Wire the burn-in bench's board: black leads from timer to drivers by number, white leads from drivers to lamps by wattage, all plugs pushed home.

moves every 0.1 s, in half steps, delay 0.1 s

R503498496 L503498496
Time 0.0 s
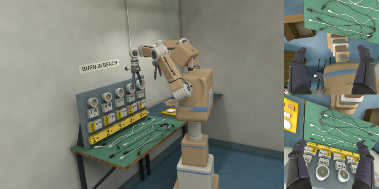C513 R524575738500600500463500407126t500426646i500574647e582512740 L481575660500600500537500593126t500575646i500426647e524518621

L503500496
R502498498 L499508496498502500500
L495522493496506499500
L490540490496510497500
L486554489494514497500
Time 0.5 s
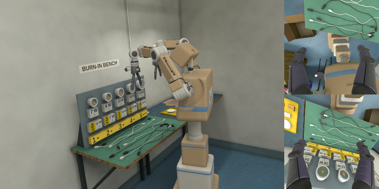C513 R524575738500600500463500407126t500426646i500574647e582512740 L480579659501600498539502592126t500575646i500426647e521519620

L482570487492520497500
L482582487492524497500
L486594489494528497500e437540489
L489604492496532497500e429552486
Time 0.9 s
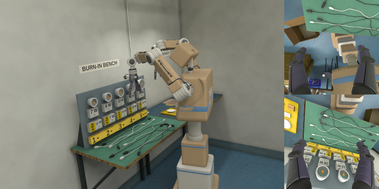C513 R524575738500600500463500407126t500426646i500574647e582512740 L475595657503600492553505584126t500575646i500426647e510525618

L492610497500536498500e428558482
L498614502506538499500e427566475
L505618509512540502500e424580469
L509616518519540505500e427590463
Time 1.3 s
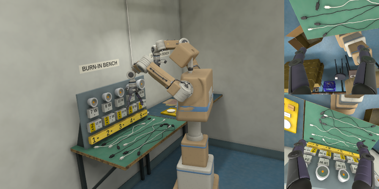C513 R524575738500600500463500407126t500426646i500574647e582512740 L474620657503600492574503567126t500575646i500426647e494539612

L514606527527538511500e434598456
L517590531532532514500e444604450
L514574535538526517500e453608441
L506558536545518522500e463620433
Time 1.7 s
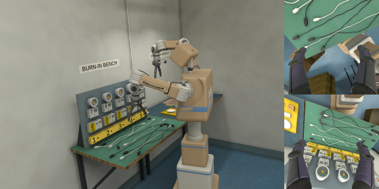C513 R524575738500600500463500407126t500426646i500574647e582512740 L476642664495599512589499545126t500575646i500426647e482561602

L495532540550508527500e476620429
L476496557562492531500e491616425
L452448581578470530500e504612432
L432400588595440516500e515608446
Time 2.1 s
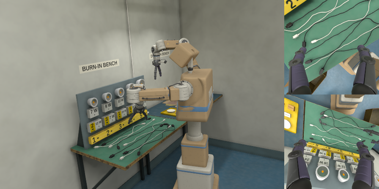C513 R524575738500600500463500407126t500426646i500574647e582512740 L473646676476583550590499544126t500575646i500426647e479586588

L431378571608416486500e525608460
L440384540616404453500e531608471
L445406501617404431500e540604480
L442432460617402421500e546600482
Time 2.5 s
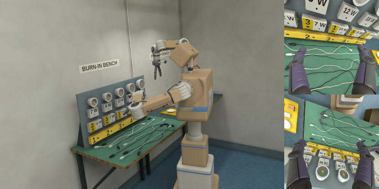C513 R524575738500600500463500407126t500426646i500574647e582512741 L458622689445541573544440567126t500575646i500426647e486607582

L438466422610404417500e550590482
L441498396604406416500e554578483
L452528380595408419500e552564481
L467550373588410424500e548552480
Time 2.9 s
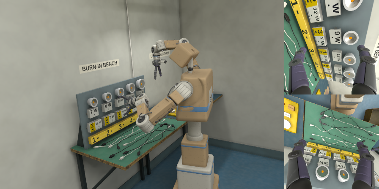C513 R524575738500600500463500407126t500426646i500574647e581512741 L444618671421534551462407503126t500575646i500426647e498626578

L485566376579414428500e543542483
L502576385570418435500e540532480
L516578397561424441500e534522479
L524570411551432450500
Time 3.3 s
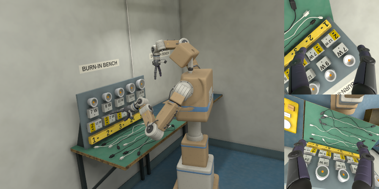C513 R524575738500600500463500407126t500426646i500574647e581512740 L442635644421555525446454430126t500575646i500426647e509635573

L530562430542442456500
L532552445533450463500
L529540460525462472500
L523528473518472481500
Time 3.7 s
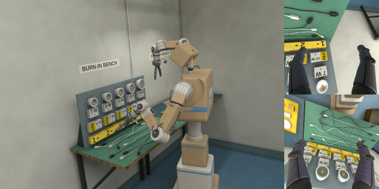C513 R524575738500600500463500407126t500426646i500574647e581512740 L449648629433573514471492405126t500575646i500426647e516639571

L515514486510484490500
L507504495505492495500
L502498500500498498500
hold
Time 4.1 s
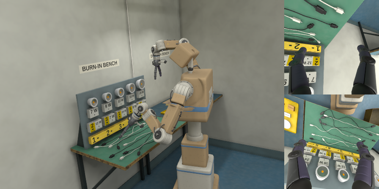C513 R524575738500600500463500407126t500426646i500574647e581512740 L451652626437577513481501402126t500575646i500426647e517640571

hold
hold
hold
L504496501
L506494501
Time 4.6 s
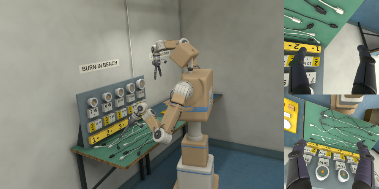C513 R524575738500600500463500407126t500426646i500574647e581512740 L451652626437577513480500402126t500575646i500426647e517640571

hold
hold
hold
R502500500500498500500
R498506502500494500500
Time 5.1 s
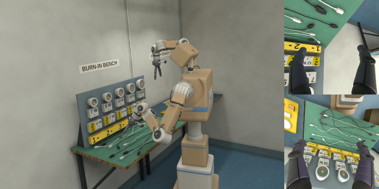C513 R524575738500600500464500407126t500426646i500574647e581512740 L451651626437577513480500402126t500575646i500426647e517639570

R493516505498488500500
R487526506494480499500
R481536507492470501500
R476548508491464503500
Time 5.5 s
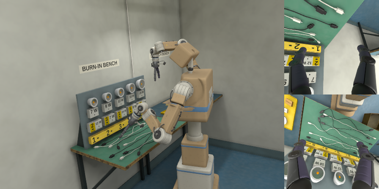C513 R520581739501600496478497402126t500426646i500574647e578514744 L451651626437577513480500402126t500575646i500426647e517640570

R472560507489458504500e467534549
R468570507487452506500e462544554
R463580504484448509500e461552560
R462586497482446513500e463560563
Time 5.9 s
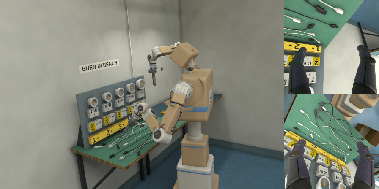C513 R513596740500599487513487402126t500426646i500574647e571523756 L451651626437577513480500402126t500575646i500426647e517639570

R463594494479446519500e468572568
R463604490476444524500e474584571
R464608486474446532500e480594572
R465608482473450538500e490604571 L502496500
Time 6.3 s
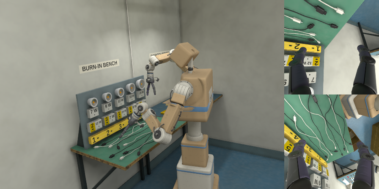C513 R504618737494595469554477419126t500426646i500574647e565540770 L451651626437577513480500402126t500575646i500426647e517639570

R468608484474458542500e501612567
R473606489478466547500e513616563
R477602492483472552500e525620557
R483590491487482553500e538612549
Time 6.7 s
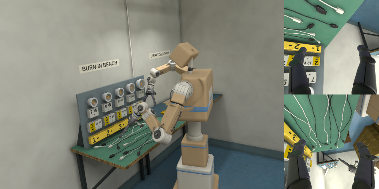C513 R497641734476583450580488441126t500426646i500574647e567564783 L451651626437577513480500402126t500575646i500426647e517639570

R486578485490488555500e542608538 Le496498501
R487554471492494556500e546600526
R485526457490498555500e544596516
R482500442489504555500e541594507
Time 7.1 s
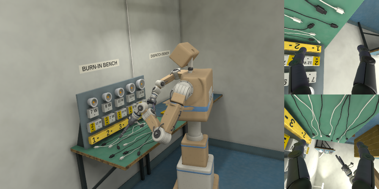C513 R492654728450565443583517446126t500426646i500574647e576585789 L451651626437577513480500402126t500575646i500426647e516639570

R474470441487512555500e537588498
R463440453487524555500e532582491
R449418479489538553500e525582482
R439404514490556545500e517584472
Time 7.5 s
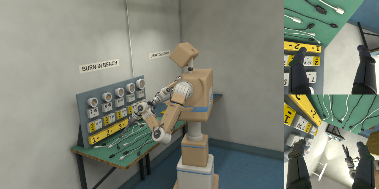C513 R483642719421535450561541432126t500426646i500574647e583603787 L451651626437577513480500402126t500575646i500426647e516639570

R440406553488568532500e510580467
R456422580486574520500e504576462
R479446596483574505500e501570458
R503472602479572494500e502564456
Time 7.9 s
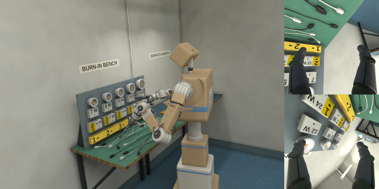C513 R473627736402520495513540409126t500425646i500574647e584618780 L451651626437577513480500402126t500575646i500426647e516639570

R523498601474568485500e504562454
R541520592472560477500e506558452
R553538578468554472500e508550455
R564548564467548470500e505542458
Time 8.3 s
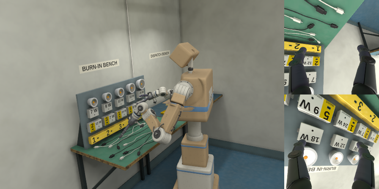C513 R481631757413538531477522405126t500425646i500574647e587630771 L451651626437577513480500402126t500575646i500426647e516639570

R569554548467540470500e506536463
R567552534468532472500
R561548521470528475500
R555542510473524477500
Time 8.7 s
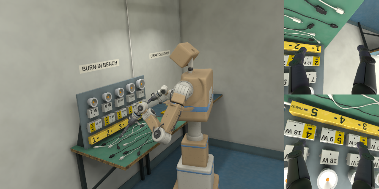C513 R496644765432563538457507410126t500425646i500574647e590637763 L451651626437577513480500402126t500575646i500426647e516639570

R548534504477518480500
R539528499482512485500
R529518497488508490500
R516508499493504495500
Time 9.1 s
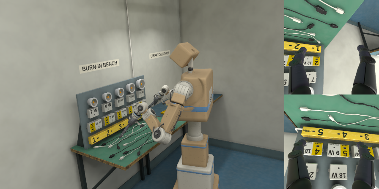C513 R505651766444576534449501414126t500426646i500574647e592640761 L451651626437577513480500402126t500575646i500426647e516639570

R508502499496502497500
hold
hold
hold
hold
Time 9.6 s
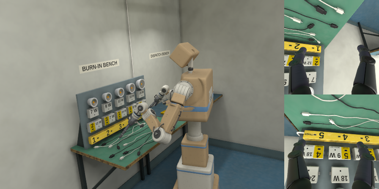C513 R506652766445577533448500415126t500426646i500574647e592640760 L451651626437577513480500402126t500575646i500426647e516639570

R502496498
R502494498
R502494498
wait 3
R502496498e501512480
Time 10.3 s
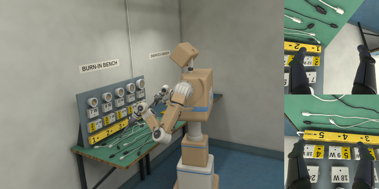C513 R506651765445577533448500415126t500426646i500574647e592640760 L451651626437577513480500402126t500575646i500426647e516639570

Re503526458
Re503530446
Re498528443
Re494524440
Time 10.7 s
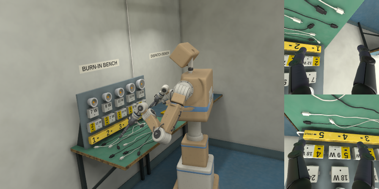C513 R506651765445577533448500415126t500426646i500574647e592645750 L451651626437577513480500402126t500575646i500426647e516639570

Re490520441
Re486514443
Re480512442
R499502496500498500500t500508500i500492500e479508448 L500502498t500492500i500508500
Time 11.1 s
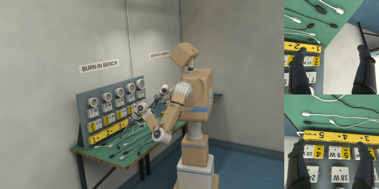C513 R506651765445577533448500415126t500426646i500574647e590649737 L451651626437577513480500402126t500575646i500426647e516639570

R491514482500492498500t500512500i500488500e486504461 L495512495500496498500t500488500i500512500
R480526464498482498500t500511500i500489500e493502472 L488524490500490498500t500489500i500511500
R466542448499472496500t500508499i500490499e493502468 L482538485499486496500t500492500i500511500
R459552434499466494500t500506500i500489500e488500463 L477550482499482494500t500494500i500511500
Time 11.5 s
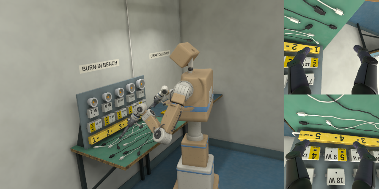C513 R502656760444578527456500410107t500438646i500561647e587650729 L449656624438578509485500401107t500562646i500438647e518640571

R452558427497462493500t500505500i500489500e482498462 L469558478499478492500t500495500i500511500
R448562422497458493500t500506500i500488500 L466566474499476492500t500494500i500511500
R449564420497456491500t500507500i500489500 L466568472499474492500t500493500i500511500
R450560424499454492500t500508500i500489500 L470564475499476492500t500493500i500511500
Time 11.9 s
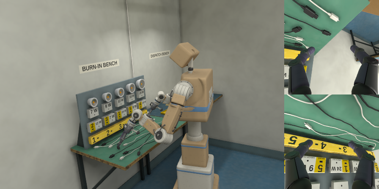C513 R491670743443581510484500401085t500446646i500548647e583649722 L442670619442582499501500400086t500555646i500452647e520643578

R451558429499452492500t500508500i500488500 L473558477502476490500t500492500i500511500
R462548441500456490500t500508500i500488500 L479546480501478492500t500492500i500512500
R473534459499466492500t500508500i500488500e456482507 L486532485501482494500t500492500i500512500
R484520475501476496500t500508500i500488500e467486515 L492520490501486496500t500492500i500512500
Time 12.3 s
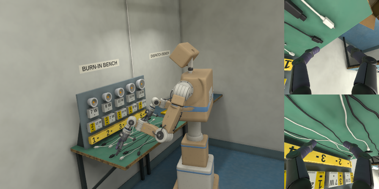C513 R481682729449586491517500401062t500456646i500534647e573646720 L436682614449586491518500402063t500545646i500465647e520644586

R495508491500490498500t500511500i500487500e484492511 L499508496t500490500i500513500
Rt500512500i500494500 Lt500488500i500506500
Rt500512500i500494500 Lt500488500i500506500
R504496501500500500500t500512500 Lt500487500i500504500
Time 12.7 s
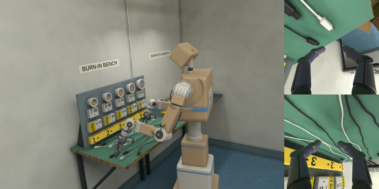C513 R480684726451586488524500403037t500469646i500522647e572645721 L435684613451586489523500403038t500532647i500477647e520644587

Rt500504499i500491498 Lt500495499i500509498
Rt500501500i500499500 Lt500498500i500502500
R502498502t500506498i500492497 Lt500493498i500509497
Rt500501500i500503500 Lt500498500i500498500
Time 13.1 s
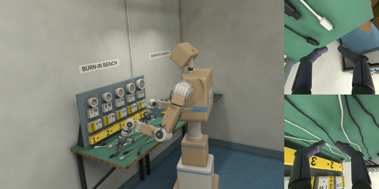C513 R480684726451586488524500403024t500476646i500517646e572645721 L435684613451586489523500403024t500524646i500483646e520644587

Rt500503499i500496498 Lt500498500
R502496500t500510497i500486495e493496517 Lt500500501
Rt500517494i500476489e492496523
Rt500498501i500506502
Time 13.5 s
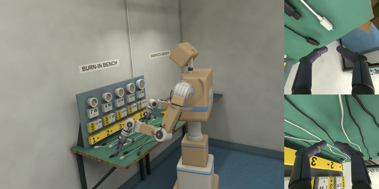C513 R480684726451586488524500403006t500485643i500507643e571644724 L435684613451586489523500403022t500520646i500482646e520644587

Rt500492504i500516506
hold
hold
hold
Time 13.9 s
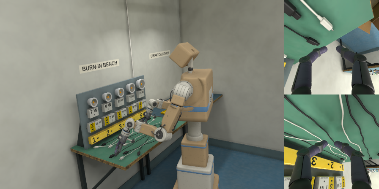C513 R480684726451586488524500403020t500481646i500517646e571644724 L435684613451586489523500403022t500520646i500482646e520644587

B502498496
B509492484
B518484466
B526476451
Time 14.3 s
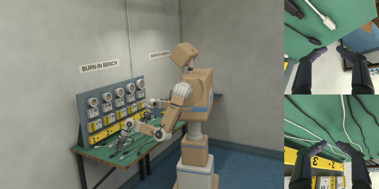C513 R481683732451586490521501402022t500480646i500519647e572644729 L433684620450586491519501402022t500520646i500482646e514644595

B531472442
B532471440
B528474447
L505494493500500500500 B521480459
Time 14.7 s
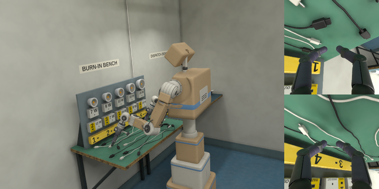C513 R488684766450587498504500400022t500480646i500519647e578644746 L421684664450586499502500400022t500520646i500482646e498644623

L505494493 B513488476
hold
hold
hold
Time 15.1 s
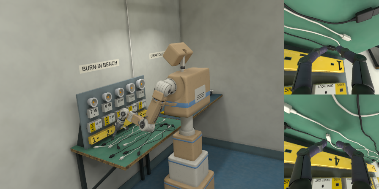C513 R493684776450586501498500400022t500480646i500519647e580645749 L420684678450586501496500400022t500520646i500482646e494644631

hold
hold
hold
hold
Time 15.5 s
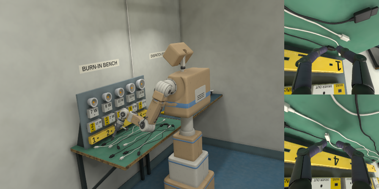C513 R492684776450586501498500400022t500480646i500519647e580644750 L420684678450586502497500400022t500520646i500482646e494644631

hold
hold
hold
L493492485500500502500
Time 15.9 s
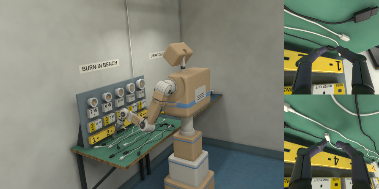C513 R492684776450586501498500400022t500480646i500519647e580644750 L420684678450586502497500400022t500520646i500482646e494644631

L481488466
L468486450501498504500
L453486443501498506500
L429490451499498504500
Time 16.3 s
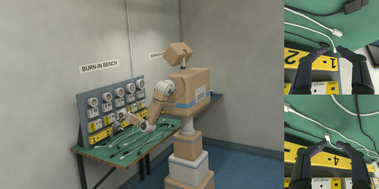C513 R492684776450586501498500400022t500480646i500519647e580644750 L413682669447585502497500400022t500520646i500482646e496645630

L414498469498498500500
L417504496500498498500
L433508515501498496500
L452506520
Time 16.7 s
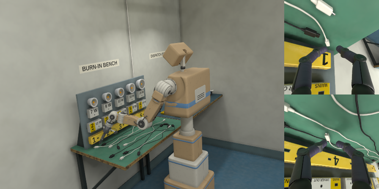C513 R492684776450587501498500400022t500480646i500519647e580644750 L395684666449586501498500400022t500520646i500482646e487638640

L471502515500500498500
L486498508
hold
hold
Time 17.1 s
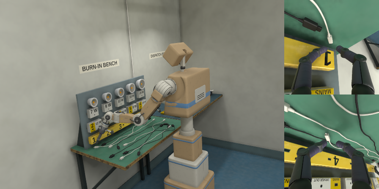C513 R492684776450586501498500400022t500480646i500519647e580645750 L391685668450587501498500400022t500520646i500482646e483635643

hold
R483508507 L497512504500502502500
R465522514500498500500 L493528505500504502500
R458532519500496500500 L493536507500504500500
R463538516 L495536505
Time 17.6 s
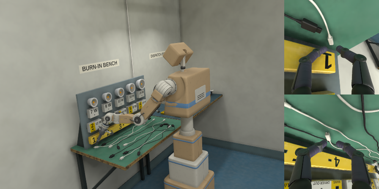C513 R487688778450587500499500400022t500480646i500519647e577641756 L389689669450587502497500400022t500520646i500482646e482633644

R478538512 L498530502
R491532507t500506500i500495500 L500522500t500494500i500504501
R498518502 L502510498
Rt500506500i500495500 Lt500494500i500504500
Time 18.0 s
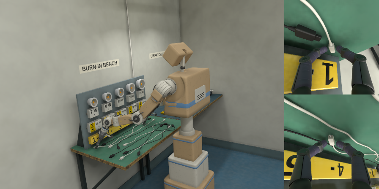C513 R482695780450587500500500400017t500483646i500517647e575639760 L388695669450587502496500400018t500518646i500483647e480632645

Rt500506500i500495500 Lt500493500i500506500
Rt500507499i500495500 Lt500493499i500506500
Rt500507497i500492497 Lt500492499i500506500
Rt500518491i500475487 Lt500490496i500509496
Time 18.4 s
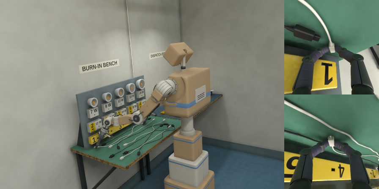C513 R482695780450586501500501400011t500486647i500514647e575639760 L388695669450586502496500400012t500516648i500488648e480632645

Rt500528483i500461474 Lt500478489i500526485
Rt500530481i500458470 Lt500469481i500538472
Rt500530482 L506504503t500467479i500540470
Rt500529483i500459471 Lt500467480i500540471
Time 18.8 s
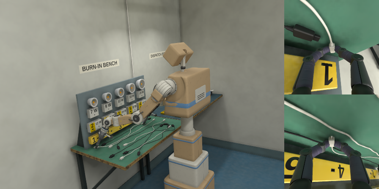C513 R482696780450586500500501400007t500488645i500512646e575639760 L388695669450586501496500400007t500514646i500490646e480632645

Lt500468481
hold
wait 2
Re499492518
Re500486536
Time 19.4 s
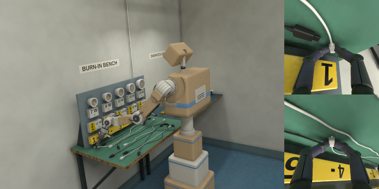C513 R482696780450586500500500400007t500489645i500512646e575639761 L388695669450586502496500400007t500513646i500490646e480632645

R502500498e498480546
Re496476546
Re494472546
Re493470541
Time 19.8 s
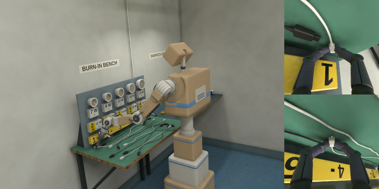C513 R482696780450586501500501400007t500489645i500512646e575634771 L388695669450586502496500400007t500513646i500490646e480632645

Re491466541
Re488466536
Re486466534
Re486464532
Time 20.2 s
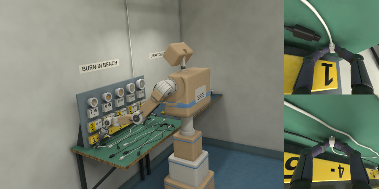C513 R482696780450586501500501400007t500489645i500512646e574628779 L388695669450586502496500400007t500513646i500490646e480632645

R509492497498502500500e493472527 L510490500500506498500
R515476493498508500500e507488517 L521470496500512498500
R522454488500510502500t500526485i500460473 L529444487500506500500t500470483i500538474
R529438485501506504500t500521490i500467481 L534424479500490500500t500475487i500532480
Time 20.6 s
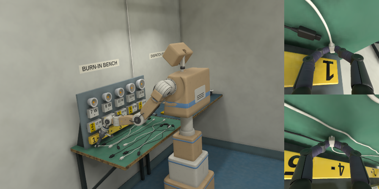C513 R484691779449586502495500400007t500488645i500512646e576625784 L391690668450587504491500400007t500513646i500490646e484636642

R528432480503494509500t500519491i500470483 L532422479500470500500t500472485i500536477
R521428475504476513500t500522489i500466480 L525432484500454498500t500470483i500539473
R524432470503462517500t500525486i500463476 L524444480503444496500t500468481i500541471
R533440463504456521500t500528484i500460472 L527448470507440495500
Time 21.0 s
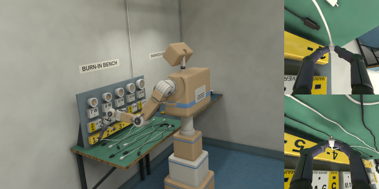C513 R489677774442581497509503400007t500488646i500512646e584624790 L397676664452587490521501402007t500513646i500489646e482635637

R547452453505458519500t500529483i500458470e555492532 L538456456514442492500
R562464444504462511500e550490529 L549464441520446489500
R576478438504468503500 L560476425529450487500e494498438
R582490437505474497500 L570488411537454488500e516512422
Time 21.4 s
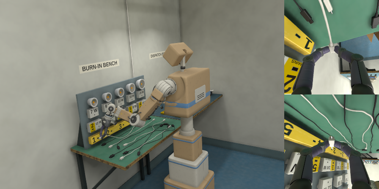C513 R502669762437576483535508407007t500488645i500512646e595623795 L407669652463592487557511419007t500513646i500489646e478633625

R582498439505478495500 L577496404540460491500
R584506439505480495500 L580502402538462494500e565532420
R578524447501482492500 L573518409519464497500e565526430
R566546459500486488500 L560540421490468498500
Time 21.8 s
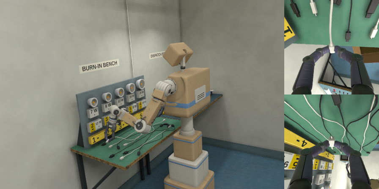C513 R519671749443579477548510413007t500488645i500512646e603624796 L423670633468595501577526442007t500513646i500489646e490639607

R551564472499490482500t500527485i500461473 L542558442466476496500
R533570485497496479500t500521489i500468480 L524564468452488494500
R521568494497498483500t500515493i500475487 L512564480452496496500
R514560498498498489500t500513494i500478489 L507562481462500497500
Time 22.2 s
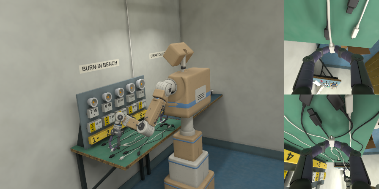C513 R527686745455585474553502415008t500488646i500512646e605629793 L429684623472591469584507446007t500513646i500489646e490636600

R514548498 L509556485478502498500
R514540498500500498500 L510548488488502498500
R510526500 L510534492
R504510501 L505514497
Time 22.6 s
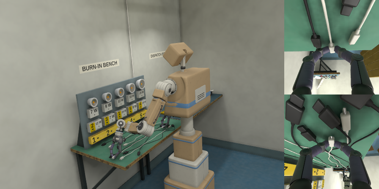C513 R529695745458587473554500416008t500487646i500512646e607631790 L430695620473587458583499445007t500513646i500489646e493639603

L502502498500500502500t500474486i500535478
Li500534478
Lt500471484i500538474
R502498498 Lt500469481i500541470
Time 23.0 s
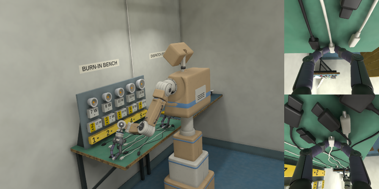C513 R529695745457587473554500416008t500487646i500512646e608631790 L430695620472586458583500445007t500513646i500490646e493639603

Rt500511496i500483492 Lt500476488i500533480
Rt500504499i500494498 Lt500491497i500512495
Rt500499500i500501500 Lt500501500i500499500
Rt500497500i500503500 Lt500503500i500497500
Rt500495500i500504500 Lt500505500i500496500
Rt500492500i500508500 Lt500509500i500492500
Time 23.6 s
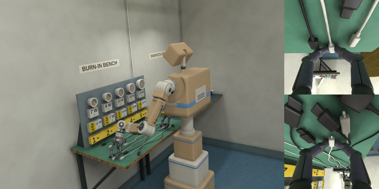C513 R529695745457587473554500416013t500485646i500514646e608631790 L430695620472586458583500445012t500515646i500486646e493639603

Rt500491500i500508500 Lt500510500i500491500
Rt500493500i500508500 Lt500510500i500490500
Rt500495500 Lt500507501i500492501
Ri500503500 Lt500502501i500496501
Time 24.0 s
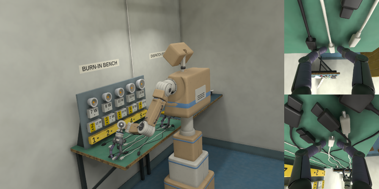C513 R529695745458587473554500416029t500476646i500522646e608631790 L430696620472586458583500445028t500524645i500479646e493639603

R502494500t500507499i500490498 L502496500t500492499i500512497
R502474500t500514496i500481494 L502488500t500481493i500529488
R503452505500504500500t500517494i500476491 L502480500t500471486i500541477
R499442516500518502500t500516494i500478491 L502472500t500506503i500490504
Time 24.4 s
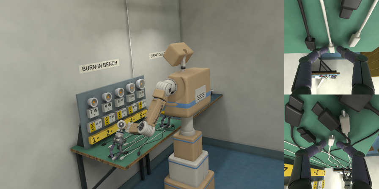C513 R529692745457587474553500415009t500485643i500511643e607630792 L430694620472586458583500445009t500516643i500490642e492638602

R493442529500534502500t500493504i500512506 L506466503t500508503i500486505
R487460538500546502500 L511460504502500498500t500508503i500484505
R480484543500554500500 L518460503505502497500t500502501i500494502
R478494543501556494500 L531466499507504495500t500498500i500501500
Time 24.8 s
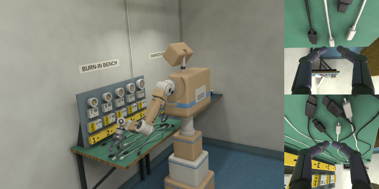C513 R527683752451586486528501404016t500482646i500515646e605628793 L431687620473587459583500444029t500523646i500478647e489634597

R476494543500556488500e426478506 L541478497510504492500t500497500e505488472
R476492543500558490500e412456515 L543490497512504492500i500503500
R476492545499558492500e416448514 L539498499510504492500t500499500i500502500
R478494545499558494500e420448506 L535500498507502493500
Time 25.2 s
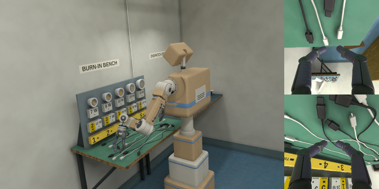C513 R522682762455589506486500401021t500481646i500518647e590621796 L439684620476591467581500441023t500520646i500480647e492632591

R478494547499558494500e423446501 L529498499507502495500
R476494547497558493500e426446495 L522498500505502497500
R476492547497560495500e430444492 L516498499505502497500
R476494545496560497500e437446487
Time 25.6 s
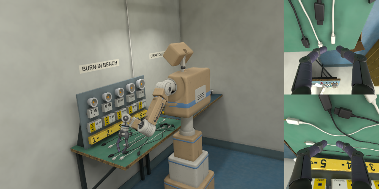C513 R516681773465591522446500416021t500481646i500518647e574609795 L445684620478593471580500440023t500520646i500481647e495633589

R476492547496558497500e444452482
R475492549496558497500e449460477
R478494547496558497500e454468474
R478494545496558497500e456474470
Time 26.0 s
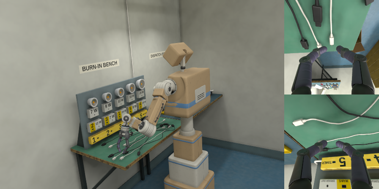C513 R511680784479592532416500446021t500481646i500518647e563600791 L445684620479594472580500440023t500520646i500481647e495633589

R481496541494558497500e459482467
R485498538494558499500
R488500534496558501500
R491504531496556501500
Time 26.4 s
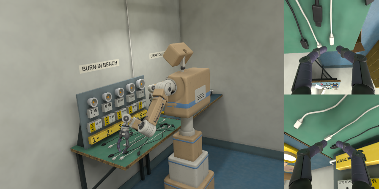C513 R507680792496594534401500488021t500481646i500518647e555597783 L445684620479594472580500440023t500520646i500481647e495633589

R495506528493556503500
R500508522493558507500
R503508519494554511500
R504506513496538510500
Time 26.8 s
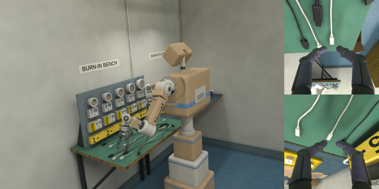C513 R505682797507596528404498530021t500481646i500518647e550597775 L445684620479594472580500440023t500520646i500481647e495633589

R505504507497522504500
R506502503498516502500
R498498502499514504500
R495498505499512504500e483494467
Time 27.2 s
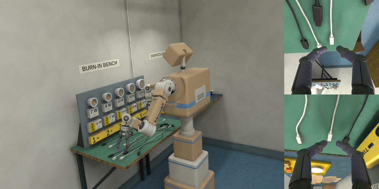C513 R505684799508597525412496547021t500481646i500518647e546597769 L445684620479594472580500440023t500520646i500481647e495633589

R500504502498510500500e499500494
R511510498499510494500e516518525
R515500505500512490500e523526532
R515494507499510494500e515518519
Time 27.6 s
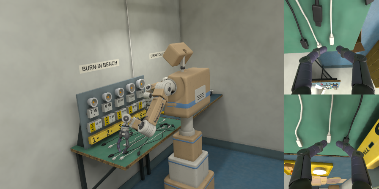C513 R504685799512597523415498553021t500481646i500518647e548599771 L445684620479594472580500440023t500520646i500481647e495632589

Re505506507
hold
R504496499500500500500
R504496499
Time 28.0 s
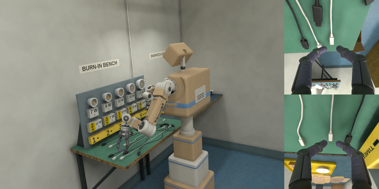C513 R505684800515596522417500556021t500481646i500518647e549600772 L445684620479594472580500440023t500520646i500481647e495633589

hold
hold
hold
hold
R508496499
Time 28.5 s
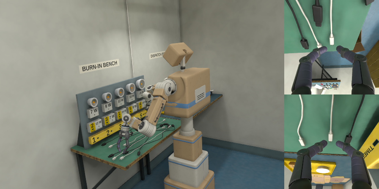C513 R505684800515596522417500556021t500481646i500518647e549600772 L445684620479594472580500440023t500520646i500481647e495633589

hold
hold
hold
R508512501e508518501 L502512500495500505500
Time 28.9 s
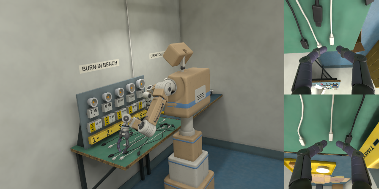C513 R506684800515596522417500556021t500481646i500518647e549600772 L445684620479594472580500440023t500520646i500481647e495633589

R510528504502500500500e514532502 L502528498488500508500
R511538504502500498500e514538498 L502538498486500510500
R510538504502500498500e513536494 L500536498488502510500
R510534502e510530492 L500532498488502510500
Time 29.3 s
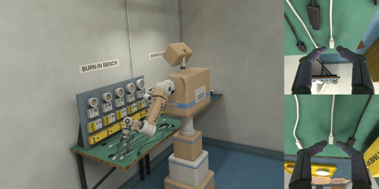C513 R507692801517596523417501557021t500481646i500518647e552607772 L445692619473589464580500440022t500520646i500481647e495634591

R508524501502500500500e505520493 L500524498490502508500
R506512501 L502512498
R504502499502500500500 L504502501
Rt500505500i500495500 Lt500495500i500505500
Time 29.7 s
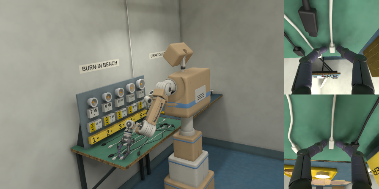C513 R507695801517596524418500557021t500481646i500518647e552610771 L444695619469586460579500439022t500520646i500481647e495634591

hold
Rt500506500 Li500506500
Rt500506500i500494500 Lt500493499i500507499
R504502501t500506500i500494500 Li500506499
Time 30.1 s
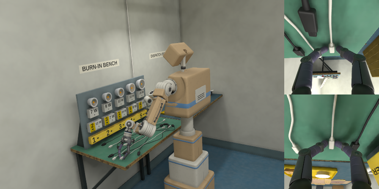C513 R508695801517596524418501557013t500484647i500514647e552610771 L445695619469587460579500439017t500518647i500485647e495634591

Rt500507499i500494500 Lt500493499i500506499
Rt500508497i500491496 Li500505500
Rt500520490i500474486 Lt500498499i500501500
Rt500530482i500461473 Lt500486494i500516492
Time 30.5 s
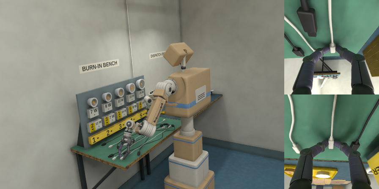C513 R508695801517596524418501557009t500486647i500511647e552609771 L445695619470587460579499439012t500518647i500489647e494634592

Rt500532480i500459470 Lt500474487i500531480
Rt500531481 Lt500466480i500539471
Ri500459470 Lt500467481i500537473
Lt500468482i500537474
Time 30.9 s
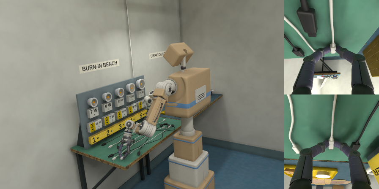C513 R508696801517596524418501557007t500487646i500511646e552610771 L445696619470587460579499439007t500516645i500492645e495635592

Lt500469483
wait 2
R503490496500496502500 L502492502504504499500
R504472490497488504500 L503474505509510495500
R515460484498486502500 L502462498509510493500t500471485i500535477
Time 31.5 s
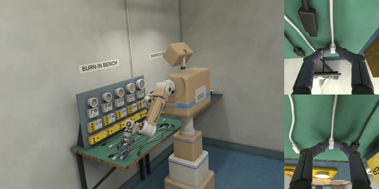C513 R507694800515596524415500553007t500487646i500511646e554610773 L444694619470588464577500436007t500515645i500492645e496635591

R532460481498490500500 L498460486t500477489i500528484
R539466474498494500500e523528506 L494464477t500483493i500520490
R542482481500498500500e532556489 L488480474497498504500t500485494i500518491
R546510492502504498500e536566480 L485512471493492505500
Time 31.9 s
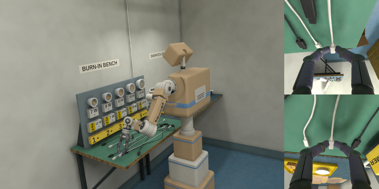C513 R513687796513596524412500548007t500487646i500511646e559617774 L442688615470589466576500435008t500515646i500491646e496632587

R545532496503506496500e536558482 L484532473491490507500
R531540497t500528484i500460472e532538493 L489538484495494505500t500484493i500521489
R516530501t500523488i500467480e522522502 L497530491497498504500t500481491i500525486
R508514501t500517492i500475486 L503514496t500478489i500529482
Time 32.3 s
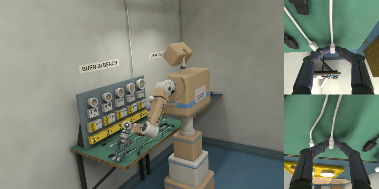C513 R520695796515596525414501551007t500487646i500511646e566627772 L440695611470587461579500439008t500515646i500491646e500637592

Rt500514494i500478489 Lt500483492i500523488
Rt500516493i500476488 Lt500486495i500519491
Rt500515494i500478489 Lt500483493i500523488
Lt500480490i500527484
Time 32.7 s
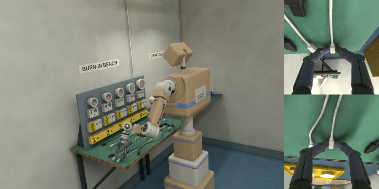C513 R520695796515596525414500551008t500487646i500511646e566627772 L440695611469586460579500439008t500515646i500490646e500637592

Rt500518492i500474486 Lt500476488i500531481
Rt500521489i500470482 Lt500474486i500535477
Rt500512495i500482492 Lt500485494i500521490
Rt500501500i500498500 Lt500499500i500502500
Rt500498500i500502500 Lt500502500i500498500
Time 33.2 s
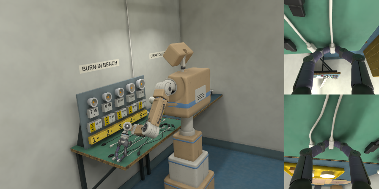C513 R520695796515596525414500551008t500487646i500512647e566627772 L440695611469586460579500439008t500515645i500490646e500637592

Rt500496500i500504500 Lt500504500i500496500
Rt500492500i500509500 Lt500507500i500491500
Rt500491500i500510500 Lt500509500i500489500
Rt500492500i500509500 Lt500509501i500489500
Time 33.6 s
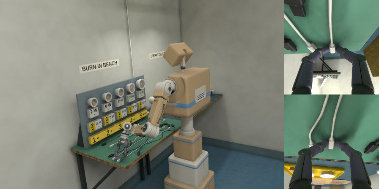C513 R519695796515596525414500551019t500481646i500517646e566627772 L440696611469586460579500439018t500519645i500485646e500637592

Rt500494500i500507500 Lt500507501i500491501
Ri500505500 Lt500501501i500495501
R504496499500502500500t500502499i500497499 Lt500493499i500512497
R502488498t500511497i500485496e501506492 L502488500t500481493i500529488
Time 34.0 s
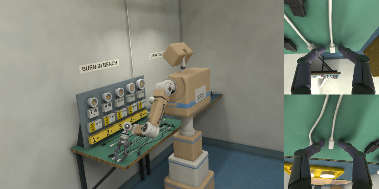C513 R520695796515596525414500551033t500475646i500524646e566627772 L440695611469586460579500439030t500524646i500477646e500637592

R501470496t500517495i500476492e497510479 L504466503t500471486i500541477
R501452496502494500500t500509498i500487496e491510468 L504446515500504500500t500506503i500489504
R496440497504484499500t500492503i500511504e491516458 L501438539500514500500t500509504i500484506
R496444501509474495500t500489504e511530459 L499444565500526502500t500510504i500482506
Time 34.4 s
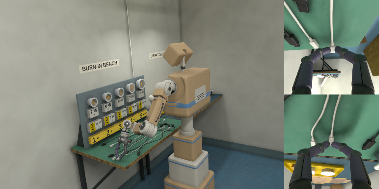C513 R519688795514595526412500548001t500488642i500506641e565630765 L440688613468586461577500437013t500518645i500488644e493630587

R497462506511464494500e523528482 L495464588498538502500t500504501i500491502
R495480507513454496500e524518502 L490482608498546502500t500500499i500500499
R494490511515452496500e526514513 L488490616499548504500t500498499i500503499
R494492511517450497500e529514517 L488490616499550504500
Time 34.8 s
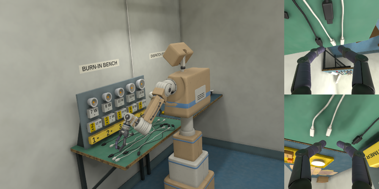C513 R517682797508592537402500521027t500478646i500521647e571636763 L437682633457585470556499417031t500524646i500476647e487630594

R494492509514450500500e531512522 L489490614499552504500
R492492509514450502500e536508528 L488490618499552504500
R494494511514452502500e539506535 L489490614501550504500
R496494511514450502500e543502544 L488492616501552504500
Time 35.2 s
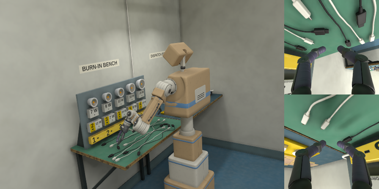C513 R514680799493588548401500485027t500478646i500521647e579638768 L434681658446583487522499403028t500523646i500478647e486635606

R496498511511450504500e547494555 L491494614501554506500
R496500510509450506500 L493496608501556506500
R498502510507448505500 L502500596501558504500
R501506508506448503500 L509506579504558503500
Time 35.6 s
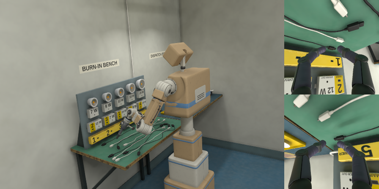C513 R512681801472583549414500449027t500478646i500521647e590634782 L431680683443582509482499402028t500523646i500478647e495644620

R505510507502454502500 L514512559504554503500
R505510505499460504500 L515516541502548502500
R502508502499468504500 L514514527500538502500
R500504502500478502500 L511510516500524500500
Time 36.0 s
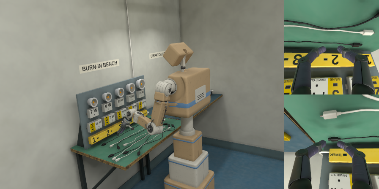C513 R513683803456581539435501424027t500478646i500521647e600626795 L434683696450581531447500415028t500523646i500478647e512650632

R500500502500488500500 L507504505502512500500
hold
R500496498
hold
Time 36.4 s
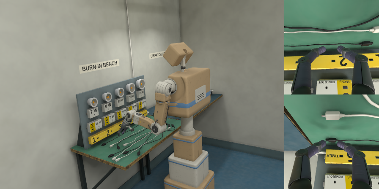C513 R512684803453581535441501420027t500478646i500521647e601624796 L435684697453581535440500420028t500523646i500478647e514651634

R500496498 L500498498
hold
L500498498
L499498496
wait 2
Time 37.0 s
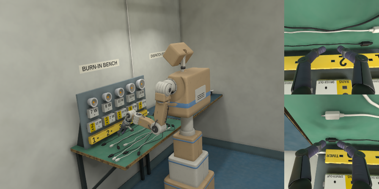C513 R512684803453581535441500420027t500478646i500521647e601625796 L435684697453581535440500420028t500523646i500478647e514651634

L502498498
B500506501
B499520503
B499532505
B499535505
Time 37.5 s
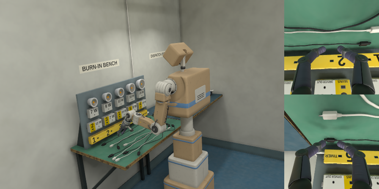C513 R509684799453581535441500419027t500478646i500521647e596625789 L432684692452581534441499419028t500523646i500478647e511651627

B499529504
B499515502
hold
hold
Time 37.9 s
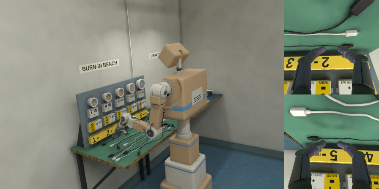C513 R501684788453581535442501419027t500478646i500521647e591624783 L426685681453581535442501419028t500523646i500478647e506651620

hold
hold
hold
hold
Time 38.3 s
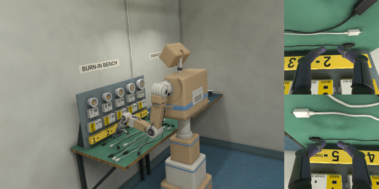C513 R502684789452581535442500419027t500478646i500521647e591625783 L426684682452581534442500419028t500523646i500478647e507651620

hold
hold
R488498508 L486498510
R473498518 L470498521
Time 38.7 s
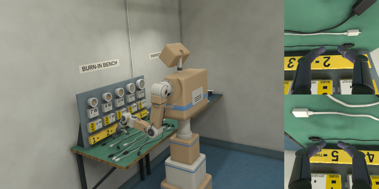C513 R502684790452581535442500419027t500478646i500521647e590624783 L426684683452581534442500419028t500523646i500478647e505650621

R461498524 L458498529
R459500525 L456500533
R468498523 L463498528
R479496515 L477496518
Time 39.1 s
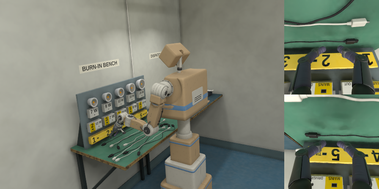C513 R493685795453581534442501419027t500478646i500521647e583623783 L417685690452581534442500419028t500523646i500478647e497647627

R491496507 L488496508
L498496500
hold
hold
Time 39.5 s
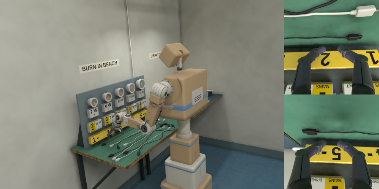C513 R491685797452581535442501419027t500478646i500521647e582623783 L415685691452581534442500419028t500523646i500478647e496646628

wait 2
R498498498
hold
R499496496
hold
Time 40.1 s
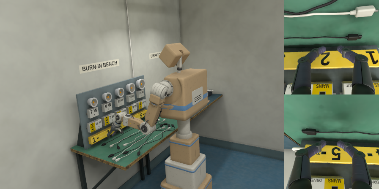C513 R491685797452581535442501419027t500478646i500521647e582623782 L415685691452581534442500419028t500523646i500478647e496646628

R500496498
hold
R496508501 L498508502
R489526506 L489526506
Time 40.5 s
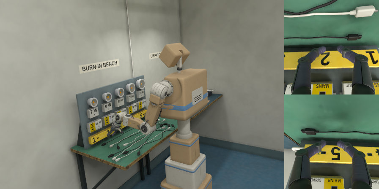C513 R490686797452581535442500419027t500478646i500521647e581623782 L414685692452581534442500419028t500523646i500478647e495646629

R482534513 L482536511
R479532515 L482534513
R479524515 L479524515
R482516513500500502500 L482518513
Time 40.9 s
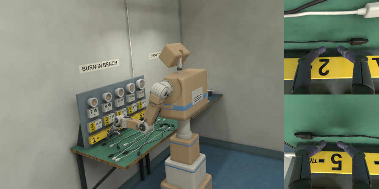C513 R485693800453581534442500419027t500478646i500521647e576623780 L410693695452581534442500419028t500523646i500478647e491644631

R486514510 L486514510
R491512505 L491512507
R500508500 L500508500
R510504492 L510504492
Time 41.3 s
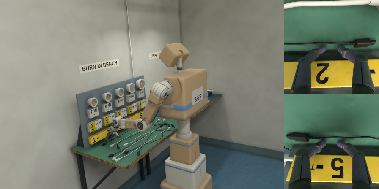C513 R483696802452581534442500419027t500478646i500521646e573623778 L407695696452581535442500419028t500523646i500478647e489642633

R521504483i500501500 L521504485
R535504476 L532504477
R544504469t500499500 L542504469e536522478
R549504466 L547504463e543522475
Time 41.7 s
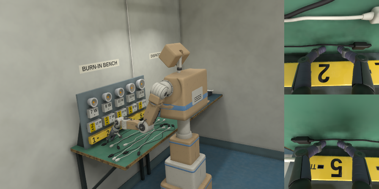C513 R488696798451580535442500419027t500478646i500522646e579625780 L412695693451580535442500419028t500522646i500478647e494646629

R546500469 L544500467
R532494477t500499501 L530494477
R516486489498504498500 L512486488498496498500
R504478501498512498500 L499480496498488498500
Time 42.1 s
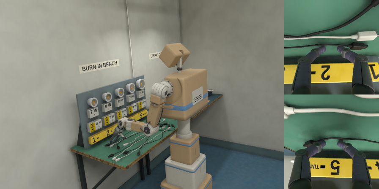C513 R495695794452581535441500419028t500477646i500522646e585626781 L419695688452581534442500418028t500522646i500478647e500648625

R499476508498524498500 L490478498498476498500
R500480512498536498500 L489480496499464496500
R504484515497546495500 L487482492497454495500
R504482515495554495500 L486482489497446495500
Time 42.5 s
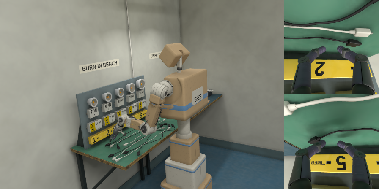C513 R495691797464582543423500436029t500477647i500522646e580628777 L416691687448583520464500407028t500522646i500478647e494646627

R503482517494558497500 L484482489499442494500
R503482517494558497500 L483482491499444494500
R503482517494558497500 L483482491499444494500
R503480517494558497500 L484480489499442494500
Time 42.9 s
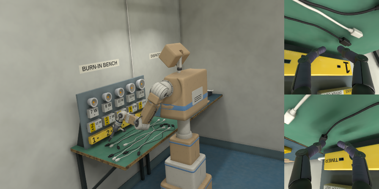C513 R496688801487586550403500475029t500477647i500522646e569629769 L412688685448585497506500400028t500522646i500478647e483638636

R503480517496554499500 L485482491501446494500
R504482515496548499500 L487482492501452494500
R504486513498538500500 L491486492501462494500
R505488509498528500500 L495488495501474496500
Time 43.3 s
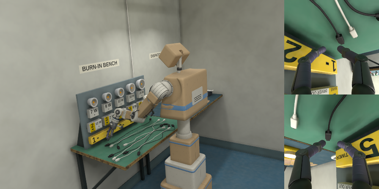C513 R497685805505587548401500510029t500477647i500522646e559625765 L409685683455587480541500409028t500522646i500478647e478628648

R503492505500516500500 L499492496500484498500
L501494496
R503496496
hold
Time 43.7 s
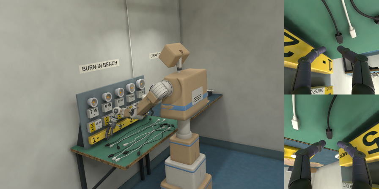C513 R497685805509587548401500517029t500477647i500522646e557623765 L408685683458588477547500412028t500522646i500478647e478626651

hold
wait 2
R504496499 L505494495
hold
hold
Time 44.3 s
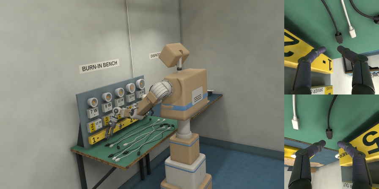C513 R497685805509587548401500517029t500477647i500522646e557623765 L409684682458588477547500412028t500522646i500478647e478626650

hold
R506506499500496500500 L505502493500492502500
R510516500502492500500 L508508489500482502500
R512524502502490500500 L509514483500474502500
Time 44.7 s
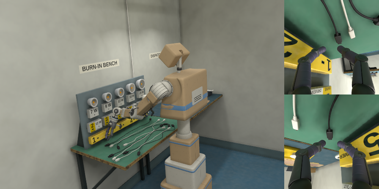C513 R498687806507587548401500514029t500477647i500522646e559624765 L409686681459587474553500415028t500522646i500478647e478625652

R511528504502490500500 L509518481500470502500
R508530503 L509524481500474502500
R506528501502496500500 L507530483500480502500
R504520501 L504530487500488500500
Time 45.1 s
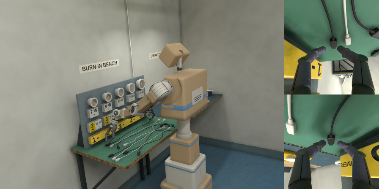C513 R499694807505587550400500509029t500477647i500522646e560625766 L410692678463587466568500426028t500522646i500478647e478621657

R504514501t500506499i500495500 L501524492500494500500t500495500i500505500
L503514494
Lt500495500i500505500
R500500498t500506500i500495500 Lt500494500i500506500
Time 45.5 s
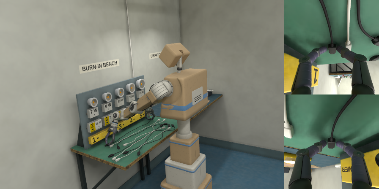C513 R499696807505586550400500509021t500480646i500518646e560625766 L410695677464586465570500428023t500520646i500480647e477618659

Ri500495500
Rt500506500i500495500 Lt500493499i500507499
Rt500503499i500499500 Lt500493499i500508499
Rt500515494i500483493 Lt500498499i500504498
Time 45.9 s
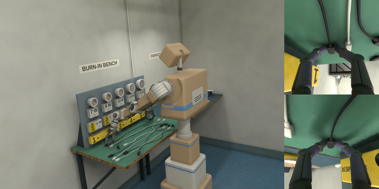C513 R499695807505586550400501509018t500481647i500515647e559625765 L410695678464587465570501428017t500515647i500481648e477617659

Rt500526487i500468481 Lt500488494i500521491
Rt500533481i500459471 Lt500477487i500536480
Rt500532482i500460472 Lt500469482i500545471
Ri500460473 Li500543472
hold
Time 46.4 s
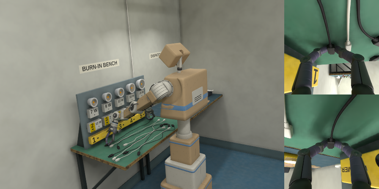C513 R499696807505586550400500509013t500483645i500513646e559625765 L410696677464587465570500428013t500513645i500484646e477618659

Rt500531483
R503496494500498500500 L505496497500502500500
R507482485500492500500 L513478494503510496500
R515464474500484500500t500529485i500462476 L526458488507518493500e516560454
R529450462500476502500t500524489i500468482 L548444480508528491500t500473485i500539476e507570424
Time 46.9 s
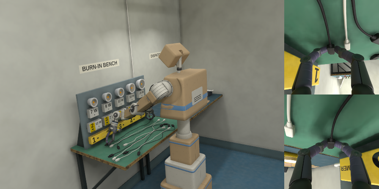C513 R500693805502586550400501503013t500483645i500513646e564628767 L412692677464588470565500424013t500513645i500484646e479625654

R539446450500470502500t500527486i500465478 L567440479505538493500t500471483i500543473e481554399
R551454438502466500500t500530484i500461474 L582454484502546498500e454528376
R559466429504464499500t500531483i500460473 L595472480497550504500e445504373
R566472422504462499500 L604480471495554505500e456492381
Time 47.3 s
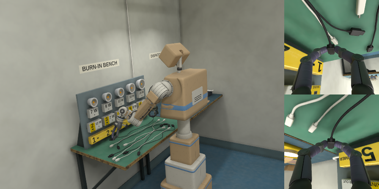C513 R510683792488586550402499478013t500483645i500513646e580640761 L427682674456589484538502407013t500513645i500484646e471632628

R571474417504462501500e575552428 L611478468495556505500e466482393
R573474415506462501500e577544420 L613474471497558506500
R571474419506462501500e576532422 L608474474497556506500
R564476426504464501500e575518430 L598478474499550506500
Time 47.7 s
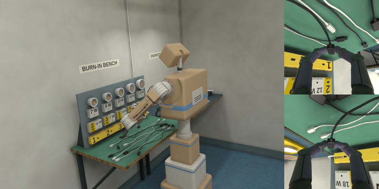C513 R524678775473584548413499451013t500484645i500513646e598650744 L449677669447585502497500400013t500513645i500484646e463625609

R558480433502468500500e571510439 L590480475499546506500
R543484451502476498500 L570484480500536502500
R530488465502482498500 L551488484500526500500
R516494480t500529484i500461474 L530492491500514498500
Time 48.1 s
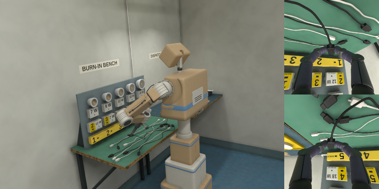C513 R533674763464583543424500435013t500484645i500513646e610651734 L463674665446583516471500404013t500513645i500484646e457616604

R507498493t500524488i500468481
Rt500518493i500476488
Rt500515494i500480491
hold
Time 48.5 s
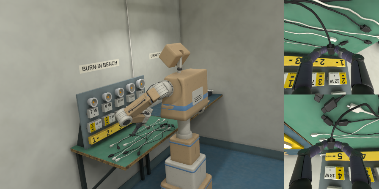C513 R534674762464583543425501434014t500483646i500513646e611651734 L465674665447583518469500405013t500513645i500484646e457616604

hold
hold
R502500500 L502498500
hold
hold
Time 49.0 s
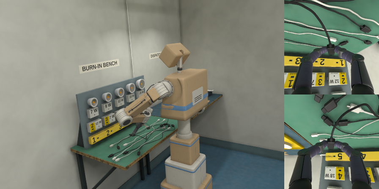C513 R534674762464583543425501434014t500483646i500513646e611651734 L465674665448583517469500405013t500513645i500484646e458616604

hold
R502494500e501496504 L504496499e505504495
R500484500e509482520 L504484501e518508479
R500468498e513464531 L502468500e528502468
R502454500e511454528 L502454498500500502500e532492467
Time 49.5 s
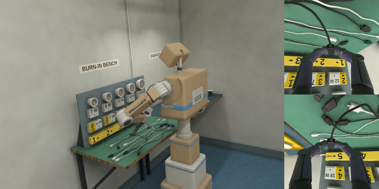C513 R534672762464583542425501434014t500483646i500513646e613648737 L465672665448583517469500405013t500513645i500484646e461617600

R502444500500498502500e509452520 L502444498e531488471
R502448498e507454517 L502448498e526484478
R502456498500500500500e505454519 L502456498e523480484
R502458500e504454521 L502458500e523478486
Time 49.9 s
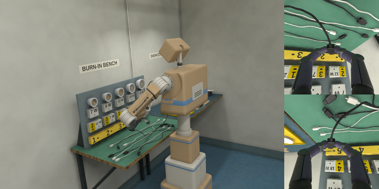C513 R534661762463583542425500434014t500483646i500513646e614637741 L465661665447583517469500405013t500513645i500484646e467614595

R502458500e506452525 L500458500e527480486
R502466500e508448534 L502466500e529480485
R502484498e507462532 Le526492488
Re503484517
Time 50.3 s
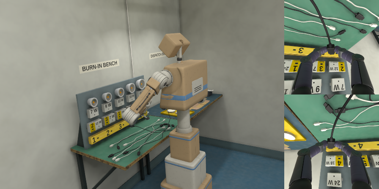C513 R534654762463583542425500434014t500483646i500513646e616627748 L465654665447583517469500405013t500513645i500484646e472610592

L502498498
hold
hold
hold
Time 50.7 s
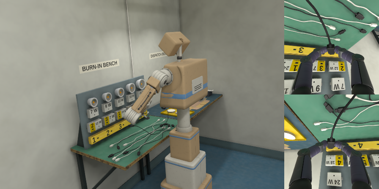C513 R534654762463583542425500434014t500483646i500513646e616627748 L465654665447583517469500405013t500513645i500484646e473610592

hold
hold
hold
B500502500
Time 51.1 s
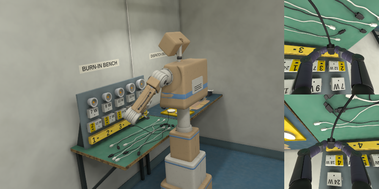C513 R534654762463583542425500434014t500483646i500513646e616627748 L465654665447583517469500405013t500513645i500484646e473610592

B503511500
B507525499
B510539499
B513548499
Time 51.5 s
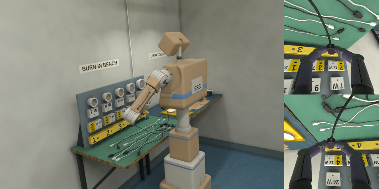C513 R529654758463583542425500434014t500483646i500513646e607627741 L460653661447583517469499405013t500513645i500484646e465610585

B514553498
B514553498
R506498503 B513547498
B510537499
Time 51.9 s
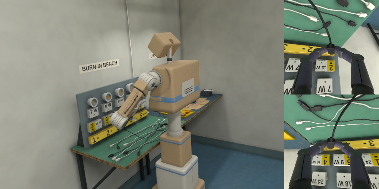C513 R511654743464583543424501435014t500483646i500513646e591627727 L441654646447583518468500405013t500513645i500484646e447610572

B506523500
hold
hold
hold
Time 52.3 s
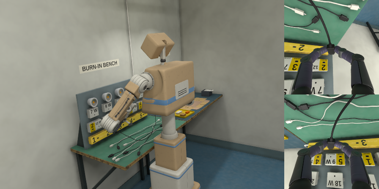C513 R504654738464583543424500435014t500483646i500513646e587627723 L434654641447583518468500405013t500513645i500484646e442610569

hold
hold
hold
hold
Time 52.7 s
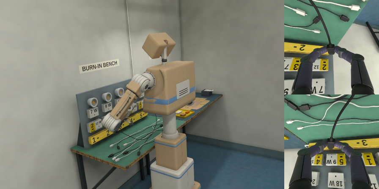C513 R505654738464583542424500435014t500483646i500513646e586627723 L434654641447583518468500405013t500513645i500484646e442610568

hold
hold
hold
hold
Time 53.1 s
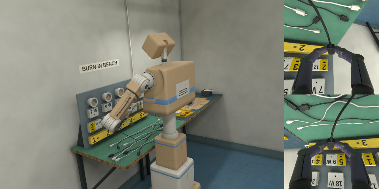C513 R505654738464583542424500435014t500483646i500513646e586627723 L435654641447583518468500405013t500513645i500484646e442610568

hold
hold
hold
hold
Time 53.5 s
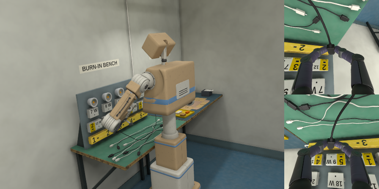C513 R505654738464583542424500435014t500483646i500513646e586627723 L435654641447583518468500405013t500513645i500484646e442610568

hold
hold
hold
R483510495500498500500 L501498520500504500500
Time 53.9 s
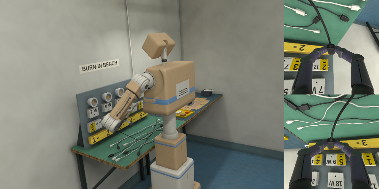C513 R505654738464583542424500435014t500483646i500513646e586627723 L435654641447583518468500405013t500513645i500484646e442610568

R459524489500494500500 L498500544500508500500
R434538485500490500500t500516494i500477489 L496504570500512500500
R416548479500486502500t500519492i500473485 L495504590500516500500
R407554476498484502500t500523490i500469482 L495504603502520500500
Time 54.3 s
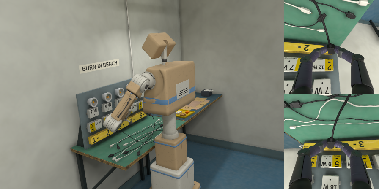C513 R494661735461583541428501431014t500483646i500513646e573625733 L434655653449583521462500408013t500513645i500484646e445616579

R405558475496484499500t500526488i500465479 L494502606502520500500
R406556482496486499500t500528485i500462475 L486502603500518500500
R404550492496488497500t500531483i500459471 L479502598500516498500
R410538503496488497500 L473502585500514498500
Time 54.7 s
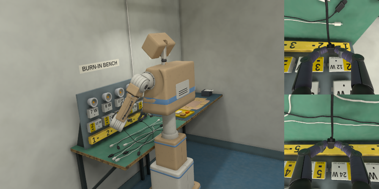C513 R473673732458583537435501424013t500483646i500513646e548614744 L431656676453584527449500414013t500513645i500484646e453622596

R422526507494490497500 L468502568498510498500
R425518513494492497500 L463500561498508498500
R428514518494494497500 L460502558499508496500
R442508518496494497500 L466502543499506496500
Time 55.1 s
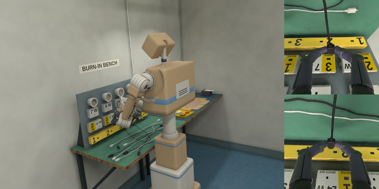C513 R455680735459585532440501420013t500484646i500513646e535608741 L423657692457586529443500418013t500513645i500484646e459621611

R459502513496496497500 L477498528
R479498506 L487496514
Rt500528485i500461474 L497496504500500500500
Rt500522490i500468482
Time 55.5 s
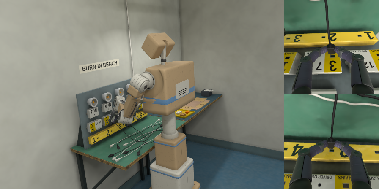C513 R447681738460587529441500419013t500484646i500513646e530606738 L419658698459587529442500419013t500513645i500484646e459620615

Rt500516493i500476488
Rt500514494i500479490
hold
L499496496
L497496495
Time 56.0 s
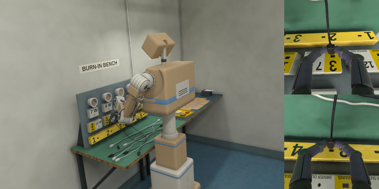C513 R447681737459587529442500419014t500483646i500513646e530606738 L419658698460587529442500419013t500513645i500484646e459620615

L498498498
hold
hold
L496496501500506500500
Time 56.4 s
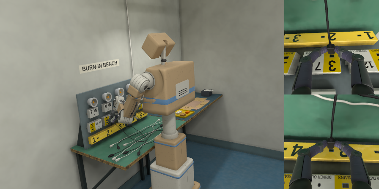C513 R447681737459587529442500419014t500483646i500513646e530606738 L418658697460587529442500419013t500513645i500484646e459620615

L489496504500510500500
L489496506500508500500
R500496498 L491496507
R494496501500498500500 L491496505
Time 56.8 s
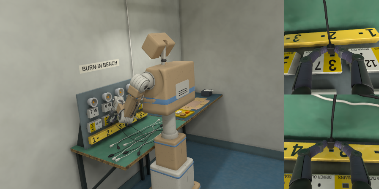C513 R447681737459587529442500419014t500483646i500513646e530606738 L416658699461587531438500422013t500513645i500484646e460619617

R487496504 L493496503
R487496506 L493498503
R489496506 L493498505
R493496505 L493496507
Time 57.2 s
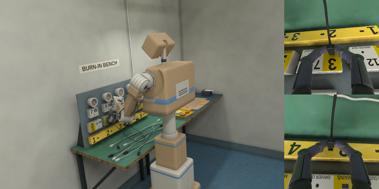C513 R445681739459587529442500418014t500483646i500513646e527605737 L414658700461587531438500422013t500513645i500484646e459618618

R495496505 L493496507
R495496505 L490496508
R493496505 L488496508
R491498507 L486496510
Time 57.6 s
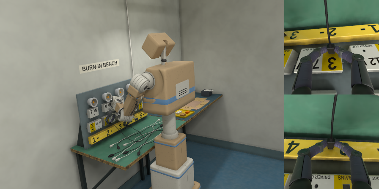C513 R443681740459587529442500418014t500483646i500513646e526604736 L412658701461587531438500422013t500513645i500484646e458617620

R489496506 L488496508
R488496508t500517494i500477489 L488496508
R486498512t500520492i500473486 L490496508
R484498511t500523489i500469482 L495496505
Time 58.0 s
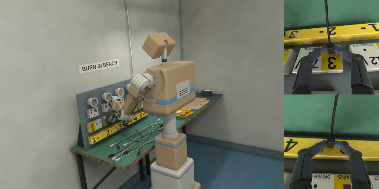C513 R441681741459587529442500418014t500483646i500513646e523602734 L412658702462587530437500422013t500513645i500484646e458616622

R486498510t500526487i500466479 L498496502
Rt500528485i500463476
Rt500531482i500460473
R495496503
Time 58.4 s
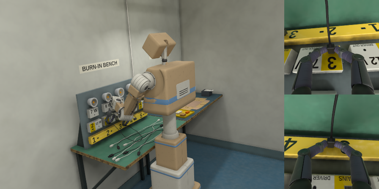C513 R440681742460587529442500418013t500483646i500513645e522602734 L412658702461587531437500422013t500513645i500484646e458616621

R498496502t500531483
R498496502
hold
hold
R500496500 L500496500
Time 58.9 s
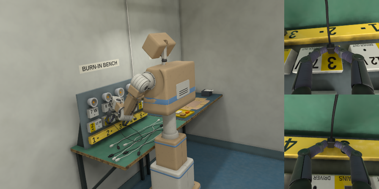C513 R440681742460587529442500418013t500484645i500513645e523602734 L412658702462587531437500422013t500513645i500484646e458616621

R500496498 L502496498
R498496500 L500496500502500502500
R498496502t500524488i500468482 L498496502t500477488i500534481
Rt500508497i500488496 Lt500492497i500513496
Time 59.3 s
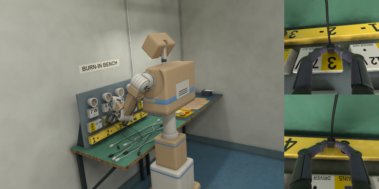C513 R440681742459587529442500418013t500483646i500513645e523602735 L412658702461587531437500422013t500513645i500484646e458617620

R496496501t500499500i500501500 L497496504t500501500i500499500
Rt500497500i500503500 Lt500503500i500497500
R498496502t500496500i500505500 Lt500504500i500495500
Rt500494500i500508501 Lt500508500i500493500
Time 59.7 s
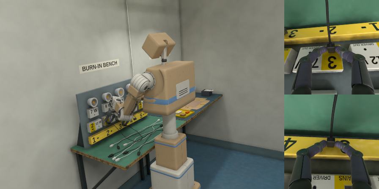C513 R439681742459587529442500418020t500479646i500516646e523602734 L411658702461586531437500422020t500517645i500480646e458616621

Lt500508500i500496500
Rt500498500 L505496495t500505500
hold
Rt500501500
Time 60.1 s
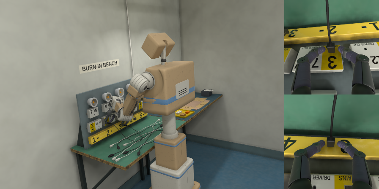C513 R440681742459587529442500418031t500475646i500522647e523602735 L411658702461586531437500422031t500524646i500476646e458617620

R505494497i500501500 L503496496
R516480489 L514482490
R534466477500502500500i500499500 L528468478500498500500t500501500
R561462464502512502500t500504499i500493498 L548466459502490500500t500494499i500509498
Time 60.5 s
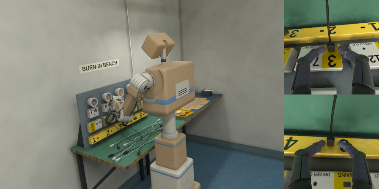C513 R443678740459587529442500419030t500476646i500523647e527604738 L414655700461586531438500422031t500525646i500477646e459618618

R583468451502522502500t500501500i500499500 L565472442502480502500t500498500i500501500
R597476446504530503500t500506499i500492498 L577484432501472504500t500491498i500513496
R605482447504536503500t500499501i500503501 L582496423501466504500t500501501i500497501
R610490460502544500500i500503501 L573510415502460502500
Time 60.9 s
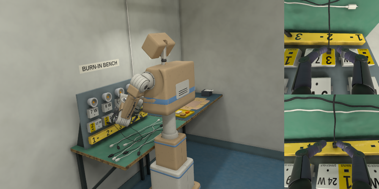C513 R462672729464585538427499432021t500480645i500518645e540615736 L429651686453584525453500411017t500518645i500485644e453620606

R616496477500552498500 L561522407502452500500
R613502501496556497500t500499500 L538532407505448497500
R605508524491558494500 L515542411507448493500t500501500
R602514544487560494500 L495554412506446489500e498504453
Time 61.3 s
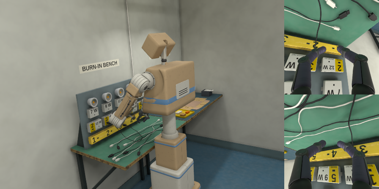C513 R486673729482587546406499465028t500477646i500522647e556626725 L438658666448585510488505401027t500522646i500478646e447617597

R596518555487558496500 L480558413502446486500
R591518560486558498500 L473558418497446483500
R587518560486558498500 L473558422493448483500
R582520557490556500500 L474554429494448487500
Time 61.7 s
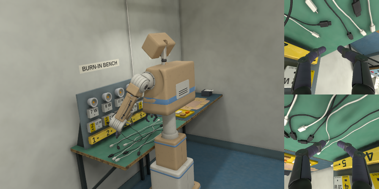C513 R506677742503592538400500508028t500477646i500522647e570629720 L432671648458590490528502404028t500523646i500478646e451621588

R572522553494556501500 L473550434499448492500
R561522549496556501500 L475546443501450496500
R547522543498552500500 L478538454500454498500
R531518532500540500500 L483526469500464500500
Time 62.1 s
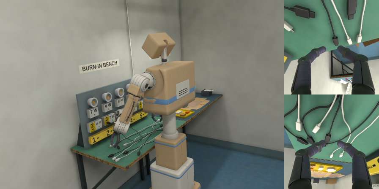C513 R520682753516594530412500548028t500477646i500522647e575630719 L427682635469592476562500421028t500523646i500478646e457624585

R519514521502528500500 L489516480500474502500
R510506510502514498500 L495506491
hold
L502498498500500500500
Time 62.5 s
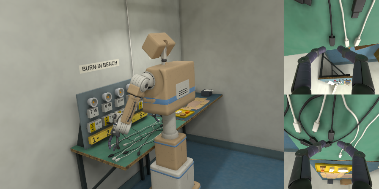C513 R523685756521594528419500559028t500477646i500522647e575629721 L425684633472592472571500429028t500523646i500478646e458624586

hold
hold
hold
L502496500
R500496498
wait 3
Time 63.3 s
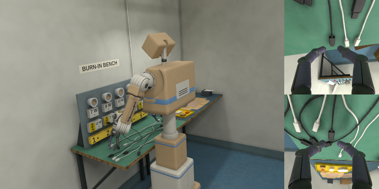C513 R522684756521594528419500558028t500477646i500522647e574629721 L426684633472592472571500429028t500523646i500478646e457624586

R502514500507502497500 L500512498497500504500
R502530500511502494500 L499530496495500507500
R504536503512502492500 L497538493492500509500
R506538503512504490500 L497536493492500509500
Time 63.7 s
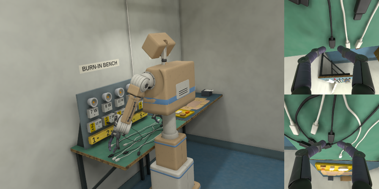C513 R523690756525591534420500559028t500477646i500522647e573628726 L425690632468589468571500429028t500523646i500478646e458625588

R504534501512504492500 L497532495493500507500
R504524501509502493500t500505500i500495500 L497524495495500505500t500495500i500505500
R502512500505502497500 L501512496497500504500
R502502498t500505500i500495500 L502502498t500495500i500505500
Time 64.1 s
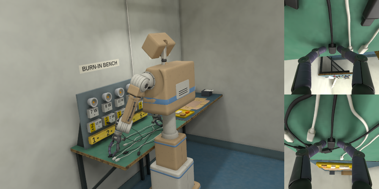C513 R523695757531586540421500561023t500480646i500519647e570626730 L424695631465587464571500429023t500520646i500481647e459625591

Rt500506500i500495500 Lt500495500i500505500
Rt500506500i500494500 Lt500495500i500505500
Rt500506500i500494500 Lt500494500i500505500
Rt500508497i500491496 Lt500493497i500508497
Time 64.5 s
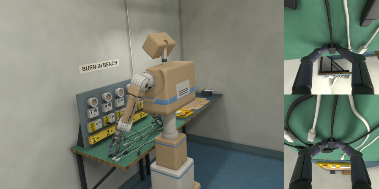C513 R524695756532586539421501562018t500482647i500516648e569626730 L424695631465586464571499429018t500519647i500484647e459625591

Rt500520491i500474487 Lt500481491i500525487
Rt500530483i500462475 Lt500470483i500538475
Rt500533480i500460472 Lt500468482i500540473
Rt500533481i500459472
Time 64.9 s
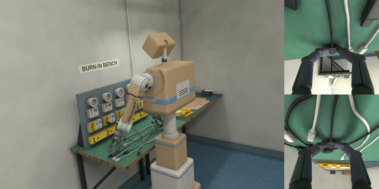C513 R524696757532586539421501562013t500484646i500513646e569626730 L424695631465587464571499429013t500516645i500487646e459625591

Rt500531482
hold
hold
R500496498500498502500 L500496500502502500500
R499482494495492505500 L504480503505510497500
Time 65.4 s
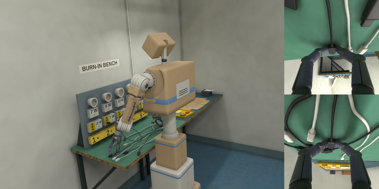C513 R524696757531587539421501561013t500484646i500514646e570626730 L424695632465587465570500429013t500516645i500487646e459625591

R502466490490482508500t500529484i500461475 L514460500508518491500t500472485i500538476
R516454478488468508500t500523489i500468483 L536450490507530495500t500478489i500531483
R532454467493458505500t500521490i500471485e568504473 L559452476502538500500t500480491i500528486
R548466459504450501500t500524488i500467481e578490497 L575472456497532504500t500477489i500532482
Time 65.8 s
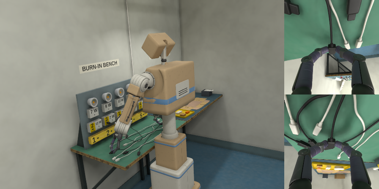C513 R526688752518591538410500543013t500484646i500514646e581627725 L431687630461589476554501416013t500516645i500486646e455622579

R552478458511448496500t500527486i500463477e572474533 L572486445495520503500t500474487i500536478
R529462460511446496500t500530484i500460473e551474533 L551468452495524503500t500471484i500539474
R496436467509448497500t500531482i500458471 L522440469497532504500t500470483i500541472
R475422471509452497500t500531483 L497424481497540506500e446446472
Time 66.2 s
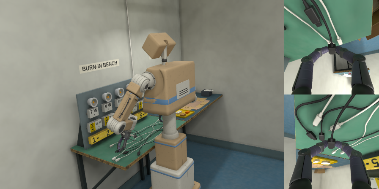C513 R531679745502587549400499504013t500484645i500514646e593623730 L441679621454587483536501407013t500516645i500486646e446614571

R468424476506458499500 L485422493497540506500e453450478
R472440483504468501500 L484436497497532504500e469462480
R482460489504480501500 L490456500498522502500
R492478497502490500500t500528485i500461475 L496476501500512502500t500473486i500538476
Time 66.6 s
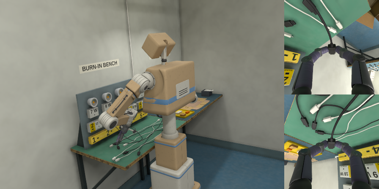C513 R525666741489585551402500480013t500485646i500514646e593624727 L438666621448585494512500401013t500516645i500486646e438605566

Rt500523489i500468482 Lt500478490i500531483
Rt500517493i500476488 Lt500484494i500523489
Rt500515494i500479490 Lt500486495i500520491
L502498498
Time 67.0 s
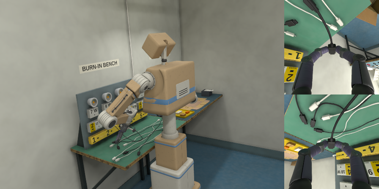C513 R524665741488585551402500479014t500484646i500514646e593624727 L438665621448585495511500401014t500517646i500486646e438605566

Ri500478490
hold
hold
hold
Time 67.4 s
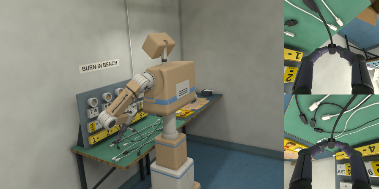C513 R524665741489585551402500479014t500484646i500515646e593624727 L438665621448585495511500401014t500517646i500486646e438605566

R500498498
hold
R502498498
B500499500
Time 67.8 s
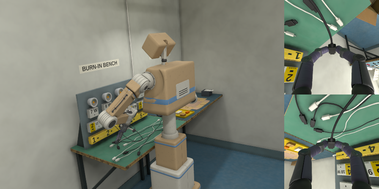C513 R524665741489585551402500479014t500484646i500515646e593624727 L438665621448585495511500401014t500517646i500486646e438605566

B500494500
B500484500
R504500503500500500500 B499472500
B499461500
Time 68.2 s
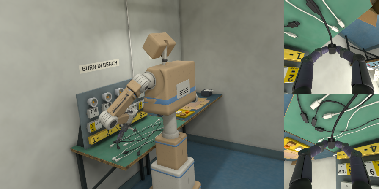C513 R528665745489585551402500479014t500484646i500515646e597624732 L441666625448585495511500401014t500517646i500486646e442605571

B499452500
B499445500
B498441499
B498437499
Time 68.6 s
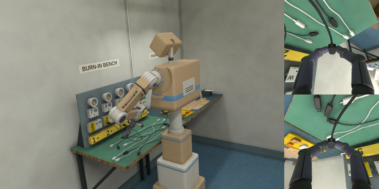C513 R542665764489585551402500479014t500484646i500515646e611624751 L456665644448585495511500401014t500517646i500486646e455605589

B498436500
B499437500
B499440500
B499445500
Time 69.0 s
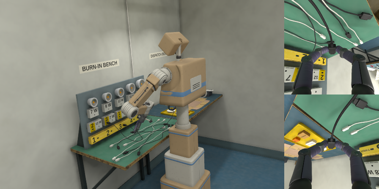C513 R559666786489585551402500479014t500484646i500515646e627624772 L472665666448585495511500401014t500517646i500486646e472605610

B498451500
B499461499
B499471499
B500482500
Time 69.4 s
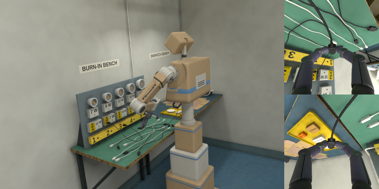C513 R570666800489585551402500479014t500484646i500515646e638624785 L483665680448585495510500401014t500517646i500486646e482605624

hold
R499496496
hold
hold
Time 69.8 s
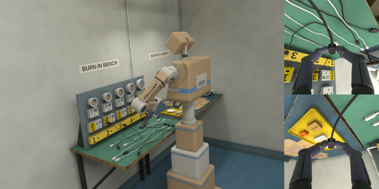C513 R570665800489585551402500479014t500484646i500515646e639624787 L483665681448585495511500401014t500517646i500486646e483605626

hold
hold
hold
hold
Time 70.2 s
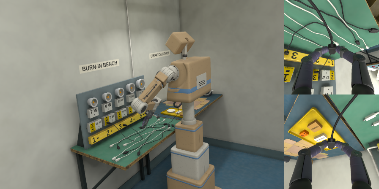C513 R570665801489585551402500479014t500484646i500515646e639624787 L484665681448585495510500401014t500517646i500486646e483605626

R481502493500492500500 L502494523500508500500
R457508489502484500500 L504490549500516502500
R434516485502476500500 L507486578500524502500
R414522479502468500500 L507484601500530502500
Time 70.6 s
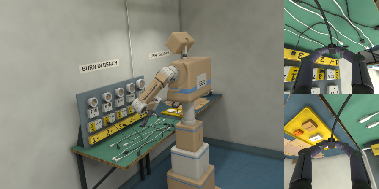C513 R562668799483585551405500469014t500484646i500515646e632625789 L484664691447585500500500400014t500517646i500486646e484608633

R403524475502462502500t500518492i500473486 L507482611502534502500
R397524472500460502500t500521490i500469483 L508480617502536502500
R393524471500460502500t500524489i500466480 L508478621502538502500t500481492i500524488
R393524475500460502500t500527486i500462476 L506478619502536502500t500478490i500528485
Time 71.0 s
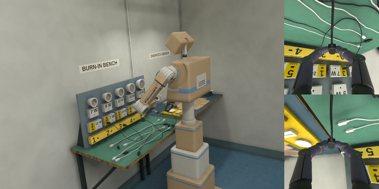C513 R539673793469584545418500443013t500484646i500514646e611623797 L485660717448584514474500403014t500517646i500486646e488614648

R401522487498466500500t500529484i500459472 L497482613502534502500t500476488i500532482
R409518499498472500500t500530483i500457470 L488486607502532500500t500473486i500536478
R420512506496478499500 L478488592502526500500t500471484i500539475
R427508514496482499500 L468490578500520500500t500470483i500541473
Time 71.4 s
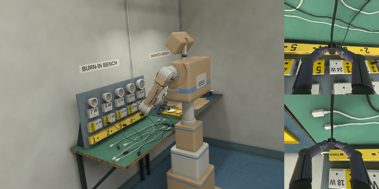C513 R518678793461584538432501427013t500485646i500514646e591611806 L483657741452584525453500412013t500516646i500486646e496619661

R430506520496486499500 L460496568500516498500
R429504526496488497500 L451498563501512496500
R432504529494490497500 L446500556498510498500
R438504530496492497500 L446500552498508498500
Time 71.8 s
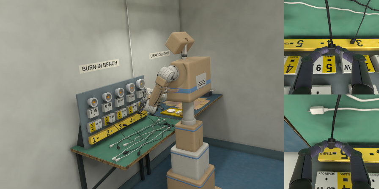C513 R503680798459586532438500421013t500485646i500514646e580604805 L473657755457586528445500417013t500516645i500486646e504621672

R449502526496492497500 L454500543500506498500
R465500516 L469500529500504498500
R483496505 L483496513
Rt500525487i500463477 L496496501500502500500t500473485i500538475
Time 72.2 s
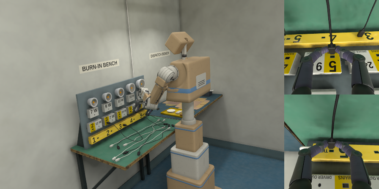C513 R494681802460587529441500419013t500485646i500514646e574601802 L465658763460587529442500419013t500516645i500486646e505618680

R502496498t500519492i500471485 L500496498t500478490i500531483
Rt500514495i500478490 Lt500484494i500523489
Lt500486495i500520491
Rt500515494
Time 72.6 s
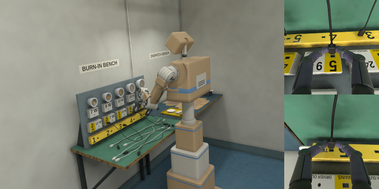C513 R494681802459587529441500419014t500483646i500514646e574601802 L465658763460587529441500419014t500517646i500486646e505618680

L500498498t500485494
L494496501
L487496506
L486496508
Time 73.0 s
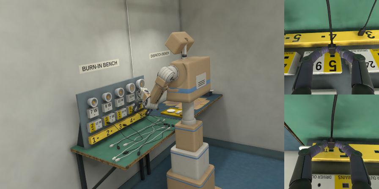C513 R494681802459587529441500419014t500483646i500514646e574601802 L464658763460587529441500419014t500517646i500486646e505617681

R500496498 L489496506
R496496501500498500500 L493496505
R489496506 L495496503
R488496508 L493496503
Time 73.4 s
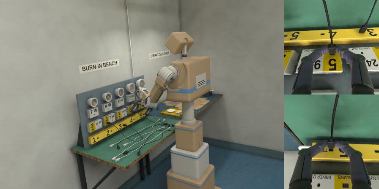C513 R493681803459587529442499419014t500483646i500514646e573601802 L462658765460587529441500419014t500517646i500486646e505616683

R491496507 L493498503
R491496503 L493498505
R493496503 L489496506
R495496505 L487496506
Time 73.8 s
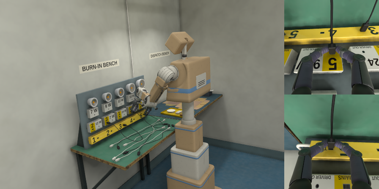C513 R490681804459587529442500419014t500483646i500514646e571600800 L460658766460587529441500419014t500517646i500486646e504614685

R495496505 L486496508t500483493i500522490
R491496505 L488498508t500480491i500526487
R489496506 L486498508t500477489i500530483
R486498508 Lt500475487i500534480
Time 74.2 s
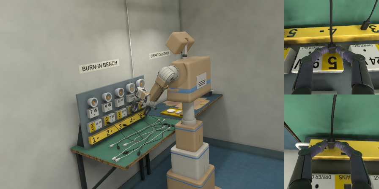C513 R489681806459587529442500419014t500483646i500514646e569599799 L458658767460587529441500419013t500516646i500486646e504613687

R486498510 Lt500472485i500537476
R486498510t500519492i500474487 L493496503t500470483i500541473
R488498508t500522490i500470484 L498496502
R490496508t500525488i500466480
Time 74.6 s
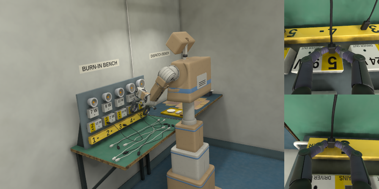C513 R487681807460587528442500418014t500484646i500514646e567598797 L459658767460587529441500419013t500516645i500487645e504613687

R491496507t500527486i500463477
R495496503t500530483i500460474
R498496502t500531482i500458472
R498496502
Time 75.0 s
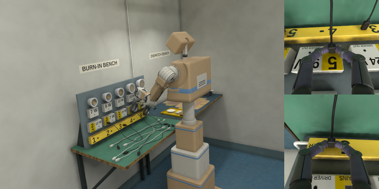C513 R487681807459587529442500419013t500484646i500514646e568598797 L459658767460587529441500419013t500516645i500487645e504613686

L496496501
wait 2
R500496500 L500496500
R500496498 L503496496
R498496500 L500496498
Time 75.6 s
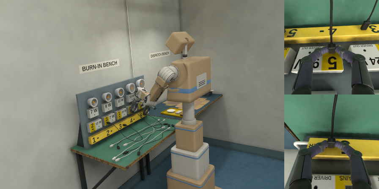C513 R487681807459587529442500419013t500485646i500514646e568599798 L459658767460587529441500419013t500516645i500486645e504613686

R498496502t500524488i500467481 L498498502t500477489i500532482
R496496501t500508497i500487495 Lt500492497i500512495
Rt500499500i500501500 Lt500501500i500499500
Rt500497500i500503500 Lt500503500i500497500
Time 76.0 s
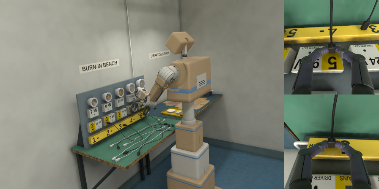C513 R487681807459587529442500419015t500483646i500514646e568598797 L459658767460587529441500419015t500517646i500486646e504613686

R498496502t500496500i500505500 Lt500505500i500496500
Rt500493500i500508500 Lt500507500i500492500
Lt500505500
Rt500497500 Lt500502500i500495501
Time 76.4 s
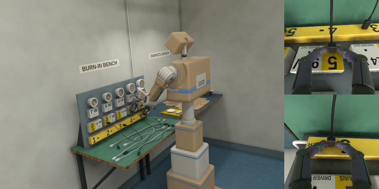C513 R486681807459587529442499419027t500477646i500521646e568598798 L458658768460587529441500419027t500523646i500480646e504613686

Ri500501500
Rt500501500 L501496496
R505494497 L503494496
R516480489 L514482490500498500500
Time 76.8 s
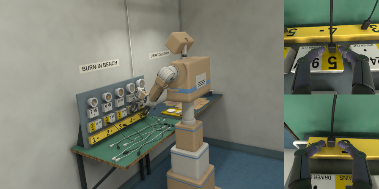C513 R486681807459587529442500419031t500476646i500523646e568598798 L458658767460587529441500419032t500524646i500476647e504613686

R532468477500502500500e518496527 L528468478500496502500i500501500
R559464463502512500500t500506498i500492498 L548466459502490502500t500494498i500510497
R581466453502522500500t500501500i500499500 L563474442504480503500t500500501i500501500
R595474445504530503500t500507498i500490497 L575484430505472505500t500492498i500512496
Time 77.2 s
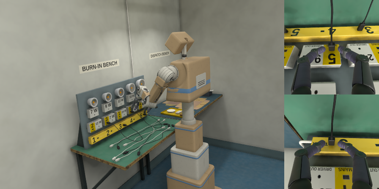C513 R496675802461586532437500422024t500479645i500520645e576601804 L465652761457586528446500416024t500521645i500481645e503617678

R599482444504536503500t500498501i500503501 L578496424507466505500t500501501i500497501
R597486446502544502500e551596413 L573506415510460502500
R589490456500552500500i500505502e563602383 L560514411512454500500e451478469
R582498472497558495500e556578388 L540520409515448496500
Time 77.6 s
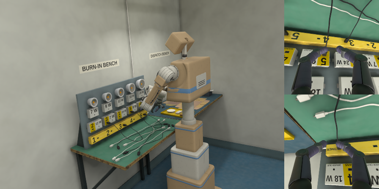C513 R516671791468585542418498442026t500478646i500521646e589620788 L481652745448583521469505405025t500521646i500480646e492615668

R570504482493558493500 L517524416515448493500
R555508489489558494500 L499528423517448487500
R541508495486558498500 L486532427517448485500
R536508500486556500500 L478532429513450482500
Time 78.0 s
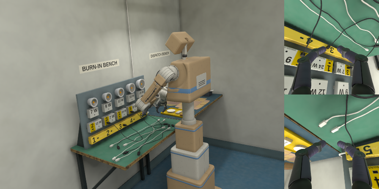C513 R530673787491589544402499482028t500478646i500522647e594627774 L483658727447584512508518402027t500522646i500478646e488614658

R534508502485554504500 L475532431506452479500
R536508502484556509500 L473534430500450478500
R536508502485554514500 L475534433498450477500
R536508504486552512500 L475532433499452480500
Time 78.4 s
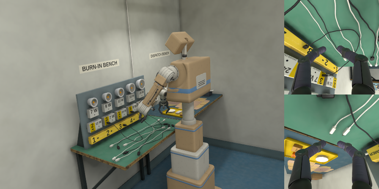C513 R537675788503594534403495523028t500478646i500522647e598629770 L478666712460592498545518413027t500522646i500478646e494619648

R536508504484554509500 L473532430503450480500
R534508504484554509500 L473532432503448482500
R530510503486554508500 L474532439500450486500e519510493
R528512505489554506500 L475530445498448487500
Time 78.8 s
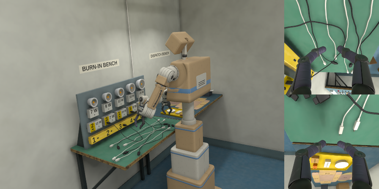C513 R544678788507598520420493560028t500478646i500522647e603630766 L472674697478597488576510436027t500522646i500478646e500623643

R525514506491556507500 L475528447498446489500
R519514507495554505500e505502495 L478524454497448493500
R517514507496554501500 L479522458495448495500
R513514506496548497500 L481518466494454497500
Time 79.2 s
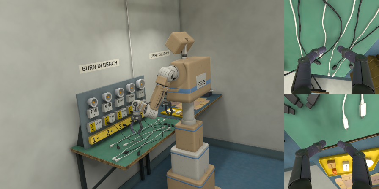C513 R549681789510599510452496588028t500478646i500522647e605631764 L467680686492598480596502471027t500522646i500478646e502624645

R509512508499542494500 L484514475496460499500
R505508505499530494500 L489508482496470499500
R504504503501518496500 L494504489498480500500
R502500500500508498500 L499500494
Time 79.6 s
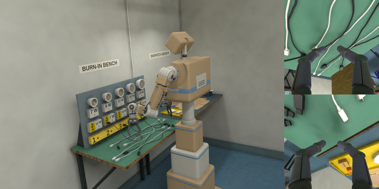C513 R550684790516599505478498598028t500478646i500522647e603630766 L464684680500597476600500498027t500522646i500478646e502624648

hold
R502496498500500500500
L502498500
R502498500
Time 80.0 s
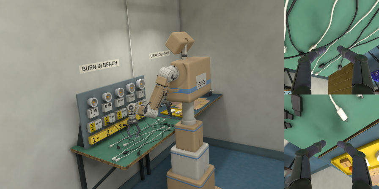C513 R550684790517598505480498598028t500478646i500522647e603630766 L464684680500597476600500500027t500522646i500478646e502624648

hold
hold
R504498501
hold
hold
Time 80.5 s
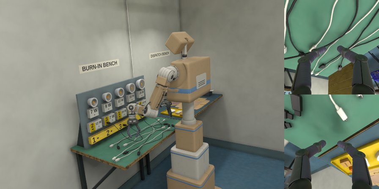C513 R550684791517598505480498598028t500478646i500522647e603630766 L464684680500597476600500500027t500522646i500478646e502624648

R502498500
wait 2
B500504500
B501516500
B501531500
B502544500
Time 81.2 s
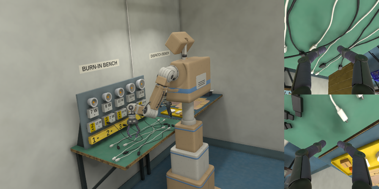C513 R548684788517598505480499598028t500478646i500522647e599630761 L462684678500597475600500500027t500522646i500478646e498624642

B502550501
B502549501
B502543501
B501529500
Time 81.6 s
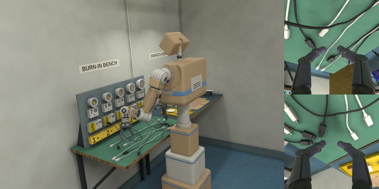C513 R534684770517598505480498598028t500478646i500522647e586630745 L447684659500597476600500500027t500522646i500478646e486624626

R509500508 B500514500
hold
hold
hold
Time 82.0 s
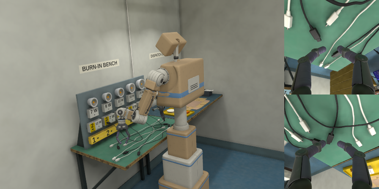C513 R532684767517598505480498598028t500478646i500522647e584630742 L445684656500597476600500500027t500522646i500478646e483624624

hold
R501496496 L485490504
L471482515
L457490527500498500500
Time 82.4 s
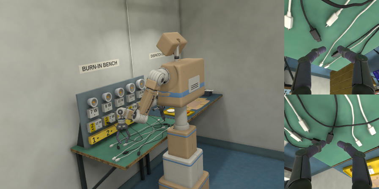C513 R531684767517598505480498598028t500478646i500522647e584630742 L442683657500597476600500500027t500522646i500478646e482623626

L449502536
L455508535
R502498500 L467508525
L484504511
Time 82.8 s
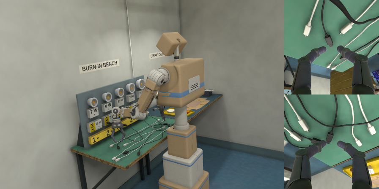C513 R532684767517598505480498598028t500478646i500522647e584630742 L432684664501597476600499502027t500522646i500478646e480620640

R502498498
hold
hold
R501508496502500488500 L503512496490500500500
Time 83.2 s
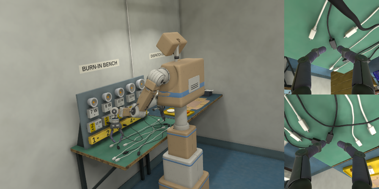C513 R532684767517598505480498598028t500478646i500522647e584630742 L431685665501597476600500501027t500522646i500478646e480620641

R499520494504500476500 L503528494480500501500
R497532493504500466500 L501538494471500501500
R499540494504500462500 L499540492469500501500
R503540494505500468500 L499532492474500500500
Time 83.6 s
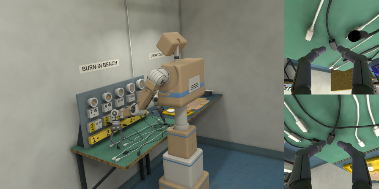C513 R531690766536593508479500598028t500478646i500522647e573626749 L431692663501592460600500501027t500522646i500478646e479614653

R507534497506500479500t500505500i500495500 L505522493484500501500t500495500i500504500
R506518499502500488500 L509512493492500501500t500499500
R504502499t500505500i500495500 Lt500501500i500504500
Rt500505500i500495500 Li500505500
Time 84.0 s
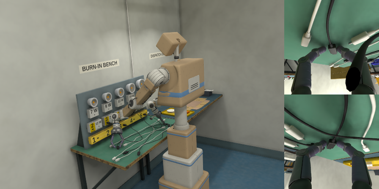C513 R532695766550586510479500598021t500481646i500519647e566623751 L431695662501587450600500501026t500521646i500479647e476608660

Rt500505500i500495500
Rt500506500i500499500 Li500505500
Rt500507497i500491496 Lt500494498i500509497
Rt500519491i500474487 Lt500482494i500526489
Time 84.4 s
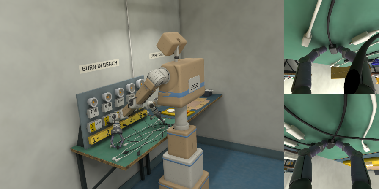C513 R532695765549586510479500598019t500482647i500517647e566623751 L430695662500587450600500501026t500522646i500480647e476608660

Rt500529484i500460476 Lt500472487i500540478
Rt500531482i500459473 Lt500471485i500535477
R502500500 Lt500470485i500535478
Lt500471486
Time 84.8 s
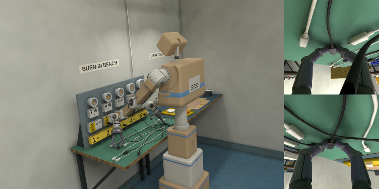C513 R532696765549586510479500598013t500484645i500514645e566623751 L431696662501587450600499501013t500518644i500488644e476608660

hold
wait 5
R502498498502498502500 L501498496502500502500
R500490498501496508500 L501482496508508503500e518520491
R501482496499492516500 L507464497512518502500e527538472
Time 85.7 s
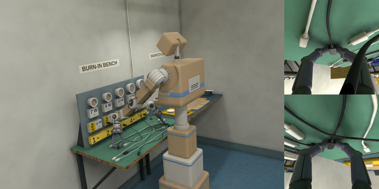C513 R532695765548587511478500598013t500485645i500515645e568624751 L431695662501587451600500501013t500517644i500488644e477610659

R507470493498486526500t500527485i500462477 L516450499514530498500t500475488i500533481
R511464494499480532500t500523489i500468483 L524452500514542498500t500472485i500536477e511544423
R519460497500470526500t500526486i500464479 L529468499506552499500e501536409
R525464498501458516500t500528484i500461475 L531486495498558500500e499526413
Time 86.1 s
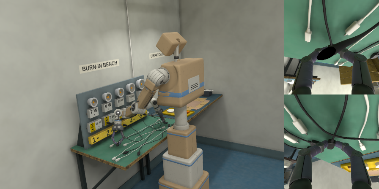C513 R533690765529595514467496594014t500485645i500515646e583629746 L433687663489592462597501476013t500517644i500487644e481619644

R532478501505452505500t500530483i500459473 L532494493494558499500e500518419
R538492504509452497500 L532498493494556501500
R539498507510452492500 L532498493493556503500
R541498507508452487500 L532496491495556503500
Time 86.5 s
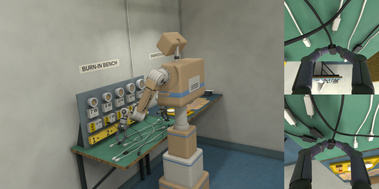C513 R539686765519594527437491577013t500485645i500515646e594631747 L438686662472590466578500437013t500517644i500487644e480622627

R541498507509454485500 L538496482495554503500t500474487i500533480
R542500505507452483500 L548498472497550504500t500479491i500527486
R542500505507452483500 L560498458498530502500t500480491i500526487
R539498507507452485500e534496512 L573500444500512500500t500485494i500519491
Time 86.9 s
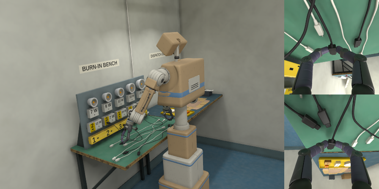C513 R548686767517590539413495549013t500485645i500515646e602631751 L447686658458588477549500413014t500517645i500487644e477619612

R539494509506452491500e542494515 L576498436500502500500t500482492i500524488
R535484510505452495500 L573492444500502500500t500478490i500528485
R522456516507452497500 L559464476498516502500t500476488i500532482
R504430521507454497500 L543436511497532504500t500473486i500535478
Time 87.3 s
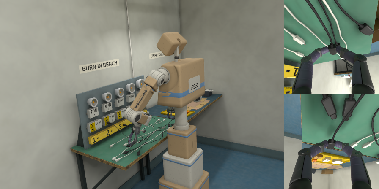C513 R555683769506588548401499514013t500485645i500515646e613629754 L462685646457588479544500410014t500517645i500487645e468610606

R498422524506458499500 L525418531497540504500t500472485i500537477e433438533
R496430522506464501500 L516418539497540504500
R498448514504474501500 L508438534499530504500
R498464510504482501500 L506456523499520504500
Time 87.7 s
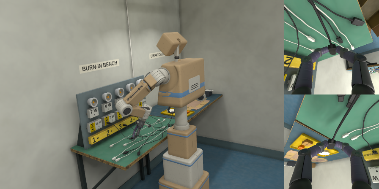C513 R554668774491586551401499484013t500485645i500515646e620627751 L467669653449586491517500401013t500517644i500487645e457599612

R499482504 L502478511500510502500t500475487i500534480
L501490504t500480491i500527486
Lt500486495i500518492
L502498500t500488496i500515494
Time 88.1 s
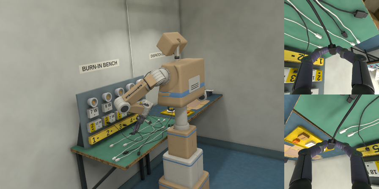C513 R553665775488585551402500479013t500485645i500515646e620627751 L467665655448585495510500401014t500517645i500487645e455597612

Lt500488495
hold
hold
R502498498
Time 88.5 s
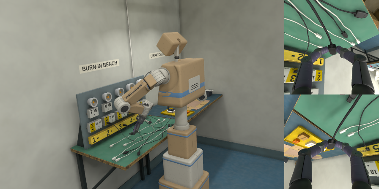C513 R553665775489585552402500479013t500485645i500515646e620627751 L467666655448585495511500401015t500518645i500486645e456597613

hold
hold
hold
hold
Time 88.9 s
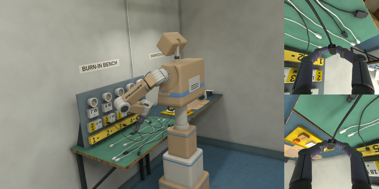C513 R553665775489585552402500479013t500485645i500515646e620627751 L467666655448585495511500401015t500517645i500486645e456597613

hold
R480492501500490500500 L501500506500506500500
R455488502500478500500 L500500514500512500500
R430482504502468500500 L498500522500516502500
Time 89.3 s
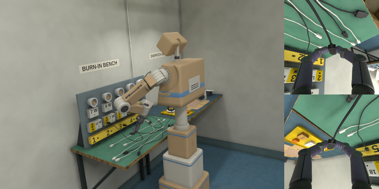C513 R550664775486585551403500474013t500485645i500515646e617628752 L467666656448585496508500400015t500517645i500486645e456598613

R412478507504458501500 L497502528500520502500
R399474511504452503500 L496502534500528502500
R394474512502452502500 L496502538500532502500
R398478515502458502500 L493502541502534502500
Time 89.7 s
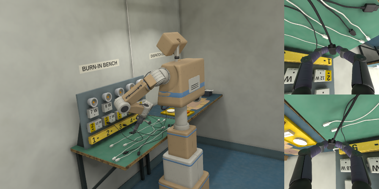C513 R530660777471584546416500446013t500485645i500515646e603630754 L466667663447585505490499401015t500517645i500486645e455598614

R405482520500464502500 L493504543502536502500e500500500
R416486526498470500500 L495504544502536502500t500486494i500518492
R426490528498478500500 L495504544502534500500t500487495i500517493
R429492532498484500500 L495504540502534500500t500486494i500518492
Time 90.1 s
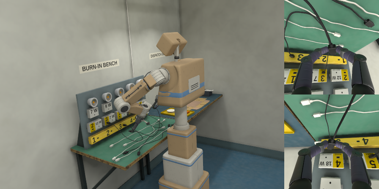C513 R509658782461584536432500426013t500485645i500515646e588629757 L464668674449584519465500406015t500517645i500486645e457600613

R435496535498488498500 L498502536502530502500t500483492i500523489
R437498538498490498500 L500500535502526502500t500480491i500527486
R441500538496492497500e449458560 L498500524502520502500t500477489i500531483
R452500532498494498500e457462549 L496500513502514502500t500475487i500534479
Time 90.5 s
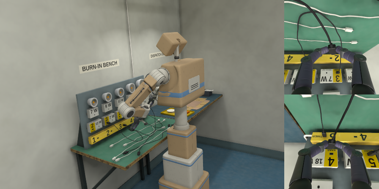C513 R494658789459586532439500421013t500485645i500515646e576622767 L463669682454584529446500416014t500517645i500486645e469610604

R468498523498496500500e472472534 L497498508502508502500t500473485i500538476
R486496512 L500500502t500475487i500535479
Lt500478489i500531482
R502498498 Lt500484493i500524488
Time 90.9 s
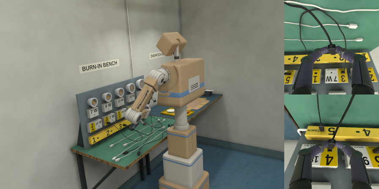C513 R488658793459587529441500419013t500485645i500515646e572618771 L462670683455583532442500419013t500516644i500486645e474614601

L504496499t500489496i500516493
hold
R502496500500498500500
hold
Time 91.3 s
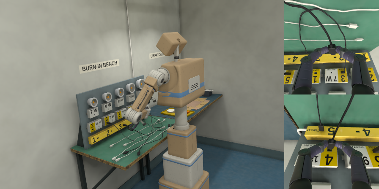C513 R488658793459586529441500419013t500485645i500515646e572618771 L462670683455583532442500419015t500517645i500486645e474613601

R502496498500500500500 L506496499
hold
hold
hold
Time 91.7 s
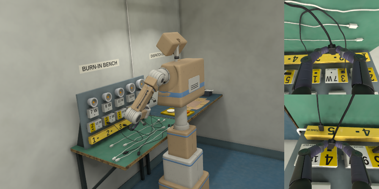C513 R487658793459586529442500419013t500485645i500515646e572618771 L462669683455583532442500419015t500517645i500486645e473613602

R506498501500492500500
R510498504500484500500
R511498506500480500500
R509498506500482500500
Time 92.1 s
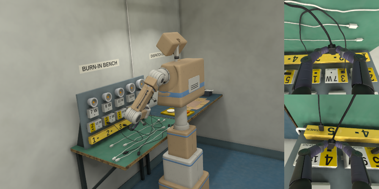C513 R488658794457586526448500415013t500485645i500515646e573618772 L462669683455583532442500419015t500517645i500486645e473613602

R506498503500488500500
R504498501
hold
hold
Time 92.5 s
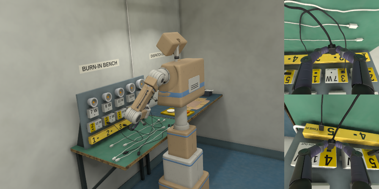C513 R489658794455587523454500411013t500485645i500515646e574618773 L462669683455583532442500419015t500517645i500486645e473613602

hold
hold
hold
R502494498
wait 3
R497498504
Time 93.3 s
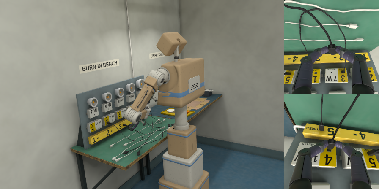C513 R489658794455586523454500411013t500485645i500515646e574618772 L462669683455583532442500419015t500517645i500486645e473613602

R490498508
R490498508
R490496508
R493496505
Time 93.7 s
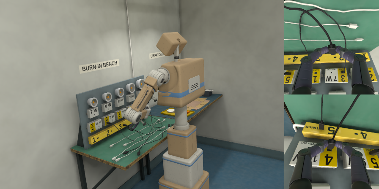C513 R487658796456587523454500411013t500485645i500515646e572616774 L462669683455583532442500419015t500517645i500486645e473613602

R495496503
R495496505
R495496505
R493496505
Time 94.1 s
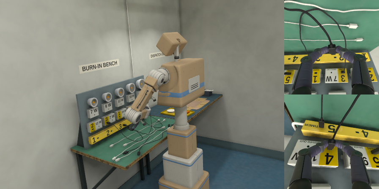C513 R485658797456587523454500411013t500485645i500515646e571615775 L462669683455583532442500419015t500517645i500486645e473613602

R490496508
R488498510
R488496510
R488496510
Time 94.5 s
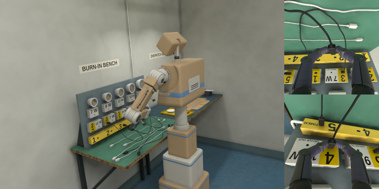C513 R483658799456587523454500411013t500485645i500515646e570613777 L462669683455583532442500419015t500517645i500486645e473613602

R490496508
R490496508
hold
R495496505
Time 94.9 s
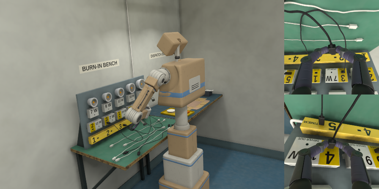C513 R483658799456587523454500411013t500485645i500515646e569613777 L463669683455583532442500419015t500517645i500486645e474613602

R497496504
R497496504
hold
hold
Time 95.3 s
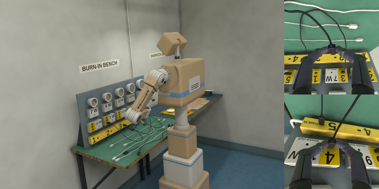C513 R483658799456587523454500411013t500485645i500515646e569613777 L462669683455583532442500419015t500517645i500486645e474613602

R500496500
R502496500
R500496502
R497496504t500523489i500467482
Rt500508497i500487496
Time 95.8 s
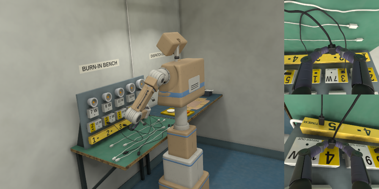C513 R483658799456587523454500411013t500485645i500515646e570613777 L462669683455583532442500419015t500517645i500486645e474613602

Rt500499500i500501500
Rt500497500i500502500
Rt500495500i500504500
Rt500493500i500506500
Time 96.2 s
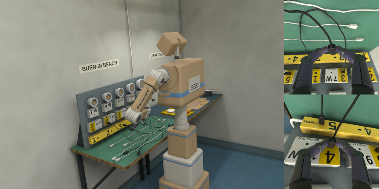C513 R482658800455587523454500411020t500482645i500518646e569613777 L462670683455583532442500419015t500517645i500486645e474613602

Ri500506500 L505496497
Ri500504500
Ri500501500
R500496498t500500501e496512477
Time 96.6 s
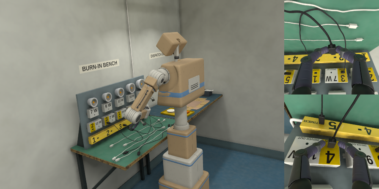C513 R482658799455586523454500411031t500476645i500524646e570613777 L462669683455583532442500419015t500517645i500486645e473613601

Re495526457
Re496528451
R504498499e498524453
Re499518457
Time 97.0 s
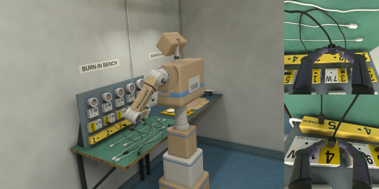C513 R482658799456587522454499411031t500476646i500523646e569619767 L462669683455583532442500419015t500517645i500486645e473613601

Re498514463
Re498512467
Re495508471
Re494506475
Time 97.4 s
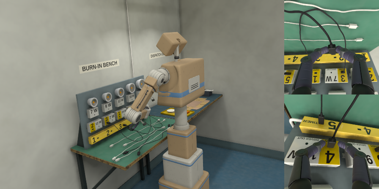C513 R482658799455587522454499411030t500476646i500523646e568622758 L462669683455583532442500419015t500517645i500486645e473613601

hold
R507494497
R520480489
R537470474500504500500
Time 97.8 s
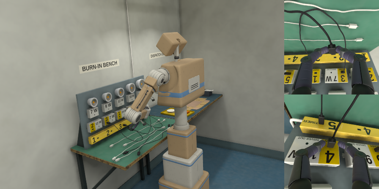C513 R484656798455587523454500411030t500476646i500523646e569623756 L462669683455583532442500419015t500517645i500486645e473613601

R560478456500508500500
R583496441500512500500
R600512436500516500500
R607520443500516500500
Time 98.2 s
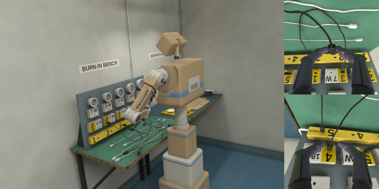C513 R500655787457586527446500416030t500476646i500523646e585629752 L462669683455583532442500419015t500517645i500486645e473613601

R615516467502510502500
R619510490503506505500
R613504505503502507500e603500431
R599500513503500507500e556498376
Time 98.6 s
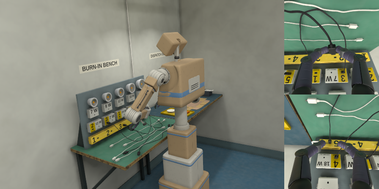C513 R524657783456584531442499418030t500476646i500523646e610631745 L462669683455583532442500419015t500517645i500486645e473613601

R577498515503502505500e502494356
R553500511504502501500e469490385
R527502509e477492447
Re497498491
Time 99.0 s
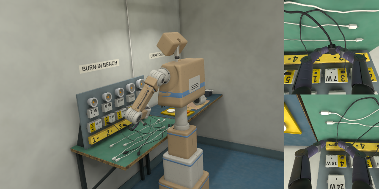C513 R535657785454583532442499419030t500476646i500523646e607629719 L462669683455583532442500419015t500517645i500486645e474613602

R507500505
hold
R504498501
B500499500
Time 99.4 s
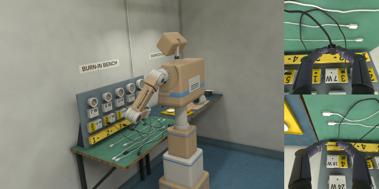C513 R536658786454583532442500419030t500476646i500523646e607629719 L462669683455583532442500419015t500517645i500486645e474613602

B500492500
B500480500
B500466501
B500455501
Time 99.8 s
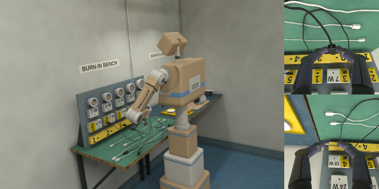C513 R540657791455583533442500419030t500476646i500523646e611629725 L466670689455583533442500419015t500517645i500486645e478613609

B500446501
B499440500
B499439500
B500441501
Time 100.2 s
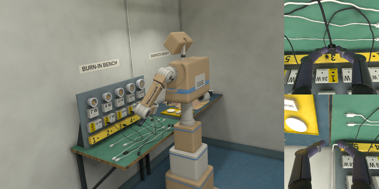C513 R555658812454583532442500419030t500476646i500523646e626629746 L482669710455583532442500419015t500517645i500486645e493613628

B500446501
B500455500
B500465500
B500478500
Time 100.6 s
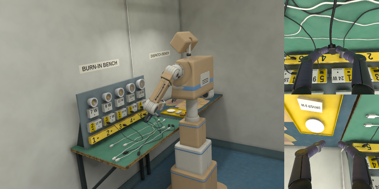C513 R567658829454583532442499419030t500476646i500523646e638629762 L494669726454583532442499419015t500517645i500486645e505613644

hold
hold
hold
hold
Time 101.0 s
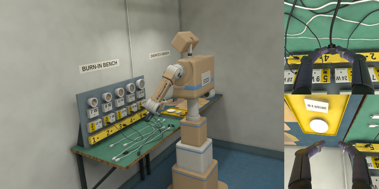C513 R568657830454583532442500418030t500476646i500523646e640629764 L495670727455583532442500419015t500517645i500486645e507613645

hold
hold
hold
hold
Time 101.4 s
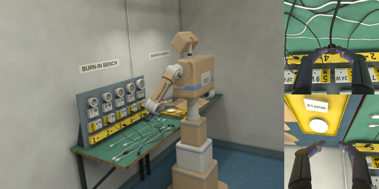C513 R568658830454583532442500419030t500476646i500523646e639629764 L495669727455583532442500419015t500517645i500486645e506613646

L504498503
L506502521
L513508545
L520514572
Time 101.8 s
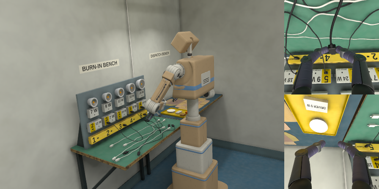C513 R568657830454583532442500419030t500476646i500523646e639629764 L496671732455583532442500419015t500517645i500486645e506615650

L522520595
L518522607t500486494i500518492
L512522610t500483492i500523489
L495518599500502498500t500480490i500527486
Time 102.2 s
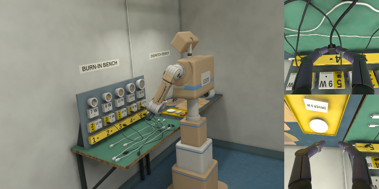C513 R568658830454583532442500419030t500476646i500523646e639629764 L499676754454583532442499418014t500517645i500486645e514623671

L478514583499502496500t500477488i500531483
L462514567499500496500t500475487i500534480
L451512559499500496500t500473485i500538476
L441508549499500496500
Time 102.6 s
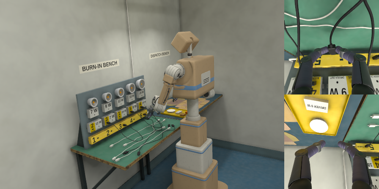C513 R568658830454583532442500419030t500476646i500523646e639629764 L491680770457585530442500419013t500516644i500486645e523625686

L435506535499500496500
L431502510498502498500
L433500488
L443498476500500500500t500476487i500535479
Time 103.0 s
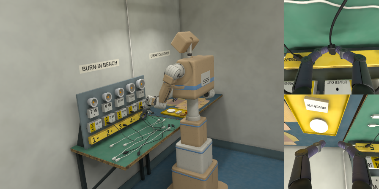C513 R568658830454583532442500419030t500476646i500523646e639629764 L477681774459587529441500419013t500516644i500486645e522622693

L462498473t500481491i500528485
L483498483t500487495i500520492
L495496493t500488496i500518492
hold
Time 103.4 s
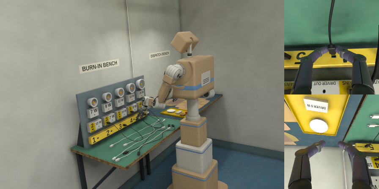C513 R568658830454583532442500419030t500476646i500523646e639629764 L472681771459587529441500419014t500517645i500486645e520622691

hold
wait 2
L498498498
hold
hold
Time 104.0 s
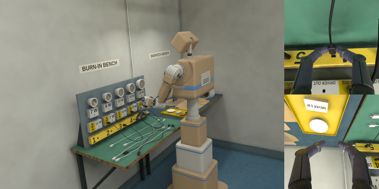C513 R568658830454583532442500419030t500476646i500523646e639629764 L471681771459587529442500419015t500517645i500486645e520622691

L500496498
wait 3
L494498501500508500500
L487496502500516500500
L487496502500514500500
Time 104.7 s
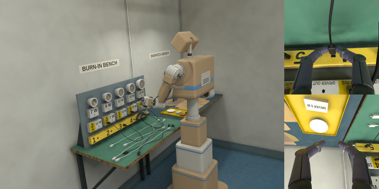C513 R568658830454583532442500419030t500476646i500523646e639629764 L470681771460587531438500421015t500517645i500486645e520622691

L489498504
L493498507
L493496505
L493496505
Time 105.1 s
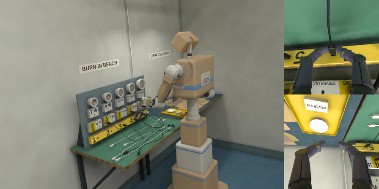C513 R568658830454583532442500419030t500476646i500523646e639629764 L468681772462587532435500424015t500517645i500486645e518621692

L493496505
L493496505
L491496507
L488498508
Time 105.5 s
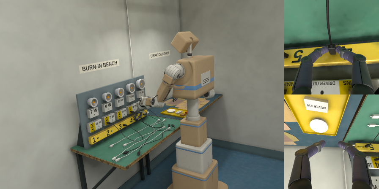C513 R568658830454583532442500419030t500476646i500523646e639629764 L466681774462587532435500424014t500517645i500486645e517619695

L486496508t500485494i500521490
L486496510t500482492i500526487
L486496508t500479490i500530484
Lt500476488i500533481
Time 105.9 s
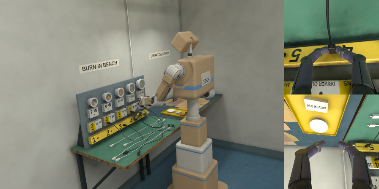C513 R568657830454583532442500419030t500476646i500523646e639629764 L464681775462587532435499424014t500517645i500486645e516618697

Lt500474487i500537478
L493496505t500472484i500540474
L498496502
L498496502
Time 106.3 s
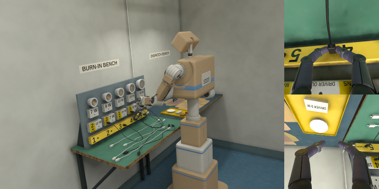C513 R568658830454583532442500419030t500476646i500523646e639629764 L464681775462587532435500424013t500516644i500486645e517618696

Lt500472485
hold
hold
R487496502500506502500t500504500i500496501 L500496500
R486506498498514500500e608496683
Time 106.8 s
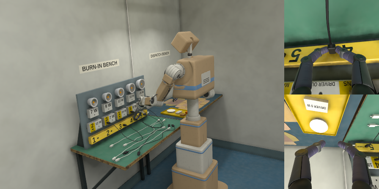C513 R567657830454583532441499419030t500476646i500523646e643630770 L464681775462587532435500424013t500516644i500486645e517618696

R493518491496520497500t500505499i500495499e599466740
R498526486497524495500t500513495i500482493e537446711 L498496502
R493526483495530495500t500500499i500499500e473454644 L496496501t500475487i500536478
R486528475493538495500t500496501e439478581 L496496501t500487495i500520491
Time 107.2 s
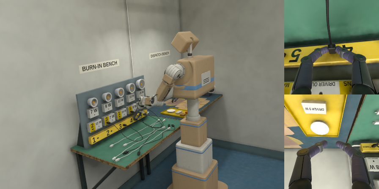C513 R566662830462584539429501430008t500487644i500512644e653620816 L464681775462587532435499424013t500516644i500486645e517618696

R481530466493542495500e425502534 Lt500502500i500499500
R480528462492542497500 Lt500508502i500490502
R479524460490542496500 L504488501t500508501i500489501
R479522458490542496500 L523474496t500507501i500491501
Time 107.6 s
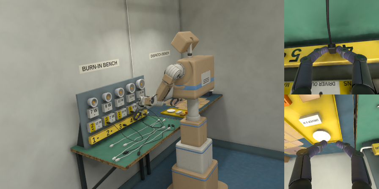C513 R562668824478587544411500455021t500480646i500518647e637621820 L464681775462586532435500424023t500521646i500481646e517618696

R481520456490544496500 L549466486500494500500t500497499i500505499e524524476
R481520456490542498500 L573464474502486502500t500485496i500521494e528528464
R481520458490542498500 L593468467504478503500t500495500i500504500e513520458
R480520462492544499500 L604476461503470505500t500492498i500511496
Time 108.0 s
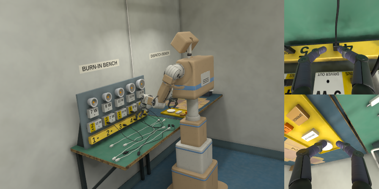C513 R558674815494591542401500486022t500480646i500518647e624625812 L476674772459586531440500420011t500516644i500488644e521623688

R482520464494542499500 L604486451501462504500t500505502i500492503
R481520468494542501500 L592492437500454500500
R483520471496542501500 L566498422499448496500t500505502
R486520473498544502500 L534504408497444493500
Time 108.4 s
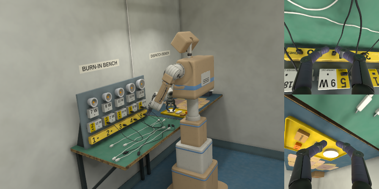C513 R554679807507592537402500519022t500480646i500518647e613626804 L496671760450585518466501406019t500519646i500483646e512619685

R488516478498540502500 L503508403496444489500
R489514480498536502500 L477510399498444487500
R493512485500528502500 L463512398498444486500
R493508491500522502500 L459514398501444484500
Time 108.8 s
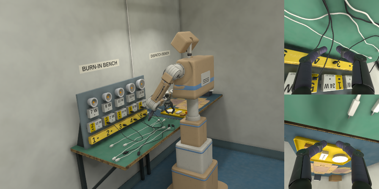C513 R551683803517593533411501546022t500480646i500518647e606625799 L495674739454589498506501400022t500520646i500481647e509619676

R497504495500514500500 L459514398502444486500
L460514404502446488500e508506451
L463516410504446490500e511506461
L462518416503444492500
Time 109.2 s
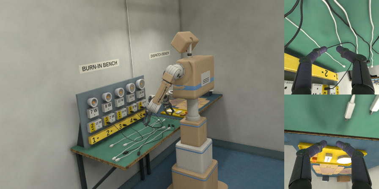C513 R550684802520593531415501553022t500480646i500518647e605625798 L486678717468593484546500411022t500520646i500481647e511621664

L464518427501446496500
L469518442500450500500
L475518455500458502500
L483514471498468502500
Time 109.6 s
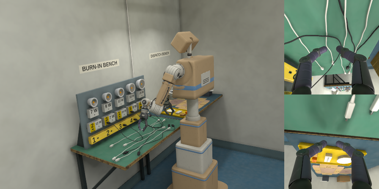C513 R550684802520593531415500553022t500480646i500518647e605625798 L478682703479595475576500436022t500520646i500481647e515623661

L491506484498480502500
L497500495500492502500
hold
hold
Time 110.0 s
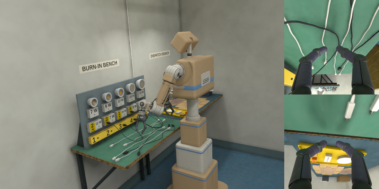C513 R550684802520593531415501553022t500480646i500518647e605625798 L476684699482594472584500446022t500520646i500481647e515623662

hold
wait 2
L504496503
hold
R504498503
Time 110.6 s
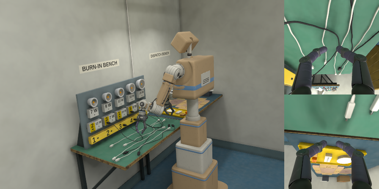C513 R550684802520593531415500553022t500480646i500518647e605625798 L476684700482594472584500445022t500520646i500481647e515623662

hold
R502498500
hold
B500507500
B500518500
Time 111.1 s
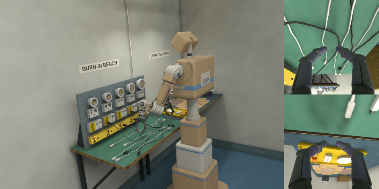C513 R550684802520593531415500553022t500480646i500518647e604625797 L476684700482594472584500445022t500520646i500481647e514623661

B500531500
B500542500
B500551501
B500557501
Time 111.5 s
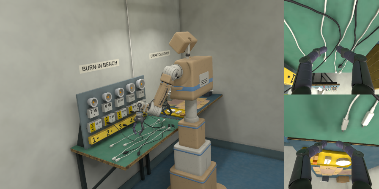C513 R542684790520593531415500553022t500480646i500518647e594625783 L468684688482594472584500445022t500520646i500481647e505623648

B500561500
B500560500
B500556501
B500549501
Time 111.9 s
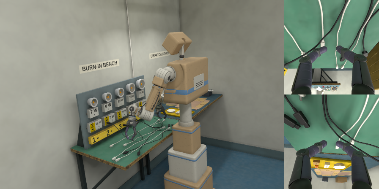C513 R526684769520593531415501553022t500480646i500518647e579625763 L452684666482594472584500446022t500520646i500481647e490623627

L506494503 B500541500
B500528500
B500516500
hold
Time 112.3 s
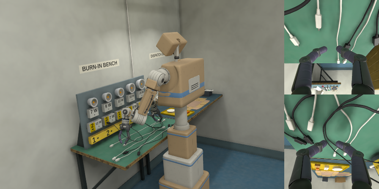C513 R517684756520593531415501553022t500480646i500518647e572625753 L443684653482594472584500446022t500520646i500481647e482623616

hold
hold
hold
hold
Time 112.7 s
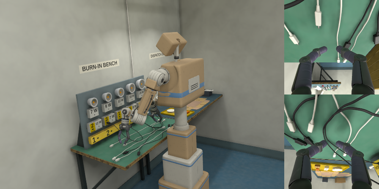C513 R517684756520593531415500553022t500480646i500518647e572625752 L444684654482594472584500446022t500520646i500481647e482623616

hold
hold
hold
R517494519498500502500 L496486511502500498500
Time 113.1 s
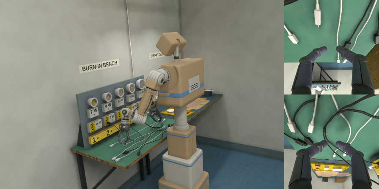C513 R517684756520593531415500553022t500480646i500518647e571625752 L443684653482594472584500446022t500520646i500481647e482623616

R532488540 L484478522505500497500
R546486565495500503500 L468482535505500497500
R551486584495502503500 L449490546
R537490604497502504500 L438500552498500502500
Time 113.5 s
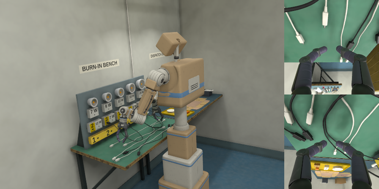C513 R524682766518594529415500553022t500480646i500518647e582627759 L438681659484595475584500446022t500520646i500481647e481623625

R512496610 L434508552
R481506596502500498500 L440510544497500504500
R460512578507500497500 L449508538497502506500
R461510552507500497500 L463504526
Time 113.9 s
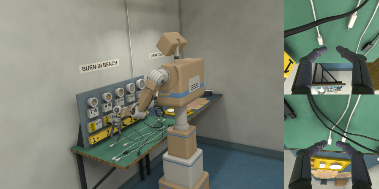C513 R524683788518594528416500553022t500480646i500518647e579624763 L424683669484595472584499446022t500520646i500481647e479618644

R470506533 L477502516
R485502514504498501500 L491498507500500502500
L500496502
R502496498502500500500
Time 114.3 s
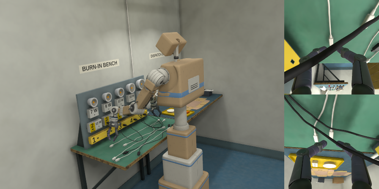C513 R518685795519593531415500553022t500480646i500518647e574622764 L419684673482594471584499446022t500520646i500481647e478616649

hold
hold
hold
R501496496 L503496496
L503496494
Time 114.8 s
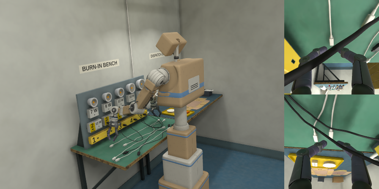C513 R518684795519593531415500553022t500480646i500518647e574622764 L419684673482594472584500446022t500520646i500481647e478616649

R500498498
R500498498
hold
hold
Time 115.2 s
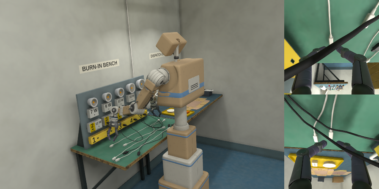C513 R518684794519593531415500553022t500480646i500518647e573622764 L419684673482594472584500446022t500520646i500481647e478616648

R504512499505500495500 L500512498495500505500
R507528497512502492500 L499528496488498508500
R506538499514502492500 L499536496484498509500
R506538501514502492500 L498538498484500509500
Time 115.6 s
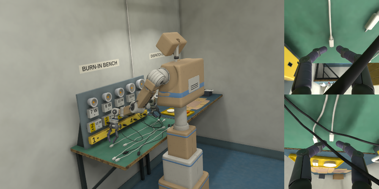C513 R519690794524590537416500554022t500480646i500518647e570621763 L419690672478591464584499447022t500520646i500481647e479613654

R506532501511500494500 L498534500486500510500
R504524499507500497500t500504500i500495500 L501524496490498508500t500495500i500505500
R504514499 L505510493
Rt500504500i500495500 Lt500495500i500505500
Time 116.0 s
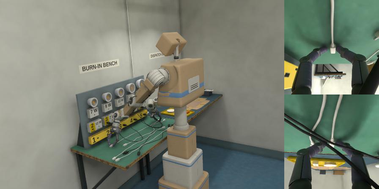C513 R519695795527587542416500555019t500482646i500517647e566620761 L418695672473586457585500447017t500518646i500484647e476605663

Rt500505500i500494500 L503502492t500494500i500505500
Rt500505500 Lt500494500i500505500
Rt500505500i500493499 Li500505500
Rt500505500i500493499 Lt500493497i500508497
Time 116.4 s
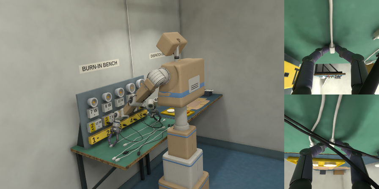C513 R519695795526587542416499555012t500487646i500516648e566620761 L418695672474586457585500447012t500516647i500488647e476605663

Rt500506497i500488495 Lt500481491i500524487
Rt500517491i500471485 Lt500470483i500537474
Rt500526484i500458472 Lt500467480i500539471
Rt500527482i500456469 Li500538473
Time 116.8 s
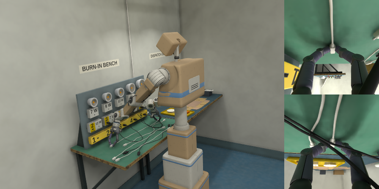C513 R519696795527587542416499555008t500490645i500514646e566620761 L418695672474586457585499447007t500515646i500491645e476605663

Rt500527483i500456470 Lt500469482
Rt500526484i500457471
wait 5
R505498497498498500500 L500498498502502500500
R503486494494494501500 L502484500506508499500e517528483
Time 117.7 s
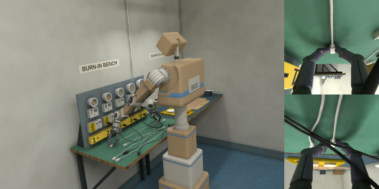C513 R519696795526587542416499555007t500491644i500514646e567620762 L418695672474587457585500447007t500514646i500491645e476605663

R503474492491488505500 L509468497509514495500e529554458
R508460487489480506500t500522488i500460475 L522454490509526493500
R514452480489470504500t500520489i500462477 L534450490507540493500
R529460475498462502500t500524486i500460474 L549462484500548498500
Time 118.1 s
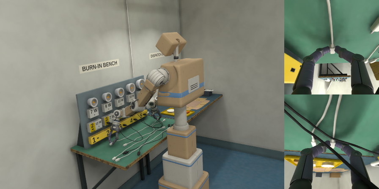C513 R520690793519590539410500544007t500490644i500514646e577623764 L420689673471590467576500434007t500514646i500490645e483618649

R546476469509460497500t500527483i500457470 L559482478495550507500
R559490462511466496500 L571494466492542509500e504526395
R568496457507478497500 L581498453495528505500e481506389
R569500455502490498500 L583500443498514500500e467488395
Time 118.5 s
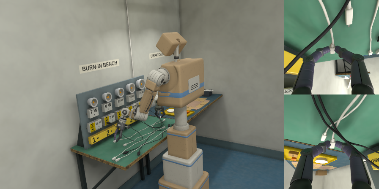C513 R530686786508588546402499519007t500491644i500514646e593624770 L432685668458587476551501414007t500514646i500490645e483624627

R569500455 L584502437e465478409
R568500457 L582500437e467472423
R568500457t500525485i500458472 L582500437e471470434
R566492461500498498500t500523487i500461476 L584500437e472468449
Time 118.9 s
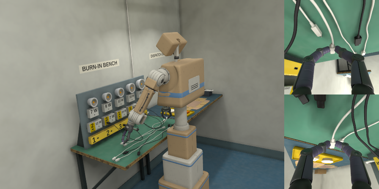C513 R544686777507588547401499516007t500491644i500514646e603622773 L448686656456587478547501412007t500514646i500490645e475618610

R561482466502492498500t500522487 L584496439498500498500
R537458486504478499500t500525485i500458473 L569470467498514498500
R513432508504464499500t500526483i500457470 L551438501498530500500
R497424520504460499500 L534418526496540501500
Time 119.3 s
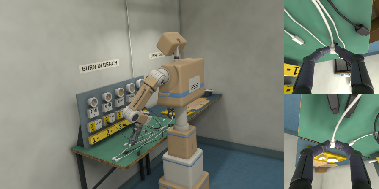C513 R554679771502587550400499505007t500491644i500514646e609616781 L463682647454587481540501408007t500514646i500490645e464607607

R495434519504466499500t500526484 L523418534495540503500
R497450516504474501500 L515434529498532502500
R498464510504482501500t500522487i500461476 L511452520498522502500
R500480502502490500500t500517491i500468483 L507474507498512502500
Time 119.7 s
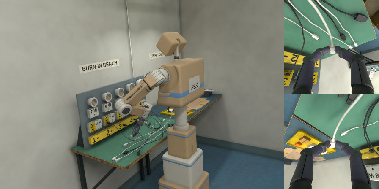C513 R553667776490585551402500481007t500491644i500514646e613611786 L466667655448585493515501401007t500514646i500490645e456599612

Rt500511495i500477489
Ri500477490
hold
hold
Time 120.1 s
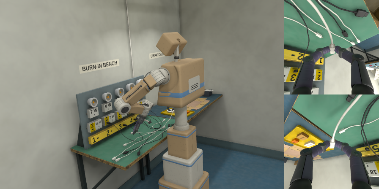C513 R553665776488585551402500478008t500489645i500514647e613610786 L467665656447585494511500401007t500514646i500490645e456599612

hold
hold
L502500500
hold
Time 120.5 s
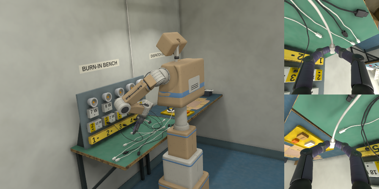C513 R553665776488585551402500478008t500489645i500514647e613610786 L467665656448585494511500401007t500514646i500490645e456599612

hold
hold
hold
hold
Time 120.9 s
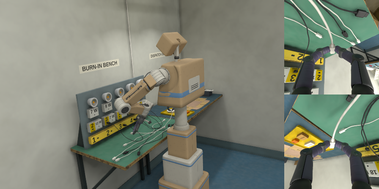C513 R553665776488585551402500478008t500489645i500514647e613610786 L467665656448585494511500401007t500514646i500490645e456599612

hold
hold
hold
hold
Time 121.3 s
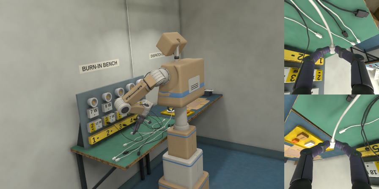C513 R553665776488585551402500478008t500489645i500514647e613610786 L467665656448585494511500401007t500514646i500490645e456599612

hold
hold
hold
hold
R502492500 L502492498e506500489
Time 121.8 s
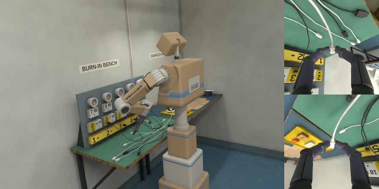C513 R553665776488585551402500478008t500489645i500514647e613610786 L467665656448585494511500401007t500514646i500490645e456599612

R502478500e506488491 L502478498e520498469
R500462498e509478483 L502462498e530490454
R501452496e509470483 L503452496e532482457
R502444498e509466483 L501446496e531478463
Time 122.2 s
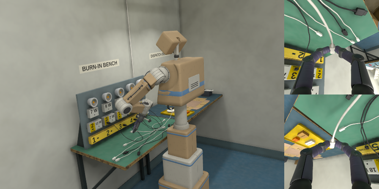C513 R552660776488585551402500478008t500489645i500514647e615606784 L467660656448585494511500401007t500514646i500490645e461597605

R502450500e509468485 L500450498e527476470
R502456500e506468487 L500456498e526478476
R500462500e504468489 L502462500e530478479
R500478498e502474490 L502478500t500469481e530486481
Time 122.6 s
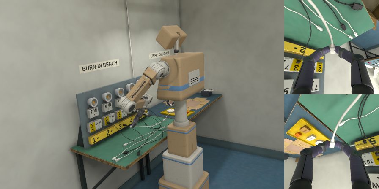C513 R553649776489585551402500478008t500489645i500514647e617598781 L466650656448585494511500401007t500514646i500490645e468592599

R502492498e501490492 L502492498e520496487
Re501500496
hold
hold
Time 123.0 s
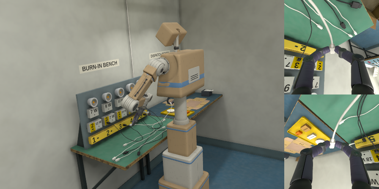C513 R553648776489585551402500479008t500489645i500514647e617597780 L467648656448585494511500401007t500514645i500490645e470592598

hold
B500496500
B500485500
B499471499
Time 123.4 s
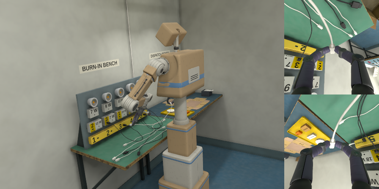C513 R553648776489585551402500478008t500489645i500514647e619597782 L467648656448585494511500401007t500514645i500490645e472592600

L507494507500500500500 B499458499
B499450498
B499447498
B499449498
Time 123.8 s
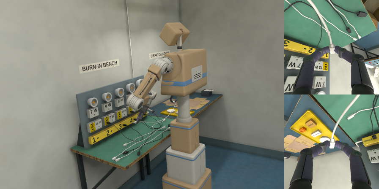C513 R566648792489585551402500479008t500489645i500514647e633596798 L479648673448585494511500401007t500514645i500490645e484592617

B499455499
B499464499
B500478499
hold
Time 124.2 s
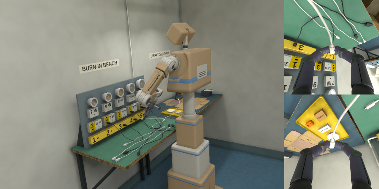C513 R577648807489585551402499479008t500489645i500514647e641597810 L490648687448585494510500401007t500514645i500490645e493592629

hold
hold
hold
hold
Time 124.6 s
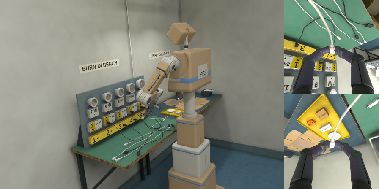C513 R576648806489585551402500479008t500489645i500514647e642597810 L489648687448585495510500401007t500514645i500490645e493592629

hold
hold
hold
hold
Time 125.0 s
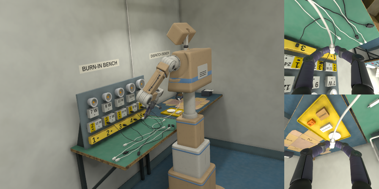C513 R577648807489585551402500479008t500489645i500514647e642597811 L490648688448585495510500401007t500514645i500490645e493592629

R483500493500494500500 L503492519504506501500
R463504490502486500500 L505484543506514503500
R440508486502478500500 L505476568507520505500
R424510481502472500500 L504470584507524505500
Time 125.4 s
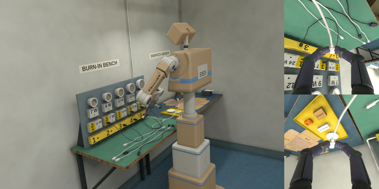C513 R571649805485585551404500472008t500489645i500514647e636599809 L490646694446584501503503400007t500514645i500490645e492594634

R413512477502468500500t500515493i500476489 L506466596505528505500
R405514475502466502500t500518491i500472485 L507464603503532505500
R405514474502464502500t500520489i500468482 L506464605499532504500
R405514475502464502500t500523487i500464478 L506464605497532504500
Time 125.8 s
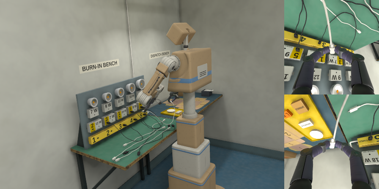C513 R551652801473584547413500450008t500490645i500514647e621602808 L491639716445582515482505402007t500514645i500490645e493598649

R404512481500466502500t500525485i500460475 L504464604496532501500
R403510487500468500500t500528483i500457471 L498466605494532499500
R415508498498474500500 L490472596494528499500
R426506506498480500500 L481478586496522499500
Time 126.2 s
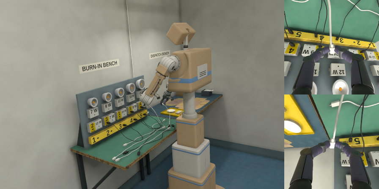C513 R529656797463584540428501431007t500490644i500514646e607601806 L490632739450583523460501409007t500514645i500490645e500602666

R431504510498484500500 L470484578500518498500
R434500517498486500500 L464490565500516498500
R437500522496490499500 L458494558500512498500
R437500526496492497500 L450496556500510498500
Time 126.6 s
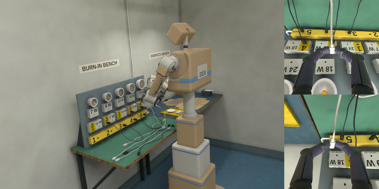C513 R514657801459585535436501423007t500490644i500514646e597599805 L484630756455585527448500415007t500514645i500490645e506602677

R440498528496492497500 L448498552498508498500
R442498529496492497500 L449500548498508498500
R455498523498494498500 L459500536500506498500
R471496513 L472498524500504498500
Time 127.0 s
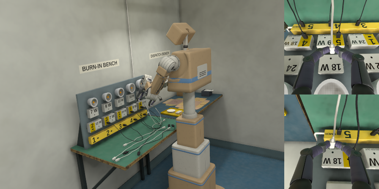C513 R500658807460587530441500420007t500490644i500514646e587595803 L473630768459587529443500418007t500514645i500490645e508599687

R487494504500498500500t500525485i500460474 L486498510
R498496500t500520489i500467481
Rt500514493i500475488
Rt500512494i500478490
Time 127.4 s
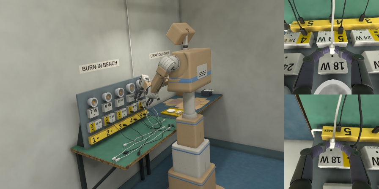C513 R498658808460587529442500419007t500490645i500514647e585594803 L470630770460587529442500419007t500514645i500490645e508598689

hold
Rt500513494
L500496498
L498496498
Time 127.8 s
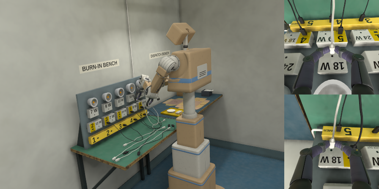C513 R498658808460587529442500419008t500489645i500514647e585594803 L470631770460587529442500419007t500514645i500490645e508598689

hold
hold
hold
L500496500
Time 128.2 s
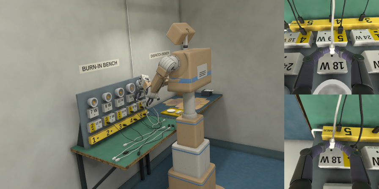C513 R498658808460587529442500419008t500489645i500514647e585594803 L470630770460587529442500419007t500514645i500490645e508598689

L497494504500502500500
L495494507
R500496498 L491496507
R496496501500496500500 L491496505
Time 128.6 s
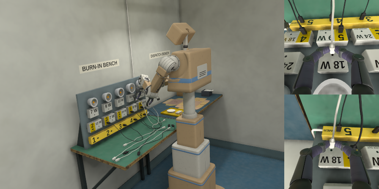C513 R498658808460587529442500419008t500489645i500514647e585594803 L469630772460587529441500419007t500514645i500490645e507596691

R493496507500494500500 L493496503
R492496509500496500500 L495496503
R491496507 L495496503
R491496505 L493498503
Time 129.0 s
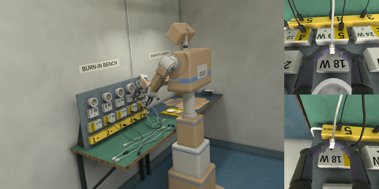C513 R496658810459587528444500417008t500489645i500514647e583592803 L467630773460587529441500419007t500514645i500490645e507595692

R493496503 L493498503
R494496501 L491496505
R495498503 L489496506
R495498503 L489496506
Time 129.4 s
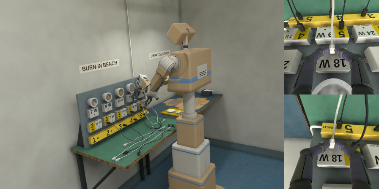C513 R494658811459587528444500417008t500489645i500514647e582591803 L465630774460587529441500419007t500514645i500490645e506594693

R493496505 L489496506
R489496506
R486496510t500517492i500474487 L493496503502500502500
R486498510t500519490i500470484 L498496502
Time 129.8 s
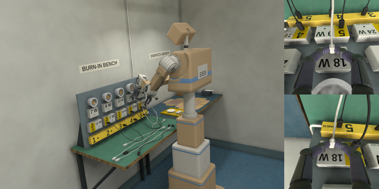C513 R492658812459587528444500417008t500489645i500514647e579589802 L464630775460587529441500419007t500513645i500490645e506593694

R488498508500500502500t500522488i500466481 L500496498
Rt500525486i500463477 L500496498
Rt500526485i500459473
R493496503t500527484i500457471
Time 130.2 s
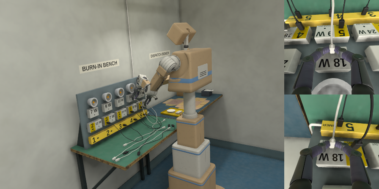C513 R492658813459587527445500417007t500490644i500513646e579589802 L465630775460587529441500419007t500513645i500490645e506593694

R498496500
hold
R498496500 L500496498
hold
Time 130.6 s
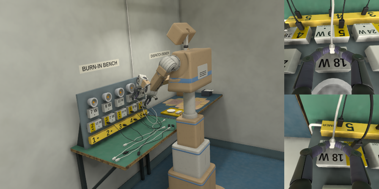C513 R492658813459587528445500417007t500490644i500513646e580590803 L464630775460587529441500419007t500513645i500490645e506594694

hold
R498496498
R500496498 L500496498
R498496500 L498496500
R496496501t500521488i500466480 L496496501t500476488i500531482
Rt500507497i500487495 Lt500492497i500512496
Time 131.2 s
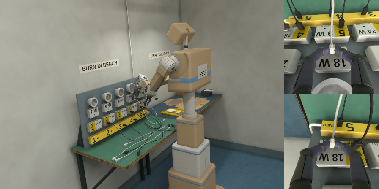C513 R492658813459587528445500417007t500490644i500513646e580590803 L464630775460587529441500419007t500513645i500490645e506593694

Rt500499500i500501500 Lt500501500i500499500
Rt500497500i500503500 Lt500503500i500497500
Rt500495500i500504500 Lt500504500i500496500
Rt500492501i500506500 Lt500507500i500492500
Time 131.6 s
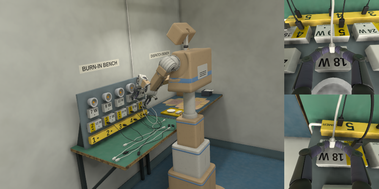C513 R491658813458587528444500417014t500486645i500516647e579589802 L463630775460587529441500419014t500517646i500486646e506593694

Ri500505500 Lt500505500
Ri500503500 Lt500502500
hold
hold
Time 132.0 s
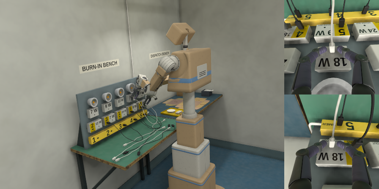C513 R491658813458587528444500417025t500480646i500521647e580590803 L464630775460587530441500419025t500521646i500480646e506593694

R503494496 L503494496502500500500
R512482490 L515482486508500503500
R528472480500502500500i500499500 L531474473515496505500t500501500
R552468466502508500500t500505499i500492498 L555484453515488505500t500494498i500509497
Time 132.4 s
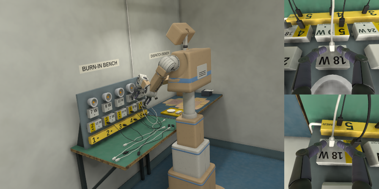C513 R494655811458587528444500417025t500480646i500521647e583591804 L467627773458584534442504419025t500521646i500480646e506597689

R570472457502516502500t500499500i500499500 L570506437511480504500t500498500i500501500
R583482451504526503500t500507498i500489496 L579530428504472503500t500492497i500512496
R592494449504532503500t500499501i500502501 L580548424494466499500t500502501i500498501
R593506453502538500500 L566556422489462496500i500496502
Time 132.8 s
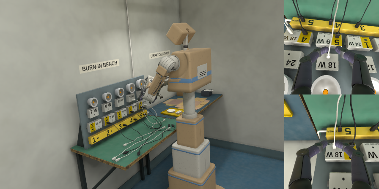C513 R511651802462585536431500428013t500484645i500514645e595600801 L483632758450582528458506409012t500516644i500487644e501600677

R594516459500544500500 L553560418487460494500t500504502
R587526468498550498500 L532562410491458492500
R575536478495552495500 L508566406493458493500
R561542490493552495500 L486566406495460491500
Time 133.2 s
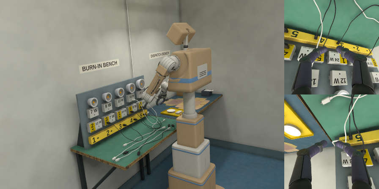C513 R529657795477586545410500456021t500481646i500518647e603605797 L490646739448585508487501401022t500520646i500481647e500601670

R553546499490552496500 L472566406498460489500
R546548504489550496500 L465564409500460490500
R543548509486550498500 L463562408500460490500
R541548511488550500500 L463564408502460490500
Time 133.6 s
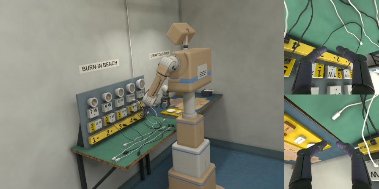C513 R540668796497590543400500494021t500481646i500519647e606608792 L482661719456589492518500402022t500520646i500481647e503605656

R537546510490550500500 L465562411503462492500
R534546512492550501500 L461562408503458492500
R532542514493550503500 L459562410503454494500
R524536512495546503500 L461556420503454496500
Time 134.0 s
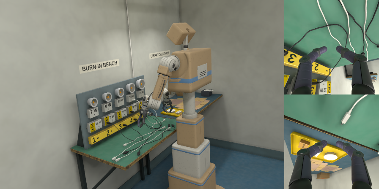C513 R548678799512593535405500531021t500481646i500519647e607610788 L474676699466592481548500412022t500520646i500481647e512609647

R518528511498542502500 L465546433500454500500
R513520508500534500500 L472532451500462502500
R507512505502524500500 L483518469500472502500
R504504503502512500500 L493506485
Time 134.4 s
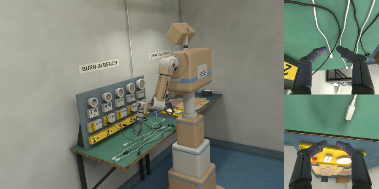C513 R551684801520593530416500555021t500481646i500519647e604610786 L468684687473592473570500429022t500520646i500481647e517611648

R502500500 L499500496500496502500
hold
L502496500500500500500
Le502502513
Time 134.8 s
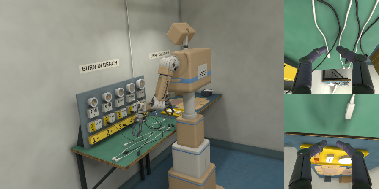C513 R551684801520593530417500556021t500481646i500519647e604610786 L467684686473592472572500430022t500520646i500481647e516611648

hold
hold
hold
hold
hold
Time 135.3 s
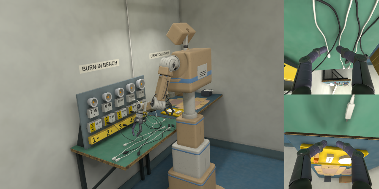C513 R551684801520593530417500556021t500481646i500519647e604610786 L467684686473592472572500430022t500520646i500481647e517611649

R504498501 L502496502
hold
R504498501
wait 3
B500504500
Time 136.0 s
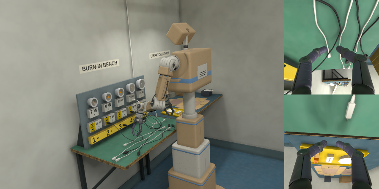C513 R551684801520593530417500556021t500481646i500519647e604610786 L467684687473592472572500430022t500520646i500481647e517611650

B500516501
B500531501
B500542502
B501545502
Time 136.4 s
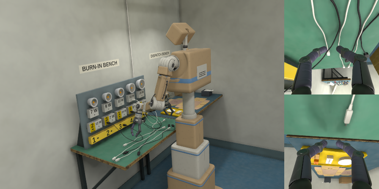C513 R546684794520593530417500556021t500481646i500519647e597610777 L462683680473592472572500431022t500520646i500481647e510611640

B501540502
B500530501
hold
L511492508
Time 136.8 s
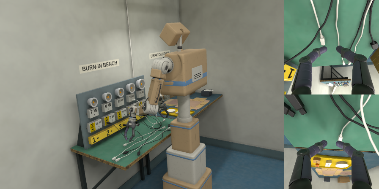C513 R535684780520593531417500555021t500481646i500519647e590610767 L452684666474592472572500431022t500520646i500481647e503611630

hold
hold
hold
hold
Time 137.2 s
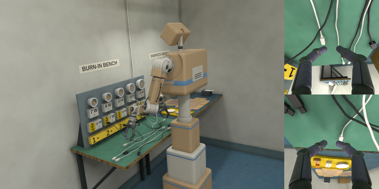C513 R536684782520593530417500555021t500481646i500519647e590610767 L454684667473592472572500431022t500520646i500481647e503611630

hold
hold
hold
R494498521
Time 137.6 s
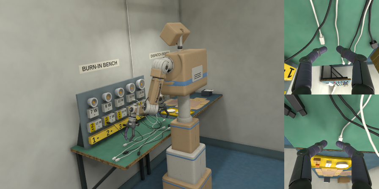C513 R536684782520593530417500555021t500481646i500519647e590610767 L453684667473592472572500431022t500520646i500481647e503611630

R485500542
R482500546
R485498538
R492498521
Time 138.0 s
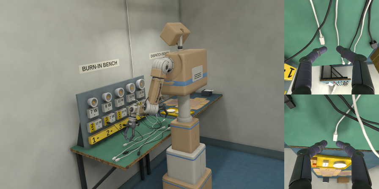C513 R533684789520593530417500555021t500481646i500519647e585608769 L453684667473592472572500431022t500520646i500481647e503611630

hold
hold
R502514500505502497500 L488510510495500503500
R504530501509502493500 L476524520493500507500
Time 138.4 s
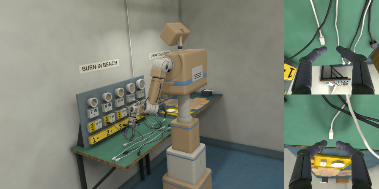C513 R532685791520593530417500555021t500481646i500519647e584607769 L453684667473592472572500431022t500520646i500481647e502611632

R504538503514500492500 L471534525490500510500
R504538503514500492500 L474538520490500510500
R506534501511502494500 L484536509492500509500
R506524501509500495500t500505500i500495500 L496530501t500495500i500505500
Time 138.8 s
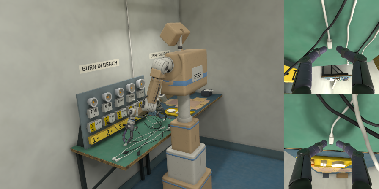C513 R533694792526588538417500556021t500481646i500519647e573604766 L447692671467588465573499431022t500520646i500481647e500609645

R504510501507500497500 L502516498499500504500
R504502501i500495500 L502504498500502502500t500495500i500505500
Rt500506500i500494500 Lt500495500i500506500
Rt500506500i500495500 Lt500495500
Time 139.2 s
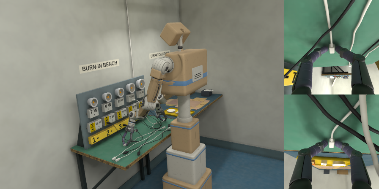C513 R533695792529586542417500556014t500483647i500514647e569602763 L446695671465586464572500431016t500516646i500483647e500609648

Rt500507500i500494500 Lt500494499i500507499
Rt500508497i500492497 L502502498t500493499i500508499
Rt500520490i500475486 Lt500497499i500503499
Rt500531482i500462473 Lt500486494i500520491
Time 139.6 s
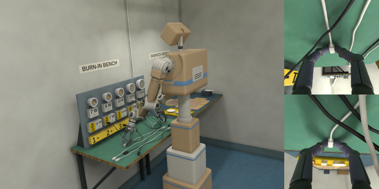C513 R533695792529586541418501557010t500484647i500510647e569602763 L446695671465586464572500431012t500515647i500487648e500609648

Rt500533480i500460470 Lt500474486i500535479
Rt500532481 Lt500466480i500543469
hold
Rt500531482 Lt500468481
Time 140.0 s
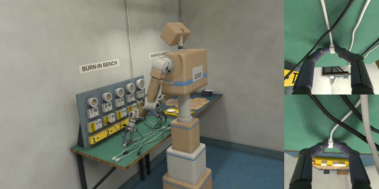C513 R533696792529586541417500556007t500486646i500509646e569602764 L446695671466586463572499431007t500513646i500490646e500609648

hold
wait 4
R500498500498498502500 L502498502
R501484496493490505500 L505482505507508495500
R505464495488480508500 L511462504510518492500
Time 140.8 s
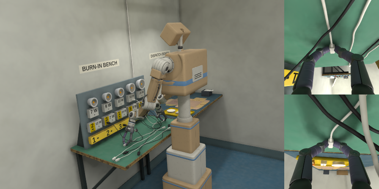C513 R533695792527588540416501554007t500486646i500509646e573603766 L446694672466588466571500429007t500513646i500489646e500609646

R529450497490466508500t500528485i500463475 L532448493507530495500t500471484i500539474
R555450499495456503500t500531482i500460471 L558448484502540500500t500468481i500542469
R582466498504454499500 L577468467497536504500
R597486490511460498500 L584490449495522505500
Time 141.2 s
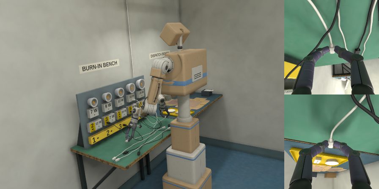C513 R542686792512590543404499528007t500486646i500509646e597608776 L457685669460589477551501414007t500513646i500489646e501610625

R600498473509476497500 L581500441497510504500
R590496459503488496500 L574494446498506502500
R569472467502484498500 L556464479498518502500
R547446484504472499500 L540434513497534504500
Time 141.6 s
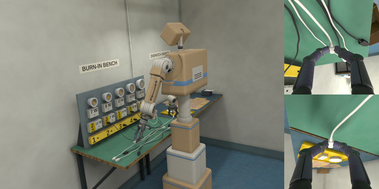C513 R561683785505587548401499512007t500486646i500509646e613604785 L472682660455587480542501409007t500513646i500489646e493604615

R521426506504462499500 L525424531497540504500
R503418519504458499500 L514424535497540504500
R497430520504464499500 L509436532497532504500
R498454514504476501500 L506456521498520502500
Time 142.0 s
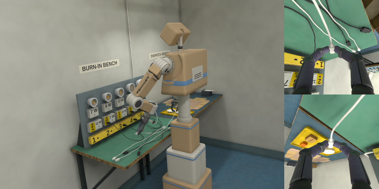C513 R562669787492586550401500484007t500486646i500509646e619596796 L475668667448585492516500401007t500513646i500489646e474592622

R499474506504488501500 L504474511500510500500
L504490503500504500500
R500496498
hold
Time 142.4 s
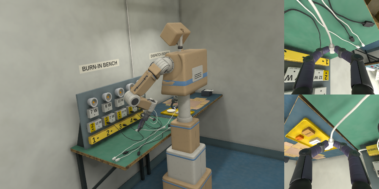C513 R562665788489585551402500479007t500486646i500509646e619594798 L476665669448585495511500401007t500513646i500489646e472590623

hold
hold
R500498498
hold
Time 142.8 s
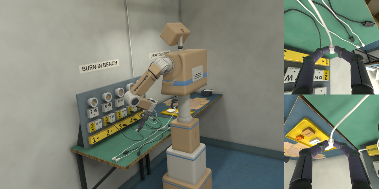C513 R562665788489585551402500479007t500486646i500509646e619594797 L476665669448585495511500401007t500513646i500489646e472590623

R500498498
hold
hold
hold
R484484499500492500500 L501494520500508500500
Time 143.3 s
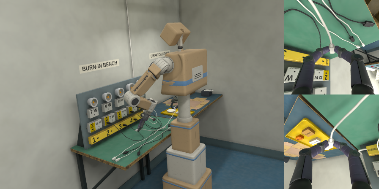C513 R562665788489585551402500479007t500486646i500509646e619594797 L476665669448585495511500401007t500513646i500489646e472590623

R466466498500484500500 L498490544500516502500
R446448497502476500500 L498484573500524502500
R432436496504468501500 L499480591500532502500
R421426497504464503500 L498480605502536502500
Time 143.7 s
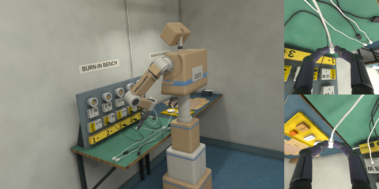C513 R552657788482585550406500466007t500486646i500509646e618597795 L475663681447585502497500400007t500513646i500489646e474593629

R417422498502462502500 L497480609502538502500
R413420497502462502500 L495478613502540502500
R413422499504462503500 L493478612502540502500
R412432505504466501500 L484482605502534502500
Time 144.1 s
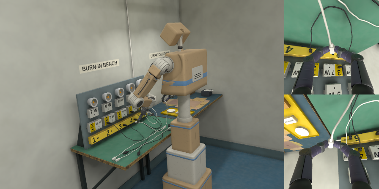C513 R534641788468584543419499442007t500486646i500509646e613604786 L474659705448584516469500405007t500513646i500489646e481600636

R412444513502468500500 L475486597502530500500
R419460521502474500500 L466490581502524500500
R427474524502482500500 L462494567500518500500
R430484529500486498500 L457496562500514498500
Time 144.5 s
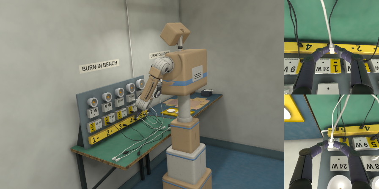C513 R515631791460585536433500426007t500486646i500509646e599609774 L468657725453584526451499413007t500513646i500489646e492606644

R431490533498488498500 L451498559501512496500
R431494535498490498500 L448500556499510496500
R435498534498492498500 L448498552498508498500
R449498528500492498500 L458498542500506498500
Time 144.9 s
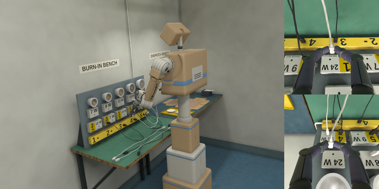C513 R500630799460586530439499421007t500486646i500509646e583607769 L457658738458586528444500417007t500513646i500489646e496605657

R464498520 L473498528500504498500
R482496509502498500500 L487496514
hold
hold
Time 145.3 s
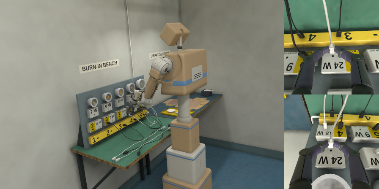C513 R493631802460587529441500419007t500486646i500509646e579605770 L451658744459587529442500419007t500513646i500489646e496603662

L501496496
hold
hold
L492496501500502500500
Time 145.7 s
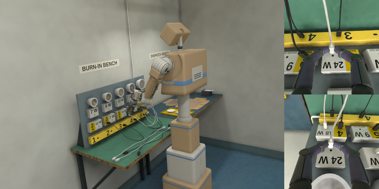C513 R493631802459587529441500419007t500486646i500509646e579605770 L451658744459587529442500419007t500513646i500489646e496603661

L485496504500506500500
L487498506
R500496498 L491498507
R493496503500498500500 L491496505
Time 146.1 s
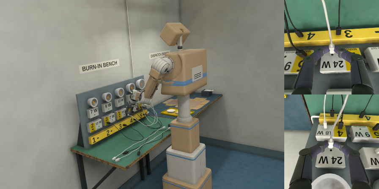C513 R493631802459587529441500419007t500486646i500509646e579605770 L449658745460587530440500420007t500513646i500489646e495601663

R487496506 L493496503
R487496506 L493496503
R489496506 L493496503
R493498505 L493496503
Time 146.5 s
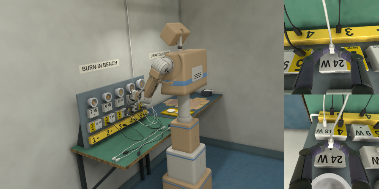C513 R491630804459587529442500419007t500486646i500509646e576604770 L447658747460587530440500420007t500513646i500489646e494600665

R493496503 L493496505
R493496503 L491496507
R493496505 L486496508
R493498505 L486498508
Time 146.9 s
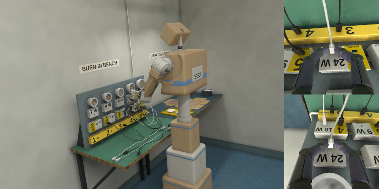C513 R489630805459587529442500419007t500486646i500509646e574603771 L445658748460587530439500420007t500513646i500489646e493599667

R493498505 L487496506
R488498508 L487496506
R486498510
R486498510 L491496503
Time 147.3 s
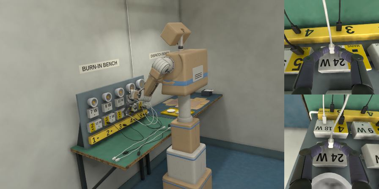C513 R488630806459587529442500418007t500486646i500509646e572601772 L445658748461587530439500420007t500512646i500489646e493598668

R488498508 L496496501
R488496508 L496496501
hold
R493496505
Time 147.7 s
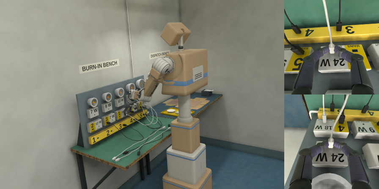C513 R487631807460587529442500419007t500486645i500510646e572601772 L445658748460587530439500420007t500513646i500489646e493598668

R498496502
hold
hold
R498496500 L498496498
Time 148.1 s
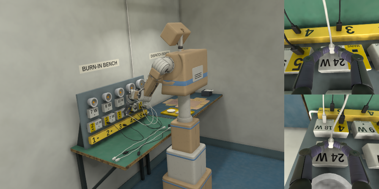C513 R487630806460587529442500419007t500486645i500510646e572601772 L445658748460587530439500420007t500513646i500489646e493598668

R500496498 L503496496
R498496500 L500496498
R496496501t500524488i500468480 L498498500t500476487i500534479
Rt500509497i500488495 Lt500491497i500513495
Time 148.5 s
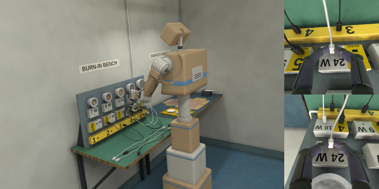C513 R487630806460587529442500419007t500486646i500510646e572601772 L445658748460587530439500420007t500513646i500489646e493599667

Rt500499500i500501500 L496496499t500501500i500499500
Rt500497500i500503500 Lt500503500i500497500
Rt500495500i500504500 Lt500505500i500496500
R500498500t500493500i500509500 Lt500508500i500492500
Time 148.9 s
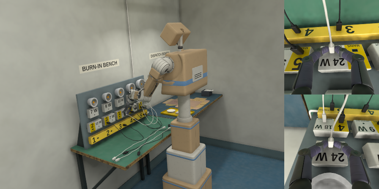C513 R486631807459587529442500419014t500482646i500513646e572601772 L444658748460587530440500420014t500516646i500485647e493598667

Lt500505500i500492500
Rt500499500 Li500495500
Ri500502500 Li500499500
hold
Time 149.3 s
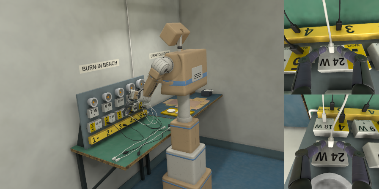C513 R487630807459587529442500419025t500478646i500520646e573601772 L445658748460587530440500420026t500521646i500479647e493599667

R502496498 L503494496
R510486492 L514482490
R521476483t500499500i500502500 L530468477500496500500t500501500i500499500
R537476474500502500500 L550466456502488502500
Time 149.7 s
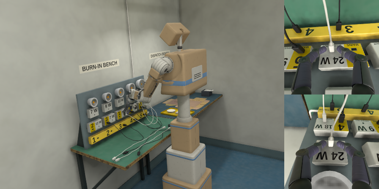C513 R488628806459587529442500418025t500479646i500521646e574602771 L447654746460587530440500420026t500521646i500479647e494601664

R552482468500504500500 L568474437501478504500t500501500
R563504464502506502500 L579486428501470504500
R570524459504510503500 L587498422502464502500
R572536462504512503500 L584508415500458500500
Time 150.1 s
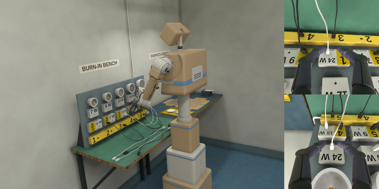C513 R501629798459585532438500421028t500478646i500522646e586608771 L463651731452585523458500409027t500522646i500478647e491604650

R574538462502512502500 L574516411498452498500
R571540464501512504500 L558522411499446496500
R571542464502512502500 L548528411497442491500e492496497
R569542465502510502500 L537532417498444487500
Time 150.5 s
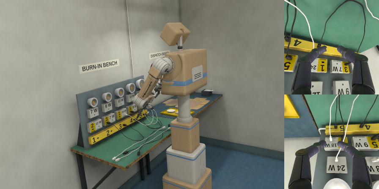C513 R517638791460584538431500427028t500478646i500522646e604607780 L476656712450586504494501400027t500522646i500478647e485601647

R569548467500512502500 L528536418498444486500
R568552469500512500500 L522538419500442486500
R564552470500512500500 L519538422502444486500
R563556474498514500500 L519538422504446487500
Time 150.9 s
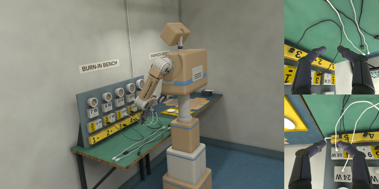C513 R532649784463583542425500434028t500478646i500522646e610597796 L482665694462591486536500407027t500522646i500478647e489605640

R561558476496514497500 L519536422506446489500
R563560474498514498500 L518536422508444489500
R563560474498514502500 L517536426508446489500
R565562477497514504500 L514534431508444491500
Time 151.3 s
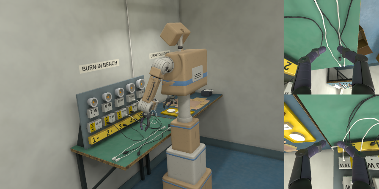C513 R545662780467583545418499442028t500478646i500522646e602589804 L486673678478595479570500429027t500522646i500478647e497608629

R565562479497514504500 L509532437507444495500
R562560484497516504500 L503530448507446497500
R561562486496518501500 L500528453504444499500
R550556490494518497500 L496524465502450500500
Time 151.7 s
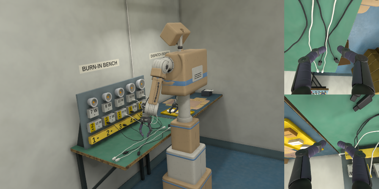C513 R558675777470583547412495452028t500478646i500522646e590588802 L487680666491597477593500464027t500522646i500478647e507611622

R539548495493518493500 L494518475502456500500
R523532498493514491500 L494512485500468500500
R512520502495510491500 L495506491500478502500
R506508503497506493500 L497502495500488502500
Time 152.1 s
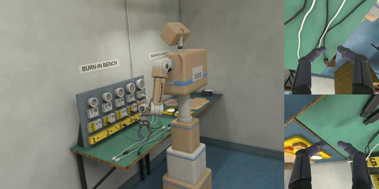C513 R564684776480586547407499462028t500478646i500522646e598594799 L486683663498597476599500489027t500522646i500478647e512612624

R502500502
hold
hold
hold
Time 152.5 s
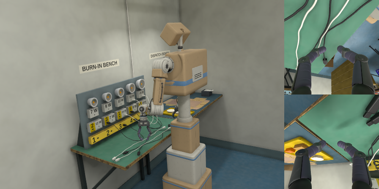C513 R564684777481587546407500463028t500478646i500522646e600594799 L486684662498597476600500491027t500522646i500478647e512612624

hold
R501496496
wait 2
R502498498
hold
B500501500
B498508500
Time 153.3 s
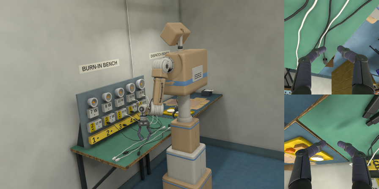C513 R564684776481587546407500463028t500478646i500522646e600594798 L486684662498597476600500491027t500522646i500478647e512612624

B495520500
B492533500
B491541500
B490546499
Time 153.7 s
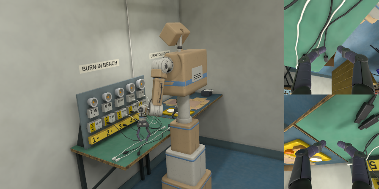C513 R560684767481587546407500463028t500478646i500522646e595595786 L482683653497597475600500490027t500522646i500478647e508612612

B490542499
B492535500
B495522500
hold
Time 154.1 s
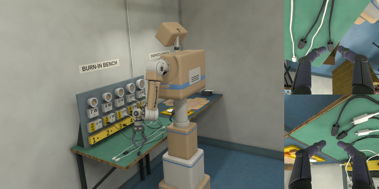C513 R553684750482586547407500463028t500478646i500522646e589594772 L475684636498597476600500490027t500522646i500478647e501612599

hold
hold
hold
hold
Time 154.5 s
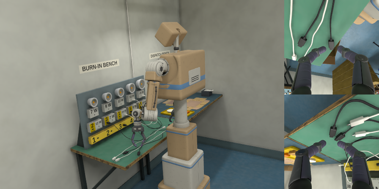C513 R553684751481587546407500463028t500478646i500522646e589594772 L475683637498597476600500490027t500522646i500478647e501612598

R499512496500498500500 L497510491490500500500
R496530497500496500500 L496524489479500503500
R496538499500494500500 L496536489473500503500
R498538502 L496544487471500503500
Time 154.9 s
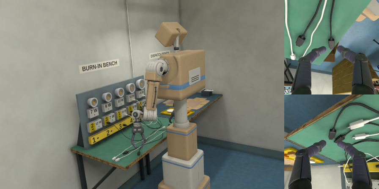C513 R553689750481587546408500461028t500478646i500522646e586595770 L474687635497594466600500490027t500522646i500478647e500613605

R500534502500498500500 L498540489475500502500
R500526500t500505500i500495500 L501534492481500503500t500495500i500506500
R500512498 L503520494
R500502498t500505500 Lt500495500i500506500
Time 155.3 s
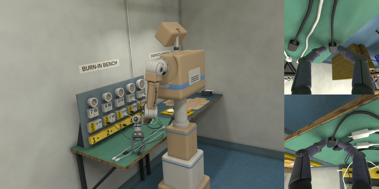C513 R552695751480587546408500460023t500480646i500520646e584597768 L473695633495587450600500491024t500521646i500480647e502613616

Rt500505500i500495500 Lt500494500
Rt500505500i500495500 Li500507499
Rt500503500i500498500 Lt500493499i500508499
Rt500513495i500484493 Lt500492499
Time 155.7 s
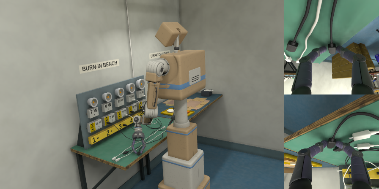C513 R553695751480587546408500460018t500482647i500517647e584597768 L474695633495587450600500491021t500519647i500482647e502613616

Rt500524488i500468483 Lt500495499i500502499
Rt500532481i500459472 Lt500487494i500518492
Ri500461474 Lt500476488i500534481
Ri500460474 Lt500467481i500543471
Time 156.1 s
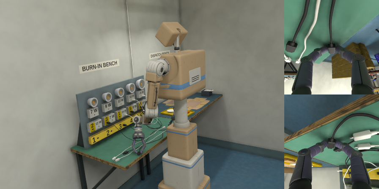C513 R553696751480587546408501460013t500484645i500514645e584597768 L474695633496587450600499491015t500517646i500486646e502613616

R499498496t500530483 Li500540473
L494502497502500502500t500468482
Li500539474
R499496496 L494500497
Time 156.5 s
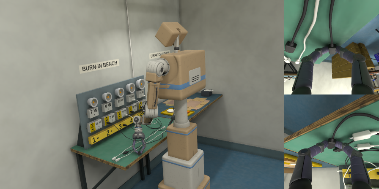C513 R553696751480587546408500460013t500485645i500514645e584597768 L474695633496587450600499491013t500517646i500487645e502613616

R499480494500494500500 L496484499508508501500
R501462494500490500500t500528485i500462476 L500466500516518501500
R505452497500502502500t500522490i500469484 L504454499516532499500
R512454500499518504500t500516493i500477490 L505456495513544496500
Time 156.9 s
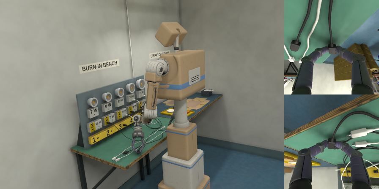C513 R552691750478587545410500456013t500485645i500514646e585594771 L473691634492590457598500482013t500516646i500487646e498613606

R515470505499534506500i500478490 L500470488505554497500
R515488507499544508500t500519491i500474487 L493484483498558500500
R513498506499548504500t500518492i500475488 L487494482495558503500
R513496508498546498500t500515494i500480491 L487498482495558505500
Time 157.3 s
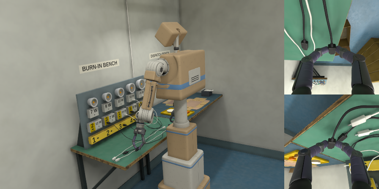C513 R555686751487587548402496482014t500484645i500515646e595598768 L472686631477591465583500445013t500516646i500487646e492610594

R515490509499542494500t500516493i500478489 L487498480495558505500
R510480510499536494500t500515494i500479491 L489492484495558505500
R498452510502506498500t500516493i500478490 L492468501497558508500
R488426510506472501500t500516494i500479491 L495440517497556508500
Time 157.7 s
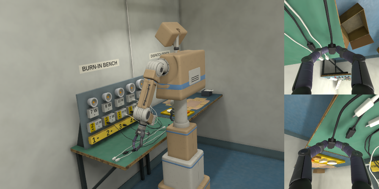C513 R558683753505588548400500509014t500484646i500515646e605602762 L469685629460588476552500415013t500516646i500487646e482604588

R484424511506462501500t500517493i500478490 L498424526497550506500
R486436510506466501500t500520491i500473487 L500420526497542504500
R491450507506474501500t500523489i500469483 L501432520497532504500
R494466501504482501500t500525487i500466480 L502452514497522504500
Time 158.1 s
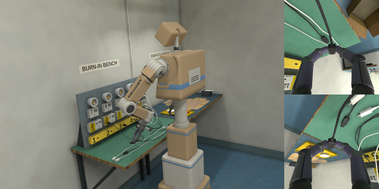C513 R554668756491586551401500484014t500484646i500515646e605595771 L467670634450586491518501402013t500516646i500487646e460589597

R498482500i500467481 L503474507500512502500
R500492498500498500500t500518492i500475488
R502498498t500514494i500480491
hold
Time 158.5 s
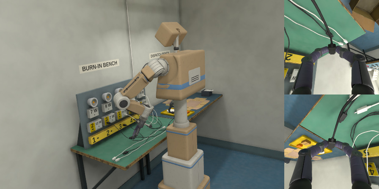C513 R554665756489585551402500479014t500485646i500515646e606594772 L467666636448585495510500401013t500516646i500487646e457587599

L502498500
hold
hold
hold
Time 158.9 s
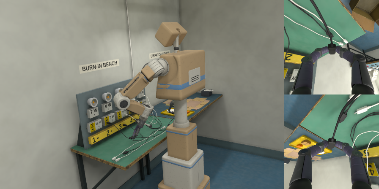C513 R554665756489585551402500479014t500485646i500515646e606594772 L467666636448585495511500401013t500516646i500487646e458587599

hold
hold
hold
hold
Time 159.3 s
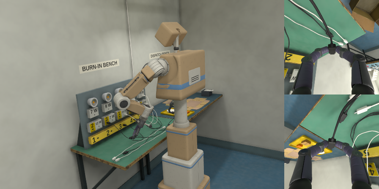C513 R554665756489585551402500479014t500485646i500515646e606594772 L467666636448585495511500401013t500516646i500487646e458587599

hold
hold
hold
B501506500
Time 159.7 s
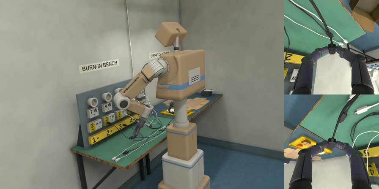C513 R554665756489585551402500479014t500485646i500515646e606594772 L467666636448585495511500401013t500516646i500487646e458587599

B503518500
B505532500
L493500491500500498500 B507544501
L495500491 B509553501
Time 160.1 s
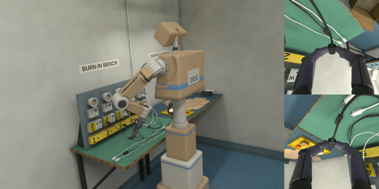C513 R547665750488585551402499479014t500485646i500515646e596595762 L461665630448585494511500401013t500516646i500487646e449587589

B509556501
B509554500
L506496503 B507545500
B505533501
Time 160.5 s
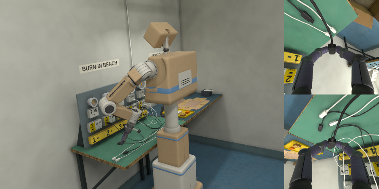C513 R530665732489585551402500479014t500485646i500515646e580594747 L443666612449586495511500401013t500516646i500487646e433587574

B503517501
hold
hold
hold
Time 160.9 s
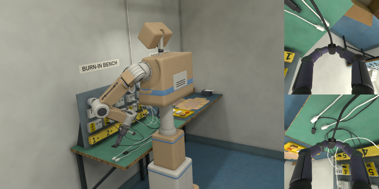C513 R525665728489585551402500478014t500485646i500515646e577594744 L439666608449586494511500401013t500516646i500487646e430587571

hold
R497496493
hold
hold
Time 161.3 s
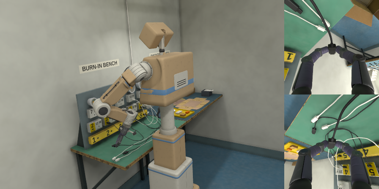C513 R525665728489585551402500478014t500485646i500515646e577594744 L439666608449586494511500401013t500516646i500487646e430587570

hold
hold
R479494494500492500500 L495502517500508500500
R451490488502484500500 L487508538500516502500
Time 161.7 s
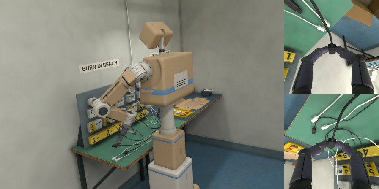C513 R525665728488585551402500478014t500484646i500515646e576595743 L439666608449586495510500401013t500516646i500487646e431588570

R424486481502476500500 L479516563502526502500
R406484480502470500500 L472522582502534502500
R393480475502464500500 L468524594501540504500
R389478475502462502500t500516493i500477489 L465524597501542504500
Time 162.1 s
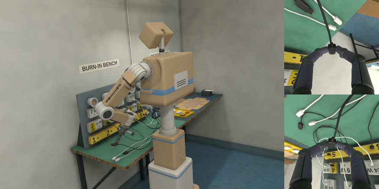C513 R507663724479585549409500459014t500485646i500515646e566599739 L434670624447585505490500401013t500516646i500487646e439596569

R389480475502462502500 L463522597501542504500
R386480478502464502500t500519491i500472486 L459522594502540502500
R391482485502466502500t500522490i500468483 L456520588502534500500
R395486496500470502500t500525487i500465479 L457516576502528500500
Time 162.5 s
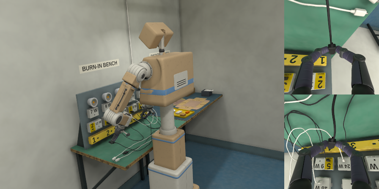C513 R481659719466584542423500436014t500485646i500515646e554601734 L425676645449584520462499408013t500516646i500487646e449604572

R404490506498476500500t500527485i500461476 L456512569502522498500
R419492512498482500500t500530483i500458472 L455508561500518498500
R428494520498486500500 L454506555500514498500
R430496529496488497500 L452504553499510496500
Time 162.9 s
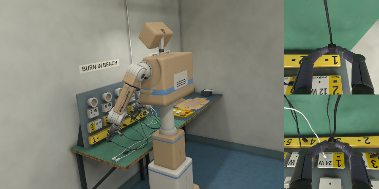C513 R461657721460584535435500424013t500485645i500515646e543600729 L415679659453584527448499414013t500516646i500487646e449604582

R429498532496490497500 L450504552499510496500
R434500531496492497500 L451504546499508496500
R447498527496494497500 L461502538499506496500
R462496520498494500500 L473498526498504498500
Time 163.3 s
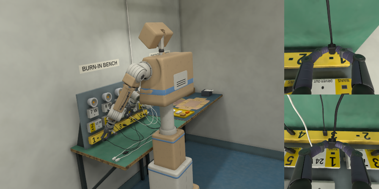C513 R446658728460586530440500420013t500485645i500515646e531596727 L404681670458586529443500418013t500516646i500487646e447601596

R482496509 L488496512
Rt500527485i500461475 L497494504500502500500
Rt500521490i500468483 L502496498
Rt500515494i500476489
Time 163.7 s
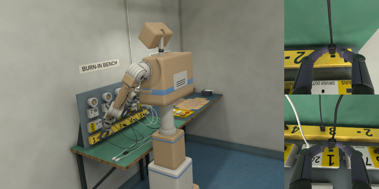C513 R442658729459587529442500419013t500485645i500515646e529594727 L401681673459587529441500419013t500516646i500487646e446600598

Rt500513495i500479491
hold
R504498501t500514494
R504498503
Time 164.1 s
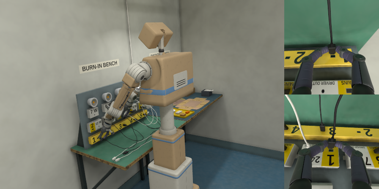C513 R442658730459586529442500419014t500484646i500515646e530594727 L401681673459587529441500419013t500516646i500487646e446600598

hold
hold
hold
L493496503500498500500
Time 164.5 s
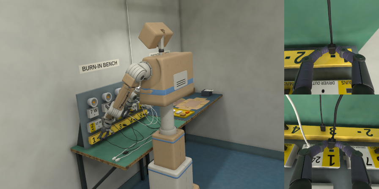C513 R442658730459586529442500419014t500484646i500515646e530594727 L401681673459587529441500419013t500516646i500487646e446600598

R502496498 L487494506
L488494508
R502496500500498500500 L490496508
R497496504500490500500 L493496505
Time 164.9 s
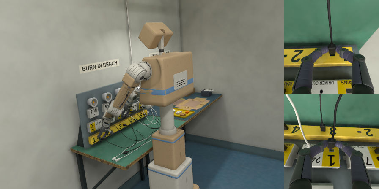C513 R442658730459586529442500418014t500484646i500515646e530594727 L398681675459587529442500418013t500516646i500487646e446598602

R490494508500484500500 L493496503
R488494508500488500500 L495496503
R491496507500494500500 L495496505
R493496505 L493496505
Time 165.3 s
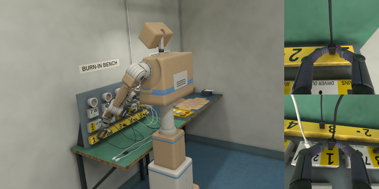C513 R439658732457587525449500414014t500484646i500515646e528592728 L396681676459587529442500419013t500516646i500487646e446597605

R495496505 L491494507
R495496505 L488494508
R495498505 L488496508
R493498505 L488494508
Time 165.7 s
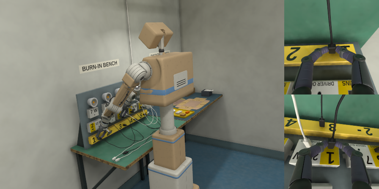C513 R438658733457587525449500414014t500484646i500515646e526591728 L394681678460587529442500419013t500516645i500487645e446595609

R491496507 L489494506
R486496510t500518492i500475488
R486498512t500521490i500471485 L491494507i500541473
R486498512t500524488i500467482 L493494505
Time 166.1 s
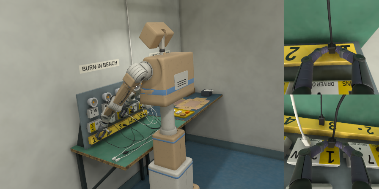C513 R436658734457587525449500414014t500485646i500515646e524589727 L394681678460587529442500419013t500516645i500487645e446593612

R486498510t500526486i500463478 L498494502
Rt500528484i500460474
Rt500530483i500458473 L498496502
R495494505t500529483
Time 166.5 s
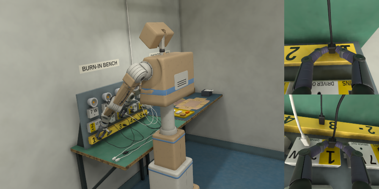C513 R435658735457587525450500414013t500486645i500515646e523589727 L394681677459587529442500419013t500516645i500487646e446594611

R500494502
hold
hold
R500494500 L500494500
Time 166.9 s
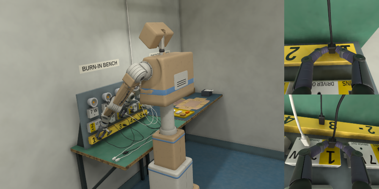C513 R435658735457587525449500414013t500486645i500515646e524589727 L394681678460587529442500419013t500516645i500487646e445594610

R502494500 L502494498
R500494502
R497494504t500523489i500467482 L498496502t500476488i500533481
Rt500508497i500487496 Lt500491497i500512495
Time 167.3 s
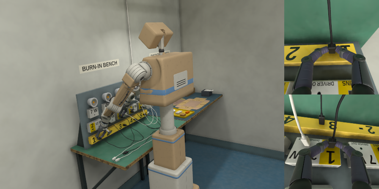C513 R435658735457587525449500414013t500486645i500515646e524589727 L394681678460587529442500419013t500516645i500487646e445595610

Rt500499500i500501500 Lt500501500i500499500
Rt500497500i500503500 Lt500503500i500498500
Rt500495500i500504500 Lt500505500i500496500
R500498498t500493500i500506500 Lt500507500i500492500
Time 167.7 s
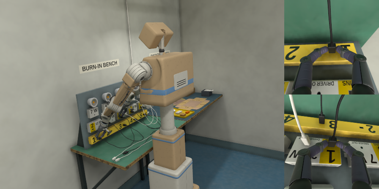C513 R434658735457587525449500414020t500482645i500519646e523589727 L393681678459587529442500419020t500520646i500483646e445594610

R505496497500500500500 Li500492500
Ri500503500 Lt500502500i500495500
hold
hold
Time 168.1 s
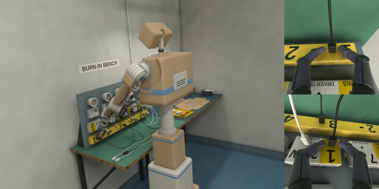C513 R435658735457587525449500414030t500477645i500523646e524589728 L394681678459587529442500419031t500525646i500476646e445595610

R505496497 L505492497
R514482488 L512482492
R530468479500502500500i500499500 L523472482500498500500i500499500
R556468467502510502500t500505499i500492498 L538464468502494502500t500493499i500509498
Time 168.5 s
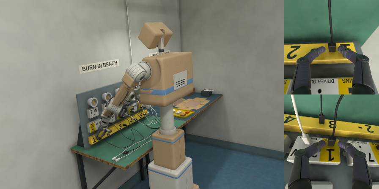C513 R437655733457587525449500414030t500477645i500523646e527591729 L396678676459587529442500418031t500524646i500476646e445597603

R577474456502518502500t500499500i500499500 L550464456502488502500t500498500i500502500
R592484449504526503500t500507498i500489497 L562474446502480502500t500490497i500514496
R600496448503532505500t500499501i500503501 L570482437501472504500t500502501i500497502
R605506453503534505500 L572488433501468504500i500496502
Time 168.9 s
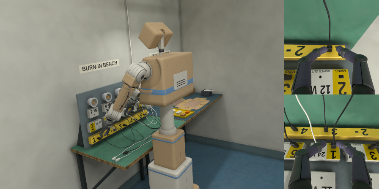C513 R456651723460585535435500424019t500481645i500516645e541601727 L408673665453585524454500411016t500517644i500485644e448603587

R607514466504536503500 L572492435502466502500
R611522481504536503500 L574496434502462502500
R608530496504536503500 L572500435500458500500
R606540510504534501500 L565506438498454498500
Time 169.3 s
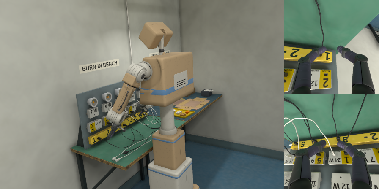C513 R479655719468583546418499443027t500478646i500522646e552603730 L423672651448585511480501402027t500522646i500479647e448604579

R604546522502534500500 L560510443498452498500
R602546530502532500500 L553512450498452498500
R598544529502532498500 L546514455499452496500
R600546529502532498500 L544518455499450494500
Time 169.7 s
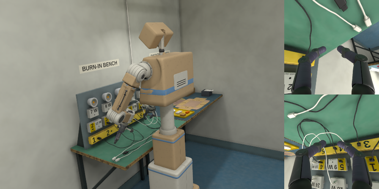C513 R501666725480582554406500465027t500478646i500522647e560600737 L435675639450586492516500401027t500522646i500478647e450605581

R597546529502530500500 L537518460501454496500
R598548533502534500500 L532520465501452496500
R591546536502536500500 L525522472500454498500
R581544536500538500500 L518522479500458500500
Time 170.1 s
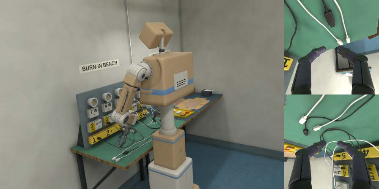C513 R522676732493580559401499489027t500478646i500522647e568598740 L442680631458588476549500413027t500522646i500478647e457608583

R569540538500538500500 L513520484500464500500
R551532535500534498500 L506516489500472500500
R528520523500524498500 L501510494500482502500
R512508510500512500500 L501504496500490502500
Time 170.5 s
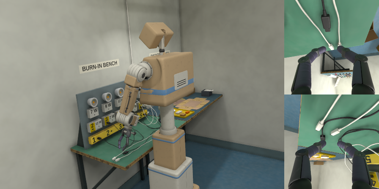C513 R533684740508580559401500514027t500478646i500522647e575600738 L444684629464587467567500425027t500522646i500478647e462610586

hold
L500498498
R500498498500500500500
R500498498
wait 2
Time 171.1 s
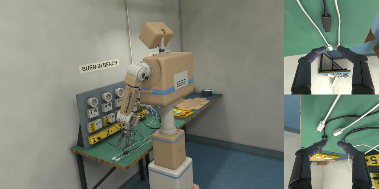C513 R534684740509581559401500516027t500478646i500522647e575600738 L444684629464587467568500426027t500522646i500478647e462610587

hold
R499496496
R497496495 L499498496
hold
R501498496
hold
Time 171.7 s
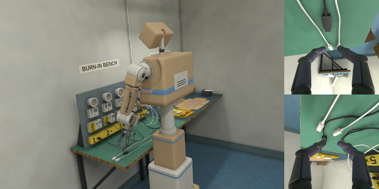C513 R533684740509581558401500515027t500478646i500522647e575600737 L443684628464587467568500426027t500522646i500478647e462610586

hold
B500496500
B500485501
B499472501
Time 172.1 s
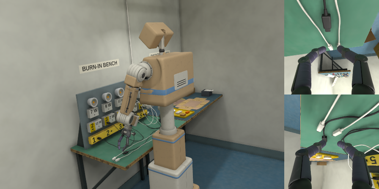C513 R534684740509580559401500515027t500478646i500522647e576600740 L444684629464587467568500426027t500522646i500478647e463610589

B499465501
B499467501
B499479501
hold
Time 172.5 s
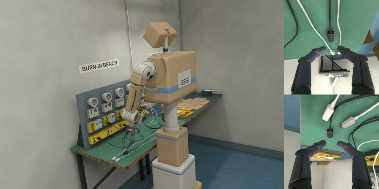C513 R543685753509581558401500515027t500478646i500522647e584600750 L453684641464587466568500427027t500522646i500478647e471610598

hold
hold
hold
hold
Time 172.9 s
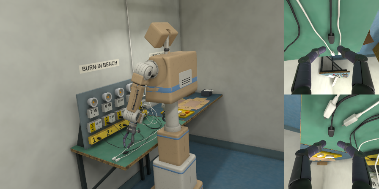C513 R542684751509580559401500515027t500478646i500522647e584600750 L452684639464587467568500427027t500522646i500478647e471610598

hold
hold
hold
hold
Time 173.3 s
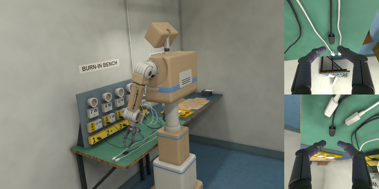C513 R543684752509581559401500515027t500478646i500522647e584600750 L453684640464587467568500427027t500522646i500478647e471610598

R500512500502500500500 L499514496497500504500
R502530502 L497530495492500509500
R499538504502500500500 L497540493490500510500
R500538502502500498500 L495540493490500510500
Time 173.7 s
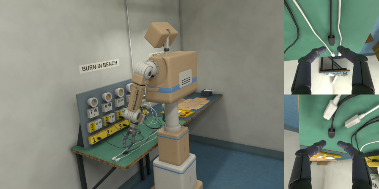C513 R542689753509580559401500515027t500478646i500522647e580601749 L452688640460584463568500427027t500522646i500478647e475611603

R502534500 L497536493492500511500
R502526498502500500500 L497528495492500509500
R500514500 L499516496
hold
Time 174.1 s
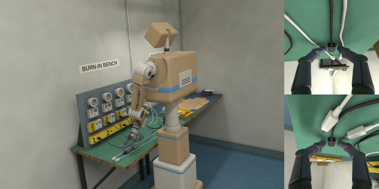C513 R542696753509579561401500515027t500478646i500522646e576603746 L451696639455578457568500427027t500522646i500478647e480610610

hold
Rt500505500i500496500 Lt500495500i500505500
hold
Ri500495500
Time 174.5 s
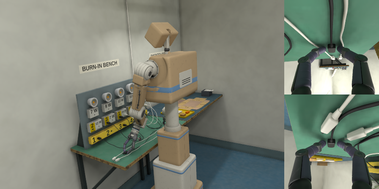C513 R542696753510579561401500515025t500479646i500520647e577603746 L451695639455578457568500427027t500521647i500478647e480610610

Rt500506500i500495500 Lt500494499i500506499
Ri500495500 Lt500493499
R498500500t500506499i500495500 Li500507499
Rt500508499i500495500 Li500506500
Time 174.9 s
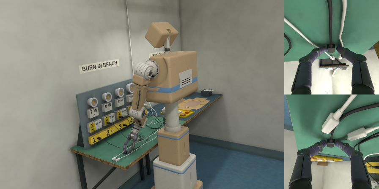C513 R543695753510579561401501515018t500480647i500515647e577603746 L451695638455578457568499427020t500519647i500483647e480610610

Rt500504499i500499500 Lt500494499i500505500
Rt500515494i500483492 Lt500494499i500501500
Rt500526487i500467481 Lt500487495i500516493
Rt500533481i500459471 Lt500475488i500532482
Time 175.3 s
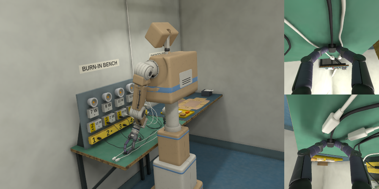C513 R543696753510579561401501515014t500482646i500513646e577603746 L451695638455578457568499427016t500519647i500486646e480610610

Rt500532482i500460472 Lt500466481i500541472
Rt500531483 Li500538474
Ri500459472 Lt500468482i500538475
hold
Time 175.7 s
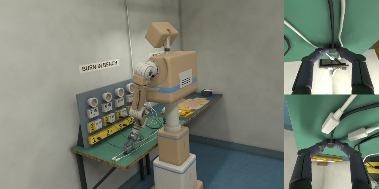C513 R543696753510579561401500515013t500483645i500513646e577603746 L451696638455578457568499427013t500518646i500488645e480610610

hold
R497490495500498502500 L497492504506504499500
R495472493498490502500 L499474504509512493500
R502456488t500528485i500462475 L504458487510520490500t500471485i500536478
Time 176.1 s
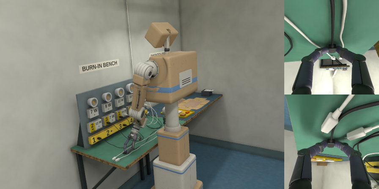C513 R542694753507579560401500512013t500483645i500513646e577602748 L451694639456581461565499424013t500517645i500487645e477611606

R512448476496500501500t500523490i500469482 L511450461510526492500t500476488i500530483
R511440471497502504500t500521491i500471484 L515458436505528497500t500473486i500534480
R498426475503494509500t500524489i500467481 L512476417497524506500t500470484i500537476
R485416479506486511500t500527486i500464477 L504466428496522511500t500469483i500539474
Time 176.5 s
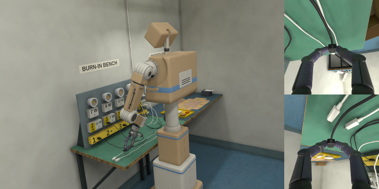C513 R543681748503580559401497510013t500483646i500513646e583598753 L453686628451583473550501413013t500517645i500487645e464607589

R478408484508480514500t500530484i500461473 L493430460500526512500
R476404486507476515500t500531483i500459472 L485400481504532511500
R478404486507474515500 L482390489507532509500
R480412486506476513500 L483394491507528507500e423420499
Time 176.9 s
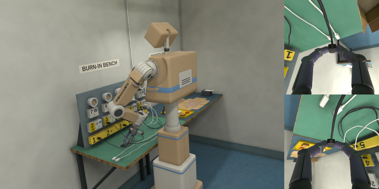C513 R537661745484577562401486492013t500483646i500513646e579590761 L450668623439579488529508405013t500517645i500487645e443592590

R484422487504480513500 L487402494507526507500e444432482
R488440488504484511500 L490420496505522505500e464448475
R491458492503490507500 L494444499503514505500e481470479
R495474495501494504500t500528485i500462474 L496464499504508503500e493484481
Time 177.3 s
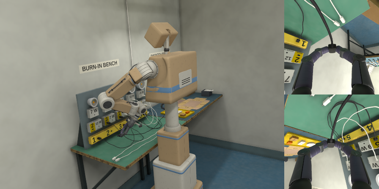C513 R534648743471574560404479480013t500483646i500513646e578585765 L448651622436577502513513402013t500517645i500487645e434580586

R498486498t500523490i500469482 L498484500502504502500
Rt500516493i500476488
Rt500514494i500479490 L502498498
hold
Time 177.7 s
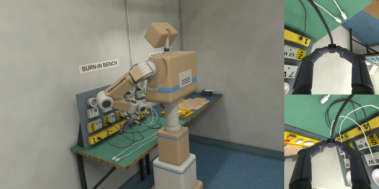C513 R533646742470574560405478479014t500482646i500513646e578585765 L447649623435576503511514402013t500517645i500487645e434579585

hold
hold
R504500501
L502498500
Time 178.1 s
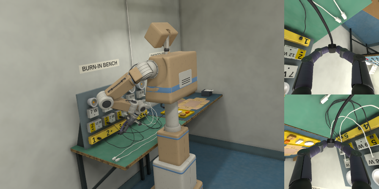C513 R533647743470574560405478479014t500482646i500513646e578585765 L447649622435576503511514402013t500517645i500487645e434579585

hold
L502498498
hold
hold
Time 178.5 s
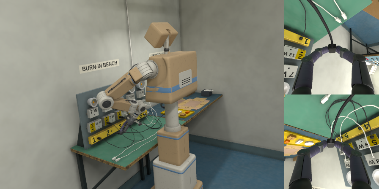C513 R534647743470574560405478479014t500482646i500513646e578585766 L447649623435576503511514402013t500517645i500487645e434580585

L502498498
hold
hold
hold
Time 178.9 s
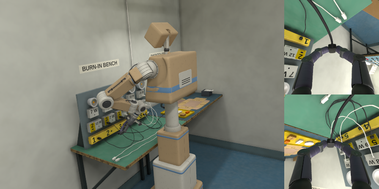C513 R534647743470574560405478479014t500482646i500513646e578585765 L447649623435576503511514402013t500517645i500487645e434580585

hold
hold
B500502500
B500512500
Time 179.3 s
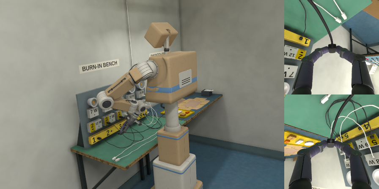C513 R534647743470574560405478479014t500482646i500513646e578585765 L447649623435576503511514402013t500517645i500487645e434580585

B500526500
B501540501
B501550501
B501554501
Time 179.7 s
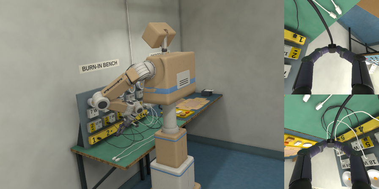C513 R524647730469574560405478479014t500482646i500513646e568586752 L438649610435576503511513402013t500517645i500487645e424579572

B501555501
B501549501
B500538501
B500524500
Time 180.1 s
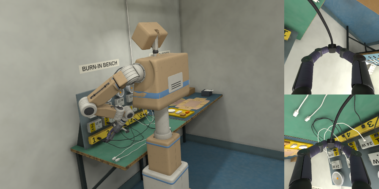C513 R511646712469574560405478478014t500482646i500513646e556585736 L425650592435576503511514402013t500517645i500487645e413580555

B500511500
hold
hold
hold
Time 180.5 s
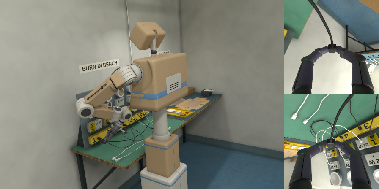C513 R510647712469574560405478478014t500482646i500513646e554585734 L425649591435576503511513402013t500517645i500487645e411580553

hold
hold
hold
hold
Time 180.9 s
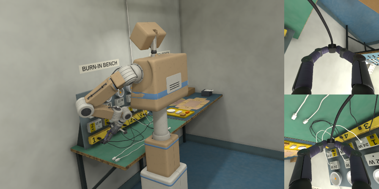C513 R510647711469574560405478478014t500482646i500513646e554585734 L424649590435576503511514402013t500517645i500487645e411580553

hold
R502502498e506508499 L502502498e504508490
R502514498e515524494 L502514498e510528475
R502528498e520542491 L502528498e516548466
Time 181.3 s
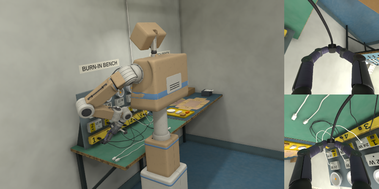C513 R510648711469574560405478478014t500482646i500513646e556587733 L424651591435576503511514402013t500517645i500487645e412582551

R502542498e518552491 L500542498e518556469
R502552498e514556488 L500552498e519562473
R500548500e510552490 L500548498e516556480
R500542500e509550493 L502542498e513552484
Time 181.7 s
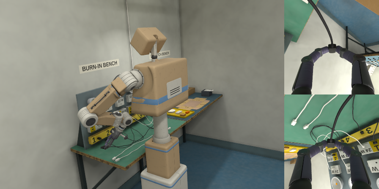C513 R510659711469574560405478479014t500482646i500513646e559599731 L424662590435576503511513402013t500517645i500487645e416595545

R502538498e509546495 L502538498e511550486
R502538498e509548493 L502538498e511550486
R502538498e509548493 L502538498e513550486
R502536498e509546493 L500536500e513550486
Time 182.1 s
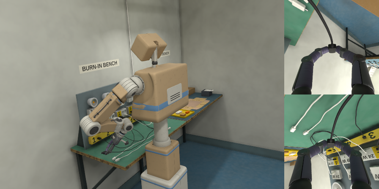C513 R510668711469574560405478478014t500482646i500513646e561609730 L424670590435576503511514402013t500517645i500487645e418606542

R502532498e513548494 L500532500e515552482
R502520498e517540493 L502520498e516544480
Re511522494 Le513524486
hold
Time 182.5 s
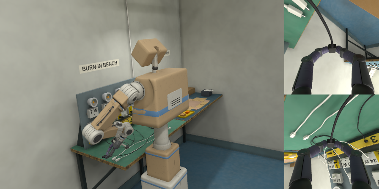C513 R510673711469574560405478479014t500482646i500513646e564617728 L424675590435576503511514402013t500517645i500487645e422615538

hold
hold
L500498500
hold
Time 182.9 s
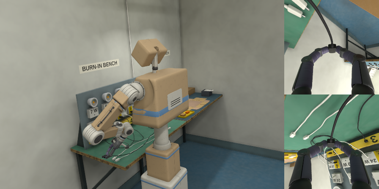C513 R510673711469574560405478478014t500482646i500513646e564617728 L424675590435576503511514402013t500517645i500487645e422615538

hold
hold
hold
R479500494500492498500 L499492516498506500500
R455502488501484494500 L497484538498514500500
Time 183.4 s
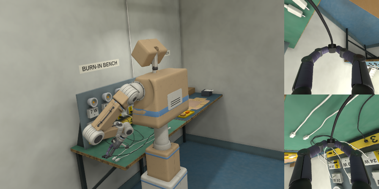C513 R508673710468574560405479476014t500482646i500513646e563617728 L424675592435576504510513401013t500517645i500487645e422615539

R430504482501478492500 L493476562496522499500
R411506475500470490500 L488470579494528499500
R397506472502466488500t500516494i500476487 L489466589494532499500
R391506471502464488500t500519492i500472484 L490462596494534499500
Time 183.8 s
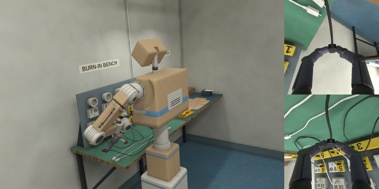C513 R490675706463576554411486458014t500482646i500513646e553622724 L422669608438577513491509401013t500517645i500487645e422618544

R391506471504464489500t500522490i500468481 L487462597494534501500
R391506471504462489500t500526488i500465478 L487462599494536501500
R394508480504464490500t500528486i500462474 L485464597494534501500
R396508490503468492500t500531484i500459471 L479466596493532503500
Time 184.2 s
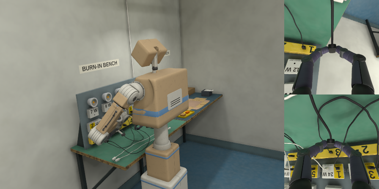C513 R466677700457578545424495435013t500483646i500512645e538625718 L419662630443579523467504406013t500517645i500487645e426624554

R410506505503474494500 L473474587495528503500
R422506515503480496500 L471480574498522502500
R429506524502482498500 L466486567500518502500
R436506532500486498500 L464490559500516502500
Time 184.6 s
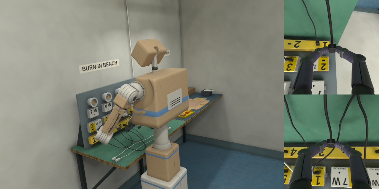C513 R447679703453579540436500424013t500483646i500512645e524619719 L412658647447579530451501413013t500517645i500487645e432628565

R437506536500488500500 L458494554500512502500
R436504532500490500500t500531483i500460473 L455498551500510502500
R435502513 L453500551502510502500
R437500487498496500500 L456500545502508500500
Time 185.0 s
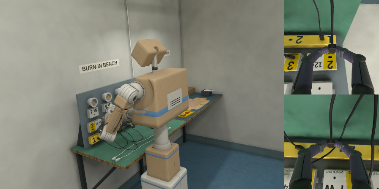C513 R432681709451579537441500420013t500483646i500512645e515612718 L402658659449579534444500417013t500517645i500487645e436629574

R449498475 L464500534502506500500
R468496476 L476498524502504502500
R485496483t500526487i500466480 L490498512
Rt500521491i500473486 L499498504
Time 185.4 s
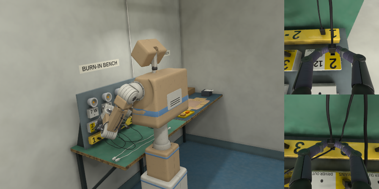C513 R424681705451579536442500419013t500483646i500512645e508612712 L396658665450579536442500419013t500517645i500487645e436628579

Rt500515494i500480491
hold
Ri500480491 L500498500
L493496503500498500500
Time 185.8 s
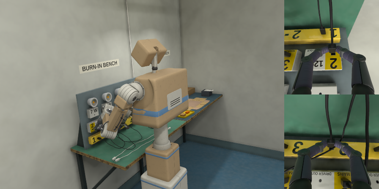C513 R424681705450579536442500419014t500482646i500513646e508612712 L396658666450579536442500419013t500517645i500487645e436628579

L487496506500496500500
L485496507
L489496506
R496496499 L493498505
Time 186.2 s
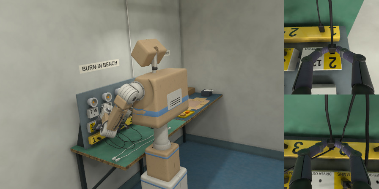C513 R424681705450579536442500419014t500482646i500513646e508612712 L392658667449579535443500418013t500517645i500487645e435627581

R491496503500498502500 L493498503
R489496504 L493496503
R491496507 L495496505
R491496505 L493496507
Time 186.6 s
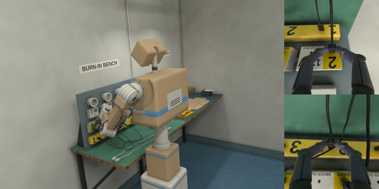C513 R422681706449579535442499418014t500482646i500513646e507611712 L391658669449579535443500418013t500517645i500487645e435626583

R493496505 L491496507
R493496505 L488498508
R493496505 L486498508
R491498507 L486496510
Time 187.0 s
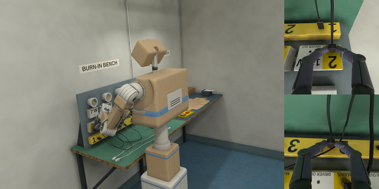C513 R420681707449579535442499418014t500482646i500513646e506610711 L389658670449579535443500418013t500517645i500487645e434625585

R490498508 L488496508
R488498508
R486498510
R486498512t500519492i500476488 L495496505
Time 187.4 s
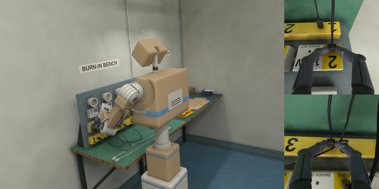C513 R418681708450579535442500418014t500482646i500513646e504609710 L388658670449579535443500418013t500517645i500487645e434625586

R488498510t500522490i500472485 L498496502
R490496508t500525488i500468482 L498496502
R493496507t500528486i500465478
R497496506t500530484i500461475
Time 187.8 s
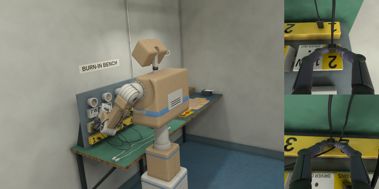C513 R417681709450579535443500418013t500483646i500512645e504609709 L389658670449579535443500418013t500517645i500487645e434625585

R500496502t500531483i500460473
R500496502
hold
hold
R500496500 L500496500
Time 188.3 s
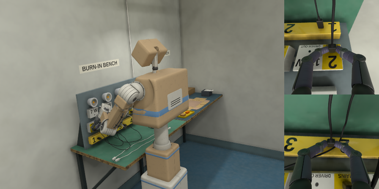C513 R418681709450579535442499418013t500483646i500513645e504609710 L389658670449579535443500418013t500517645i500487645e434625585

L502496498
R500496502 L500496500
R497496504 L497496504t500476489i500532482
Rt500523489i500470483 Lt500492497i500512496
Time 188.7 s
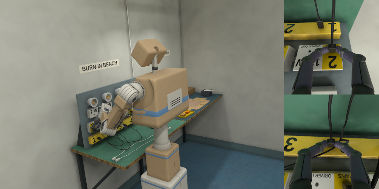C513 R417681709450579535442499418013t500483646i500513645e504609710 L389658670449579535443500418013t500517645i500487645e434625585

Rt500506497i500492496 Lt500501500i500499500
R495496503t500494500i500509501 Lt500503500i500497500
Rt500493500i500511501 Lt500504500i500495500
Rt500493501i500512502 Lt500506500i500491500
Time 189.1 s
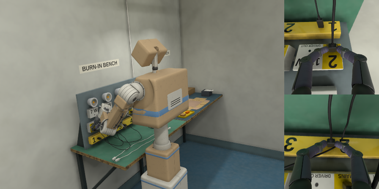C513 R417681710450579535442499418022t500478646i500517646e504609710 L388658671449579535443500418020t500521646i500484646e434625585

Rt500497500i500511501 Lt500505500i500492501
Lt500502500i500495501
Rt500501500i500506501 Lt500499500
Lt500499500
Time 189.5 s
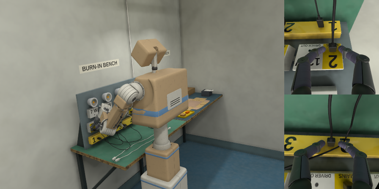C513 R417681709449579535442499418033t500476646i500525646e504609710 L388658671449579535443500418031t500525646i500477647e434625585

R504494499 L503496496
R521480496 L514482488502500500500
R542468489500502498500t500504500i500498500 L528468476506496501500t500496500i500504500
R571464478500512498500i500495500e535520520 L550466458508488503500t500493498i500511497
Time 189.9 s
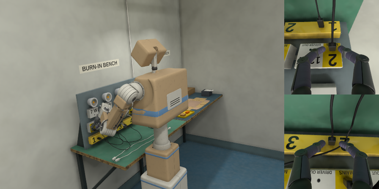C513 R421678708450579535442499419033t500477646i500527647e507610713 L391655668449578536444502417029t500523646i500477647e434626582

R595468468500522500500 L569474441510480504500t500496500i500504500
R606474459502532500500i500495500 L579486430512472502500t500491497i500514495
R611480458500540498500t500506498i500491497 L584498425514466500500t500502501i500499501
R613488467496546497500t500517493i500476490 L579510418515458494500t500502501i500496501
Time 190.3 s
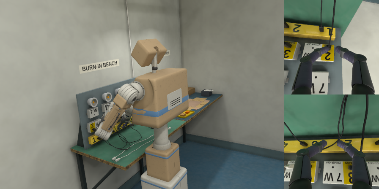C513 R443672701458579544426499433022t500481645i500520646e520624707 L407651654440573533461509408011t500516644i500488644e426623571

R618496484492552497500t500505499i500492498 L571518419517454487500t500504502i500493503
R619500502486556500500t500493503i500506503 L561528427518452479500
R608506519481556503500 L545534437517454474500
R602510532477558504500 L532540443515454470500
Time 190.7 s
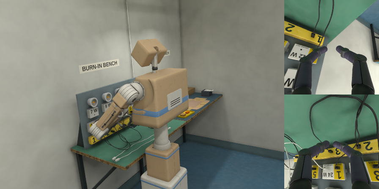C513 R467672700476585548406493466017t500482646i500516646e538636695 L419657638441578522495524403021t500520646i500481647e424621565

R597512539473556503500 L525544448516454466500
R594512541473554503500 L519546450516456466500e531524452
R593514540473554503500 L516548452516458466500
R590514542473554505500 L514546454512456468500
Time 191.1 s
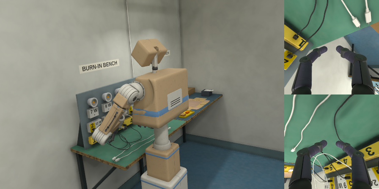C513 R487676709491593535401487508021t500480646i500518646e555640686 L424668627456589515534532411022t500520646i500481647e430627555

R586514543477556506500 L514546454505454470500
R578516542483556503500 L511544461502452476500
R568518542486556500500 L506542466499450480500
R554520540490556498500 L503536472496450485500
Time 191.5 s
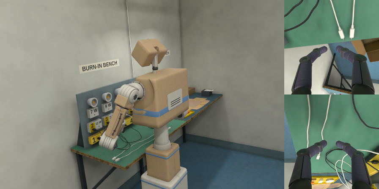C513 R504680718500598522414489549022t500480646i500518646e562640676 L426678618471596505568524431022t500520646i500481647e441632551

R545520534494554499500 L500530478496452489500
R530516525498542500500 L498520486495464493500
R519512518500530500500 L499512492494474497500
R508504510502516500500 L501504496496486499500
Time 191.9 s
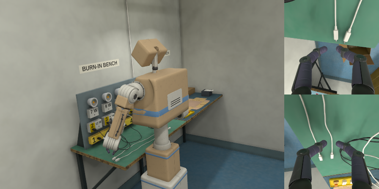C513 R512684724507598517434491575022t500480646i500518646e563640677 L426684614478597494587517453022t500520646i500481647e443634553

L500500498
hold
hold
hold
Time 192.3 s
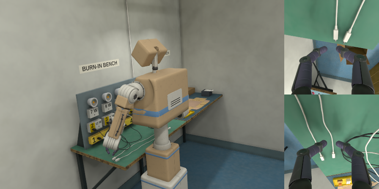C513 R512684724507598518436491576022t500480646i500518646e563640678 L426684614478597493587517454022t500520646i500481647e443634554

hold
hold
L500496500
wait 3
R500494498 L502494498
R500482498e500486502 L502482498e509488497
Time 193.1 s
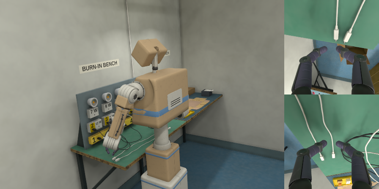C513 R512684724507598518436491576022t500480646i500518646e563640678 L426684614478597493587517454022t500520646i500481647e443634554

R500466500e503468507 L500468498e515474496
R500454500e505458509 L502456498e517464497
R502446498e503456509 L502446498e513462498
R502446498e503456509 L500446498e508462499
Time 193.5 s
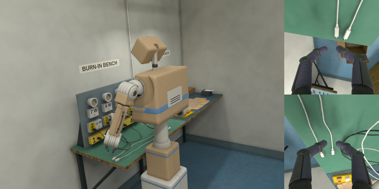C513 R512676724507598518436491576022t500480646i500518646e563632679 L426676614478597493587517454022t500520646i500481647e445627553

R502456498e503458507 L500454498e508462499
R500456498e503458507 L502456498e510462500
R502456498e503458507 L502456498e510462500
R502460500e503458507 L502460500e508462501
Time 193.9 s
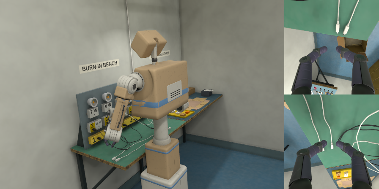C513 R512666724507598518436491576022t500480646i500518646e564623680 L426666614478597493587517454022t500520646i500481647e447619553

R502458498e503456507 L500458500e508460501
R502462498e505456507 L502462498e512462500
R500472498e507460507 L502472498e514468498
Re505478507 Le510484500
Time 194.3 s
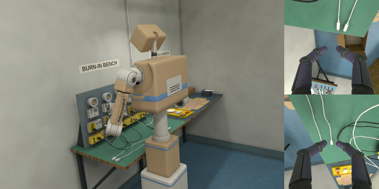C513 R512658724507598518436491576022t500480646i500518646e566613682 L426658614478597493587516454022t500520646i500481647e450611553

hold
hold
hold
R502496498
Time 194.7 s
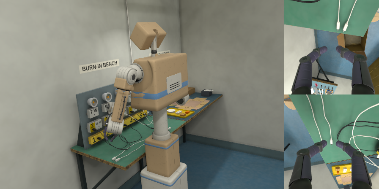C513 R512658724507598518436491576022t500480646i500518646e566613682 L426658614478597493587517454022t500520646i500481647e450610553

B500498500
B500489500
B500474499
B500462498
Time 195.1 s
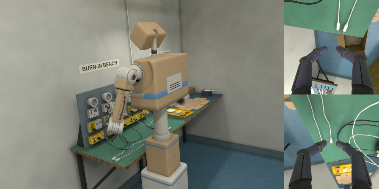C513 R514657727508598519436491576022t500480646i500518646e569613686 L428658618478597493587516454022t500520646i500481647e453610558

B499457498
B499458499
B500468499
B500484499
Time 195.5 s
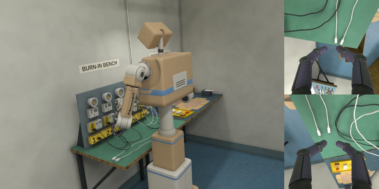C513 R526658743507598518436491576022t500480646i500518646e579613700 L440657634477597492587517453022t500520646i500481647e463610571

hold
hold
hold
hold
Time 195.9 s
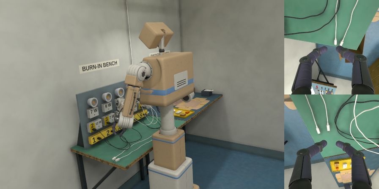C513 R525657742508598518436491576022t500480646i500518646e580613700 L439658633478597493587517454022t500520646i500481647e463610572

hold
hold
hold
hold
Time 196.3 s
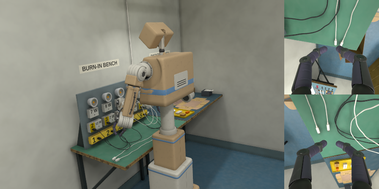C513 R526658743507598518436491576022t500480646i500518646e580613700 L440658634478597493587517453022t500520646i500481647e463610572

R500516498500500498500 L494516489496500497500
R500540498499500494500 L487536480491500494500
R500562500500500490500 L481558470487500492500
R500576500500500488500 L476572463485500491500
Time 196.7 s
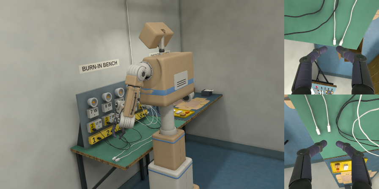C513 R526666743512598518436494576022t500480646i500518646e580613703 L437665630482597487588510453022t500520646i500481647e466611573

R500578500500500490500 L474578461483500493500
R500572498500500490500 L476574463483500495500
R501556496499500492500 L481562470486500500500
R500534498501500496500 L489542480489500502500
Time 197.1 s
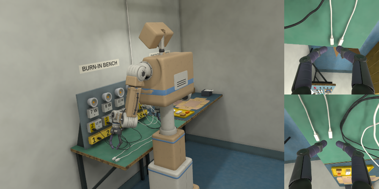C513 R526682743521596517436500577022t500480646i500518646e576612709 L432682622486596475588500452022t500520646i500481647e468612577

R502514498 L496520489
R502502498
hold
hold
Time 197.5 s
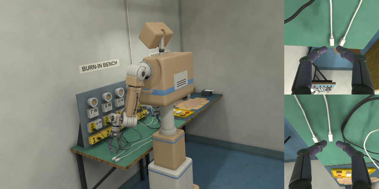C513 R526684743521596518436500577022t500480646i500518646e576612709 L431685621485595473588500452022t500520646i500481647e468612578

R502508498505494493500 L500512498493500503500
R505520497513490486500 L501530496486500508500
R507532497517488483500 L499538496482500509500
R511540498518488481500 L497538493482500511500
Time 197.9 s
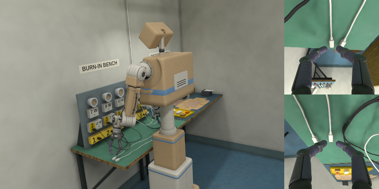C513 R527689743528592527431500572022t500480646i500518646e573611715 L431690620481591464588500452022t500520646i500481647e466611583

R510538500515492484500 L499532494484500509500
R506534501512496488500t500506500i500496500 L501526494488500508500t500495500i500506500
R502518498 L501512496
Rt500506500i500495500 L501502496498500500500t500495500
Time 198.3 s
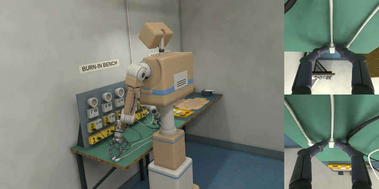C513 R529695744535586536428500570016t500483647i500516646e566610718 L430695620476587456588500453019t500518647i500482647e465610591

Rt500506499i500495500 L501504496t500494499i500507499
Rt500506499i500495500 L501504496500500500500t500494499i500507499
Rt500507499i500499500 Lt500495500
Rt500508497i500491496 Lt500499500i500503499
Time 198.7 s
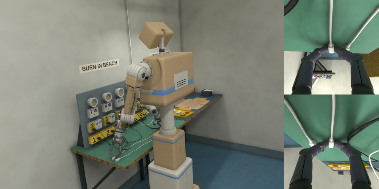C513 R529695743536586536428501570012t500485647i500513647e566610718 L430695620476586456588501453012t500513646i500484647e465610592

Rt500520490i500474486 Lt500489494i500520491
R498502502t500530482i500461474 Lt500478488i500535480
Rt500532481i500460472 Lt500471482i500543470
R498500500502500502500 Li500541472
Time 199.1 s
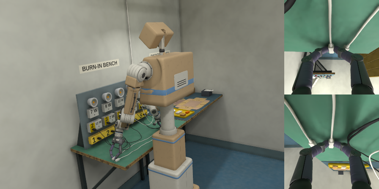C513 R529696744536586535428501570007t500487645i500511646e566610718 L430696619476586456588500453007t500511645i500487646e465610592

Rt500530482
hold
hold
R498496500 L502498498
R497484495495494507500 L504486501507506497500
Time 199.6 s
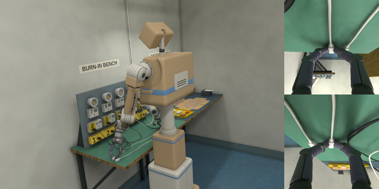C513 R529696744535586536428500570007t500488645i500511646e566610718 L430696619476586456588500453007t500511645i500487646e465610591

R497468491490484510500t500527484i500462475 L506470501511516494500
R502454488490472510500t500522489i500469483 L515456496512526492500t500477487i500535479
R504452487493462507500t500520491i500472485 L522454492509536493500t500478488i500534480
R506468487498454502500t500523488i500468481 L527466482502544498500t500475486i500538476
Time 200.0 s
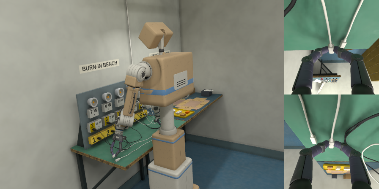C513 R528688742522591536416499554008t500487646i500511646e578609720 L433688620473591467578500437007t500511645i500487646e464611578

R508484489505450497500t500526486i500464478 L529482475497548504500t500472483i500541472
R508490491509450495500t500525486i500466478 L529490473495550507500
R504484490511450498500t500520490i500472484 L525484472493550507500t500475485i500538475
R489458482509450497500t500523488i500468481 L505456481495548507500t500474484i500539474
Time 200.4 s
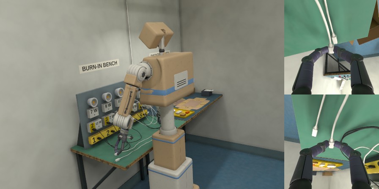C513 R529685740509588547402499520007t500487646i500511646e581602732 L438685615459588477550501413007t500511645i500487646e456607566

R474430475507452497500t500520490i500472484 L488430490497548508500t500473483i500541472
R466424474506458499500t500523488i500468481 L481424495497542506500
R468432476504464501500t500526486i500464478 L482432497497534504500t500473484
R475446481504472501500t500528483i500461473 L486446498498526502500
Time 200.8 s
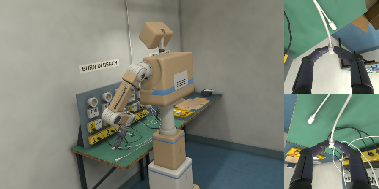C513 R522670735493586551401499487007t500488646i500511646e579597740 L435670613450586490520500402007t500511644i500487646e443597559

R484464489502482500500t500530482i500460471 L490464498500518502500
R491480494502490500500t500527484i500462475 L496480499500510502500t500475486i500538476
Rt500521489i500469482 Lt500480490i500531483
Rt500515493i500477489 Lt500486494i500523489
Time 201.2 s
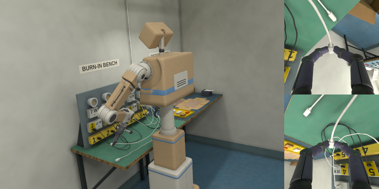C513 R519665734488585551402500478007t500488645i500511646e578596741 L433665613448585494511500401007t500511645i500487646e441594557

Rt500513494i500480490 Lt500488495i500520491
Rt500514494
Ri500480490
hold
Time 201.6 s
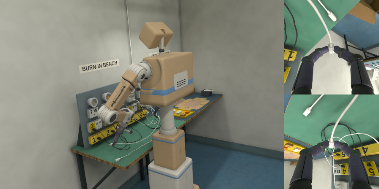C513 R519665734488585551402500478008t500487646i500512646e578596741 L433665614448585494511500401008t500512645i500487646e441594557

hold
R485484495500494500500 L499494518500508500500
R463466490500484500500 L495490540500518502500
R442450484502476500500 L491484561500526502500
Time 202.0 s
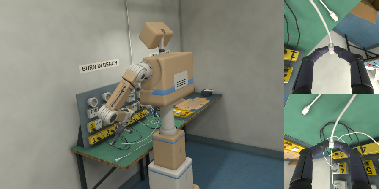C513 R515662733485585550404500473008t500487646i500512646e578597740 L433665618447585497505500400008t500512645i500487646e440594559

R426436481502470500500 L488480581502534502500
R416428479502466500500 L486478593502540502500
R412424479504464501500t500516493i500478489 L485478599502542502500
R410422478504462503500t500519491i500473486 L481478598502542502500t500485493i500522490
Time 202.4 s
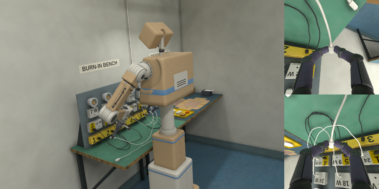C513 R497647729474585546413500451008t500487646i500512646e571602734 L429661638448584512477500403008t500512645i500487646e441598567

R412426481504462503500t500522489i500469482 L475480595502538502500t500482491i500526486
R409432486502464502500t500525487i500466479 L471482588502534502500t500479489i500530483
R407442496502468500500t500527485i500462475 L467486575500526500500t500477487i500534480
R413456507500474500500t500529482i500459471 L462492565500520498500t500474485i500538476
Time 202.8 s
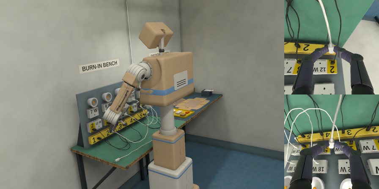C513 R477634726462584538429500430007t500488646i500512646e559608723 L423657657451584524454499411007t500511645i500487646e446602576

R422472515500480500500 L460496556500516498500t500472483i500541472
R427484524500486500500t500529483 L455496551500512498500
R428490530498488498500 L453496549498510498500
R429496534498490498500 L451498548499508496500
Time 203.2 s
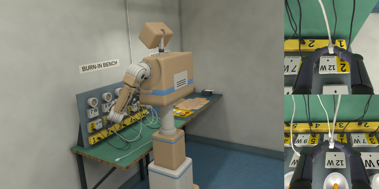C513 R460630731459585532438500422007t500488645i500512646e545607716 L413658669456585528446500416007t500511645i500487646e448604586

R433500533498492498500 L454498545499506496500
R447498527498494498500 L463498536498506498500
R462498520500494500500 L475496526
R482498509 L490496510500502500500
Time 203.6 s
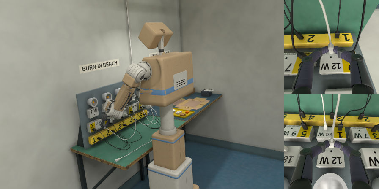C513 R447630737459587529442500419007t500488645i500512646e535603715 L404658678459587529442500418007t500511645i500487646e446600596

R498498502500500500500t500526485i500461474 Lt500477487i500535479
Rt500521489i500468481 L502496498t500483492i500527486
R502496500t500515494i500476488 Lt500488495i500520491
Rt500513495i500479490
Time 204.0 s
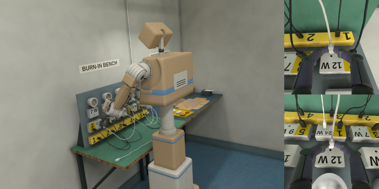C513 R446630737459587529442500419008t500488646i500512646e534602715 L404658678459587529442500419008t500511645i500487646e446600597

Lt500487494
Rt500514494
hold
hold
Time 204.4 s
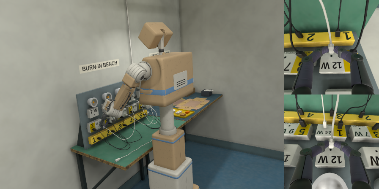C513 R446630737459587529442500419008t500487646i500512646e534602715 L404658678459587529442500419008t500512645i500487646e446600597

hold
L495496505
L490496512500502500500
L488496512
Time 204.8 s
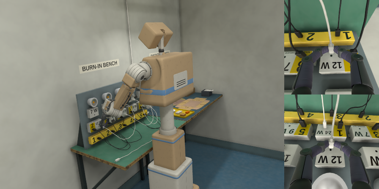C513 R446630737459587529442500419008t500487646i500512646e534602715 L402658679460587529442500419008t500512645i500487646e445599598

L490496508
R500498502 L493496505
R495498505500502500500 L493496503
R493498507 L495496503
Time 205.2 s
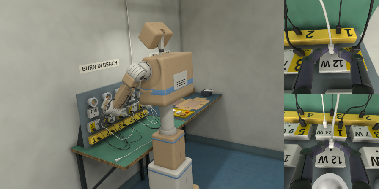C513 R446630738460587529441500419008t500487646i500512646e533602716 L400658681460587529441500419008t500512645i500487646e444598600

R493498507 L495496505
R493498507 L495496505
R493496505 L493496505
R495496503 L491496507
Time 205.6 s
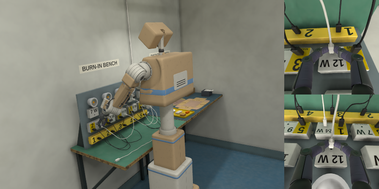C513 R444630740460587529441500419008t500487646i500512646e531601716 L399658682460587529441500419008t500512645i500487646e444597602

R495496503 L488496508t500483492i500524488
R493498505 L488496508t500481490i500528485
R493498507 L491496507t500478488i500532482
R490498508 L491496507t500475486i500536479
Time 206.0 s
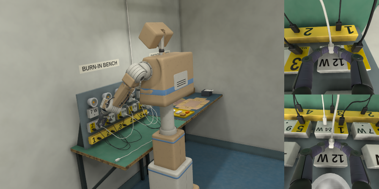C513 R442630741460587529441500419008t500487646i500512646e530599717 L398658683460587529441500419007t500511645i500487646e443595604

R488498510t500516493i500477489 Lt500473484i500539475
R486498510t500519491i500473486 L495496503t500472483i500541473
R488498508t500522489i500469482 L500496502
R493496507t500525487i500466479 L500496500
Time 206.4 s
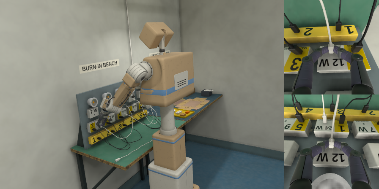C513 R441630742460587529441500419008t500487646i500511646e528598717 L398658683460587529441500419007t500511645i500487646e443595604

R493496507502500502500t500527484i500463475 L500496502
R497496504t500529482i500460471
R502496500t500530482i500460472
hold
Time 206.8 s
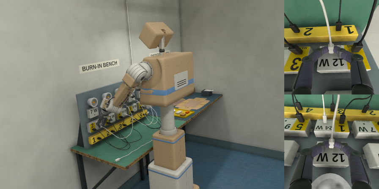C513 R441631742460587529441500419007t500488645i500511645e529598717 L398658683460587529441500419007t500511645i500487646e443595604

hold
R500496500 L502496500
R502496498 L502496498
R500496500 L500496500
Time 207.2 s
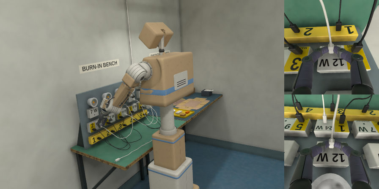C513 R441631742460587529441500419007t500488645i500511645e529599717 L398658683460587529441500419007t500511645i500487646e443596603

R498496502t500523488i500468481 L498496502t500478488i500532481
R497496504t500508497i500488495 Lt500492497i500512496
Rt500499500i500501500 Lt500501500i500499500
Rt500497500i500502500 Lt500503500i500497500
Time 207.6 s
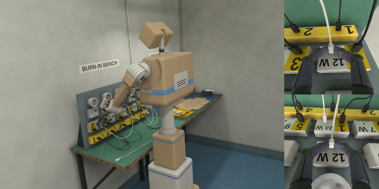C513 R441630742460587529441500419009t500487646i500513646e529598717 L398658683460587529441500419010t500512645i500486646e443596604

Rt500495500i500504500 Lt500505500i500496500
R500498500t500493500i500507500 Lt500507500i500494500
Lt500506501
Rt500497500 Li500497500
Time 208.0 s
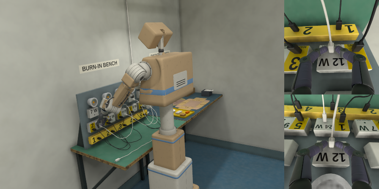C513 R440631743460587529441500419023t500480646i500519646e529598718 L397658684460587529441500419022t500519645i500480646e443596604

hold
L502496498t500501500
R504494499 L502494498
R516480489 L514484492
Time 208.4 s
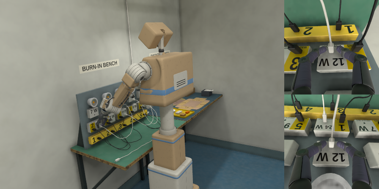C513 R440630742460587529441500419025t500479646i500521646e529599717 L397658683460587529441500419025t500521646i500479646e443596604

R537472476500504500500i500501500 L526472480i500501500
R564486460502514502500t500506498i500491497 L543466465500492502500t500495499i500508498
R586508450504524503500t500501500i500498500 L559470451502484502500t500499500i500501500
R599532446504530503500t500509497i500488496 L569482441502476502500t500493498i500510497
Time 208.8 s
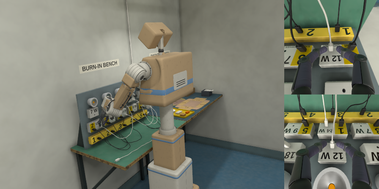C513 R452628735461586534434500425018t500482645i500516645e538604718 L405652676457586528446500416018t500518645i500483646e447601595

R600548448502534502500t500498501i500503502 L574494434501472504500t500501501i500498501
R603556457500538500500 L575504430501468504500t500502501i500497501
R603560465498540500500 L574510425500464502500
R604562475496542497500 L566518422500460500500
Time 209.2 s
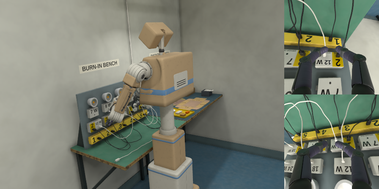C513 R474639725470584545416499445021t500481646i500518646e552604727 L421652661450585518466500406020t500519646i500482646e449604583

R606564488493544495500 L558528421498456498500
R606566500489546494500 L550538419497454493500
R604566508487548496500 L542546420498452489500
R604564512487546496500 L534552423500452490500
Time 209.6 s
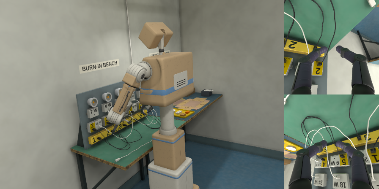C513 R497654725488588545403499477022t500480646i500519647e564605729 L432660644450587501499500400021t500519646i500481646e450605577

R604566512486546498500 L530556422500452488500
R605566512486546498500 L526556421502450488500
R604566512488548500500 L523554425504450490500
R599566515489550502500 L518552432503452492500
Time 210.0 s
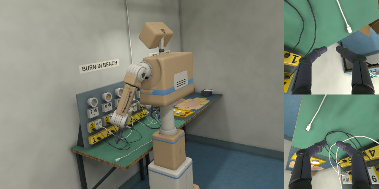C513 R520669727504593537401500512022t500480646i500519647e581605726 L437673627460591485536500407022t500519646i500481646e457607569

R590562520491552503500 L512548441503452494500
R573554523496554501500 L505540456501456496500
R557546524498552500500 L501534468500460498500
R537532523500542500500 L498524477500468500500
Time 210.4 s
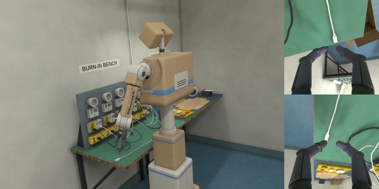C513 R536681732516594528413500549022t500480646i500519647e591607716 L439682617470592475564500423022t500519646i500481646e463609567

R520520516502530500500 L496516487500478502500
R509508508502516498500 L499506494500490502500
hold
hold
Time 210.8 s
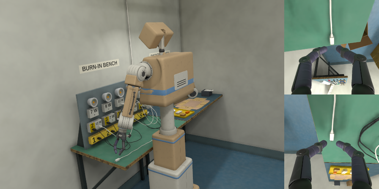C513 R539685735521594526421500561022t500480646i500519647e590608713 L439685615472592471572500431022t500519646i500481646e464610568

hold
R500512500507500497500 L498512498497500504500
R502528500512500492500 L497530495495500505500
R504536503514500490500 L497538493493500507500
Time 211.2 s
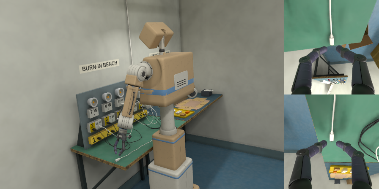C513 R539688735524592531421500561022t500480646i500519647e587608716 L438688614470591469572500431022t500519646i500481646e464610570

R503538505514500490500 L499538494492500509500
R506534503512500490500 L499534494493500507500
R504526501509500493500t500504500i500495500 L499524496495500505500t500495500i500504500
R502514500507500497500 L501512496497500504500
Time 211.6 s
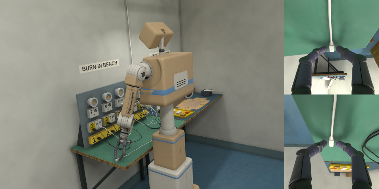C513 R540695736530587539421500561021t500481646i500518647e579609717 L437695613466587464572500431020t500518646i500482646e463611576

Rt500504500i500495500 Lt500495500i500504500
Rt500505500i500494500 Lt500495500i500504500
Rt500505500 Lt500494500i500505500
Rt500506499i500493499 Li500505500
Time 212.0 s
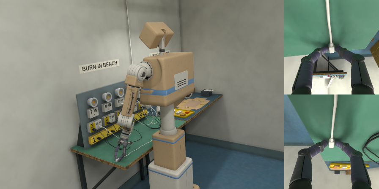C513 R540695736530586540421499561015t500484647i500516647e578609718 L438695613466587464572499431013t500516647i500486647e463611576

Rt500506499i500493499 Lt500493499i500501500
Rt500506499i500493499 L496504499t500486494i500516493
Rt500506498i500490496 Lt500475487i500531482
Rt500518491i500473485 L496504501t500467479i500541470
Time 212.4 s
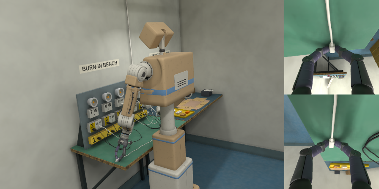C513 R540695736530586540421499561011t500486647i500514648e578609718 L438695613466587463572499431008t500514646i500489646e464611576

Rt500527484i500460473 Lt500469481
Rt500530482i500458470 Lt500469481
Lt500470482i500540472
hold
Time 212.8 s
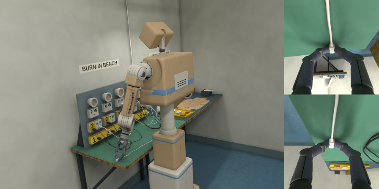C513 R541696736531586540421500561007t500488645i500512646e578610718 L438695613466587463572499431007t500513646i500489646e463611576

hold
Rt500528483
R498496500498500502500 L498500502
R496482497493492505500 L499486504505506497500
R493464493491484507500t500526485i500461474 L503466509509516493500
R484442487488470508500t500520489i500468481 L505446509510526492500t500472484i500538474
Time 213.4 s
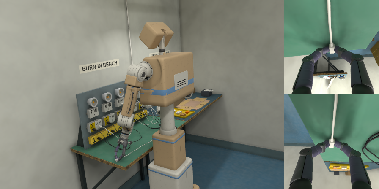C513 R540693736528588538419500558007t500488645i500512646e583608719 L437694614466588466570499428007t500512646i500489646e463610573

R472432483489460506500t500515493i500476488 L504436513508534491500t500477488i500532481
R456432484495452503500t500517492i500472485 L499432518503542496500t500474486i500536477
R443438488502448500500t500521490i500468482 L492436523500548502500t500471483i500539473
R441442490507446497500t500524487i500465478 L487440526497550506500t500470482i500541471
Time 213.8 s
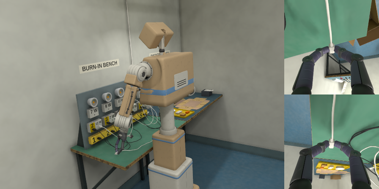C513 R532680733512591539405499531008t500487645i500512646e585604728 L438681618462590480548500412007t500513646i500489646e457607565

R439444489511446498500t500526485i500461475 L490442525496550510500t500472484i500538474
R441446488510448500500t500529483i500458471 L490444523496548510500t500471483i500539473
R444446486508448499500 L490444523499548508500t500470482i500541471
R443444488508446501500 L490444523499548508500t500472484i500538474
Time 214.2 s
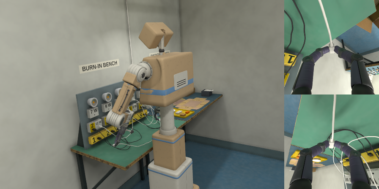C513 R518668731495588547400500491007t500488645i500511646e576599738 L434668624452587494512500401007t500513646i500489646e447601563

R441444488510446504500 L490444523500546510500t500478489i500531482
R449452491508454503500 L490452521501540508500t500484493i500523488
R455458492506460503500t500524487i500465478 L491460517501534506500t500486494i500520490
R469470493504470503500t500518491i500472485 L494470511501524504500t500485494
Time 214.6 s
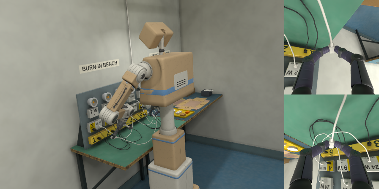C513 R505657729476585547411500455007t500488645i500511646e571595744 L432657629447584511480500402008t500513646i500489646e440595560

R483480495504480503500t500513494i500479490 L497480506502516502500i500521490
R492490497
L502496500
R500498498500500500500
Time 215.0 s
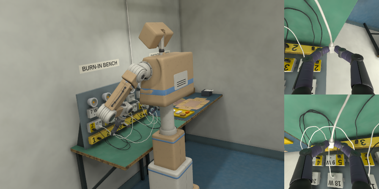C513 R501654728469583546417500444008t500487645i500512646e570593745 L431654631447583517470500405008t500513646i500489646e439593559

hold
hold
hold
hold
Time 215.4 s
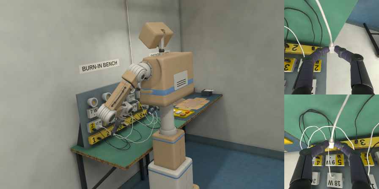C513 R501654728469583546417500444008t500487645i500512646e570594745 L431654631447583517470500405008t500513646i500489646e439593559

hold
B500504500
B500516499
B501531498
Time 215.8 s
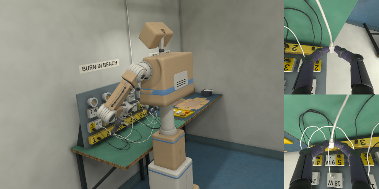C513 R500654728469583545417500444008t500487645i500512646e568593743 L431654631447583517470500405008t500513646i500489646e437593557

B502542498
B502545499
L499498496500502500500 B501537499
B501523499
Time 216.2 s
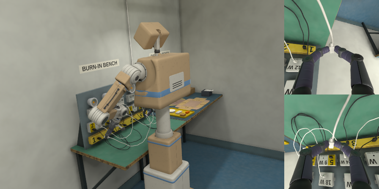C513 R489654713469583546417500444008t500487645i500512646e558594729 L419655616448583517470501405008t500513646i500489646e426593543

R512500510
hold
hold
hold
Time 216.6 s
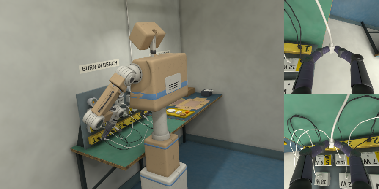C513 R489654712469583546417500445008t500487645i500512646e558593727 L418654615447583517469500405008t500513646i500489646e425593542

hold
hold
hold
hold
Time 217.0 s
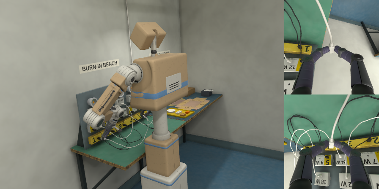C513 R488654711469583546417500444008t500487645i500512646e557593727 L417654614448583517469500405008t500513646i500489646e425593542

R485500491500494500500 L507484519500504500500
R463502481500490500500 L507470540500508500500
R440502471500484500500 L510456561500512500500
R421504464500478500500 L513444579500516502500
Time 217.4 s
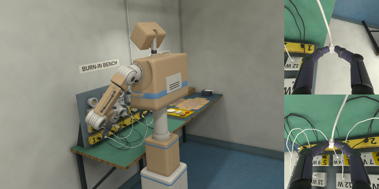C513 R482655709467583544420500440008t500487645i500512646e553597724 L418650620448584519465500406008t500513646i500489646e430598546

R409504464500476502500t500515493i500477488 L513436591502518502500
R402504467500476502500t500518491i500473485 L512432597502520502500
R406504478500478500500t500521489i500469482 L503438598500520500500t500483492i500523488
R417504490498482500500t500524487i500465478 L492448592500516500500t500484493i500522489
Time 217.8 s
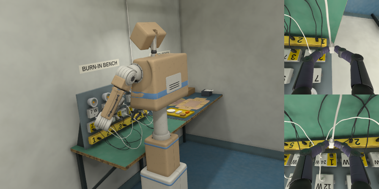C513 R462656702460583538431500427008t500487645i500512646e541602715 L420637640451583526453500412008t500513646i500489646e437606563

R422502503498486500500t500527485i500462475 L479460584500512500500t500483492i500523488
R429500514498490498500t500529483i500459471 L469472574500510500500t500480490i500527485
R433500523498492498500 L459484564498508498500t500477488i500531482
R437500526498494498500 L451492559498506498500t500475486i500535478
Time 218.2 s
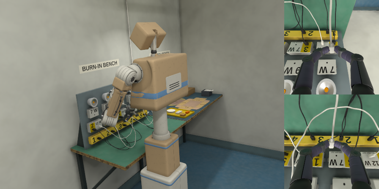C513 R445657703458585533438500421007t500488645i500512646e530602708 L415630658455584529445500417008t500513646i500489646e441605580

R438498528496494497500 L448496556498504498500t500472484i500538474
R442496529496496497500 L449498550498504498500t500470482i500541471
R453498524 L457500539
R469498517500498500500 L469500527500502498500
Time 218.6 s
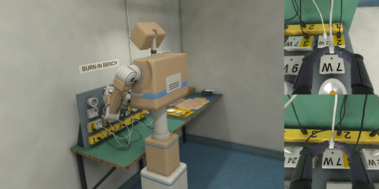C513 R431658710459586529441500419007t500488645i500512646e520599705 L404630671459586529442500418007t500512646i500489646e441601591

R486496508500498500500 L484498511
Rt500526485i500461474 L496496501t500473485i500539474
R502496498t500521489i500468481 Lt500478489i500532481
Rt500515493i500476488 Lt500484493i500524488
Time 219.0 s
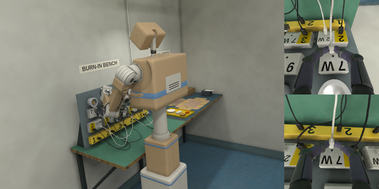C513 R428658711459587529442500419007t500488645i500512646e518597705 L401630673460587529442500419007t500512646i500489646e441600593

Rt500513494i500479490 Lt500486494i500521490
hold
hold
hold
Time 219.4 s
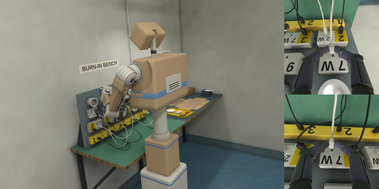C513 R428658711459587529442500419008t500487645i500512646e518597705 L400630673460587529442500419008t500513646i500489646e440600593

hold
L493496503
L485496507
L485496507
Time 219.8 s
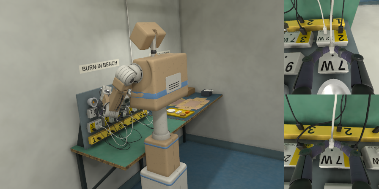C513 R428658711459587529442500419008t500487645i500512646e518597705 L399630674460587529442500419008t500513646i500489646e440599594

R500496498 L489496506
R494496499 L493496505
R487496502 L493498503
R487496504 L493498503
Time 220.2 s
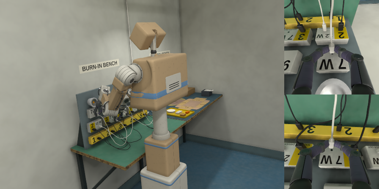C513 R426658712459587529442500419008t500487645i500512646e516597705 L396630676460587529442500419008t500513646i500489646e439597596

R491496505 L495496503
R493496505 L495496503
R493496505 L493496505
R493496505 L491496507
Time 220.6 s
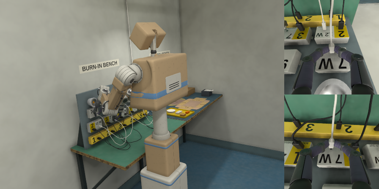C513 R424658713459587529442500419008t500487645i500512646e514595704 L395630677460587529442500419008t500513646i500489646e438596597

R493496505 L488496508t500482492i500526487
R495498505 L488498508t500479490i500530483
R493498505 L491496507t500476488i500533480
R491498507 L491496507t500474485i500537476
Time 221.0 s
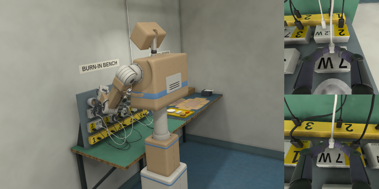C513 R423658714459587529442500419008t500487645i500512646e512594704 L394630678460587529442500419007t500513646i500489646e438595599

R488498510t500515493i500477488 Lt500471483i500540472
R486498510t500518491i500473485 L495496503t500470482i500541471
R488498508t500521489i500469482 L500496500
R491496507t500524487i500466479
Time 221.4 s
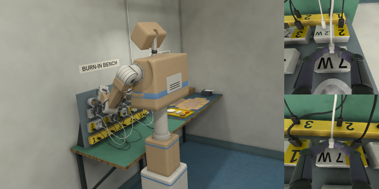C513 R421658715460587529442500419007t500487645i500511646e510592703 L394630678460587529442500419007t500512646i500489646e438595598

Rt500527485i500462475
R495496503t500529483i500459471
R498496502
R498496502
R498496502
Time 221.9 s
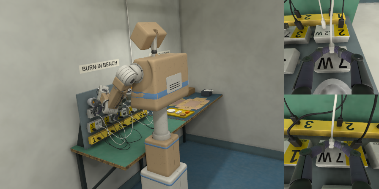C513 R421658715460587529442500419007t500488645i500511646e510593704 L394630678460587529442500419007t500512646i500489646e438595598

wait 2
R500496500 L502496500
R502496498 L502496498
R500496500 L502496500
R498496502t500522488i500467480 L500496502t500477488i500533480
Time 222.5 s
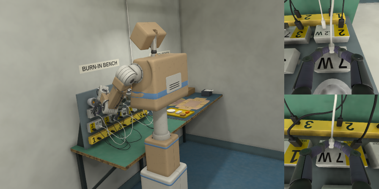C513 R422658715459587529442500419007t500488645i500511646e511593704 L394630678460587529442500419007t500512646i500489646e438595598

Rt500508497i500488495 L498496502t500492497i500512495
Rt500499500i500501500 Lt500501500i500499500
Rt500497500i500503500 Lt500503500i500497500
Rt500495500i500504500 Lt500505500i500496500
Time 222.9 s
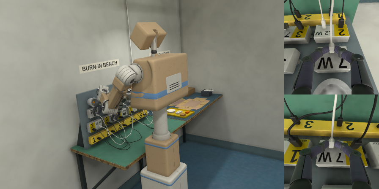C513 R421658715459587529442500419011t500486645i500513646e511593704 L394630678460587529442500419011t500514646i500487646e438595598

Rt500493500i500507500 Lt500507499i500493500
Lt500505500
R505496497t500498501
hold
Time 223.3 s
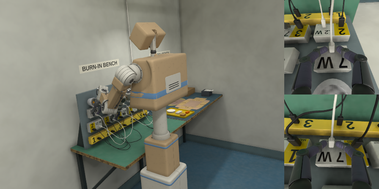C513 R421658716459587529442500419024t500479645i500520646e511593704 L393630678460587529442500419024t500521646i500481646e438595598

hold
R505494497 L505494497
R517480487 L516480489506500503500
R537466476t500499500 L533472475511500506500
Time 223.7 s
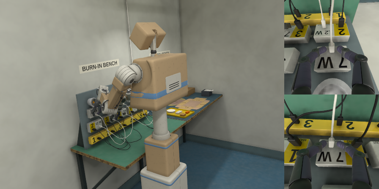C513 R421657715459587529442500419025t500480646i500521646e512594704 L394629678459586530442500419025t500521646i500480646e438596597

R565466463502500502500 L555486453
R587476452503500505500 L572508435502500502500
R602486449503500505500 L577528428498500502500
R612492450503502505500t500501500 L576542422496500501500i500499500
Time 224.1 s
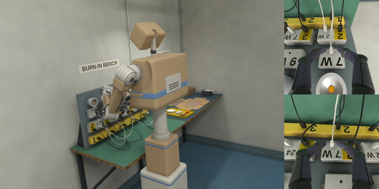C513 R436651707457585530442500419025t500479646i500521646e528602707 L406628667457584534441502419025t500521646i500480646e441604583

R615484471503504505500t500506498i500492498 L566542410497496504500t500494498i500508498
R612470499504508503500t500501500i500499500 L548532401499494504500t500498500i500501500
R598452533504512503500t500507498i500490497 L510508392500490502500t500492498i500511497
R577442562502514502500t500498501i500502501 L473482396502486502500t500502501i500498501e499498413
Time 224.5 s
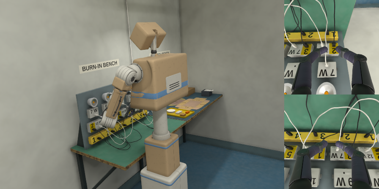C513 R460646703455583534439499421019t500482645i500517645e548605711 L418636648453583532444500417018t500518645i500483645e438606562

R568436579502514500500 L448466402502486502500e511498425
R564434586504516501500 L435456408500484502500e524502441
R560434587504518501500 L430454411500484502500e529504458
R560432589504518501500 L430454413500484502500
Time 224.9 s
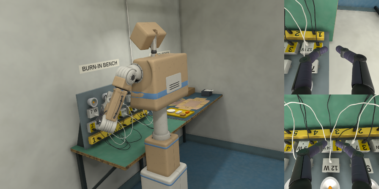C513 R474633720458582539431499428021t500480646i500518646e561611697 L406628627450582528453501412021t500519646i500482646e444607548

R558436585504516501500 L433456417499484504500
R551446572504514501500 L443462429499486504500
R539458557502512500500 L455470444499488504500
R526470537502508500500 L472480465498492502500
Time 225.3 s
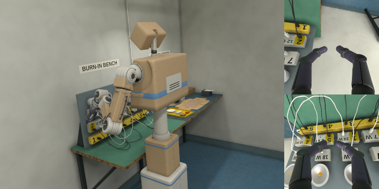C513 R485621736461581544424499435022t500480646i500519646e557613689 L393620611446581523461501408021t500520646i500482646e448608545

R515484521 L485488481
L495494493500498502500
R504496501
hold
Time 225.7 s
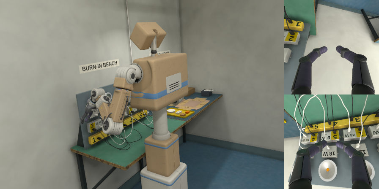C513 R487619740462581545423499437022t500480646i500519646e556613689 L390618607445581521464500407021t500520646i500482646e448608545

hold
B498499502
B495497505
B491495509
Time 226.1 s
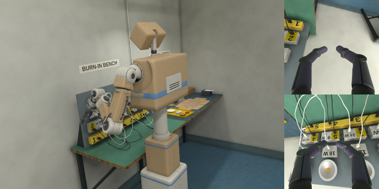C513 R487618740463581545423500437022t500480646i500519646e557613690 L390618607445581521464500407021t500520646i500482646e450608544

B487493512
B483491516
B480488519
B477486522
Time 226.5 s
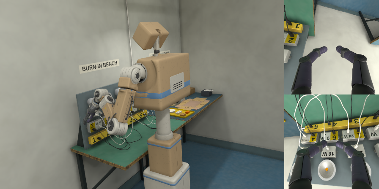C513 R489618738461581544425500433022t500480646i500519646e562613690 L398618600444581519468500405021t500520646i500482646e461608540

B473485526
B469482530
B466480533
B463478535
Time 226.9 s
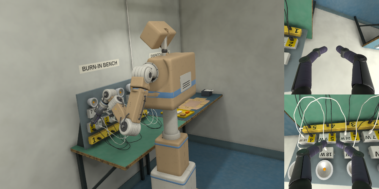C513 R493618734457581540431500428022t500480646i500519646e570613693 L414619589443581514476500403021t500520646i500482646e483608534

B460477538
B458475541
B455473544
B452470547
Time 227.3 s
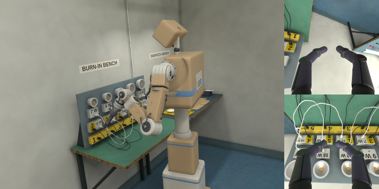C513 R500618729453581535440500420022t500480646i500519646e581613697 L438618576441581507488500401021t500520646i500482646e514608529

B449469549
R504498503500500500500 B447468552
B446467553
B443465555
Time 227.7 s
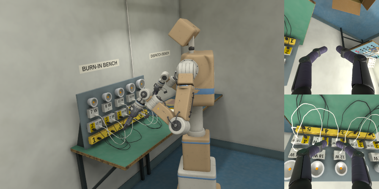C513 R509618724448581528453500412022t500480646i500519646e594613705 L471618563441581499503500400021t500520646i500482646e554608528

R502500502 B441463558
B440463559
B439462560
B439462560
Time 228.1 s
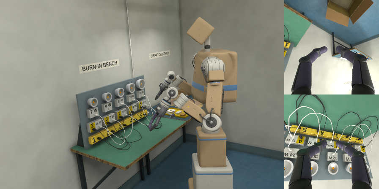C513 R521618720444581518469500405022t500480646i500519646e608613716 L511618555442581488520500402021t500520646i500482646e599608535

B437461561
B437461562
B438461561
B437461561
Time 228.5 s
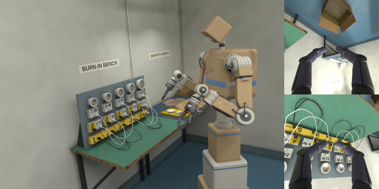C513 R534618717442581508487500401022t500480646i500519646e620613730 L554618554445581478538500407021t500520646i500482646e644608551

B437461561
B439461560
B439461560
B438461561
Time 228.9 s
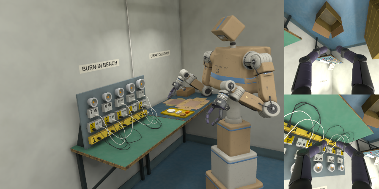C513 R546618718441581497505500400022t500480646i500519646e629613746 L597618561450581468554500416021t500520646i500482646e686608574

B439463560
B440463559
B443465556
B444466554
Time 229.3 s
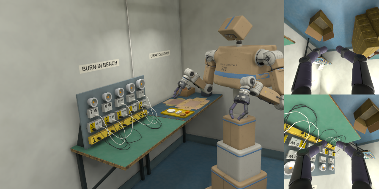C513 R559618720443581486523500403022t500480646i500519646e635613763 L637618575457581460568500427021t500520646i500482646e722608604

B446466553
B447467552
B448468550
B451471547
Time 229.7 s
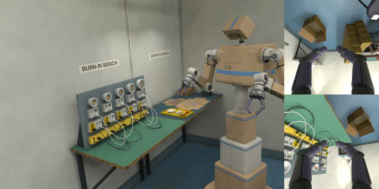C513 R569619724446581477538500408022t500480646i500519646e637613778 L669618593464581453579500439021t500520646i500482646e748608635

B455473544
B458474542
B460476539
B463478535
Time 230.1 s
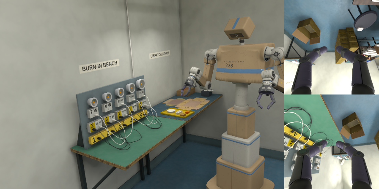C513 R577618729449581470550500413022t500480646i500519646e638613790 L694618612470581449586500450021t500520646i500482646e766608662

B465479534
B468481531
B471484527
B475486524
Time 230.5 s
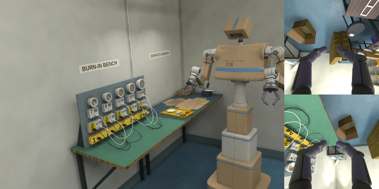C513 R583619733453581466558500419022t500480646i500519646e637613800 L710618628475581446591500459021t500520646i500482646e776608684

B479488520
B483490517
B486492513
B490494510
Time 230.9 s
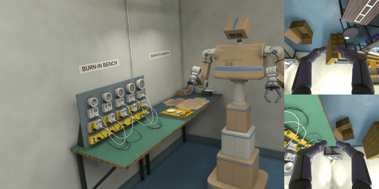C513 R586619736455581463563500422022t500480646i500519646e636613805 L719618638479581445593500464021t500520646i500482646e782608697

B494496506
hold
hold
hold
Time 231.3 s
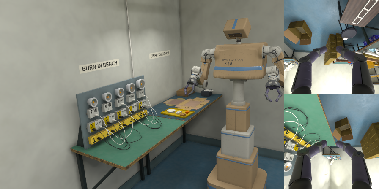C513 R586619737455581462564500423022t500480646i500519646e636613806 L721618641480581445594500465021t500520646i500482646e782608700

hold
hold
hold
hold
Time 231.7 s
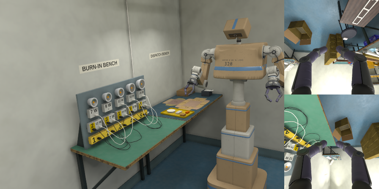C513 R586619736455581462564500423022t500480646i500519646e636613806 L721618641479581445594500465021t500520646i500482646e783608700

hold
hold
R502504502 L502504502
R502514502e498516500 L502514502e495520505
R502524502e496530497 L502524502e491534505
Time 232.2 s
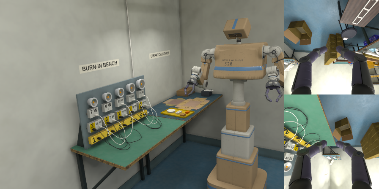C513 R586619736455581462564500423022t500480646i500519646e636614807 L721619641480581445594500465021t500520646i500482646e783609700

R502534502e496540497 L500534502e491544505
R500542502e497540504 L500542502e495544507
R500548502e501540508 L502548502e498544510
R502546502e501542504 L502544502e499544506
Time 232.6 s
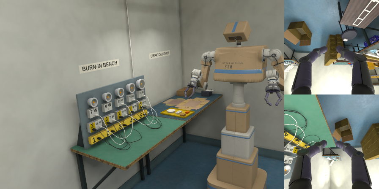C513 R586628736455581462564500423022t500480646i500519646e636623808 L721628641479581445594500465021t500520646i500482646e782619702

R502538502e498540500 L502536502e496542501
R502536502e498540498 L502536502e496542501
R502538502e498540500 L500538502e498542502
R502540502e500540500 L500540502e498542502
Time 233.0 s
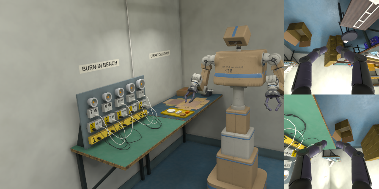C513 R586638736455581462564500423022t500480646i500519646e636632808 L721638641479581445594500465021t500520646i500482646e781628703

R502538502e498540498 L502536502e496542501
R502538502e498542498 L502538502e496544501
R502540502e498542498 L502540502e496544501
R500540502e498542498 L502540502e496544501
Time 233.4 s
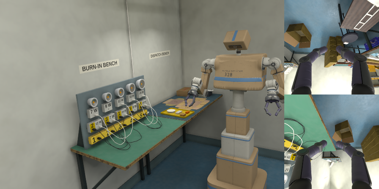C513 R586647736455581462564500423022t500480646i500519646e636641808 L721647641479581445594500465021t500520646i500482646e781637703

R500538502e496542497 L500538502e496544501
R502540502e498542498 L500540502e496544501
R502540500e498542500 L502538502e496544501
R502540502e498542500 L502540502e496544501
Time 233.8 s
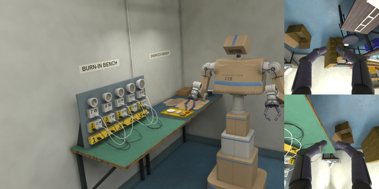C513 R586656736455581462564500423022t500480646i500519646e636650808 L721656641480581445594500465021t500520646i500482646e780647704

R500538502e496542497 L502538502e496544501
R500536502e497542495 L502538502e494544501
R502532502e495542493 L500532502e492544499
R502522502e495536491 L500522502e489538496
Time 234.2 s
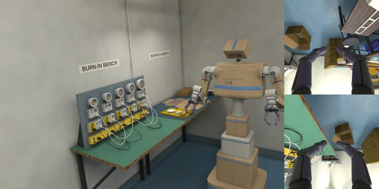C513 R586665736455581462564500423022t500480646i500519646e635659808 L721665641479581445594500465021t500520646i500482646e779656704

R500510502e495520493 L502510502e492522499
R500502500e498506498
hold
hold
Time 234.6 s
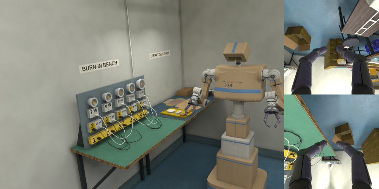C513 R586667736455581462564500423022t500480646i500519646e635662807 L721667641479581445594500465021t500520646i500482646e779659704

hold
hold
R497496504498502500500
R491492505496508499500
R480488509492516499500e493500495
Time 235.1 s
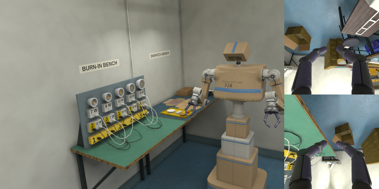C513 R586667737455581462563499422022t500480646i500519646e634661807 L721667641480581445594500465021t500520646i500482646e779659704

R469482513490524498500e492498490
R459476515484532497500e488498488
R450470520480540497500e484496489
R440466528474550496500e482496487
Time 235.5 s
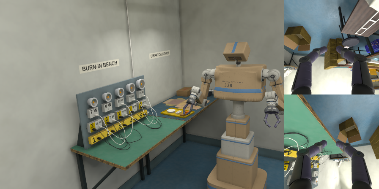C513 R578663739449578464546490412022t500480646i500519646e632661805 L721667641480581445594500465021t500520646i500482646e779659704

R435460535470556497500e480494486
R428456542464562496500e476494486
R426452550458568495500e472492485
R425448560452574496500e472490483
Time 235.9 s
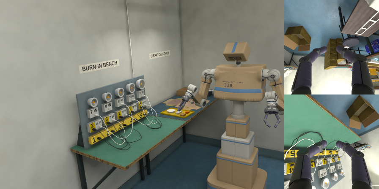C513 R563655747438573471505466406022t500480646i500519646e628660801 L721667641479581445594500465021t500520646i500482646e779659704

R427448569448576497500e472490483
R430450577442578496500e470488485
R432450586438582495500e468486484
R439454593434584497500e468484484
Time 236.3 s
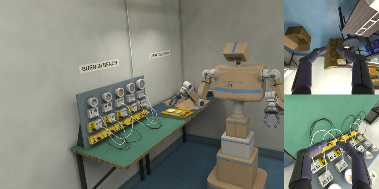C513 R547644762427566482456434439022t500480646i500519646e622657796 L721667641479581445594500465021t500520646i500482646e779659704

R449460597429584500500e470486487
R458466600427584500500e471486489
R466472602425584501500e471484489 L502498500
R474480603422584503500e473484489
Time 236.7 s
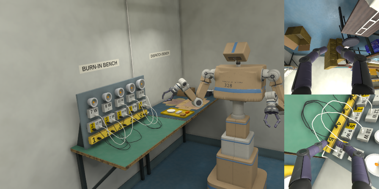C513 R535636784421561496439422515022t500480646i500519646e617654791 L721667641479581445594500465021t500520646i500482646e779659704

R483490599424580503500e475484490
R492498596426580504500e475484490
R501506589428576504500e479484492
R506512582430572504500e481486491
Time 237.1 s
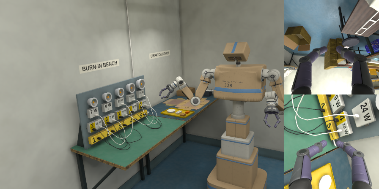C513 R532636804422561509470450581022t500480646i500519646e612651787 L721667641480581445594500465021t500520646i500482646e779659704

R511518575430570504500e483486491
R515524566436566505500e485488493
R518526558440562504500e487488494
R520526548447556503500e487490494
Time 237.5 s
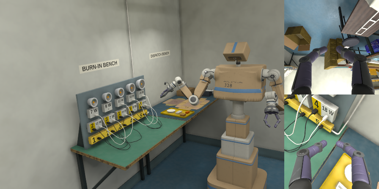C513 R534641820426565516518497598022t500480646i500519646e609648784 L721667641480581445594500465021t500520646i500482646e779659704

R520526540451552502500e489490494
R519524530459544503500e493492495
R518522523465538502500e495494495
R515518517471530501500e496496497
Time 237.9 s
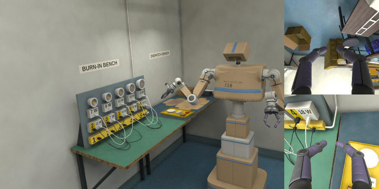C513 R537647828430569518551530581022t500480646i500519646e607645782 L721667641480581445594500465021t500520646i500482646e779659704

R512514512478524500500e496496497
R511510508486516502500e498498498
R507504505492508501500
hold
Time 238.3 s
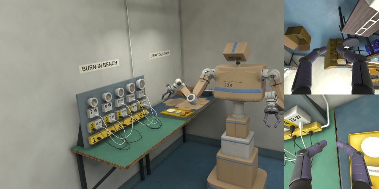C513 R540651830433572518562541567022t500480646i500519646e606644781 L721667641480581445594500465021t500520646i500482646e779659704

hold
hold
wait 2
R504496503
hold
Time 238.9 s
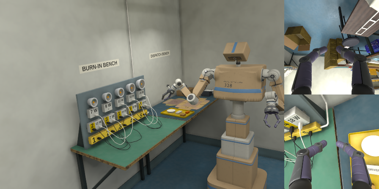C513 R540651830433572518562541566022t500480646i500519646e606644781 L721667641480581445594500465021t500520646i500482646e779659704

hold
hold
B500497500
B500488500
B501476499
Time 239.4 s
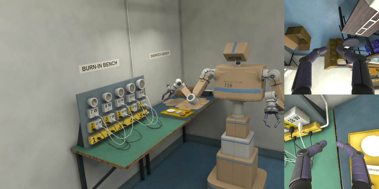C513 R539651830433572518562541566022t500480646i500519646e604644783 L720667641479581445594500465021t500520646i500482646e777659705

B501464499
B501454499
B501446499
B501441498
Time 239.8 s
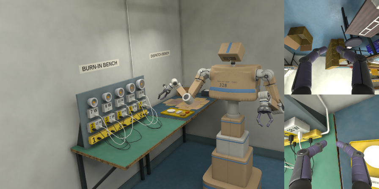C513 R525651841433572518562541566022t500480646i500519646e589644794 L706667651479581445594500465021t500520646i500482646e761659715

B501436498
R500498502 B501435498
B501438499
B501443499
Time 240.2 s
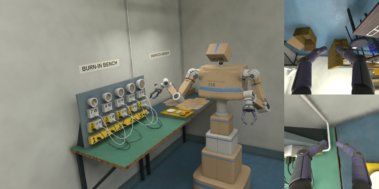C513 R502651857433572519563541566022t500480646i500519646e566644810 L682667667479581445593500464021t500520646i500482646e738659731

B501449499
B501457499
B501467499
B501479499
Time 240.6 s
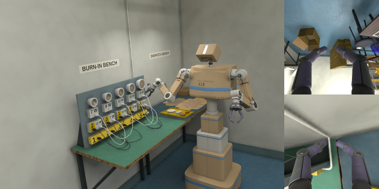C513 R486651869433572519563541566022t500480646i500519646e550644820 L665667678479581445593500464021t500520646i500482646e722659742

B500492500
hold
hold
hold
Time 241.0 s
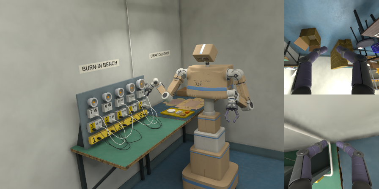C513 R483650871433572519563542566022t500480646i500519646e549644821 L662667680479581445593500464021t500520646i500482646e721659743

hold
hold
hold
hold
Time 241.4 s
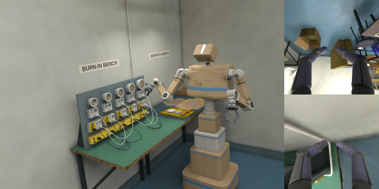C513 R483651871433572519563541566022t500480646i500519646e549644822 L662667680479581445593500464021t500520646i500482646e721659742

R490494486502490500500e502502502
R475494471502478500500e502502502
R461494457504468501500e491492494
R451492445506460501500e480478488
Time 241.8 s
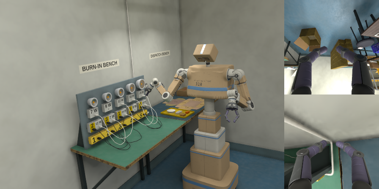C513 R479651867432572512556540572022t500480646i500519646e548644821 L662667680479581445593500464021t500520646i500482646e721659743

R444490436506454501500e472468487
R446490436506454501500e471466491
R448490436508452501500e470468495
R450488435508452503500e470468499
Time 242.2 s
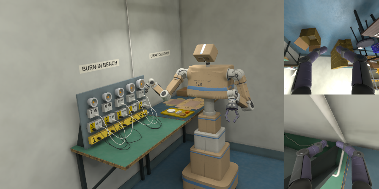C513 R467649852431572493528536589022t500480646i500519646e542637820 L662667680479581445593500464021t500520646i500482646e721659743

R453492433506452501500
R455496433504452501500
R462502439502452498500
R469506442503454496500
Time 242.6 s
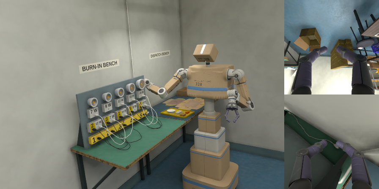C513 R456649837437573471494532595022t500480646i500519646e535630822 L662667680479581445593500464021t500520646i500482646e721659743

R480512452507456495500
R486516461511458494500
R495522471515460494500
R501528480519464495500
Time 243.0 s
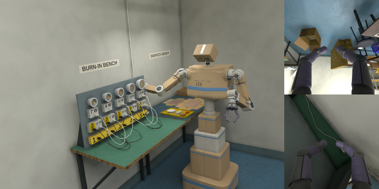C513 R451653827453578458465527590022t500480646i500519646e531627829 L662667680479581445593500464021t500520646i500482646e721659743

R506532489521466496500e488494545
R507536493521466494500
R510540500521468494500
R514542502521470496500
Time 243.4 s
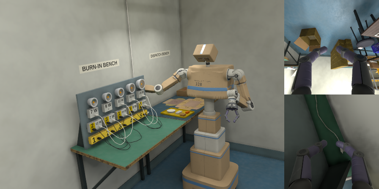C513 R452661824467586461444515581022t500480646i500519646e529625839 L662667680479581445593500464021t500520646i500482646e721659743

R515544505519470495500
R515544509517472495500
R512538510515478496500
R509526508511484498500
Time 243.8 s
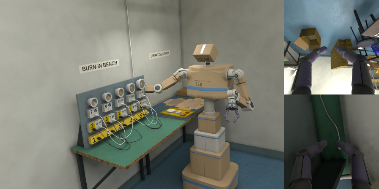C513 R455672826479592468428507569022t500480646i500519646e528625845 L662667680479581445593500464021t500520646i500482646e721659743

R508512503
hold
hold
hold
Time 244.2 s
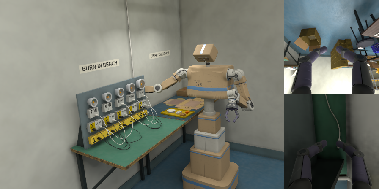C513 R456675826481593470425506565022t500480646i500519646e528625846 L662667680479581445593500464021t500520646i500482646e721659743

hold
hold
R502494498
R502494498500498500500
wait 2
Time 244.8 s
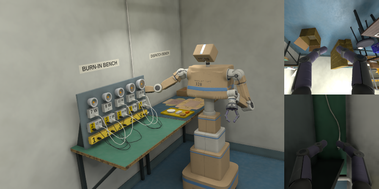C513 R455675826481593470424506565022t500480646i500519646e528624846 L662667680479581445593500464021t500520646i500482646e721659743

Rt500494500i500506500
Rt500482500i500518500
Rt500482500i500519500
hold
hold
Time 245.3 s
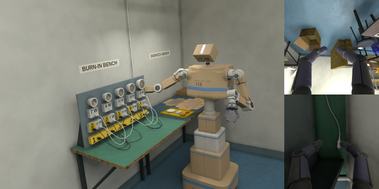C513 R455675826481593470424506565054t500463646i500535647e528624846 L662667680479581445593500464021t500520646i500482646e721659743

Rt500498500
hold
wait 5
R504498501500502500500
R506506501498508498500
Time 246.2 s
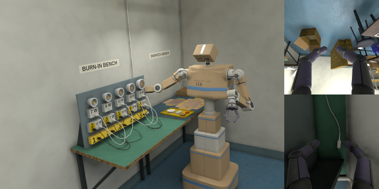C513 R455675826481593470424506565061t500461646i500538646e528624846 L662667680479581445593500464021t500520646i500482646e721659743

R506516499495516495500
R504522499493520493500
R502526500493520493500
R502528502495520493500
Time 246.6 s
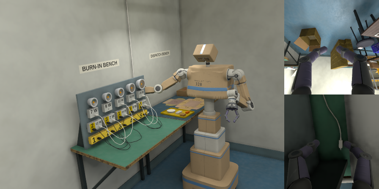C513 R456679826482593469433511573061t500461646i500538646e529626846 L662667680479581445593500464021t500520646i500482646e721659743

R500526502497518495500
R498526502496516497500
R498526502496514499500
R497526504498512500500
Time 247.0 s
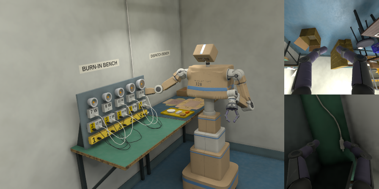C513 R455686826481593468443516581061t500461646i500538646e530628847 L662667680479581445593500464021t500520646i500482646e721659743

R497526504498508500500
R498526502498506500500
R500522500498504500500
R507508497494500497500
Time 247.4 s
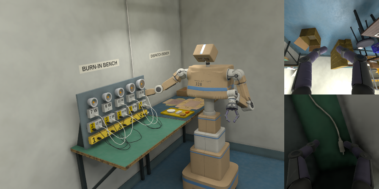C513 R454693827480592467448518584061t500461646i500539646e530627848 L662667680479581445593500464021t500520646i500482646e721659743

R514496492491498492500
R517492487492496490500
R517494485493496493500
R512494492
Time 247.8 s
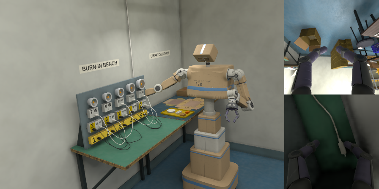C513 R455693825486592462448525582063t500461646i500540646e528624849 L662667680479581445593500464021t500520646i500482646e721659743

Ri500499501
hold
Rt500506500i500494501
Rt500512500i500488500
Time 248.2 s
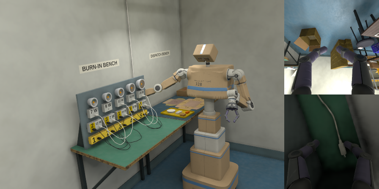C513 R456693824486591462448526581061t500462646i500539647e528625848 L662667680479581445593500464021t500520646i500482646e721659743

Rt500512500i500488500
Rt500513500i500487500
Rt500502499i500494499
Rt500509497i500486496
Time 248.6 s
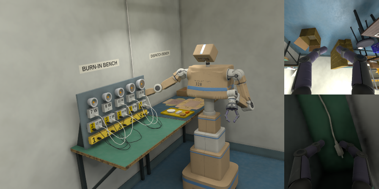C513 R456693824486591461448527581033t500476646i500525647e528625848 L662667680479581445593500464021t500520646i500482646e721659743

Rt500520492i500471488
Rt500530487i500460479
Rt500526488i500466480
Rt500488506i500516508
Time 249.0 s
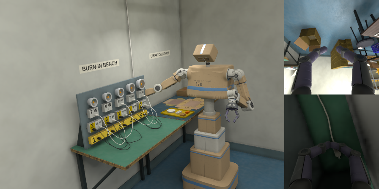C513 R456693824486591461448527581000t500493640i500503638e528625848 L662667680479581445593500464021t500520646i500482646e721659743

R504494501t500487506
R502480498500494502500i500516507
R501466494499486504500
R499462494499484506500
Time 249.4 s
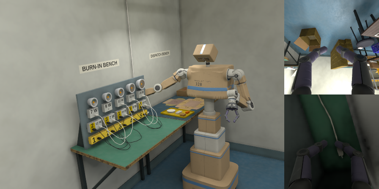C513 R456690823487591461444526578022t500480646i500518646e527623848 L662667680479581445593500464021t500520646i500482646e721659743

R499466494499486504500
R503476496500492502500
Rt500501500i500499500
R504496501
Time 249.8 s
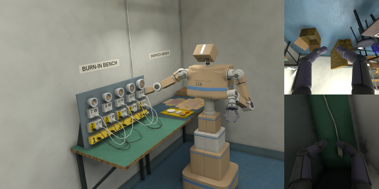C513 R455686822488591460438525575023t500480646i500520647e526621848 L662667680479581445593500464021t500520646i500482646e721659743

hold
hold
R505496505504492503500
R506496511509484506500
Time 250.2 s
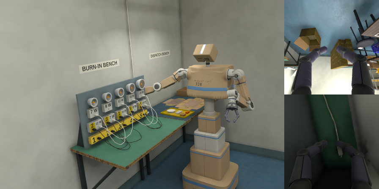C513 R455686823488591460436524573021t500481646i500519647e526621849 L662667680479581445593500464021t500520646i500482646e721659743

R507498517514476511500
R508502522518470511500
R511508520519472509500
R509514518517476509500
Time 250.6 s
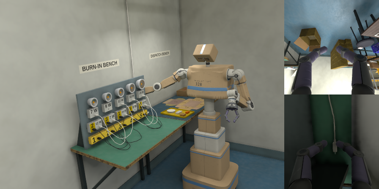C513 R456687827488595470422510561021t500481646i500519647e526621849 L662667680479581445593500464021t500520646i500482646e721659743

R506522511511484506500
R505528509505490505500
R505528505
R504522503t500505500i500495500
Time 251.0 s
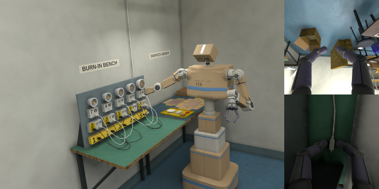C513 R456694829487596473416504555021t500481646i500519647e527622850 L662667680479581445593500464021t500520646i500482646e721659743

R502510500
R502500500t500505500i500495500
Rt500505500i500495500
Rt500501500i500495500
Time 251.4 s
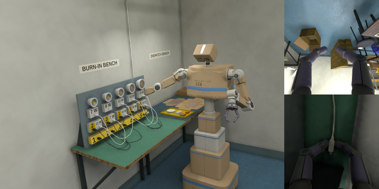C513 R456695829487595473417504555012t500486646i500515647e527622850 L662667680479581445593500464021t500520646i500482646e721659743

Rt500506497i500491496
Rt500517491i500474486
Rt500528484i500462475
Rt500528484i500462474
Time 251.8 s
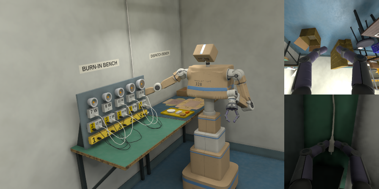C513 R456696829487596473417504555008t500488645i500512646e527622850 L662667680479581445593500464021t500520646i500482646e721659743

Rt500521489i500469482
Rt500515493i500477488
Rt500512495i500480491
R504492499
R504480499t500513494
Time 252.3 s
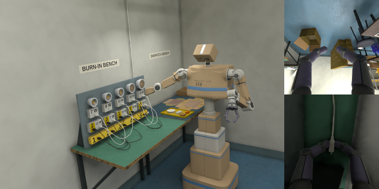C513 R456695829487596473417504555008t500488646i500513646e527622850 L662667680479581445593500464021t500520646i500482646e721659743

R506466499
R505460497498504498500
R505464495497508495500t500515493i500477489
R505476497496506497500t500514494i500479490
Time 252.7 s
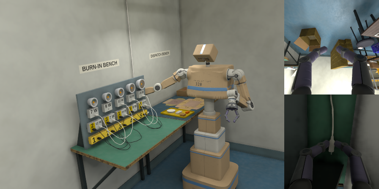C513 R456689829488596473418505557008t500488646i500513646e527622849 L662667680479581445593500464021t500520646i500482646e721659743

R504488499i500480490
hold
hold
R498490489495492507500
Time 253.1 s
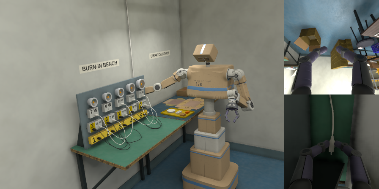C513 R456688828488595472419507558008t500488646i500513646e527622849 L662667680479581445593500464021t500520646i500482646e721659743

R492484478491486517500
R489478472490484523500
R487474469489482527500
R483470471487482528500
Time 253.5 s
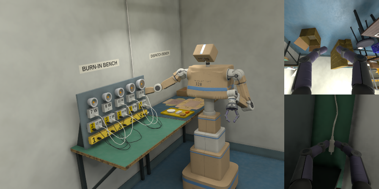C513 R453684822478591464412498548008t500488646i500513646e528625849 L662667680479581445593500464021t500520646i500482646e721659743

R483468471487484528500
R481460470487486530500
R479456470487486530500
R477448468485488530500
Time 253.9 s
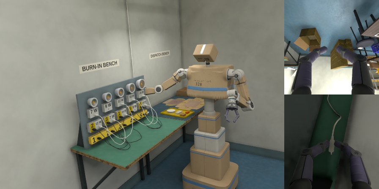C513 R448676816464580453410482539008t500488646i500513646e530628848 L662667680479581445593500464021t500520646i500482646e721659743

R477438468482490531500
R481428470480490531500t500515493i500477489
R482420473483490529500t500518491i500473486
R482412475483490526500t500517492i500475487
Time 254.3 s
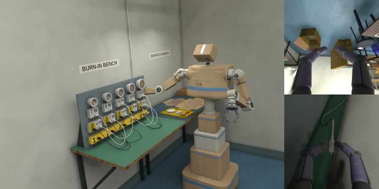C513 R442662808451564440413466535008t500488646i500513646e530629847 L662667680479581445593500464021t500520646i500482646e721659743

R483412479484490524500t500514494i500479490
R485408483486492524500t500513494i500480490
R488408486488494522500
R490406490490494523500
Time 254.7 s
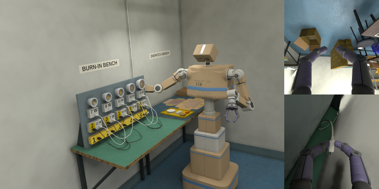C513 R438643804446549432417456534008t500488646i500513646e528624846 L662667680479581445593500464021t500520646i500482646e721659743

R489404492492494523500
R489402494492496523500
R491402494492496523500
R492400497492498525500
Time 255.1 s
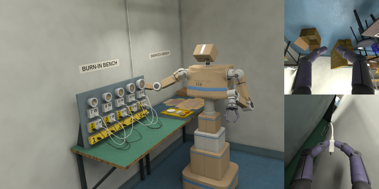C513 R435622802441535427425444534008t500488646i500513646e525618845 L662667680479581445593500464021t500520646i500482646e721659743

R494400499494500525500
R496396501495500528500
R499396504499500528500
R501396508501500531500t500515493i500477489
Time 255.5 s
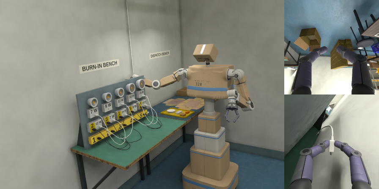C513 R433600802435521427437431536008t500488646i500513646e523613844 L662667680479581445593500464021t500520646i500482646e721659743

R502396511504502533500t500518491i500473486
R504396511506504534500t500521489i500469482
R506396513508506534500t500524487i500466479e493472493
R509396516512506537500t500526485i500462475e493470493
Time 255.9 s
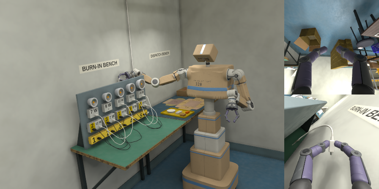C513 R432578805430509429457416533008t500488645i500513646e521606843 L662667680479581445593500464021t500520646i500482646e721659743

R515396517516508537500t500528483i500459472
R519398518520510538500
R523398520524510539500
R525408522524512535500i500459471
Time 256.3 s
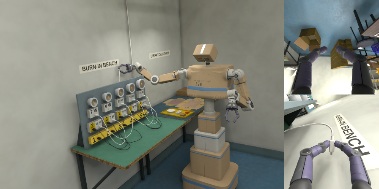C513 R435556809424499435484404521007t500489645i500513646e520599844 L662667680479581445593500464021t500520646i500482646e721659743

R527414523526512535500
R530416525530514536500
R532422526531516534500
R532426528531518532500
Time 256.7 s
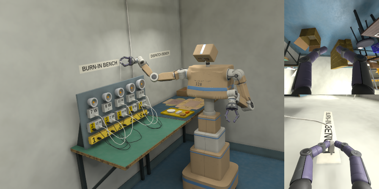C513 R440539814419492442510401499007t500489645i500513646e519593848 L662667680479581445593500464021t500520646i500482646e721659743

R534430528531518530500
R536436528532520528500
R537438531533522530500
R537440531536522528500
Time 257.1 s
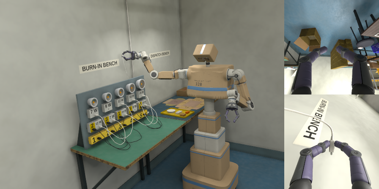C513 R447525821413487453529409472007t500489645i500513646e520587851 L662667680479581445593500464021t500520646i500482646e721659743

R539442533536522527500
R541446533534524526500
R545446536534528526500
R546448536536528527500
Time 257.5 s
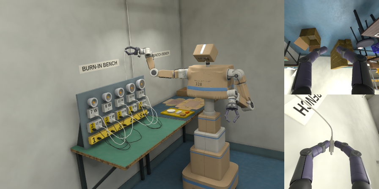C513 R455513828408480466537427443007t500489645i500513646e521581855 L662667680479581445593500464021t500520646i500482646e721659743

R546450536534528524500
R545456534531528522500
R541462531527526519500
R532470524520520514500t500525485i500461474
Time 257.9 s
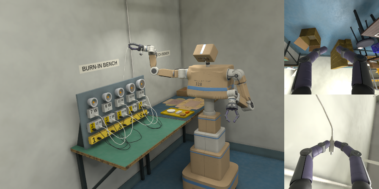C513 R463504836406472479533449420007t500489645i500513646e522577858 L662667680479581445593500464021t500520646i500482646e721659743

R524478516513514508500t500520490i500468482
R515488509508506503500t500514494i500476488
Rt500512495i500479490
hold
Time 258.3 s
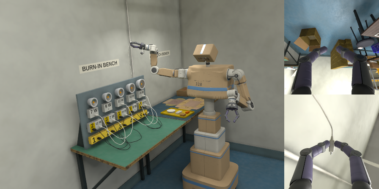C513 R466502838406470483529456415008t500488646i500513646e522576858 L662667680479581445593500464021t500520646i500482646e721659743

hold
hold
hold
R506496501
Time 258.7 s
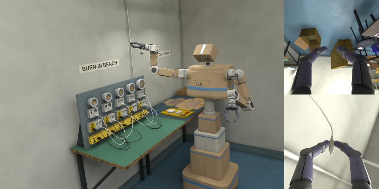C513 R466502838406470483529456415008t500488646i500513646e522576858 L662667680479581445593500464021t500520646i500482646e721659743

hold
hold
hold
hold
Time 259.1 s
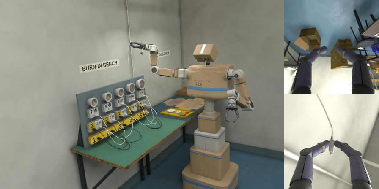C513 R466502838406470483530456415008t500488646i500513646e522576858 L662667680479581445593500464021t500520646i500482646e721659743

hold
hold
R506494501 L502496500
R506484501e499494496 L502486500e496488501
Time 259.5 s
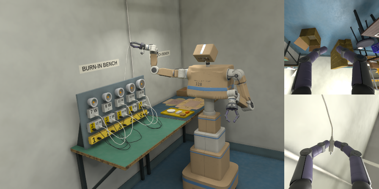C513 R466502838406470483530456415008t500488646i500513646e522576858 L662667680479581445593500464021t500520646i500482646e720659742

R506470501e497480493 L504472501e495474503
R506456501e499466496 L504458501e493462503
R506446501e501456496 L504448501e490460498
R506446501e501456496 L502446500e490458498
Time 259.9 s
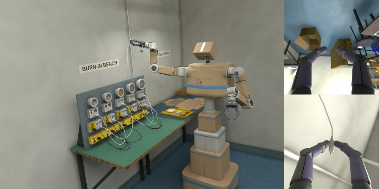C513 R466493838406470483530456415008t500488646i500513646e522568856 L662658680479581445593500464021t500520646i500482646e719652743

R506452501e500460498 L502452500e494458499
R504452501e500462500 L502454500e494458499
R504454501e500464500 L502458500e496460501
R506456501e498464500 L504460501e498460502
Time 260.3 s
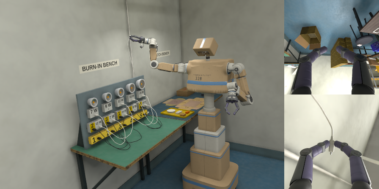C513 R466484838406470483530456415008t500488646i500513646e522559856 L662649680479581445593500464021t500520646i500482646e718643743

R506458501e498466500 L504460501e497460504
R506458501e498466500 L504458501e495460503
R506460501e498468502 L502462500e499460504
R506472501e497478504 L502474500e503464509
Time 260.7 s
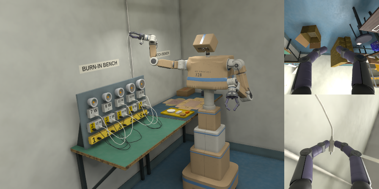C513 R466476838406470483530456415008t500488646i500513646e522550856 L662640680479581445593500464021t500520646i500482646e718635744

Re497492504
L504498501
hold
hold
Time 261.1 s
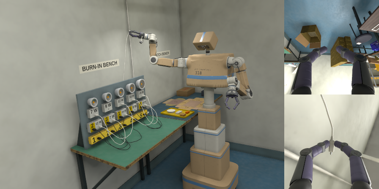C513 R466475838406470483530456415008t500488646i500513646e522549856 L662640680479581445593500464021t500520646i500482646e718632745

hold
hold
R506496501
hold
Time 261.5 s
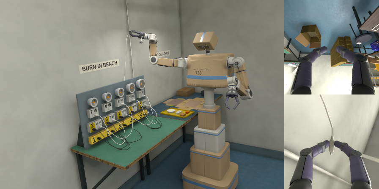C513 R466475838406470483530456415008t500488646i500513646e522549856 L662639680479581445593500464021t500520646i500482646e718632745

hold
B501501497
B503504492
B506508485
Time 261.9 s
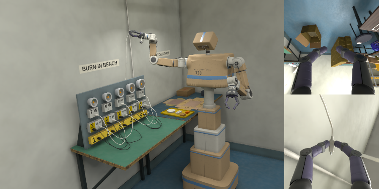C513 R466475840406470484529456415008t500488646i500513646e523549856 L661639680478581445593500463021t500520646i500482646e718632744

B508512477
B511515470
B514518464
B516521458
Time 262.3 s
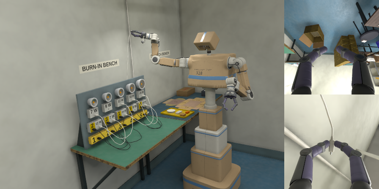C513 R472474848405470492521456413008t500488646i500513646e529549859 L652639672474581447590500455021t500520646i500482646e714633731

B518524452
B521527445
B523529441
B525531435
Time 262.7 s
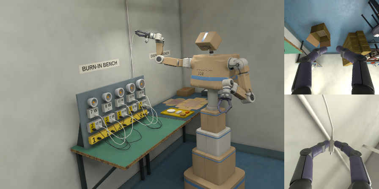C513 R485475862405470507507456411008t500488646i500513646e543549865 L634639660466581452581500442021t500520646i500482646e705632708

B527533432
B528535428
B530537423
B531539420
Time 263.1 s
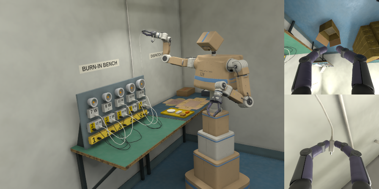C513 R505475879409470528487456411008t500488646i500513646e563549868 L606639648456581461566500425021t500520646i500482646e686632680

B531539420
B533540417
B534540417
B534541416
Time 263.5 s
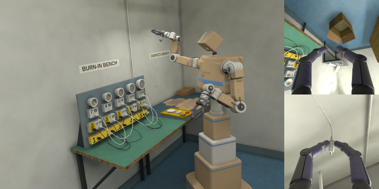C513 R531474890418470549466456417008t500488646i500513646e585549867 L574639642448581473546500411021t500520646i500482646e658632654

B534541414
B533540415
B533540417
B533540418
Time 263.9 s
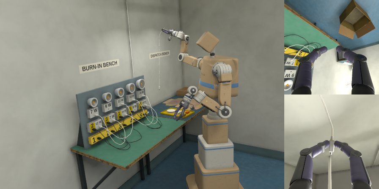C513 R561474896433470568446456428008t500488646i500513646e607549860 L539639646443581487522500403021t500520646i500482646e624632635

B531538421
B530537424
B528535427
B526533432
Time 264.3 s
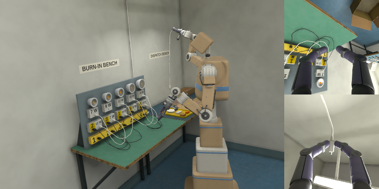C513 R588474894451470582431456442008t500488646i500513646e625549849 L509640656441581500499500400021t500520646i500482646e590632626

B525531437
B522528443
B520526448
B518523453
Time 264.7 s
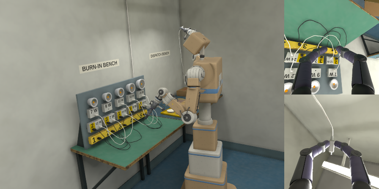C513 R609474889466470589422456456008t500488646i500513646e636549838 L488640668442581511482500402021t500520646i500482646e562632624

B515520460
B513517466
B510513473
B508510479
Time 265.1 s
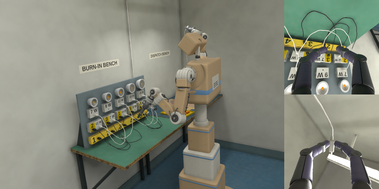C513 R620474884476470592418456464008t500488646i500513646e642549830 L477640677444581517471500404021t500520646i500482646e546632626

B505507486
B502504493
B501504499
B500509500
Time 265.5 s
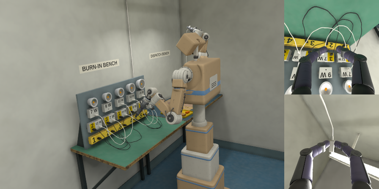C513 R623475883478470593417456466008t500488646i500513646e643549828 L475639679444581518469500405021t500520646i500482646e542632626

B500518500
B501527500
B501536501
B501544500
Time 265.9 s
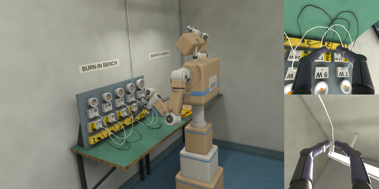C513 R617475874478470593417456466008t500488646i500513646e636548818 L468639670444581518469500405021t500520646i500482646e536633617

B502550500
B502556500
Rt500514493i500478489 B502560500
B502566500
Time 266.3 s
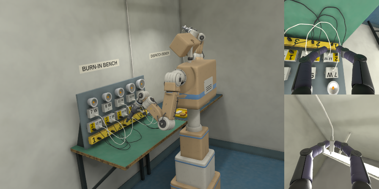C513 R603475854478470593417456466008t500488646i500513646e623549799 L455639651444581518469500405021t500520646i500482646e522633598

Rt500513494i500479490 B502569500
B502570500
B503571500
B503569501
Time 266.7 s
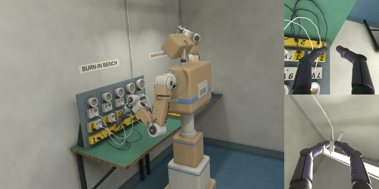C513 R585474829478470593417456466008t500488645i500513646e606549775 L437640626444581518469500405021t500520646i500482646e505633573

B502569501
B502565500
B502560500
B502555500
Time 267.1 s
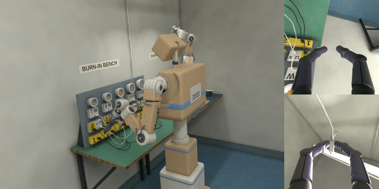C513 R569474806478470593417456466008t500488645i500513646e590549751 L421639603444581518469500405021t500520646i500482646e489632550

B501548500
B501542500
B501534500
B501525500
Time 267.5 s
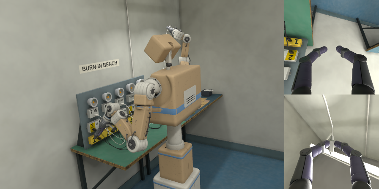C513 R558474790478470593417456466008t500488645i500513646e579549736 L410640587444581519469500405021t500520646i500482646e478632535

B500517500
hold
hold
hold
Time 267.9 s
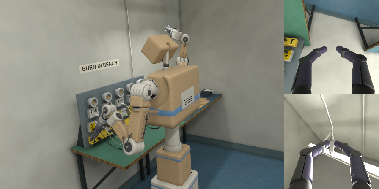C513 R556474787478470593417456466008t500488645i500513646e577549733 L408640584444581518469500405021t500520646i500482646e476632531

hold
hold
hold
hold
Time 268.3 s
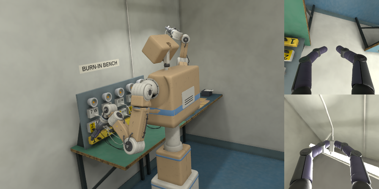C513 R556474788478470593417456466008t500488645i500513646e577549733 L408639584444581518469500405021t500520646i500482646e476632531

hold
hold
hold
hold
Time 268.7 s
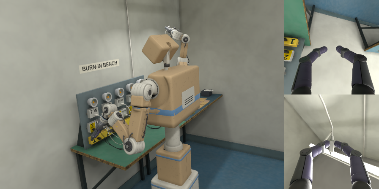C513 R557475788478470593417456466008t500488645i500513646e577549733 L409639584444581518469500405021t500520646i500482646e476632531

hold
hold
R501496494
hold
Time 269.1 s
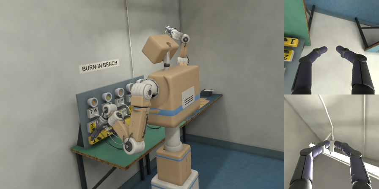C513 R557475788478470593417456466008t500488645i500513646e577549733 L408639584444581518469500405021t500520646i500482646e476632531

hold
hold
hold
hold
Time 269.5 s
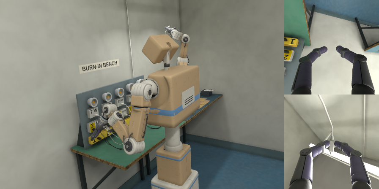C513 R557475788478470593417456466008t500488645i500513646e577549733 L409639584444581518469500405021t500520646i500482646e476632531

hold
hold
hold
hold
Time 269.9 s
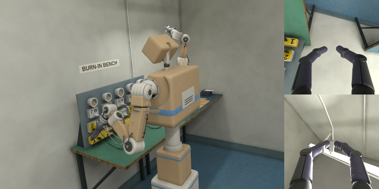C513 R557475788478470593417456466008t500488645i500513646e577549733 L408639584444581518469500405021t500520646i500482646e476632531

hold
hold
hold
hold
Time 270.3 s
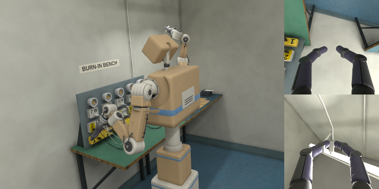C513 R557475788478470593417456466008t500488645i500513646e577549733 L408639584444581518469500405021t500520646i500482646e476632531

hold
hold
hold
hold
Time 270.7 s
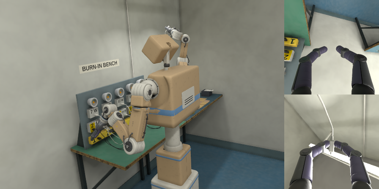C513 R557475788478470593417456466008t500488645i500513646e577549733 L408639584444581518469500405021t500520646i500482646e476632531

hold
hold
hold
hold
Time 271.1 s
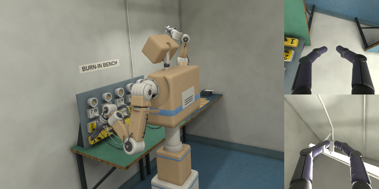C513 R557475788478470593417456466008t500488645i500513646e577549733 L408639584444581518469500405021t500520646i500482646e476632531

hold
hold
hold
hold
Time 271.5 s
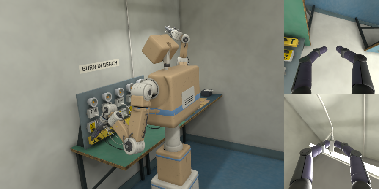C513 R557475788478470593417456466008t500488645i500513646e577549733 L408639584444581518469500405021t500520646i500482646e476632531

hold
hold
hold
hold
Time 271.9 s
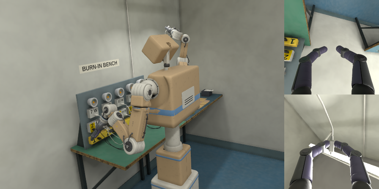C513 R557475788478470593417456466008t500488645i500513646e577549733 L408639584444581518469500405021t500520646i500482646e476632531

hold
hold
hold
hold
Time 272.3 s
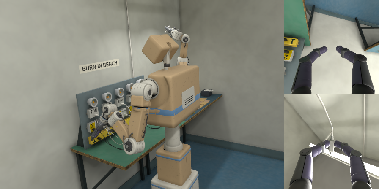C513 R557475788478470593417456466008t500488645i500513646e577549733 L408639584444581518469500405021t500520646i500482646e476632531

hold
hold
hold
hold
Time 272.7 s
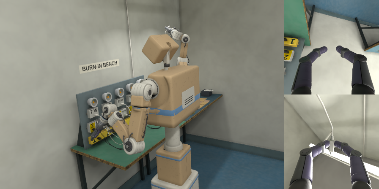C513 R557475788478470593417456466008t500488645i500513646e577549733 L408639584444581518469500405021t500520646i500482646e476632531

hold
hold
R503500494504504490500
R503506494508510479500
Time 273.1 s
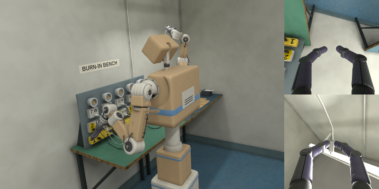C513 R557475788479470593415458467008t500488645i500513646e578549733 L408639584444581518469500405021t500520646i500482646e476632531

R505512497509514469500
R505516497511518461500
R505518497514520454500
R505520495515522448500
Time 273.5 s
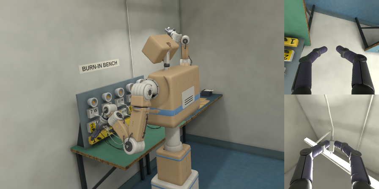C513 R557479788482468593404486477008t500488645i500513646e586554732 L408639584444581518469500405021t500520646i500482646e476632531

R505522493516522444500
R503524492514520442500
R504524490512518441500
R502524490512516441500
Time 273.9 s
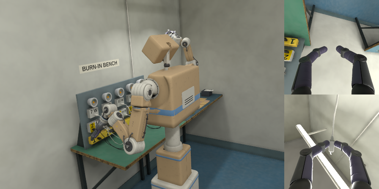C513 R558485787482466592405531493008t500488645i500513646e600556727 L409639584444581518469500405021t500520646i500482646e476632531

R500526488511514439500t500514493i500477488
R500528488511514435500t500513495i500479490
R498530486509512437500
R499532484509510439500t500514493i500477488
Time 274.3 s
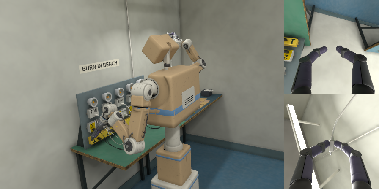C513 R558492786476468592429570506008t500488646i500512646e613554719 L409639584444581518469500405021t500520646i500482646e476632531

R499532482506506442500t500515493
R499534480506504444500t500518491i500473485
R500538478506502444500t500520490i500469482e532496467
R500540476504500444500t500517491i500473485
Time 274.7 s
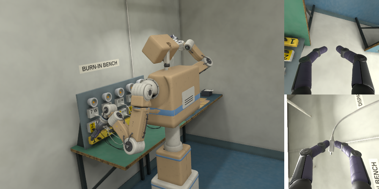C513 R557500782467476591466593513008t500488645i500512646e622552711 L409639584444581518469500405021t500520646i500482646e476633531

R498540475501496447500t500516492i500474486
R497542471501494449500t500517492i500473486
R497544471500494451500t500520490i500469482
R497544471498492453500t500523488i500465479
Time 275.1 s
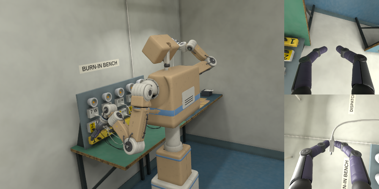C513 R556511777458489590503599513008t500488645i500512646e627551704 L409639584444581518469500405021t500520646i500482646e476633531

R495544471497490457500t500526485i500462475
R493546468497488459500t500528483i500459471
R490548466495486459500
R486554463493484458500
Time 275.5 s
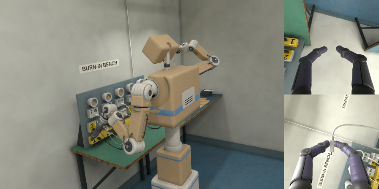C513 R554522771450506586533594513007t500489645i500512646e630549699 L409639584444581518469500405021t500520646i500482646e476633532

R482558460491482458500
R477566457489478458500
R469574454485474457500e500476490
R464580451481470456500e498464486
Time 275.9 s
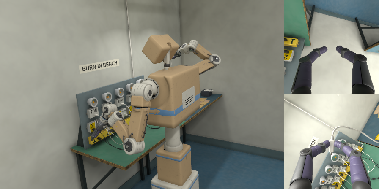C513 R549538762442530576559580513007t500489645i500512646e631546696 L409639584444581518469500405021t500520646i500482646e476633531

R457590446477466455500
R453594443475464459500
R451594443472464465500
R453592445471464471500
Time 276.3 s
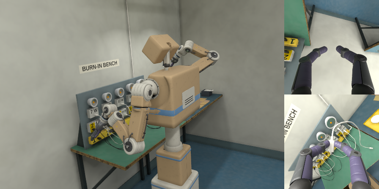C513 R539559750440560552577562518007t500489645i500512646e627539699 L409639584444581518469500405021t500520646i500482646e476633531

R453594443468466474500
R453596441467468478500
R453594441467472482500
R454596439466474486500
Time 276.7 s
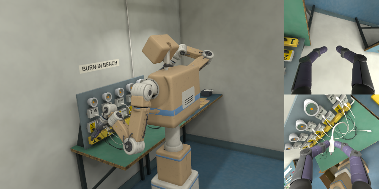C513 R528581737443579521582553523007t500489645i500512646e619540709 L408639584444581518469500405021t500520646i500482646e476633531

R454598437465478490500
R456594438467484492500
R456596436466488494500
R456594438466494494500
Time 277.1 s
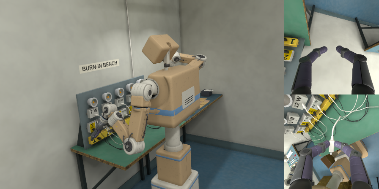C513 R519603724447585492582553520007t500489645i500512646e609550721 L408639584444581518469500405021t500520646i500482646e476633531

R454594435466498496500
R454594435468504497500e449592528
R453596433470510495500e450588518
R452594435472514495500e448590509
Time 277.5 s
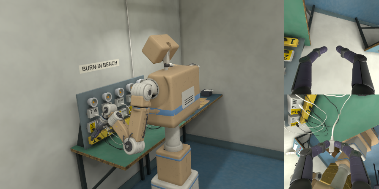C513 R508625710450582473584554505007t500489645i500512646e597570728 L409639584444581518469500405021t500520646i500482646e476632531

R452596435473520493500
R452596435473526491500
R450596435475532490500
R452592437478534488500
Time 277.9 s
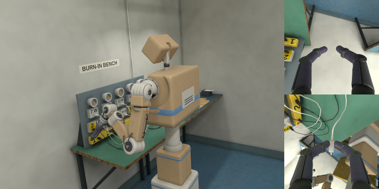C513 R497646696449579465586547479007t500489645i500512646e586591726 L408639584444581518469500405021t500520646i500482646e476632531

R452594437478540486500
R452592439480544484500
R457582444482544485500
R460574448485542483500
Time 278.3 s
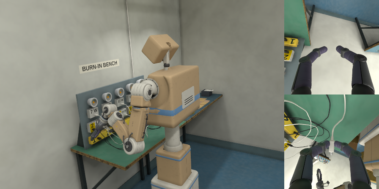C513 R487666683448579467579531448007t500489645i500512646e576609717 L408639584444581518469500405021t500520646i500482646e476632531

R465566455489540484500
R468560460491540482500
R472554463493538483500
R476546465494536485500
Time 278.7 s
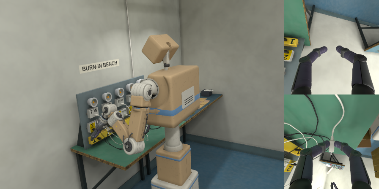C513 R479680674451583475564516425007t500489645i500512646e567620707 L408640584444581518469500405021t500520646i500482646e476632531

R479542466494536485500
R481538468495534483500
R482532473496530485500
R486528475498528487500
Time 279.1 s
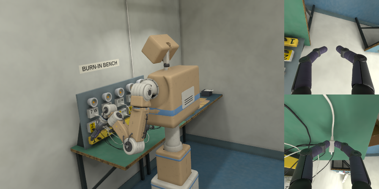C513 R475689667456588483545506411007t500489645i500512646e560625697 L408640584444581518469500405021t500520646i500482646e476632531

R488526476498526486500t500525486i500461474
R488524476498526487500t500522488i500465477
R491518480500520490500t500518492i500471484
R496512487499514494500t500521489i500467480
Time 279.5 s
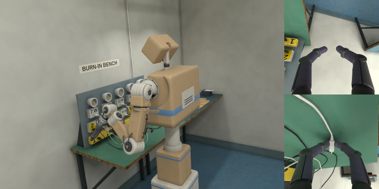C513 R472695663462592490528501404007t500488645i500512645e554628690 L408640584444581518469500405021t500520646i500482646e476632531

R497506491t500524487i500465477
Rt500528484i500462474
R504502501t500529483i500460472
hold
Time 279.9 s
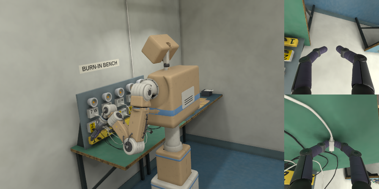C513 R472695662463592491525500403007t500488645i500511645e553628689 L408640584444581518469500405021t500520646i500482646e476632531

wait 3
R504502501
hold
Rt500518491i500474486 L506500501
Rt500503499i500495499 L512506502500498500500
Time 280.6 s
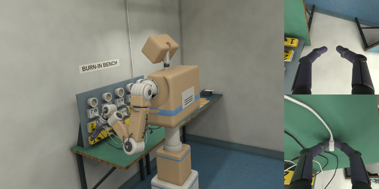C513 R472695662462592491525500403007t500488645i500512645e553628688 L409640584444581518469500405021t500520646i500482646e476632531

Rt500498500i500501500 L520512503502494498500
Rt500496500i500503500 L530518505502492498500
R504492503t500493500i500506500 L537524506502492498500
R506470503t500491501i500507501 L543530509502490498500
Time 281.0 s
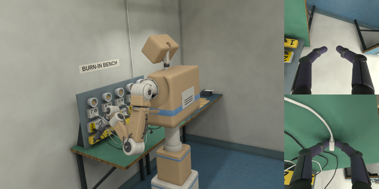C513 R472695662463592491525500403015t500484645i500516646e553628688 L414644585444581516474501403021t500520646i500482646e476631524

R513448506500506500500t500496501i500503501 L547534512505488497500
R524440514500522498500e511512473 L551536511505488497500
R534446524501538496500t500502500 L555540511505488495500
R541468533501550494500t500501500 L555540511505486495500
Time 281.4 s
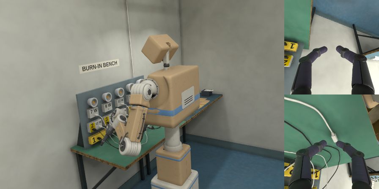C513 R476684665463593496510500400022t500480646i500519647e556631684 L424653587444582513483504402021t500520646i500482646e471627517

R542486538499556494500 L555540513505486497500
R540494537499558494500e530516446 L555540513505488497500
R542494538499560494500e532514445 L555540511505486495500
R546494536499560494500e530510456 L555540511505486495500
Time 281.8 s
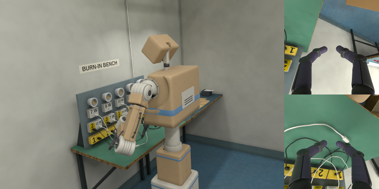C513 R485682673468594510468499405022t500480646i500519647e563634672 L435662590444582510493508401021t500520646i500482646e465625519

R545494536499558496500e524506470 L555540511505486497500
R543494536497558495500e518504477 L555540513505486497500
R540494537497558495500e516502478 L553540513505486495500
R540492537496558497500e513502484 L552540515505484495500
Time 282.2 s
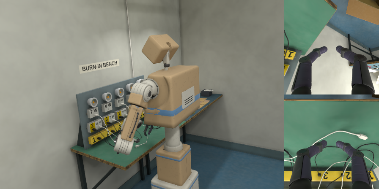C513 R494682682479596519430499428022t500480646i500519647e567635666 L447671592445583507504511401021t500520646i500482646e464627525

R540492537496558497500 L550540517503484496500
R542492538496558497500 L548538518503482496500
R542494538496558497500 L540534517503482496500
R540494537496558499500 L531528518503484496500
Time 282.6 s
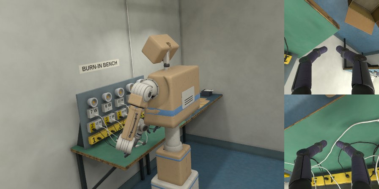C513 R503681690490597523407498464022t500480646i500519647e569635662 L456680596446584502517513402022t500520646i500482646e466630534

R540494537496558499500 L524522516503484496500
R542494538496558499500 L518516513502488498500
R540494537496558499500 L512510510500492498500
R539494535496558501500
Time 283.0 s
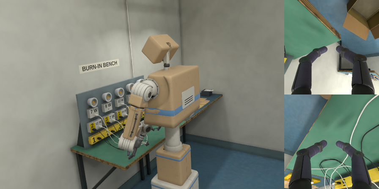C513 R512680698500598521400498507022t500480646i500519647e570635661 L460684599447585498526514404022t500520646i500482646e467631540

R537496535498558502500
R533498530498556502500
R529500529498558502500
R525504529500558500500
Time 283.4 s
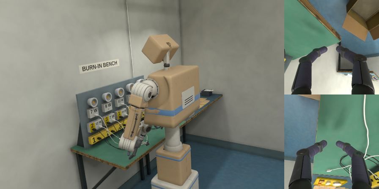C513 R519680705507598517413498549022t500480646i500519647e570635661 L460684599447585497526513404022t500520646i500482646e468631540

R522506526500558500500
R518508523500558500500
R517510521500556500500
R515508519502550500500
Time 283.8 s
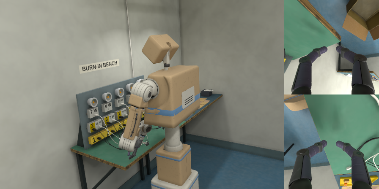C513 R523682711513598512442498582022t500480646i500519647e569635666 L460684599447585498526513404022t500520646i500482646e468631540

R512506514502540500500
R508504510500528500500
R505502507500518500500
hold
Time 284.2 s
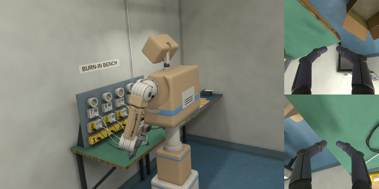C513 R525684714516598508462498593022t500480646i500519647e569635668 L460684599447585498526513404022t500520646i500482646e468631540

R502496498502502500500
hold
hold
R500498498
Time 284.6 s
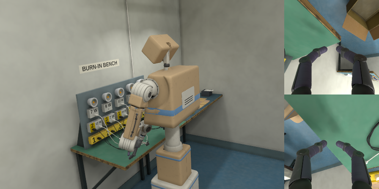C513 R525684714516598509463497593022t500480646i500519647e569635668 L460684599447585498526513404022t500520646i500482646e468631540

hold
R500500500
R500500502
hold
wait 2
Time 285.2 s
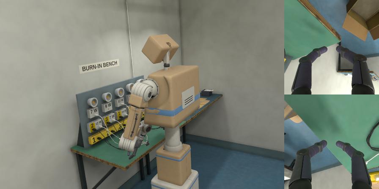C513 R525684714516598509463497593022t500480646i500519647e569635668 L460684599447585498526513404022t500520646i500482646e468631540

R502494498 L500496498
R502482498e502484502 L500484498e490482500
R500466498e508466510 L502466498e482460501
R500454498e512456514 L500454498e482450501
R502450498e510456514 L500452498e486452500
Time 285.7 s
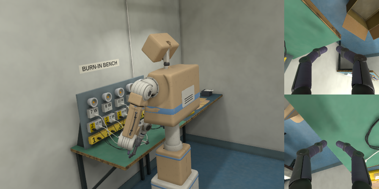C513 R525679714516598509463497593022t500480646i500519647e570629670 L460679599447585498526514404022t500520646i500482646e465624540

R502456498e508458512 L500458498e487454502
R502470498e508464512 L500470498e487460504
Re507480509 Le491478503
hold
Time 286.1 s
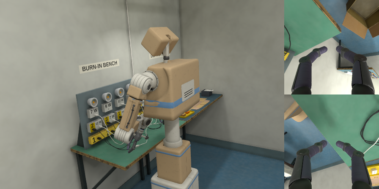C513 R525672714516598509463497593022t500480646i500519647e572622672 L460671599447585497526513404022t500520646i500482646e463616541

L502498498
hold
hold
B501499500
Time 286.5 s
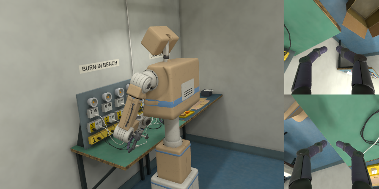C513 R525672714516598509463497593022t500480646i500519647e573622672 L460672599447585497526513404022t500520646i500482646e463617541

B503492499
B507481498
B512469498
B516459497
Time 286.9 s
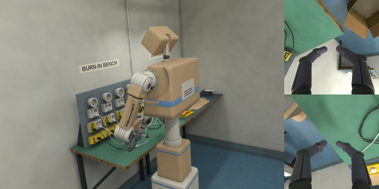C513 R527671721516598509464497593022t500480646i500519647e574622680 L462672607447585498526514404022t500520646i500482646e464617549

B519450496
B521445495
B522441495
B523440495
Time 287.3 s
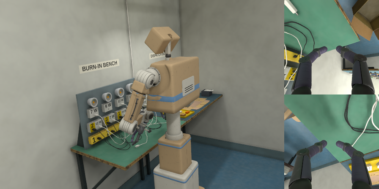C513 R534672746516598509465497594022t500480646i500519647e581622703 L467672633447585499525513404022t500520646i500482646e469617574

B522443495
B519449495
B516457496
B513465497
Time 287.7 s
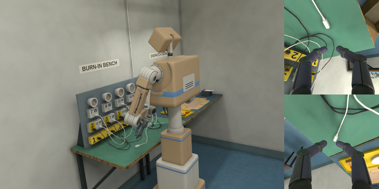C513 R542672770516598508466497594022t500480646i500519647e588622726 L473671657447585499523513404022t500520646i500482646e473617598

R499496494500500500500 B509477498
B504489499
hold
hold
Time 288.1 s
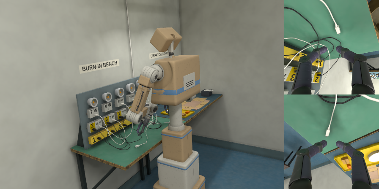C513 R543672776516598508467498594022t500480646i500519647e589622732 L474672664447585499523513404022t500520646i500482646e475616605

hold
hold
R502516500500500498500 L502514502496500499500
R501530496499500496500 L500530498490500496500
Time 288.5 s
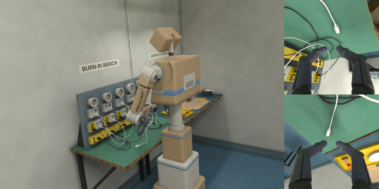C513 R543673776517598508466498594022t500480646i500519647e589622733 L474673664448585498523512403022t500520646i500482646e475617606

R501542494499500494500 L499542496487500496500
R501546494501500492500 L499546496487500494500
R501538494501502494500 L498538498489500496500
R501526496501502496500 L500526498492500497500
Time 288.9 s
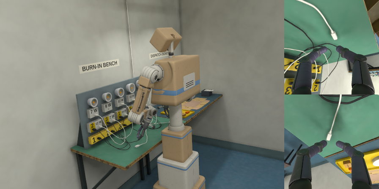C513 R544683775522597508467500594022t500480646i500519647e589622735 L474683663450586490523502403022t500520646i500482646e478618609

R501512496 L500512498496500497500
hold
hold
hold
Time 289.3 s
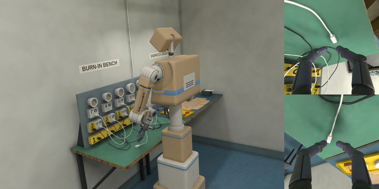C513 R544685775523597508467500595022t500480646i500519647e588622735 L474684663451587488523500403022t500520646i500482646e479618610

R502504498501498492500 L498504498500492500500
R505510497505498483500 L496510497500480500500
R507518497509500473500 L494516499500468500500
R511526496512500466500 L494520499500462500500
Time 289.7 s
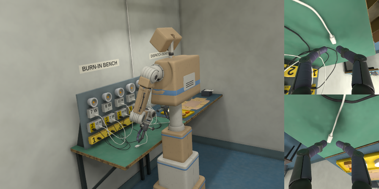C513 R545687774534593512467501594022t500480646i500519647e585621740 L473687663454587481537499407022t500520646i500482646e481619612

R511532498512500466500 L494524497500466500500
R509534497512500468500 L495530495502472500500
R505530497510500475500 L495532495502484500500
R502522498507500485500t500505500i500495500 L495530495500494500500t500495500i500504500
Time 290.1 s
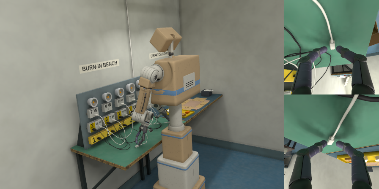C513 R547695775555581519467500594022t500480646i500519647e574618746 L472693662458587472555500416022t500520646i500482646e483619616

R502510498503500492500 L500518498
Rt500505500i500495500 L502504498502500500500t500495500
Rt500506500i500495500 Lt500495500i500504500
Ri500495500 Lt500495500i500504500
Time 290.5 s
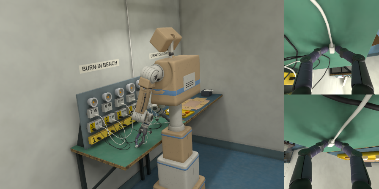C513 R547696774559578520467500594014t500483647i500514647e570617746 L472695661458586472555500417014t500516646i500485646e483619617

Rt500506500i500495500 Lt500495500i500504501
Rt500508497i500491497 Lt500494499i500505500
Rt500520490i500475486 Lt500493497i500508497
Rt500530482i500463474 Lt500481491i500524487
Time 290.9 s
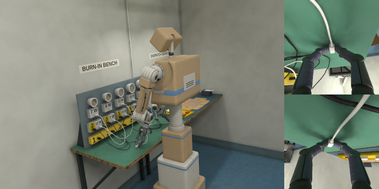C513 R547696774559578520467501594009t500484647i500510646e570617746 L472695661459586472556499417011t500516647i500488647e483619617

Rt500533480i500461471 Lt500470483i500537475
Ri500461473 Lt500467480i500538472
R502502502t500531482 Lt500468481i500538473
Lt500469482
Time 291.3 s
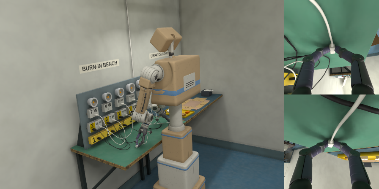C513 R547696774559578520467501594007t500486646i500509645e570617746 L472695661459587472556499417007t500514645i500490645e483619617

hold
R502500502 L500500502
R500484498499492508500 L501490504502506500500
R497466493495482515500 L503478507502510498500
R494452487493470517500t500529484i500464476 L505464505503516496500t500471484i500536476
R491446480494460513500t500531482i500461473 L505456505503520496500t500477488i500529483
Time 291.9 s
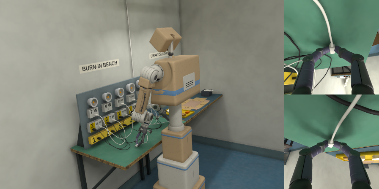C513 R546692774551583523458500591007t500486646i500510646e580619746 L472693663458587475551499414007t500514645i500490645e483619615

R484456477497452506500i500461472 L501452506502526498500t500483493i500521490
R477470478500446500500 L498450514500530500500t500484493i500519491
R475480478501444496500 L495452517500532502500t500483493i500520490
R475482478503444496500 L495454517499534504500t500484493i500519490
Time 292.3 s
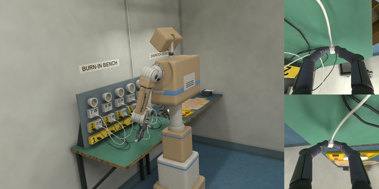C513 R542684770536585538428500570007t500486646i500510645e586618748 L472683666455588484533500405008t500514646i500489646e481619611

R477482478505446497500 L495456515499534506500i500519491
R477482478504444499500 L493458517499534506500
R475484479502446498500 L493460517499532506500t500485494
R475484479502444498500 L493458517499534506500
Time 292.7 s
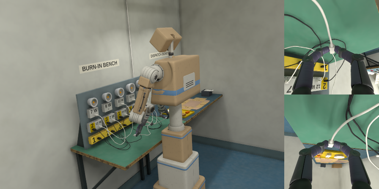C513 R536681766519583552406500534007t500486646i500510645e587616754 L470674670450586496507500400008t500514646i500489646e477618610

R477484480504446499500 L493460517499532504500
R477484480506446499500 L491460517501532504500
R477484480504446501500 L494464513501530504500
R477484480504446501500 L494466511501526504500
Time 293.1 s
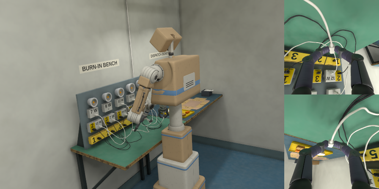C513 R530678762496581559400500494007t500486646i500510645e585611763 L468665674447584509483500401008t500514646i500489646e475616608

R481484482504452501500 L496472511501522504500
R484486485502460500500 L497478508499518504500
R488490488502470500500 L497484506500512502500
R493494493500482500500 L500488502502508502500
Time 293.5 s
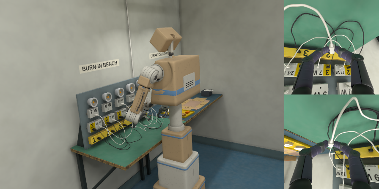C513 R525675759476579556408500460007t500486646i500510645e580604771 L467660677447583517468499405008t500514646i500489646e473616607

R497496495500490500500 L500492500
hold
hold
hold
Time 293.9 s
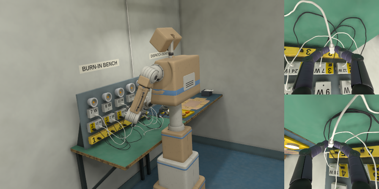C513 R524674758472579555411500454007t500486646i500510645e578602772 L467659678447583519465500406008t500514646i500489646e473616607

hold
R488484508500492502500 L491482505500504500500
R473470518499482506500 L480462511500508498500
R456454529501472506500 L469444517500512500500
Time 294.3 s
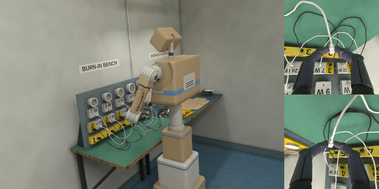C513 R522672759469579553413499450007t500486646i500510645e577599776 L465656679448583520464500407008t500514646i500489646e474616606

R445446535501464506500 L462434522500514500500t500483492i500523489e533514508
R440448542502464502500 L453426526500516500500t500484493i500521490e539516521
R433454549501468496500 L444420531500518502500t500481490i500526486e538512539
R433466545501474494500 L442428533500516502500t500477488i500530483e525506553
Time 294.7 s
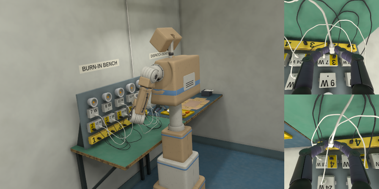C513 R509662767454577544428497430007t500486646i500510645e565577786 L456642684451584526454500411008t500513646i500489646e483619610

R435474546501480494500 L439438536500514500500t500475486i500533479
R440484542499486494500 L441458537500510500500t500473484i500537475
R438490542499490496500 L443470537498508500500t500470482i500540472
R435496535500492498500e472484495 L441480538498506500500
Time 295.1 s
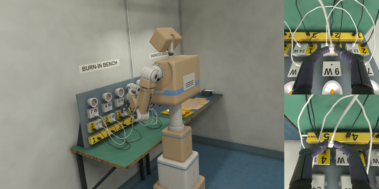C513 R495658778452579538439500421007t500486646i500510645e561569788 L443631693455584529446500416007t500512645i500489646e484618623

R433498525500494500500e464492488 L440490540498504498500
R433498501500496500500e453502478 L441496538498504498500t500471483
R435496475e446510470 L443498537
R450496463e451512469 L452498528500502500500
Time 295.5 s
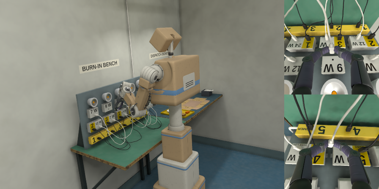C513 R480658781450579535442500419007t500486646i500510645e551569784 L430630702458586529443500418007t500512645i500489646e478613633

R465496466e464510475 L466498521500502498500
R483496479e478506484 L484496511
R495496491e489502492 Lt500475486i500536477
L502496498500500502500t500480490i500528484
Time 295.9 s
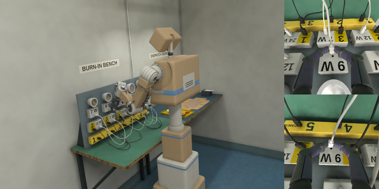C513 R474658776451579536442500419007t500486646i500510645e546570780 L424630706460587529442500419007t500512645i500489646e475610636

Lt500486494i500520490
L500498498
Lt500486494
hold
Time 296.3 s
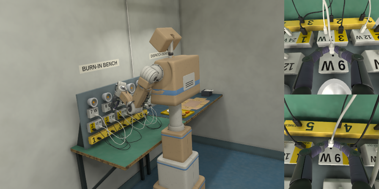C513 R474658776450579536442500419007t500486646i500510645e546570780 L424630706459586529442500419008t500513646i500488646e475610636

hold
hold
hold
hold
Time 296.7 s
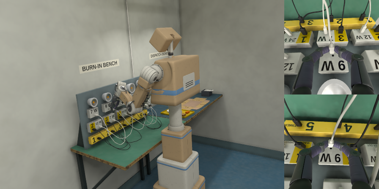C513 R474658776450579536442500419007t500486646i500510645e546570780 L424630706459586529442500419008t500513646i500488646e475610636

hold
hold
hold
hold
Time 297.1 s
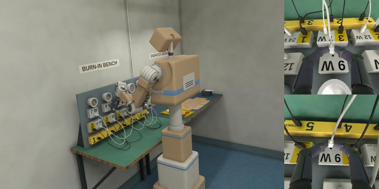C513 R474658776450579536442500419007t500486646i500510645e546570780 L424630706459586529442500419008t500513646i500488646e475610636

hold
L494498499500502500500
L487498502500504500500
L487498504
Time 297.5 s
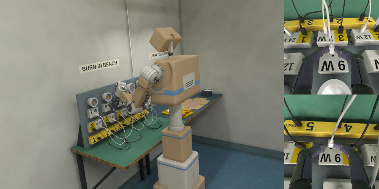C513 R474658776450579536442500419007t500486646i500510645e546570780 L423631706459587529441500419008t500513646i500488646e474609636

R500498498502498502500 L489496504
R498498500505492507500 L491496505
R498500502508486512500 L493496503
R495498503507490509500 L493496503
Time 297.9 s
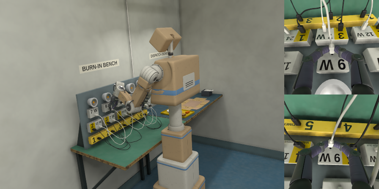C513 R473658776447577535445500417007t500486646i500510645e548570781 L420631708460587530440500420008t500513646i500488646e473608637

R493496505 L493496503
R491496505 L493498503
R491498503500498500500 L493498503
R491498503 L491498505t500484493i500523489
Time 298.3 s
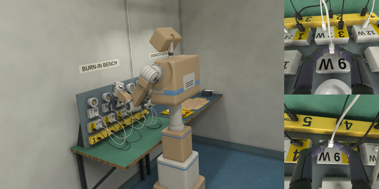C513 R471658778443574535448500415007t500486646i500510645e548570781 L419630709460587529441500420008t500513646i500488646e471607638

R493496505 L489498506t500481491i500527486
R493496503 L486496508t500478489i500531482
R493496503 L489496506t500476487i500534479
R489498506 L489498506t500473485i500537475
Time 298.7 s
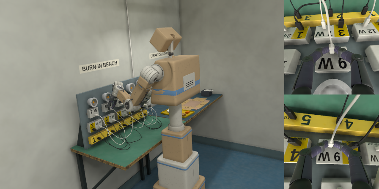C513 R470658778443574535448500414007t500486646i500510645e547570781 L417630710460587529440499420007t500513646i500489645e470605639

R484498509 Lt500471483i500540472
R484498509 L493498503t500470482
R486498510 L498498500
R489496506 L498498500
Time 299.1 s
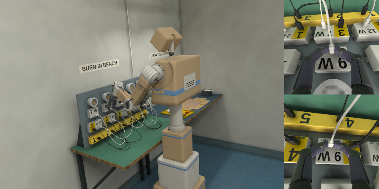C513 R468659780443575535448501414007t500486646i500510645e546570780 L417630710460587529440500420007t500512645i500489645e470606639

hold
R493496503
R498496500
hold
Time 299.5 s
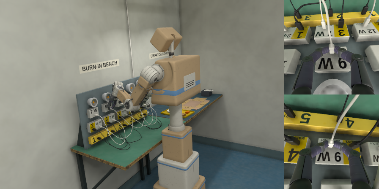C513 R468659780443575535448501414007t500486645i500510645e546570780 L417630710460587529440500420007t500512645i500489645e470606639

hold
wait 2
R498496500 L500498500
L500498498
L498498500
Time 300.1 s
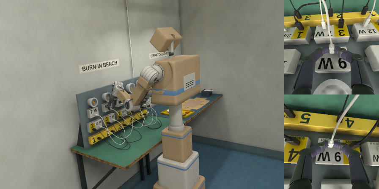C513 R468659780443575535448500414007t500486646i500510645e547570780 L417630710460587530440500420007t500512645i500489645e470606639

R496496501t500524488i500468481 L496498501t500477488i500532481
R493496503t500508497i500488495 Lt500492497i500512495
Rt500499500i500501500 L496498501t500501500i500499500
Rt500497500i500503500 Lt500503500i500497500
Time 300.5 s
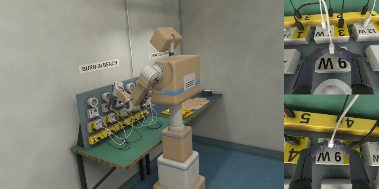C513 R468659780443575535448500414009t500485646i500511646e546570780 L417630710460587529440500420009t500513646i500487646e470606639

Rt500495500i500504500 Lt500505500i500496500
Rt500493500i500508500 Lt500507500i500494500
Rt500495500i500508501 Li500494501
Rt500499500i500505501 Lt500502500i500496501
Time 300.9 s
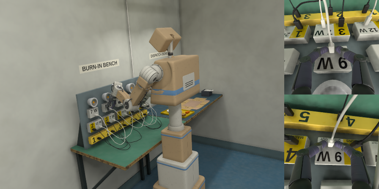C513 R467659780443574535448500414024t500478646i500518646e546570780 L416631711460587530440500420022t500521646i500482646e470606639

hold
Ri500501500
R502496498 L503496496
R515486496 L514482490
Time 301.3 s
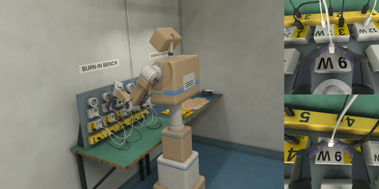C513 R467658780443574535448500414025t500479646i500520647e547570781 L417630710460586530440500420024t500521646i500480647e470606639

R531474495 L528472476
R550468490e527476523 L550480460502500502500t500501500
R566468485e534474526 L565500442502500502500
R579480477 L571522431502500502500
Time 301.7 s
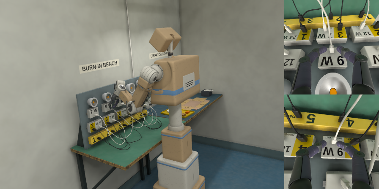C513 R477653779443574535448500414025t500479646i500520647e553565786 L426627703459586531440500420024t500521646i500480647e478612635

R589492469 L574540425503500505500
R589498467500502500500 L568546424503498505500
R593500467t500494500i500506500 L563548417506496503500t500506500i500493500
R590498471498506502500t500490500i500510500e560512514 L552544412508494503500t500510500i500489500
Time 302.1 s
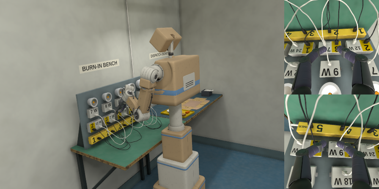C513 R497652772443574535448500415027t500478646i500522647e564566790 L441636687455583533442501419027t500523646i500479647e488621614

R588498473495508503500e567516512 L541540406510492504500
R574498480495508503500e543508507 L526530419508490501500
R557498489497508504500e514502500 L512520439506492499500i500498500
R543500495497508504500e505522495 L505516450506492499500e505498468
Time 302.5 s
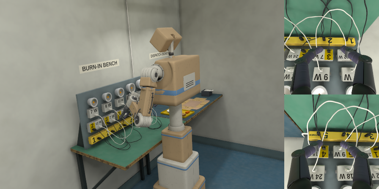C513 R513652768444575536443497418044t500469646i500530647e574568792 L446643670452580535447504416045t500531646i500470647e489619590

R539498497497510504500e515548486 L502514452508492501500e448458426
R541496499497510506500e520564481 L504510454508492501500e401434414
R539498499497510506500e526570476 L504512454506492499500e392428443
R536498500497512506500e553570473 L505514456506494499500e389426483
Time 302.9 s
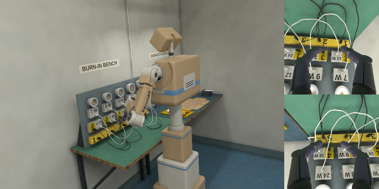C513 R522652767445575537437493422045t500469646i500530647e579579789 L447645661448577536452509413045t500531646i500470647e473608576

R536500502497512506500e585566468 L504516456506494499500e387426519
R538500504499512506500e596556464 L502518454504492499500e400434540
R538498504499510506500e587540464 L498516455504490499500e417436549
R534496502499510506500e570524469 L496512455504490501500e424430550
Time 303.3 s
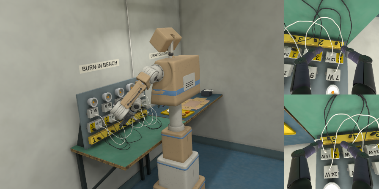C513 R529652768447575540431489428045t500469646i500530647e597590782 L448648652446575538456513411045t500531646i500470647e451593583

R533496500499510506500e555516473 L494512454504490501500e437434546
R533498498497510506500e549510476 L492512454504490501500e454446541
R531498497497508506500e544504481 L495510457504492503500e471464529
R531498497497508506500e538502482 L497508461504494503500e484478522
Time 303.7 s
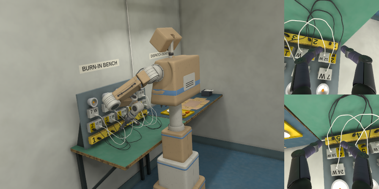C513 R536652768447574542427485434045t500469646i500530647e608592777 L447651642443573537462516409045t500531646i500470647e441582591

R527498499497508504500e531500485 L498506467502494500500e492488513
R514498498 L499502482500496500500e497494506
Le500498502
hold
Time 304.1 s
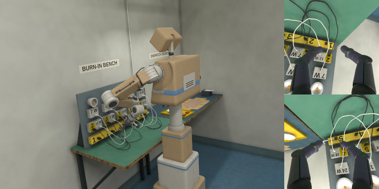C513 R540652768447573543425483437045t500469646i500530647e612592775 L446652638442573536464517408045t500531646i500470647e440581592

hold
R502496498
hold
L504498499
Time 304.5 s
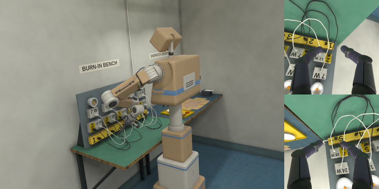C513 R540652768447573543425483436045t500469646i500530647e613592775 L446652638442573536464517408045t500531646i500470647e440581592

hold
hold
hold
hold
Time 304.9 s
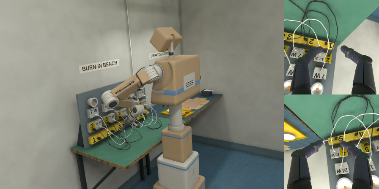C513 R540652768447573543425483436045t500469646i500530647e613592775 L446652638442573536464517408045t500531646i500470647e441581592

hold
hold
hold
hold
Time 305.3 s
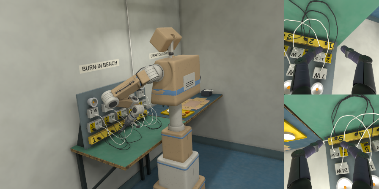C513 R540652768447573543425483436045t500469646i500530647e612592775 L446652638442573536464517408045t500531646i500470647e441581592

hold
hold
hold
hold
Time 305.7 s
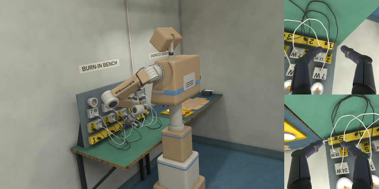C513 R540652768447573543425483436045t500469646i500530647e612592775 L446652638442573536464517408045t500531646i500470647e441581592

done
